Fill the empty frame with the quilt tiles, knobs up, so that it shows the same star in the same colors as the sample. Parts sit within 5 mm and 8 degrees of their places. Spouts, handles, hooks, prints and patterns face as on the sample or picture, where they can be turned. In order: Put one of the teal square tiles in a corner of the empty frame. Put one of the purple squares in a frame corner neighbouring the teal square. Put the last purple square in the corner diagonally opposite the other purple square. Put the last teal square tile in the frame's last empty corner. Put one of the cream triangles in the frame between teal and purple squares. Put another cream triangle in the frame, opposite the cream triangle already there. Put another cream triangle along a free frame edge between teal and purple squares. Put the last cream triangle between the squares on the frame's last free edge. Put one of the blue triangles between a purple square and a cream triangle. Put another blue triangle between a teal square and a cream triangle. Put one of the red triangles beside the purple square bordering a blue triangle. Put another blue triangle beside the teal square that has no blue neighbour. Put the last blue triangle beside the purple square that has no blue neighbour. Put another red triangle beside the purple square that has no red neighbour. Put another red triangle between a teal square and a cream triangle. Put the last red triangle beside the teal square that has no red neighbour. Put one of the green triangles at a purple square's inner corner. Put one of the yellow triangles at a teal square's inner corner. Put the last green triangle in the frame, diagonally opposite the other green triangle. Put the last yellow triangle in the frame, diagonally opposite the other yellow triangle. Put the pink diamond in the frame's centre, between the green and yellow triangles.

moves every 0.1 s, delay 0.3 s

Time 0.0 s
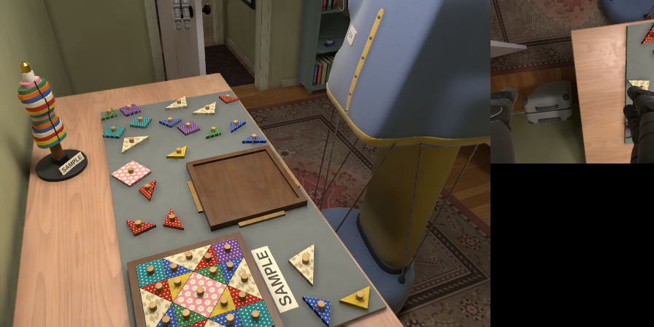C539 R445613606500600500517500401152t500408677i515590678m485590678e537490657

R501500499
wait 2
R502499500
R502499501
R502499502
R502499503500501501500
R503499503
R503498504499501500500
R503498504499501500500
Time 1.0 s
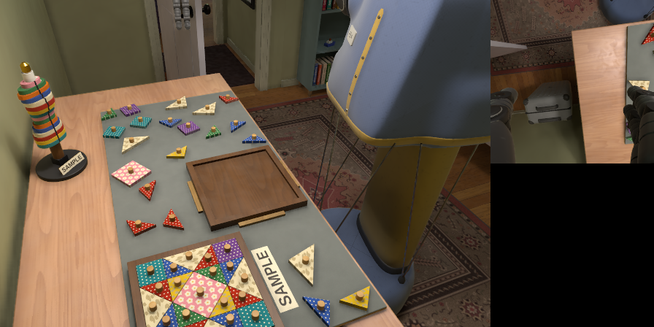C539 R446613607500600500517500401152t500408677i515590678m485590678e538490657

R503498505499501501500
R503497505499502501500
R503497506
R503497506500502501500e507500504
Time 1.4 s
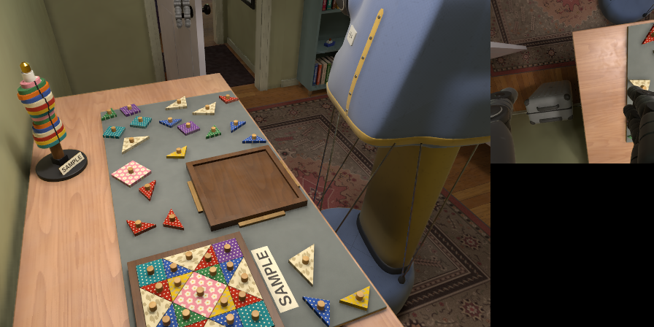C539 R446612609499600499515499401152t500408677i515590678m485590678e540491660

R504497507499502501500e509500505
R505497508
R505498509499501501500
R504498509499502501500
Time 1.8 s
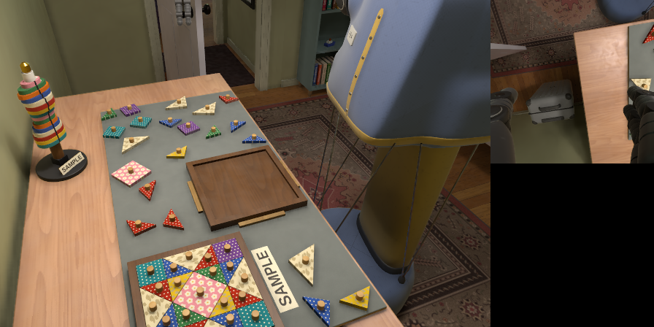C539 R447611612498600498512498401152t500408677i515590678m485590678e544492663

R505497509498503501500
R505497509
R506497509498502501500
R506498509498503501500e512505509
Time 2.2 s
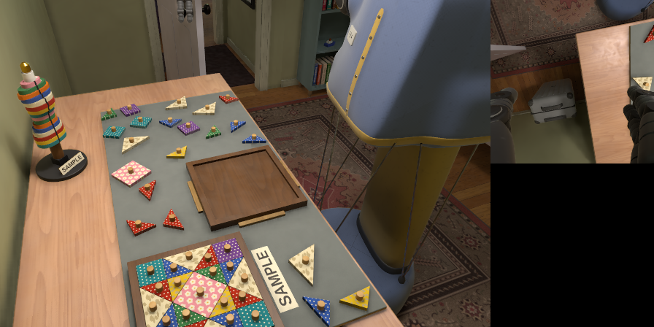C539 R448610615497600496510496401152t500408677i515590678m485590678e547493666

R506498510498503501500
R506498510498502501500
R507499510498502501500
R507499510498502501500
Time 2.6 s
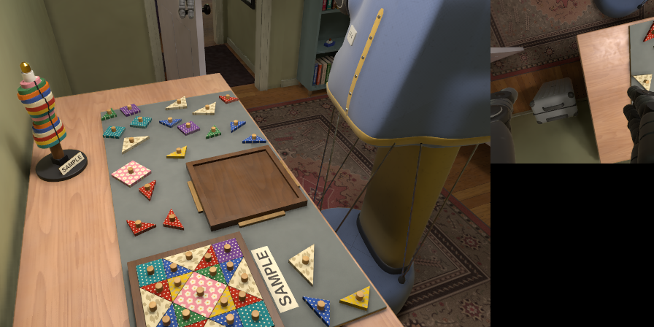C539 R450609620495600493507493400152t500408677i515590678m485590678e553496670

R507499510498503501500
R507500509498503501500e513508510
R507501509497502501500e513508509
R507501509497502501500e513511511
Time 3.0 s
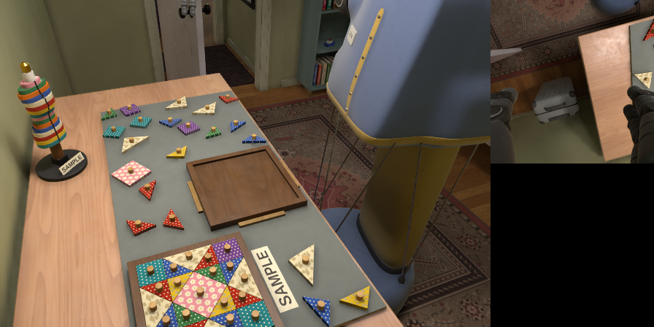C539 R452608624493599489504490401152t500408677i515590678m485590678e558500675

R507501509497502501500
R507501508497502501500
R508502507497502501500
R507503506496502501500
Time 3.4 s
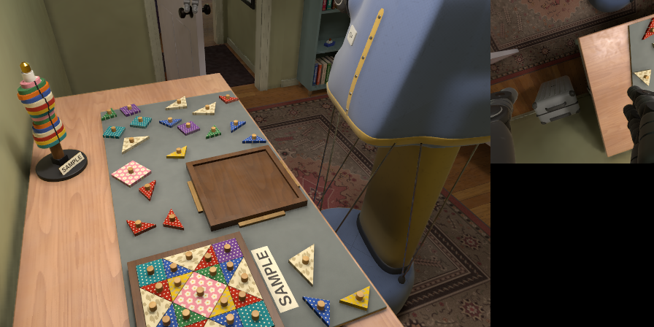C539 R455609628491599485500485401152t500408677i515590678m485590678e564504680

R507504506496502501500
R507504506496502501500
R507504504496502501500
R506505503496502500500
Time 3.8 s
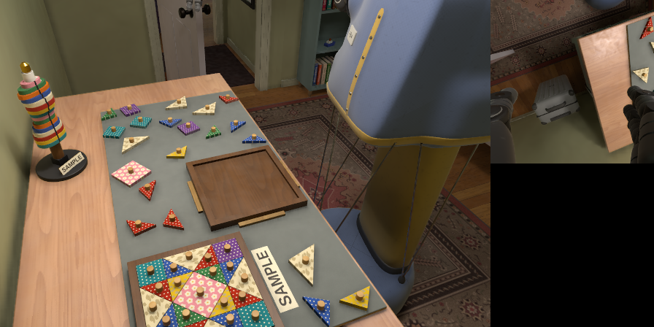C539 R457609632489597480498480402152t500408677i515590678m485590678e570510686

R506505502496501500500
R506506502496501501500
R505506501496501501500e508522511
R505507499495501501500e507524511
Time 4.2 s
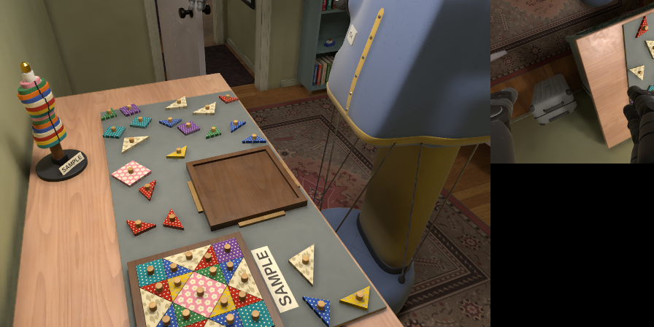C539 R460611634488596474495474404152t500408677i515590678m485590678e575518691

R504507498495500501500e506524510
R504507497495500501500e504524509
R503507495495500500500e503523509
R502508494495500500500e501523508
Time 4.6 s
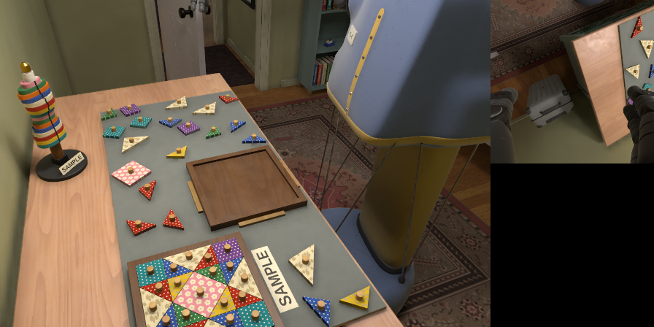C539 R461614635486594468494467406152t500408677i515590678m485590678e579527695

R502508493495500501500e501524507
R502507492495499501500e502526508
R501507490495499501500e500525507
R500508488496499501500e498524506
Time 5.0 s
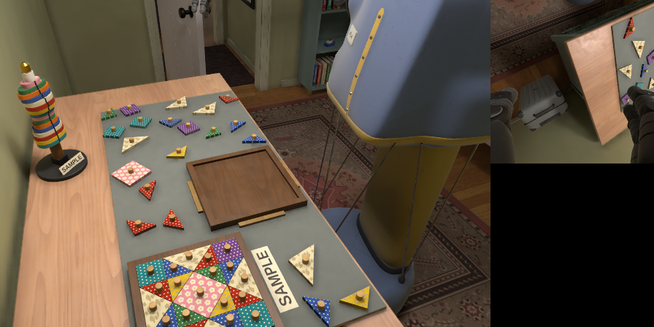C539 R462617633486591461494460409152t500408677i515590678m485590678e580537699

R500508487496498501500e496524505
R499507486495498500500e495524505
R499506485495498500500e493524504
R498506483495497501500e492524503
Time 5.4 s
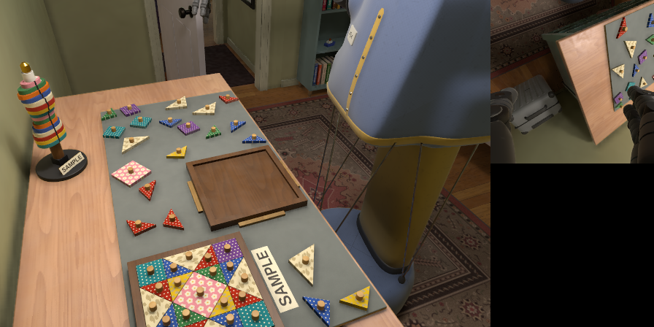C539 R462621628485587454497453412152t500408677i515590678m485590678e580551703

R497505482495497501500e490524502
R497505481495497501500e491522502
R497504480496497501500e489521501
R497504478496497501500e488520500
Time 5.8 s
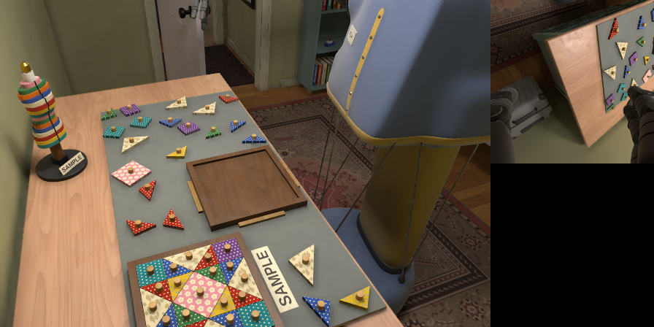C539 R461623621486583447500446416152t500408677i515590678m485590678e576561704

R497503478496496501500e486520499
R497502478496496500500e484519499
R497502477497496500500e483517498
R496502476497496501500e482515497
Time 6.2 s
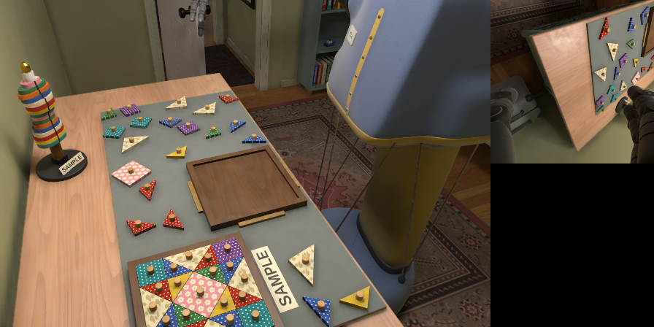C539 R459625614488580442504442419152t500408677i515590678m485590678e573568704

R497502475497495501500
R496500474497495501500
R497500474497495501500
R497499474498495501500
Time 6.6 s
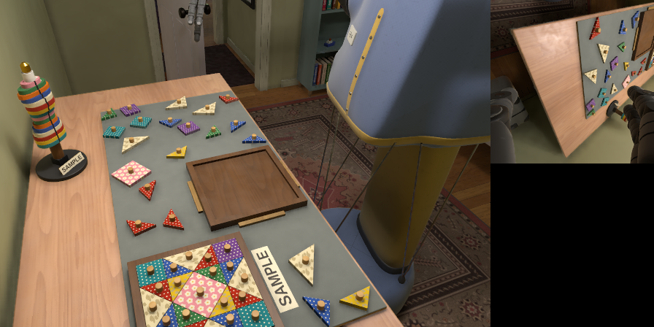C539 R458626605491577437509438422152t500408677i515590678m485590678e565576703

R497497474498495501500
R497497473499495501500
R498497473499494501500e479500494
R498497473499494501500e481492494
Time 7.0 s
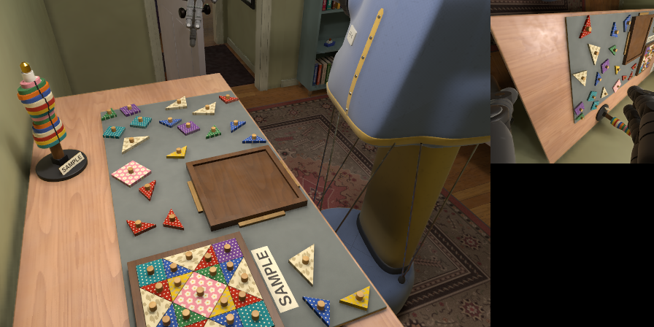C539 R456625592495575433516435426152t500408677i515590678m485590678e554584700

R498495472499493501500e478492492
R498496468500493501500e473495490
R497497468500493501500e473497489
R498497473501494501500e476496490
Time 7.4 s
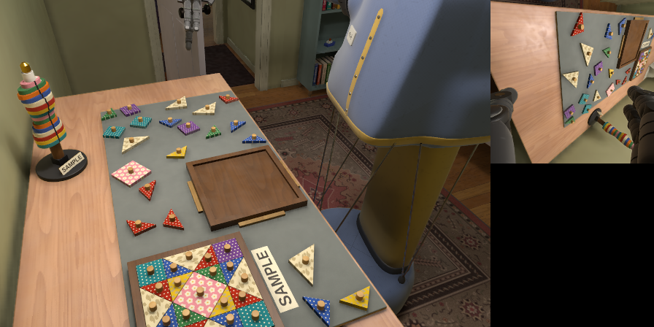C539 R455624584499574432522434428152t500408677i515590678m485590678e546585697

R500498479501495500500e481494491
R501499481502495500500e482494492
R501500482502496501500e483494493
R500499482502496501500e483492492
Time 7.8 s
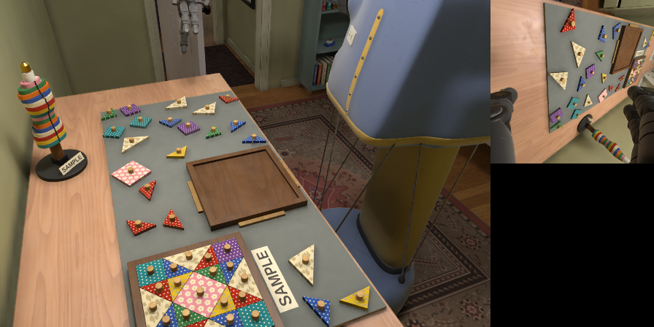C539 R453623573504574433529435430152t500408677i515590678m485590678e537584694

R500499483503496501500e484487491
R501504485503496500500e484490492
R500501487503496501500e486490491
R500500488504496501500e485487491
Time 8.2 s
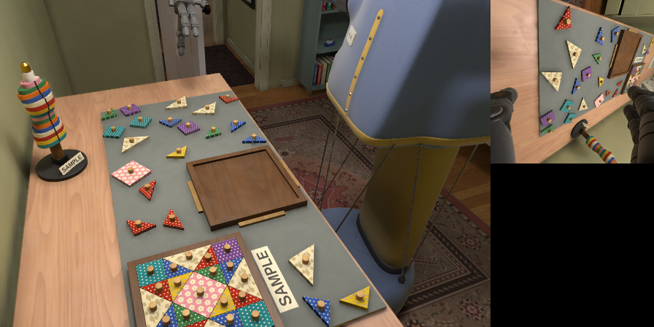C539 R453622565508576435534437430152t500408677i515590678m485590678e529581690

R501501488504496501500e486488492
R500499489504496501500e486486491
R500500490504497501500e488483490
R500500491504497501500e489481490
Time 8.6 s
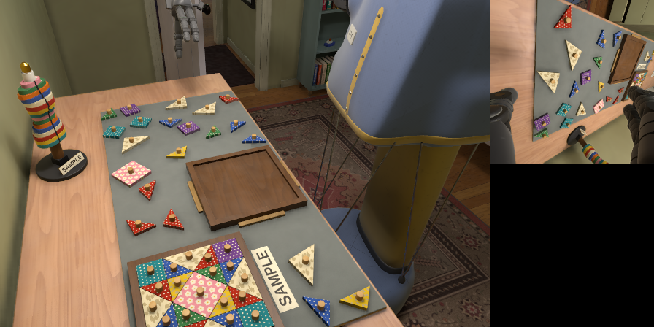C539 R453624560511579440538440429152t500408677i515590678m485590678e522576686

R501500492505497501500e489482491
R501499494505497501500e489484490
R500499494505497501500e491483493
R500499495504498501500e493482492
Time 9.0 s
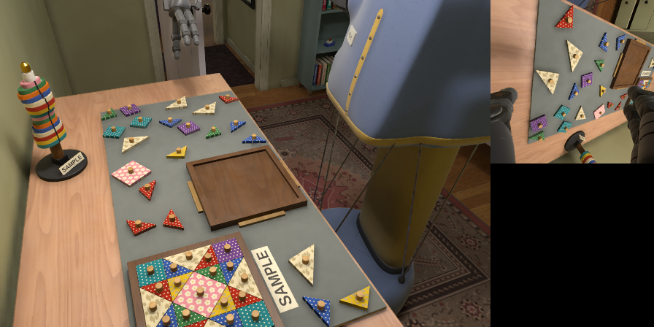C539 R453624556513583445543446428152t500408677i515590678m485590678e516567681

R500499496505498501500e493481492
R500498498505498501500e493482491
R499498499505498502500e495481492
R499498499505498502500e496480493
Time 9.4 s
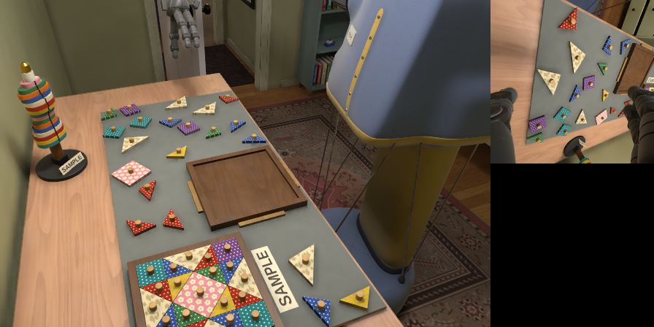C539 R452623554514586451546450426152t500408677i515590678m485590678e513562678

R500498500505498501500e496479492
R500497501505499501500e497480492
R499497502506499502500e497480492
R499497503506499502500e498480492
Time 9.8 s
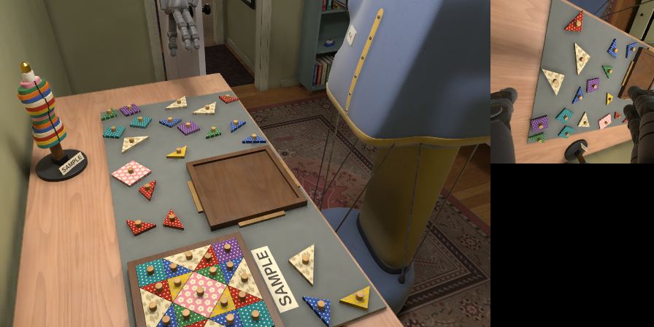C539 R451623554514589457550457425152t500408677i515590678m485590678e510554675

R499497503505499501500e499480493
R499496504505499501500e500480493
R499495505505500502500e501480493
R499496505505500502500e502481494
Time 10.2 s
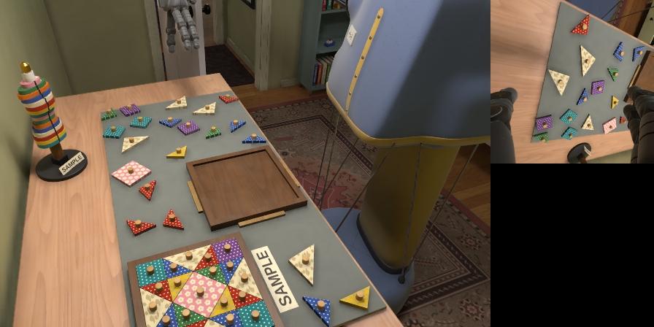C539 R451621555513593465552463423152t500408677i515590678m485590678e509545671

R499495505505500502500e501482493
R499495506505500502500e501482492
R499495507505500501500e503481494
R499495507505500501500e503482494
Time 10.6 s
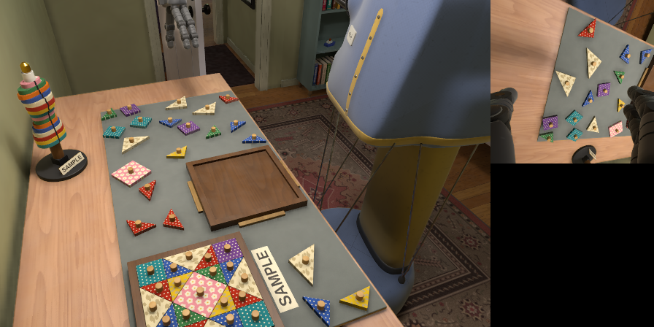C539 R450620558511595471553470421152t500408677i515590678m485590678e509537668

R499495507505500502500e503483494
R499495507505500502500e504483495
R499494508504500502500e505483495
R499494508504500501500e505484495
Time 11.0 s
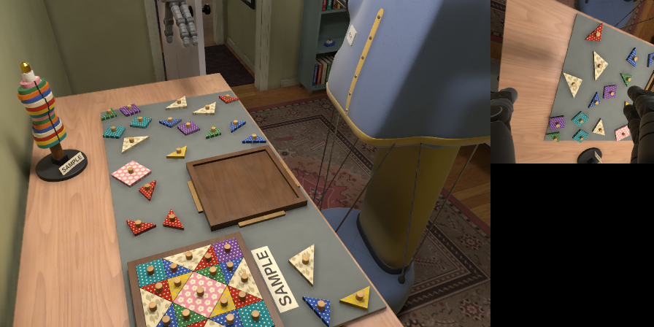C539 R448618561509597477553476419152t500408677i515590678m485590678e510529666

R500494508504501501500e505485495
R500495508504501501500e505486495
R500495508504501502500e505487496
R499494507504501502500e505487496
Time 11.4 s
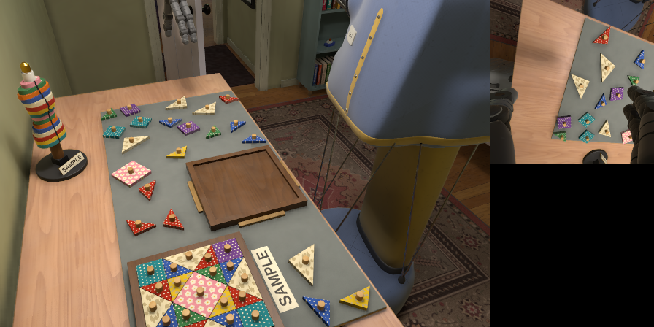C539 R447615565507598483554482418152t500408677i515590678m485590678e512522663

R500494508504500501500e504487495
R500494507504500501500e505488496
R500495507503501501500e505489497
R500495507503501501500e505490497
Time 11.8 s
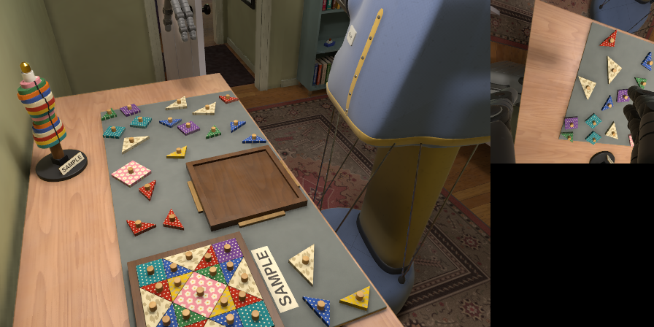C539 R447613569505599488553488416152t500408677i515590678m485590678e514517662

R500495507503501501500e505490497
R501495506503501501500e505491497
R501495506503501501500e505491498
R501496506e505492498
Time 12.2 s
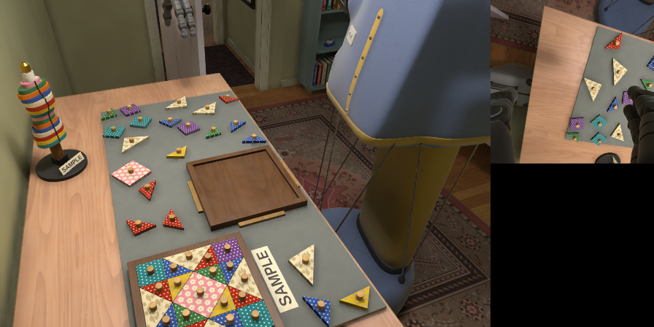C539 R446610573503600493552492415152t500408677i515590678m485590678e517511660

R500496505502500501500e504493499
R501496505502501501500e504494499
R501497504502501501500e503495498
R501497504e503495498
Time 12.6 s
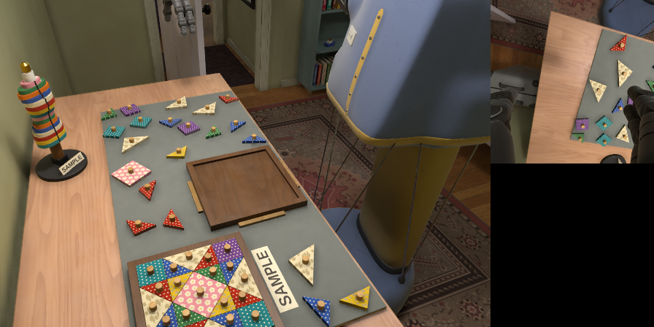C539 R446608576502600496551496414152t500408677i515590678m485590678e519507659

R501497503501500501500
R501497502501500501500
R501499502
R501499501501500500500
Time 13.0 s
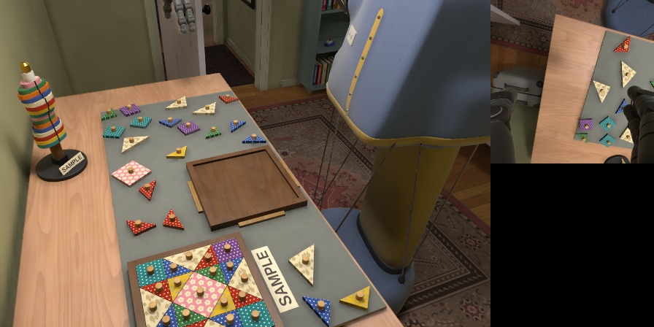C539 R445607578501600498550498414152t500408677i515590678m485590678e520505658

R501499501501501500500
hold
hold
hold
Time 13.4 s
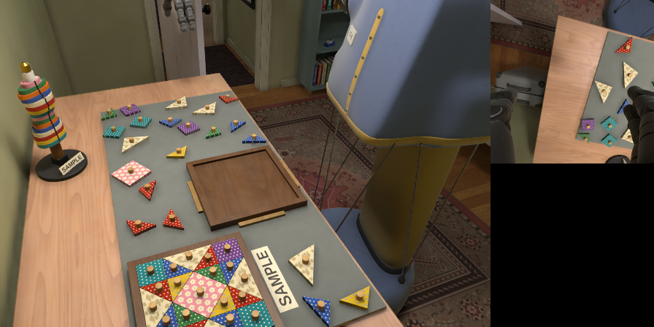C539 R445606580500600499550499414152t500408677i515590678m485590678e521505658

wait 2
R502500498
R503500498e502497498
Re502497498
R502499499
hold
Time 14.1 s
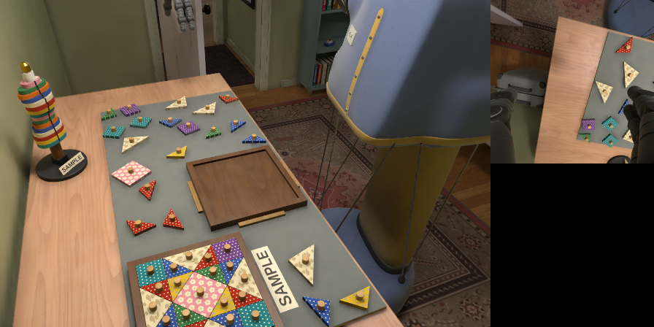C539 R445606580500600500550500413152t500408677i515590678m485590678e521504658

hold
B498501506
B493502518
B488503532
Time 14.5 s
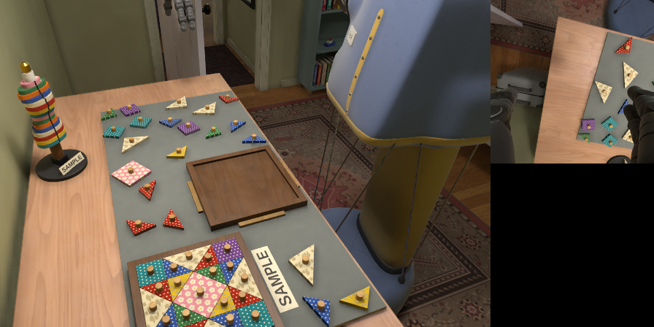C539 R446606580500600500550500413152t500408677i515590678m485590678e521503658

B483505546
B479506558
B475506568
B472506573
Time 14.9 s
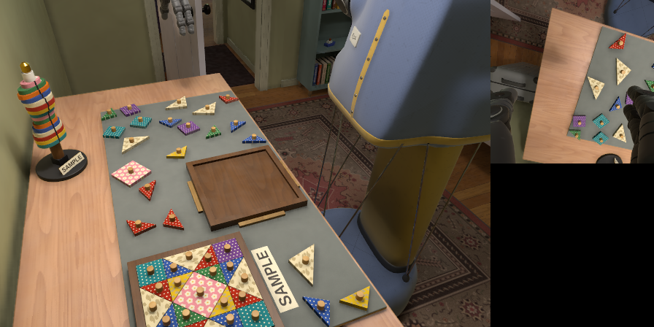C539 R445606564500600499557499418152t500408677i515590678m485590678e514503648

B472507574
B473507574
B474507569
B477506561
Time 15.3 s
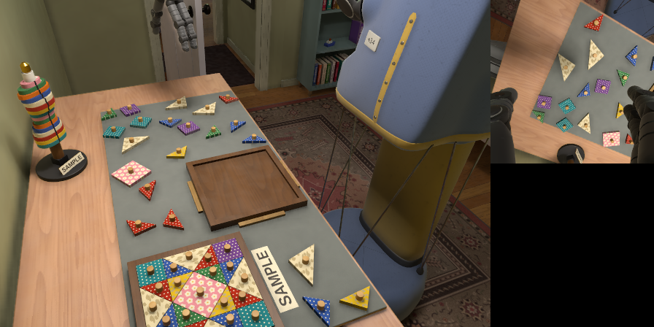C539 R449606530500600500571500429152t500408677i515590678m485590678e503503629

B481505551
B486504538
B491503524
hold
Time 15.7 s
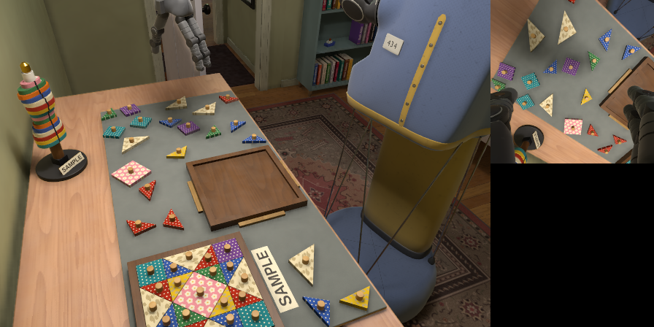C539 R459606496500600500583500444152t500408677i515590678m485590678e493503602

hold
hold
hold
hold
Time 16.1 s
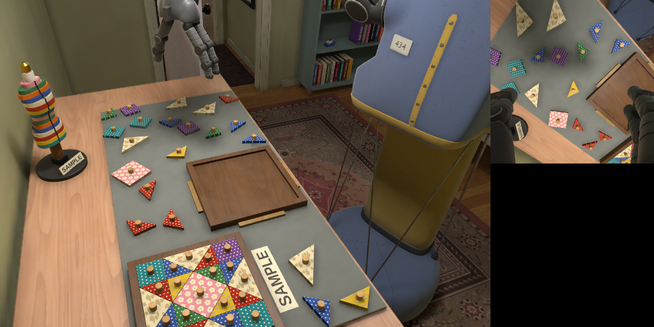C539 R463606486500600500586500449152t500408677i515590678m485590678e490503591

hold
R502501500
R501501500e498499501
Re497497500
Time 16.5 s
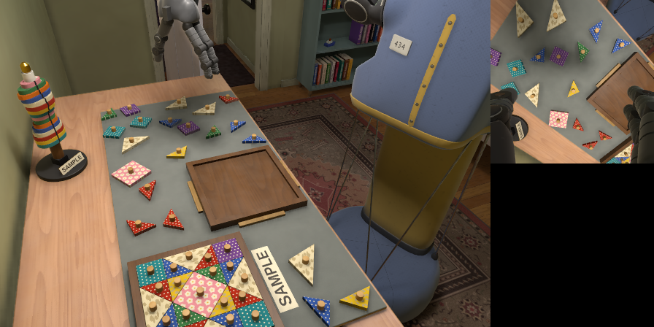C539 R463606486500600500586500449152t500408677i515590678m485590678e490503591

Re497496500
Re497496501
R502501500e496494501
Re495493500
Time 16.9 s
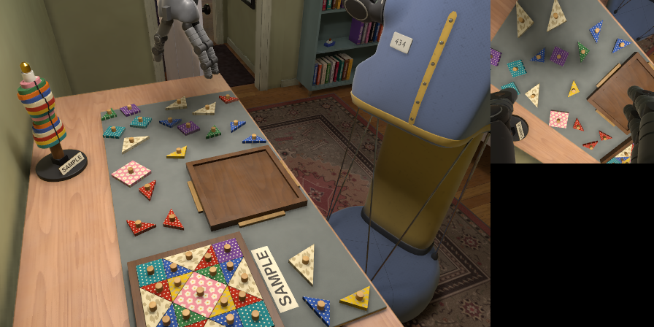C539 R463606486500600500586500449152t500408677i515590678m485590678e490503591

Re495493500
Re494492500
Re494490500
Re494489500
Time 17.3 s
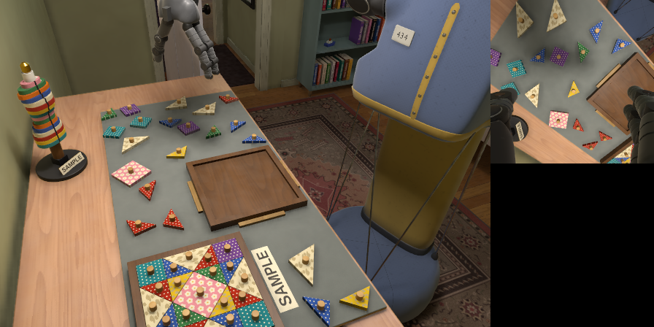C539 R463606486500600500586500449152t500408677i515590678m485590678e488500591

Re494490500
Re493490500
Re493490500
Re493489499
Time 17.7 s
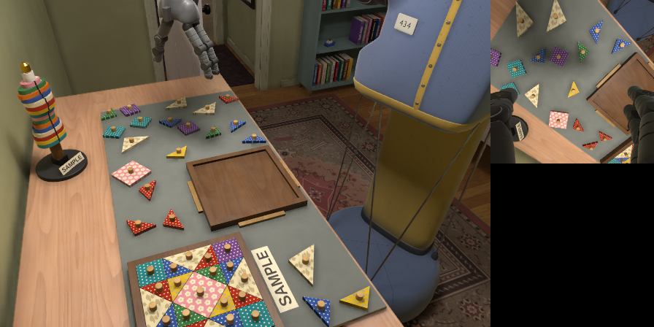C539 R463606486500600500586500449152t500408677i515590678m485590678e486495590

Re494489499
Re494489499
Re494489499
Re494489499
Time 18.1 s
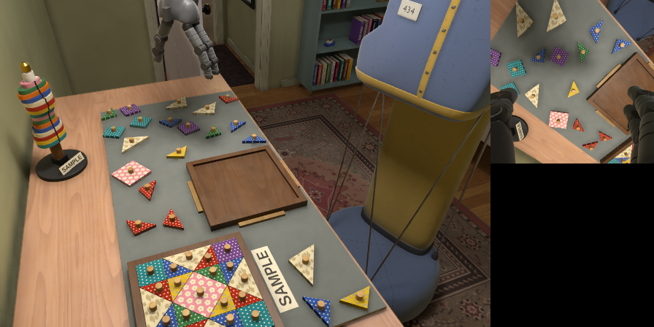C539 R463606486500600500586500449152t500408677i515590678m485590678e483490589

Re494489499
Re494489498
Re494489498
Re494489498
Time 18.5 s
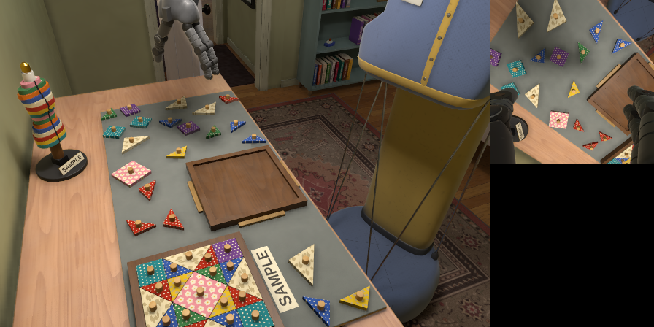C539 R463606486500600500586500449152t500408677i515590678m485590678e481485588

R502499500e495491499
Re496492499
Re497494500
Re498495500
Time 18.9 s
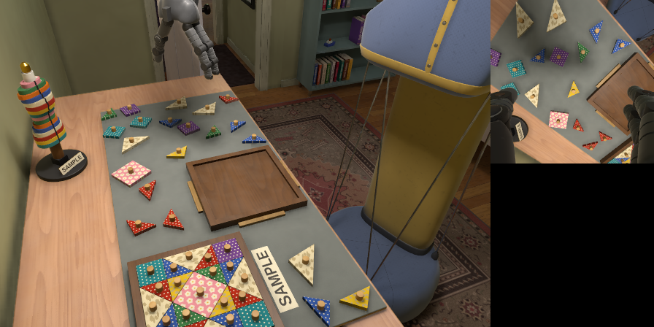C539 R463606486500600500586500449152t500408677i515590678m485590678e478479586

Re498496500
hold
hold
Re499500501
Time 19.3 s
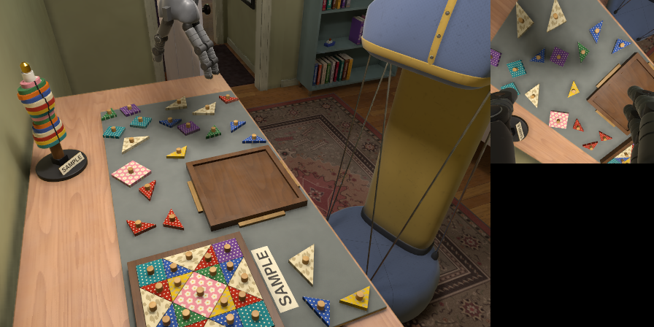C539 R463606486500600500586500449152t500408677i515590678m485590678e477476585

hold
hold
hold
hold
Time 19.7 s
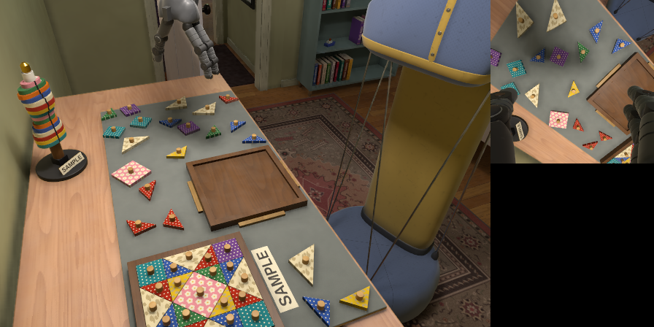C539 R463606486500600500586500449152t500408677i515590678m485590678e476475585

Rt500501500i500499500m500499500
R500500500t500509500i500491500m500491500e499505503
R497501500t500512500i500488500m500488500e497511504
R491505500500501500500t500511500i500489500m500489500e495517506
R485507501500502500500t500509499i500490499m500490499e493524507
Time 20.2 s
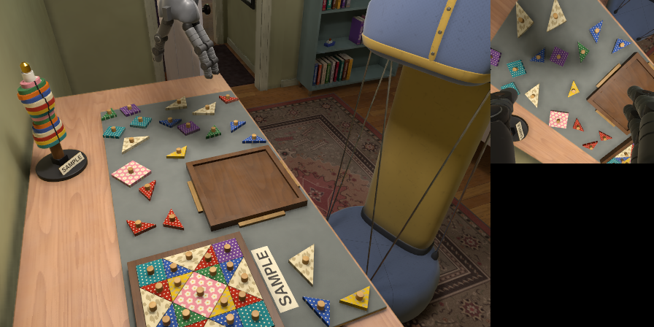C539 R463606486500600500586500449152t500409677i515589678m485589678e476475585

R479511503500503501500t500507500i500489500m500489500e491532508
R474513503500504501500t500506500i500489500m500489500e490535507
R473514503500503500500t500506500i500488500m500488500e492527502
R472514502500503500500t500507500i500489500m500489500e495514498
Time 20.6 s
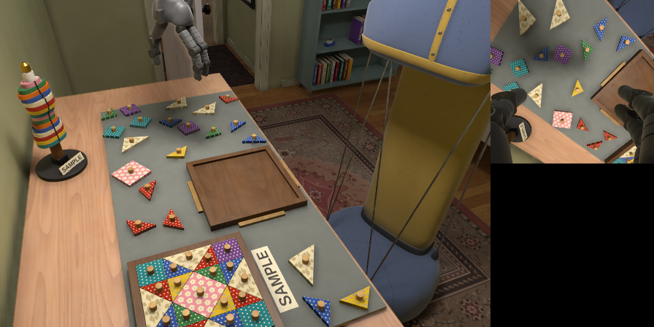C539 R457609487500600500585500447125t500424677i515572678m485572678e473485587

R472513502500503501500t500507500i500489500m500489500
R473513502500504501500t500508500i500488500m500488500
R473513502500503501500t500508500i500488500m500488500
R472514503500503501500t500509500i500495500m500495500
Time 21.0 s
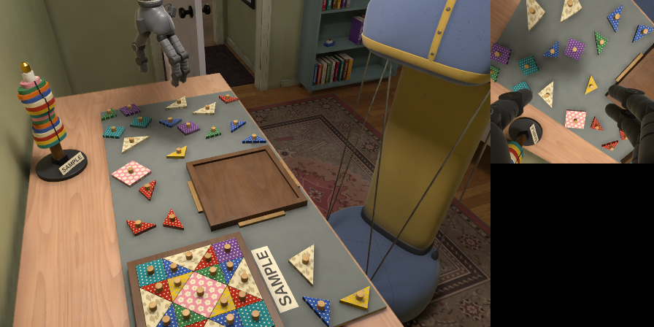C539 R446615488501600500583499444107t500431677i515560678m485560678e471492587

R472514503500503501500t500509500i500495500m500495500e495517497
R472514503500504501500t500509500e494521497
R473514503500504501500t500509500e495516495
R473513502499503501500t500501500i500496500m500496500e496509492
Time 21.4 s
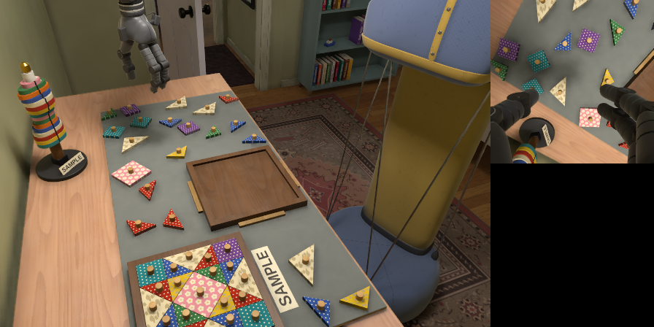C539 R432621489501600500579499439084t500442677i515549678m485549678e468497584

R473514502500503501500t500510499i500489499m500489499
R472514503500503501500t500503500i500498500m500498500
R472513503500503501500t500514498i500493499m500493499
R473513503500503501500t500499500i500506500m500506500e494520490
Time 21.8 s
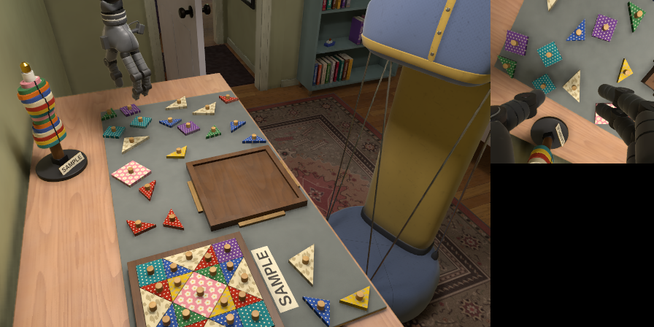C539 R419627490501600500576499435072t500449677i515544678m485544678e466502580

R476511502500503501500t500497500e495520492
R482510503500503501500
R489505501
R496502500
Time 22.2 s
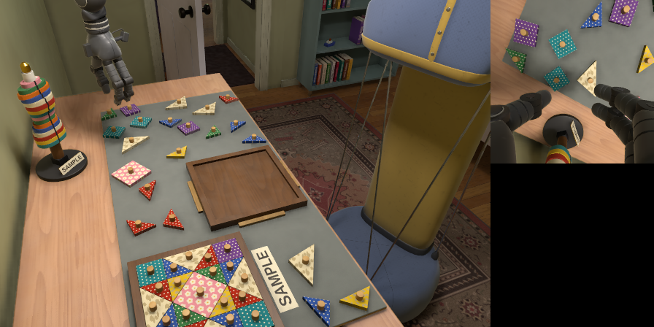C539 R407633491501600500573499432066t500455676i515544678m485544678e464509576

hold
R501500500
hold
hold
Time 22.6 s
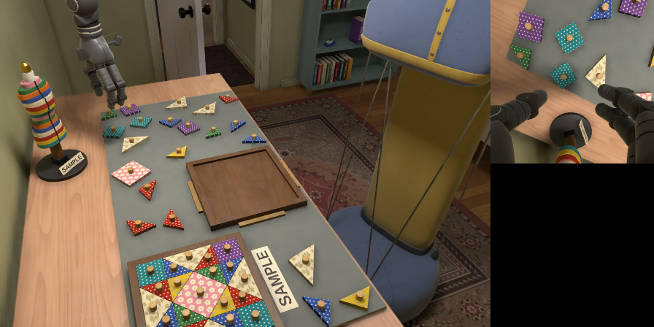C539 R404634492500600500572500431072t500452677i515546678m485546678e464510575

hold
hold
hold
R502499499
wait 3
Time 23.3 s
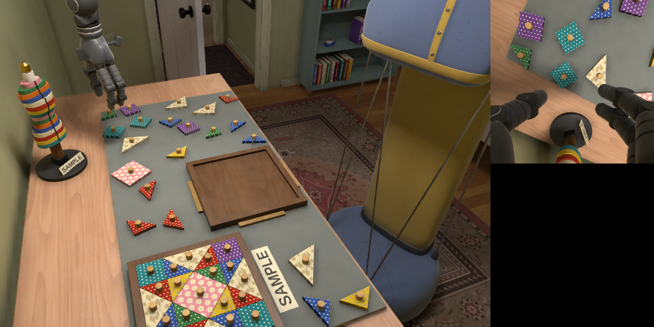C539 R404634492500600500572500431072t500452677i515546678m485546678e464510575

R501501500t500508500i500492500m500492500
R501503500t500512500i500488500m500488500
R499507500t500512500i500488500m500488500
R498511500500501500500t500512500i500488500m500488500
R496517501t500512500i500488500m500488500
R495520501t500512500i500488500m500488500
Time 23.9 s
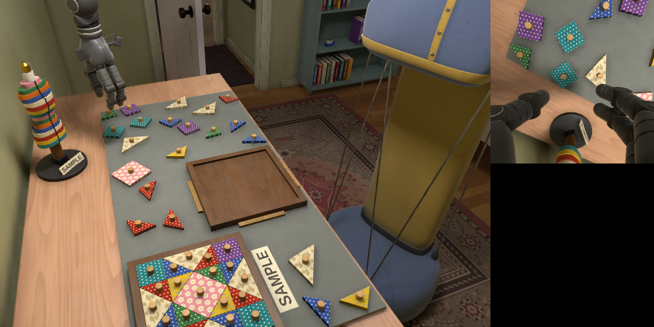C539 R404635492500600500572500431060t500458677i515541678m485541678e464510574

R495522501t500511500i500488500m500488500
R495521500500501501500t500507498i500495499m500495499
R495521501t500503500i500498500m500498500
R494520501t500506498i500496499m500496499e497521494
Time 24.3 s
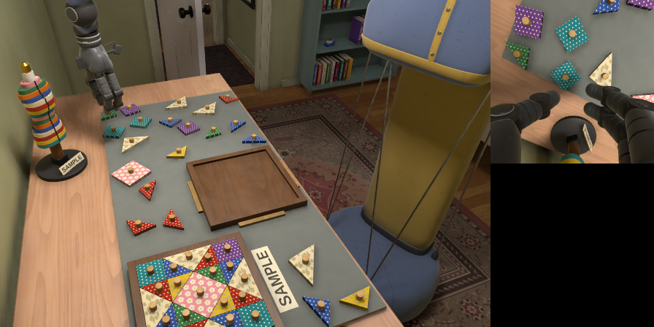C539 R401643492501600500572500430028t500474677i515525678m485525678e463515571

R496518501499501500500t500514495i500488497m500488497
R497516502t500501500i500499500m500499500
R498510501t500508498i500493498m500493498
R500503500500500501500t500492504i500504502m500504502
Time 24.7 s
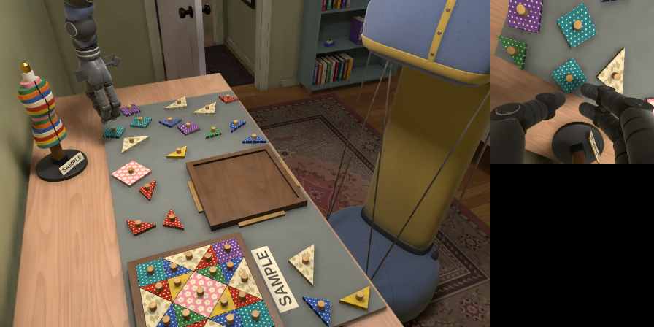C539 R398652492500600500571500430015t500482675i515519677m485519677e462522570

R501500499
hold
hold
Rt500499500i500501500m500501500
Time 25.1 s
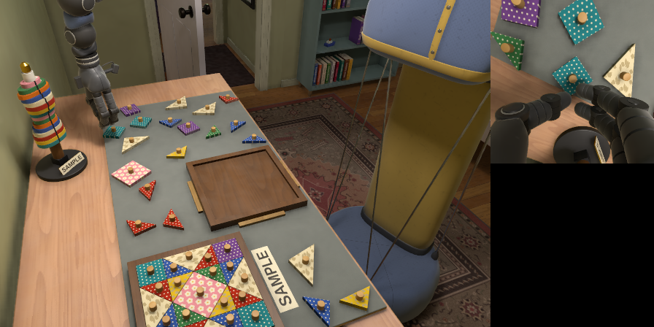C539 R397655492500600500571500429007t500485675i515515677m485515677e461524569

R502501501i500501500m500501500
R504504502
R506507504
R507509505
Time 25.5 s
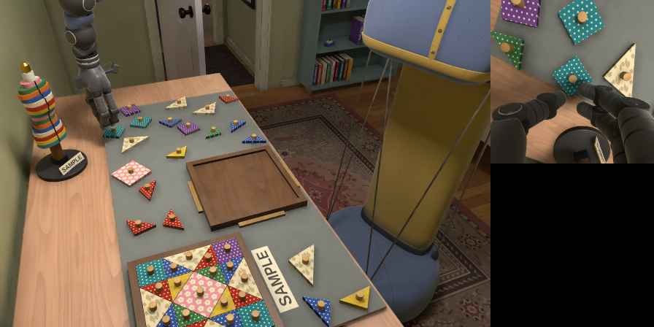C539 R397655492500600500571500429015t500480677i515518678m485518678e461524569

R507511506
R505511504
R503510502
R502507500
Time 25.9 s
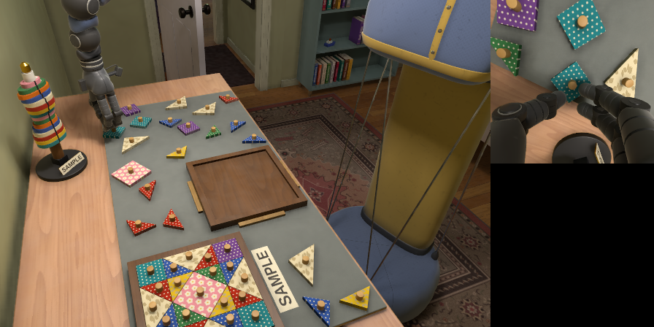C539 R399659494500600500571500429016t500480677i515518678m485518678e462525571

R502505500
hold
hold
Rt500504500i500496500m500496500
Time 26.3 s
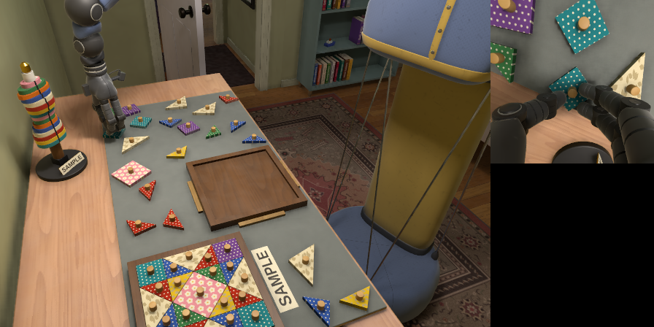C539 R400663495500600500571500429016t500480677i515518678m485518678e462527571

Rt500505500i500495500m500495500
Rt500505500
Rt500505500i500495500m500495500
Rt500501500i500499500m500495500
Rm500495500
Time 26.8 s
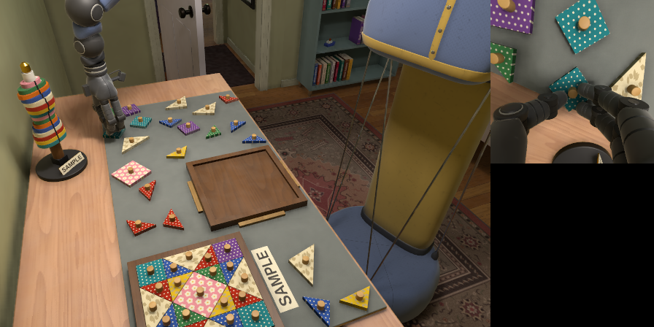C539 R400663495500600500571500429011t500483677i515516678m485516678e462527571

Rt500499499i500500499m500495500
Rt500504499i500497499m500499499
R501500499i500496499
R501497499
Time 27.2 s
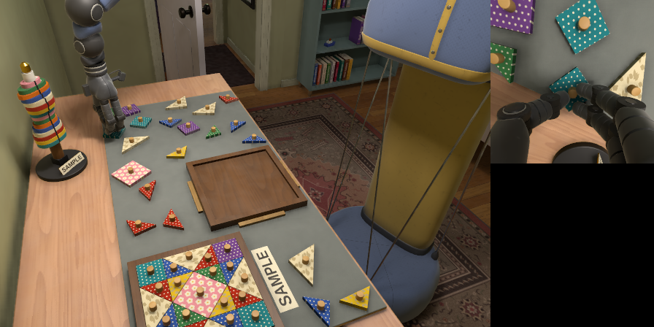C539 R400663495500600500571500429006t500484677i515515679m485510678e462527571

R502494499
R502486500
R502479500
R506475497
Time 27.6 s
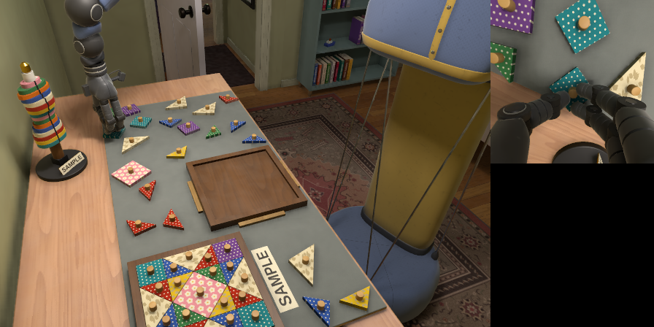C539 R400663495500600500571500429004t500486677i515515679m485509677e462527571

R513477493500498500500e501487501
R525483485500496500500e500489496
R536489476501494500500
R545494469500493500500
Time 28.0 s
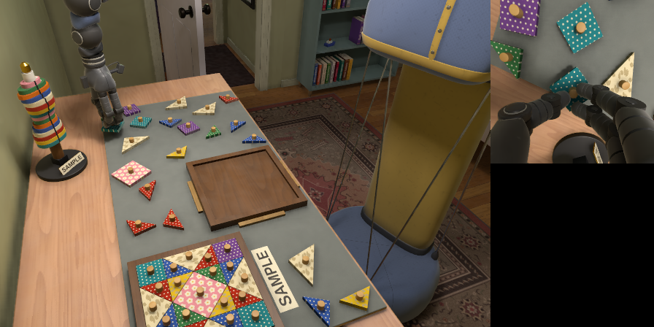C539 R400655494500600500571500429004t500486677i515515679m485509677e462524573

R551500467500492499500
R553500466500492499500e498497487
R554500466500492500500e498496483
R554499466500492500500e497498480
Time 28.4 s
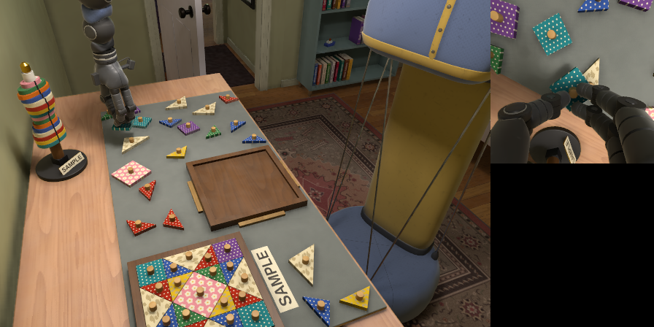C539 R414650485499600500576500435004t500486677i515515679m485509677e462520573

R553499466500492499500e497500478
R553500465500492499500e497498473
R554502466500492499500
R553498465500491499500
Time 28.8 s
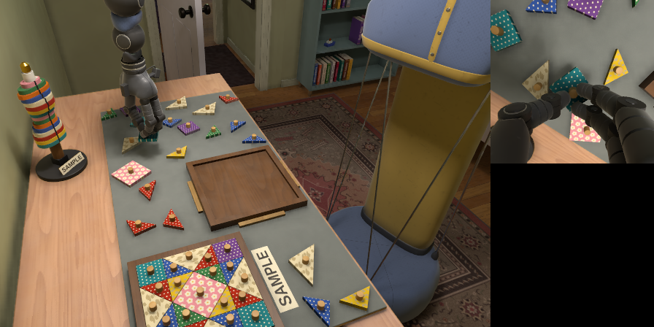C539 R436650471499600500583501444004t500486677i515515679m485509677e461519567

R553501467500491499500
R548503469500493500500e499501468
R542506474500494500500e500501469
R531510481500495499500
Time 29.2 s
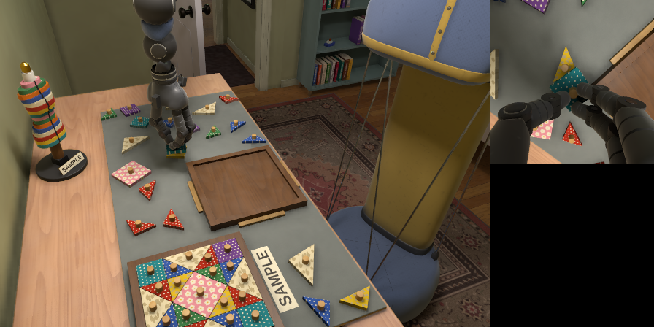C539 R459650456500600500589500455004t500486677i515515679m485509677e460519554

R518514489
R508512495499499499500
R503508499
hold
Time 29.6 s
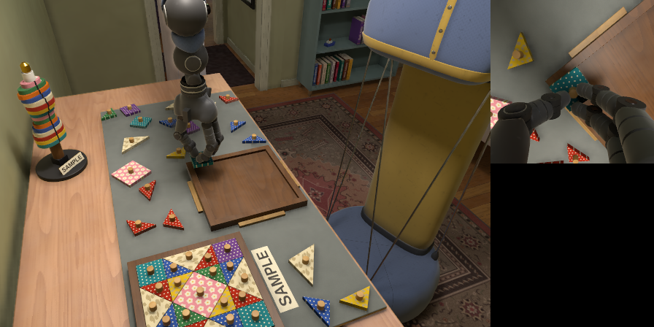C539 R476652445500600501593501464004t500486677i515515679m485509677e460520541

hold
hold
R502502500500499501500
R501504501500498501500
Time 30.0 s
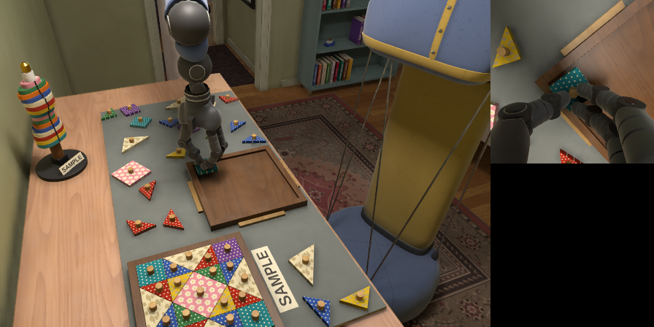C539 R477656444501600500593499465004t500486677i515515679m485509677e460523540

R501506502
R500506501
R500506501
R499505500
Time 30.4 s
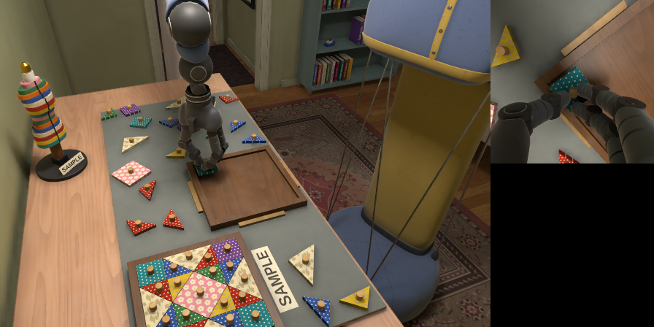C539 R478657444500600500594500466004t500486677i515515679m485509677e460523539

R499504501
R499503501
R500502501
hold
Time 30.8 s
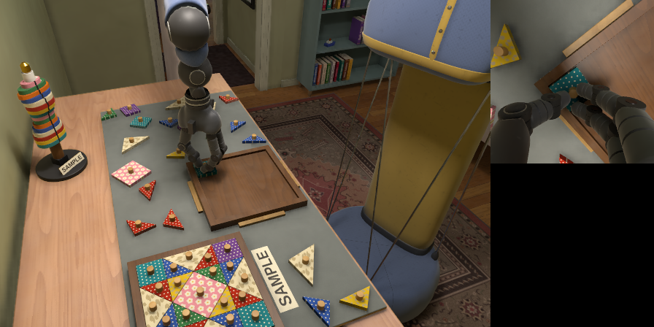C539 R477659445500600500594500466004t500486677i515515679m485509677e460525540

R501501500
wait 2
R501501500500493500500t500501499i500498499
R502500500500487500500t500499500i500499500
R502500500500490500500t500498500i500501500m500502500
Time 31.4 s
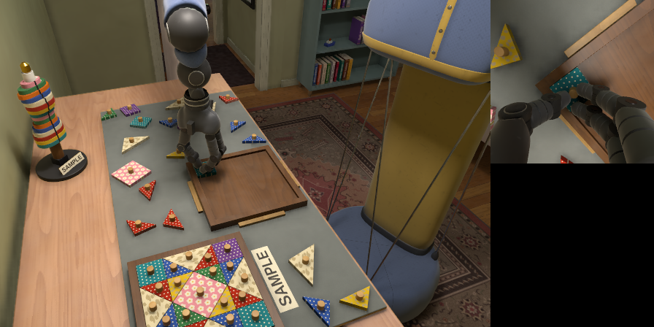C539 R476660445500600500594500466004t500486677i515515679m485509677e460525540

Rt500497500i500503500m500503500
R501497499t500496500i500504500m500505500
R501493500t500495500i500505499m500506500e500491501
R501485500t500497500i500502500m500506501e501488501
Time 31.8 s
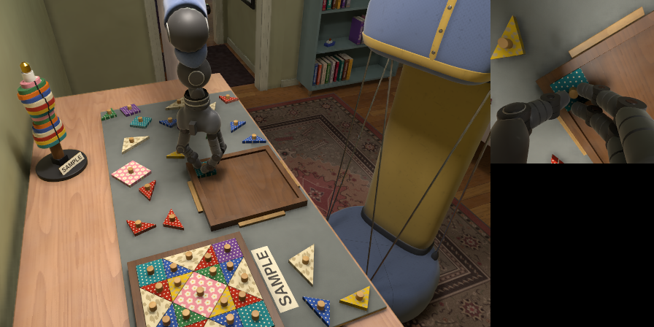C539 R477660445500600500598500478006t500485677i515516679m485510677e460525540

R500480501i500500499
R496484507i500499500m500503501
R488488514500501500500
R477496527500503500500i500499500
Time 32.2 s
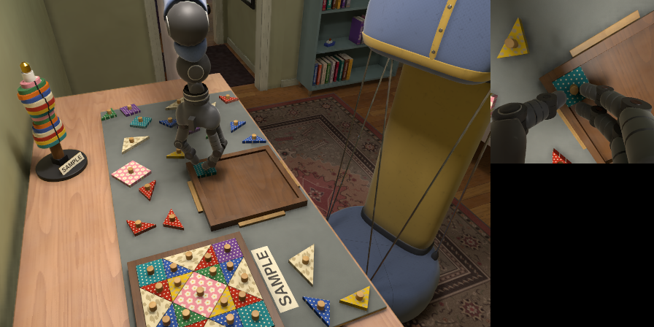C539 R476656445500600500598500478016t500480677i515520678m485516677e460521540

R468500537500504500500e501497538
R462501543500505500500e502497543
R461500545500505500500e503498545
R460500546500505500500
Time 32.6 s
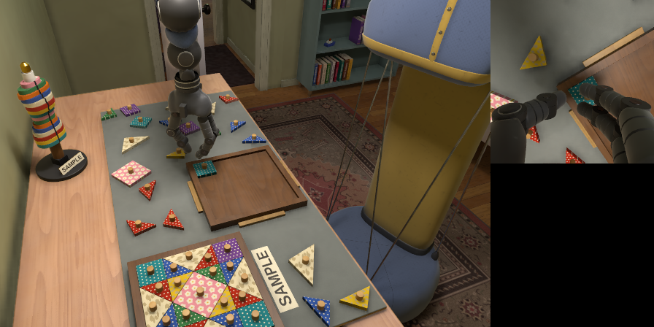C539 R467652456500600500597500475016t500480677i515519678m485518678e460519553

R460500546501505501500
R460500545501505501500
R459499545500505501500e508500537
R459500546500505501500e508499532
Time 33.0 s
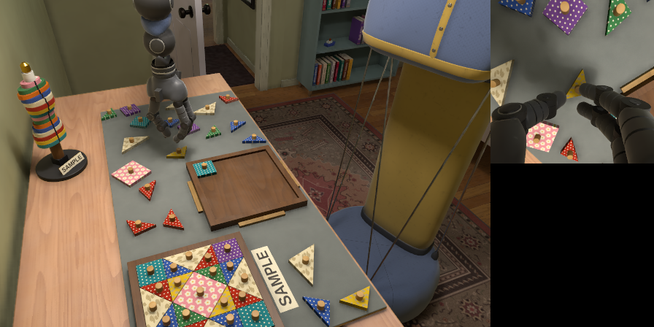C539 R452652472501600499595499468016t500480677i515519678m485518678e461519567

R460500546501505501500e508499530
R460499546500505500500e508500528
R460500546500505500500e507503523
R459500546501506501500e506503519
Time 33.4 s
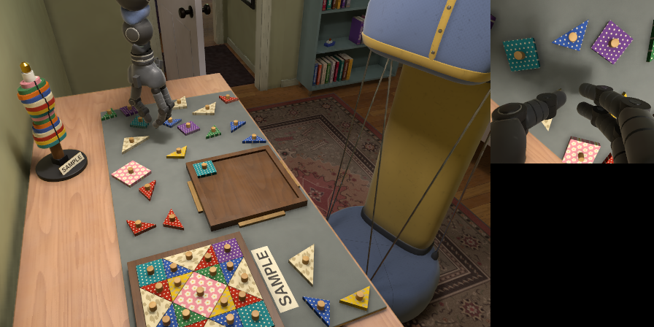C539 R431652494500600500592500461016t500480677i515519678m485518678e465519586

R460501546501505501500e505503515
R464502541500504501500e505503514
R469503536500504501500e503503508
R479507526501503501500
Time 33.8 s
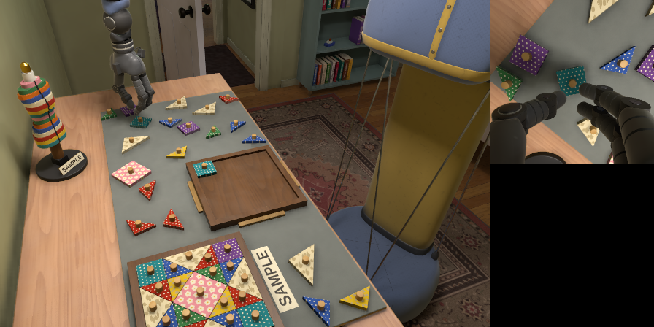C539 R413652514501600500589499454016t500480677i515519678m485518678e468520596

R487508514501502501500
R496509505
R500506501
hold
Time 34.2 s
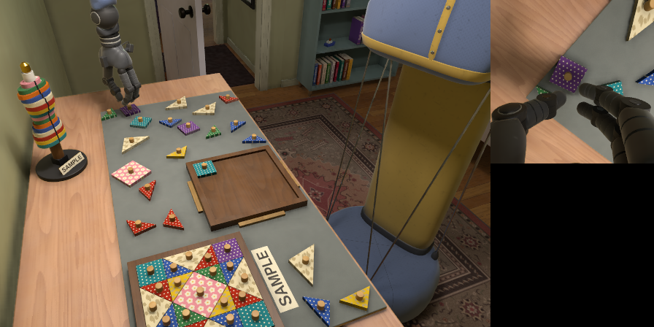C539 R404654525501600500587499450016t500480677i515519678m485518678e469521599

hold
hold
R503503502
R504507504
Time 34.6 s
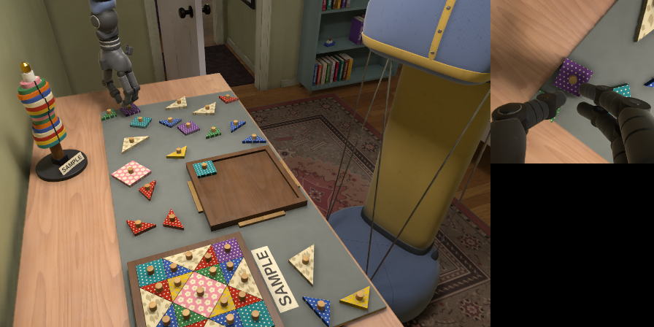C539 R403656526500600500586500450016t500480677i515519678m485518678e469522598

R505509506
R505510506
R504510504
R503510502
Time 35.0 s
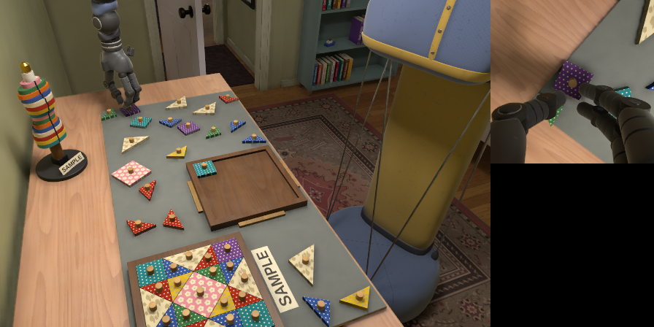C539 R403659528500600500586500450016t500480677i515519678m485518678e469523599

R502507500
R502504500
hold
R502501500
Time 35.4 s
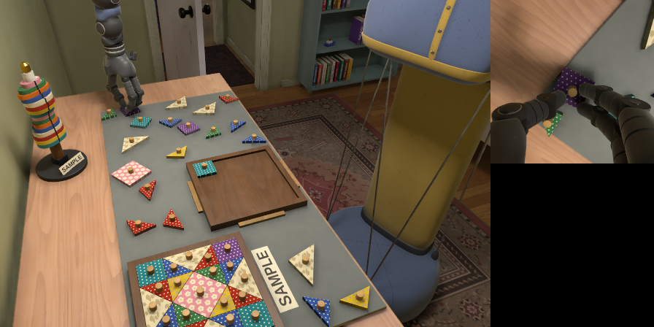C539 R404663529500600500586500450016t500480677i515519678m485518678e469525600

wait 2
Rt500505500i500495500m500495500
R502500500
Rt500505500i500495500m500495500
Rt500505500i500495500m500495500
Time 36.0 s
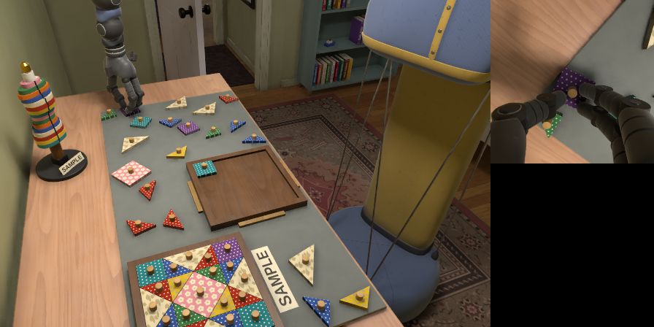C539 R404663529500600500586500450016t500480677i515519678m485518678e469525600

R501500500t500501500i500499500m500495500
Rm500495500
Rt500502499i500497499m500499499
R502500500t500504499i500495499m500499499
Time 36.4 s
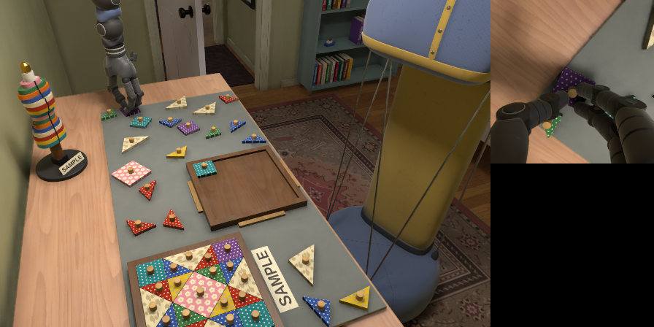C539 R404663529500600500586500450007t500484677i515515679m485513678e469525600

R502497500
R502493500
R501485500i500496498
R502479499
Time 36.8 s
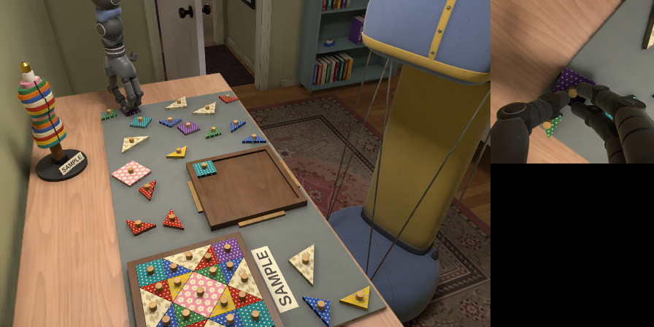C539 R404663529500600500586500450004t500485677i515514679m485509678e469525600

R507476496500498500500
R514477492500496500500e502489503
R527482483500492500500e501490501
R541489475500488500500e501492501
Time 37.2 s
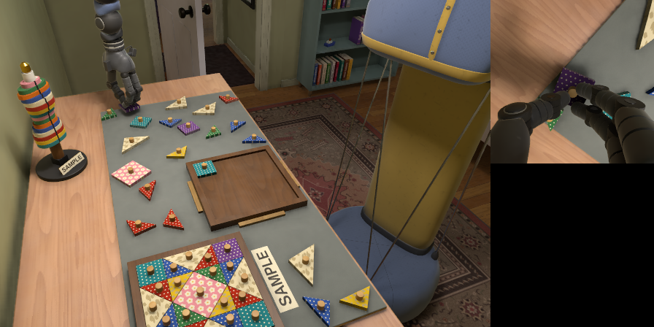C539 R404657529500600500586500450004t500486677i515514679m485509677e470523602

R552496468500484500500
R557499465500482500500
R560500463500481499500
R560500463500481499500e494497485
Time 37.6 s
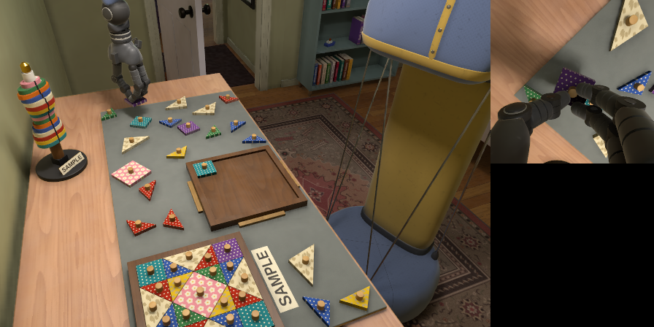C539 R415650522500600500592500460004t500486677i515514679m485509677e472519604

R560500463500481499500e492494479
R560500462500481499500e491494475
R560501463500482499500e491497474
R560501464500482499500e491498471
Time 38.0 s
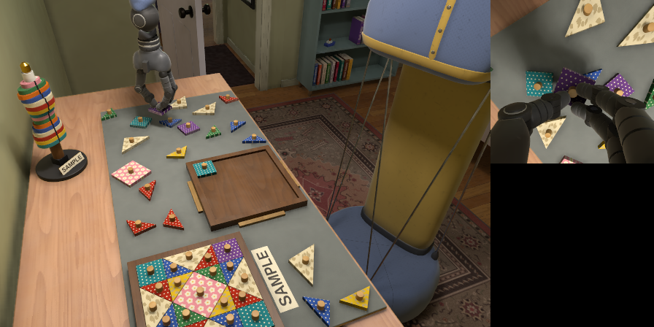C539 R439650507499600500599501486004t500486677i515514679m485509677e470518600

R559499463500481500500e490497465
R560500463500481499500e489496460
R560500463500481499500e490497454
R560501463500481499500e491498452
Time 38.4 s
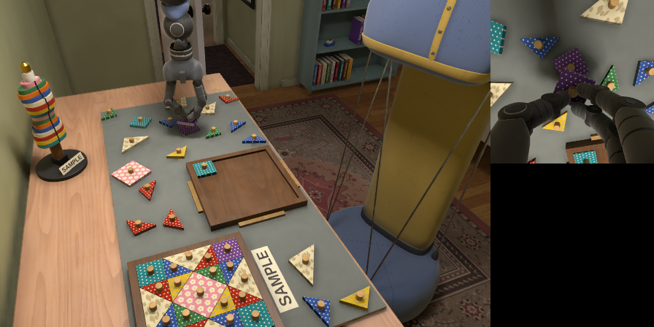C539 R467650490499600500599501517004t500486677i515514679m485509677e465516583

R560501463499481499500e494500447
R558500464499482499500e496498445
R555503467500484499500
R548506471500486500500
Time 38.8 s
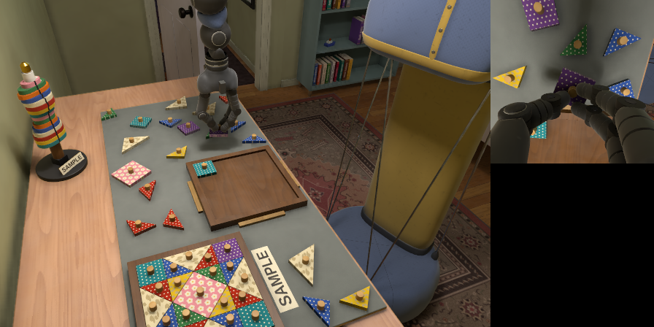C539 R489650476499600501592500540004t500486677i515514679m485509677e462515566

R534510479500490500500
R520513488499494499500
R508512495499497499500
R503509500
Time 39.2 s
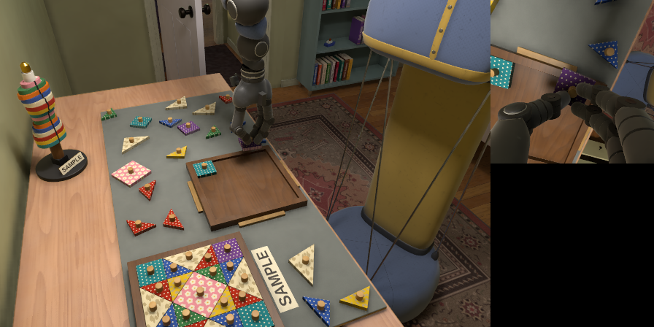C539 R514651461499600501578500563004t500486677i515514679m485509677e461517537

hold
hold
R501500499
hold
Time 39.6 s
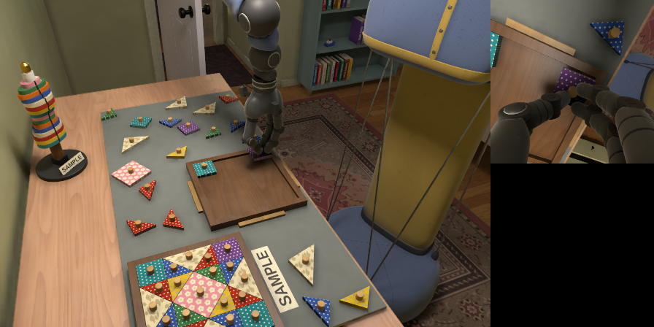C539 R517656459500600500575500566004t500486677i515514679m485509677e461520535

hold
hold
hold
R501501501
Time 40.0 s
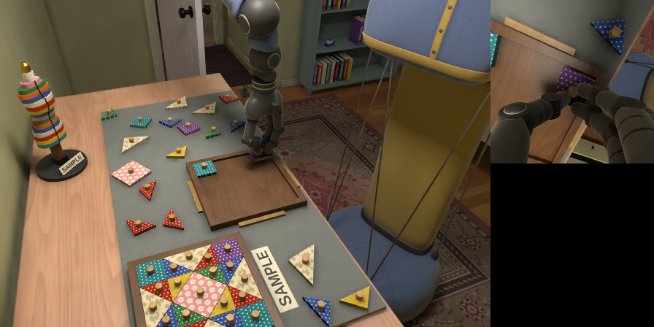C539 R517656459500600500575500566004t500486677i515514679m485509677e461520535

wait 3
R502502499500501500500
R502503499
R502505499500501500500
R502507500e500499500
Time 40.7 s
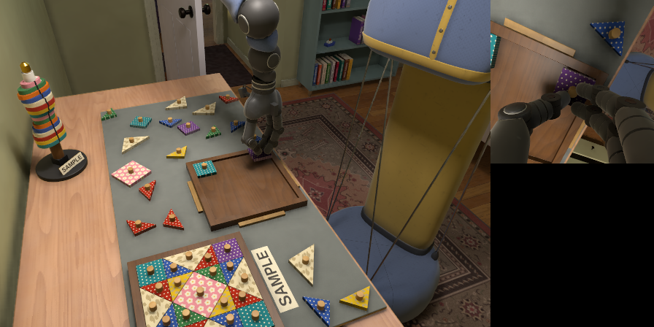C539 R517656459500600500576500565004t500486677i515514679m485509677e461521535

R502507501
R502505501
R502504502
R502504503
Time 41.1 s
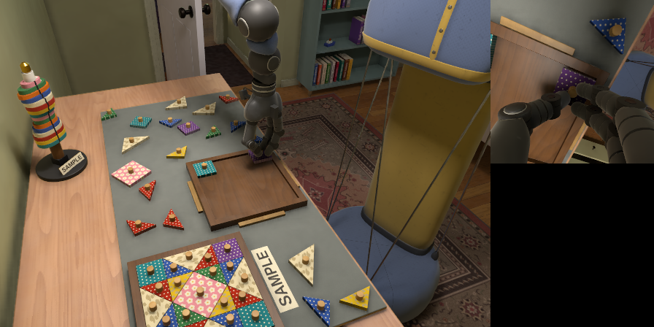C539 R517658459501600500576500565004t500486677i515514679m485509677e461521535

hold
R502501501
hold
hold
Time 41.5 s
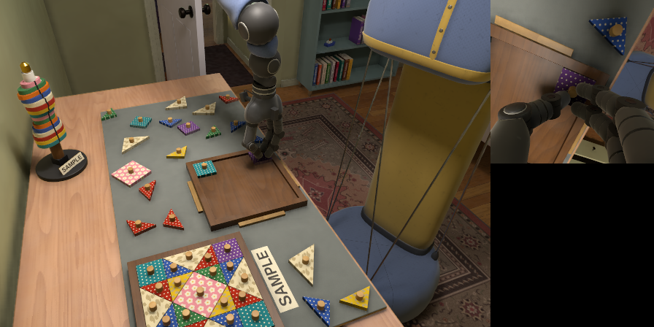C539 R517660460500600500576500565004t500486677i515514679m485509677e461522535

R502501501500493501500i500497499
R502500501500488501500t500501500i500499500
R502500501500491500500t500499500i500501500m500501500
R502499500t500498500i500502500m500503500
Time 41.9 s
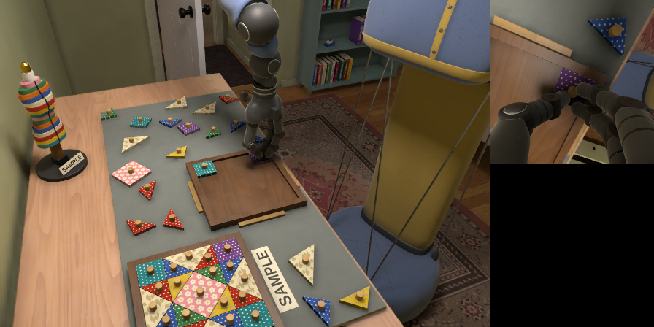C539 R517660460500600500574500567004t500486677i515514679m485509677e461522535

R502497500t500497500i500504500m500504500
R501494500t500496500i500505500m500505500
R501487500t500496499i500503499m500507500
R500481501t500498499i500501499
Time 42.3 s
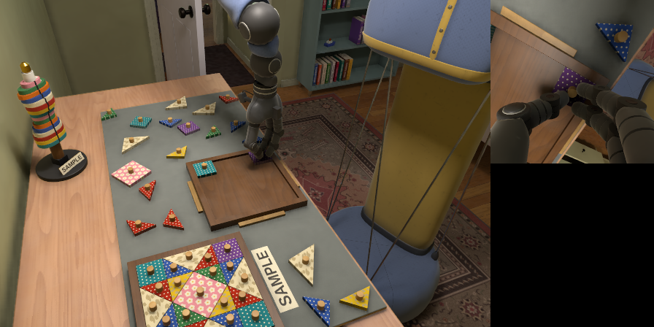C539 R518659460500600500568500573007t500484677i515516679m485510677e461522535

R494483505m500504501
R485490511
R473496520e500492538
R463499527e501493549
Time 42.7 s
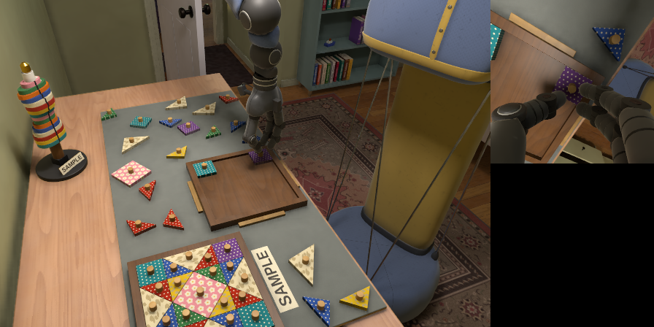C539 R517653460500600499568501573016t500480677i515519678m485517677e461518536

R456501532500501500500e502495559
R454500534
R453500535500501501500
R453501535501502501500e509509557
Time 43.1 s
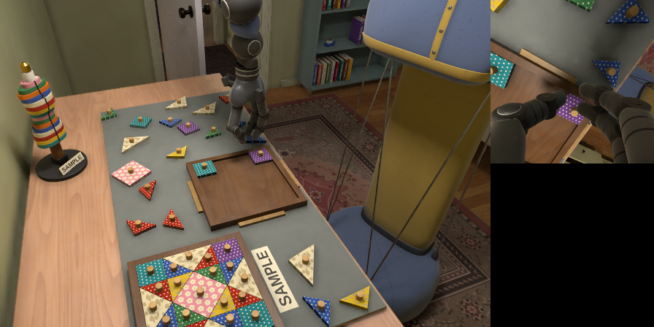C539 R504652470500600500568500573016t500480676i515519678m485518678e461515551

R453500535e511515557
R453500535e512512553
R456501532500501501500e511503541
R463505527e509501530
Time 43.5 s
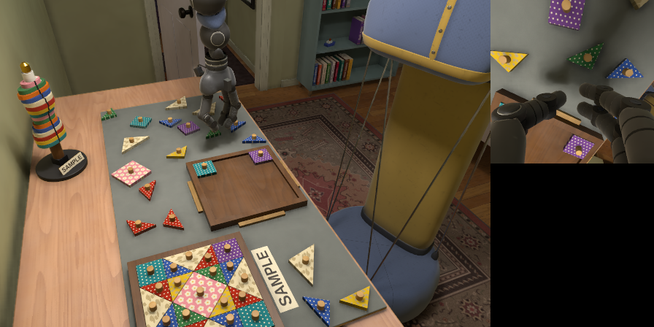C539 R484652484500600500570500571016t500480676i515519678m485518678e463516575

R475508518e506503519
R486510510e503505510
R494508504e501503504
R499506501e500500501
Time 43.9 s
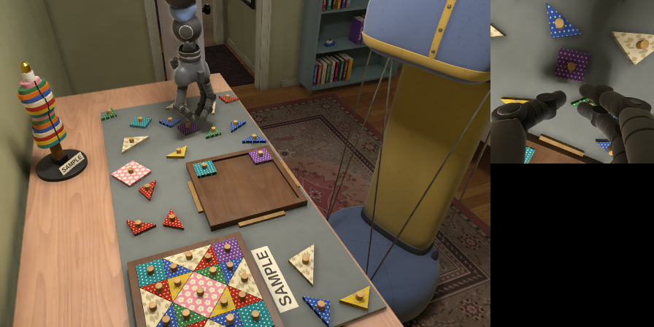C539 R466653497501600500571500571016t500480676i515519678m485518678e467520593

hold
hold
hold
hold
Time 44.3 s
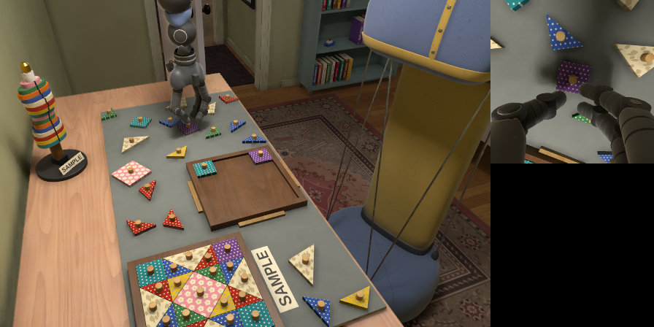C539 R463656499500600500571500571016t500480676i515519678m485518678e468521595

hold
hold
R502500499
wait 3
R499503502
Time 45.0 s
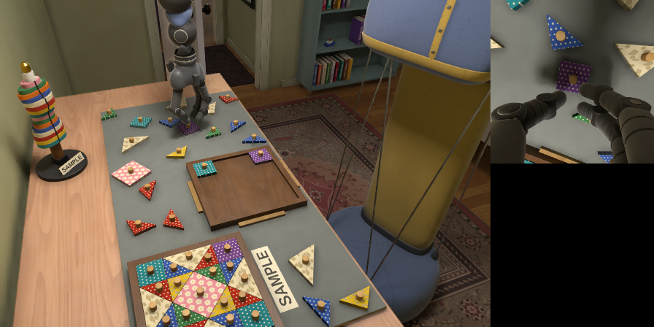C539 R463656499500600500571500571016t500480676i515519678m485518678e468521595

R497507504
R496510505
R497511505e502510508
R499510504e502514507
R500509502e502514507
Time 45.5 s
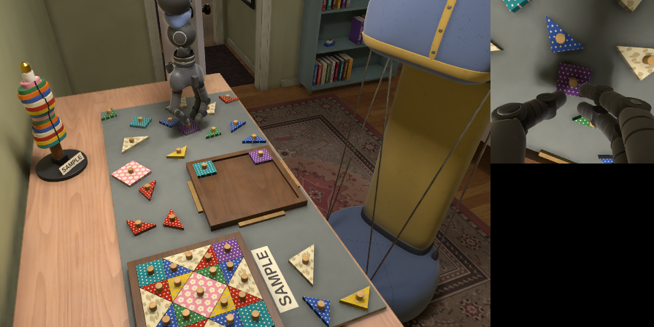C539 R462658500500600500571500571016t500480676i515519678m485518678e468522595

R500507500e501509504
R501504500e500505502
R501501499
hold
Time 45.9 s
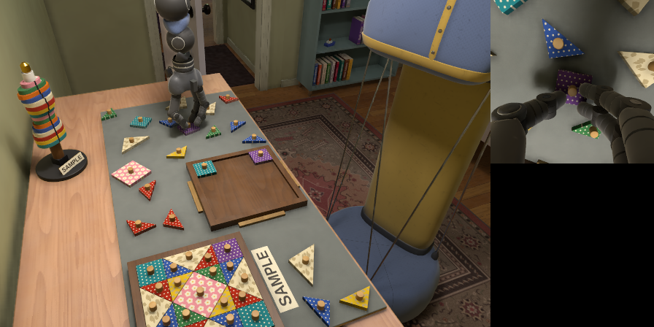C539 R461663501500600500571500571016t500480676i515519678m485518678e468526597

hold
hold
R501501501t500504500i500496500m500495500
R502501501
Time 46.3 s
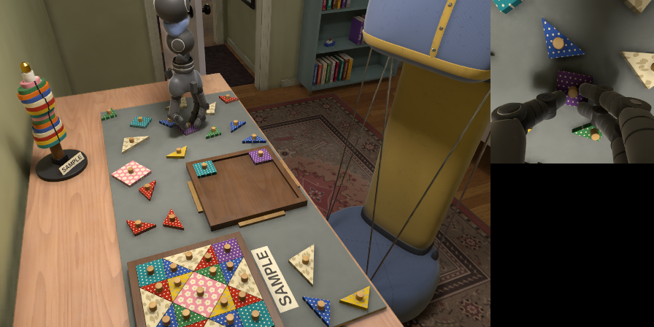C539 R461663501500600500571500571016t500480676i515519678m485518678e468528596

R502501501t500504500i500496500m500495500
Rt500504500i500495500m500494500
Rt500499500m500494500
Rt500499500i500500501m500494500
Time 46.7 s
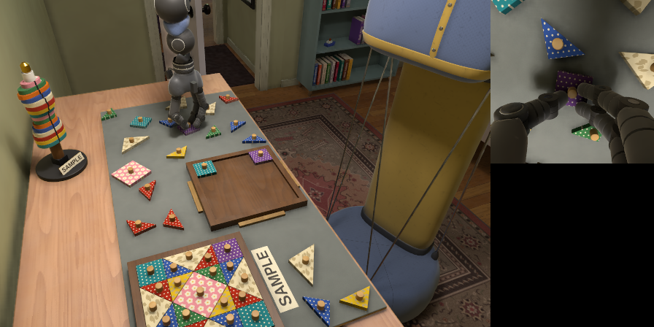C539 R461663501500600500571500571009t500483676i515516678m485514678e468528597

Rt500502499i500499499m500499499
Rt500504499i500499499
R501498500t500505499i500498499m500500499
R502494500t500504499
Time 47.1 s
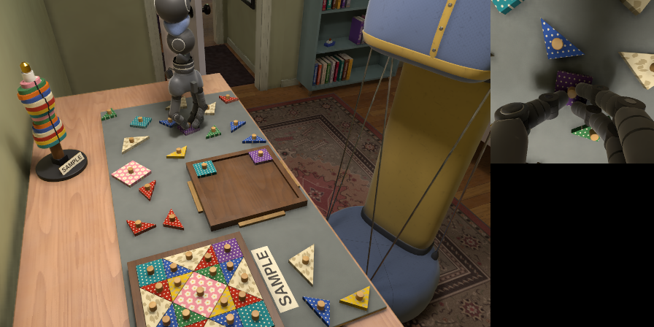C539 R461663502500600500571500571006t500483677i515514678m485509678e468528597

R502486500i500497499
R502479499500501500500t500502499
R503475494
R506475486500501500500
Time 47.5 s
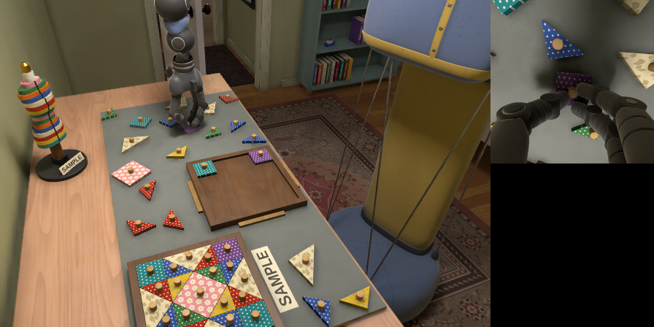C539 R461660502500600500571500571004t500485676i515515678m485509677e469527598

R511482471500503500500e492490475
R515490457501505500500
R519495444501506500500
R521499439500506500500
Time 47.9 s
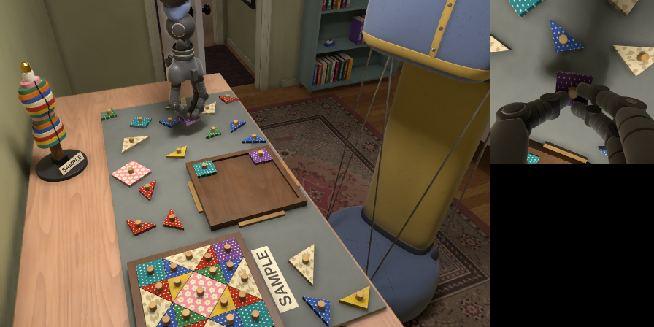C539 R462651498500600499572501570004t500485676i515515678m485509677e469524598

R522500436500506500500e488500437
R523500438500506500500e491500436
R523499437500506500500e494501436
R524499436499507500500e497502438
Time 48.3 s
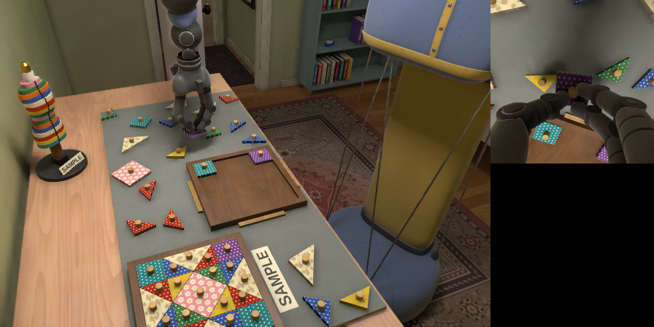C539 R470650474500600500578500563004t500485676i515515678m485509677e463523576

R523501436499507500500e500504439
R522500436499506500500e503504440
R522500437500506500500
R523501438500507500500
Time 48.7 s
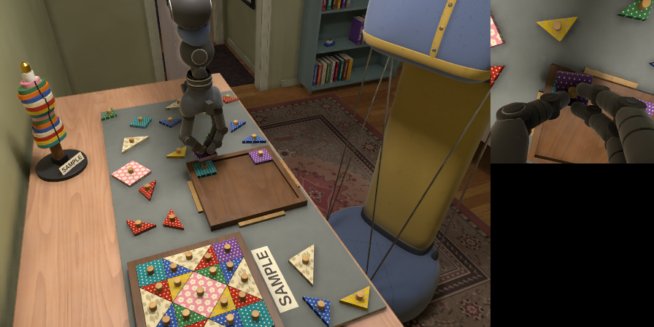C539 R480650447500600500583500555004t500485676i515515678m485509677e460523548

R521502442499506500500
R518505451499505501500
R513510466499503501500e509508467
R508513480499502500500e506506480
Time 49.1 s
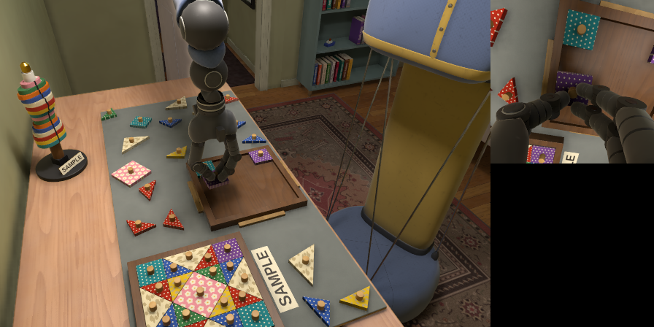C539 R489650420501600501588499547004t500485676i515515678m485509677e463525520

R503512492e502506490
R502509498
hold
hold
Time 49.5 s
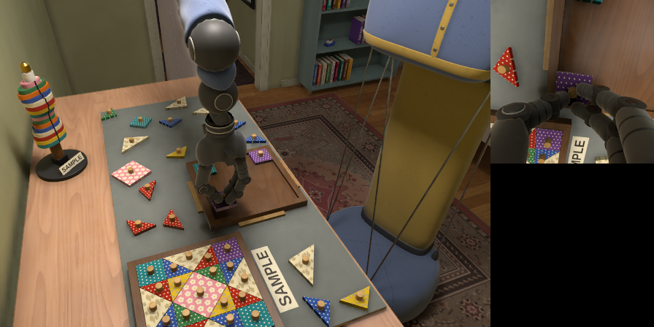C539 R493655407501600500590499543004t500485676i515515678m485509677e467529504

R501500500500500501500
hold
hold
R502502500500501500500
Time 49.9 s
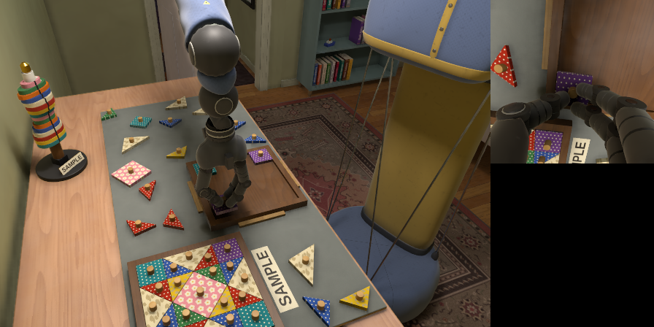C539 R493656407500600500590500543004t500485676i515515678m485509677e467530504

R501504500500502500500
R501507500
R501507500
R501507499
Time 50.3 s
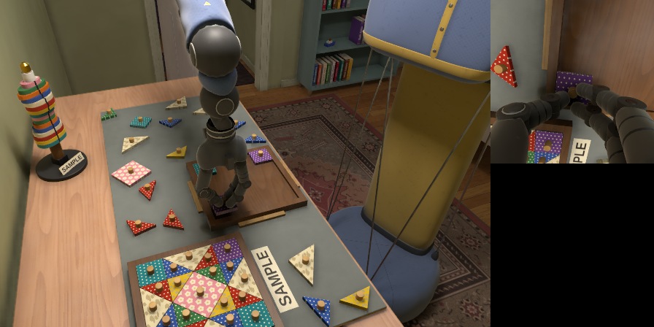C539 R493656407500600500591500542004t500485676i515515678m485509677e467530504

R500505498
R500504498
R500503497
hold
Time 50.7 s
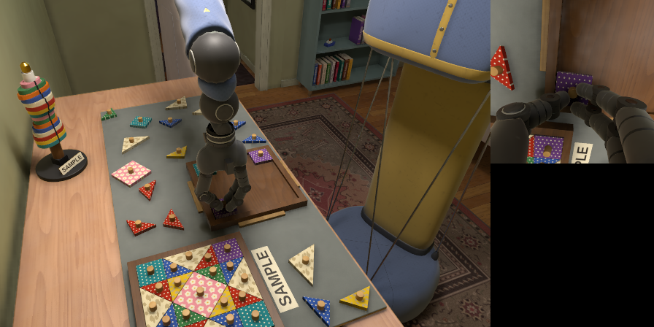C539 R493659407500600500591500542004t500485676i515515678m485509677e467532503

hold
R501501500t500501500i500496499
hold
hold
hold
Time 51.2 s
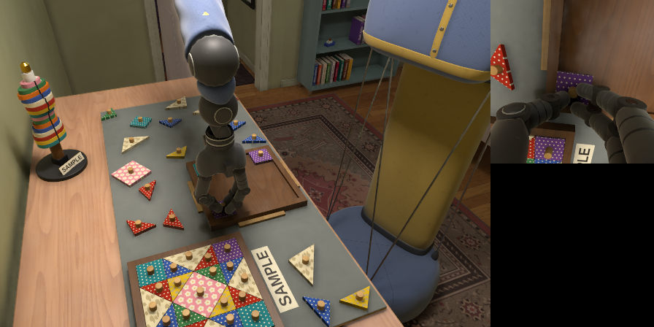C539 R493660406500600500591500541004t500485676i515515678m485509677e468533502

R502500500500493500500i500498499
R502499500500488500500t500500499i500499500
R502499500500490500500t500498500i500502500m500502500
Rt500497500i500503500m500503500
R501497500t500496500i500504500m500505500
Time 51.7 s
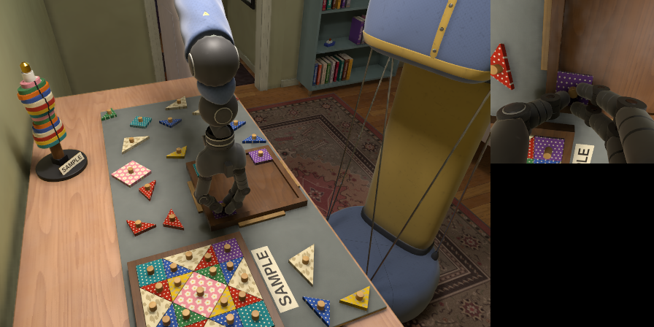C539 R493660406500600500589500545004t500485676i515515678m485509677e468533502

R501493500
R501486500t500498500i500501500m500507501
R500481502
R495484509
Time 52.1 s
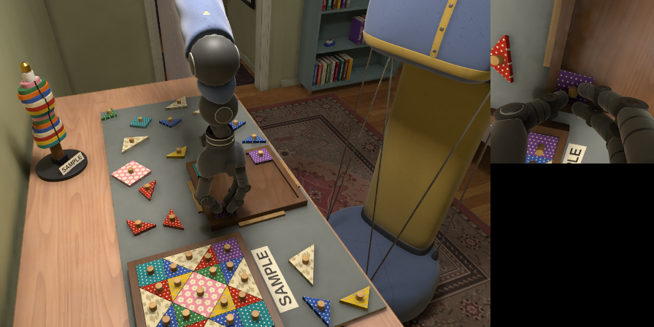C539 R493659406500600500585500552009t500482676i515518678m485511677e468532502

R488490518500499500500
R479496533m500501500
R470499545500498500500
R465500553500498500500
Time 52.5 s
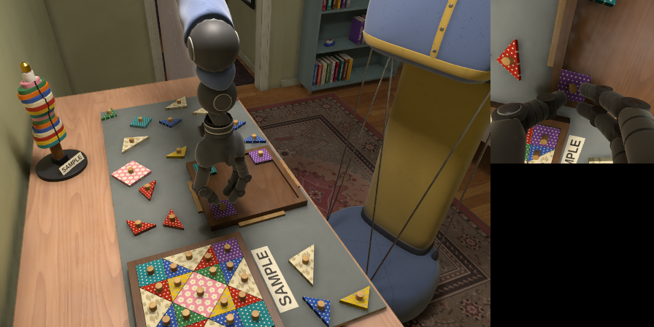C539 R492653407500600500585500552015t500481676i515519678m485517678e467528505

R462500557500498500500e491489557
R462501558500498500500e494489556
R462500557501497500500e496493555
R462500557501497500500e498495556
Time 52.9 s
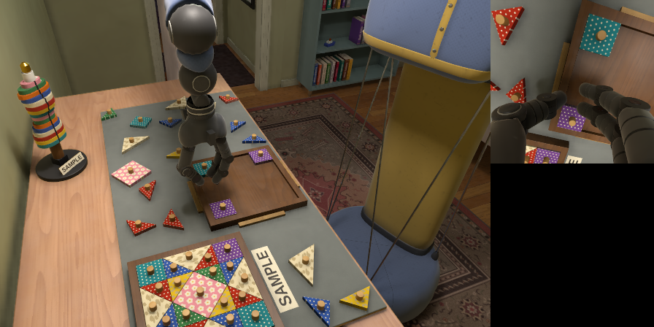C539 R477652428500600499584500555015t500481676i515519678m485518678e461525530

R461500557500498501500e501495555
R462500557500498501500
R461499558500498500500
R462500558501498500500
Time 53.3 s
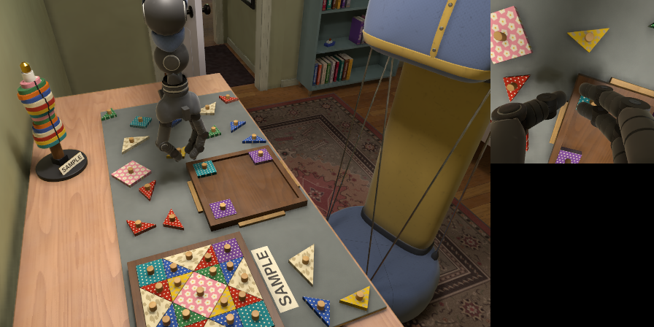C539 R463652449500600500582500558015t500481676i515519678m485518678e460523548

R462501558501498501500e508496546
R462500556500497501500e510496543
R462500556e510498541
R465502552500498500500
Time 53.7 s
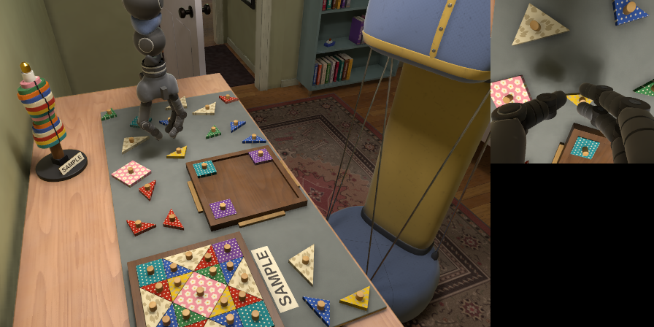C539 R445652474500600500580500560015t500481676i515519678m485518678e462522572

R470502544
R481509532501499501500
R488510519501499501500
R495509507
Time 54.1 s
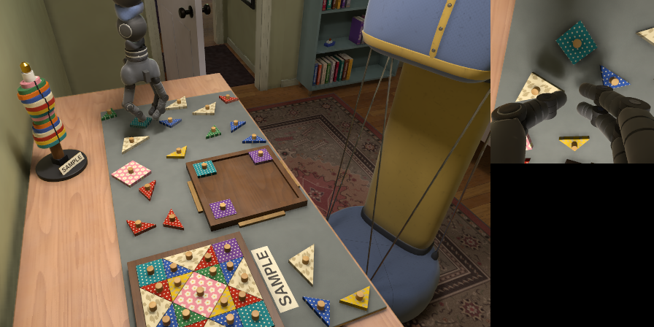C539 R429651497500600499578500563015t500481676i515519678m485518678e466521590

R500505501
R501502500
hold
hold
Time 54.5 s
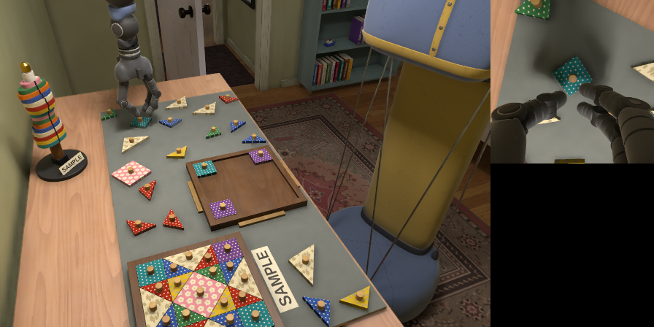C539 R422656507501600500577500564015t500481676i515519678m485518678e467523594

hold
R500503501e501507501
R498506504
R497509506
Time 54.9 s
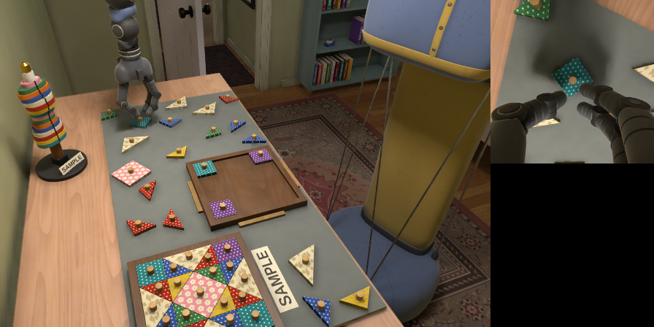C539 R422656507500600500577500564015t500481676i515519678m485518678e467524594

R496508505
R499511503
R501509501
R501507500
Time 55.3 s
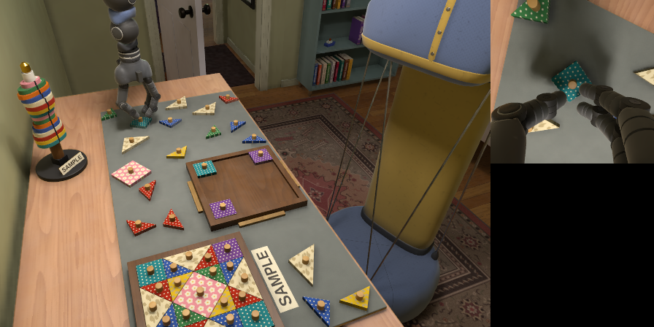C539 R421658509500600500577500564015t500481676i515519678m485518678e468526595

R501505500
hold
hold
hold
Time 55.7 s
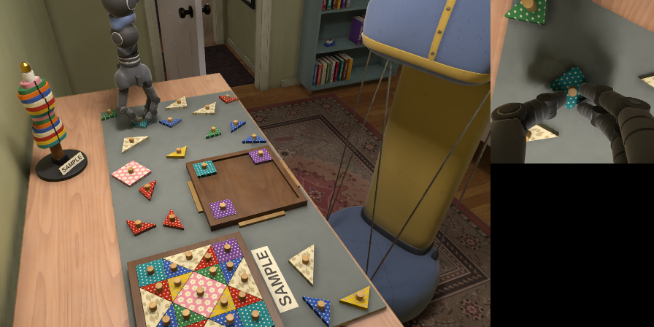C539 R420662509500600500577500564015t500481676i515519678m485518678e467528594

Rt500504500i500495500m500495500
hold
Rt500504500i500494500m500495500
Rt500504501i500494500m500495500
Rt500499500i500499500m500495500
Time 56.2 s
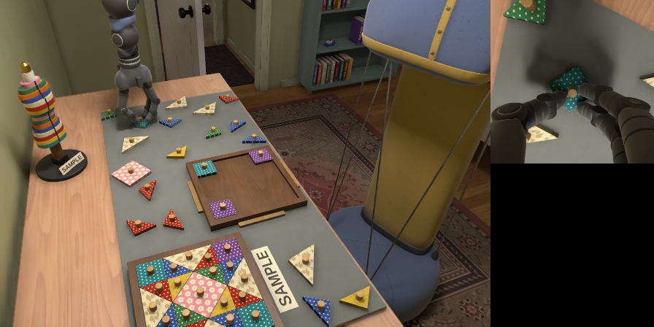C539 R420663509500600500577500564014t500481676i515518678m485517678e467528594

Rt500499500m500495500
Rt500503499i500497499m500499500
Rt500505499i500495499m500499499
R501499500
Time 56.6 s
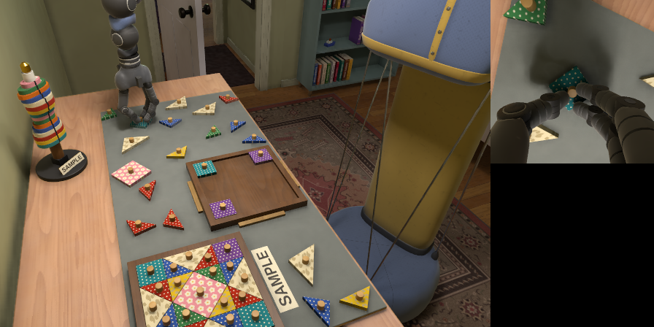C539 R420663509500600500577500564006t500484677i515514679m485511678e467528594

R502496500
R502490500i500495498
R502481500
R504477498
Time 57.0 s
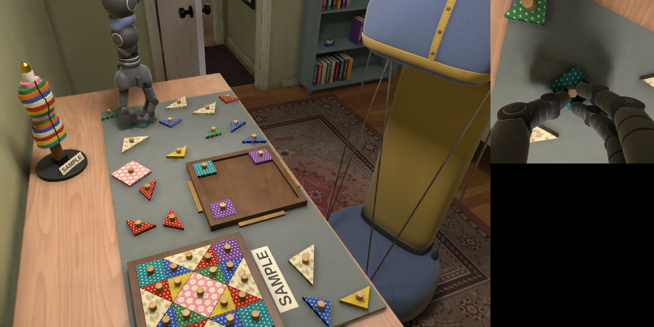C539 R420663509500600500577500564004t500485677i515514679m485509677e467528594

R509476494500502500500
R518479485500505500500e499490496
R530486476501508500500
R540493467501511500500
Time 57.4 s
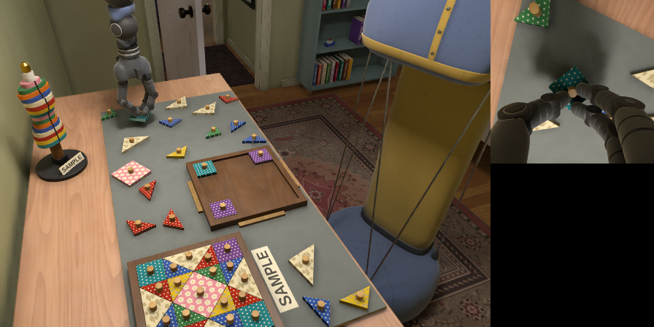C539 R421655509500600500577500564003t500485677i515514679m485509677e468525597

R548498461500513500500
R551499459500514499500e492500477
R552500459500514499500e492500471
R552500458500514499500e491502468
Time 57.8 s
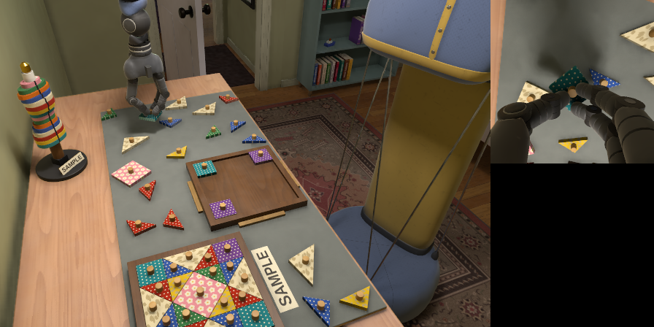C539 R434650498499600500585500553003t500485677i515514679m485509677e467523594

R553501459500514499500e492505467
R551498457500514500500e492503462
R553502459500514499500e493505459
R552499458500514499500
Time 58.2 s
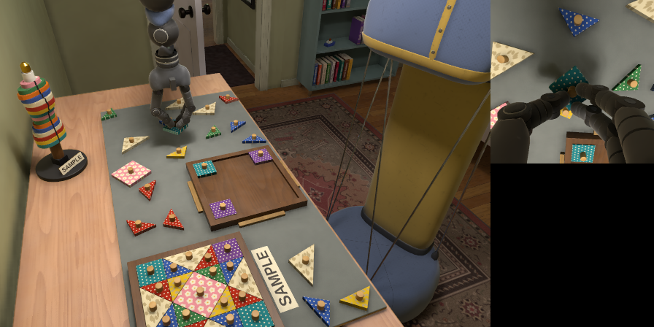C539 R456649480500600500594500534003t500485677i515514679m485509677e464524582

R552500458500515499500
R552501459500515500500
R552500459500514500500e498505450
R552500458500514500500e501492442
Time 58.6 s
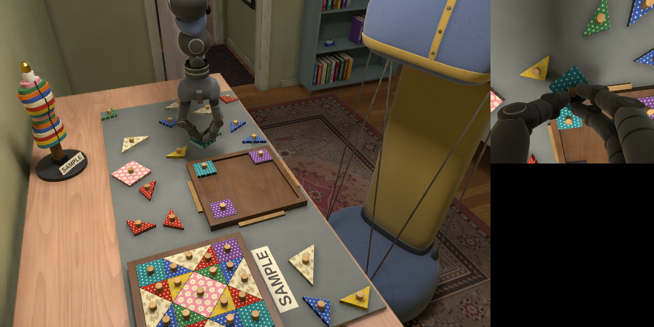C539 R478650463500600500599500514003t500485677i515514679m485509677e461525563

R553500457500514499500e504485438
R553500458500514499500e507493440
R552500459500514500500e509503443
R549502461500514500500e511508446
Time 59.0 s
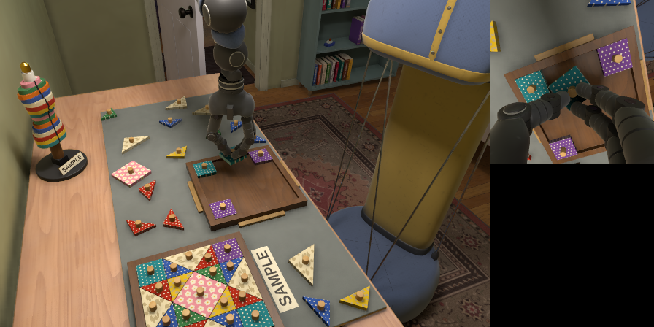C539 R500650445499600500600501492003t500485677i515514679m485509677e460526540

R544504464500513500500e511506452
R535507472499510499500e513496459
R524512482499506499500e510492471
R512512491499503500500
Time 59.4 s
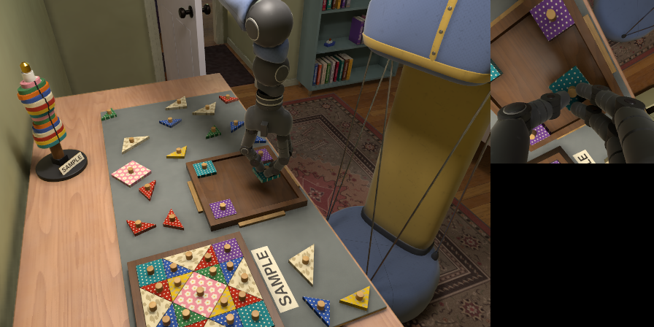C539 R521650428499600501596501472003t500485677i515514679m485509677e465526513

R506511497
R501507500
hold
R501501500
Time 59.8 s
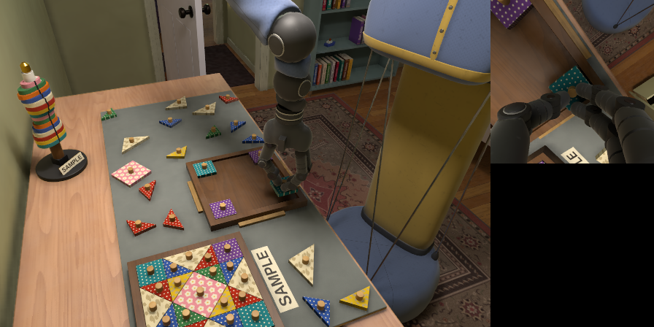C539 R529655421500600500593500464003t500485677i515514679m485509677e469525499

hold
hold
hold
hold
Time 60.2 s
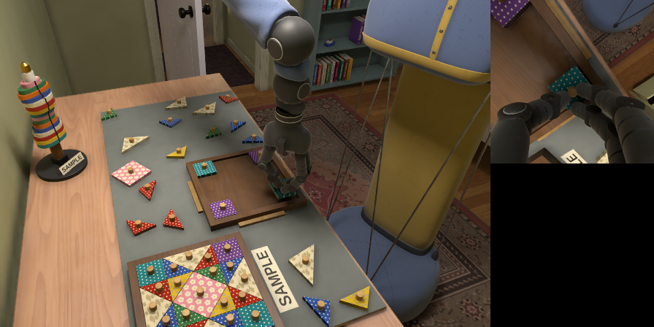C539 R529656421500600500593500465003t500485677i515514679m485509677e469526498

R501500501
hold
hold
R501501500
hold
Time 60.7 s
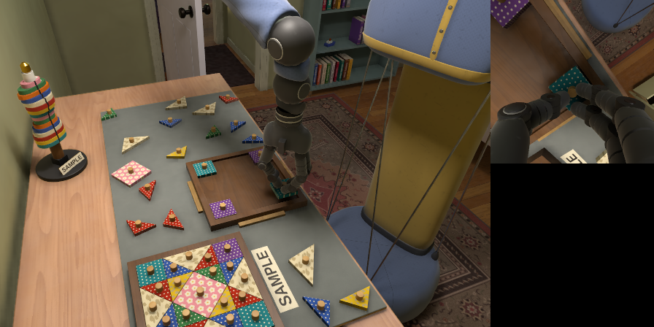C539 R529656421500600500594500465003t500485677i515514679m485509677e469527499

hold
R501502500
R501504499501499500500
R502506499
R502507499
R503507499
R503506499
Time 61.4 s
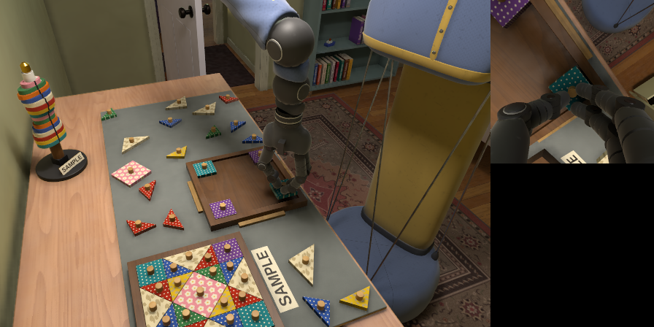C539 R529657421500600500594500465003t500485677i515514679m485509677e469527498

R504504499
R504503499
hold
R502501499
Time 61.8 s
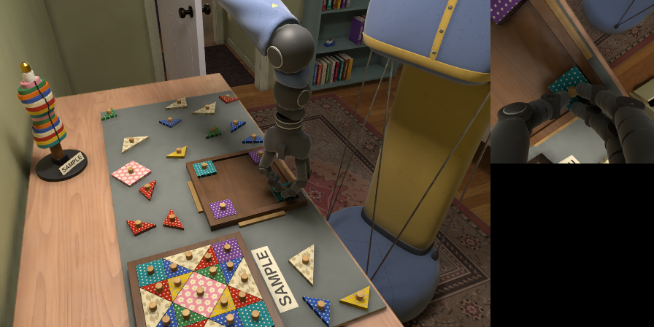C539 R529659421500600501594500465003t500485677i515514679m485509677e470529497

hold
hold
R502500500499493500500t500503499i500496499
R502500500499488500500t500501500i500499500
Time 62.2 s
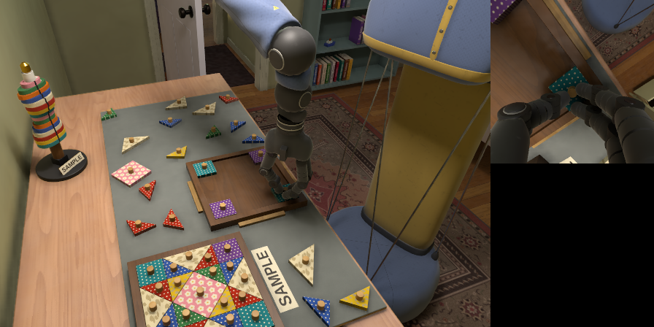C539 R530660420500600500594500465003t500485677i515514679m485509677e470530497

R502500500500490500500t500499500i500501500m500501500
R502499500t500498500i500502500m500503500
R502497500t500497500i500503500m500504500
R501494500t500496499i500504499m500505500
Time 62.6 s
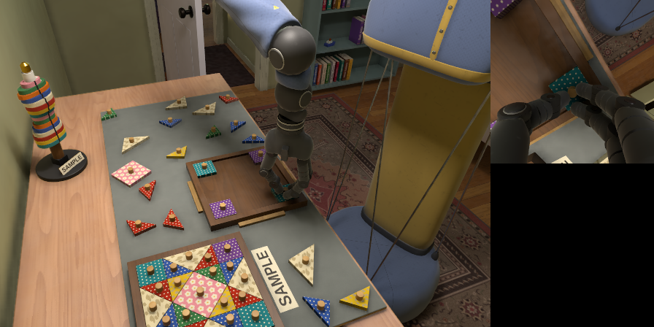C539 R530660420500600500597500476004t500485677i515515679m485509677e470529497

R501487499m500507500e498487501
R502482498m500506501
R503484490500499500500
R504490480500497500500
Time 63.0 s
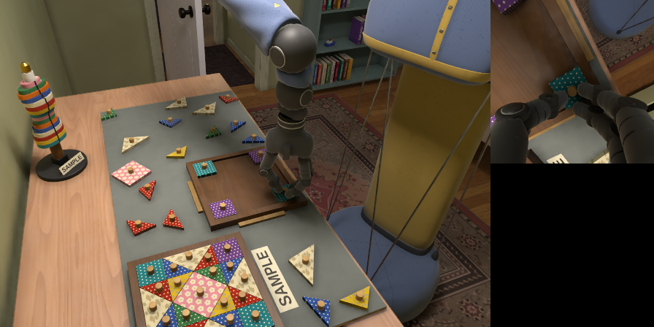C539 R530658420500600500597500477010t500482677i515517679m485512677e470528497

R506496465500494500500m500501500
R508499452500492500500i500499500
R510501444500491500500e522496456
R510501441500490501500
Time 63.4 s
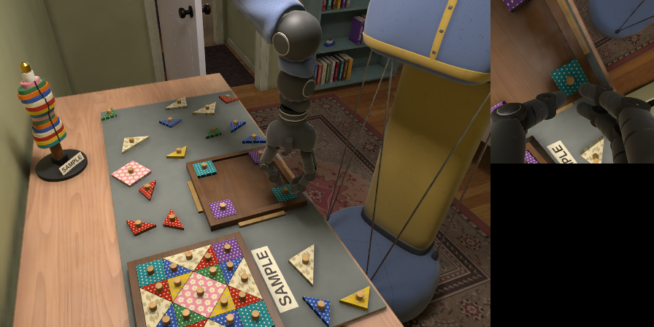C539 R531652416500600500598500479016t500480676i515519678m485518678e471523494

R510500441500490501500
R510500441499490500500
R508502445499491500500
R507504452499492500500
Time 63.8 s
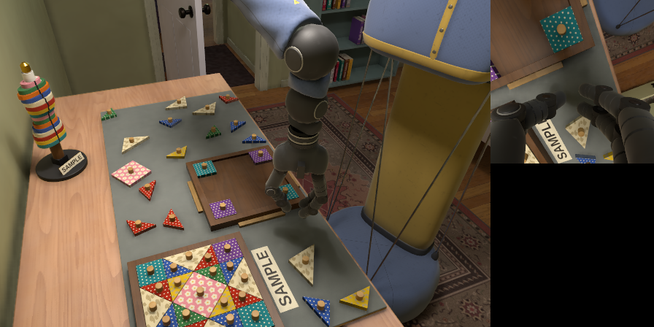C539 R534652394500600501600500492016t500480676i515518678m485518678e480522476

R506508467499495501500e519503476
R504510481498497501500e512502486
R502508493e506502494
R501504498e501503499
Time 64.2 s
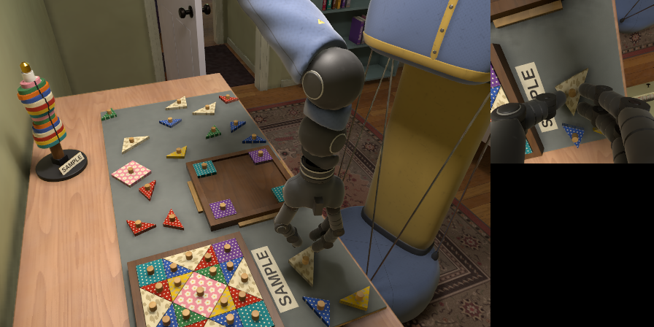C539 R538653371501600501600499505016t500480676i515518678m485518678e492524459

hold
R501501500
hold
R501501500
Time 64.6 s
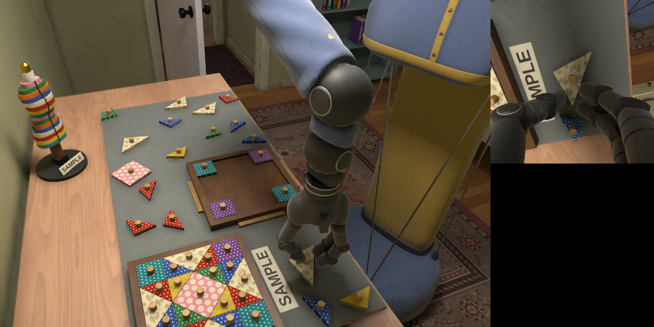C539 R539656366500600500600500508016t500480676i515518678m485518678e496526455

hold
R501504503
R501508505
R500511507
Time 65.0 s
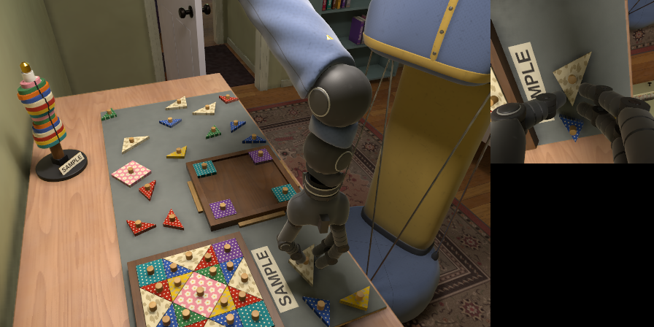C539 R539656366500600500600500508016t500480676i515518678m485518678e496526455

R500512507
R501512505
R501510503
R501507501
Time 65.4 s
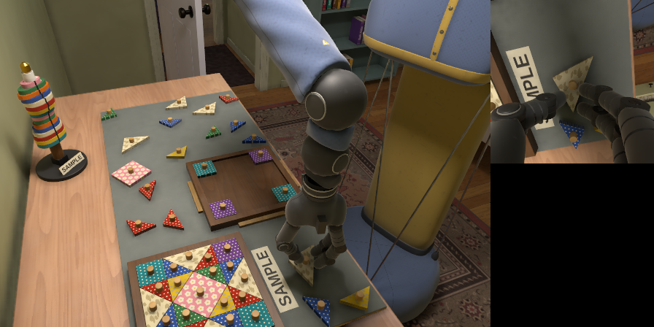C539 R538659368500600500600500508016t500480676i515518678m485518678e495528456

R501505500
hold
hold
Rt500503500i500496500m500496500
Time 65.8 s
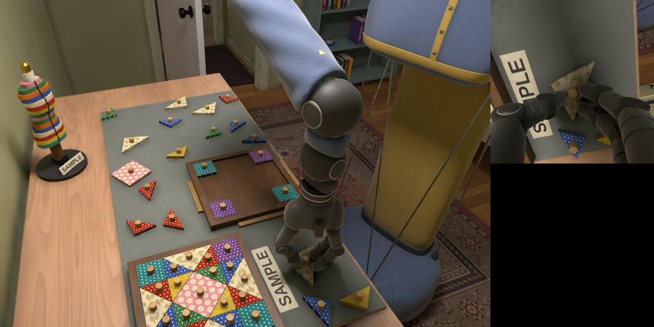C539 R538663369500600500600500508016t500480676i515518678m485518678e494530457

Rt500504500i500495500
Ri500495500m500495500
Rt500504500i500495500m500495500
Rt500504501i500499500m500495500
Rt500499500m500495500
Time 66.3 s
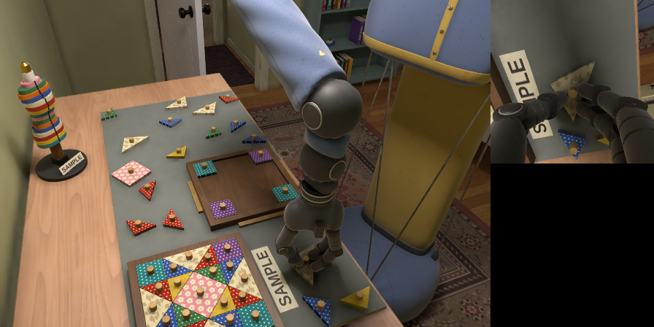C539 R538663369500600500600500508009t500483676i515515678m485515678e494531457

R501502500m500495500
Rt500502499i500496499m500499500
Rt500504499i500496499m500500499
R501499500
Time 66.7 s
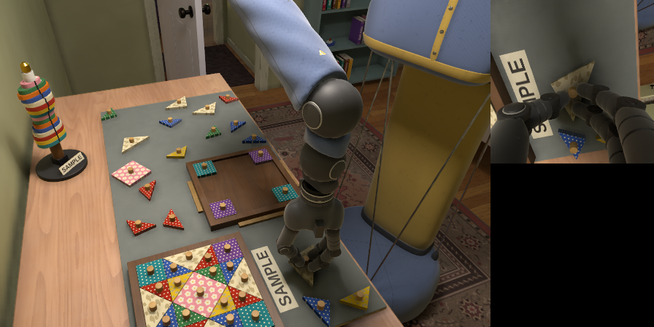C539 R538663369500600500600500508005t500484676i515515678m485509678e494531457

R501494500
R501486500
R501479501
R498476505501503500500
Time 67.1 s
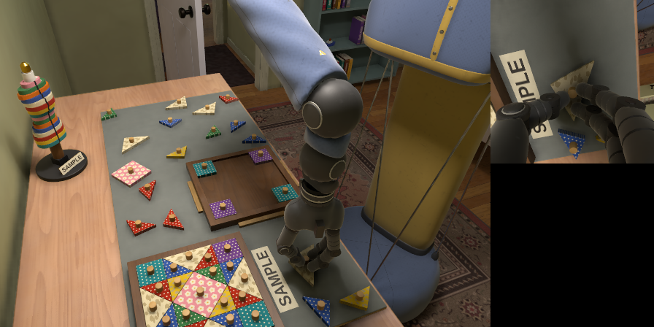C539 R538662369500600500600500508004t500485676i515514679m485509677e494530457

R494477511501508500500e492484511
R487483523500517500500e482489523
R479489534500525500500
R472495544501532500500
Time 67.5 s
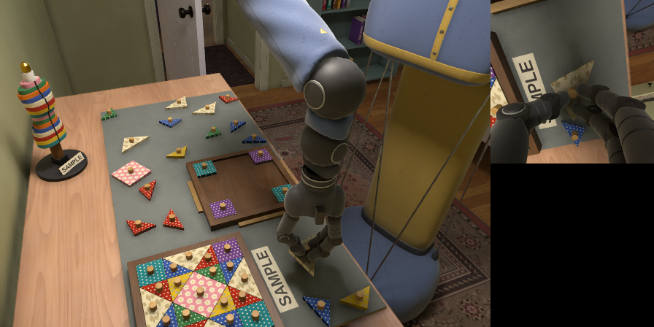C539 R537654370500600500600500505004t500485676i515514679m485509677e493526458

R471502550501535500500
R469501551501537500500
R470501549501536500500e473504552
R472503546501534500500e477503549
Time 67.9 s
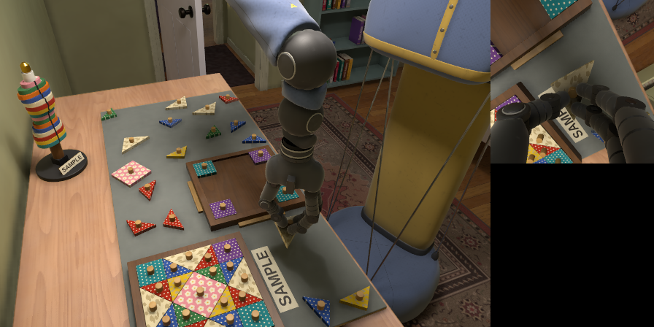C539 R527650386500600500594500466004t500485676i515514679m485509677e483524472

R476505540501530500500
R484510528501521500500
R491515516501512500500
R497513506501505500500
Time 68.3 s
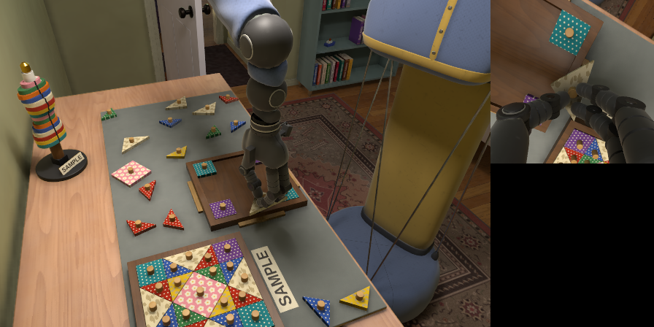C539 R514650406500600500566500424004t500485676i515514679m485509677e471527494

R500509502
hold
hold
hold
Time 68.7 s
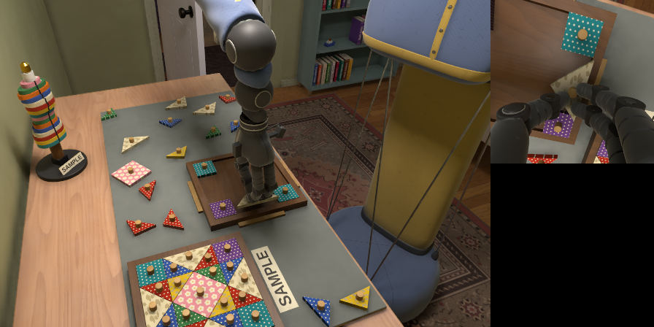C539 R510656412500600501552500415004t500485676i515514679m485509677e468532503

hold
hold
hold
R502500499
hold
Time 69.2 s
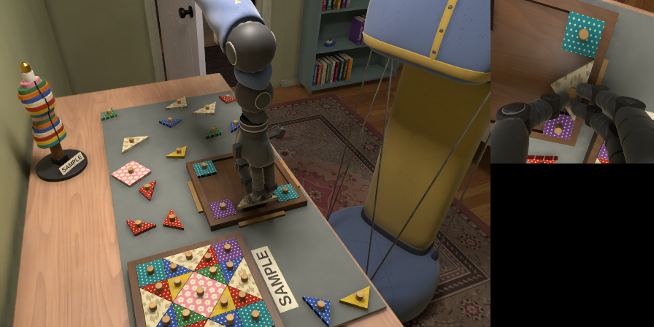C539 R510656413500600501553500415004t500485676i515514679m485509677e468532503

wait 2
R501503500499499500500
R501505500
R501506500500499501500
R501506499
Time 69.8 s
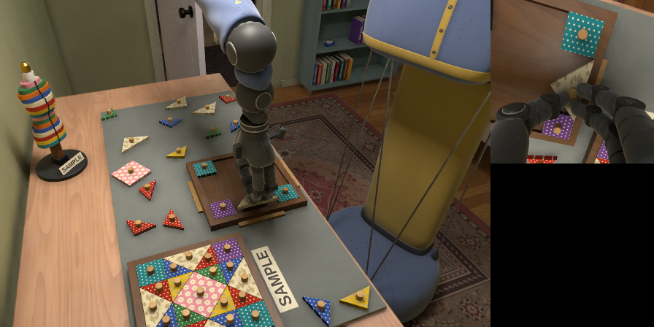C539 R510656412500600500553500415004t500485676i515514679m485509677e467533503

R502507499i500495498
R502506499
R502504498
R502503498
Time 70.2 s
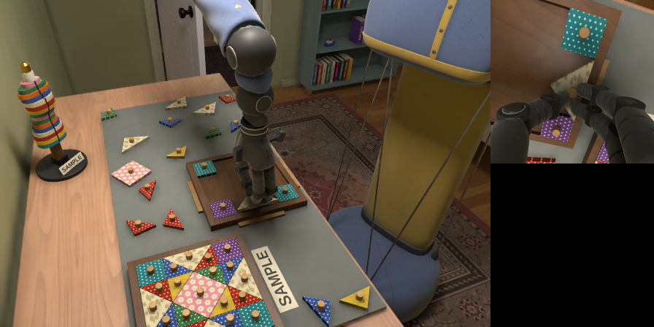C539 R510658412500600500554500416004t500485676i515514679m485509677e468534503

hold
R502502499
hold
hold
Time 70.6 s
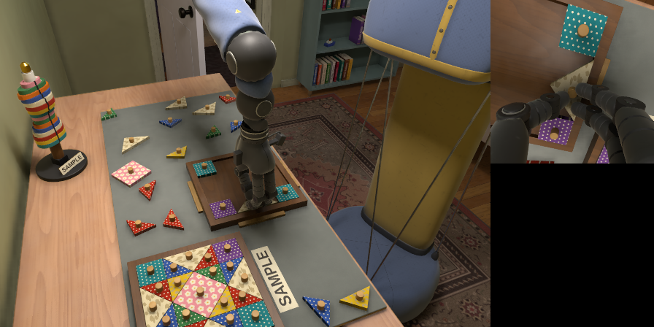C539 R510660412500600500554500416004t500485676i515514678m485509677e468535502

hold
R502500499500493500500t500501500i500498500
R502500499500487500500t500501500i500501500e500493499
R502500499500490500500t500499500i500502500m500502500
R502499499t500497500i500503500m500503500
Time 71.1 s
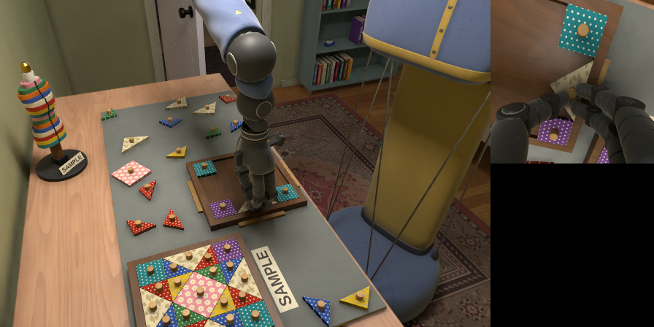C539 R510660412500600500555500416004t500485676i515513678m485509677e468535502

R502497499t500496500i500504500m500505500
R501493500
R501486501m500505501
R500481503m500505501
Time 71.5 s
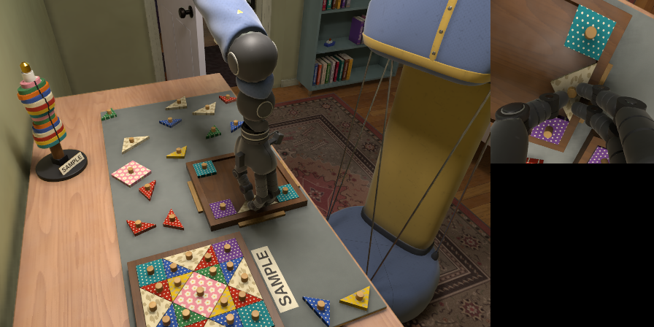C539 R511660411500600500564500423007t500483677i515515678m485510677e468533501

R498484510500498500500
R495490521500495500500
R489496537500491500500e489489537
R484499551500487500500m500501500
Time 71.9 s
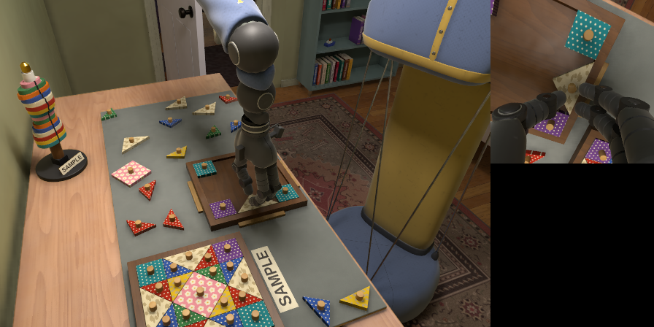C539 R511654412500600500564500423014t500480677i515518679m485515678e468530502

R481500561500485500500
R481500564500485500500e490494565
R481501565501485500500e493492566
R480501565501484500500e496494570
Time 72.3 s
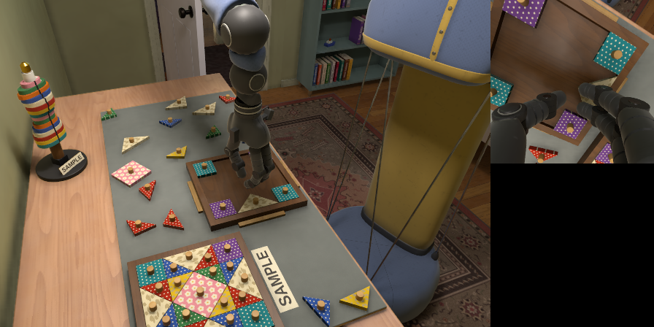C539 R506652426499600500573500432016t500480677i515519679m485518678e464526517

R480501565501484500500e499495574
R480500565500484500500e504495574
R480501566501484500500e508497573
R480500565501485500500e512497575
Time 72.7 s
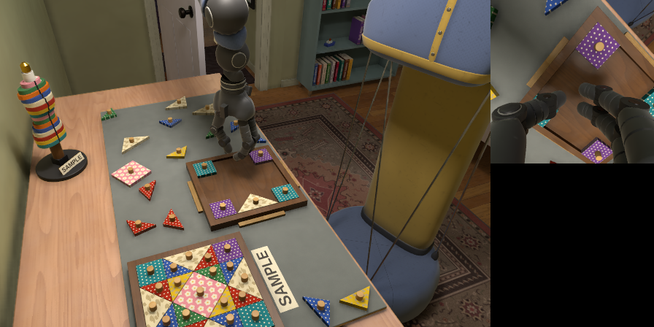C539 R497652454500600500587500450016t500480677i515519679m485518678e460524546

R480500565501485500500e517500575
R480500564500484500500e521500574
R481501565501484500500e525502572
R480499564500484501500e530501571
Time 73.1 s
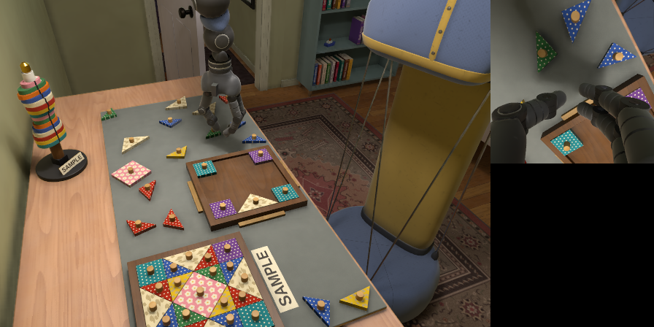C539 R486652485500600500597500474016t500480677i515519679m485518678e465523585

R483504559501486501500e530508564
R485504550501488501500e527507551
R489508535501491500500e519505533
R494510521501495500500e512504521
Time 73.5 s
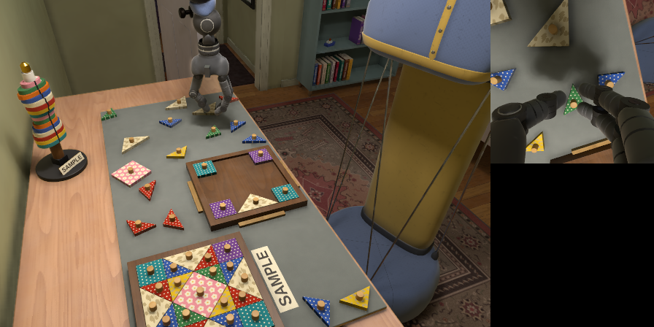C539 R478652509500600499600500494016t500480677i515519679m485518678e473524608

R498508509501498501500e505504508
R500506502e502501503
hold
R501500499500500500500
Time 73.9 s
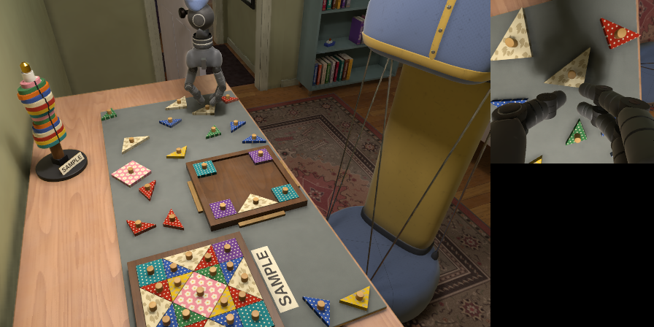C539 R473655525501600500600499508016t500480677i515519679m485518678e481526624

R501499500
hold
hold
R501503502
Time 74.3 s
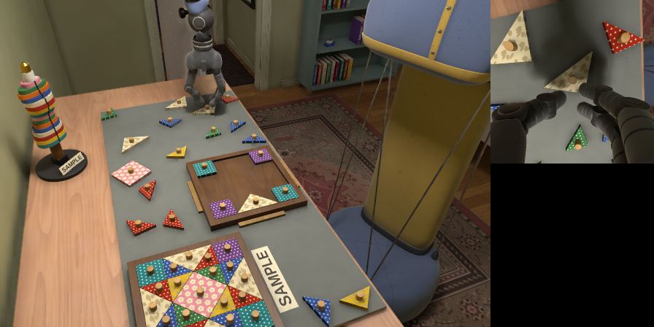C539 R473656526500600500600500508016t500480677i515519679m485518678e482527624

R501507505
R501509507
R501510507
R502510504
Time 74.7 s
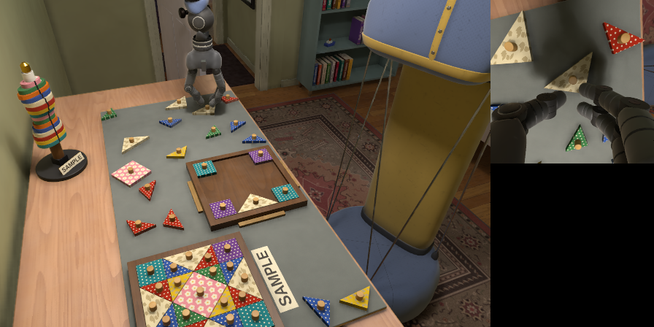C539 R473657527500600500600500508016t500480677i515519679m485518678e482527625

R502510502
R501507500
R501505500
hold
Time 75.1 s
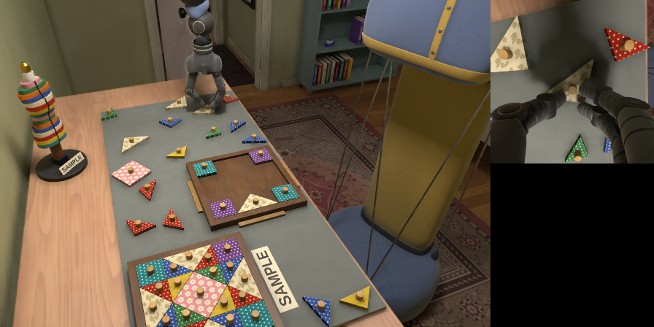C539 R473661529500600500600500508016t500480677i515519679m485518678e483528625

hold
hold
R501501500t500505500i500494500m500495500
R501502500
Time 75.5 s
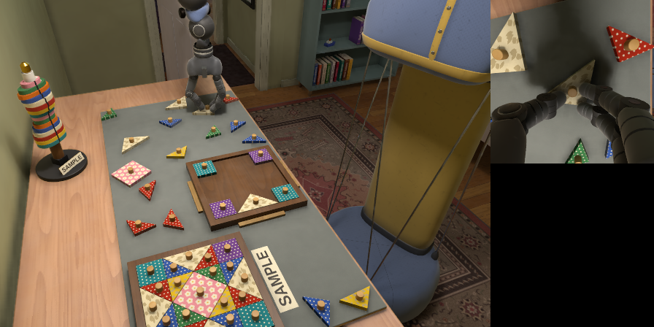C539 R473663529500600500600500508016t500480677i515519679m485518678e482529625

Rt500505500i500494500m500495500
Rt500506500i500499500m500495500
Rt500501500m500495500
Ri500500499m500495500
Rt500502499i500497499m500499500
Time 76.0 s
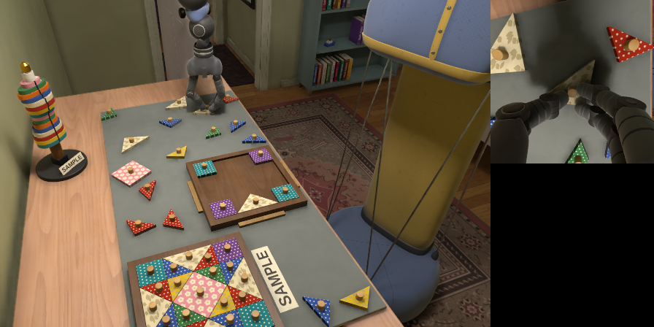C539 R473663529500600500600500508007t500484677i515515679m485514678e482529625

Rt500505498i500495498m500499499
R502499500i500495499
R502495500t500504499
R501486500
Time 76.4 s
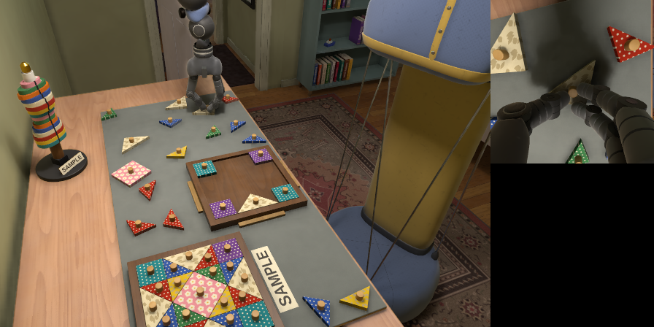C539 R472663529500600500600500508005t500485677i515516679m485509678e482529625

R502478499
R503475494500501500500
R506476487500502500500e497489494
R509483473500505500500e487488479
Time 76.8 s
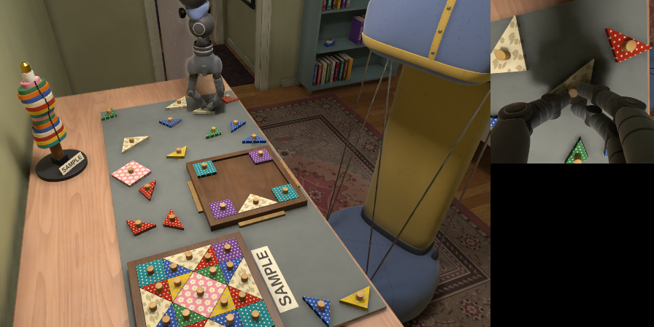C539 R473660530500600500600500508003t500486677i515515679m485509677e483529626

R512490459500507500500
R516496448501509500500
R519499442501510500500
R519500441500510500500e474494440
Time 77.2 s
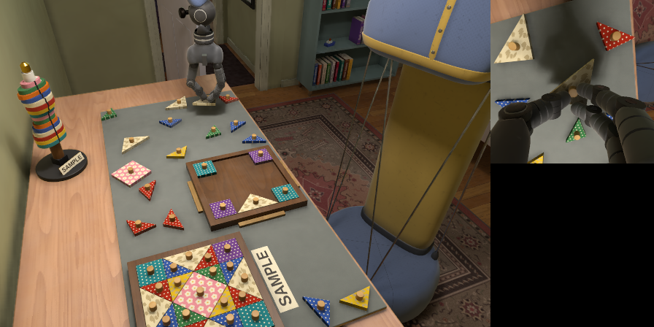C539 R474651524500600499600500505003t500486677i515515679m485509677e481525623

R519500441499510499500e478493439
R519499441499510499500
R520500441500511500500
R519500441500511500500
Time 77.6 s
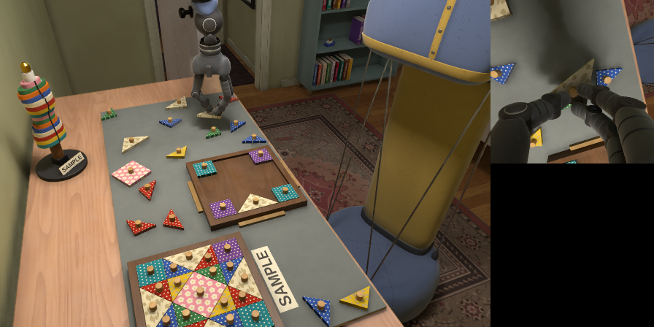C539 R481650500500600501600501491003t500486677i515515679m485509677e469522598

R519500441499510500500e491499440
R517503447499509500500
R515505454500508500500
R511510467500506500500
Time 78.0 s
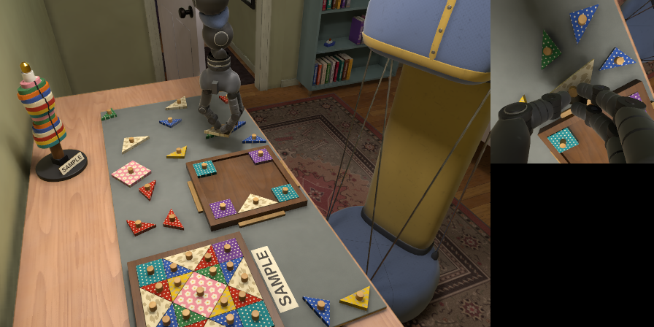C539 R489650475500600501597500475003t500486677i515515679m485509677e461522569

R507513481499503500500
R503512493
R502508499
R502504500
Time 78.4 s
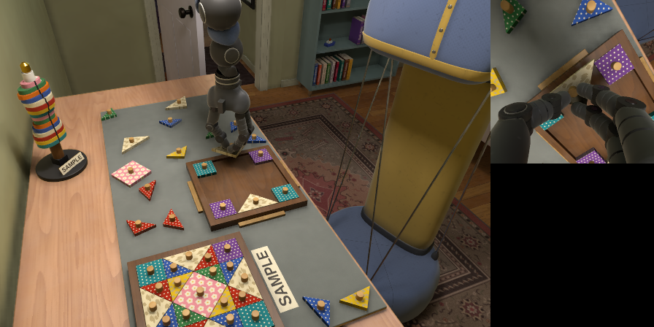C539 R495652455500600501593500464003t500486677i515515679m485509677e460524547

hold
R501500499500501501500
hold
hold
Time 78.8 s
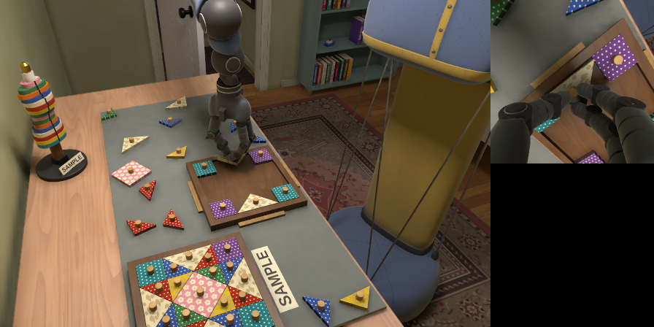C539 R496656454501600500593500463003t500486677i515515679m485509677e460526545

hold
hold
R501502500500499500500
R500503500
R500505500
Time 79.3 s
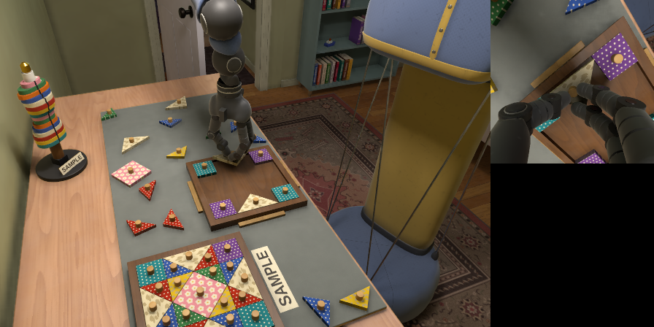C539 R496656453500600500593500462003t500486677i515515679m485509677e460526545

R501507500
R501507501
R501505502
R501504502
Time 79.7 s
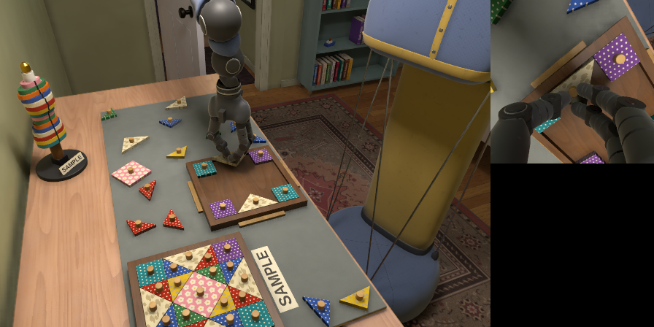C539 R495657454500600500593500463003t500486677i515515679m485509677e460527545

R501503502
R501502501
hold
R501501501
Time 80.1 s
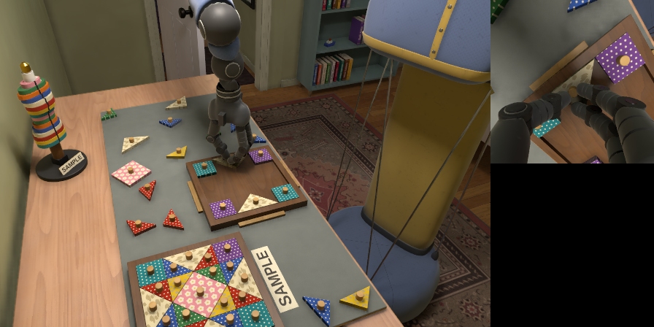C539 R495659454500600500593500463003t500486677i515515679m485509677e460529545

hold
hold
R502500500500493500500t500502499i500496498e500496501
R502500500500488500500t500501500i500499500
R502500500500490500500t500499500i500501500m500501500
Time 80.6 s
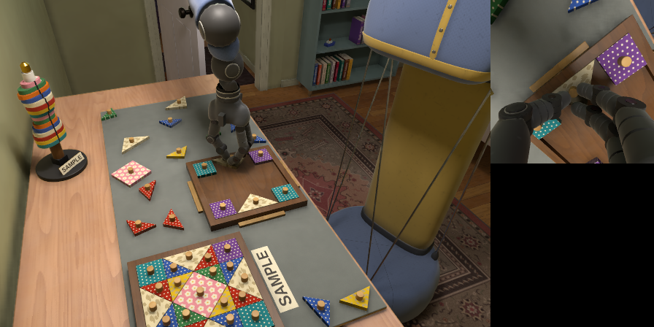C539 R495660454500600500593500463003t500487677i515515679m485509677e460529545

R501498499t500498500i500502500m500503500
R501497500t500496500i500504500m500504500
R501493500t500496500i500505500m500505500
R501487500t500496500i500503500m500507501
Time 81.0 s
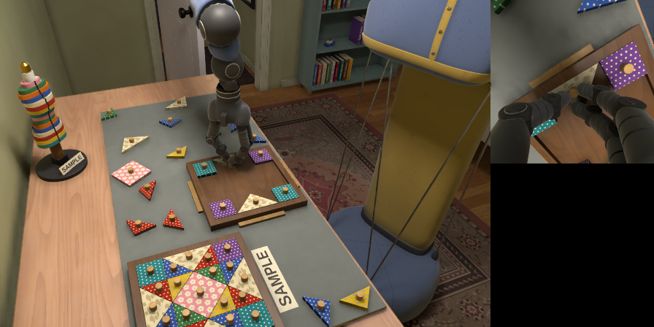C539 R495660454500600500597500475005t500485677i515517679m485510677e460528545

R500482501i500500499e501486504
R497484508
R492490517m500502500
R483496531500501500500i500499500
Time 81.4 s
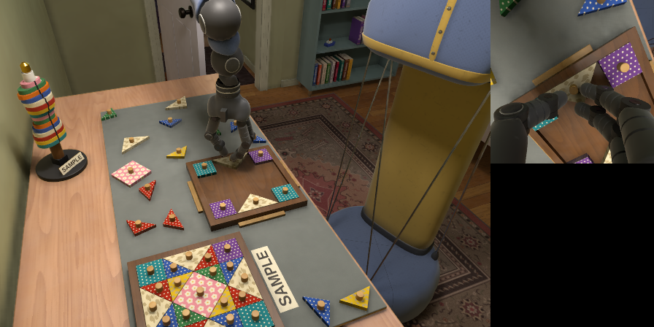C539 R495655455500600500597500475015t500481677i515520679m485516678e460524546

R475499541500502500500e503496552
R471500549500502500500e506496560
R470500551500502501500e509497560
R470502554501502501500e512500562
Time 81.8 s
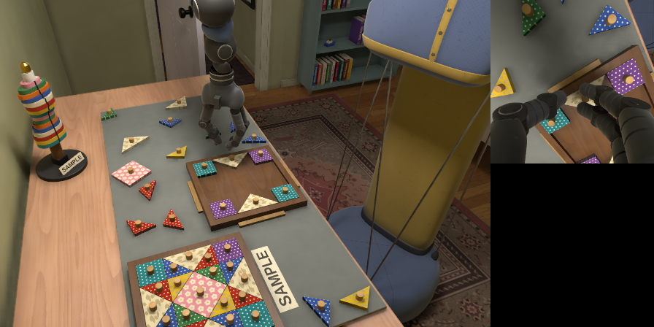C539 R489652464500600500597500474015t500480677i515519678m485518678e460523555

R469499552500502500500e515500559
R469500553501502500500
R468500553
R469502553500502501500
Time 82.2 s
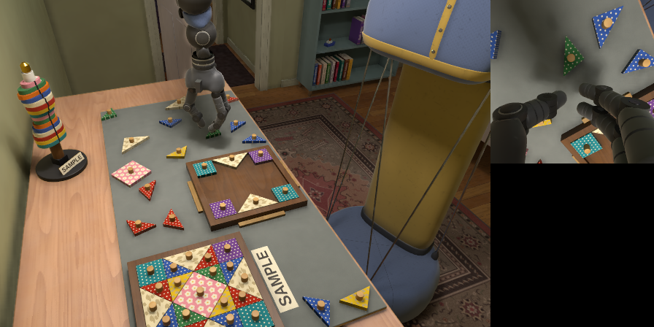C539 R476652486500600499596500471015t500480677i515519678m485518678e464522580

R469500553500502501500
R469500553
R470500551501502500500e522503540
R472502547e520502535
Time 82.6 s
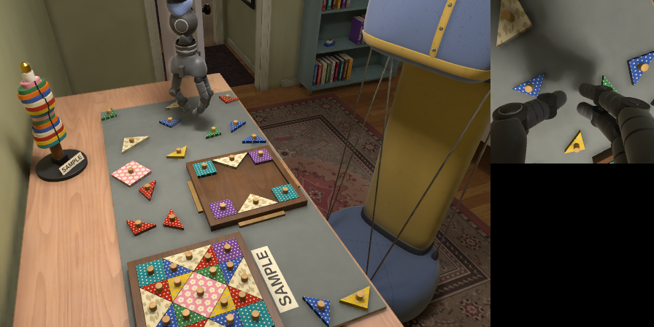C539 R462652509500600499595500469015t500480677i515519678m485518678e471523604

R476504541500502501500e518504528
R483506529
R490509517
R497509506
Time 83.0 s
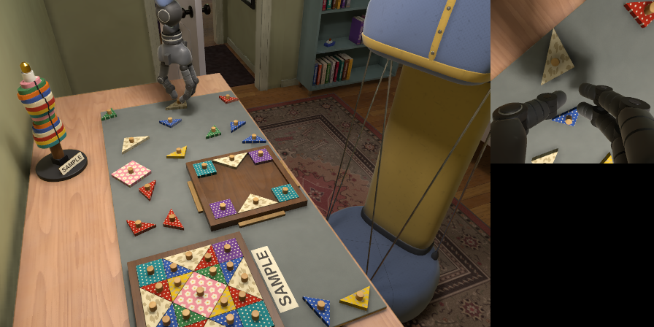C539 R449652530501600499594499467015t500480677i515519678m485518678e481525622

R500506501
hold
hold
hold
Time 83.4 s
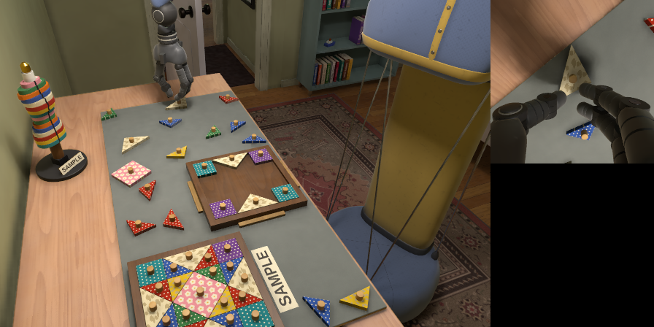C539 R445656536500600499594500466015t500480677i515519678m485518678e484527628

R503504503
R504508505
R504510507
R504510506
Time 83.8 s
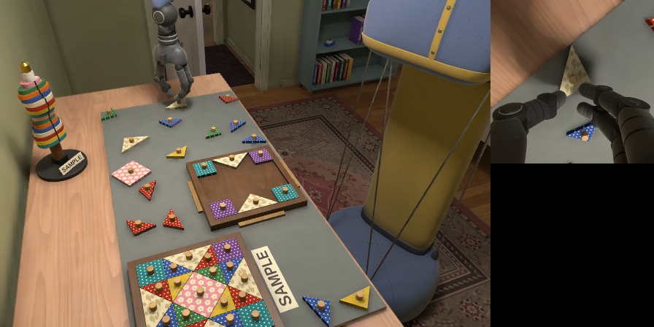C539 R445656537500600500594500466015t500480677i515519678m485518678e484527628

R503510504
R502509502
R502507501
R502505500
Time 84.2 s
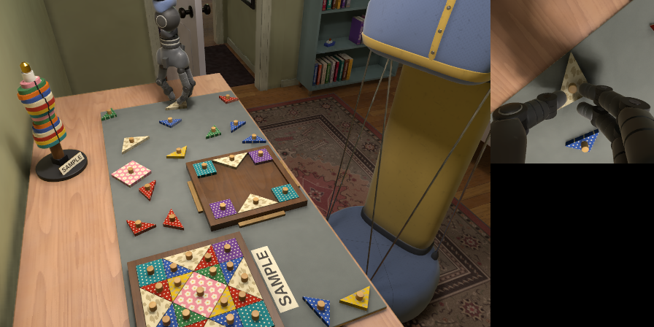C539 R446661539500600500594500466015t500480677i515519678m485518678e485528629

hold
hold
Rt500505499i500496500m500496500
Rt500506500i500495500
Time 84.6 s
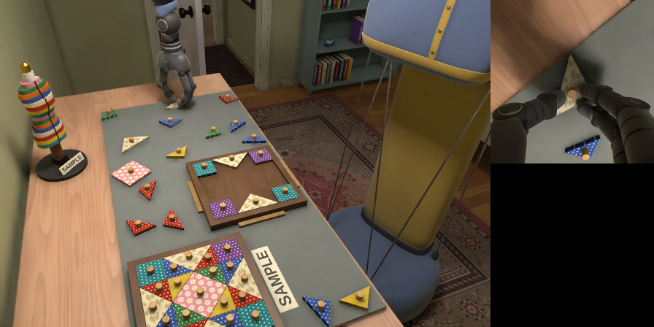C539 R446663540500600500594500466015t500480677i515518678m485518678e485529628

Rt500501500m500496500
Ri500495500m500495500
Ri500501500
Ri500501500m500495500
Rm500495500
Rt500502499i500499500m500501500
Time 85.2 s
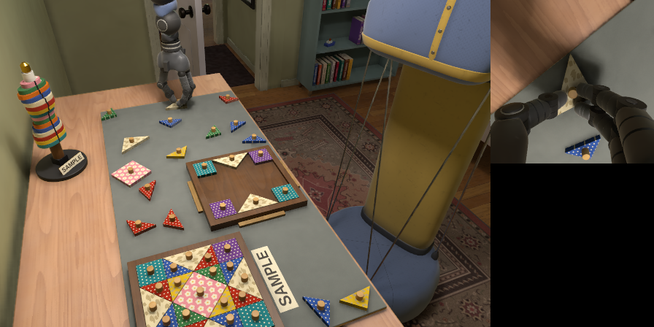C539 R446663540500600500594500466010t500481677i515515678m485514678e485529628

Rt500505498i500498499m500500499
hold
hold
R501497500
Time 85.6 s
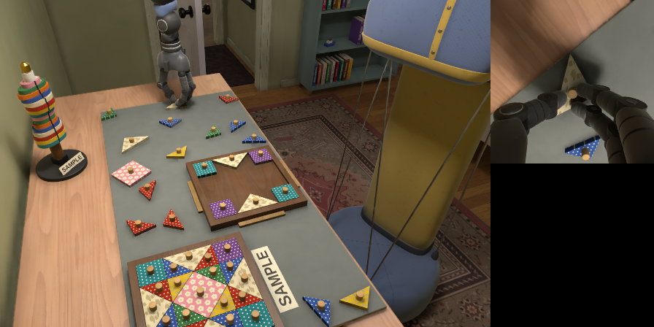C539 R446663540500600500594500466008t500481677i515515678m485509678e485529628

R501493500
R501486500i500498500
R502479499t500501500
R504475494500499500500
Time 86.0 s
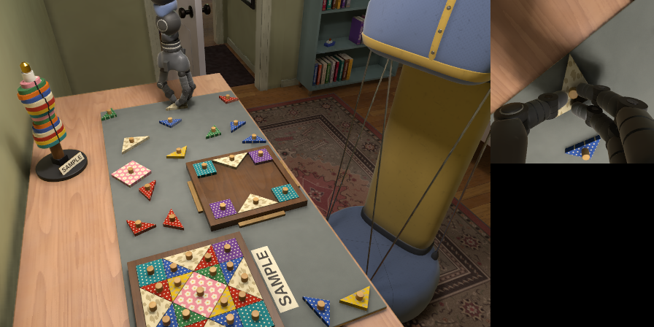C539 R446663540500600500594500466006t500484676i515515677m485510677e485529629

R506476487501497500500e496491494
R510483472501494500500e488489483
R514490458500491500500i500498499e481489471
R518496448500489500500
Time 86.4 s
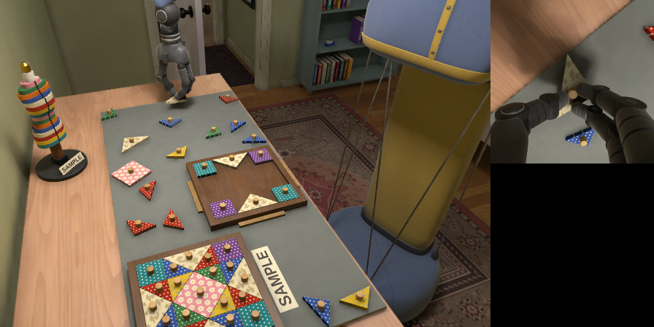C539 R446655539500600499594500466005t500484676i515514678m485510677e486528631

R520498443500487500500
R521501441500487500500
R521500441500487500500m500499500e476493447
R522500441500487499500e478493446
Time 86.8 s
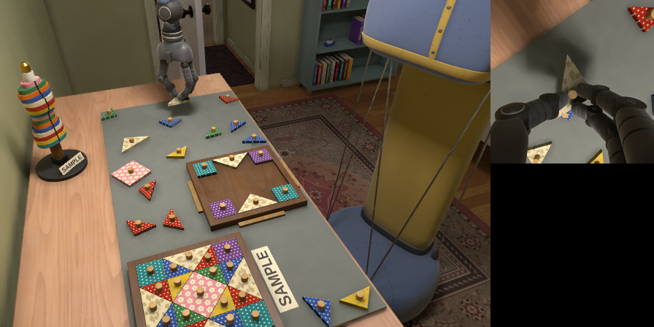C539 R451650523500600500597500478005t500484676i515514678m485510677e479523619

R521499440500487500500e480494443
R522500440500487500500e483497443
R521499439499487500500t500502499e486496443
R521500441499487500500e489497443
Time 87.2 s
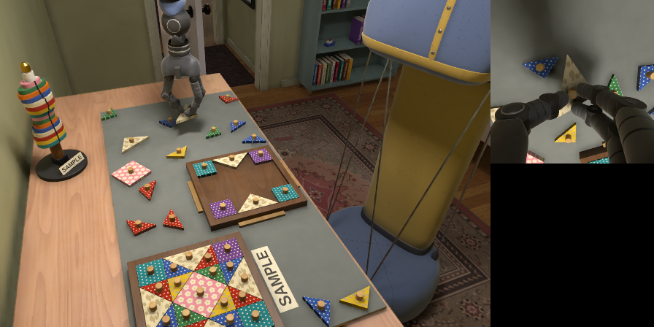C539 R461650495500600501600500499005t500484676i515514678m485509677e466520589

R521498440499486500500e491496443
R522501441500486500500i500498499e494500439
R521500440500487500500e497499439
R521500441499487500500t500501500e500500443
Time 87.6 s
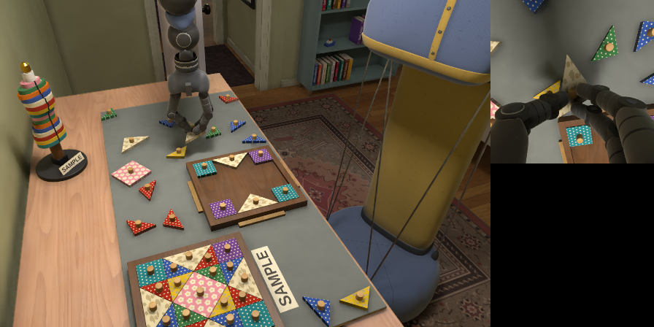C539 R468650472500600500599500516005t500484676i515514678m485509677e462519569

R521500442499487500500e502500445
R520503446499488500500e505501445
R517506453499490500500
R512510467499493500500
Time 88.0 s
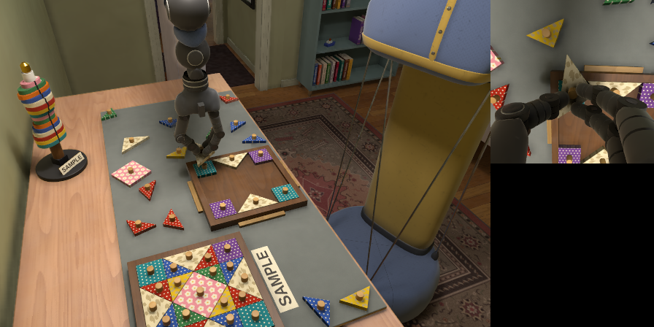C539 R477650447500600501594500535005t500484676i515514678m485509677e460519543

R507512481499496500500
R504511492
R501508499
R501504501500500501500
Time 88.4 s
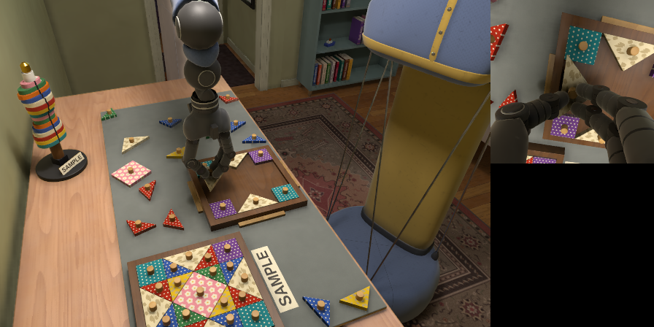C539 R484652427500600500587499549005t500484676i515514677m485509677e463520522

hold
R502500499
hold
hold
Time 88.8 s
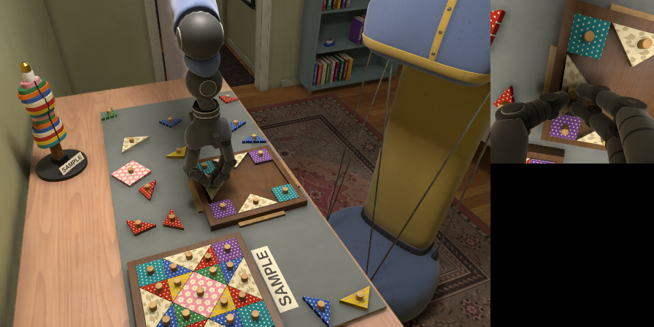C539 R484656425500600500586500550005t500484676i515514677m485509677e463522520

R500502500500503500500
R499503500500505500500
R499505500500504500500
R500506500
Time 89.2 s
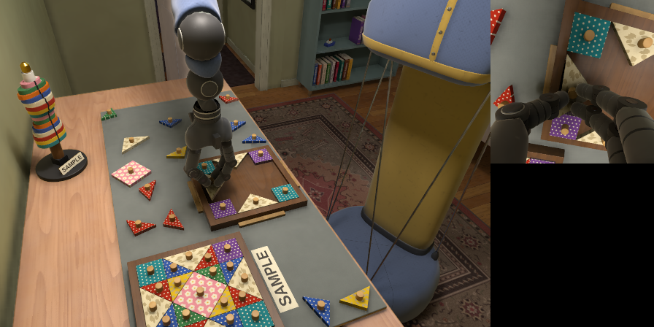C539 R484656425500600500586500550005t500484676i515514677m485509677e463522519

R501507500
R500506499
R500504499
R500503499
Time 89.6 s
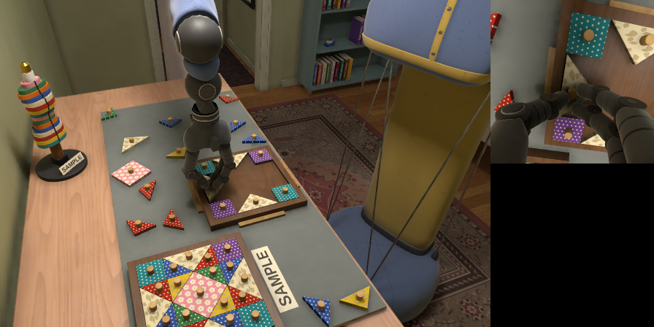C539 R484658425500600500589500546005t500484676i515514677m485509677e463524519

hold
hold
R501500500
hold
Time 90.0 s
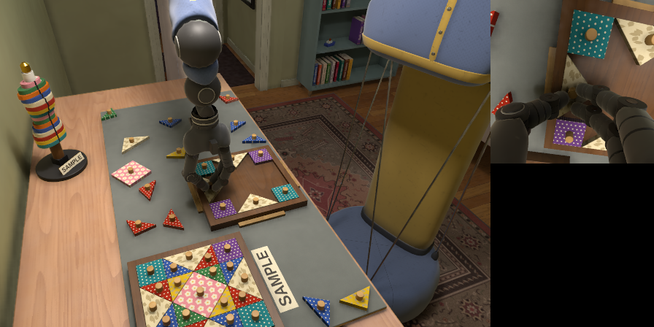C539 R483660425500600500589500546005t500484676i515514677m485509677e463525519

hold
R501500500500493500500t500501500i500499500
R502499500500487500500t500499500i500499500
R502499500500490500500t500498500i500502500m500502500
Rt500497500i500503500m500503500
R501497500t500497500i500504500m500504500
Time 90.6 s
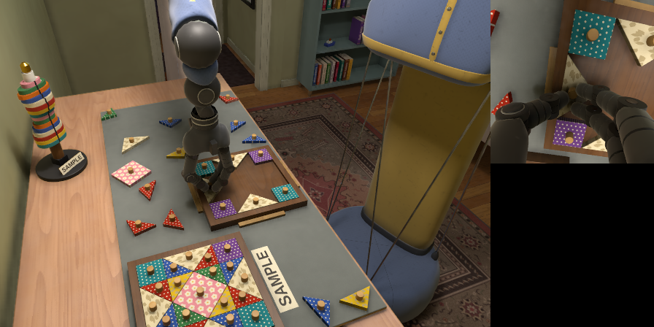C539 R483660425500600500587500549005t500484676i515514678m485509677e463525519

R501493500t500498500i500502500m500507500
R501486500i500501500m500507501e500488502
R500482501
R494484506500502500500
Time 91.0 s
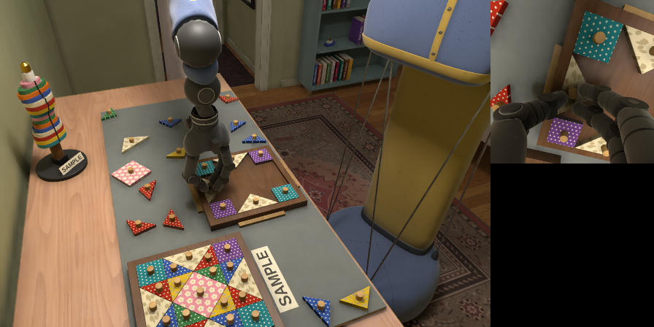C539 R483659425500600500583500556011t500481676i515517678m485512677e463524519

R486491513500504500500i500501500
R473496522500508500500
R464499530500510500500m500501500
R457500536500512500500e496497538
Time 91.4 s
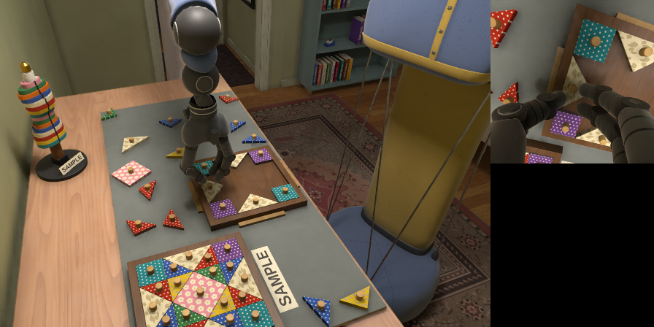C539 R482653426500600500583500555015t500480676i515518678m485517678e463520521

R454500538500513500500
R452499539500513501500
R453500539500513501500
R453500538501513500500e500501531
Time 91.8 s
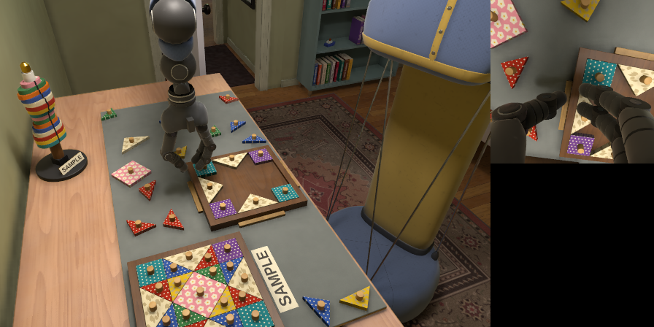C539 R467652437501600500590500544015t500480676i515519678m485518678e461519535

R454500538501513500500e501499527
R454500538500513501500
R455500538500512501500
R457501535500512501500
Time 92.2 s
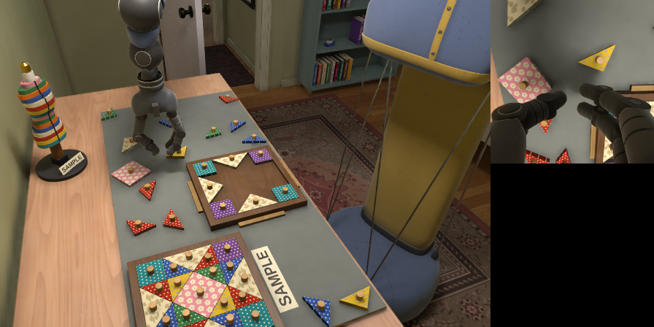C539 R446652454501600500597499525016t500480676i515519678m485518678e460520551

R464504529501510501500e501502513
R475508521501507501500
R486509512500504501500
R495508505
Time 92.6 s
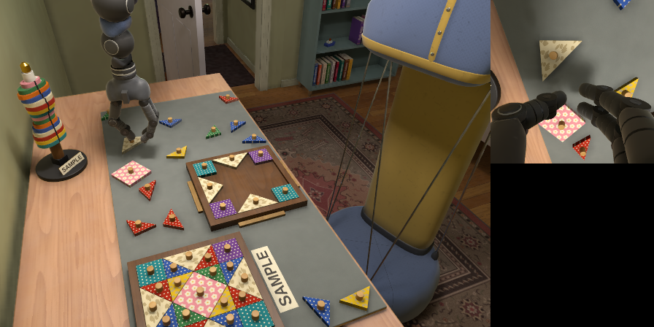C539 R427652470501600499600499507016t500480676i515519678m485518678e461521563

R499505502
R501502500
hold
hold
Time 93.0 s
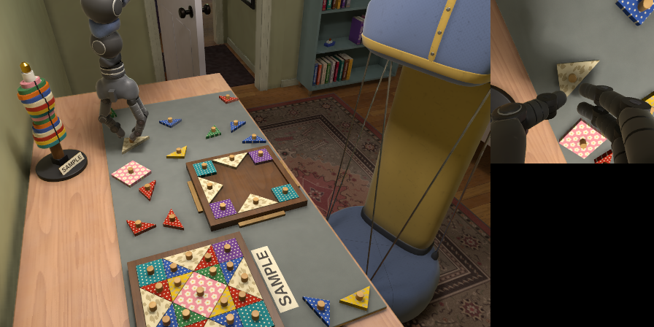C539 R419656476500600500600500500016t500480676i515519678m485518678e461523565

R502503502
R502507505
R502510508
R501511507
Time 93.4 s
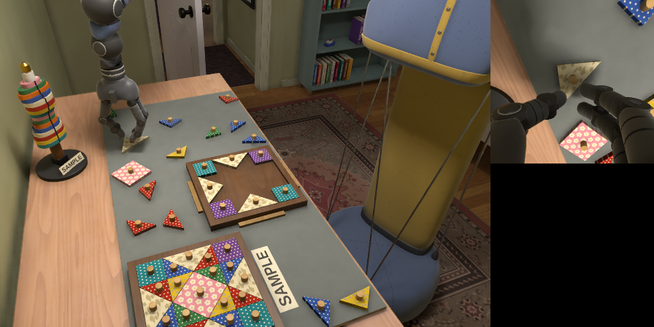C539 R419657476500600500600500500016t500480676i515519678m485518678e461523566

R501511505
R502509502
R502507501
R502504500
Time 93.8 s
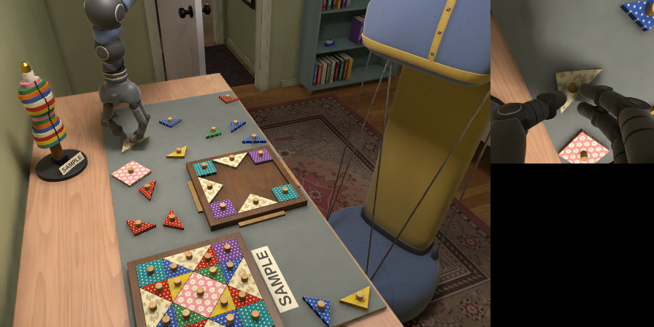C539 R419661479500600500600500500016t500480676i515519678m485518678e461525567

R501502500
hold
hold
Rt500503500i500496500m500496500
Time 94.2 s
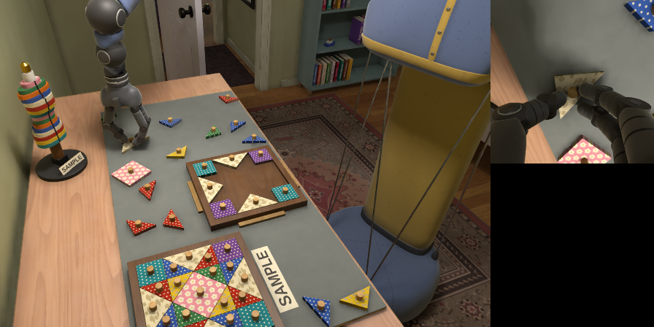C539 R419663480500600500600500500015t500481676i515519678m485518678e461527567

Rt500504500
Ri500496500m500496500
Rt500504500i500496500m500495500
Rt500504500i500501500
Rt500499500i500501500m500495500
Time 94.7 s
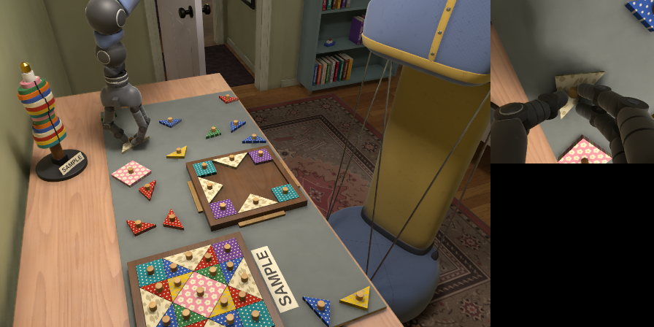C539 R418663480500600500600500500010t500483676i515516678m485515678e461527567

Rm500495500
Rm500495500
Rt500503500i500498500m500500499
Rm500501499
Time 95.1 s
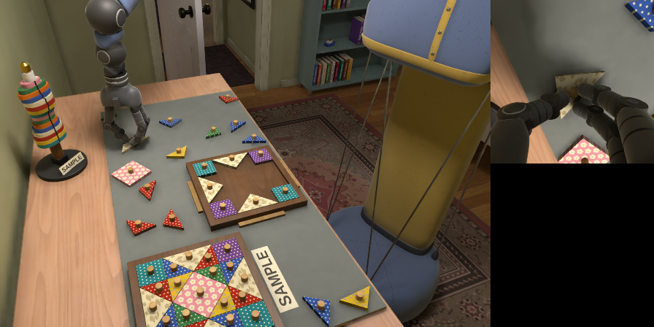C539 R418663480500600500600500500006t500485676i515516678m485511678e461527567

R502500499
R502498500t500503499i500498499
R502494500i500497499
R502485500m500499500
R503478499
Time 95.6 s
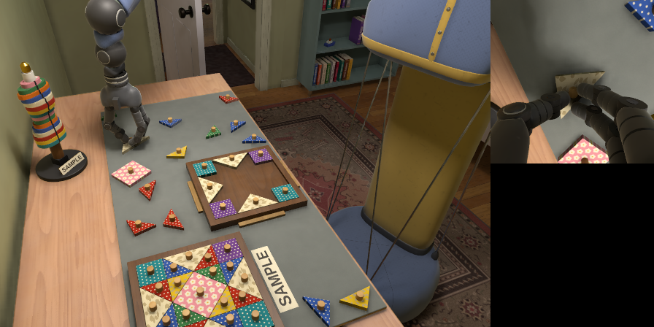C539 R419663479500600500600500500004t500486677i515516678m485509677e461527567

R507475498501499500500e500486500
R515477495501497500500e501486500
R530482489500493500500e501487501
R545491485500489499500
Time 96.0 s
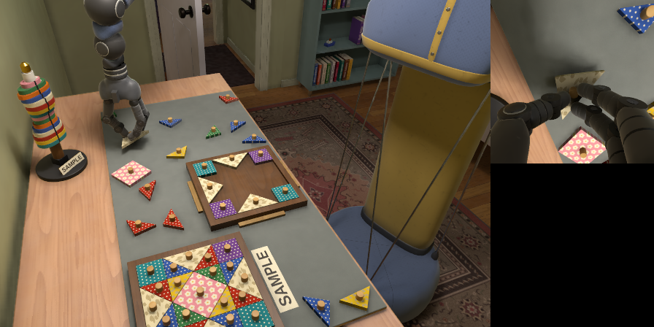C539 R419656479500600500600500500003t500486676i515516678m485509677e461524569

R555493480500486499500
R562500478501485500500
R564500477500484500500e498497486
R565500477500484499500e498496481
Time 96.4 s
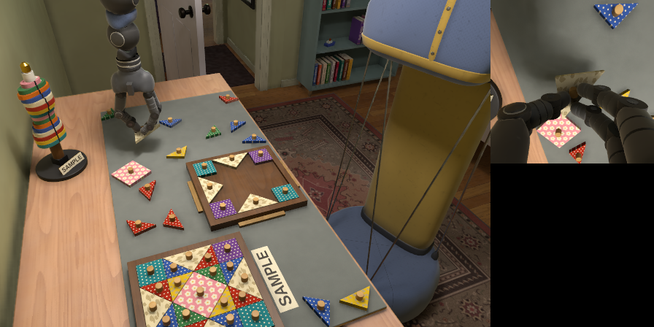C539 R436650473500600500599500515003t500486676i515516678m485508677e462519569

R565500477500484499500e498497477
R565501477500484499500e498500474
R565499476500483499500e498499470
R565501477500483499500e499500466
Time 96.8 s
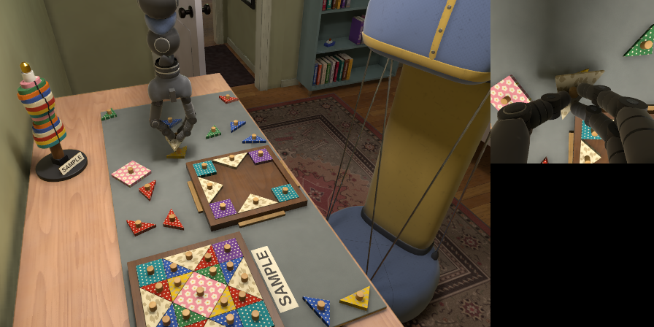C539 R460650465499600500594500535003t500486676i515516678m485508677e461517564

R564501478500484499500e500501463
R564500478500484499500e501501460
R564499477500484500500e502500456
R563501478500485500500e504502453
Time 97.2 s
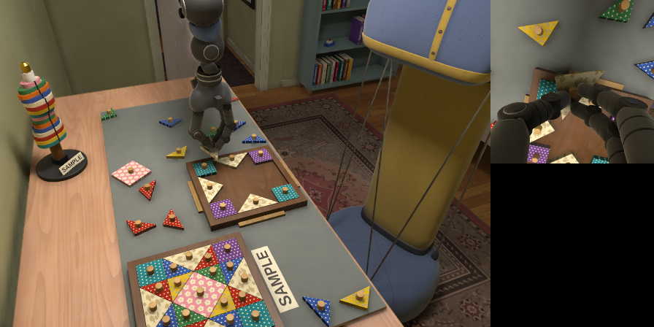C539 R487650455500600500582500557003t500486676i515516678m485508677e460517550

R559503479500486499500e505503456
R551506482500487499500e506505460
R536511488500491499500e505507471
R521513493500495499500e503510484
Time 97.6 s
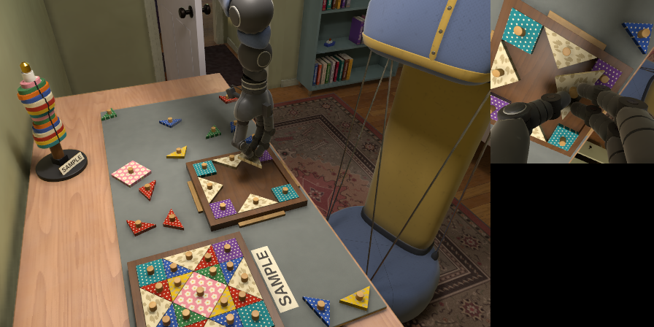C539 R513650446499600500567500574003t500486676i515516678m485508677e462518530

R509512497e501510495
R504508500e499505502
R502504500499500500500
hold
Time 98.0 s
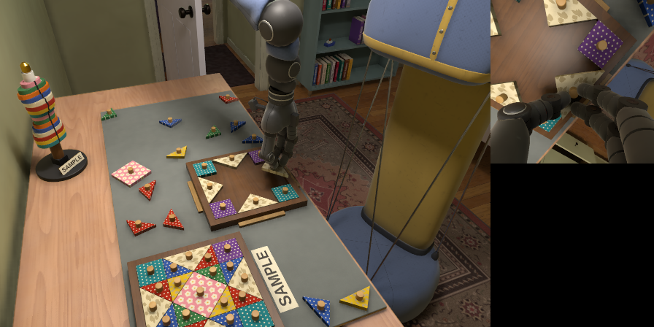C539 R526654441500600501558499581003t500486676i515516678m485508677e464521515

R501501500
hold
hold
hold
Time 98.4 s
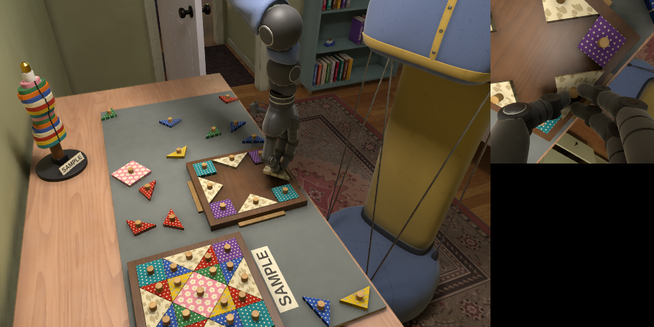C539 R527656441500600500558500581003t500486676i515516678m485508677e464523514

R500501499
R499503499500499500500
R500506499
R501507500
R502507500
R503506500
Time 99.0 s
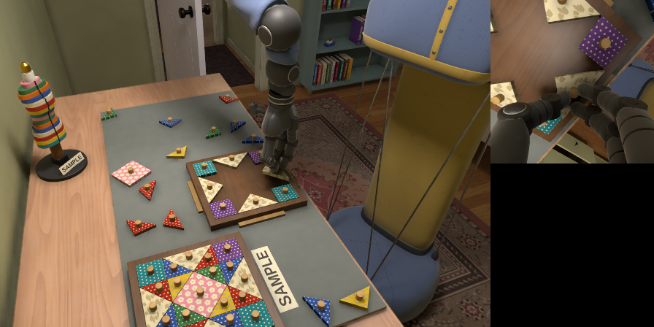C539 R526656441500600500558500582003t500486676i515516678m485508677e464523515

R503505500
R503503500
R503502500
hold
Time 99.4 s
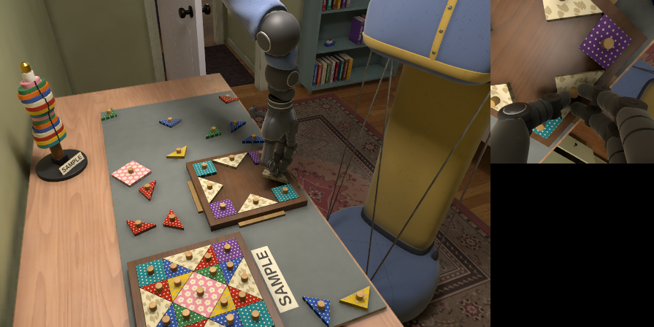C539 R526659441501600500558500582003t500486676i515516678m485508677e464525514

hold
hold
R501500501500493501500t500501500i500498499
R502499501500487501500t500501500i500499500
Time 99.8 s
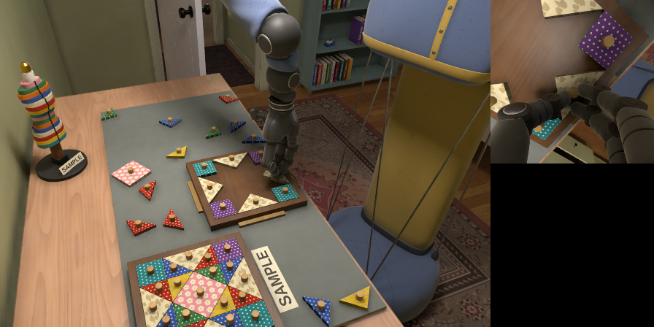C539 R527660441501600500558500582003t500486676i515516678m485508677e464526514

R502499500500490500500t500498500i500502500m500502500
Rt500497500i500503500m500503500
R501498500t500496500i500504500m500505500
R501493500t500496500m500507500
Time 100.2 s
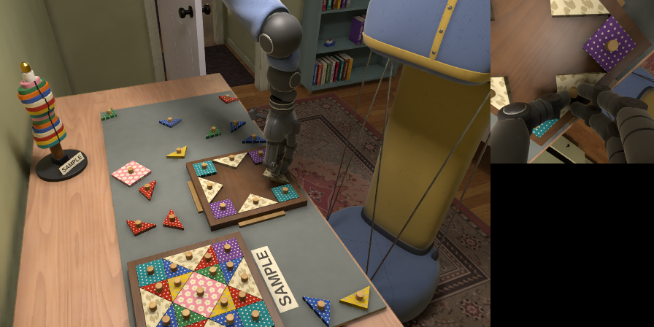C539 R527660441500600500548500588004t500486677i515516678m485508677e464525513

R501486500i500500499m500507501
R501482502i500499500
R498484509500501500500t500499500m500503501e498484514
R494490518501502500500
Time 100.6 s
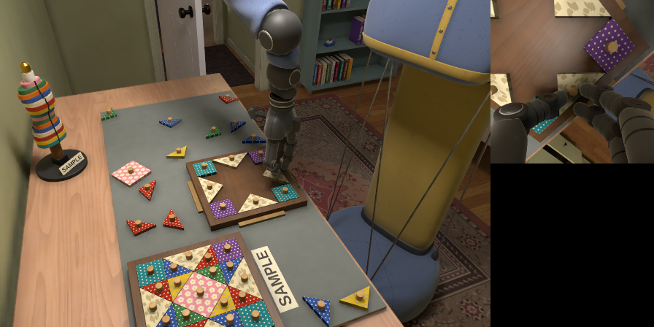C539 R527656441500600500547500588014t500481677i515520678m485515677e464523514

R488496532501503500500
R483499543500504500500m500501500
R480501551500505500500e492498565
R479501555500505500500e496497568
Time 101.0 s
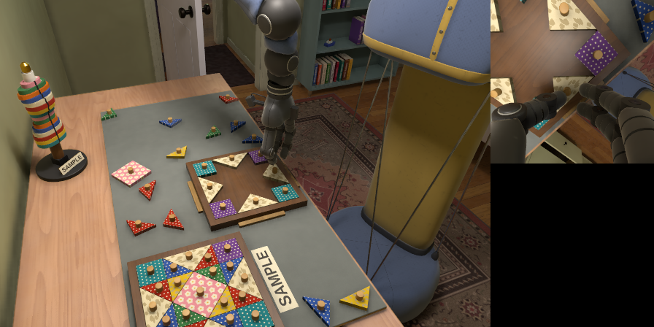C539 R525652447500600500549500587015t500480677i515519678m485518678e464519519

R479501556500506501500e499498572
R480500555501506501500e502500574
R479500554501505500500e507500574
R479501554501505500500e511500575
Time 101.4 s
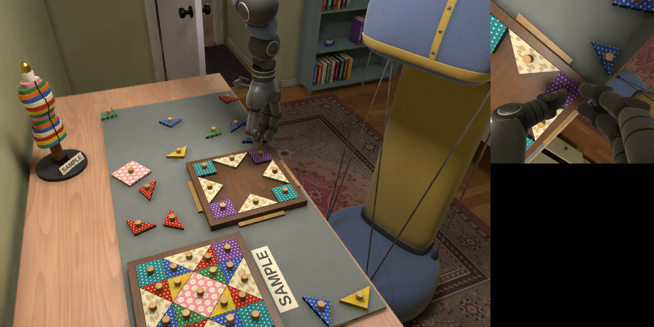C539 R516652469500600499555500584016t500480677i515519678m485518678e460518544

R480503550501505500500e514504570
R483504544501504500500e515504561
R489508531501503501500
R494509516500502501500
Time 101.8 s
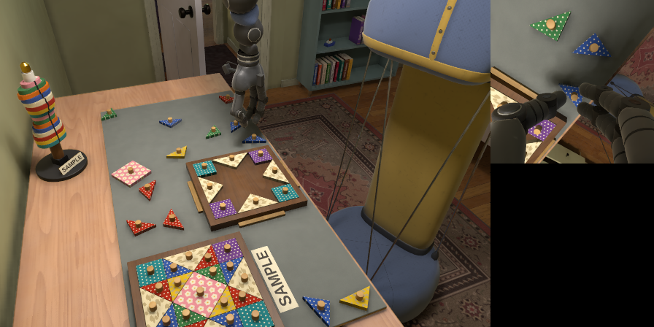C539 R506652492500600500561500579016t500480677i515519678m485518678e463519575

R498509506
R500506502e503509509
hold
hold
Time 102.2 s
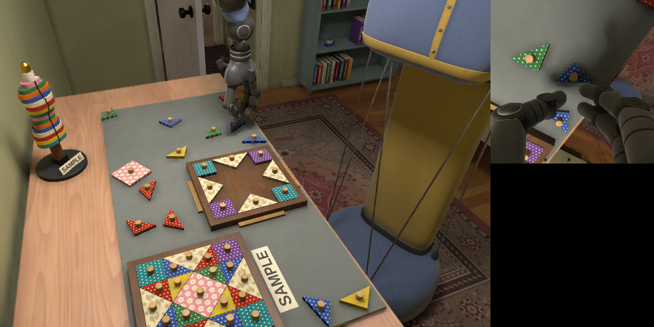C539 R501655503500600500564500577016t500480677i515519678m485518678e467522592

hold
hold
R500504501
R497508503
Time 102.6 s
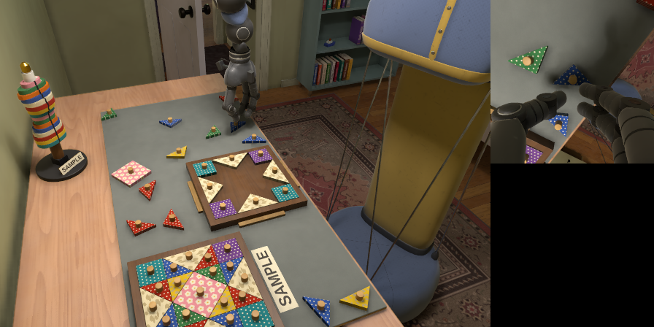C539 R501656504500600500564500577016t500480677i515519678m485518678e467524594

R496510504
R497511505
R499511503
R500510501
R500507500
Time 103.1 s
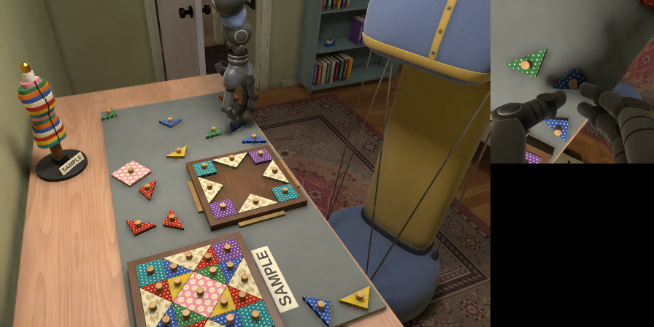C539 R500658505500600500564500577016t500480677i515519678m485518678e468525595

R501505500e502507507
Re501505507
hold
hold
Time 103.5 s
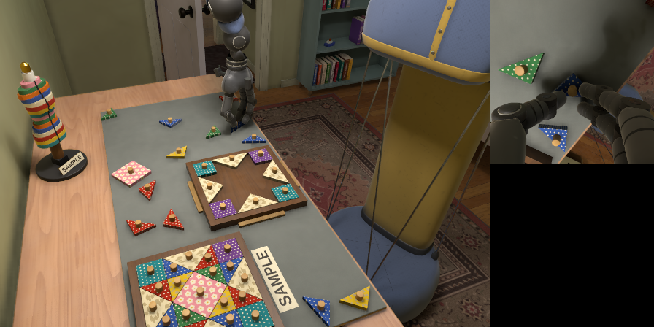C539 R499662505500600500564500577016t500480677i515519678m485518678e468527595

hold
Rt500504500i500495500m500496500
Rt500505500m500495500
Ri500494500
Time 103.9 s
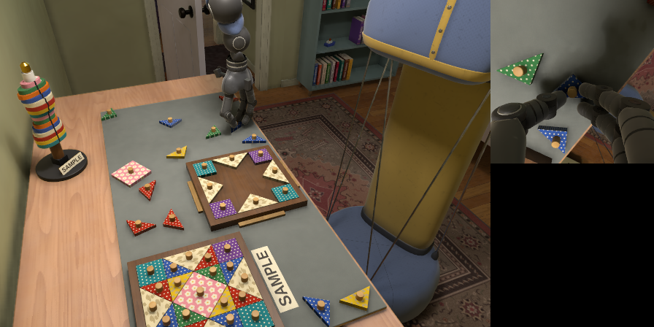C539 R499663506500600500564500577016t500480676i515519678m485518678e468529596

Rt500505500i500494500m500495500
Rt500499500i500499500m500495500
Rt500499500m500495500
Rm500495500
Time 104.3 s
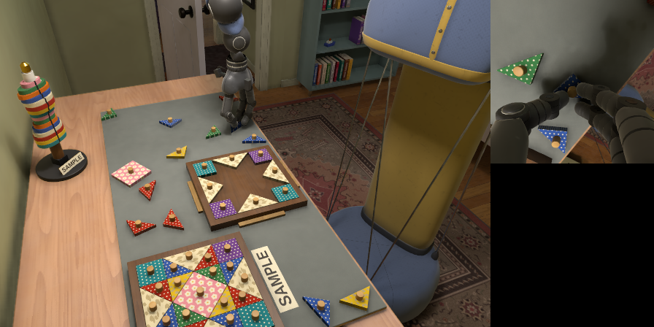C539 R499663506500600500564500577008t500484677i515515679m485514678e468529596

Rt500504499i500496499m500499500
Rt500505499m500500499
R501498500i500495499
R501494500
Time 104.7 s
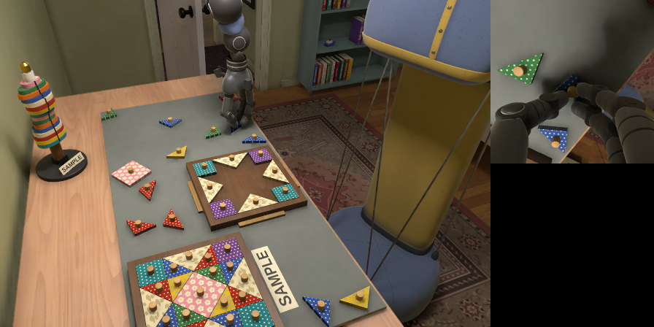C539 R499663506500600500564500577006t500483677i515514679m485509678e468529596

R501486500i500495498
R502479498
R504476493
R507477485501499500500
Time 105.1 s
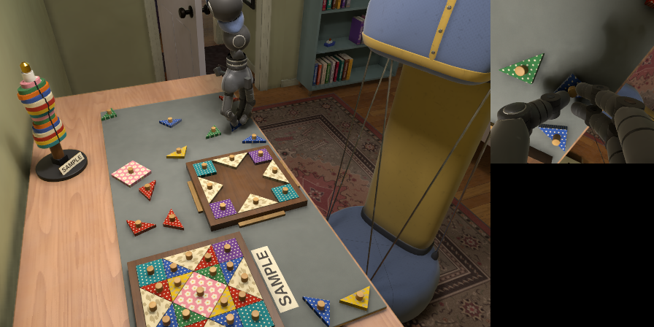C539 R499660506500600500564500577004t500485677i515514679m485509677e468528597

R511483469501497500500
R516490454500495500500e485491447
R520497444500494500500e484493432
R522499440500493500500e487496427
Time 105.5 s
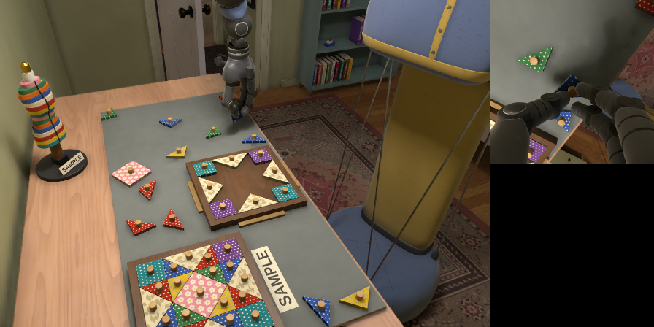C539 R501651501500600500563500577004t500485677i515514679m485509677e468524595

R523500438500493500500e491498425
R524500437500493500500e495499426
R522501440499494500500e500499432
R520504444499494500500e502500441
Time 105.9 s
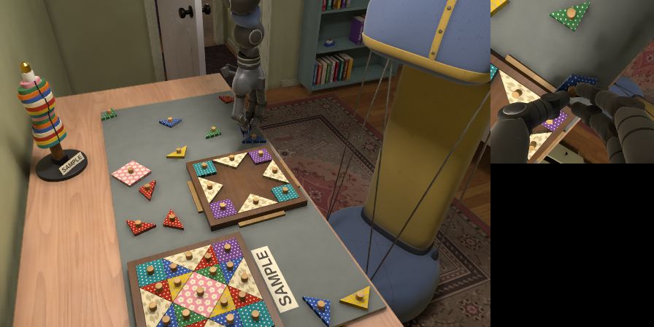C539 R509650477500600500556500583004t500485677i515514679m485509677e461521566

R516510458499495500500
R510513474
R505513489499499500500
R502509497
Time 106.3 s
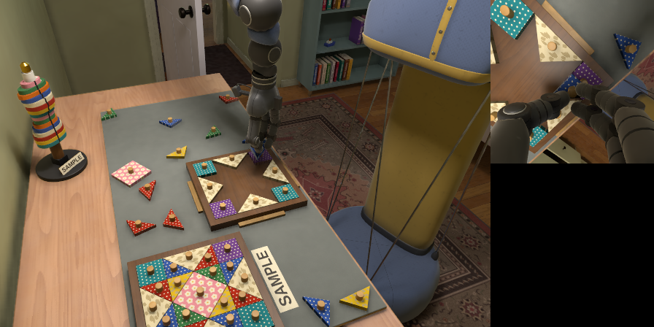C539 R517651453500600501548500588004t500485677i515514679m485509677e461521535

R502505500
hold
hold
R501503499500501500500
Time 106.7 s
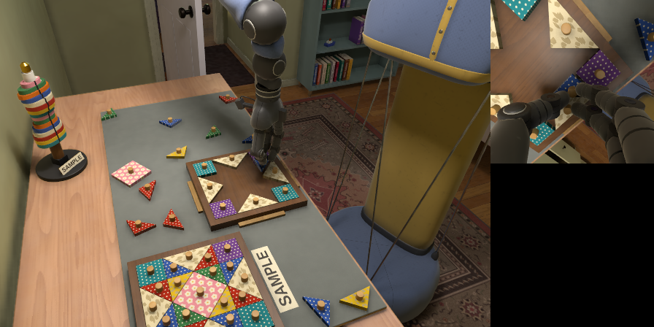C539 R519656448500600500547500588004t500485677i515514679m485509677e462525526

R501505499500503500500
R501507499
R501507500
R502507501
R503505502
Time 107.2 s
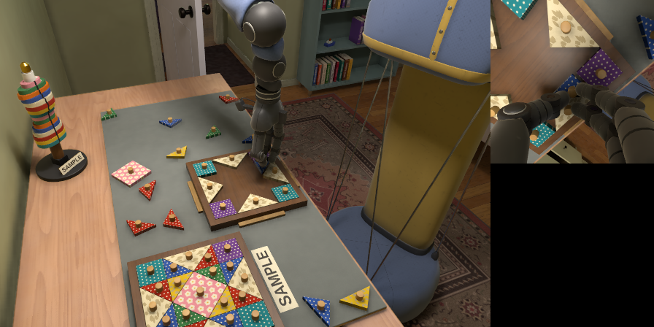C539 R519657448500600500549500587004t500485677i515514679m485509677e462527526

R504504502
R504503502
R503502502
R502502501
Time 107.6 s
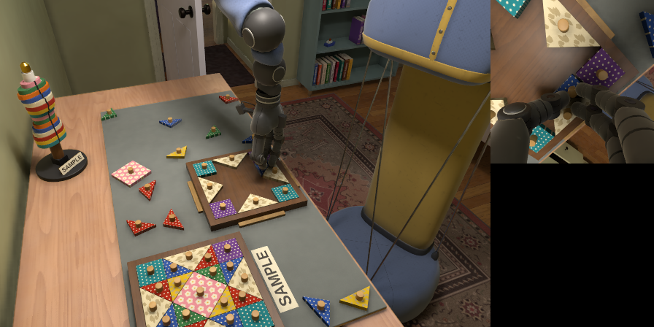C539 R519659448500600500549500587004t500485677i515514679m485509677e462529526

hold
hold
R502501500500493500500t500502499i500498499
R502500501500487500500t500499500i500499500
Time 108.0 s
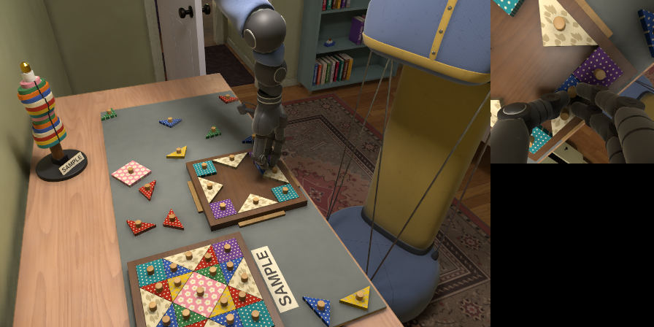C539 R520660449500600500549500587004t500485677i515514679m485509677e462529526

R502500501500490500500t500498500i500501500m500502500
R502500500t500497500i500503500m500503500
R502497500t500496500i500504500m500505500
R501493500t500496500i500505500m500507501
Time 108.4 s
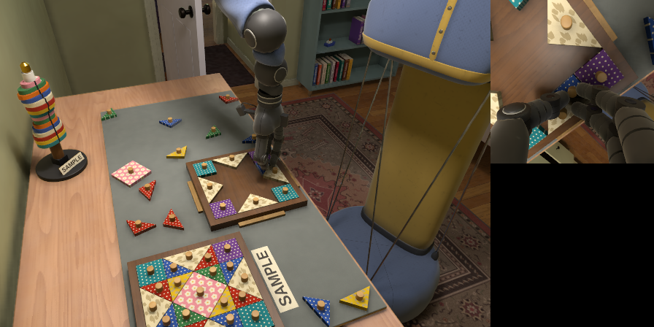C539 R520660449500600500539500592005t500484677i515515679m485509677e462529526

R501486500t500498500i500503500e500485503
R499482501500501500500m500504501e500483506
R494484505500504500500i500500499m500503500
R486490512501507500500i500499499
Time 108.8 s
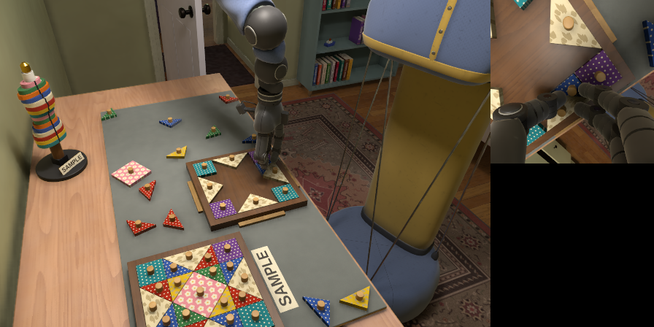C539 R520658449500600500538500592014t500480677i515519679m485515678e462528527

R473495521501512500500
R462499528500517500500
R455501534500520500500e498498561
R453500536500522500500e501495561
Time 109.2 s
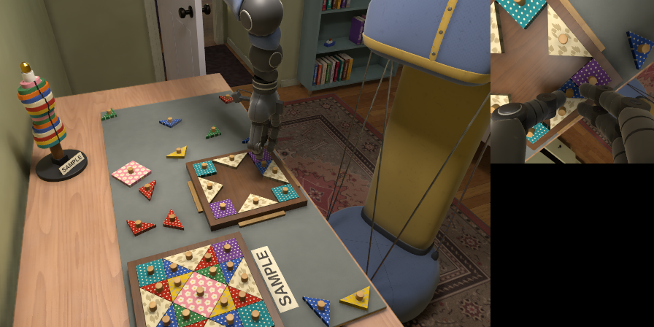C539 R516652452500600500545500589016t500480677i515519678m485518678e461523532

R452500536500522501500
R452501536501522501500
R451500536501522500500
R452500536500522500500e509498552
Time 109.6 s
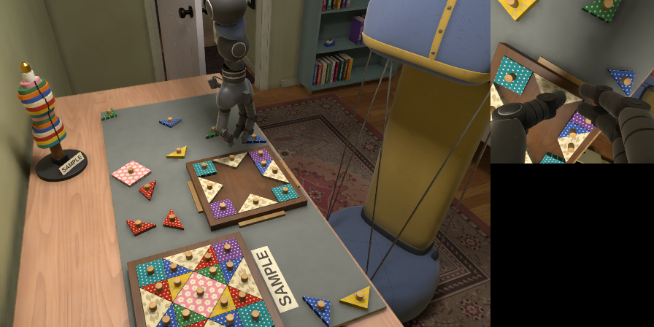C539 R493652469500600500572500569016t500480677i515519678m485519678e461522561

R452500537500522501500
R452500536501522501500
R452501537501522501500
R452500536500522501500
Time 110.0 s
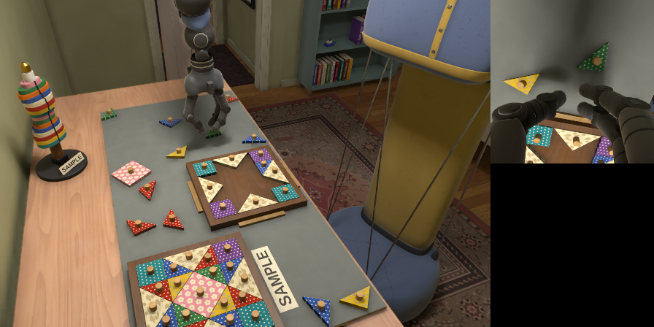C539 R475652482501600500589499546016t500480677i515519678m485519678e463523578

R457502533500520501500e510501527
R463504528500517501500e508500520
R474506519501512501500
R485508511501507501500
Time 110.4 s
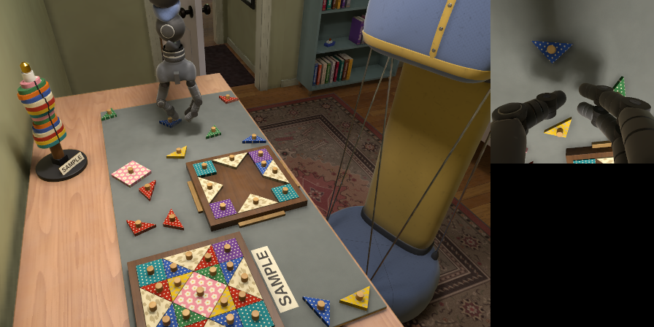C539 R454652498501600500599499515016t500480677i515519678m485519678e467524594

R494508504
R500506502500501501500
R502502500
R502501500
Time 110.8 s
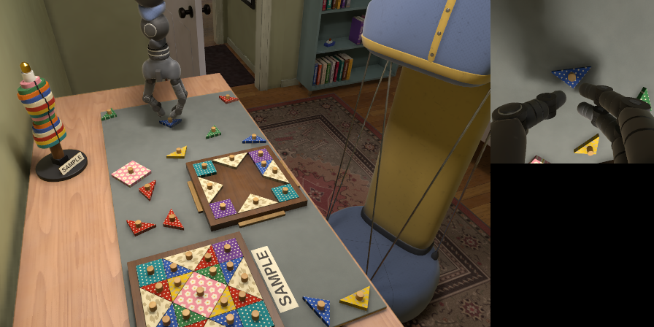C539 R444655505501600500600499500016t500480677i515519678m485519678e470525600

hold
hold
R501503503
R501507506
R501510507
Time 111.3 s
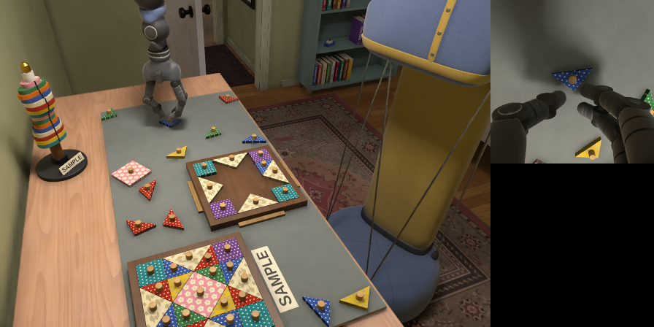C539 R444656505500600500600500500016t500480677i515519678m485519678e470525600

R501510506
R502510504
R502509502
R501507501
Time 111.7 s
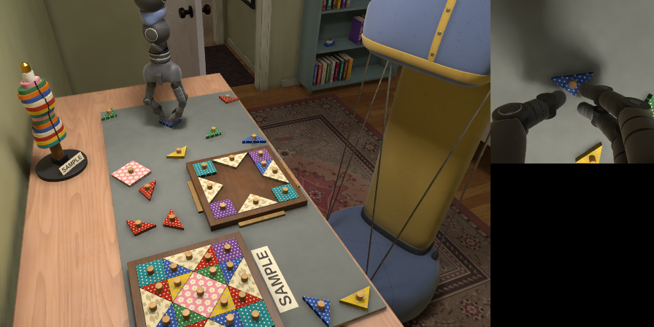C539 R443659507500600500600500500016t500480677i515519678m485519678e470526601

R501505500
hold
hold
Rt500505499i500496500m500497500
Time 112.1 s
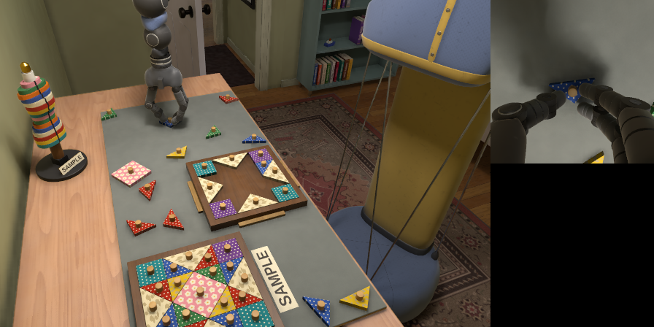C539 R443663508500600500600500500016t500480677i515519678m485519678e470528601

Rt500506499m500496500
Rt500506500i500495500m500496500
Rt500504500i500495500m500496500
Rt500499500i500501500m500496500
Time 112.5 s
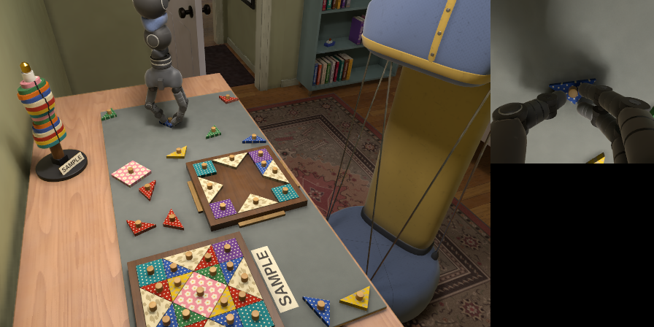C539 R443663508500600500600500500011t500483676i515516678m485517678e470528601

Ri500501500m500496500
Rm500496501
Rm500496500
Ri500499500m500498500
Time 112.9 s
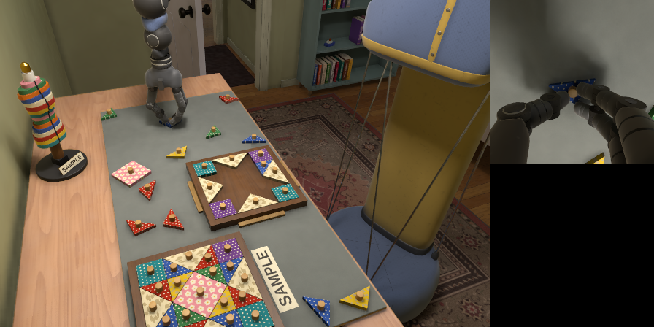C539 R443663508500600500600500500007t500485677i515515678m485513678e470528601

Rt500503499i500497499m500499499
hold
R501497500
R501493500
R502485500
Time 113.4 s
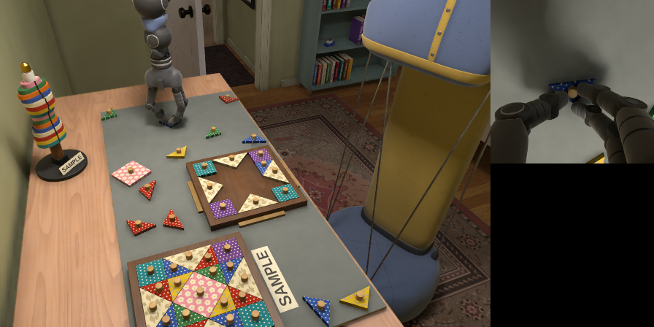C539 R443663508500600500600500500006t500484676i515515678m485509678e470528601

R502479499
R504476495500501500500
R509477490500503500500e499489495
R517483478501507500500
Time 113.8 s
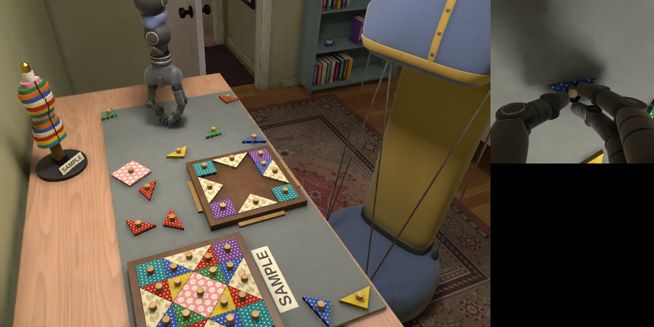C539 R444660509500600500600500500004t500485676i515515678m485509677e470527602

R524489466501510500500
R532496457501513499500
R535499453500515499500e487499460
R537500451500515500500e487498457
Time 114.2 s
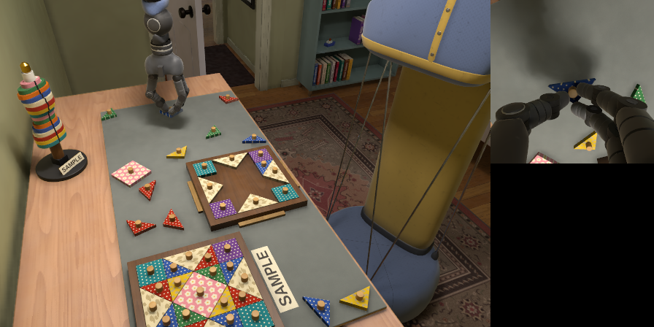C539 R447651504500600500600500495004t500485676i515515678m485509677e470523601

R536500450500515500500e488500456
R537500451500515500500e490505454
R537500452500515500500e491504454
R536500452500515500500e493503451
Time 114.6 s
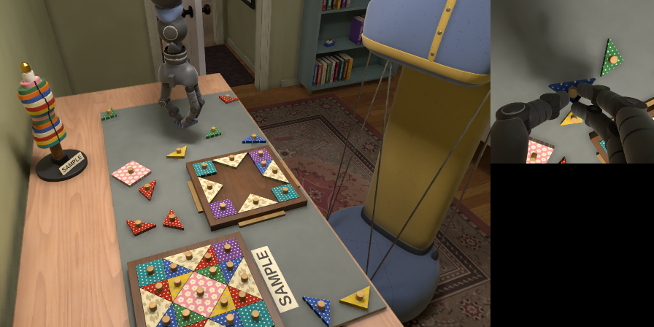C539 R461650484500600501597500474004t500485676i515515678m485509677e464523583

R535500451499515499500e495501451
R533505456500513499500
R528504461500512500500
R521511474500508500500
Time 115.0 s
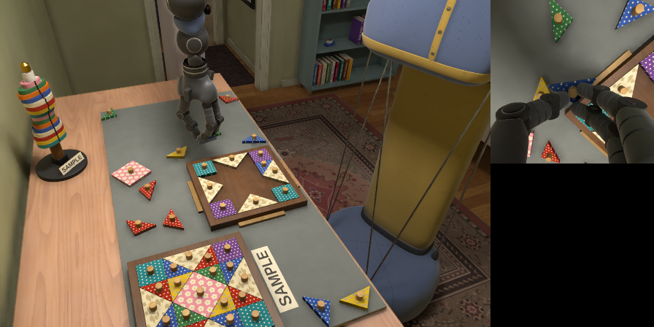C539 R478650461500600501587501451004t500485676i515515678m485509677e460525556

R513513485499505500500
R506511494
R502508499
R501504500
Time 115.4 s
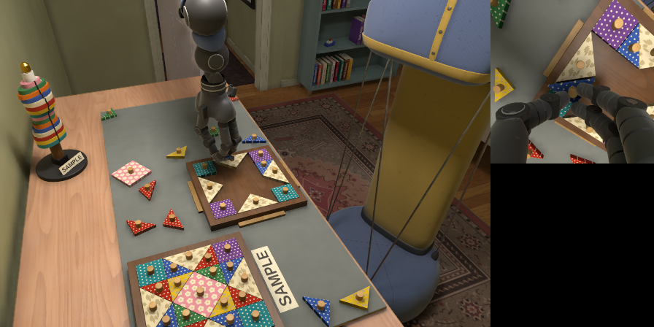C539 R487652448500600501579501439004t500485676i515515678m485509677e460528543

hold
hold
hold
R501501500500498500500
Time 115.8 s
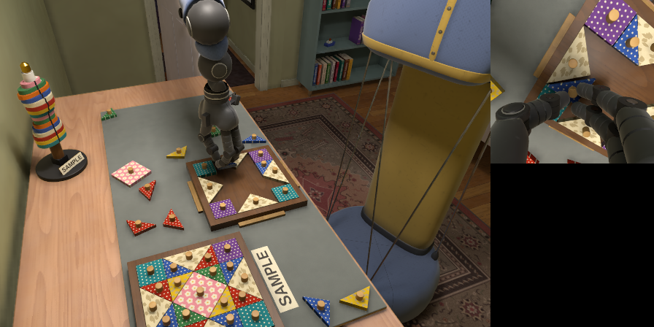C539 R489656446500600500578500438004t500485676i515515678m485509677e460530541

R501503500500496500500
R501506500
R501507500
R501507501
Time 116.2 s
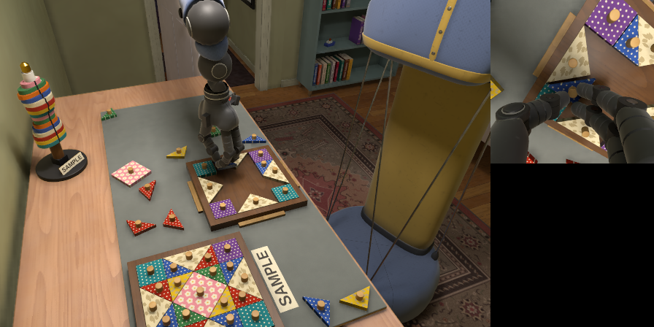C539 R489656446500600500580500440004t500485676i515515678m485509677e460530541

R500506502
R499504503
R499503503
hold
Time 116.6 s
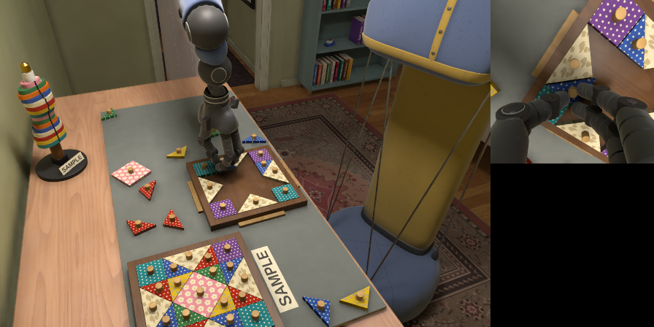C539 R488659446500600500580500441004t500485676i515515678m485509677e460532541

hold
R501501500
hold
hold
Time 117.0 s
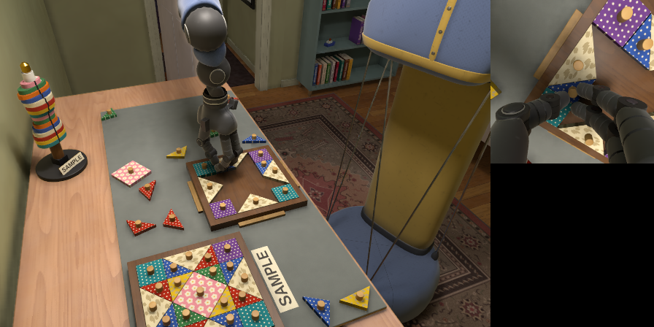C539 R488660447500600500580500440004t500485676i515515678m485509677e460533542

hold
R502499499500493500500t500501500i500499500
R502499499500487500500t500499500i500499500
R502499500500490500500t500498500i500502500m500502500
R501499500t500497500i500503500m500503500
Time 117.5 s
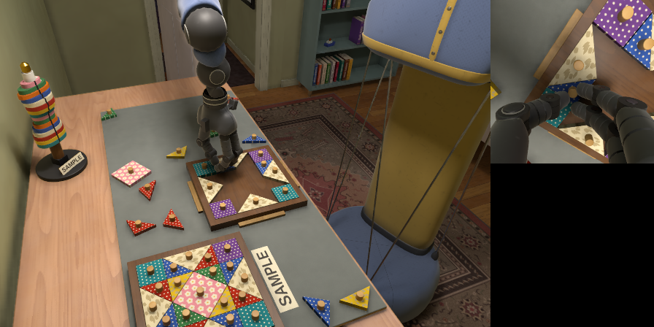C539 R488660447500600500580500440004t500485676i515515678m485509677e460533542

R501497500t500497500i500504500m500504500
R501493500i500502500m500507500
R501487500m500507501
R501482502
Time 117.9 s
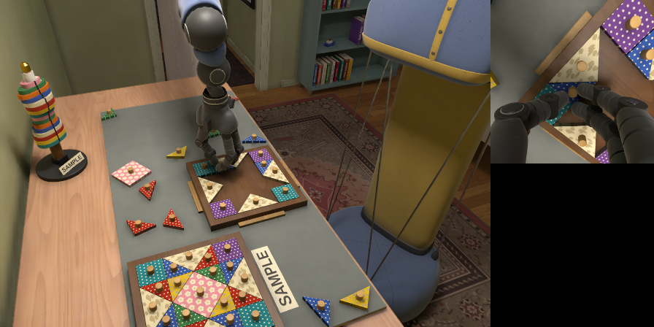C539 R488659447501600500587500451009t500483676i515517678m485511677e460532542

R502484509e499486513
R502490520t500499500
R502496536500499500500
R501499551
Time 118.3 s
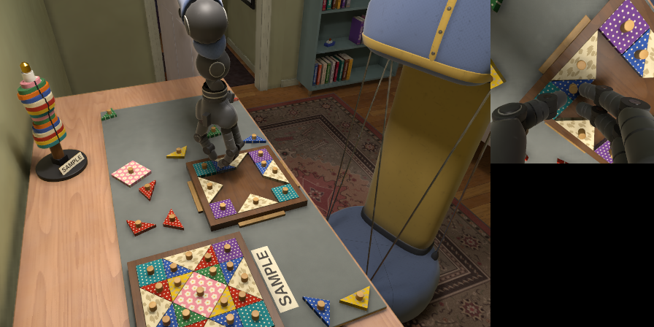C539 R488655447500600500587500451014t500481676i515519678m485517678e460529543

R501500560500499500500
R501500563500498500500e509497564
R501500563
R501500563501499500500
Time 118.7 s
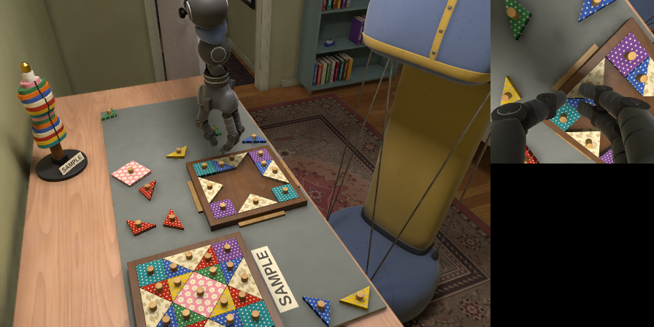C539 R488652461500600500587500452016t500480676i515519678m485518678e460527558

R501500563501499500500
R502500563501498500500e524500568
R501501564
R501501564500499500500
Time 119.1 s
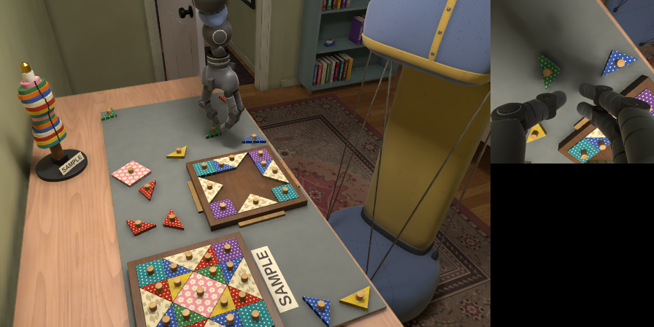C539 R487652489500600499588499453016t500480676i515519678m485518678e465527586

R502501564500499500500
R501500563501498501500
R501502557
R501504549501499500500
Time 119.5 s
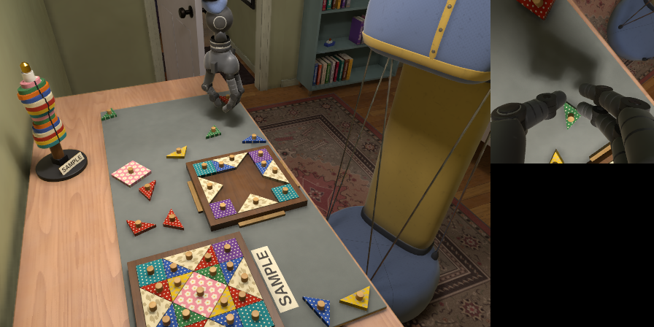C539 R487652516501600499589499455016t500480676i515519678m485518678e477528616

R501508535
R501510520
R501509508
R501506501
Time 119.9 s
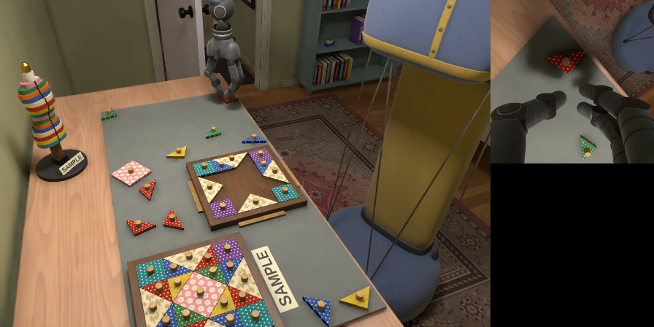C539 R487653542500600500590500457016t500480676i515519678m485518678e497531644

hold
hold
hold
R502504503500503500500
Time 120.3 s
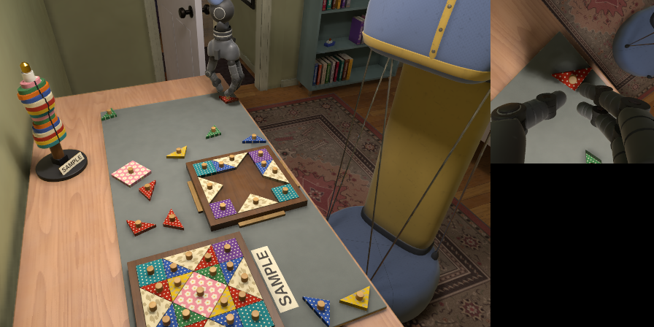C539 R487656546500600500590500457016t500480676i515519678m485518678e498532645

R503507506500506500500
R504510507500507500500
R504511506500507501500
R503511504500505501500
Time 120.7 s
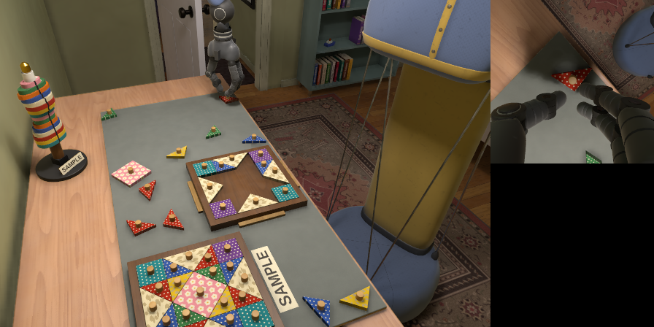C539 R487657546500600500590500456016t500480676i515519678m485518678e498532645

R503509502500503500500
R502507500
R502505500
hold
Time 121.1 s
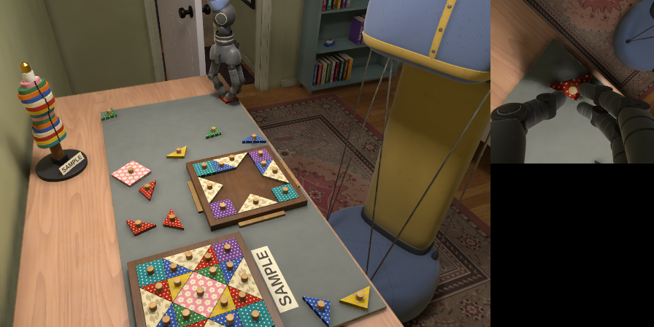C539 R488661549500600500585500448016t500480676i515519678m485518678e499533646

R501501500
hold
hold
Rt500504501i500495500m500495500
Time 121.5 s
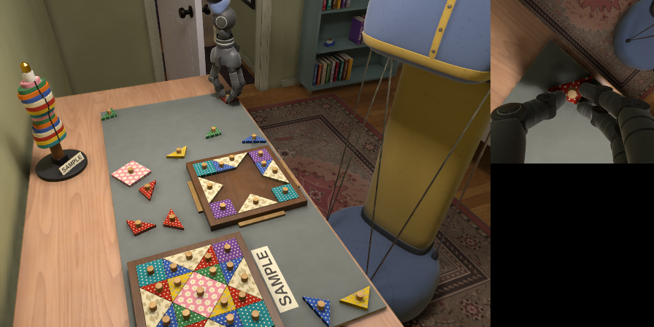C539 R489663549500600500585500447015t500480676i515519678m485518678e499533646

hold
Rt500504500i500495500m500494500
Rt500505500i500495500m500494500
Rt500505500i500499500m500494500
Rt500501500m500494500
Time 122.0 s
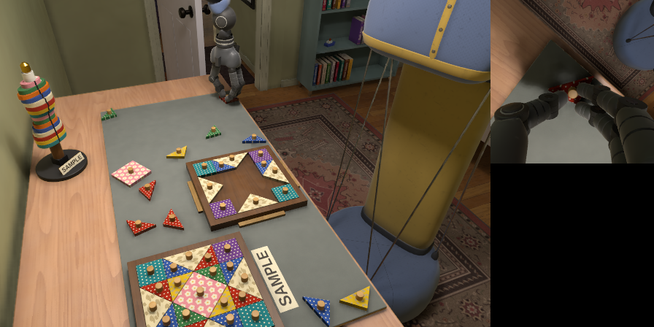C539 R488663549500600500585500447009t500483677i515515678m485514678e499533646

Rt500502498i500496498m500499498
Rm500500499
R502499500t500504498i500494498m500500499
R502496500t500505499i500495499
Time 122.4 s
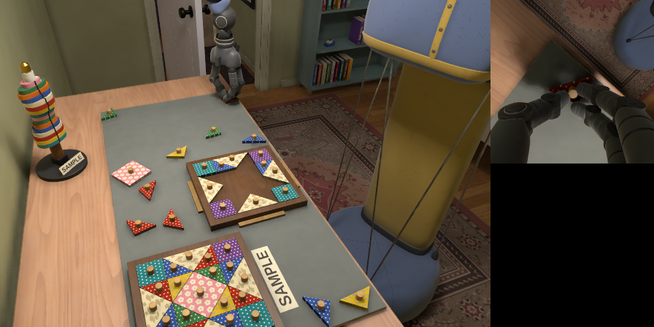C539 R488663549500600500585500447004t500485677i515515679m485508678e499533646

R501490500
R501482499
R502477496500499500500
R504476491500496500500
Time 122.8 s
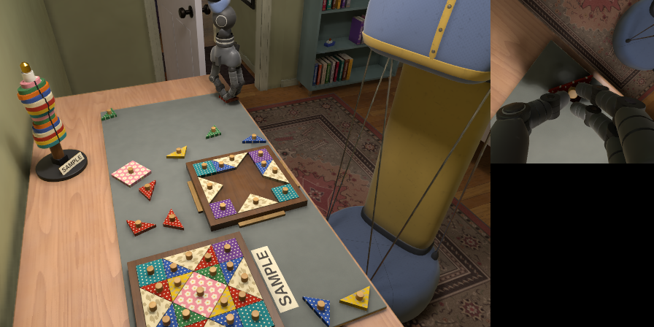C539 R489662549500600500585500447003t500485676i515514679m485508677e499533646

R505480479500492500500
R508486462500486500500
R510493449501481500500
R512498441501477500500
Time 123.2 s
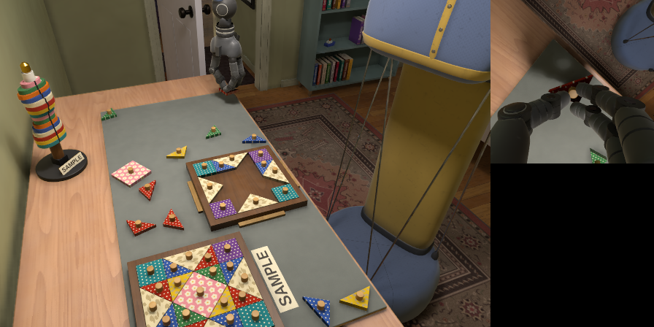C539 R489651545500600499588500452003t500486677i515514679m485508677e499532646

R514500439500476500500
R514500439499476500500e460484432
R514500439499476500500e463480428
R513499436500475500500
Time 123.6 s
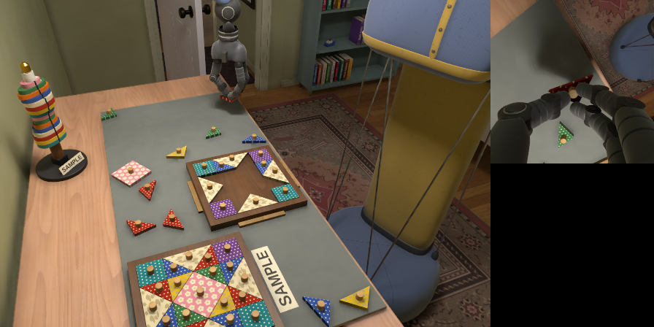C539 R493650525500600501597500477003t500486677i515514679m485508677e485531628

R514500435500475500500
R514500437499476500500
R514500437499476500500e484495433
R514500436499475500500e488495430
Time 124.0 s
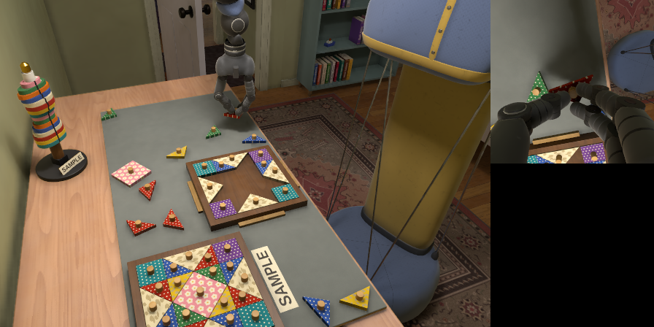C539 R498650498500600501599500512003t500486677i515514679m485508677e468526596

R514500436499475500500e492495433
R512503442499478500500e497499439
R510507452499481500500
R508512469500487500500
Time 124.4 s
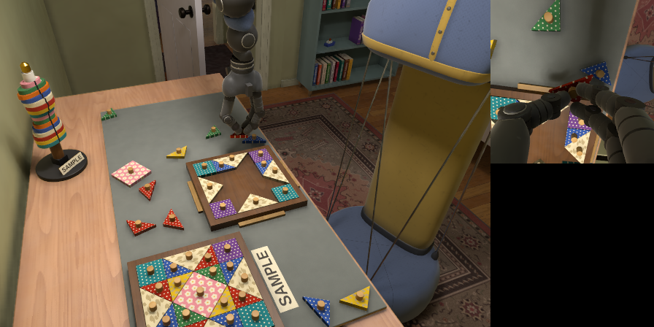C539 R504650471500600501588500547003t500486677i515514679m485508677e461525564

R505512483499493500500
R503511494
R501507499
R501504500
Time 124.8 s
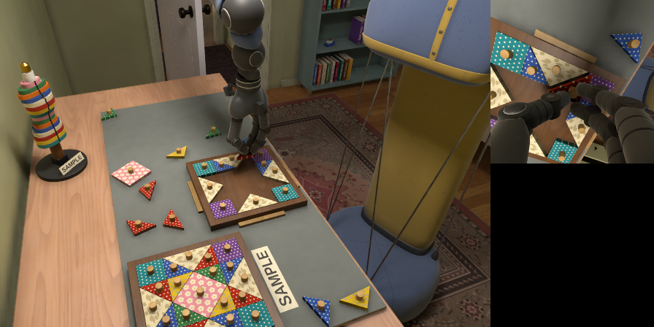C539 R508653453500600501574499567003t500486677i515514679m485508677e460526541

hold
hold
hold
hold
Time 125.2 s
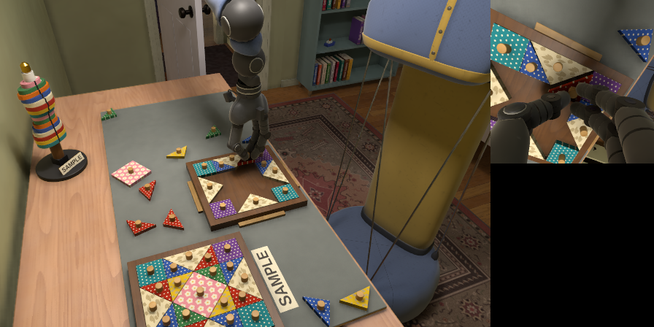C539 R508656452500600500574500568003t500486677i515514679m485508677e460529539

hold
R501500501
hold
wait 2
R501502499
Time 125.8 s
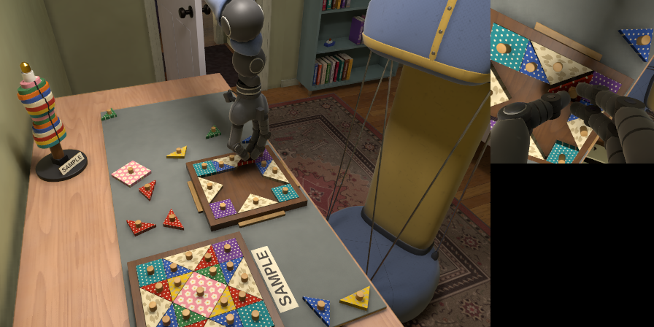C539 R508656453500600500574500567003t500486677i515514679m485508677e460529539

R500504499500501500500
R500506499
R501507500
R502506501
R502505502
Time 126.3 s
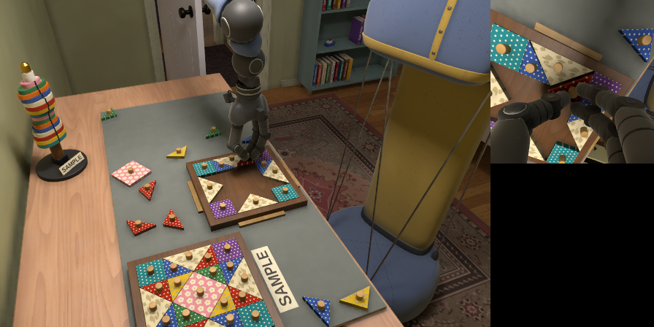C539 R507657452500600500574500567003t500486677i515514679m485508677e460530539

R502504503
R502503504
hold
R501501500
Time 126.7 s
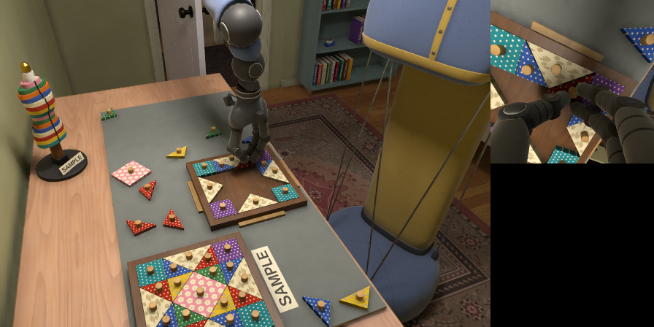C539 R507659453500600500574500567003t500486677i515514679m485508677e460531539

hold
hold
hold
hold
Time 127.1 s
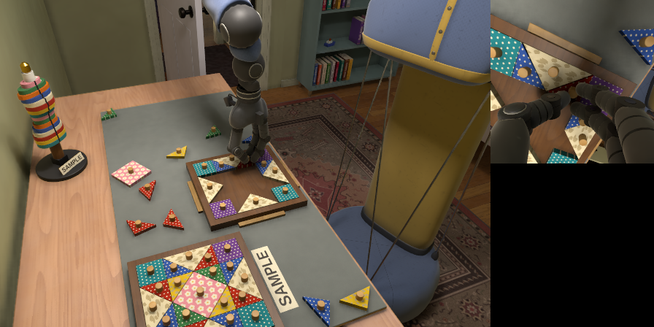C539 R508660454500600500574500567003t500486677i515514679m485508677e460532540

R502500501500494500500t500502499
R502500501500488500500t500501500i500498500e499494500
R502500500500490501500t500499500i500501500m500501500
R501499500t500498500i500503500m500503500
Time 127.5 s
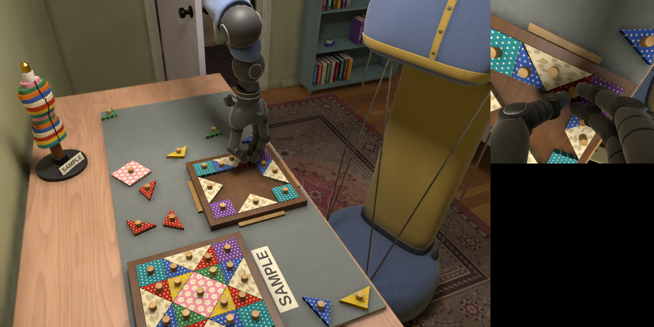C539 R508660454500600500574500567003t500486677i515514679m485508677e460532540

R501497500t500497500i500504500m500504500
R501493500t500496500i500504500m500505500
R502487501m500508501
R503482502500501500500i500501499
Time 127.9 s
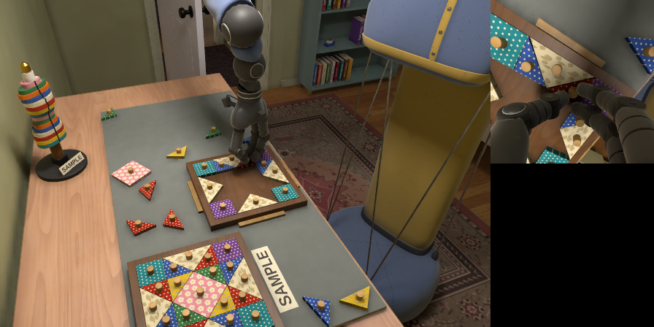C539 R508659454500600500566500575006t500484677i515516679m485509677e460530539

R504484509500506500500m500505501
R505490519500512500500
R508496534501520500500
R510499544501526500500m500501500
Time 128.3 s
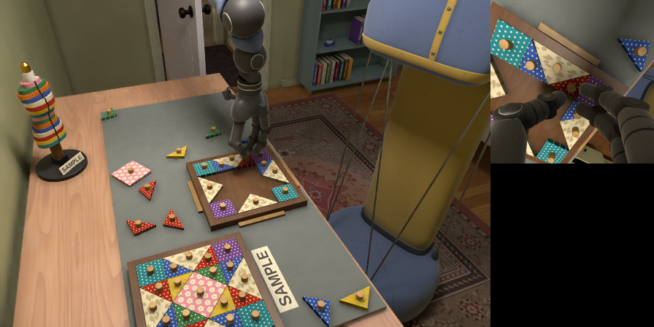C539 R508653455500600500567500574015t500480677i515519679m485517678e460527541

R511503548500529500500e502503546
R511505545500527500500
R508507532501520500500
R505510519501512500500
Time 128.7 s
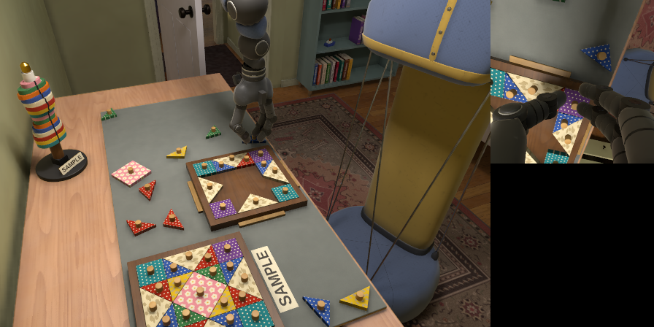C539 R511652470500600500587500550016t500480677i515519678m485518678e460527553

R503509508
R502507502
R501503499500500500500
R501501500
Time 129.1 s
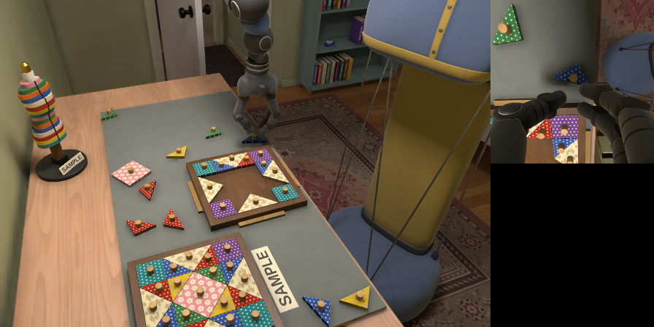C539 R513655482500600500597500526016t500480677i515519678m485518678e461530566

hold
R502500500
hold
hold
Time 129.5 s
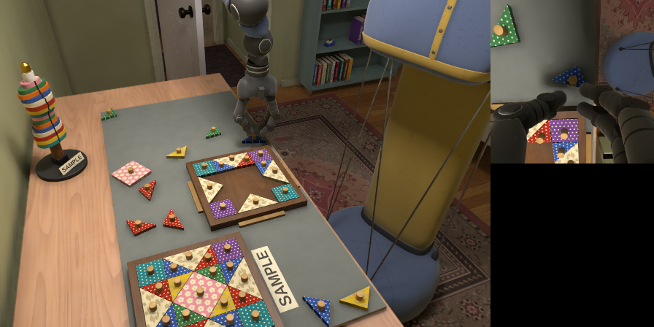C539 R513656482500600500597500526016t500480677i515519678m485518678e461531566

R501500499
R501500498
hold
hold
R502501500
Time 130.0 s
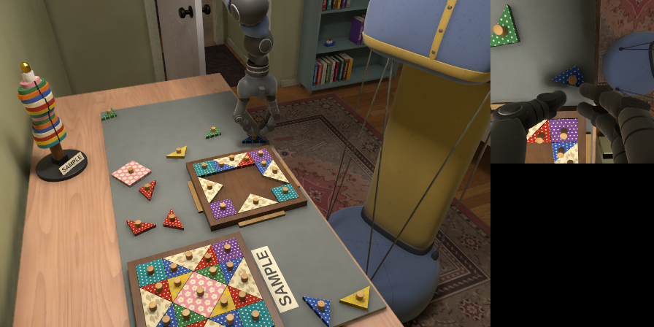C539 R514656482500600500597500526016t500480677i515519678m485518678e461531566

hold
R501502502500502500500
R500505504500505500500
R500509506500507500500
R500511507500507500500
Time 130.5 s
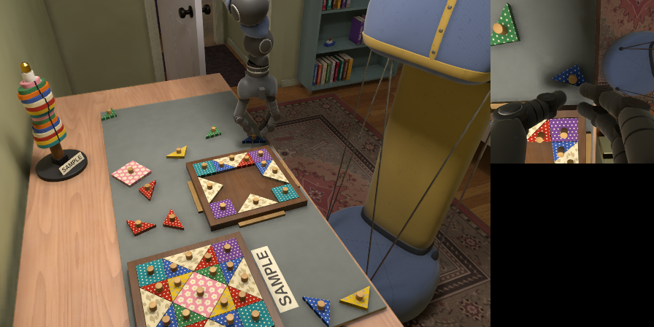C539 R514656482500600500597500526016t500480677i515519678m485518678e461531566

R500511506500506500500
R500510504500504500500
R500508501
R501506500
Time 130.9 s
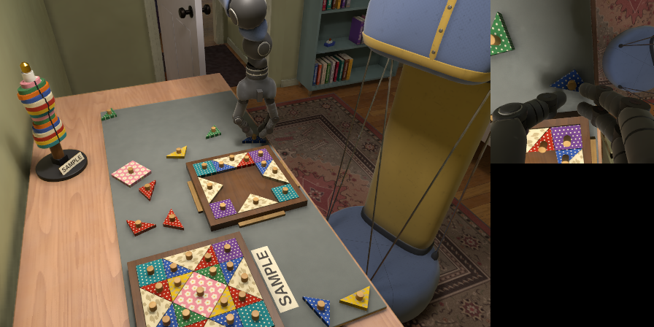C539 R513660484500600500599500516016t500480677i515519678m485518678e461534569

R501504500e501499502
Re501497502
hold
Rt500499500
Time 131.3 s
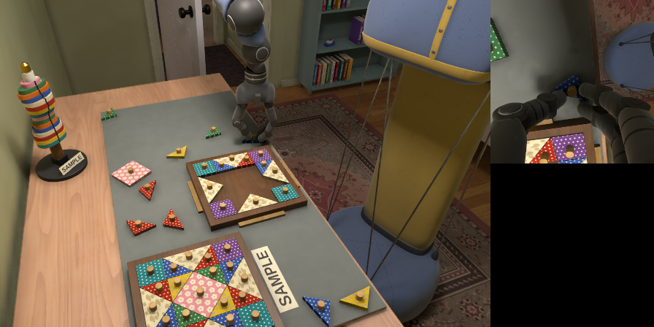C539 R513663485500600500599500514016t500480677i515519678m485518678e462536569

hold
hold
hold
Rt500499500
R501501501
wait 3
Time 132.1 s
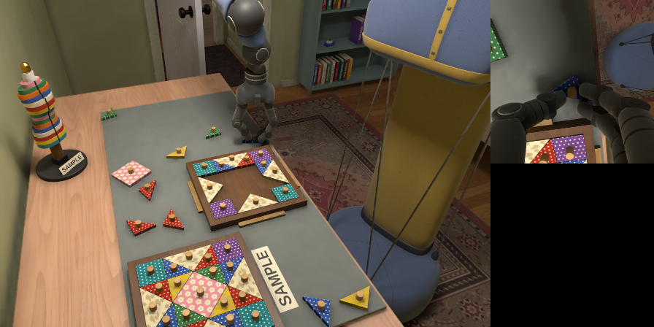C539 R513663485500600500599500514016t500480677i515519678m485518678e461535569

hold
R502501499t500504500i500495500m500495500
R502501498
Rt500505500i500495500m500495500
Rt500505500i500495500m500495500
Rt500499500i500499500m500495500
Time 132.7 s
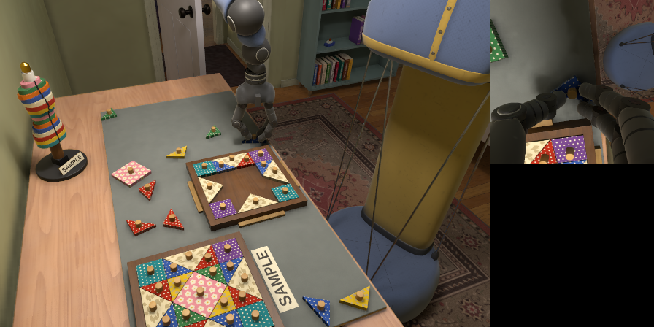C539 R513663485500600500599500514015t500480676i515518678m485518678e461535569

Rt500499500m500495500
Rt500502499i500498499m500499499
Rt500505499i500497499m500499499
R501498500
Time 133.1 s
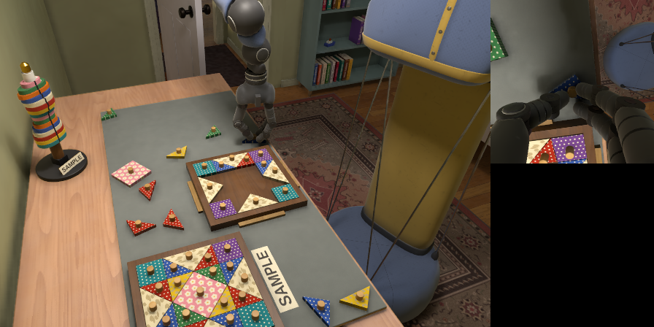C539 R513663485500600500599500514006t500484677i515514679m485511678e461535569

R501494500t500504499i500496499
R501486500
R501479499
R502476494500502500500
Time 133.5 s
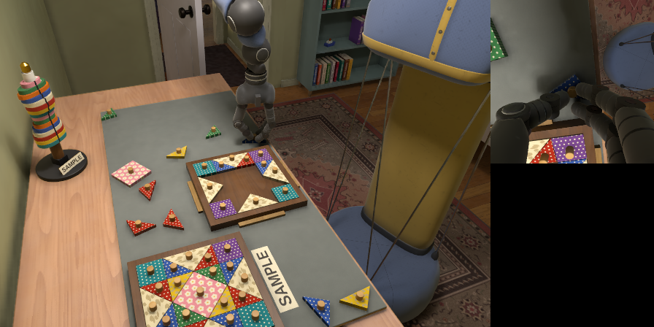C539 R513662485500600500599500514004t500485677i515514679m485509677e461534569

R503478486501503500500
R503483471501506500500e497485472
R504490458501509500500e495489458
R505496446500512500500e497495447
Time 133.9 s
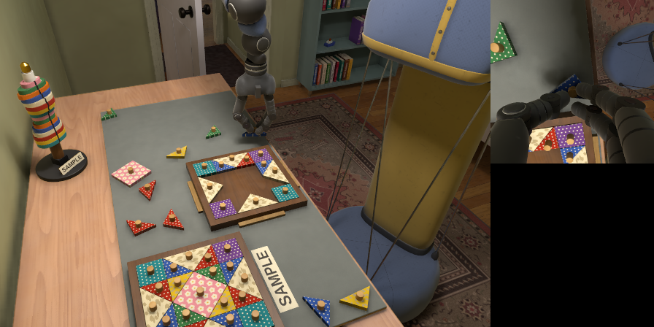C539 R513655484500600499599500513004t500485677i515514679m485509677e461531570

R506499441500513500500e499500444
R507502440500514500500e502502442
R506498438499514501500e504499444
R507500439499514501500e508488440
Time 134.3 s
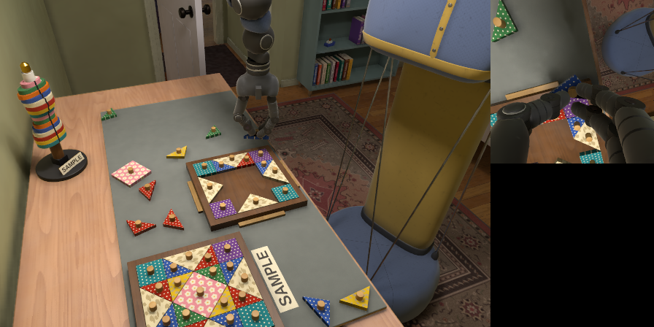C539 R514650468500600500600500501004t500485677i515514679m485509677e460526551

R506501440500513500500e510483442
R505501444500512500500e511492450
R505506452499511500500e510503461
R504512467499508500500e508510473
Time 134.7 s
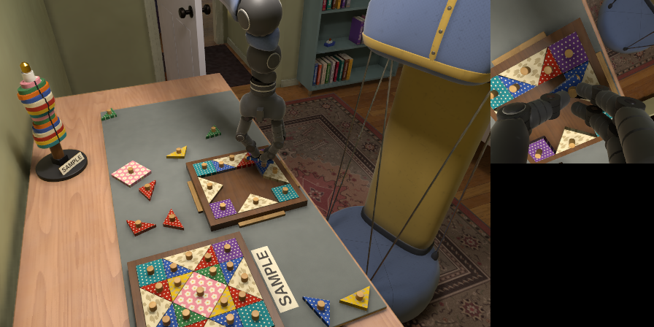C539 R516650442500600500598500480004t500485677i515514679m485509677e462526525

R502512481499504501500
R502513493
R501507498
R501504500499500500500
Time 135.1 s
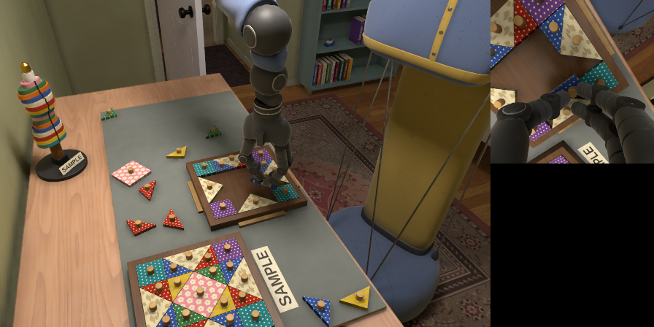C539 R518652421501600501594500465004t500485677i515514679m485509677e467525506

hold
hold
R502503500500499500500
R502505499500498500500
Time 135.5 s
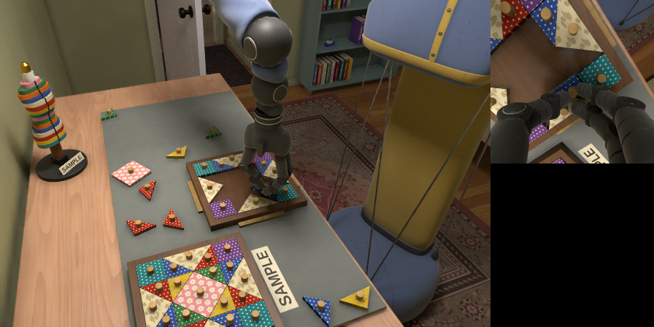C539 R518656420500600500593500464004t500485677i515514679m485509677e467528504

R501506499
R501507499
R502507500
R504506499
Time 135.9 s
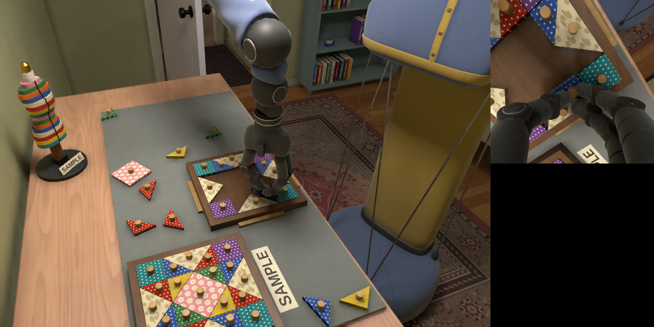C539 R518657419500600500594500465004t500485677i515514679m485509677e467528504

R504504498
R504503497
hold
hold
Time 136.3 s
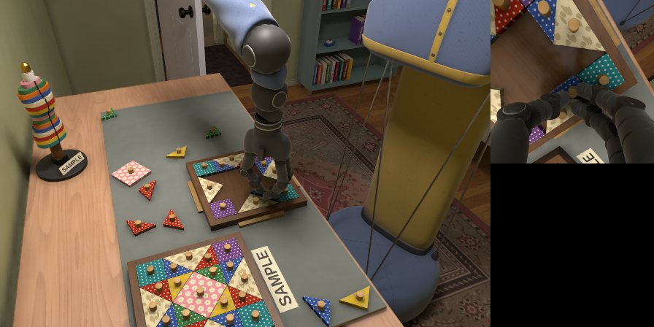C539 R518659419500600500594500466004t500485677i515514679m485509677e467530503

R501501500
hold
hold
R502501500500493500500t500501500i500498499
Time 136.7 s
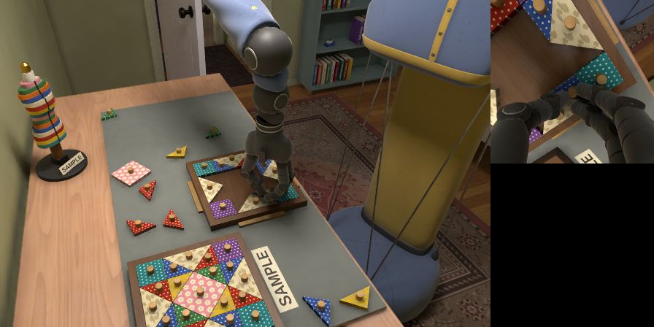C539 R519660418500600500594500466004t500485677i515514679m485509677e468531502

R502500499500487500500t500501500i500499500
R502500499500490500500t500498500i500502500m500502500
R502500500t500497500i500503500m500503500
R502497500t500496500i500504500m500505500
R501493500t500496500i500504500m500505500
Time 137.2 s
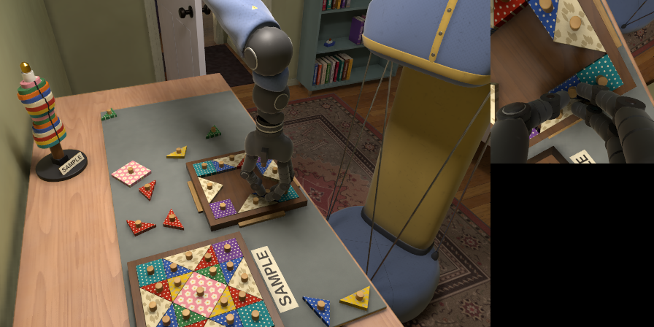C539 R519660418500600500597500474005t500485677i515514679m485509677e468530502

R501487500t500498500m500506501
R502482498e500485501
R504484491500502500500i500500499m500503501
R506490481500504501500m500502500
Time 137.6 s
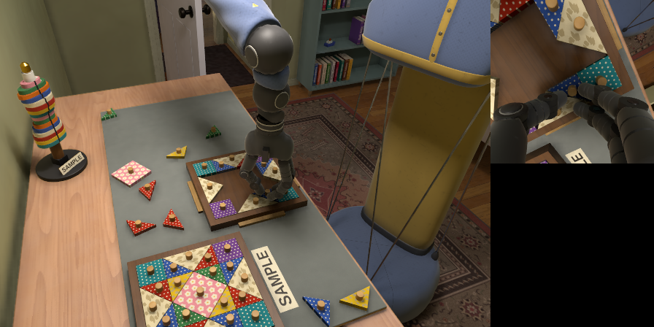C539 R519658418500600500597500477012t500481677i515518679m485513677e468529502

R510497467501507500500
R512499454501509500500
R514500446500511500500e520505456
R516500443500512501500e522503453
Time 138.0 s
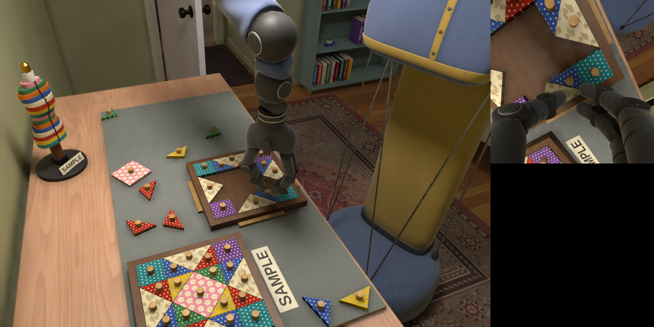C539 R520652414500600500597500475016t500480677i515519678m485517678e469525499

R516500442500512501500e528490449
R516501442499512501500e532489449
R515500442499512501500e531496454
R515499442499512500500e532505457
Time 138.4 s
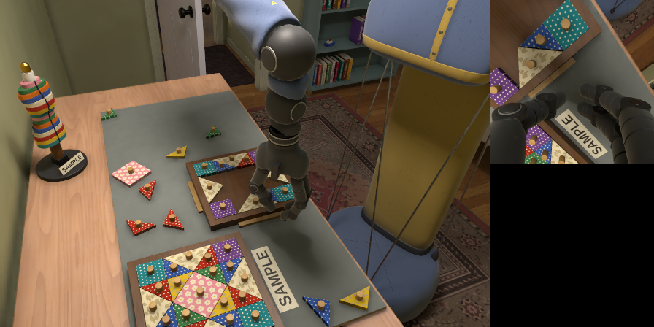C539 R525652393501600501592500460016t500480677i515519678m485518678e477527481

R516500442499512500500e534508457
R516502443499512501500
R514502447499511501500
R513506455499510501500
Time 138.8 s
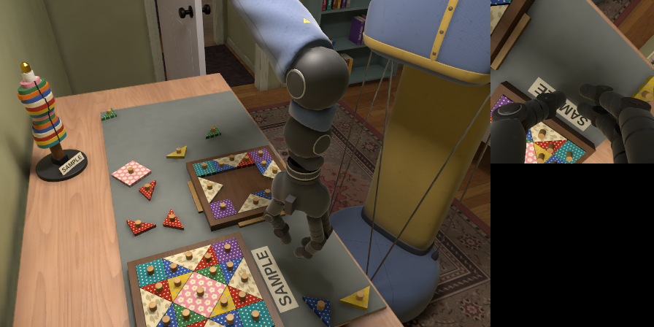C539 R532652368501600501583500445016t500480677i515519678m485518678e492525460

R509508469499507501500
R505511482499504501500
R501510493
R501507498
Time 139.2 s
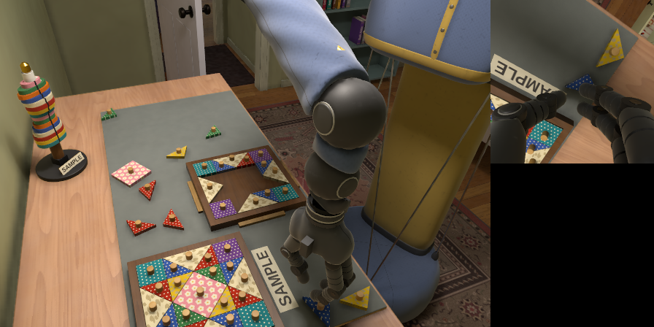C539 R538653344500600501572500431016t500480677i515519678m485518678e510532441

hold
hold
R501500501500500500500
hold
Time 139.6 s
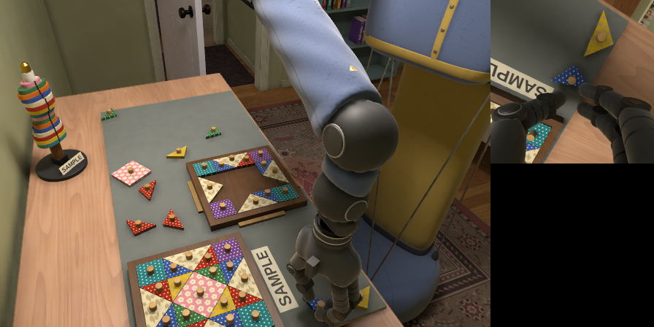C539 R539656341500600500571500429016t500480677i515519678m485518678e512534439

R501501501
R502504502
R504507504
R505510506
R505511506
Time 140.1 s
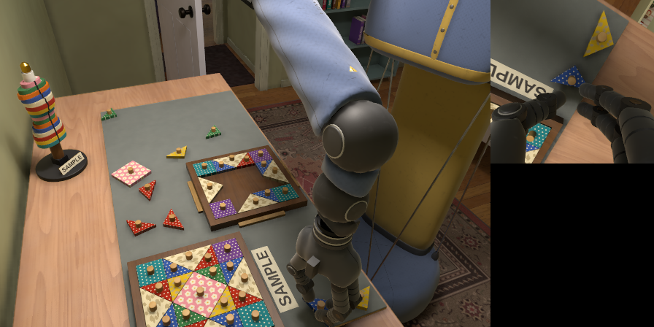C539 R539656341500600500571500429016t500480677i515519678m485518678e512534439

R504511504
R503509501
R501507500
R501505500
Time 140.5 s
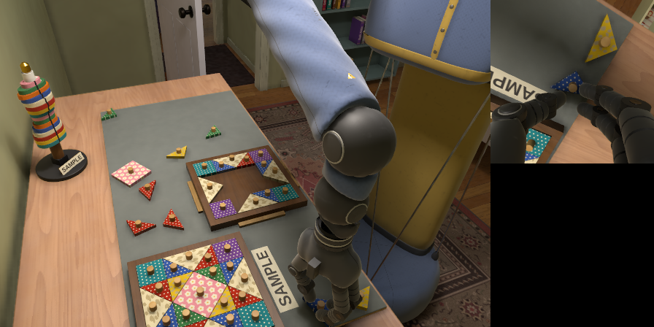C539 R540661343500600500571500429016t500480677i515519678m485518678e511537440

hold
hold
Rt500505500i500496500m500495500
R502501500
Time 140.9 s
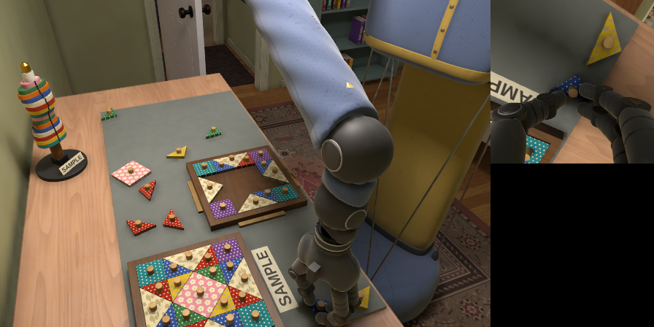C539 R540663343500600500571500429016t500480677i515519678m485518678e512538440

Rt500505500i500496500
Rt500505500i500495500m500495500
Rt500505500i500499500m500495500
R501501501t500500499i500501500m500495500
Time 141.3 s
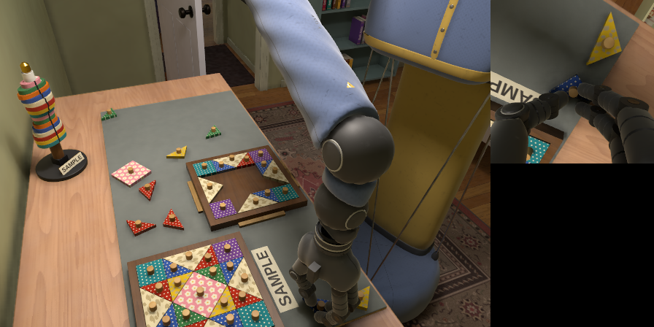C539 R540663343500600500571500429009t500484677i515516678m485515678e512538440

Rt500499499m500495500
R502501500t500504498i500495498m500499499
R502497500i500495499
R501493500
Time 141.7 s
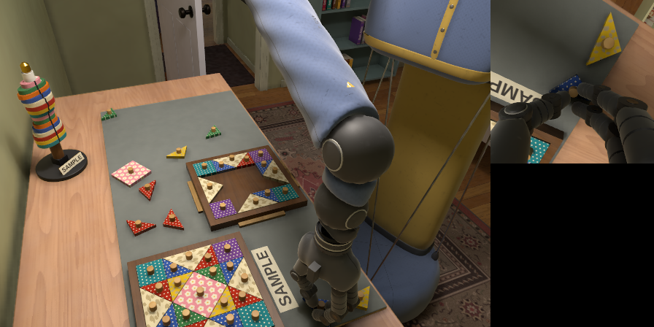C539 R540663343500600500571500429005t500486677i515517679m485509678e512538440

R500486501
R500480501
R498476505500502500500e495477502
R494478512500505500500e490471507
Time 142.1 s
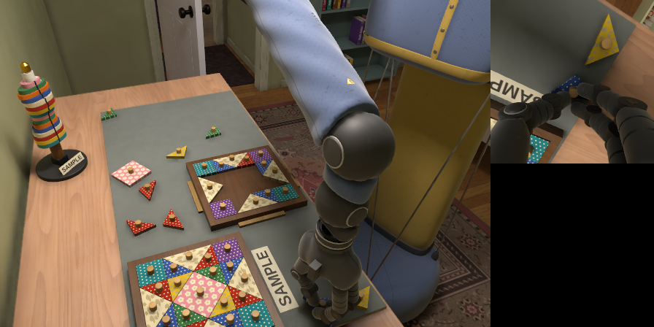C539 R541660343500600500571500429003t500487676i515516679m485509677e511537441

R485483524500510500500e478479519
R478491536500514499500
R470496546501518499500
R467499551501520500500e462490542
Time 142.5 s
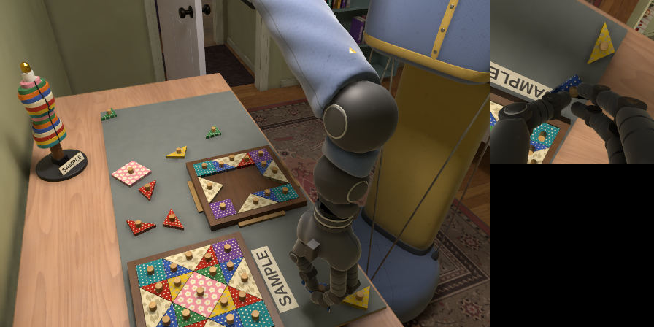C539 R538652346500600500567500426003t500487676i515516679m485509677e508529443

R467500552501521500500e466482542
R468500553501521500500e466489546
R468500552501521500500e466499550
R467501552501521500500e468501551
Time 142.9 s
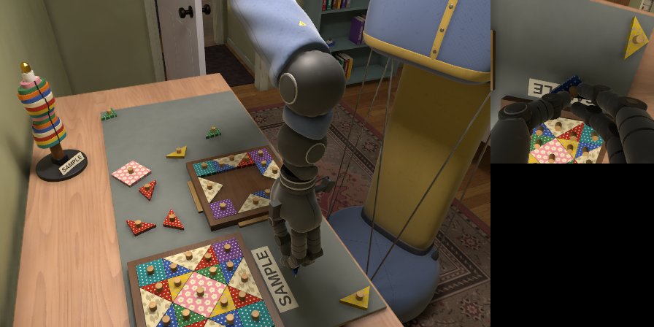C539 R525650366500600499545500411003t500487676i515516679m485509677e493526458

R466501552501521500500e471501552
R468501551501521500500e474501552
R468501552501521500500e475504556
R468499551501520500500e478502556
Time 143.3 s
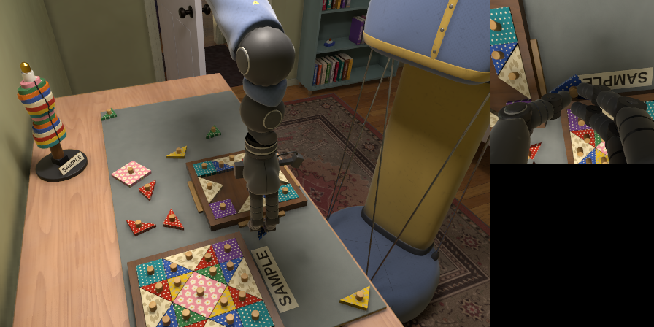C539 R511650388500600499515499401003t500487676i515516679m485509677e478523480

R471504548501519500500e483503550
R474506541501517500500e487503543
R482510528501512500500
R491514516501506500500t500502500i500495498
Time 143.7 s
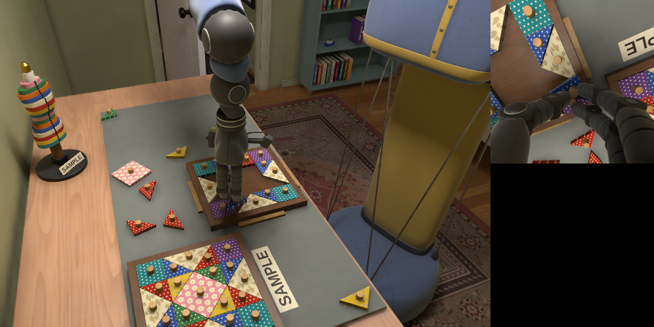C539 R495650412500600500482500402003t500487676i515516679m485509677e466525508

R497512506500503500500
R500509502500501500500
hold
hold
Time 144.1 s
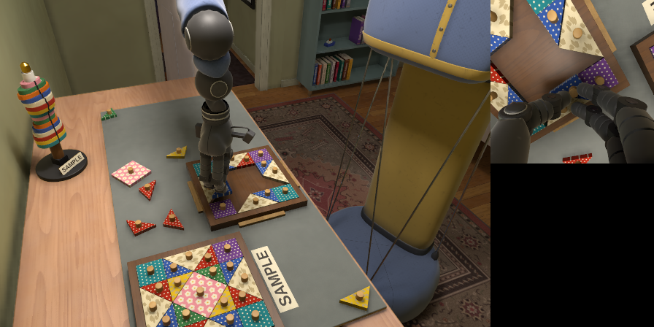C539 R489655421500600500470500405003t500486677i515516678m485509677e464528517

hold
hold
hold
hold
R502500499
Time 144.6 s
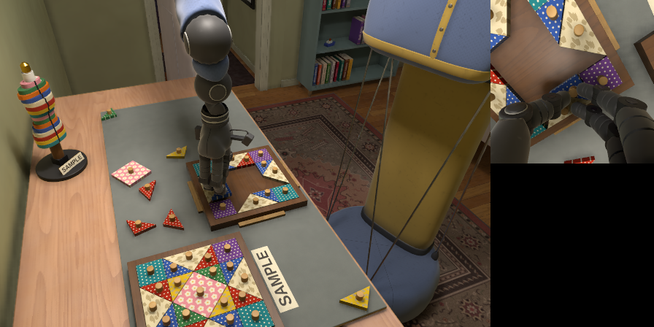C539 R489656421500600500470500405003t500486677i515515678m485509677e463529517

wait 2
R501500500
hold
R500501502
R500503503500499500500
R501505502
R501507500
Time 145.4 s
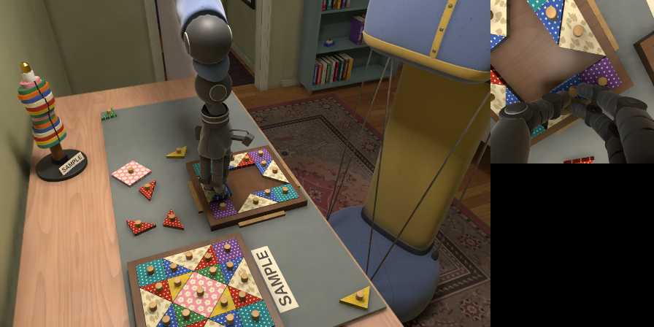C539 R490656421500600500470500405003t500486677i515515678m485509677e464529517

R500507498
R499506498
R499504497
R498503497
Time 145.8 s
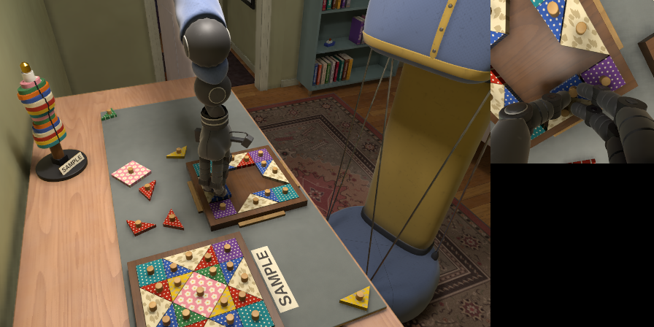C539 R489658421501600500471500404003t500486677i515515678m485509677e463530517

R499502498
hold
hold
hold
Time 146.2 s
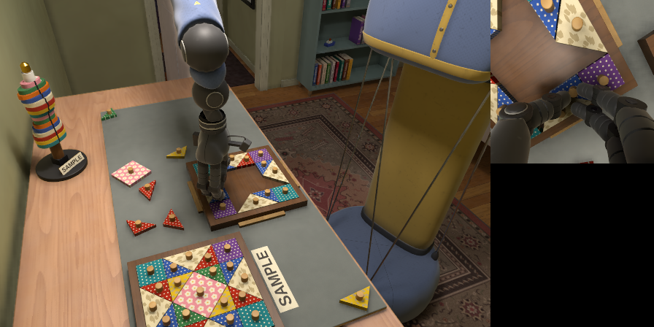C539 R488660420501600500471500404003t500486677i515515678m485509677e464531516

R501500500500493501500t500502499i500498499
R501500499500488501500t500499500i500499500e500493496
R502499499500490500500t500498500i500501500m500502500
Rt500497500i500503500m500503500
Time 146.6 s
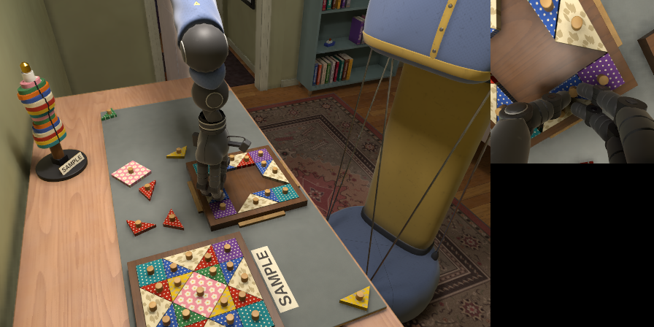C539 R488660420500600500472500404003t500486677i515515678m485509677e464531516

R501496500t500496500i500504500m500505500
R501494500t500495500i500505500m500507501
R501487500i500502500m500506501
R500482499500499500500i500499500m500505501
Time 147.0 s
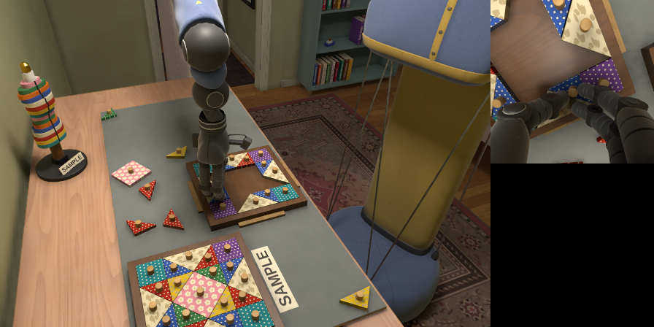C539 R488659420500600500483500401008t500484677i515517678m485511677e464529515

R494484495500497500500
R487490490500493500500t500500499
R476496483500488500500e503491488
R467499476500483501500e505491480
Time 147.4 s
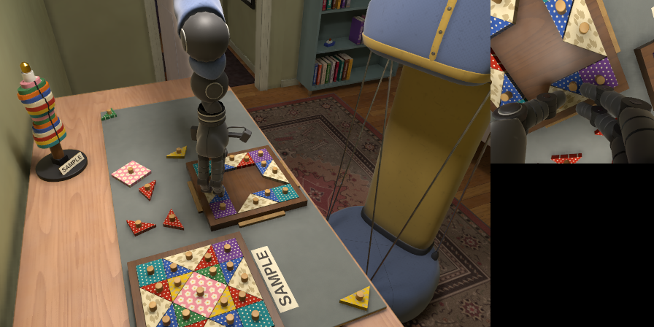C539 R487653420500600500484500401016t500480677i515520678m485517678e464527516

R461500472500480501500e507493475
R459502471500479500500e508496473
R461503473499481500500e508498475
R466502476499483501500
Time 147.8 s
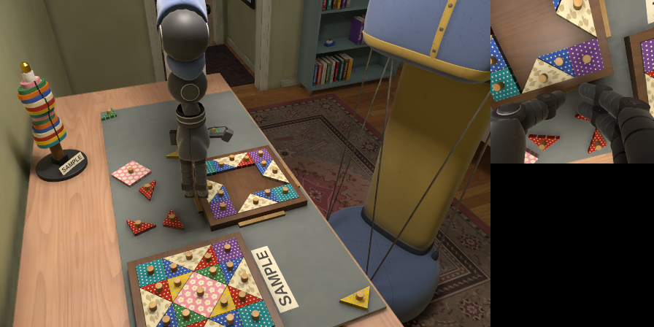C539 R476651411500600500504500400016t500480676i515519678m485518678e465523511

R477507484499488502500
R488509490499493501500
R495509497500497501500
R499506499
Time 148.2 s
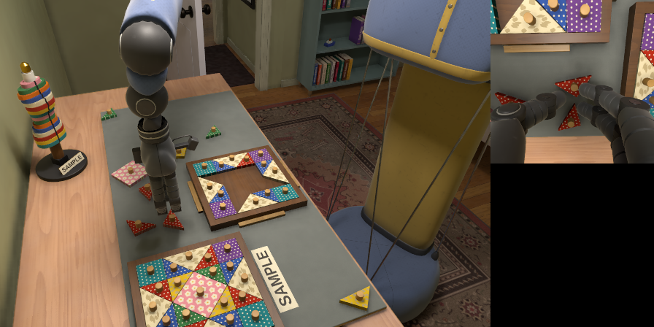C539 R460653401501600500530500405016t500480676i515519678m485518678e469522500

hold
hold
R502500500
hold
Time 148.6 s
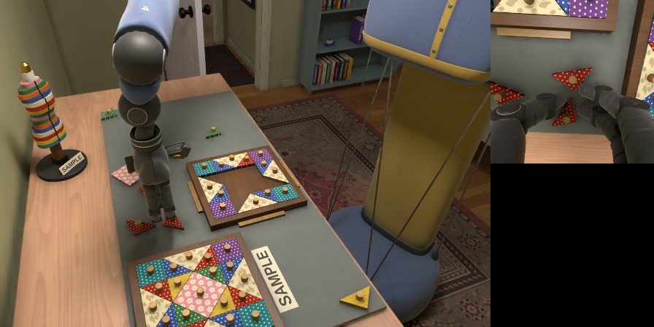C539 R457656399500600500534500406016t500480676i515519678m485518678e470524497

R502501500
R504503501
R507506502
R508509502
R508511502
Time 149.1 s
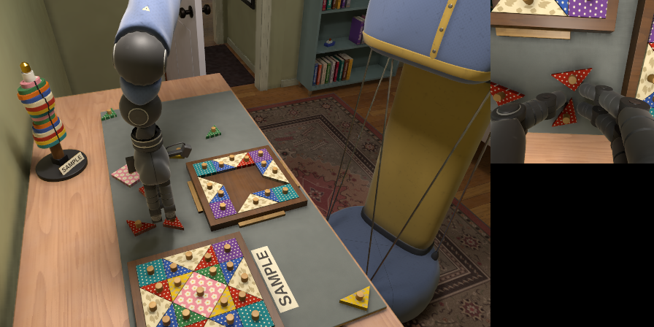C539 R457656399500600500534500406016t500480676i515519678m485518678e470524497

R506511502
R504509501
R502507501
R502505500
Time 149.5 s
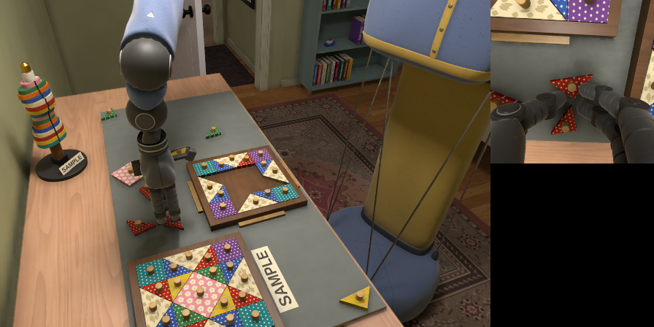C539 R460660400500600500534500406016t500480676i515519678m485518678e470526497

hold
hold
hold
R500501501t500503500i500495500m500496500
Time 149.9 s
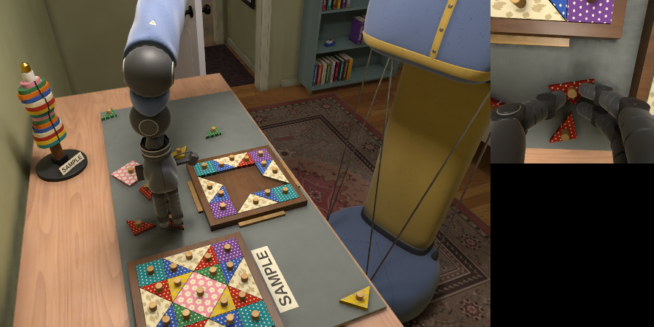C539 R460663400500600500534500406016t500480676i515519678m485518678e470528497

Rt500504500i500494500m500495500
Rm500495500
Rt500504501i500494500m500495500
Rt500504501i500499500m500495500
Rt500499500m500495500
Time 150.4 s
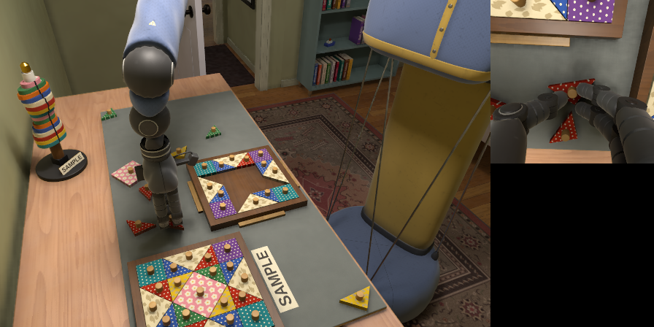C539 R460663400500600500534500406009t500483676i515514679m485514678e470528497

Rt500502499i500496499m500499500
Rt500504498i500494498m500499499
R501498500
R501494500
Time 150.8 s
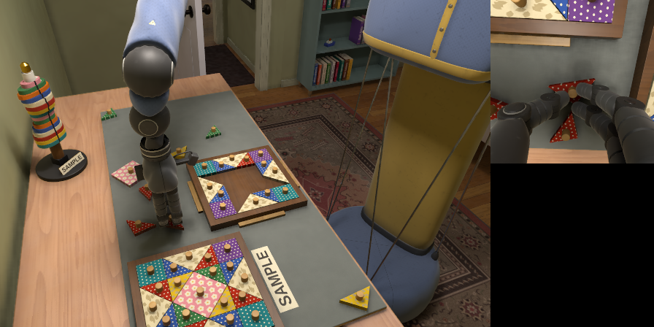C539 R460663400500600500534500406005t500484677i515514679m485509678e470528497

R501486500
R503479501500501500500
R508475502500504500500
R515476505500510500500
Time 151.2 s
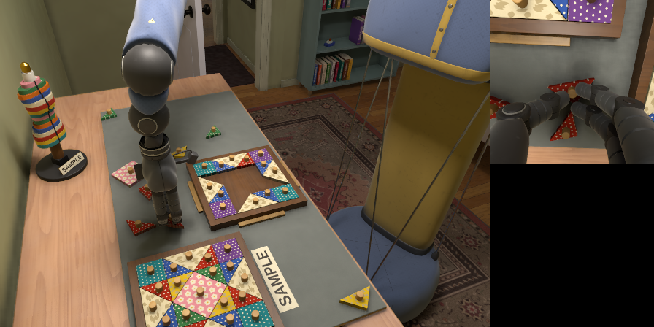C539 R460661400500600500534500406004t500485677i515514679m485509677e470528498

R529482511500521500500e495495515
R543491517501531500500e493505519
R550496519501535500500e493517519
R552499520501537500500e494520516
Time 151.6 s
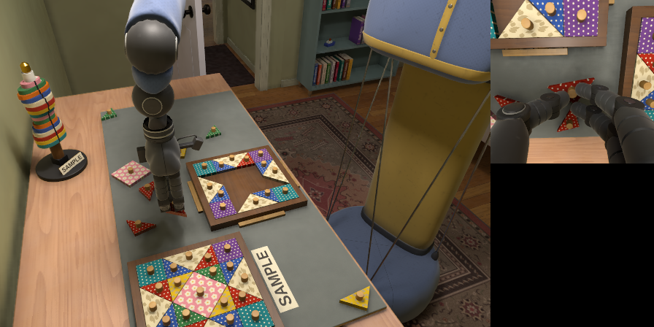C539 R464651402500600500523500403004t500485677i515514679m485509677e468523501

R551501519501538499500
R551505519501537499500e498516508
R543509516501531499500e499510505
R529513510500521500500e500505500
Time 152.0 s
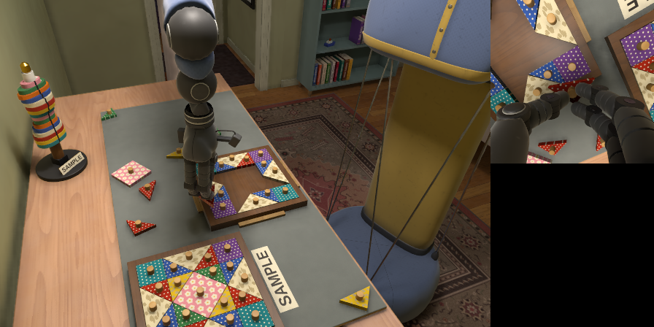C539 R485649410499600500472500404004t500485677i515514679m485509677e465527510

R516514505500511499500e500505500
R506510502
R502507501
R501502500500500500500
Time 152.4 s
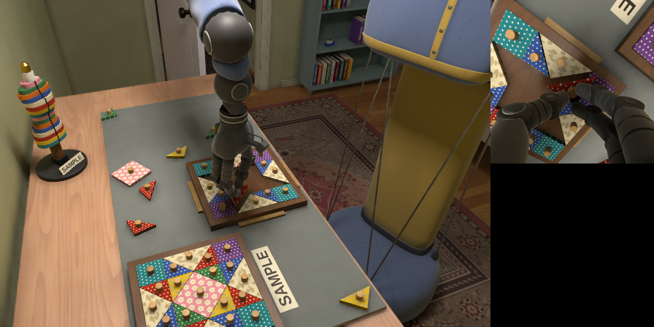C539 R500654416499600500438499422004t500485677i515514679m485509677e465533511

hold
hold
hold
R501502499500499500500
R501504499500498500500
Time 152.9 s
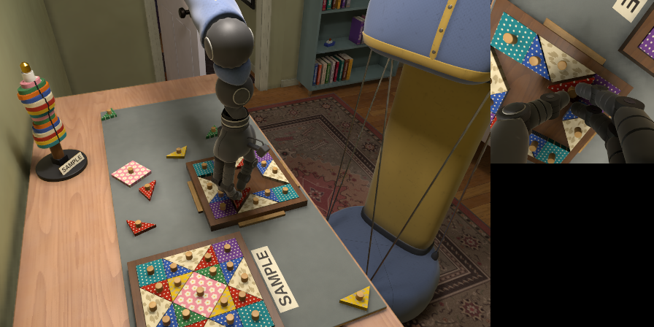C539 R500656417500600500436500423004t500485677i515514679m485509677e465534511

R502506500
R502507500
R501507499
R501506497
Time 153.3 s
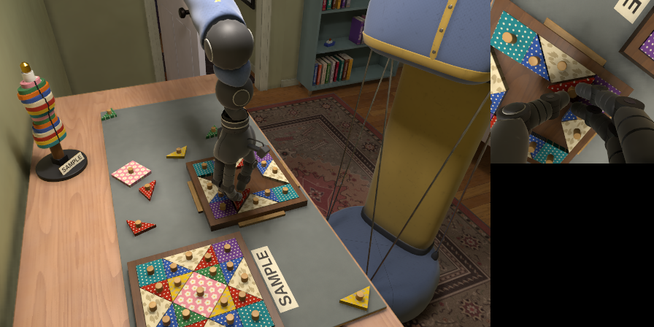C539 R500657416500600500438500422004t500485677i515514679m485509677e465534511

R501504496
R501503496
hold
R502501499
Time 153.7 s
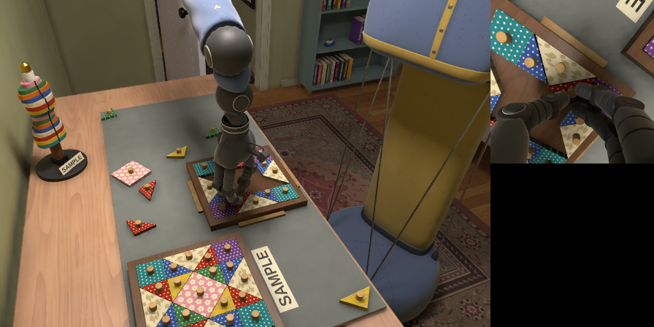C539 R501659416500600500438500422004t500485677i515514679m485509677e465536510

hold
hold
R501500499500493500500t500502499i500497499
R501500499500487500500t500499500i500499500
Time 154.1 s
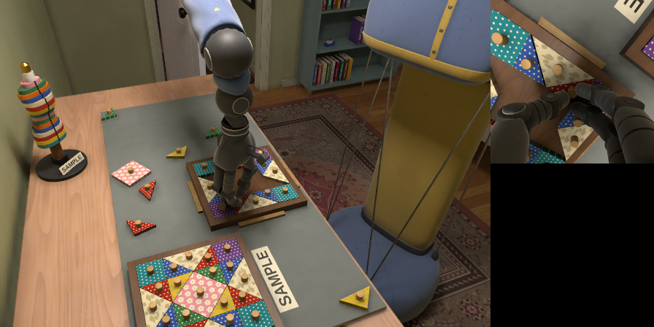C539 R500660415500600500438500422004t500485677i515514679m485509677e466536510

R501499499500490501500t500498500i500502500m500502500
R501499500t500497500i500503500m500503500
R501497501t500497500i500504500m500505500
R501494501t500496500i500505500m500507501
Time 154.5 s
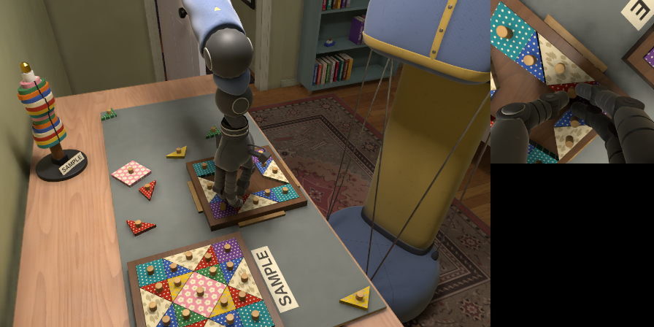C539 R500660415500600500447500415005t500483677i515514679m485509677e466536509

R501487500t500499500m500506501e499490502
R499482499500498500500i500501499m500505500e499485502
R491484495500493500500m500503500e499485500
R480490491500486500500e500483497
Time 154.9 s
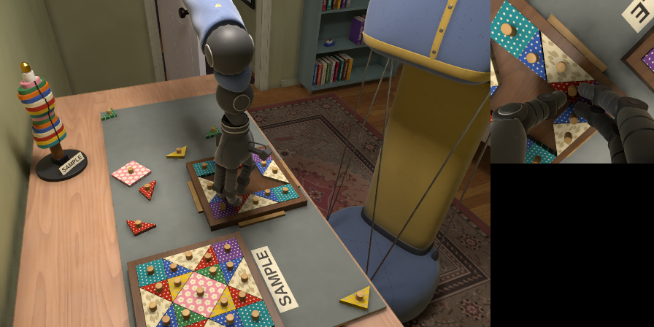C539 R500658415500600500448500415014t500480677i515518679m485515678e466535509

R466497487500476500500e502482494
R453496482500468500500e503478490
R448502481500464500500e505487486
R446498479499464500500e505486485
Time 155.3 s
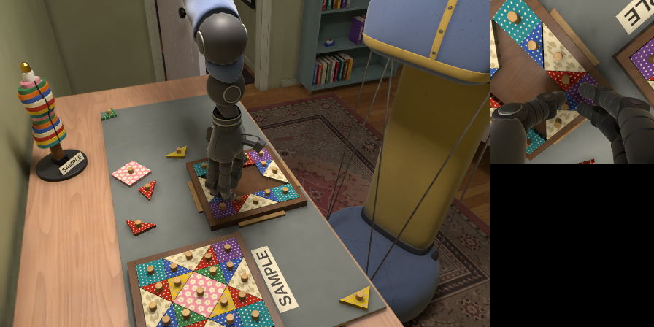C539 R494652412500600500461500408015t500480677i515518678m485518678e466529509

R448501480499463501500e507490481
R447499480499463501500e509488477
R448502481499463501500e511493473
R446501479499463501500e513494469
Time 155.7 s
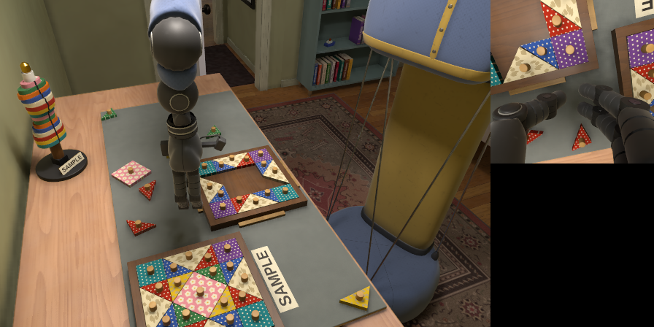C539 R472652404501600500512500401015t500480677i515518678m485518678e467522503

R450504481499465501500
R463507485499473502500
R479509492499484502500
R492509497500493502500e504513490
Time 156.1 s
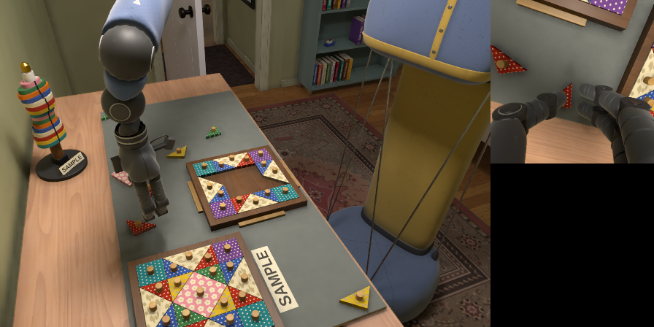C539 R446652394502600500566499425015t500480677i515518678m485518678e474518489

R498507500500498501500
hold
hold
hold
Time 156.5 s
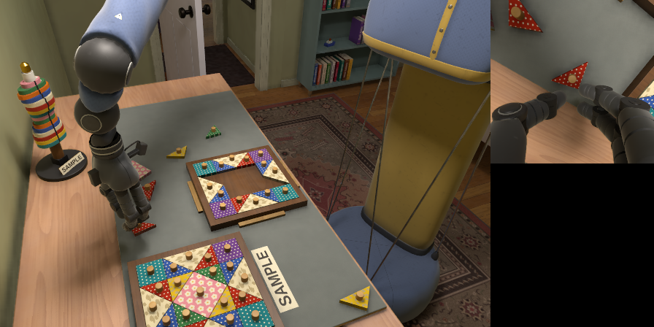C539 R440655392500600500576500435015t500480677i515518678m485518678e475521485

hold
R504503502500497500500
R506507504500494500500
R507510506500492500500
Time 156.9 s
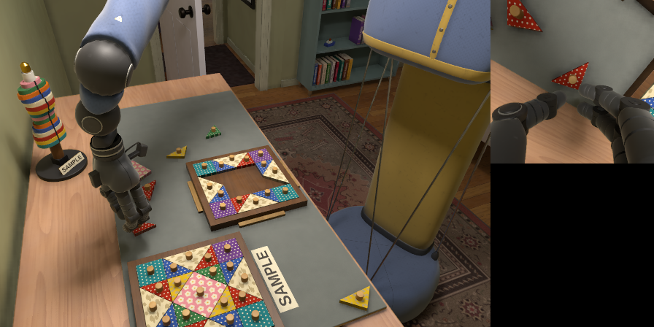C539 R439656392500600500576500435015t500480677i515518678m485518678e475522485

R507511505500492500500
R505510503500495500500e499512501
R503509501500498501500e498514501
R502507501500499501500e498513501
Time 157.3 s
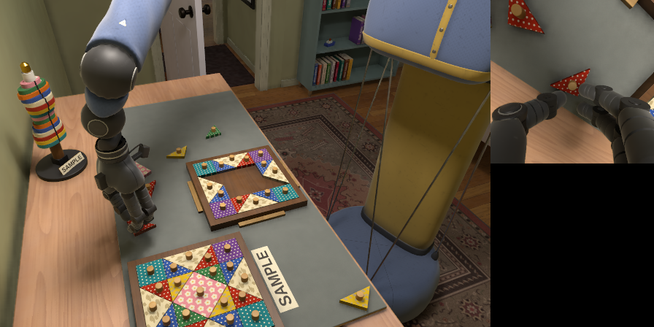C539 R441659394500600500582500442015t500480677i515518678m485518678e475522486

R501503500e499509499
Re502510498
hold
hold
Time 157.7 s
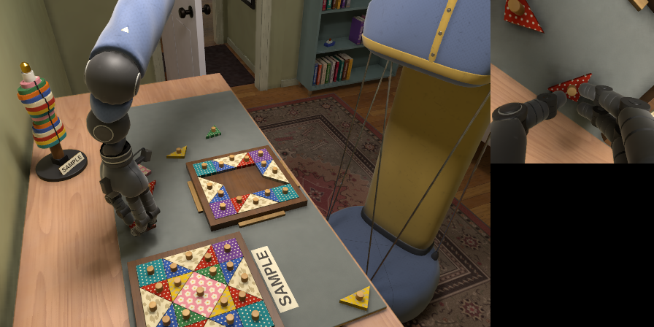C539 R442662394500600500584500446015t500480677i515518678m485518678e474526487

hold
Rt500504500i500496500m500496500
Rt500505500i500495500
Rt500505500i500495500m500495500
Rt500505500i500495500m500495500
Rt500500499i500499500m500495500
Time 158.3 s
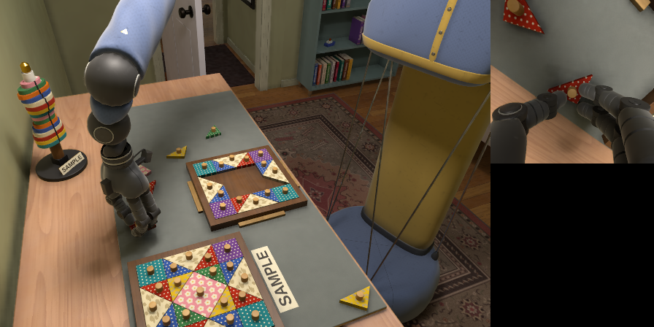C539 R442663394500600500584500445014t500481677i515518678m485518678e474528488

Rt500500499m500495500
Ri500500499m500495500
Rt500503499i500497499m500500499
Rt500504499i500496499m500500499
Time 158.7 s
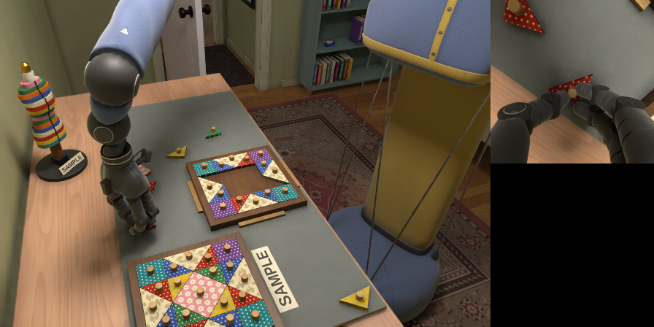C539 R442663394500600500584501445006t500485677i515515679m485512678e474528488

R502497500
R502493500
R501486500
R502480501
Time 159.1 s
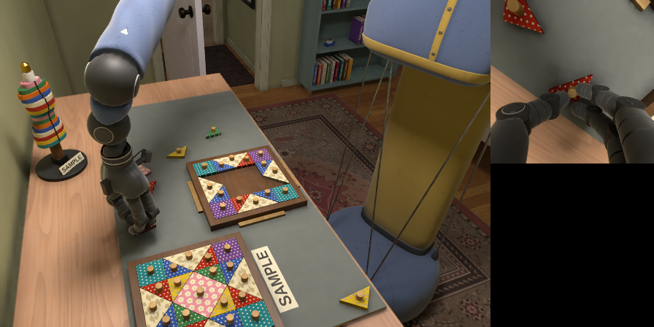C539 R442663394500600500584500445004t500485676i515514678m485509677e474528488

R507476503500501500500
R516477506
R530482512500503499500e494484517
R544490520501505499500
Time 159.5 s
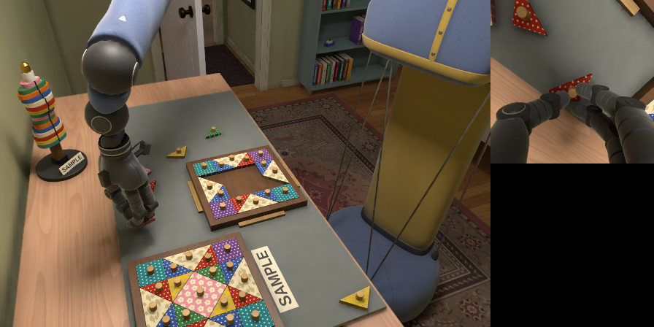C539 R442656394499600500584500445004t500485676i515514679m485509677e473524489

R555496525501506500500
R561499527500506500500e491497526
R564501528500506499500e492500524
R564501529501507499500e494501519
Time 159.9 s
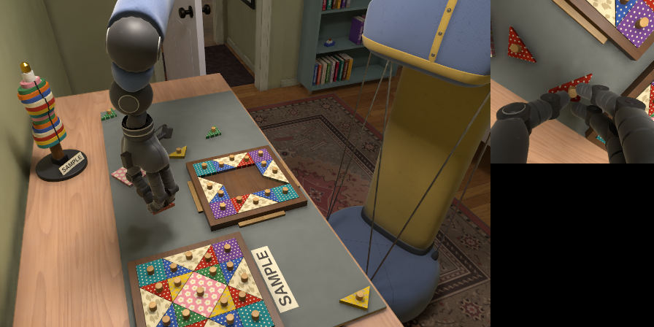C539 R456650401500600500581500441004t500485676i515514679m485509677e470518498

R564501528501507499500e495503516
R565501528501507499500e496502513
R565501529501506499500e497504509
R564501529501506499500e498504505
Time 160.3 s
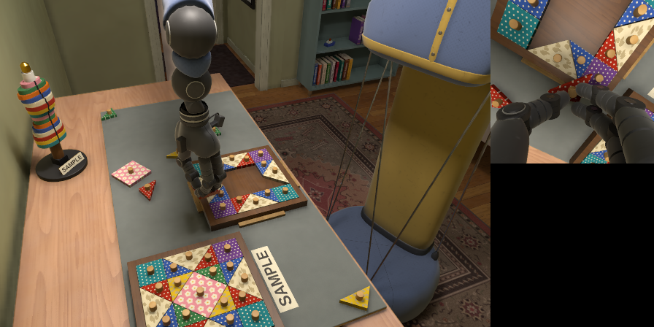C539 R482650413499600500575501433004t500485676i515514679m485509677e466517508

R558503526501506499500e499506501
R551507522501506499500e499509499
R536512515501504499500e500512497
R522515509e500512497
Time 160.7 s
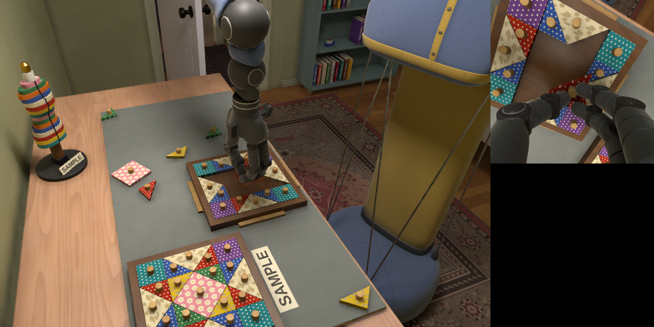C539 R509649425499600499568500427004t500485676i515514679m485509677e465518512

R511513504e500508498
R505508501
R502504500
hold
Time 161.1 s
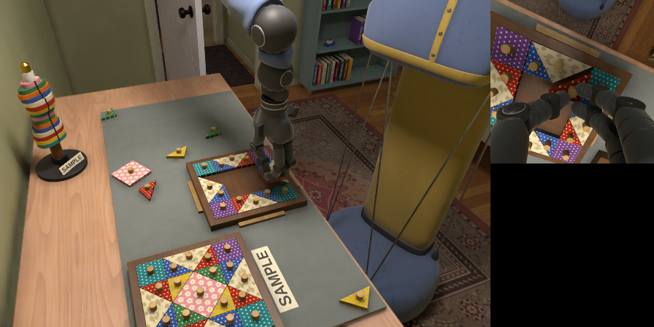C539 R522654431500600500565500424004t500485676i515514679m485509677e466522510

hold
R500503499500501500500
R500505499
R500507499
R501507500
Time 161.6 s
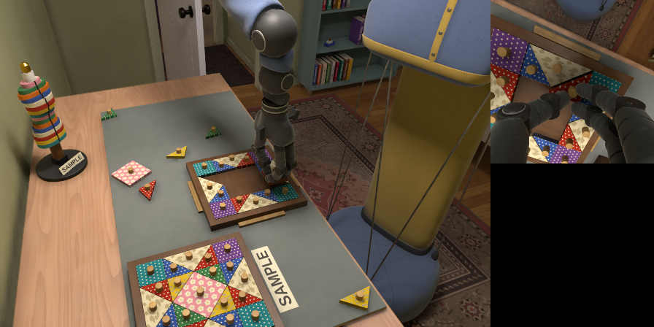C539 R522656431500600500565500424004t500485676i515514679m485509677e466524509

R503507500
R505506500
R505504499
R505503499
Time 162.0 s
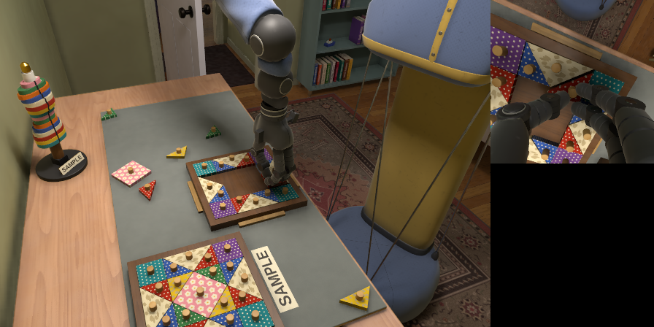C539 R522658431500600500564500423004t500485676i515514679m485509677e466525509

hold
R502501500
hold
R501501500
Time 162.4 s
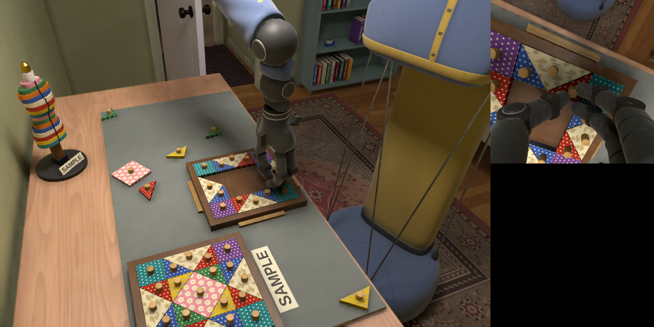C539 R523660431500600500564500423004t500485676i515514679m485509677e466527508

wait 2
R502500500500494500500t500501500i500498499
R502500500499488500500t500501500i500499500
R502500499499490500500t500499500i500502500m500502500
R501499500t500497500i500503500m500503500
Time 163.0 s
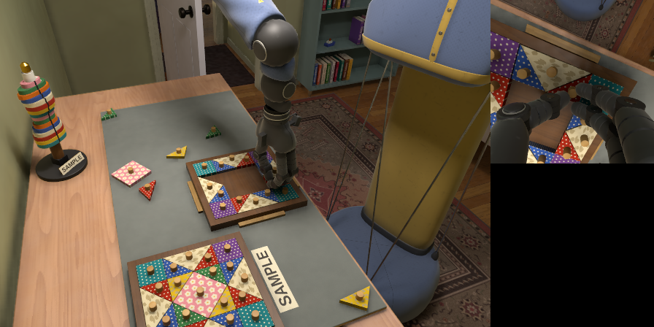C539 R523660431500600500565500424004t500485676i515514678m485509677e466527508

R501497500t500496500i500504500m500505500
R501493500t500496500i500504500e501492500
R501487500t500498500i500502500m500506501e501487501
R499481500500499500500
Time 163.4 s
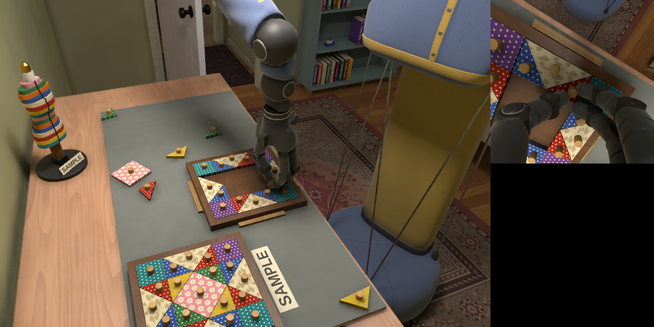C539 R524660431500600500573499431007t500483677i515516679m485510677e466527508

R491484499500495500500m500504501
R479489498500489500500
R461496497501481500500
R446499495500475500500e496486520
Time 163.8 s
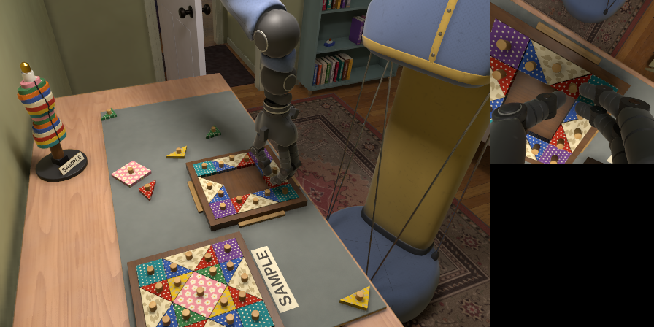C539 R523655431500600500573500432015t500480677i515519679m485516678e466522509

R436501494500470500500e497484518
R432501494499468501500
R430500494499467501500
R431499494499467501500e500489506
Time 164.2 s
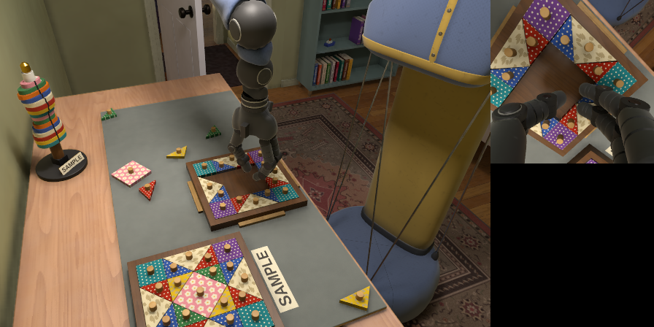C539 R507652429501600500588499452016t500480677i515519679m485518678e464518515

R430500494499466501500e502487498
R431500493499467501500
R437502494499470502500
R447504495499474502500e500510494
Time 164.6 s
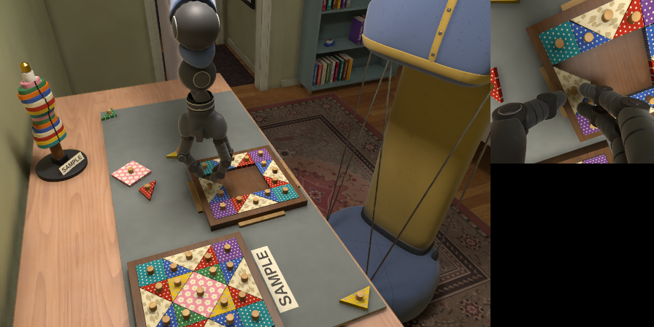C539 R478652427501600500600499497016t500480677i515519679m485518678e464513520

R463507498500481501500e499515496
R479510500500489501500
R492508499
R499505499
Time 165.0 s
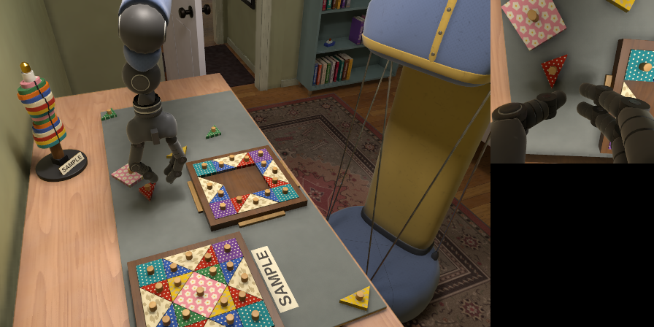C539 R450652424501600500591499541016t500480677i515519679m485518678e465512518

R502503500500499501500
hold
hold
hold
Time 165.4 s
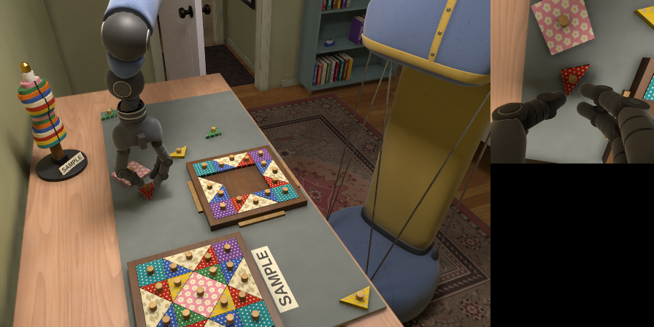C539 R444656424501600500587499549016t500480677i515519679m485518678e464515516

R501504502
R499507504
R498510506
R498510506
R499511504
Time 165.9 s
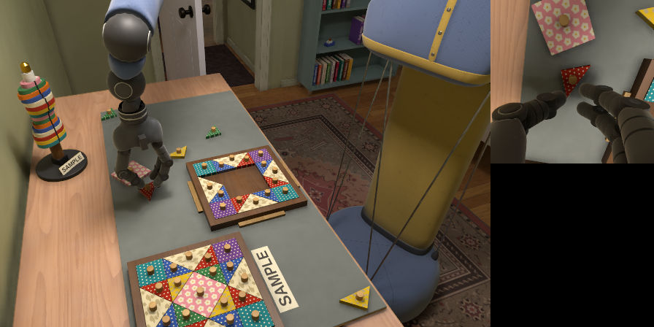C539 R444656424500600500586500550016t500480677i515519679m485518678e464515516

R500509502
R501507500
R501504500
hold
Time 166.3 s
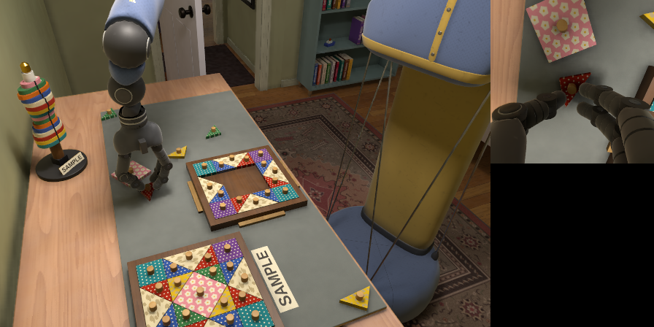C539 R443661426500600500587500550016t500480677i515519679m485518678e464519517

hold
R501501500i500500499
hold
hold
hold
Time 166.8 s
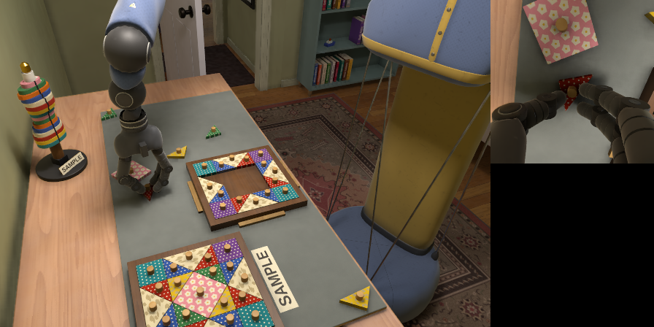C539 R443663426500600500587500550016t500480677i515519678m485518678e464519517

Rt500506500i500496501m500495500
hold
Rt500506500i500496500m500495500
Rt500501500i500494500m500495500
Rt500500499i500494500m500495500
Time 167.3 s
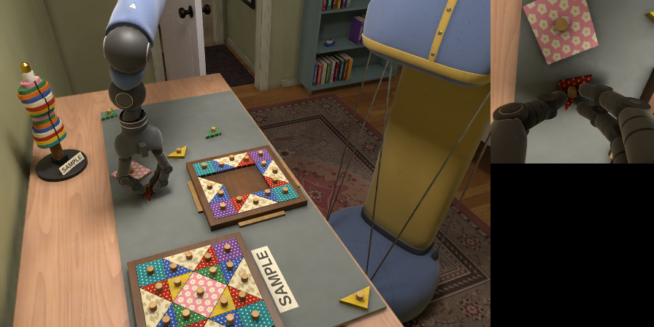C539 R443663426500600500587500550010t500483677i515517678m485515678e464519517

Ri500499500m500495500
Rt500504498i500499499m500499499
Rt500506498i500498498m500499499
R502499500i500497499m500500499
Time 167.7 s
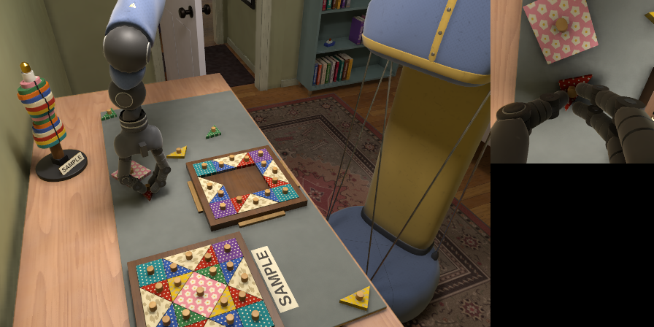C539 R443663426500600500587500550006t500483677i515514679m485510678e464519517

R502496500
R502490500
R501482500
R503476500500503500500e498497511
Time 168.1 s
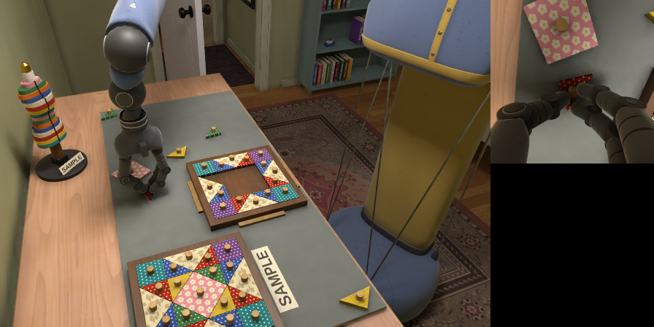C539 R443663426500600500587500550004t500486676i515515678m485509677e464519517

R506475501500507500500e497501514
R512480503500515500500
R518486504500525500500
R526493505501534500500e499499507
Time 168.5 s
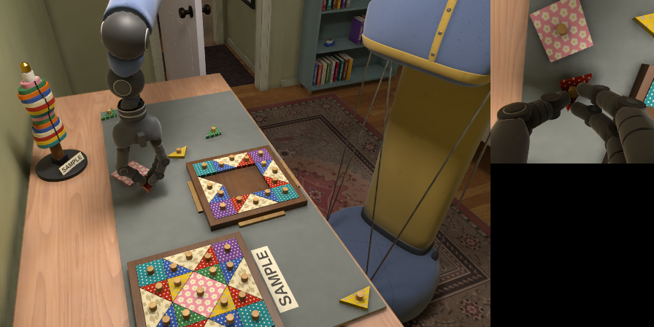C539 R444654427500600500589500546003t500486676i515515679m485509677e463517522

R530497507501540500500e499501507
R531499506501543500500
R531500507500544499500
R531500508500544499500
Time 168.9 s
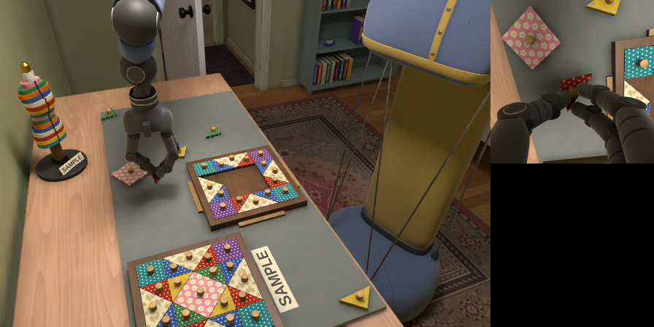C539 R451650429499600500600501510003t500486676i515515679m485509677e462517526

R531501508501544499500e498512509
R532501507501543499500e499509505
R532501507501544499500e499510506
R530500507500543500500
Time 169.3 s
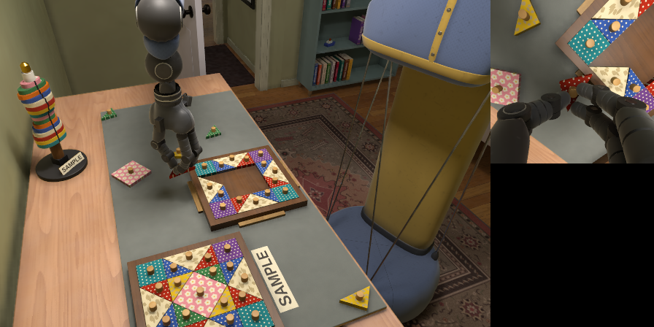C539 R464650432499600500585500448003t500486676i515515679m485509677e461522532

R529503507500540500500
R525506506500535499500
R518511503501525499500
R511514502501514500500
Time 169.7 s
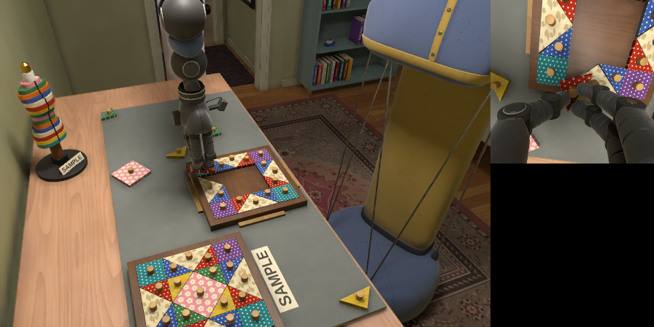C539 R477650435499600500538500408003t500486676i515515679m485509677e461526534

R505512500500506500500e500505498
R503508500
R501503500
hold
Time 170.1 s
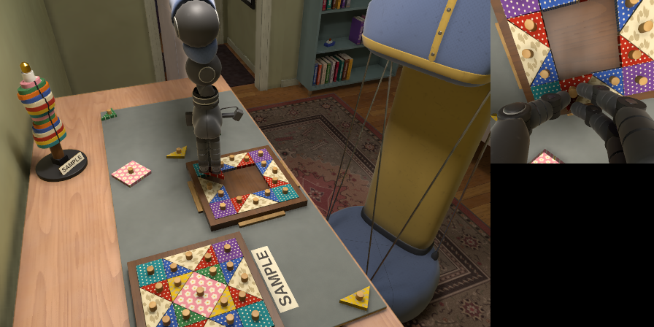C539 R483654436500600500508500400003t500486676i515515679m485509677e461532535

R501500500
hold
hold
R501502500500501500500
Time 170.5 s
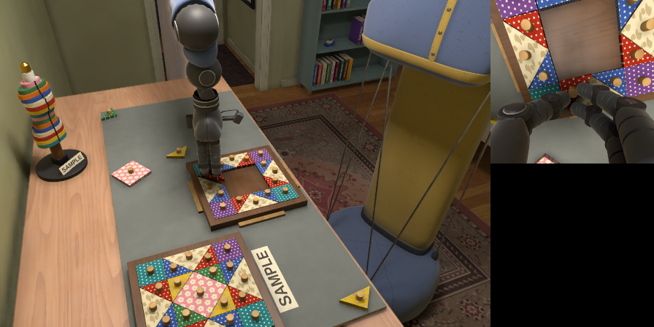C539 R483656436500600500507500400003t500486676i515515679m485509677e461533535

R501504501
R501506501
R501507501
R500507500
R499505500t500502500i500495498
R498503501
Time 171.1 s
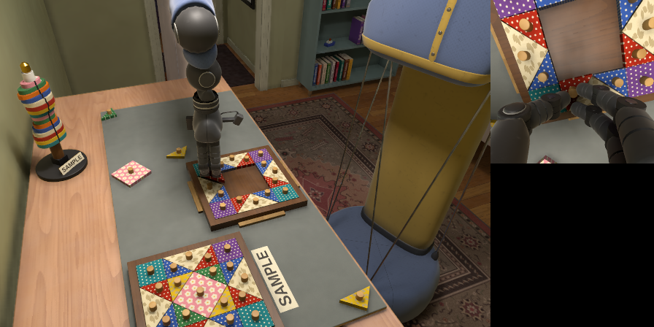C539 R483657437500600500506500400003t500486676i515515679m485509677e461534535

R498502501
R499502500
hold
hold
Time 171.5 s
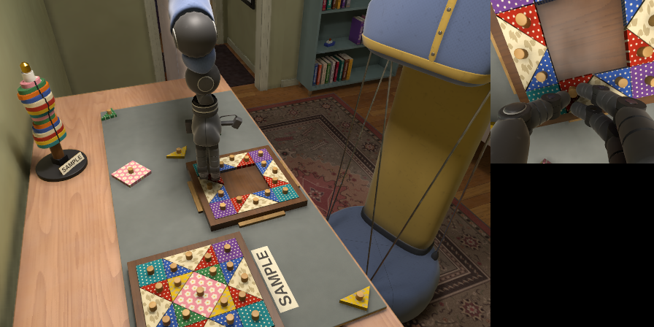C539 R482659437500600500506500400003t500486677i515515678m485509677e461535535

hold
R501500500500494500500t500501499i500498499
R501499499500488500500t500499500i500501500
R501499499500490500500t500498500i500502500m500502500
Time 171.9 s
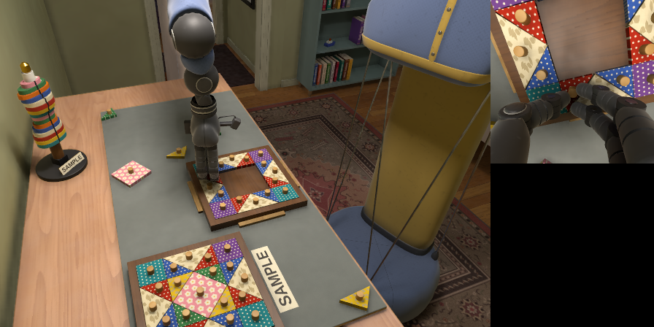C539 R482660437500600500506500400003t500486677i515515678m485509677e461535535

Rt500497500i500503500m500504500
R501497500t500496500i500504500m500505500
R501493500t500496500m500507501
R501486500i500501500m500506501e499489501
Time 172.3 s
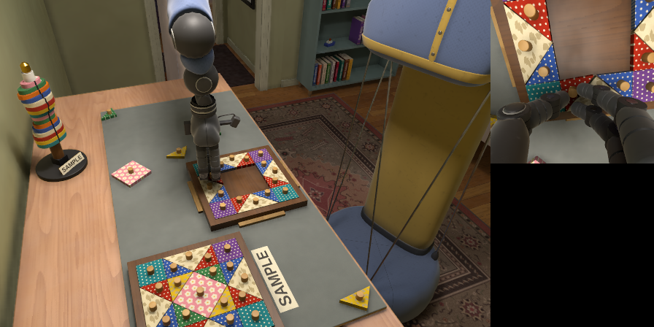C539 R482660437500600500517500402005t500484677i515516679m485509677e461535535

R501482503500501501500
R501484511500503501500m500503500
R500490522500505500500
R498496539500509499500m500501500
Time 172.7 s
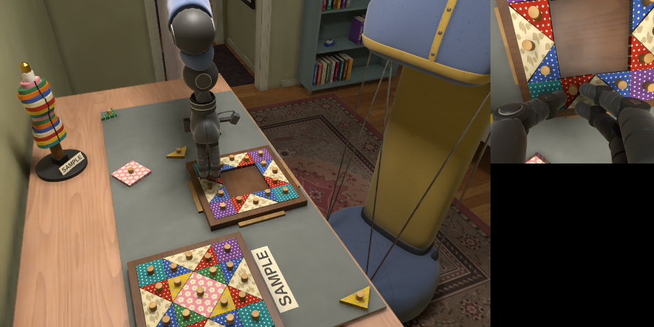C539 R481657437500600500518500402015t500480677i515519679m485516678e461532535

R496499553501513500500
R495500563501516500500e503498563
R495500567500517500500e506498569
R495500568500517500500e510499571
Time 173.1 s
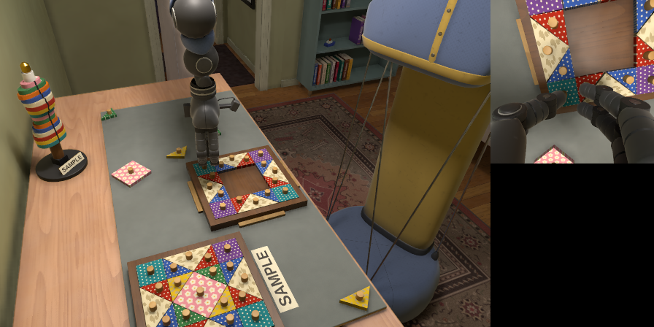C539 R481652446500600499510499401016t500480677i515519678m485518678e460530546

R496502567501516500500e513501569
R496503560501515499500e516503563
R496505553501513499500e516503554
R497507537501509500500
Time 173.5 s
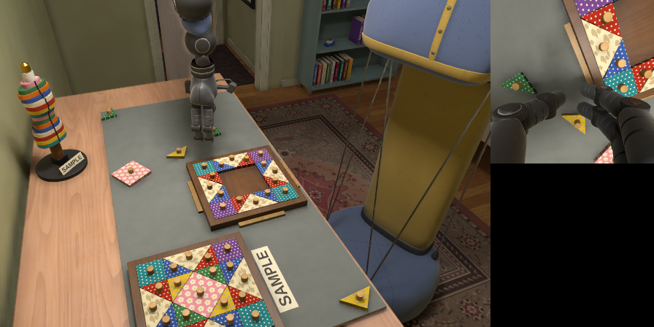C539 R478652474500600499486499401016t500480677i515519678m485518678e462530574

R499510521501506500500
R501509508
R501505502
R501502500
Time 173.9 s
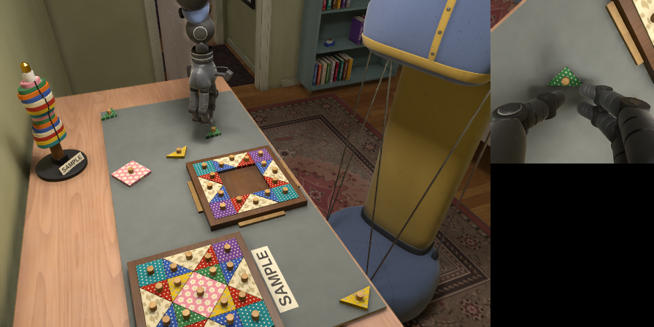C539 R476654497500600500467500406016t500480677i515519678m485518678e469532598

hold
hold
hold
R504504499
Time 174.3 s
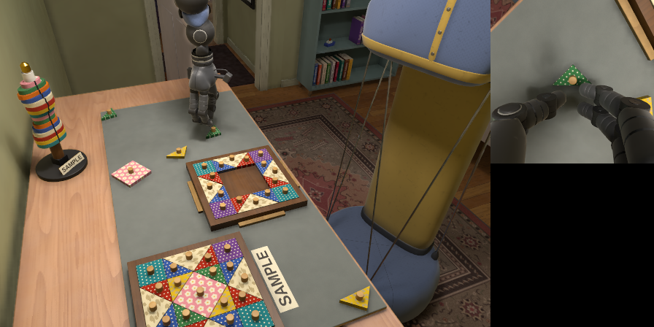C539 R475656499500600500465500406016t500480677i515519678m485518678e469532598

R506507498
R507510497
R507511497
R506511498
R504509499
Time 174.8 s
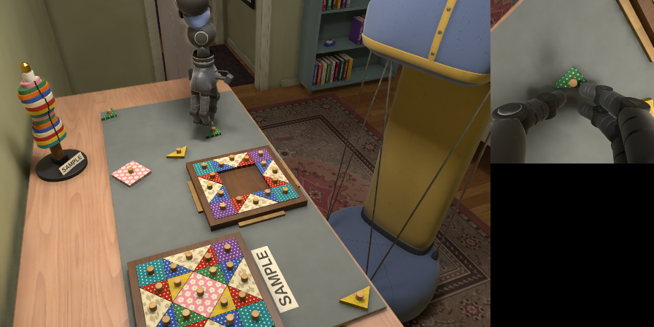C539 R476657498500600500465500406016t500480677i515519678m485518678e469533598

R502507500
R502505500
hold
hold
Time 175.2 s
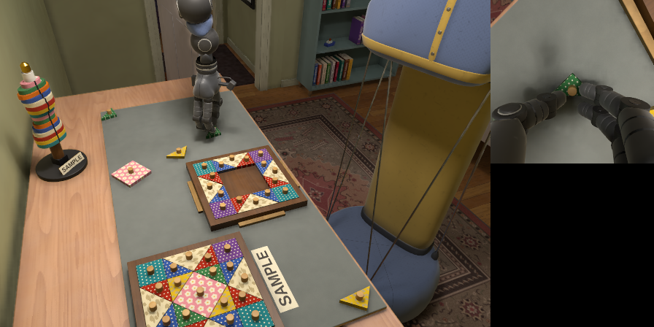C539 R478662497500600500466501406016t500480677i515519678m485518678e468535596

hold
R501501500t500505499i500495499m500496500
Rt500506500i500494500
R501501500m500495500
Rt500505500i500495500m500495500
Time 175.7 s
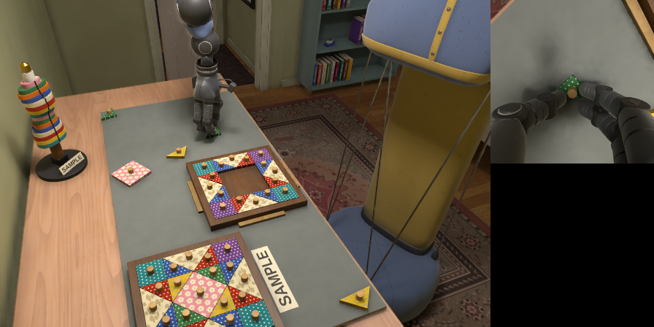C539 R478663497500600500466500406016t500480677i515519678m485518678e468536595

Rt500500499i500500499m500495500
Rt500500499i500500499m500495500
Rm500495500
Rt500502500i500498500m500500499
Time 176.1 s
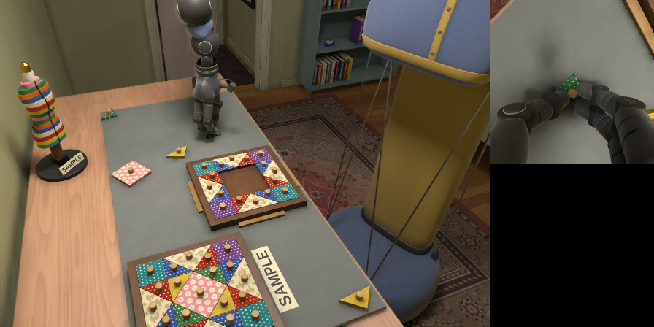C539 R478663497500600500466501406006t500485677i515515679m485513678e468536595

R501498500t500503499i500497499m500500499
R501494500
R502486500t500503499
R502479499500499501500i500497499
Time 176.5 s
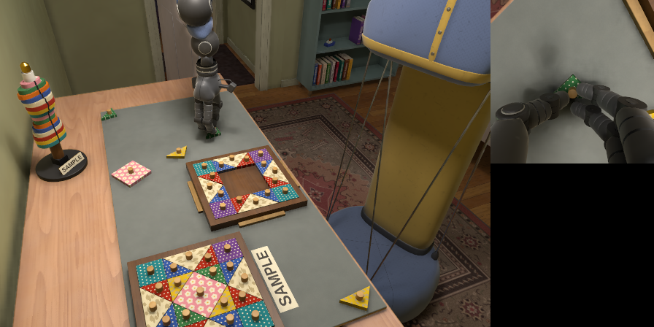C539 R478663497500600500466501406005t500484676i515515678m485509677e468536595

R505475493500495501500e499485500
R509476486500490500500
R517482471500479500500
R525490457500468500500
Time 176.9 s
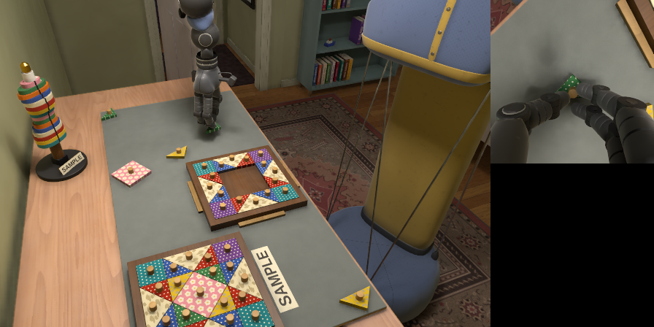C539 R478656497500600500467500406004t500485676i515515678m485509677e468534597

R531496445500460500500e484494439
R534499439501455500500
R536500437500453500500
R536501438499454500500e494497428
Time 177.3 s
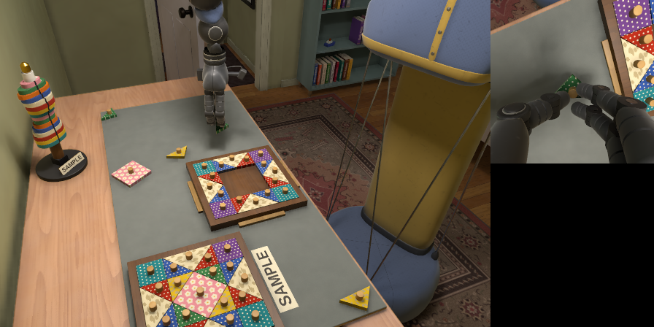C539 R486650483500600499502499400004t500485676i515515678m485509677e465530585

R533503444499457500500
R528505452500463500500
R520509466500474500500
R512513480499485500500
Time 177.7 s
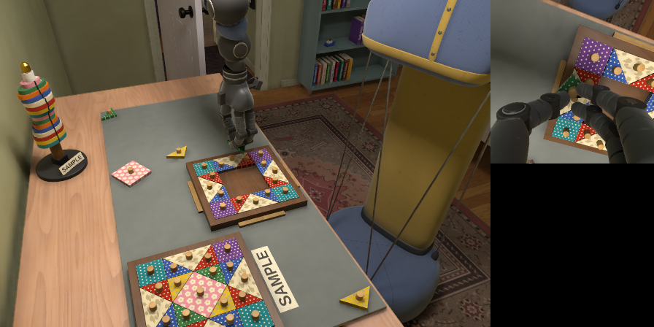C539 R501650457500600500564500424004t500485676i515515678m485509677e460528553

R506513492499493500500
R502509498
hold
hold
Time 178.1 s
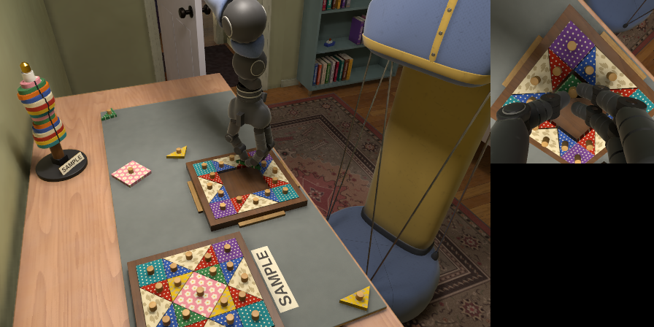C539 R508654444500600501586500450004t500485676i515515678m485509677e461530533

hold
R501502500500501500500
R501504500500502500500
R501507500e500501501
R502508500e500501500
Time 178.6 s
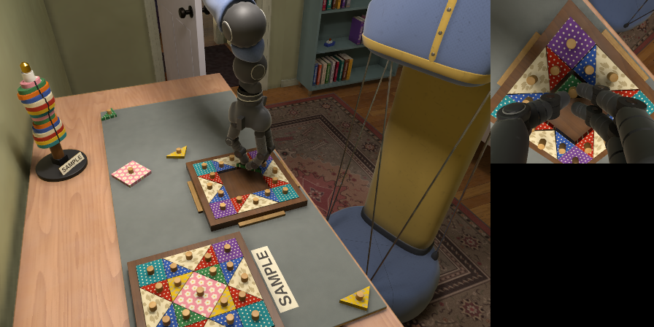C539 R508656444500600500587500450004t500485676i515515678m485509677e461532532

R502507501
R503506502
R503503503
R503503503
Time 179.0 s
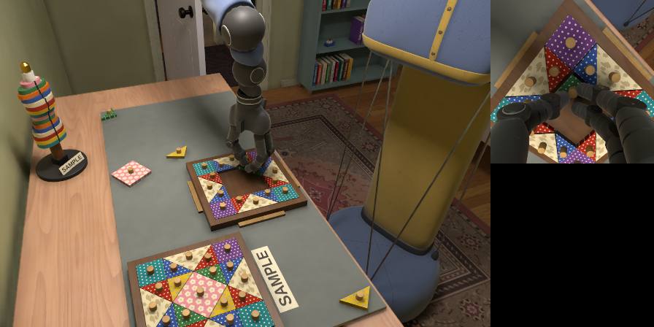C539 R508658444500600500586500449004t500485676i515515678m485509677e461533531

hold
hold
R501501500
hold
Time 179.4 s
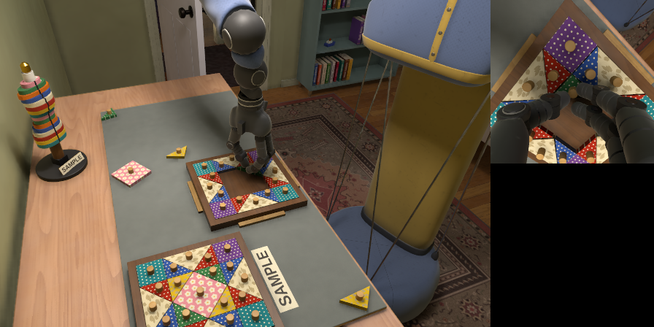C539 R509660445500600500586500449004t500485676i515515678m485509677e461534532

hold
R502500500500493500500t500501499
R502499499500488500500t500501500i500499500
R502499499500490500500t500499500i500501500m500501500
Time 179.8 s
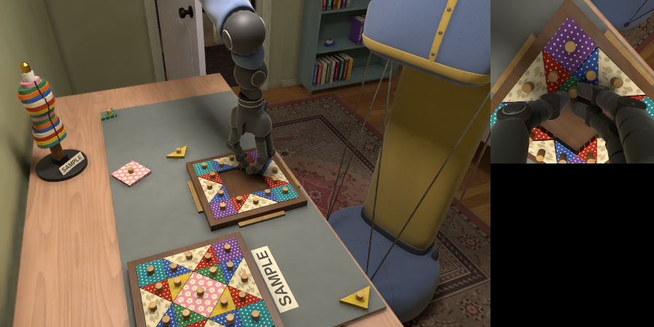C539 R509660445500600500586500449004t500485676i515515678m485509677e461534532

Rt500498500i500502500m500503500
R502497500t500497500i500504500m500504500
R501493500t500496500i500504500m500504500
R501486500i500502500m500506500
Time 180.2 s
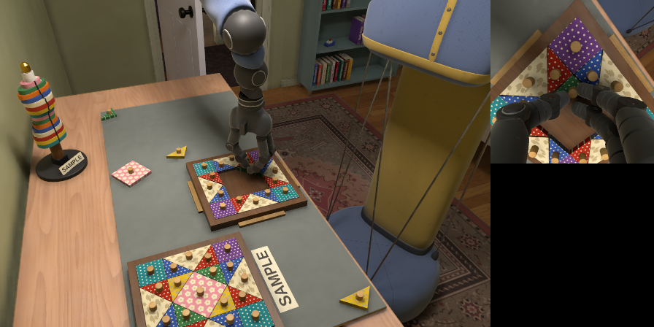C539 R509660445500600500591500459005t500485676i515515678m485509677e461534531

R500482501m500505501
R492484503500497500500m500504501e499485511
R482489506500494500500
R469495512500490500500m500502500
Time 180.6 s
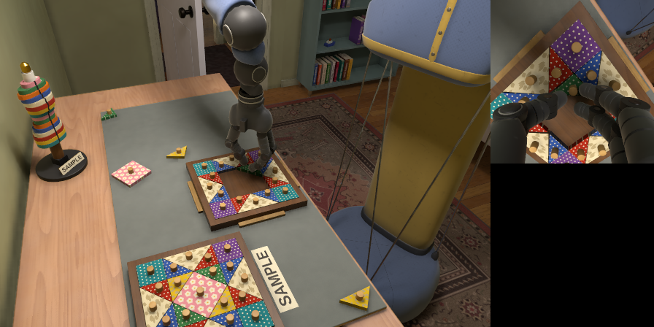C539 R509657445500600500592500460013t500481676i515519678m485514677e461532532

R457499516500486500500
R449501519500483500500m500501500e499491536
R446501520500482501500
R445500519499481501500
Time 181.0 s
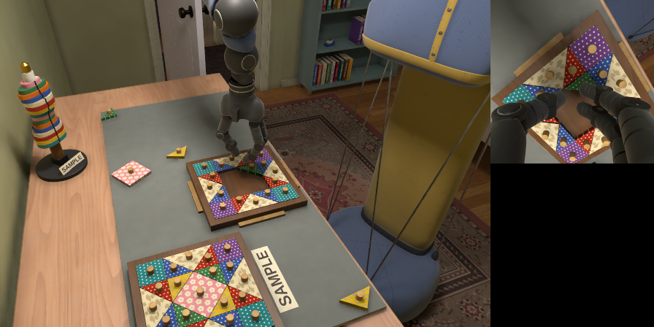C539 R501652448500600500595500468016t500480676i515519678m485518678e460527539

R446500519500481501500
R450501519500483501500e502495522
R457504516500485501500e501495518
R471507511500489501500e501500509
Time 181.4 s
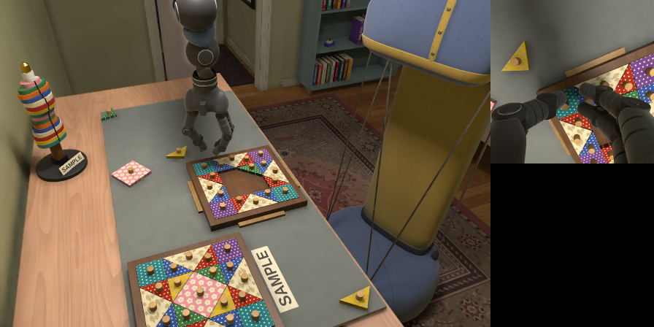C539 R478652456501600500600499493016t500480676i515519678m485519678e460525553

R483509506500494501500e500501505
R494510503
R498504500
R502504500
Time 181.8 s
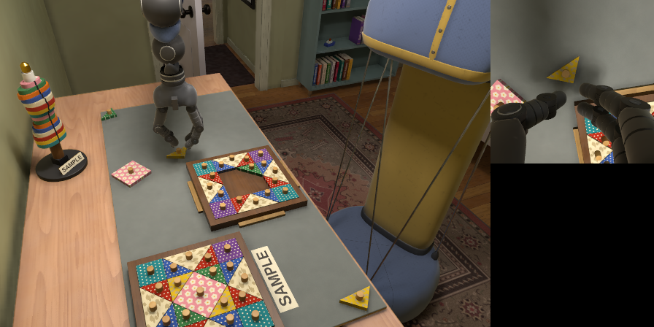C539 R459653462501600500599499515016t500480676i515519678m485519678e460523560

hold
hold
R501503502
R501507505
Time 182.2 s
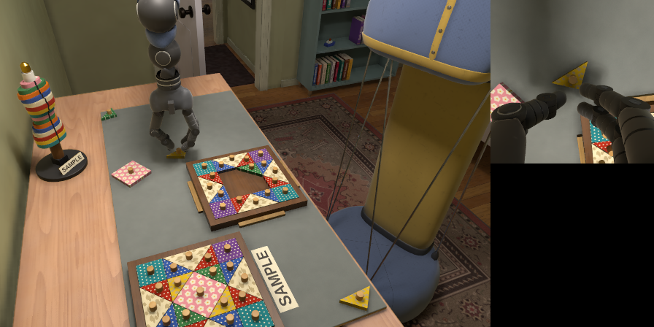C539 R457656463500600500599500517016t500480676i515519678m485519678e460524561

R501510507
R501511507
R501511505
R501509502
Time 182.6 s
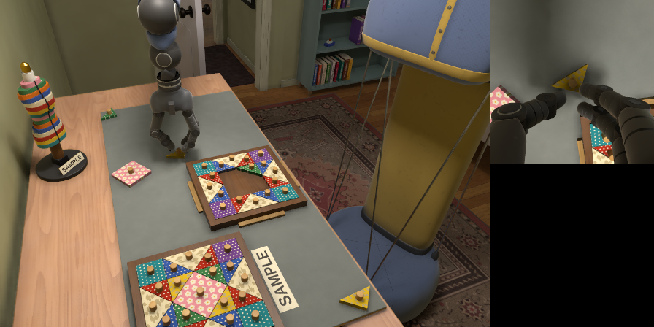C539 R457658465500600500599500517016t500480676i515519678m485519678e461526562

R501507500
R501505500
hold
hold
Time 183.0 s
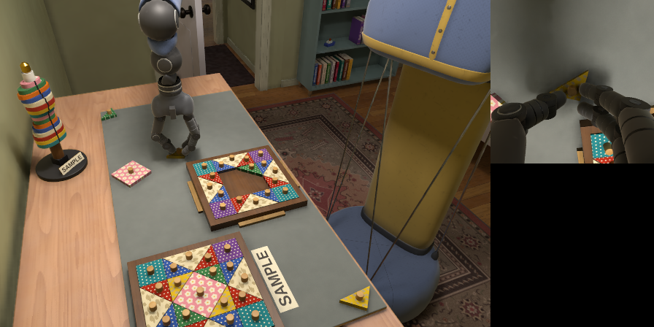C539 R457662466500600500599500517016t500480676i515519678m485519678e461527562

Rt500504500i500495500m500496500
R501500501
Rt500504500i500494500m500495500
Rt500504500i500494500m500495500
Rt500499500i500494500m500495500
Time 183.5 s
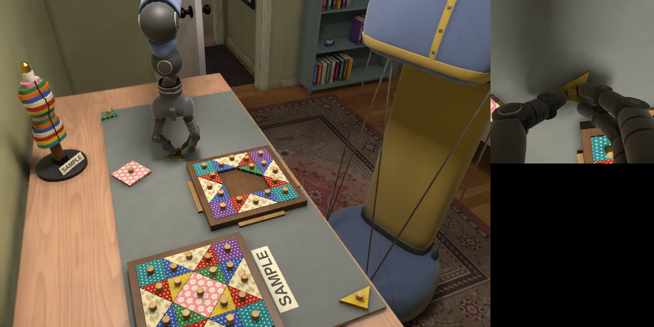C539 R457663466500600500599500517013t500482676i515517678m485517678e461528562

Rt500499500i500499499m500495500
Rm500495500
Rt500502499i500497499m500500499
R501497500t500504499i500495499m500500499
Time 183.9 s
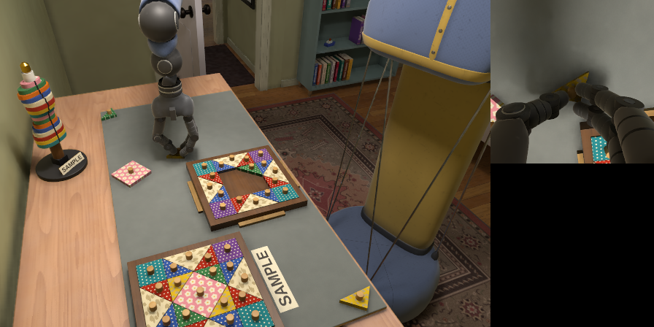C539 R457663467500600500599500517007t500483677i515513679m485511678e461528563

R501493500
R501486499
R503479499
R507476497500499500500e501487501
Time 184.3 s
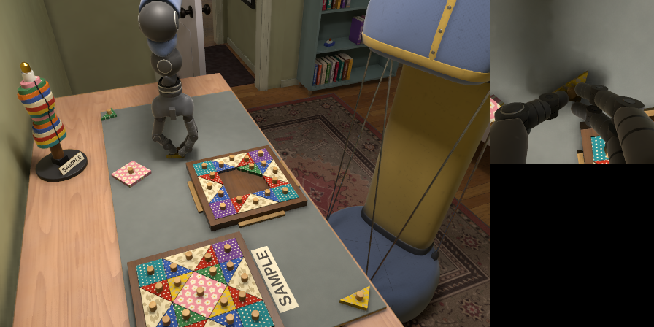C539 R457662467500600500599500517005t500484677i515513679m485509677e461527563

R513477492500498500500e500486498
R526482483500496500500e499490487
R538489474500494500500e498494476
R550497468501492500500e497499466
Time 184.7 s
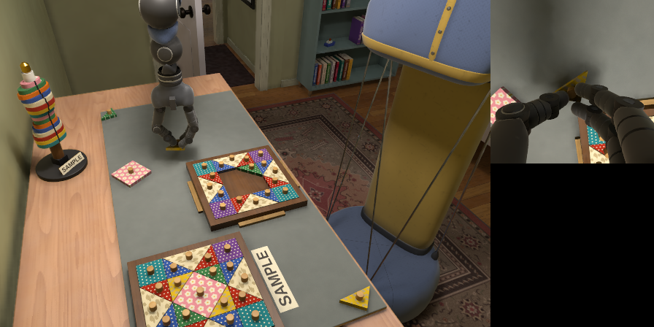C539 R458654465500600500598500518005t500484677i515513679m485509677e461524564

R554499465501492500500e498499459
R556500463500491500500e500500454
R557501463500491499500e501501454
R557499464500491499500
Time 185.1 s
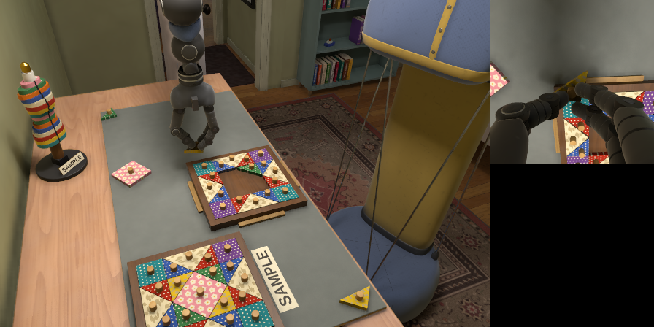C539 R478649452499600500596500528005t500484677i515513679m485509677e460521549

R556500465500492500500
R552504467500492500500
R544506471500493500500e508506457
R531510479500495499500e506505470
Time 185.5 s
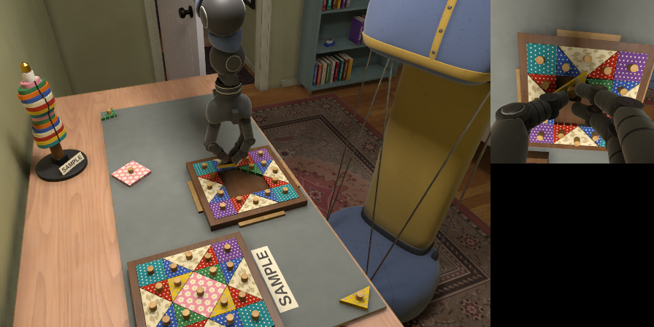C539 R499649439500600500592500539005t500484677i515513679m485509677e461521533

R519513488
R509512495499499500500
R504510500
hold
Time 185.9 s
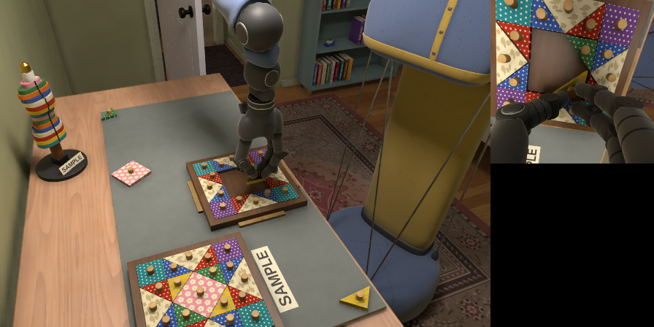C539 R515653428500600501588500547005t500484677i515513679m485509677e464524514

hold
hold
R501503500500502500500
R500505501500503500500
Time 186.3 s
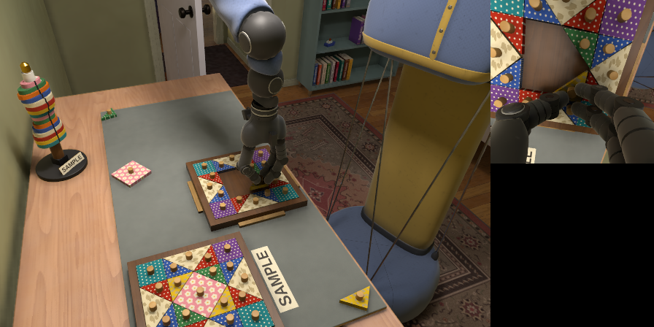C539 R516656428500600500588500547005t500484677i515513679m485509677e465527511

R500507501
R501507500500501500500
R503507499
R504505499
R504504499
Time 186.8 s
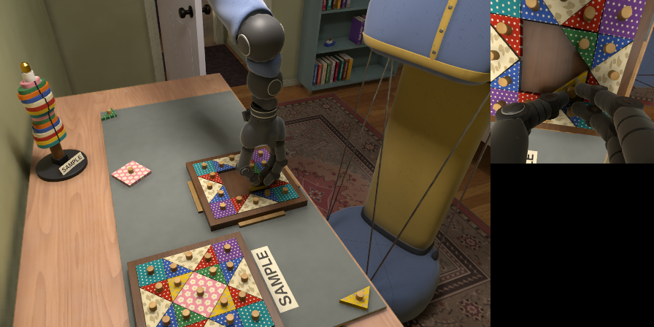C539 R516657428500600500589500545005t500484677i515513679m485509677e465528512

R504503499
hold
R502501500
hold
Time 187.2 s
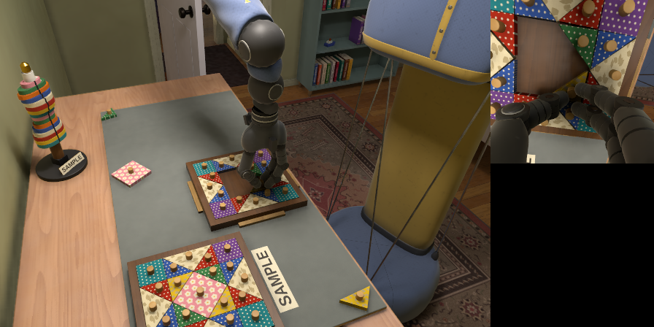C539 R517660428500600500589500545005t500484677i515513679m485509677e465530511

hold
R502501500500493500500t500502499i500498499
R502500500500488500500t500501500i500500501
R502500500500491500500t500498500i500502500m500502500
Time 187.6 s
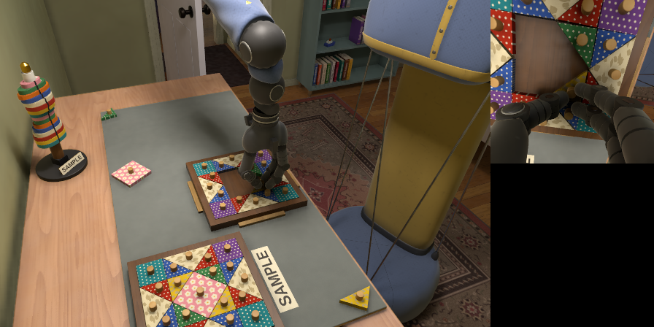C539 R517660427500600500589500545005t500484677i515512679m485509677e465530511

Rt500497500i500503500m500503500
R501497500t500496500i500504499m500505500
R501493500t500496500i500504500
R501486500t500499500i500504500m500505501
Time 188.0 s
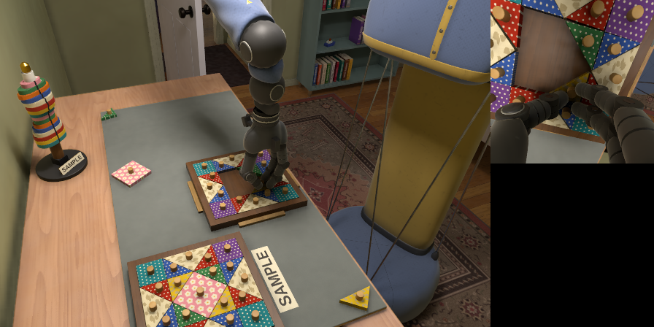C539 R517660428500600500584500555007t500482677i515514679m485510677e465530510

R500482502m500504501e499483505
R494484506500499500500m500504501e498484511
R485489512i500500499
R472496522500499500500
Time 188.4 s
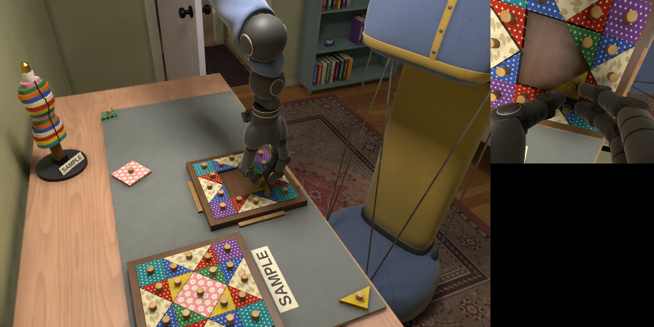C539 R517656428500600500584500555015t500479677i515518679m485515677e465528511

R460498529500498500500
R453501536500497500500e492495553
R451500537e494492554
R450500538500498501500e496493554
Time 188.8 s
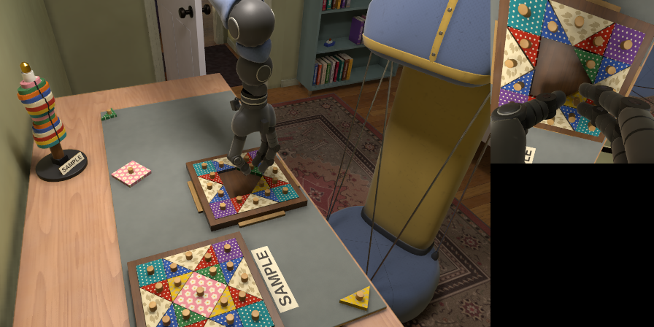C539 R508652434500600500583500556016t500480677i515518678m485518678e463523520

R451501538500498501500e499496550
R450500538500497501500e500495551
R449500538e502497547
R450500538500498500500e503498545
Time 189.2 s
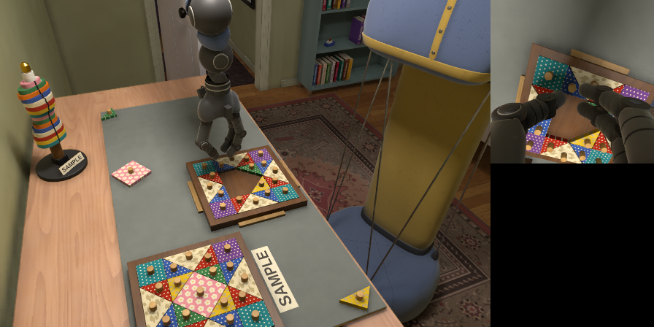C539 R487652450500600500581500559016t500480677i515518678m485518678e460521542

R451501538501498500500e504499541
R450500539500497501500e506497537
R450501538500497501500e506499534
R449499538500498501500e506499532
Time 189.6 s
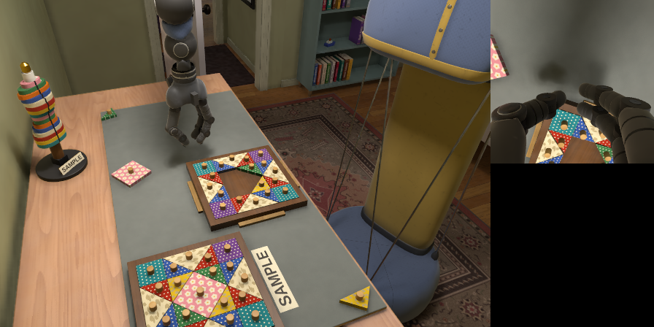C539 R464652466501600499579500562016t500480677i515518678m485518678e461520562

R450499538501498501500e505498525
R451501539501498501500e505501522
R450499537500498501500e505500520
R449500538500497501500e504501515
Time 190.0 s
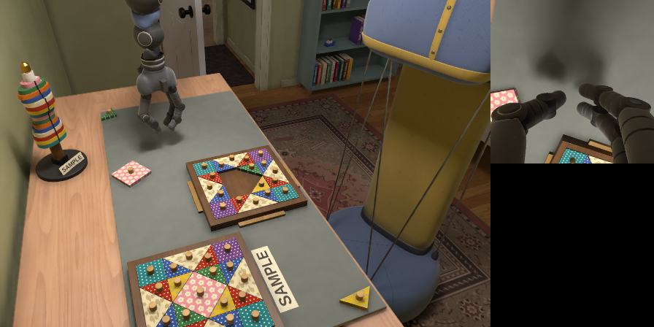C539 R442652483501600499576500565016t500480677i515518678m485518678e463519577

R450500538500497501500e503501511
R451500538500498501500e502501507
R451500537500498501500e501502504
R455501534500498501500e500502500
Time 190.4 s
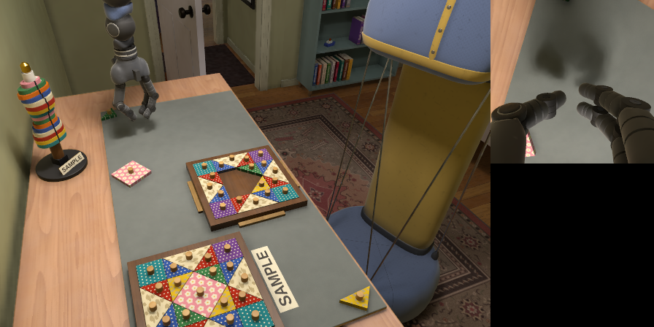C539 R418652501501600500573499568016t500480677i515518678m485518678e465519587

R462504530501498502500e499508498
R473507520e498514496
R486510512e498515495
R495508505500500501500
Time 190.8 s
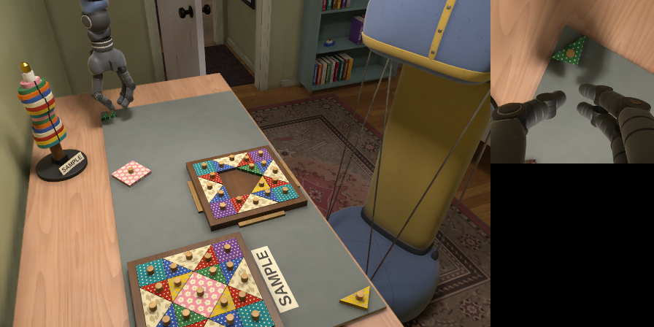C539 R400652514501600499572500570016t500480677i515518678m485518678e466519588

R500505501
R502502499
R502501499
hold
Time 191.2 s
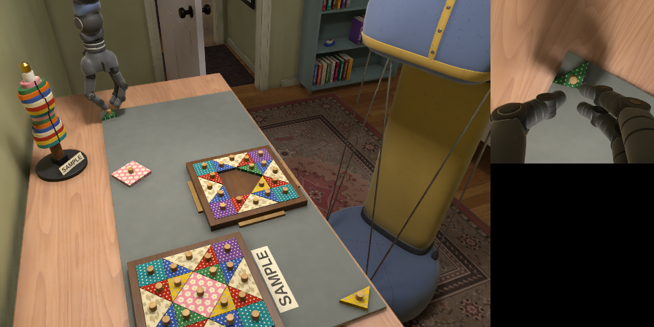C539 R393656519500600500571500570016t500480677i515518678m485518678e466524588

hold
R500503502
R498506504
R497509505
R497510505500500500500
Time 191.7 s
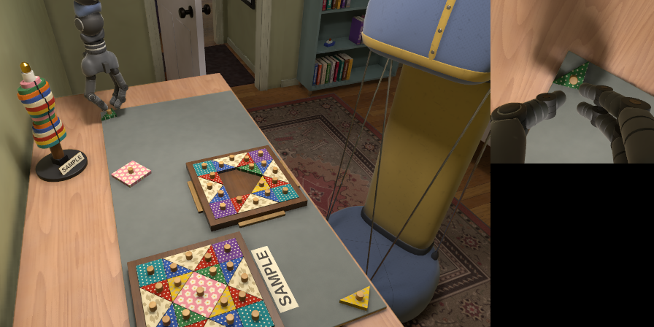C539 R393656519500600500571500570016t500480677i515518678m485518678e466524588

R499510504
R500509502
R501506500
R501504500
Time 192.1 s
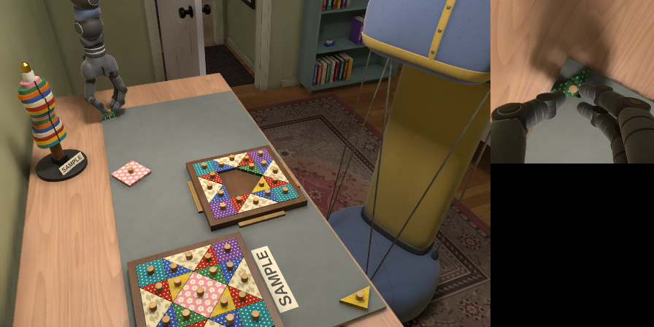C539 R392660521500600500571500570016t500480677i515518678m485518678e465526588

hold
hold
Rt500504500i500496500m500496500
Rt500505500m500495500
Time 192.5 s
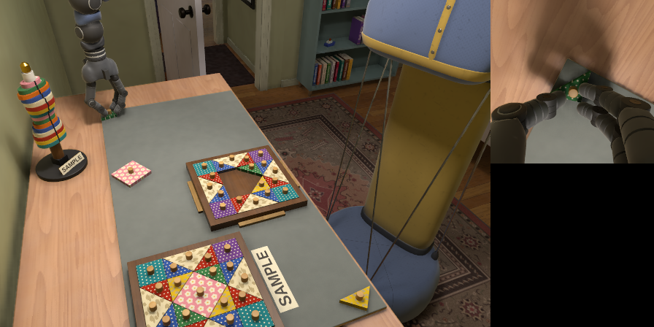C539 R391663521500600500571500571016t500480677i515518678m485518678e465527587

Rt500505500i500496500m500495500
Rt500505500i500501500m500495500
Rt500505500i500501500m500495500
Rt500501500m500495500
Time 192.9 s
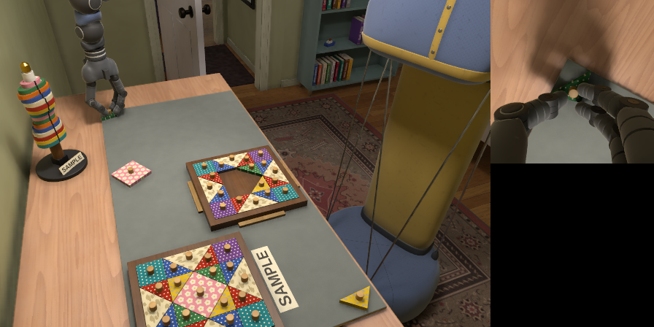C539 R391663521500600500571500571010t500483677i515516678m485515678e465528587

Rt500501500i500499500m500499500
Rt500503498i500497499m500499499
hold
R502498500t500504499i500497499m500499499
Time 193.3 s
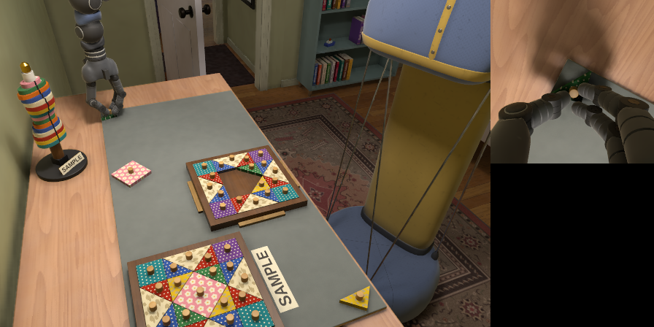C539 R391663521500600500571500570005t500486677i515517678m485509678e465528587

R502493500
R502485500
R502478499
R506475495500502500500
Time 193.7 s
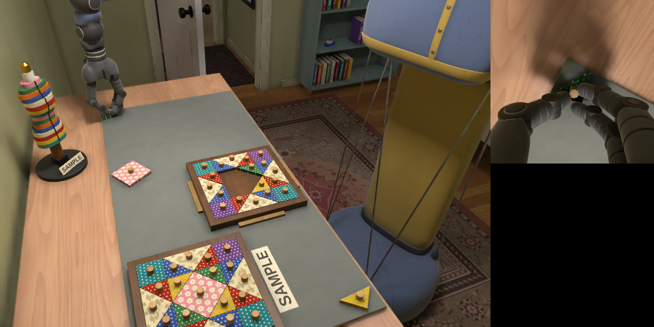C539 R391662521500600500571500570003t500487676i515517678m485509677e465527587

R512476489500505500500
R524482479501511500500
R535490469501517499500e499496496
R544496460500521499500e497499491
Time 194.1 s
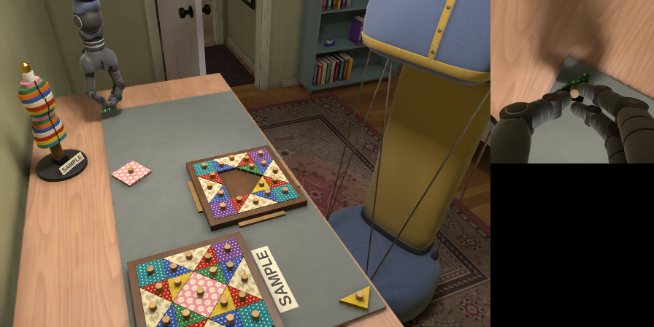C539 R393654520500600499572501569003t500488677i515517678m485509677e466524590

R548498455500524499500e497503489
R551499453500525499500e495503484
R552502454500525499500
R550498453500525499500
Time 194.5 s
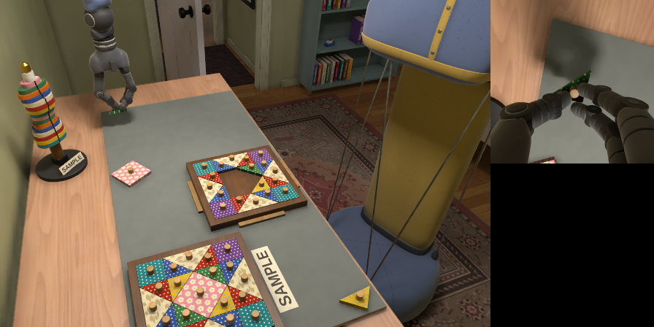C539 R408649506500600500588500548003t500488677i515517678m485509677e466522590

R552502454500525499500
R551500452500525499500e493504472
R550500454500524499500e494504467
R551499453500525499500e494505466
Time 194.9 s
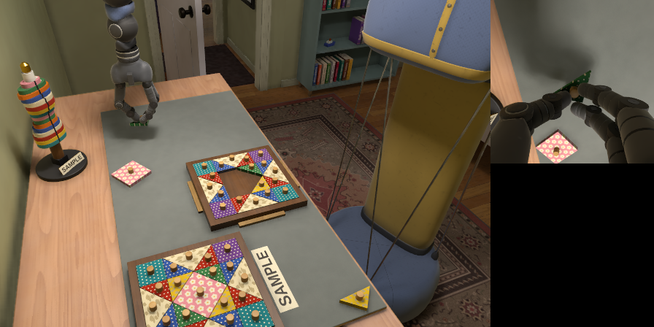C539 R429650487500600500599500513003t500488677i515517678m485509677e464524583

R551499453500525500500e494508464
R551500454500525500500e495508461
R551499454500525499500e496503457
R551501454500525499500
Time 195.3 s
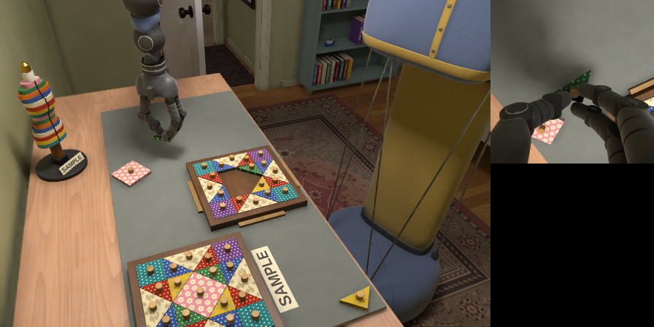C539 R450650467500600500597500477003t500488677i515517678m485509677e461526569

R551501454500525499500
R551500453500525499500e501493447
R550501454500524500500e503482443
R545501458500522500500
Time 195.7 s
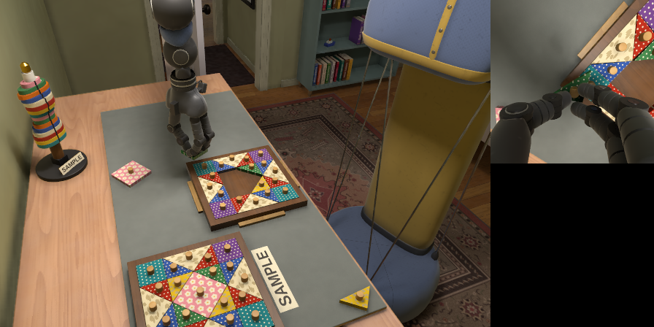C539 R471650447500600500583500444003t500488677i515517678m485509677e460529551

R541505464500520499500
R529511475500514499500e505502468
R516514486500508500500
R507511493499504500500
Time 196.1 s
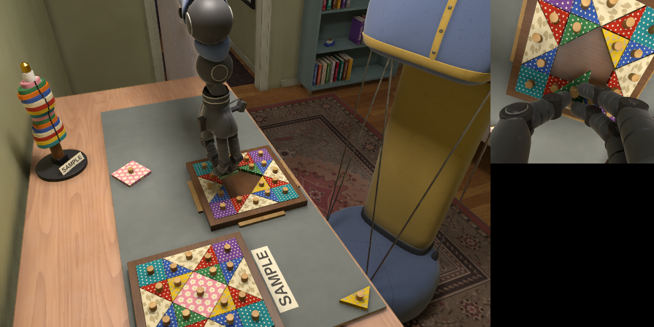C539 R491650429500600500559501419003t500488677i515517678m485509677e462527527

R504509499
hold
R501501500
hold
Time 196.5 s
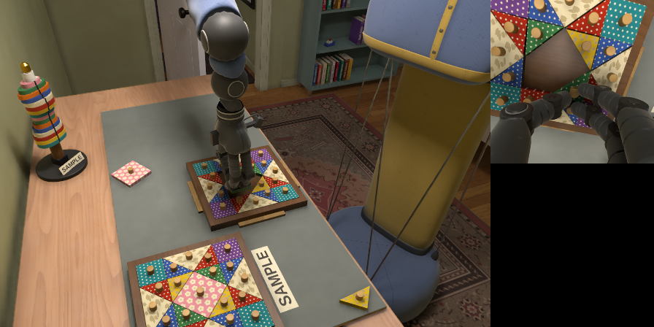C539 R498655423500600500550500413003t500488677i515517678m485509677e464529517

hold
R500502501
R499504502
R500506502
R501507500
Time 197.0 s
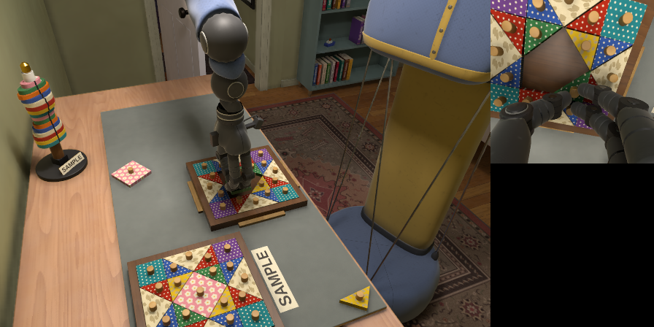C539 R498656423500600500550500413003t500488677i515517678m485509677e464530517

R501507498
R501506497
R500504497
R500503497
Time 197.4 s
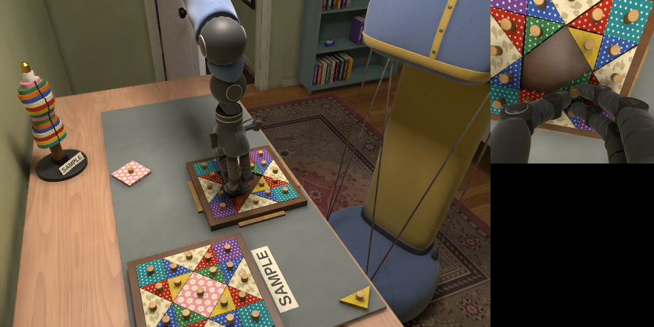C539 R497658424500600500550500413003t500488677i515517678m485509677e463531517

R500502497
hold
hold
hold
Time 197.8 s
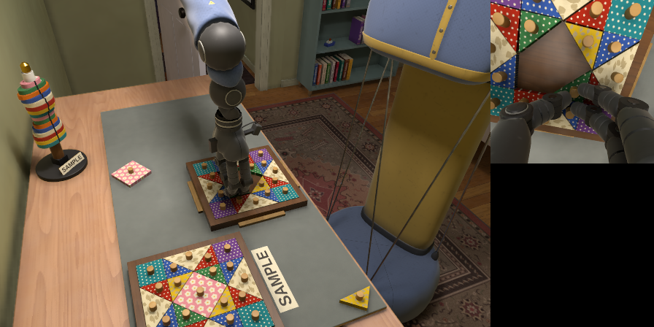C539 R497660422500600500550500413003t500488677i515517678m485509677e464533516

R502500500500493501500t500501499i500498499
R502499500500488501500t500499500i500499500
R502499499500490500500t500498500i500502500m500502500
Rt500497500i500503500m500503500
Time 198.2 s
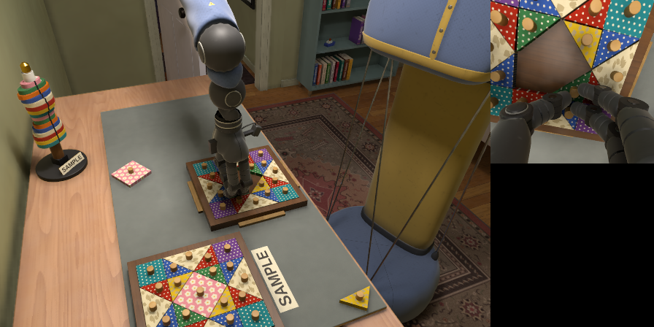C539 R497660422500600500550500413003t500488677i515517678m485509677e464533516

R501497500t500496500i500505500m500505500
R501493500t500494500m500507500
R502486500i500501500m500507501
R503482498500501500500i500497500e499486501
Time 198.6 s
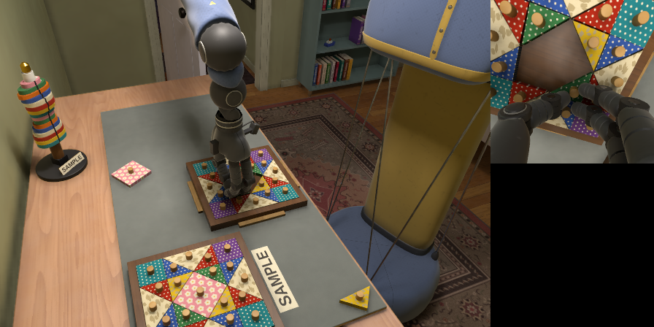C539 R497660422500600500560500420006t500486677i515519678m485510677e464532515

R508484491500503500500
R516490483500506500500
R528496469501510500500m500501500
R536499458501514500500e514505452
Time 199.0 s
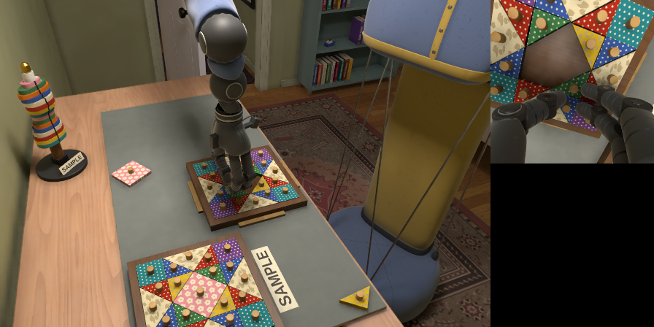C539 R497654421500600500560500420016t500480677i515521678m485517678e464528516

R543501450500516500500e518507446
R545500448500517501500e523508443
R546500448500517500500e526505442
R545499448500517500500e530492441
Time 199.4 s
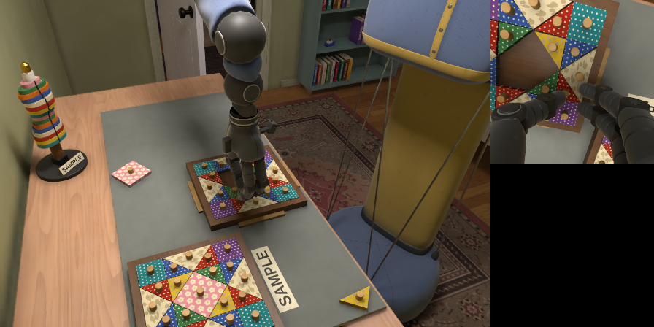C539 R509652407500600500545500411016t500480677i515518678m485518678e470530496

R545502449500517500500e533496443
R545499447499517501500e535503446
R546500448499517500500
R545501449499517500500
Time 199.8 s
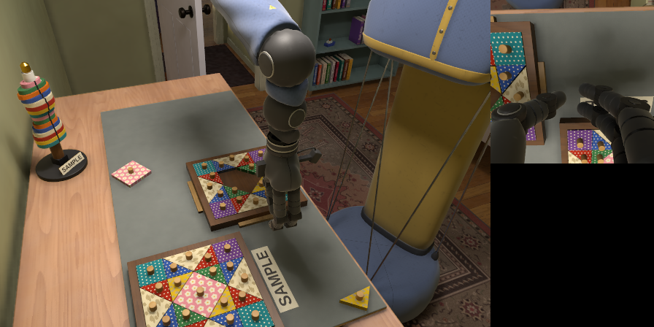C539 R526652388500600501524501403016t500480677i515518678m485518678e480530477

R542503452500516500500e547478448
R538504456499514501500e547471452
R528504467499510501500e533489468
R518511482499507500500
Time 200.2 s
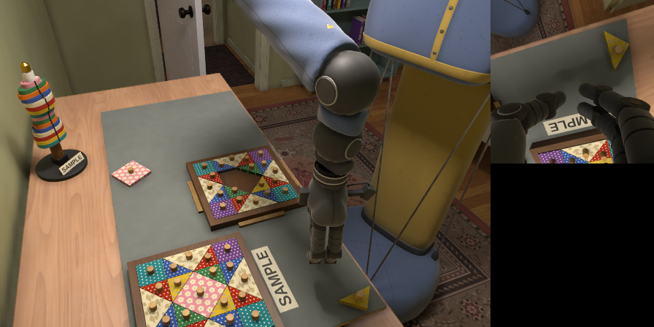C539 R545652366500600501499501400016t500480677i515518678m485518678e495533455

R506510492
R501506498
R500503501
hold
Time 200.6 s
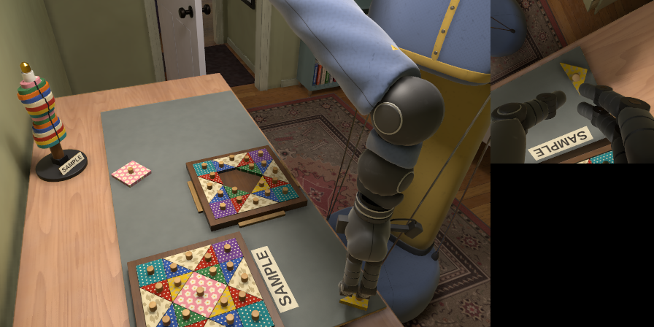C539 R557654351500600501483501401016t500480677i515518678m485518678e511528440

hold
hold
R501501500
hold
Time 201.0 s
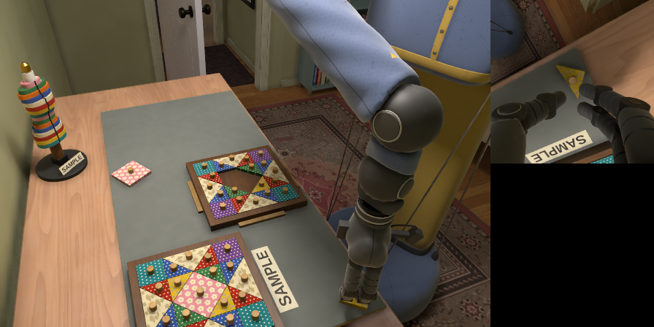C539 R557656351500600500483500402016t500480677i515518678m485518678e511529440

R501501501
R501501501
R501501501
hold
hold
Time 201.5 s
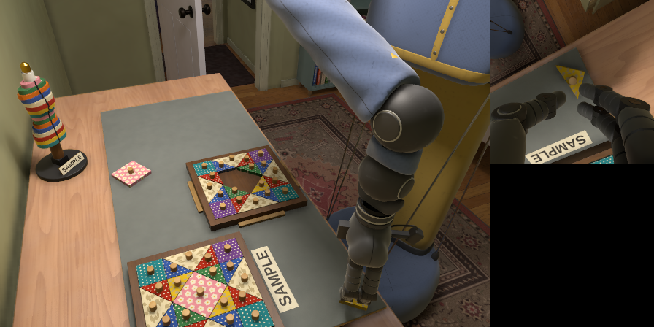C539 R557656351500600500483500402016t500480677i515518678m485518678e511530440

R503504500
R506507499
R508510499
R507511499
R505511499
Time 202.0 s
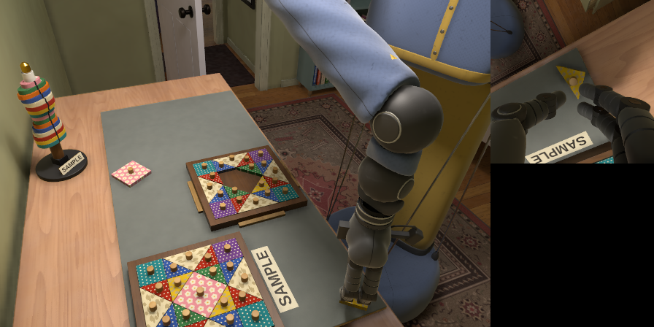C539 R558658351500600500483500402016t500480677i515518678m485518678e512531440

R502510500
R501508500500500500500
R501505500
hold
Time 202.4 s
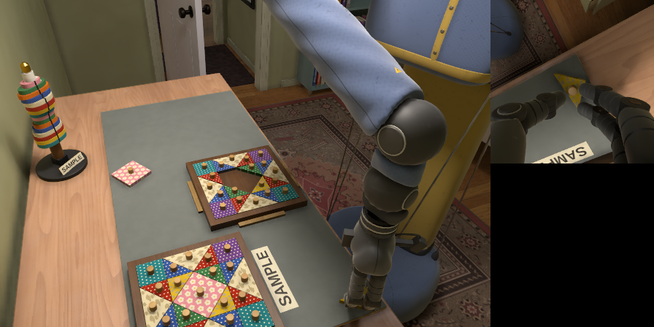C539 R560661350500600500483500402016t500480677i515518678m485518678e513533439

R501501501
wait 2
Rt500505500i500495500m500496500
Rm500495500
Rt500505500i500495500
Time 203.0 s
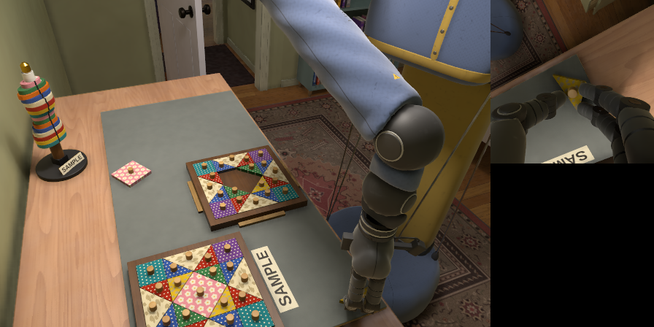C539 R560663350500600500483500402016t500480677i515518678m485518678e514535438

Rt500505500i500494500m500495500
Rt500501500i500499500m500495500
Rm500495500
Rt500500499m500495500
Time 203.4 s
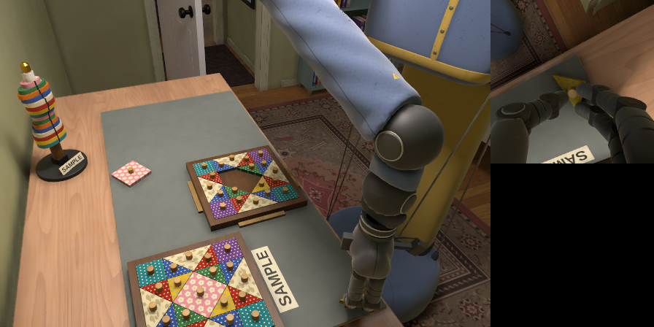C539 R560663350500600500483500402008t500484677i515515679m485514678e514535438

Rt500504499i500496499m500500499
Rt500505498m500500499
R501498500i500495499
R501494500
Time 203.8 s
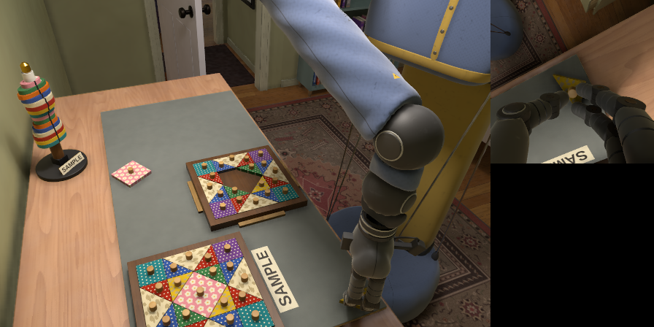C539 R560663350500600500483500402005t500484677i515514679m485508678e513535438

R501486500
R500480501500499500500e498482500
R498476504500496500500e495478503
R495477509500490500500
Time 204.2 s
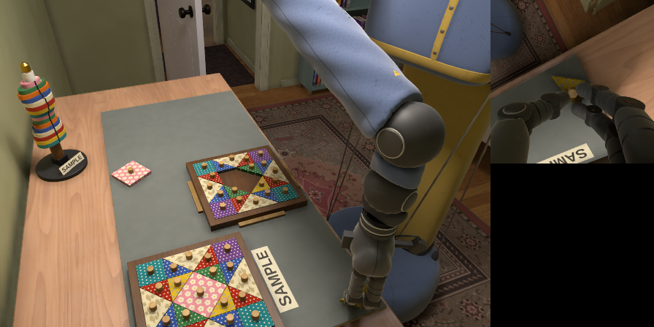C539 R560661350500600500483500402004t500486677i515514679m485509677e513534439

R489483518500479500500
R483491526500469500500
R476496534500461500500e476475524
R474499538500456500500e477474525
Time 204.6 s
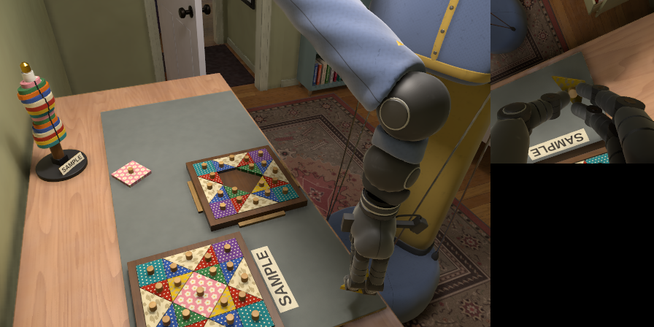C539 R558652353500600500493500400004t500486677i515514679m485509677e511526441

R473499539500453500500e478473526
R474500539500453500500e480473526
R474501539501453500500e482473526
R474501539501453500500e484473526
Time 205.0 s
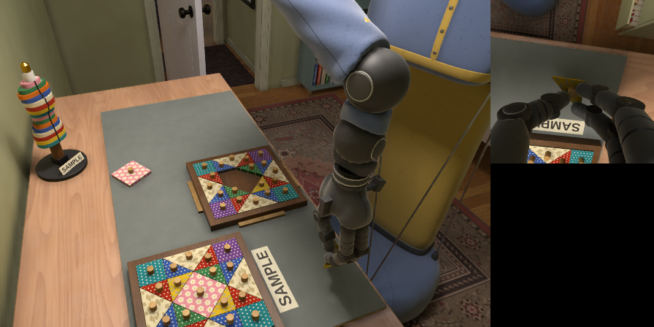C539 R546650369500600499557500418004t500486677i515514679m485509677e499513453

R474500538500453499500e485472527
R474500538500453499500e486473527
R474500539500453500500e488474526
R474501539500453501500e490475525
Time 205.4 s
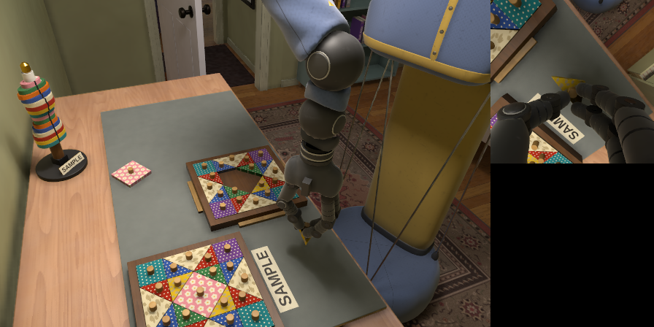C539 R536650383500600500593500465004t500486677i515514679m485509677e493505461

R474500538500453500500e491476525
R474500539501453500500e492476525
R474500539500453500500e493477525
R473501539500453500500e494477525
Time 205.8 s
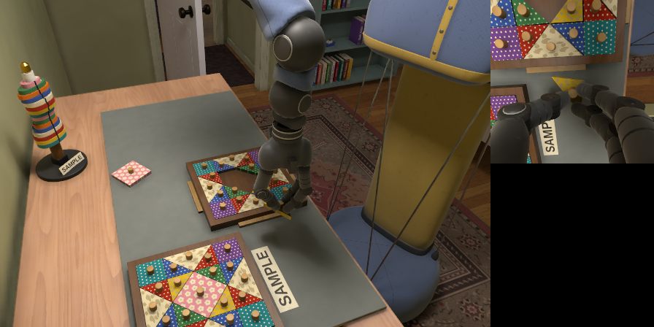C539 R524650400500600499595500532004t500486677i515514679m485509677e488494472

R475501538500454500500e495479523
R475500536500455500500e496480522
R476500535500457500500
R477500535500458501500e489492530
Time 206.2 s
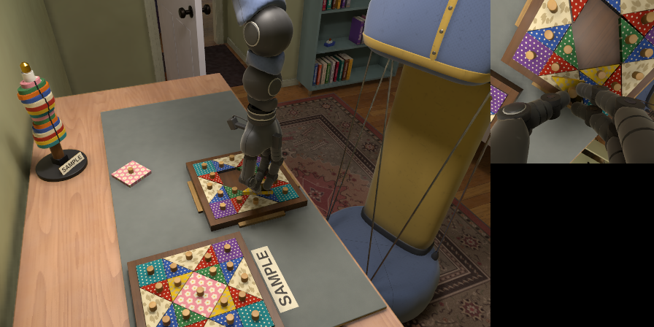C539 R512650416500600500553500585004t500486677i515514679m485509677e485484483

R478502533500460501500e482503537
R479505531500462500500e480510539
R483509525500470500500e482515533
R490513515500481500500e483521525
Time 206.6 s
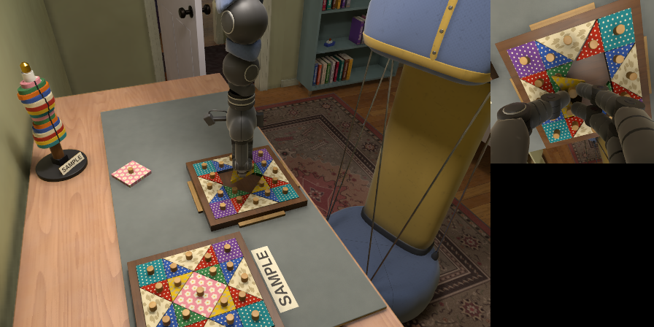C539 R502650431500600500493500600004t500486677i515514679m485509677e482477493

R496513507500490501500e486523517
R500510502e490518512
R501505500e495512506
hold
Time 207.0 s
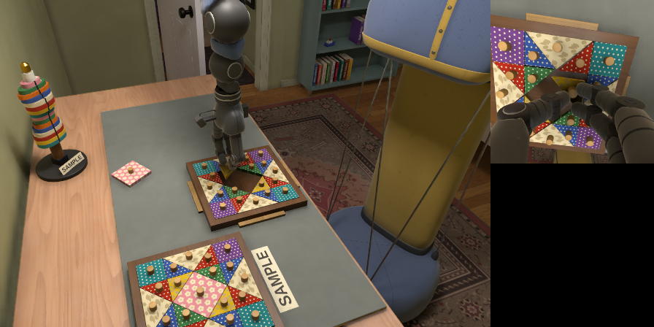C539 R495654440501600500456501590004t500486677i515514679m485509677e474484507

hold
R501500500500500500500
hold
R501501500
R501502499500501500500e496508506
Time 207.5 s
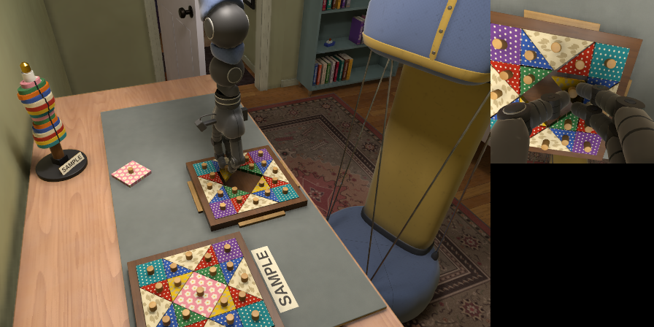C539 R495656440500600500455500589004t500486677i515514679m485509677e471489510

R501504499e494514508
R500506500500501500500e493515510
R500507500e493516510
R500506501e494516509
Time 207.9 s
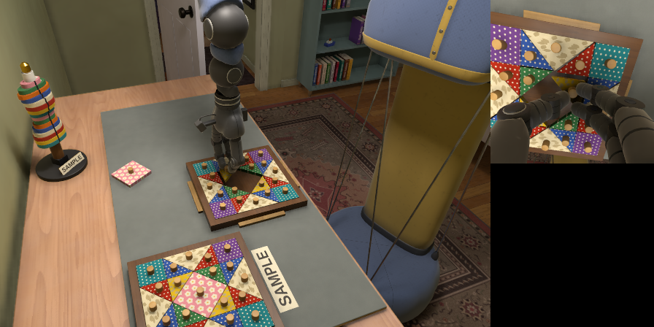C539 R495656440500600500456500590004t500486677i515514679m485509677e471490510

R499505502e494513511
R498504502e495512510
Re495512511
Re495512511
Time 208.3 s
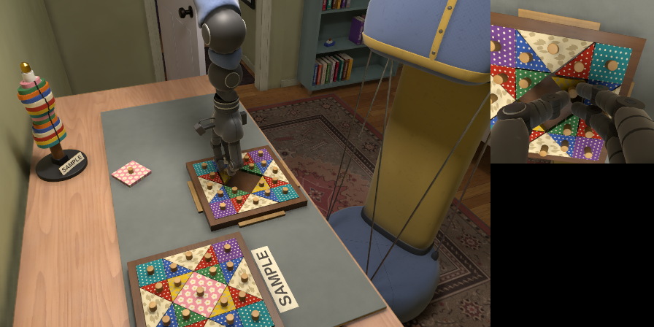C539 R494659441500600500456500590004t500486677i515514679m485509677e468497514

R501501500
hold
hold
R502501500500499500500t500503499i500495498
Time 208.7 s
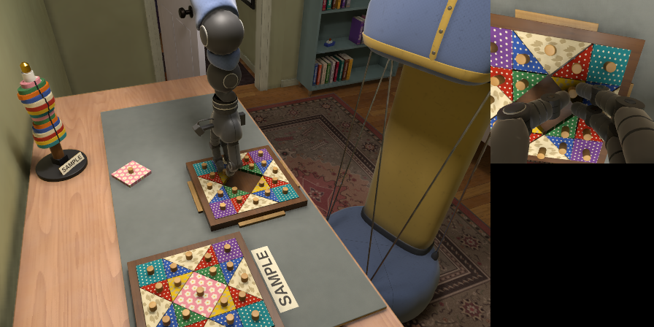C539 R493660441500600500456500590004t500485677i515514679m485509677e466502518

R501500501500493500500t500501500i500497499e497508508
R501500501500488500500t500499500i500501500e495515512
R501500501500491500500t500498500i500502500m500502500e495516512
R501499500t500497500i500503500m500504500e496511511
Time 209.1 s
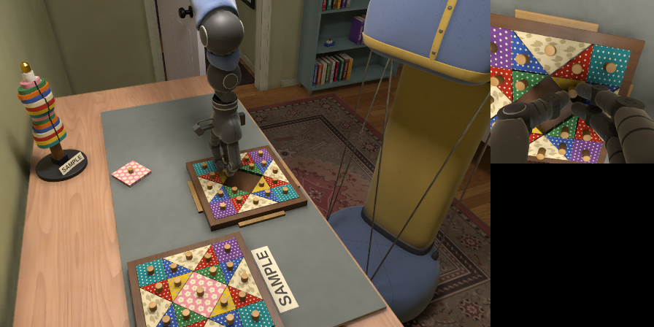C539 R493660441500600500455500589004t500485677i515514679m485509677e466503518

R501497500t500496500i500504500m500505500e497509510
R501493499t500496500i500504500m500507501e497507511
R501487500t500498500e496506516
R499482500500501500500i500501499e497507516
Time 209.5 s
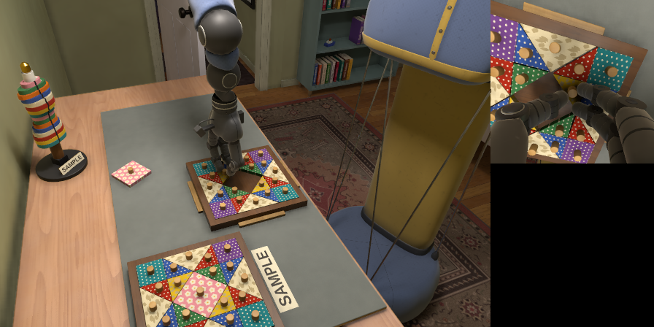C539 R493659441500600500446500584009t500483677i515516679m485511677e464508522

R492485500500507500500m500503500e497503517
R483491499500515500500i500499499m500502500e498502513
R468496499501526500500
R456499499501536500500
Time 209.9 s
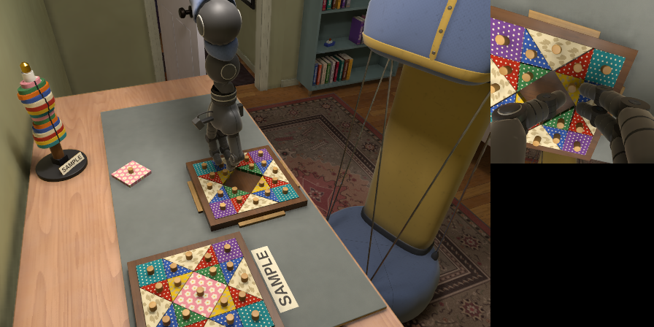C539 R493653441500600500447500585016t500480677i515519679m485517678e463511528

R448500500500542500500
R444501500500545501500e498509513
R444500499500546501500
R444500499501547501500
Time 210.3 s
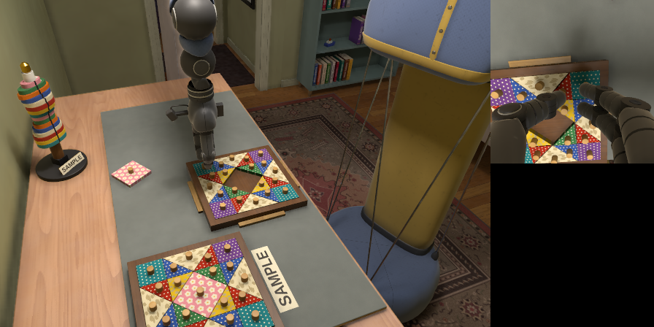C539 R474652441501600500495500600016t500480677i515519678m485518678e461515535

R444500499501546501500
R444500499500546501500
R449502500500542501500e500513495
R455504500500536501500e500511493
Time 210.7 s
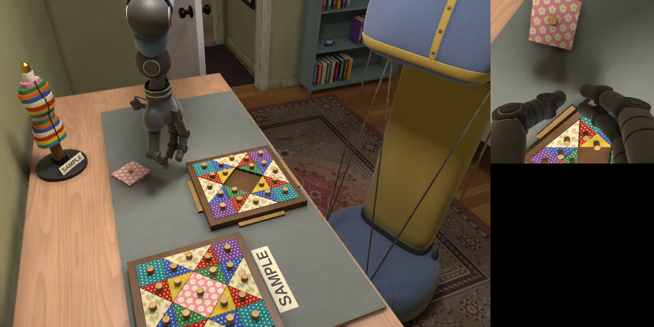C539 R450652441501600500559499580016t500480677i515519678m485518678e461520538

R469507499500526501500
R483509499500516501500
R495509500
R500506500500501502500
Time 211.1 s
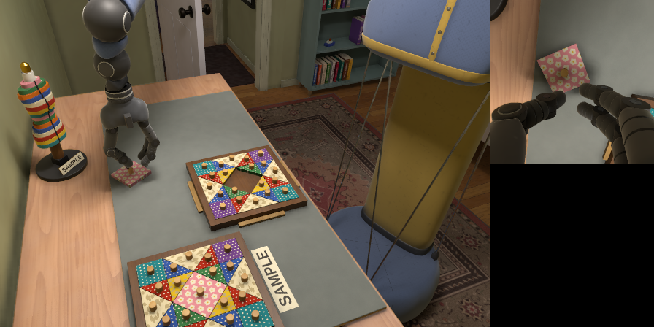C539 R431653440501600500590499543016t500480677i515519678m485518678e461524537

hold
hold
R501500499500500500500
R501500499
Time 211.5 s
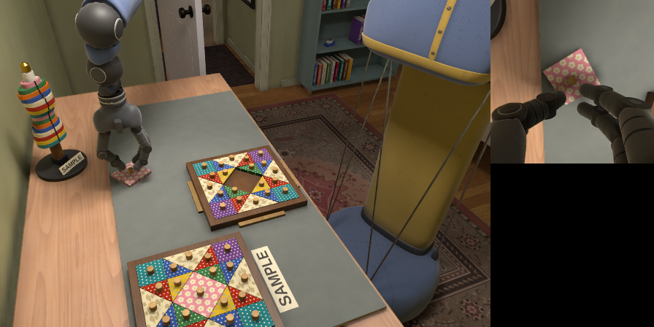C539 R428656440500600500594500534016t500480677i515519678m485518678e461527535

hold
hold
hold
R502499500
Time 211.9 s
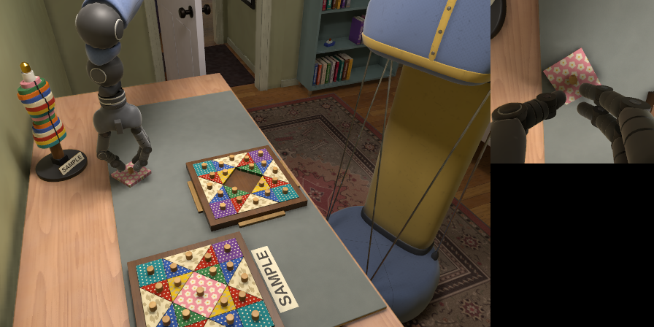C539 R428656440500600500594500534016t500480677i515519678m485518678e461527535

R502498500
hold
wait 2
R501504502500503500500
R500507505500506500500
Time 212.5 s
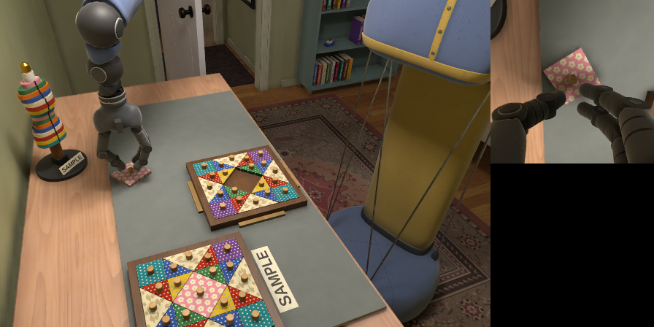C539 R428656440500600500594500534016t500480677i515519678m485518678e461527535

R498510507500508500500
R498510506500507500500
R500511504500505500500
R500509502
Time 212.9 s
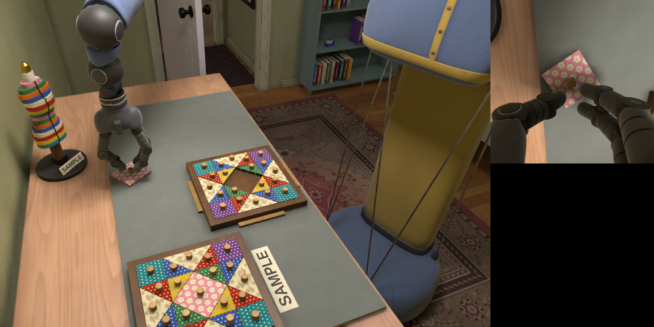C539 R428658442500600500596500529016t500480677i515519678m485518678e460528536

R501507500
R501504500
hold
hold
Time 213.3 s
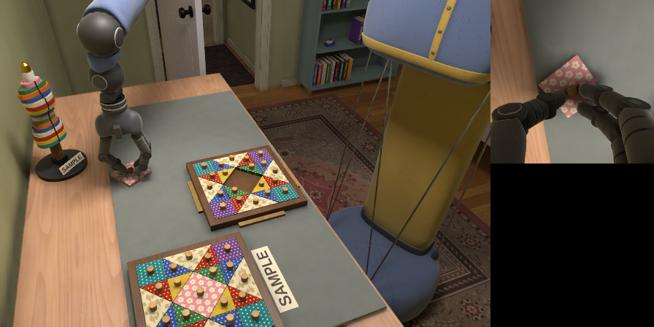C539 R427662443501600500597499523016t500480677i515519678m485518678e460531537

hold
R502501500t500506499i500495500m500496500
R502502500
Rt500506500m500496500
Rt500505500i500495500m500495500
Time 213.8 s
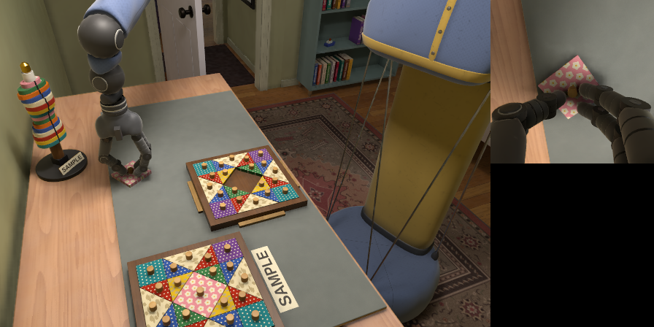C539 R427663443500600500597500523016t500480677i515519678m485518678e460532537

Rt500499500i500500499
Rm500495500
Ri500500499m500495500
R501501500m500495500
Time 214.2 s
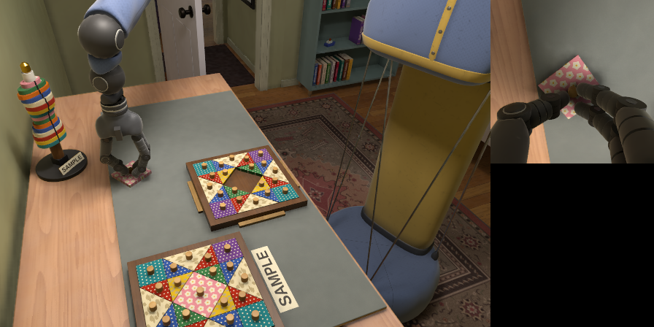C539 R427663443500600500597500523006t500485677i515515679m485513678e460532537

R501498500t500503499i500498499m500500499
R502494500m500501499
R502485500
R502478500i500498500
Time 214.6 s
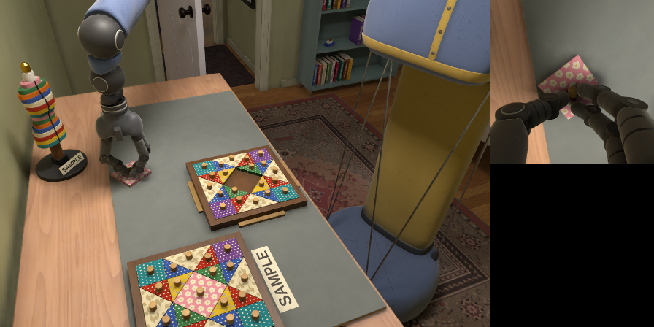C539 R427663443500600500597500523005t500484676i515516678m485508678e460532537

R506474499500497500500e499483502
R515476499501492500500t500502500
R529482497500483500500
R543490495500474500500
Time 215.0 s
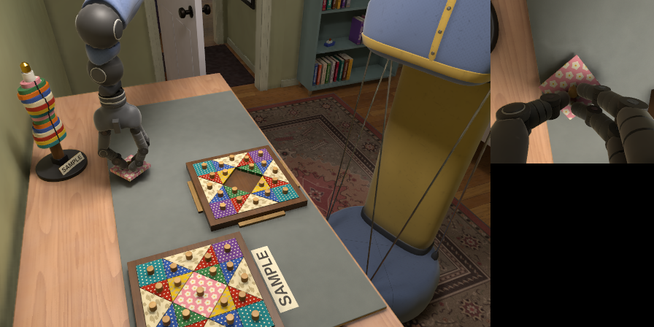C539 R428656443500600500597500523004t500485676i515516678m485509677e460529538

R554495494500466500500
R561498493500462500500
R564500493500461500500e501490493
R564501494500461500500e502489487
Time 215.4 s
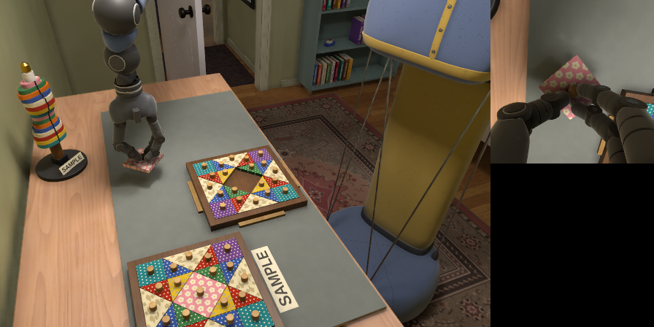C539 R441650442500600500587500550004t500486676i515516678m485509677e460523540

R562500494500461499500e502490486
R563500494500461499500e502491484
R562500493500461499500e503492479
R561500493500462499500
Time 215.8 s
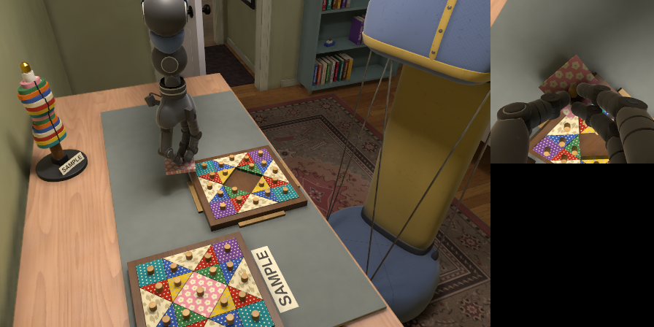C539 R471650439499600500538500592004t500486676i515516678m485509677e461517536

R557503494500465499500
R549506495500470500500
R536511497500478500500
R521514498500487499500
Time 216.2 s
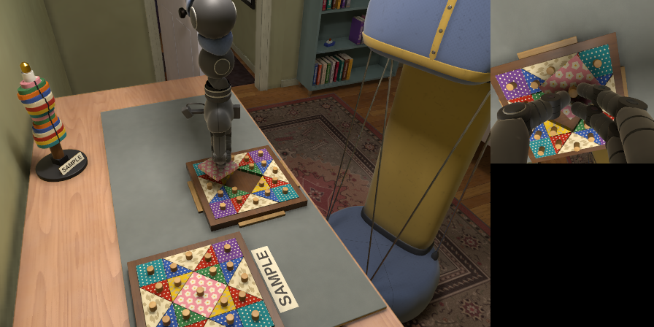C539 R493650437500600500490500600004t500486676i515516678m485509677e462515529

R510512499500495499500
R503508500
R502504500500500500500
hold
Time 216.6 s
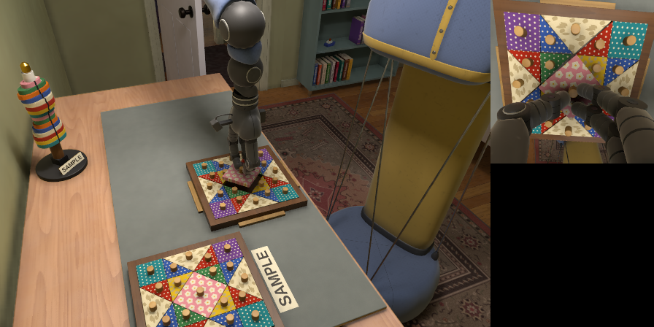C539 R506655435500600500463500593004t500486676i515516678m485509677e463517520

hold
hold
R501502499
R501504499500499500500
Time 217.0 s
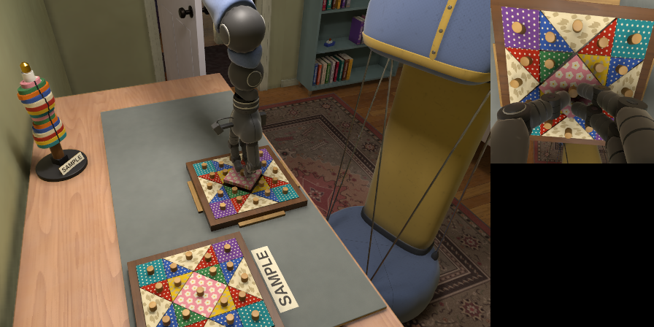C539 R506656435500600500462500593004t500486676i515516678m485509677e463518519

R501506499e501500497
R501507499
R502506500
R502506501
R501504500
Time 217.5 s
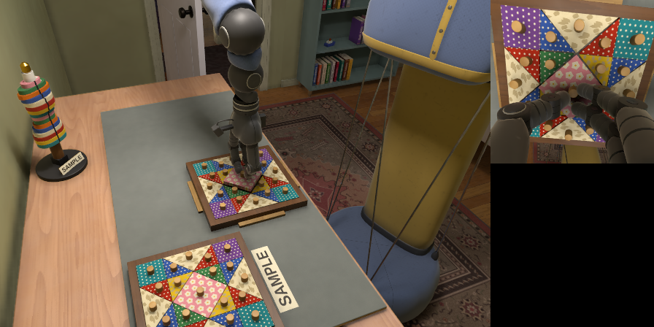C539 R506657435500600500462500592004t500486676i515516678m485509677e464518518

R501503500
hold
R501501500
Ri500496499m500499500
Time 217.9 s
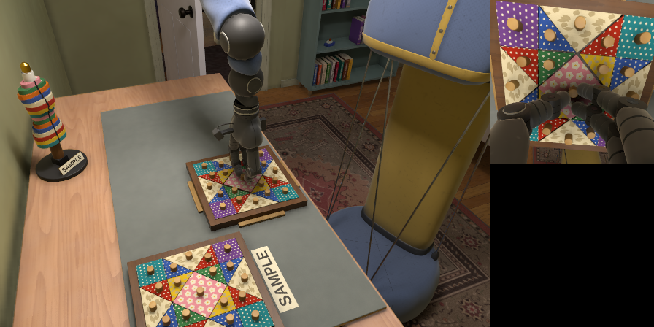C539 R506659435500600500462500592004t500486676i515516678m485509677e464519518

hold
hold
R501500500500495500500t500501499i500499499
R501499500500491500500t500501500i500501500m500501500
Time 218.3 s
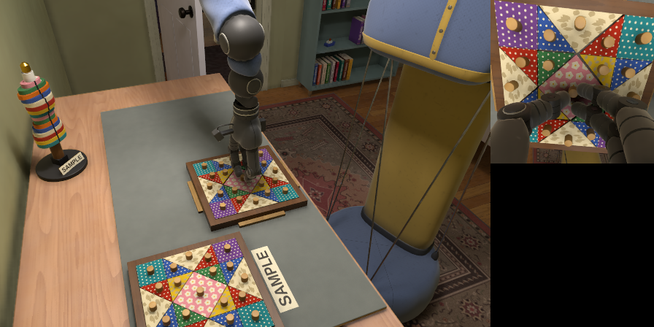C539 R506660435500600500462500592004t500486676i515515678m485509677e464520518

R501499500500493500500t500499500i500502500m500502500
R501498500t500497500i500503500m500504500
R501493500t500495500i500504500m500505500
R501485500t500492500i500508500m500511501
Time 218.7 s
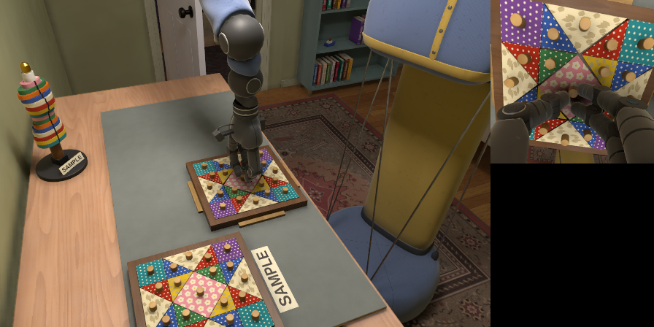C539 R506660435500600500454500589004t500485676i515516678m485509677e464519518

R502469500t500485500i500515500m500519501
R502454500t500478500i500521500m500525501e502467510
R503445500t500481500m500521500e503461512
R504444501i500510500e504462513
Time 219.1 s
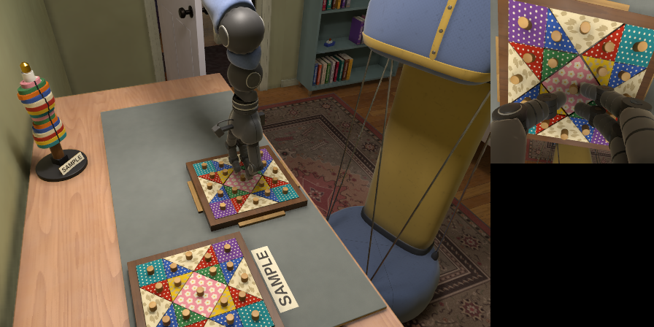C539 R506655435500600500454500589018t500479677i515522678m485517678e464517519

R505445502
R507449502t500499500
R509461502
R510477503
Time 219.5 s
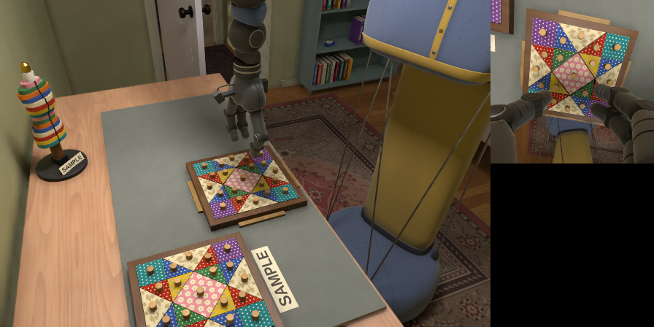C539 R507629436500600500454501589059t500458677i515540678m485540678e465499525

R510491503
R508498502
R506501501
R504500501
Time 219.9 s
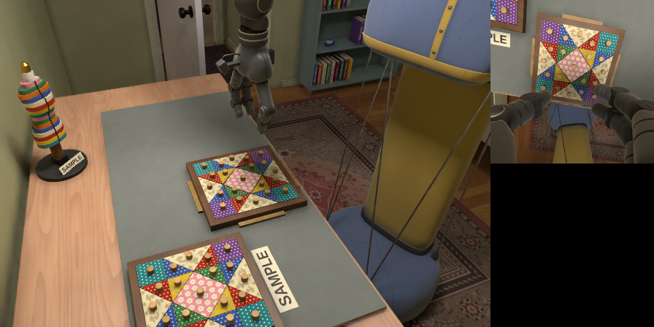C539 R510617437500600500454500589060t500458677i515540678m485541678e466493527

R503500501
hold
hold
hold
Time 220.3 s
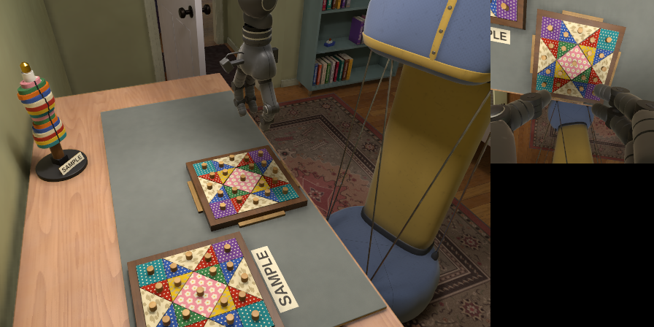C539 R511617437500600500454500589060t500458677i515540678m485541678e466492527

hold
hold
hold
R502501500
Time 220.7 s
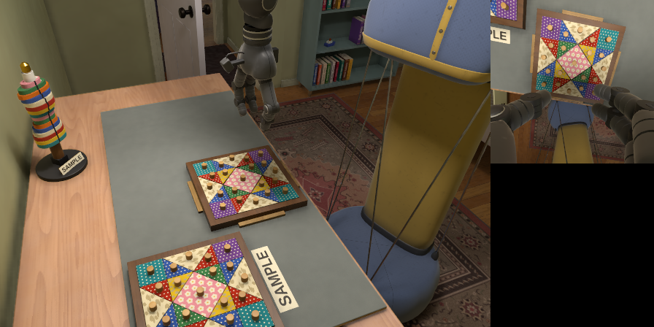C539 R512617437501600500454500589060t500458677i515540678m485541678e466492527

hold
hold
hold
hold
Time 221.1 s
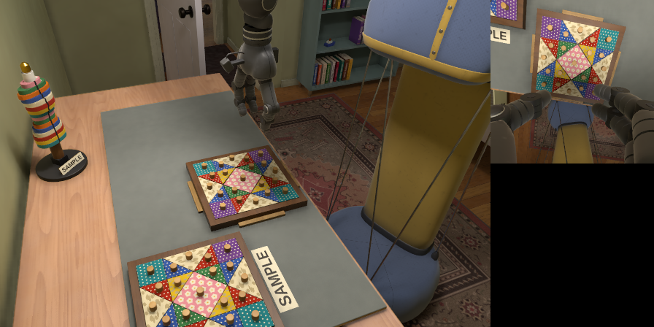C539 R512617437501600500454500589060t500458677i515540678m485541678e466492527

done
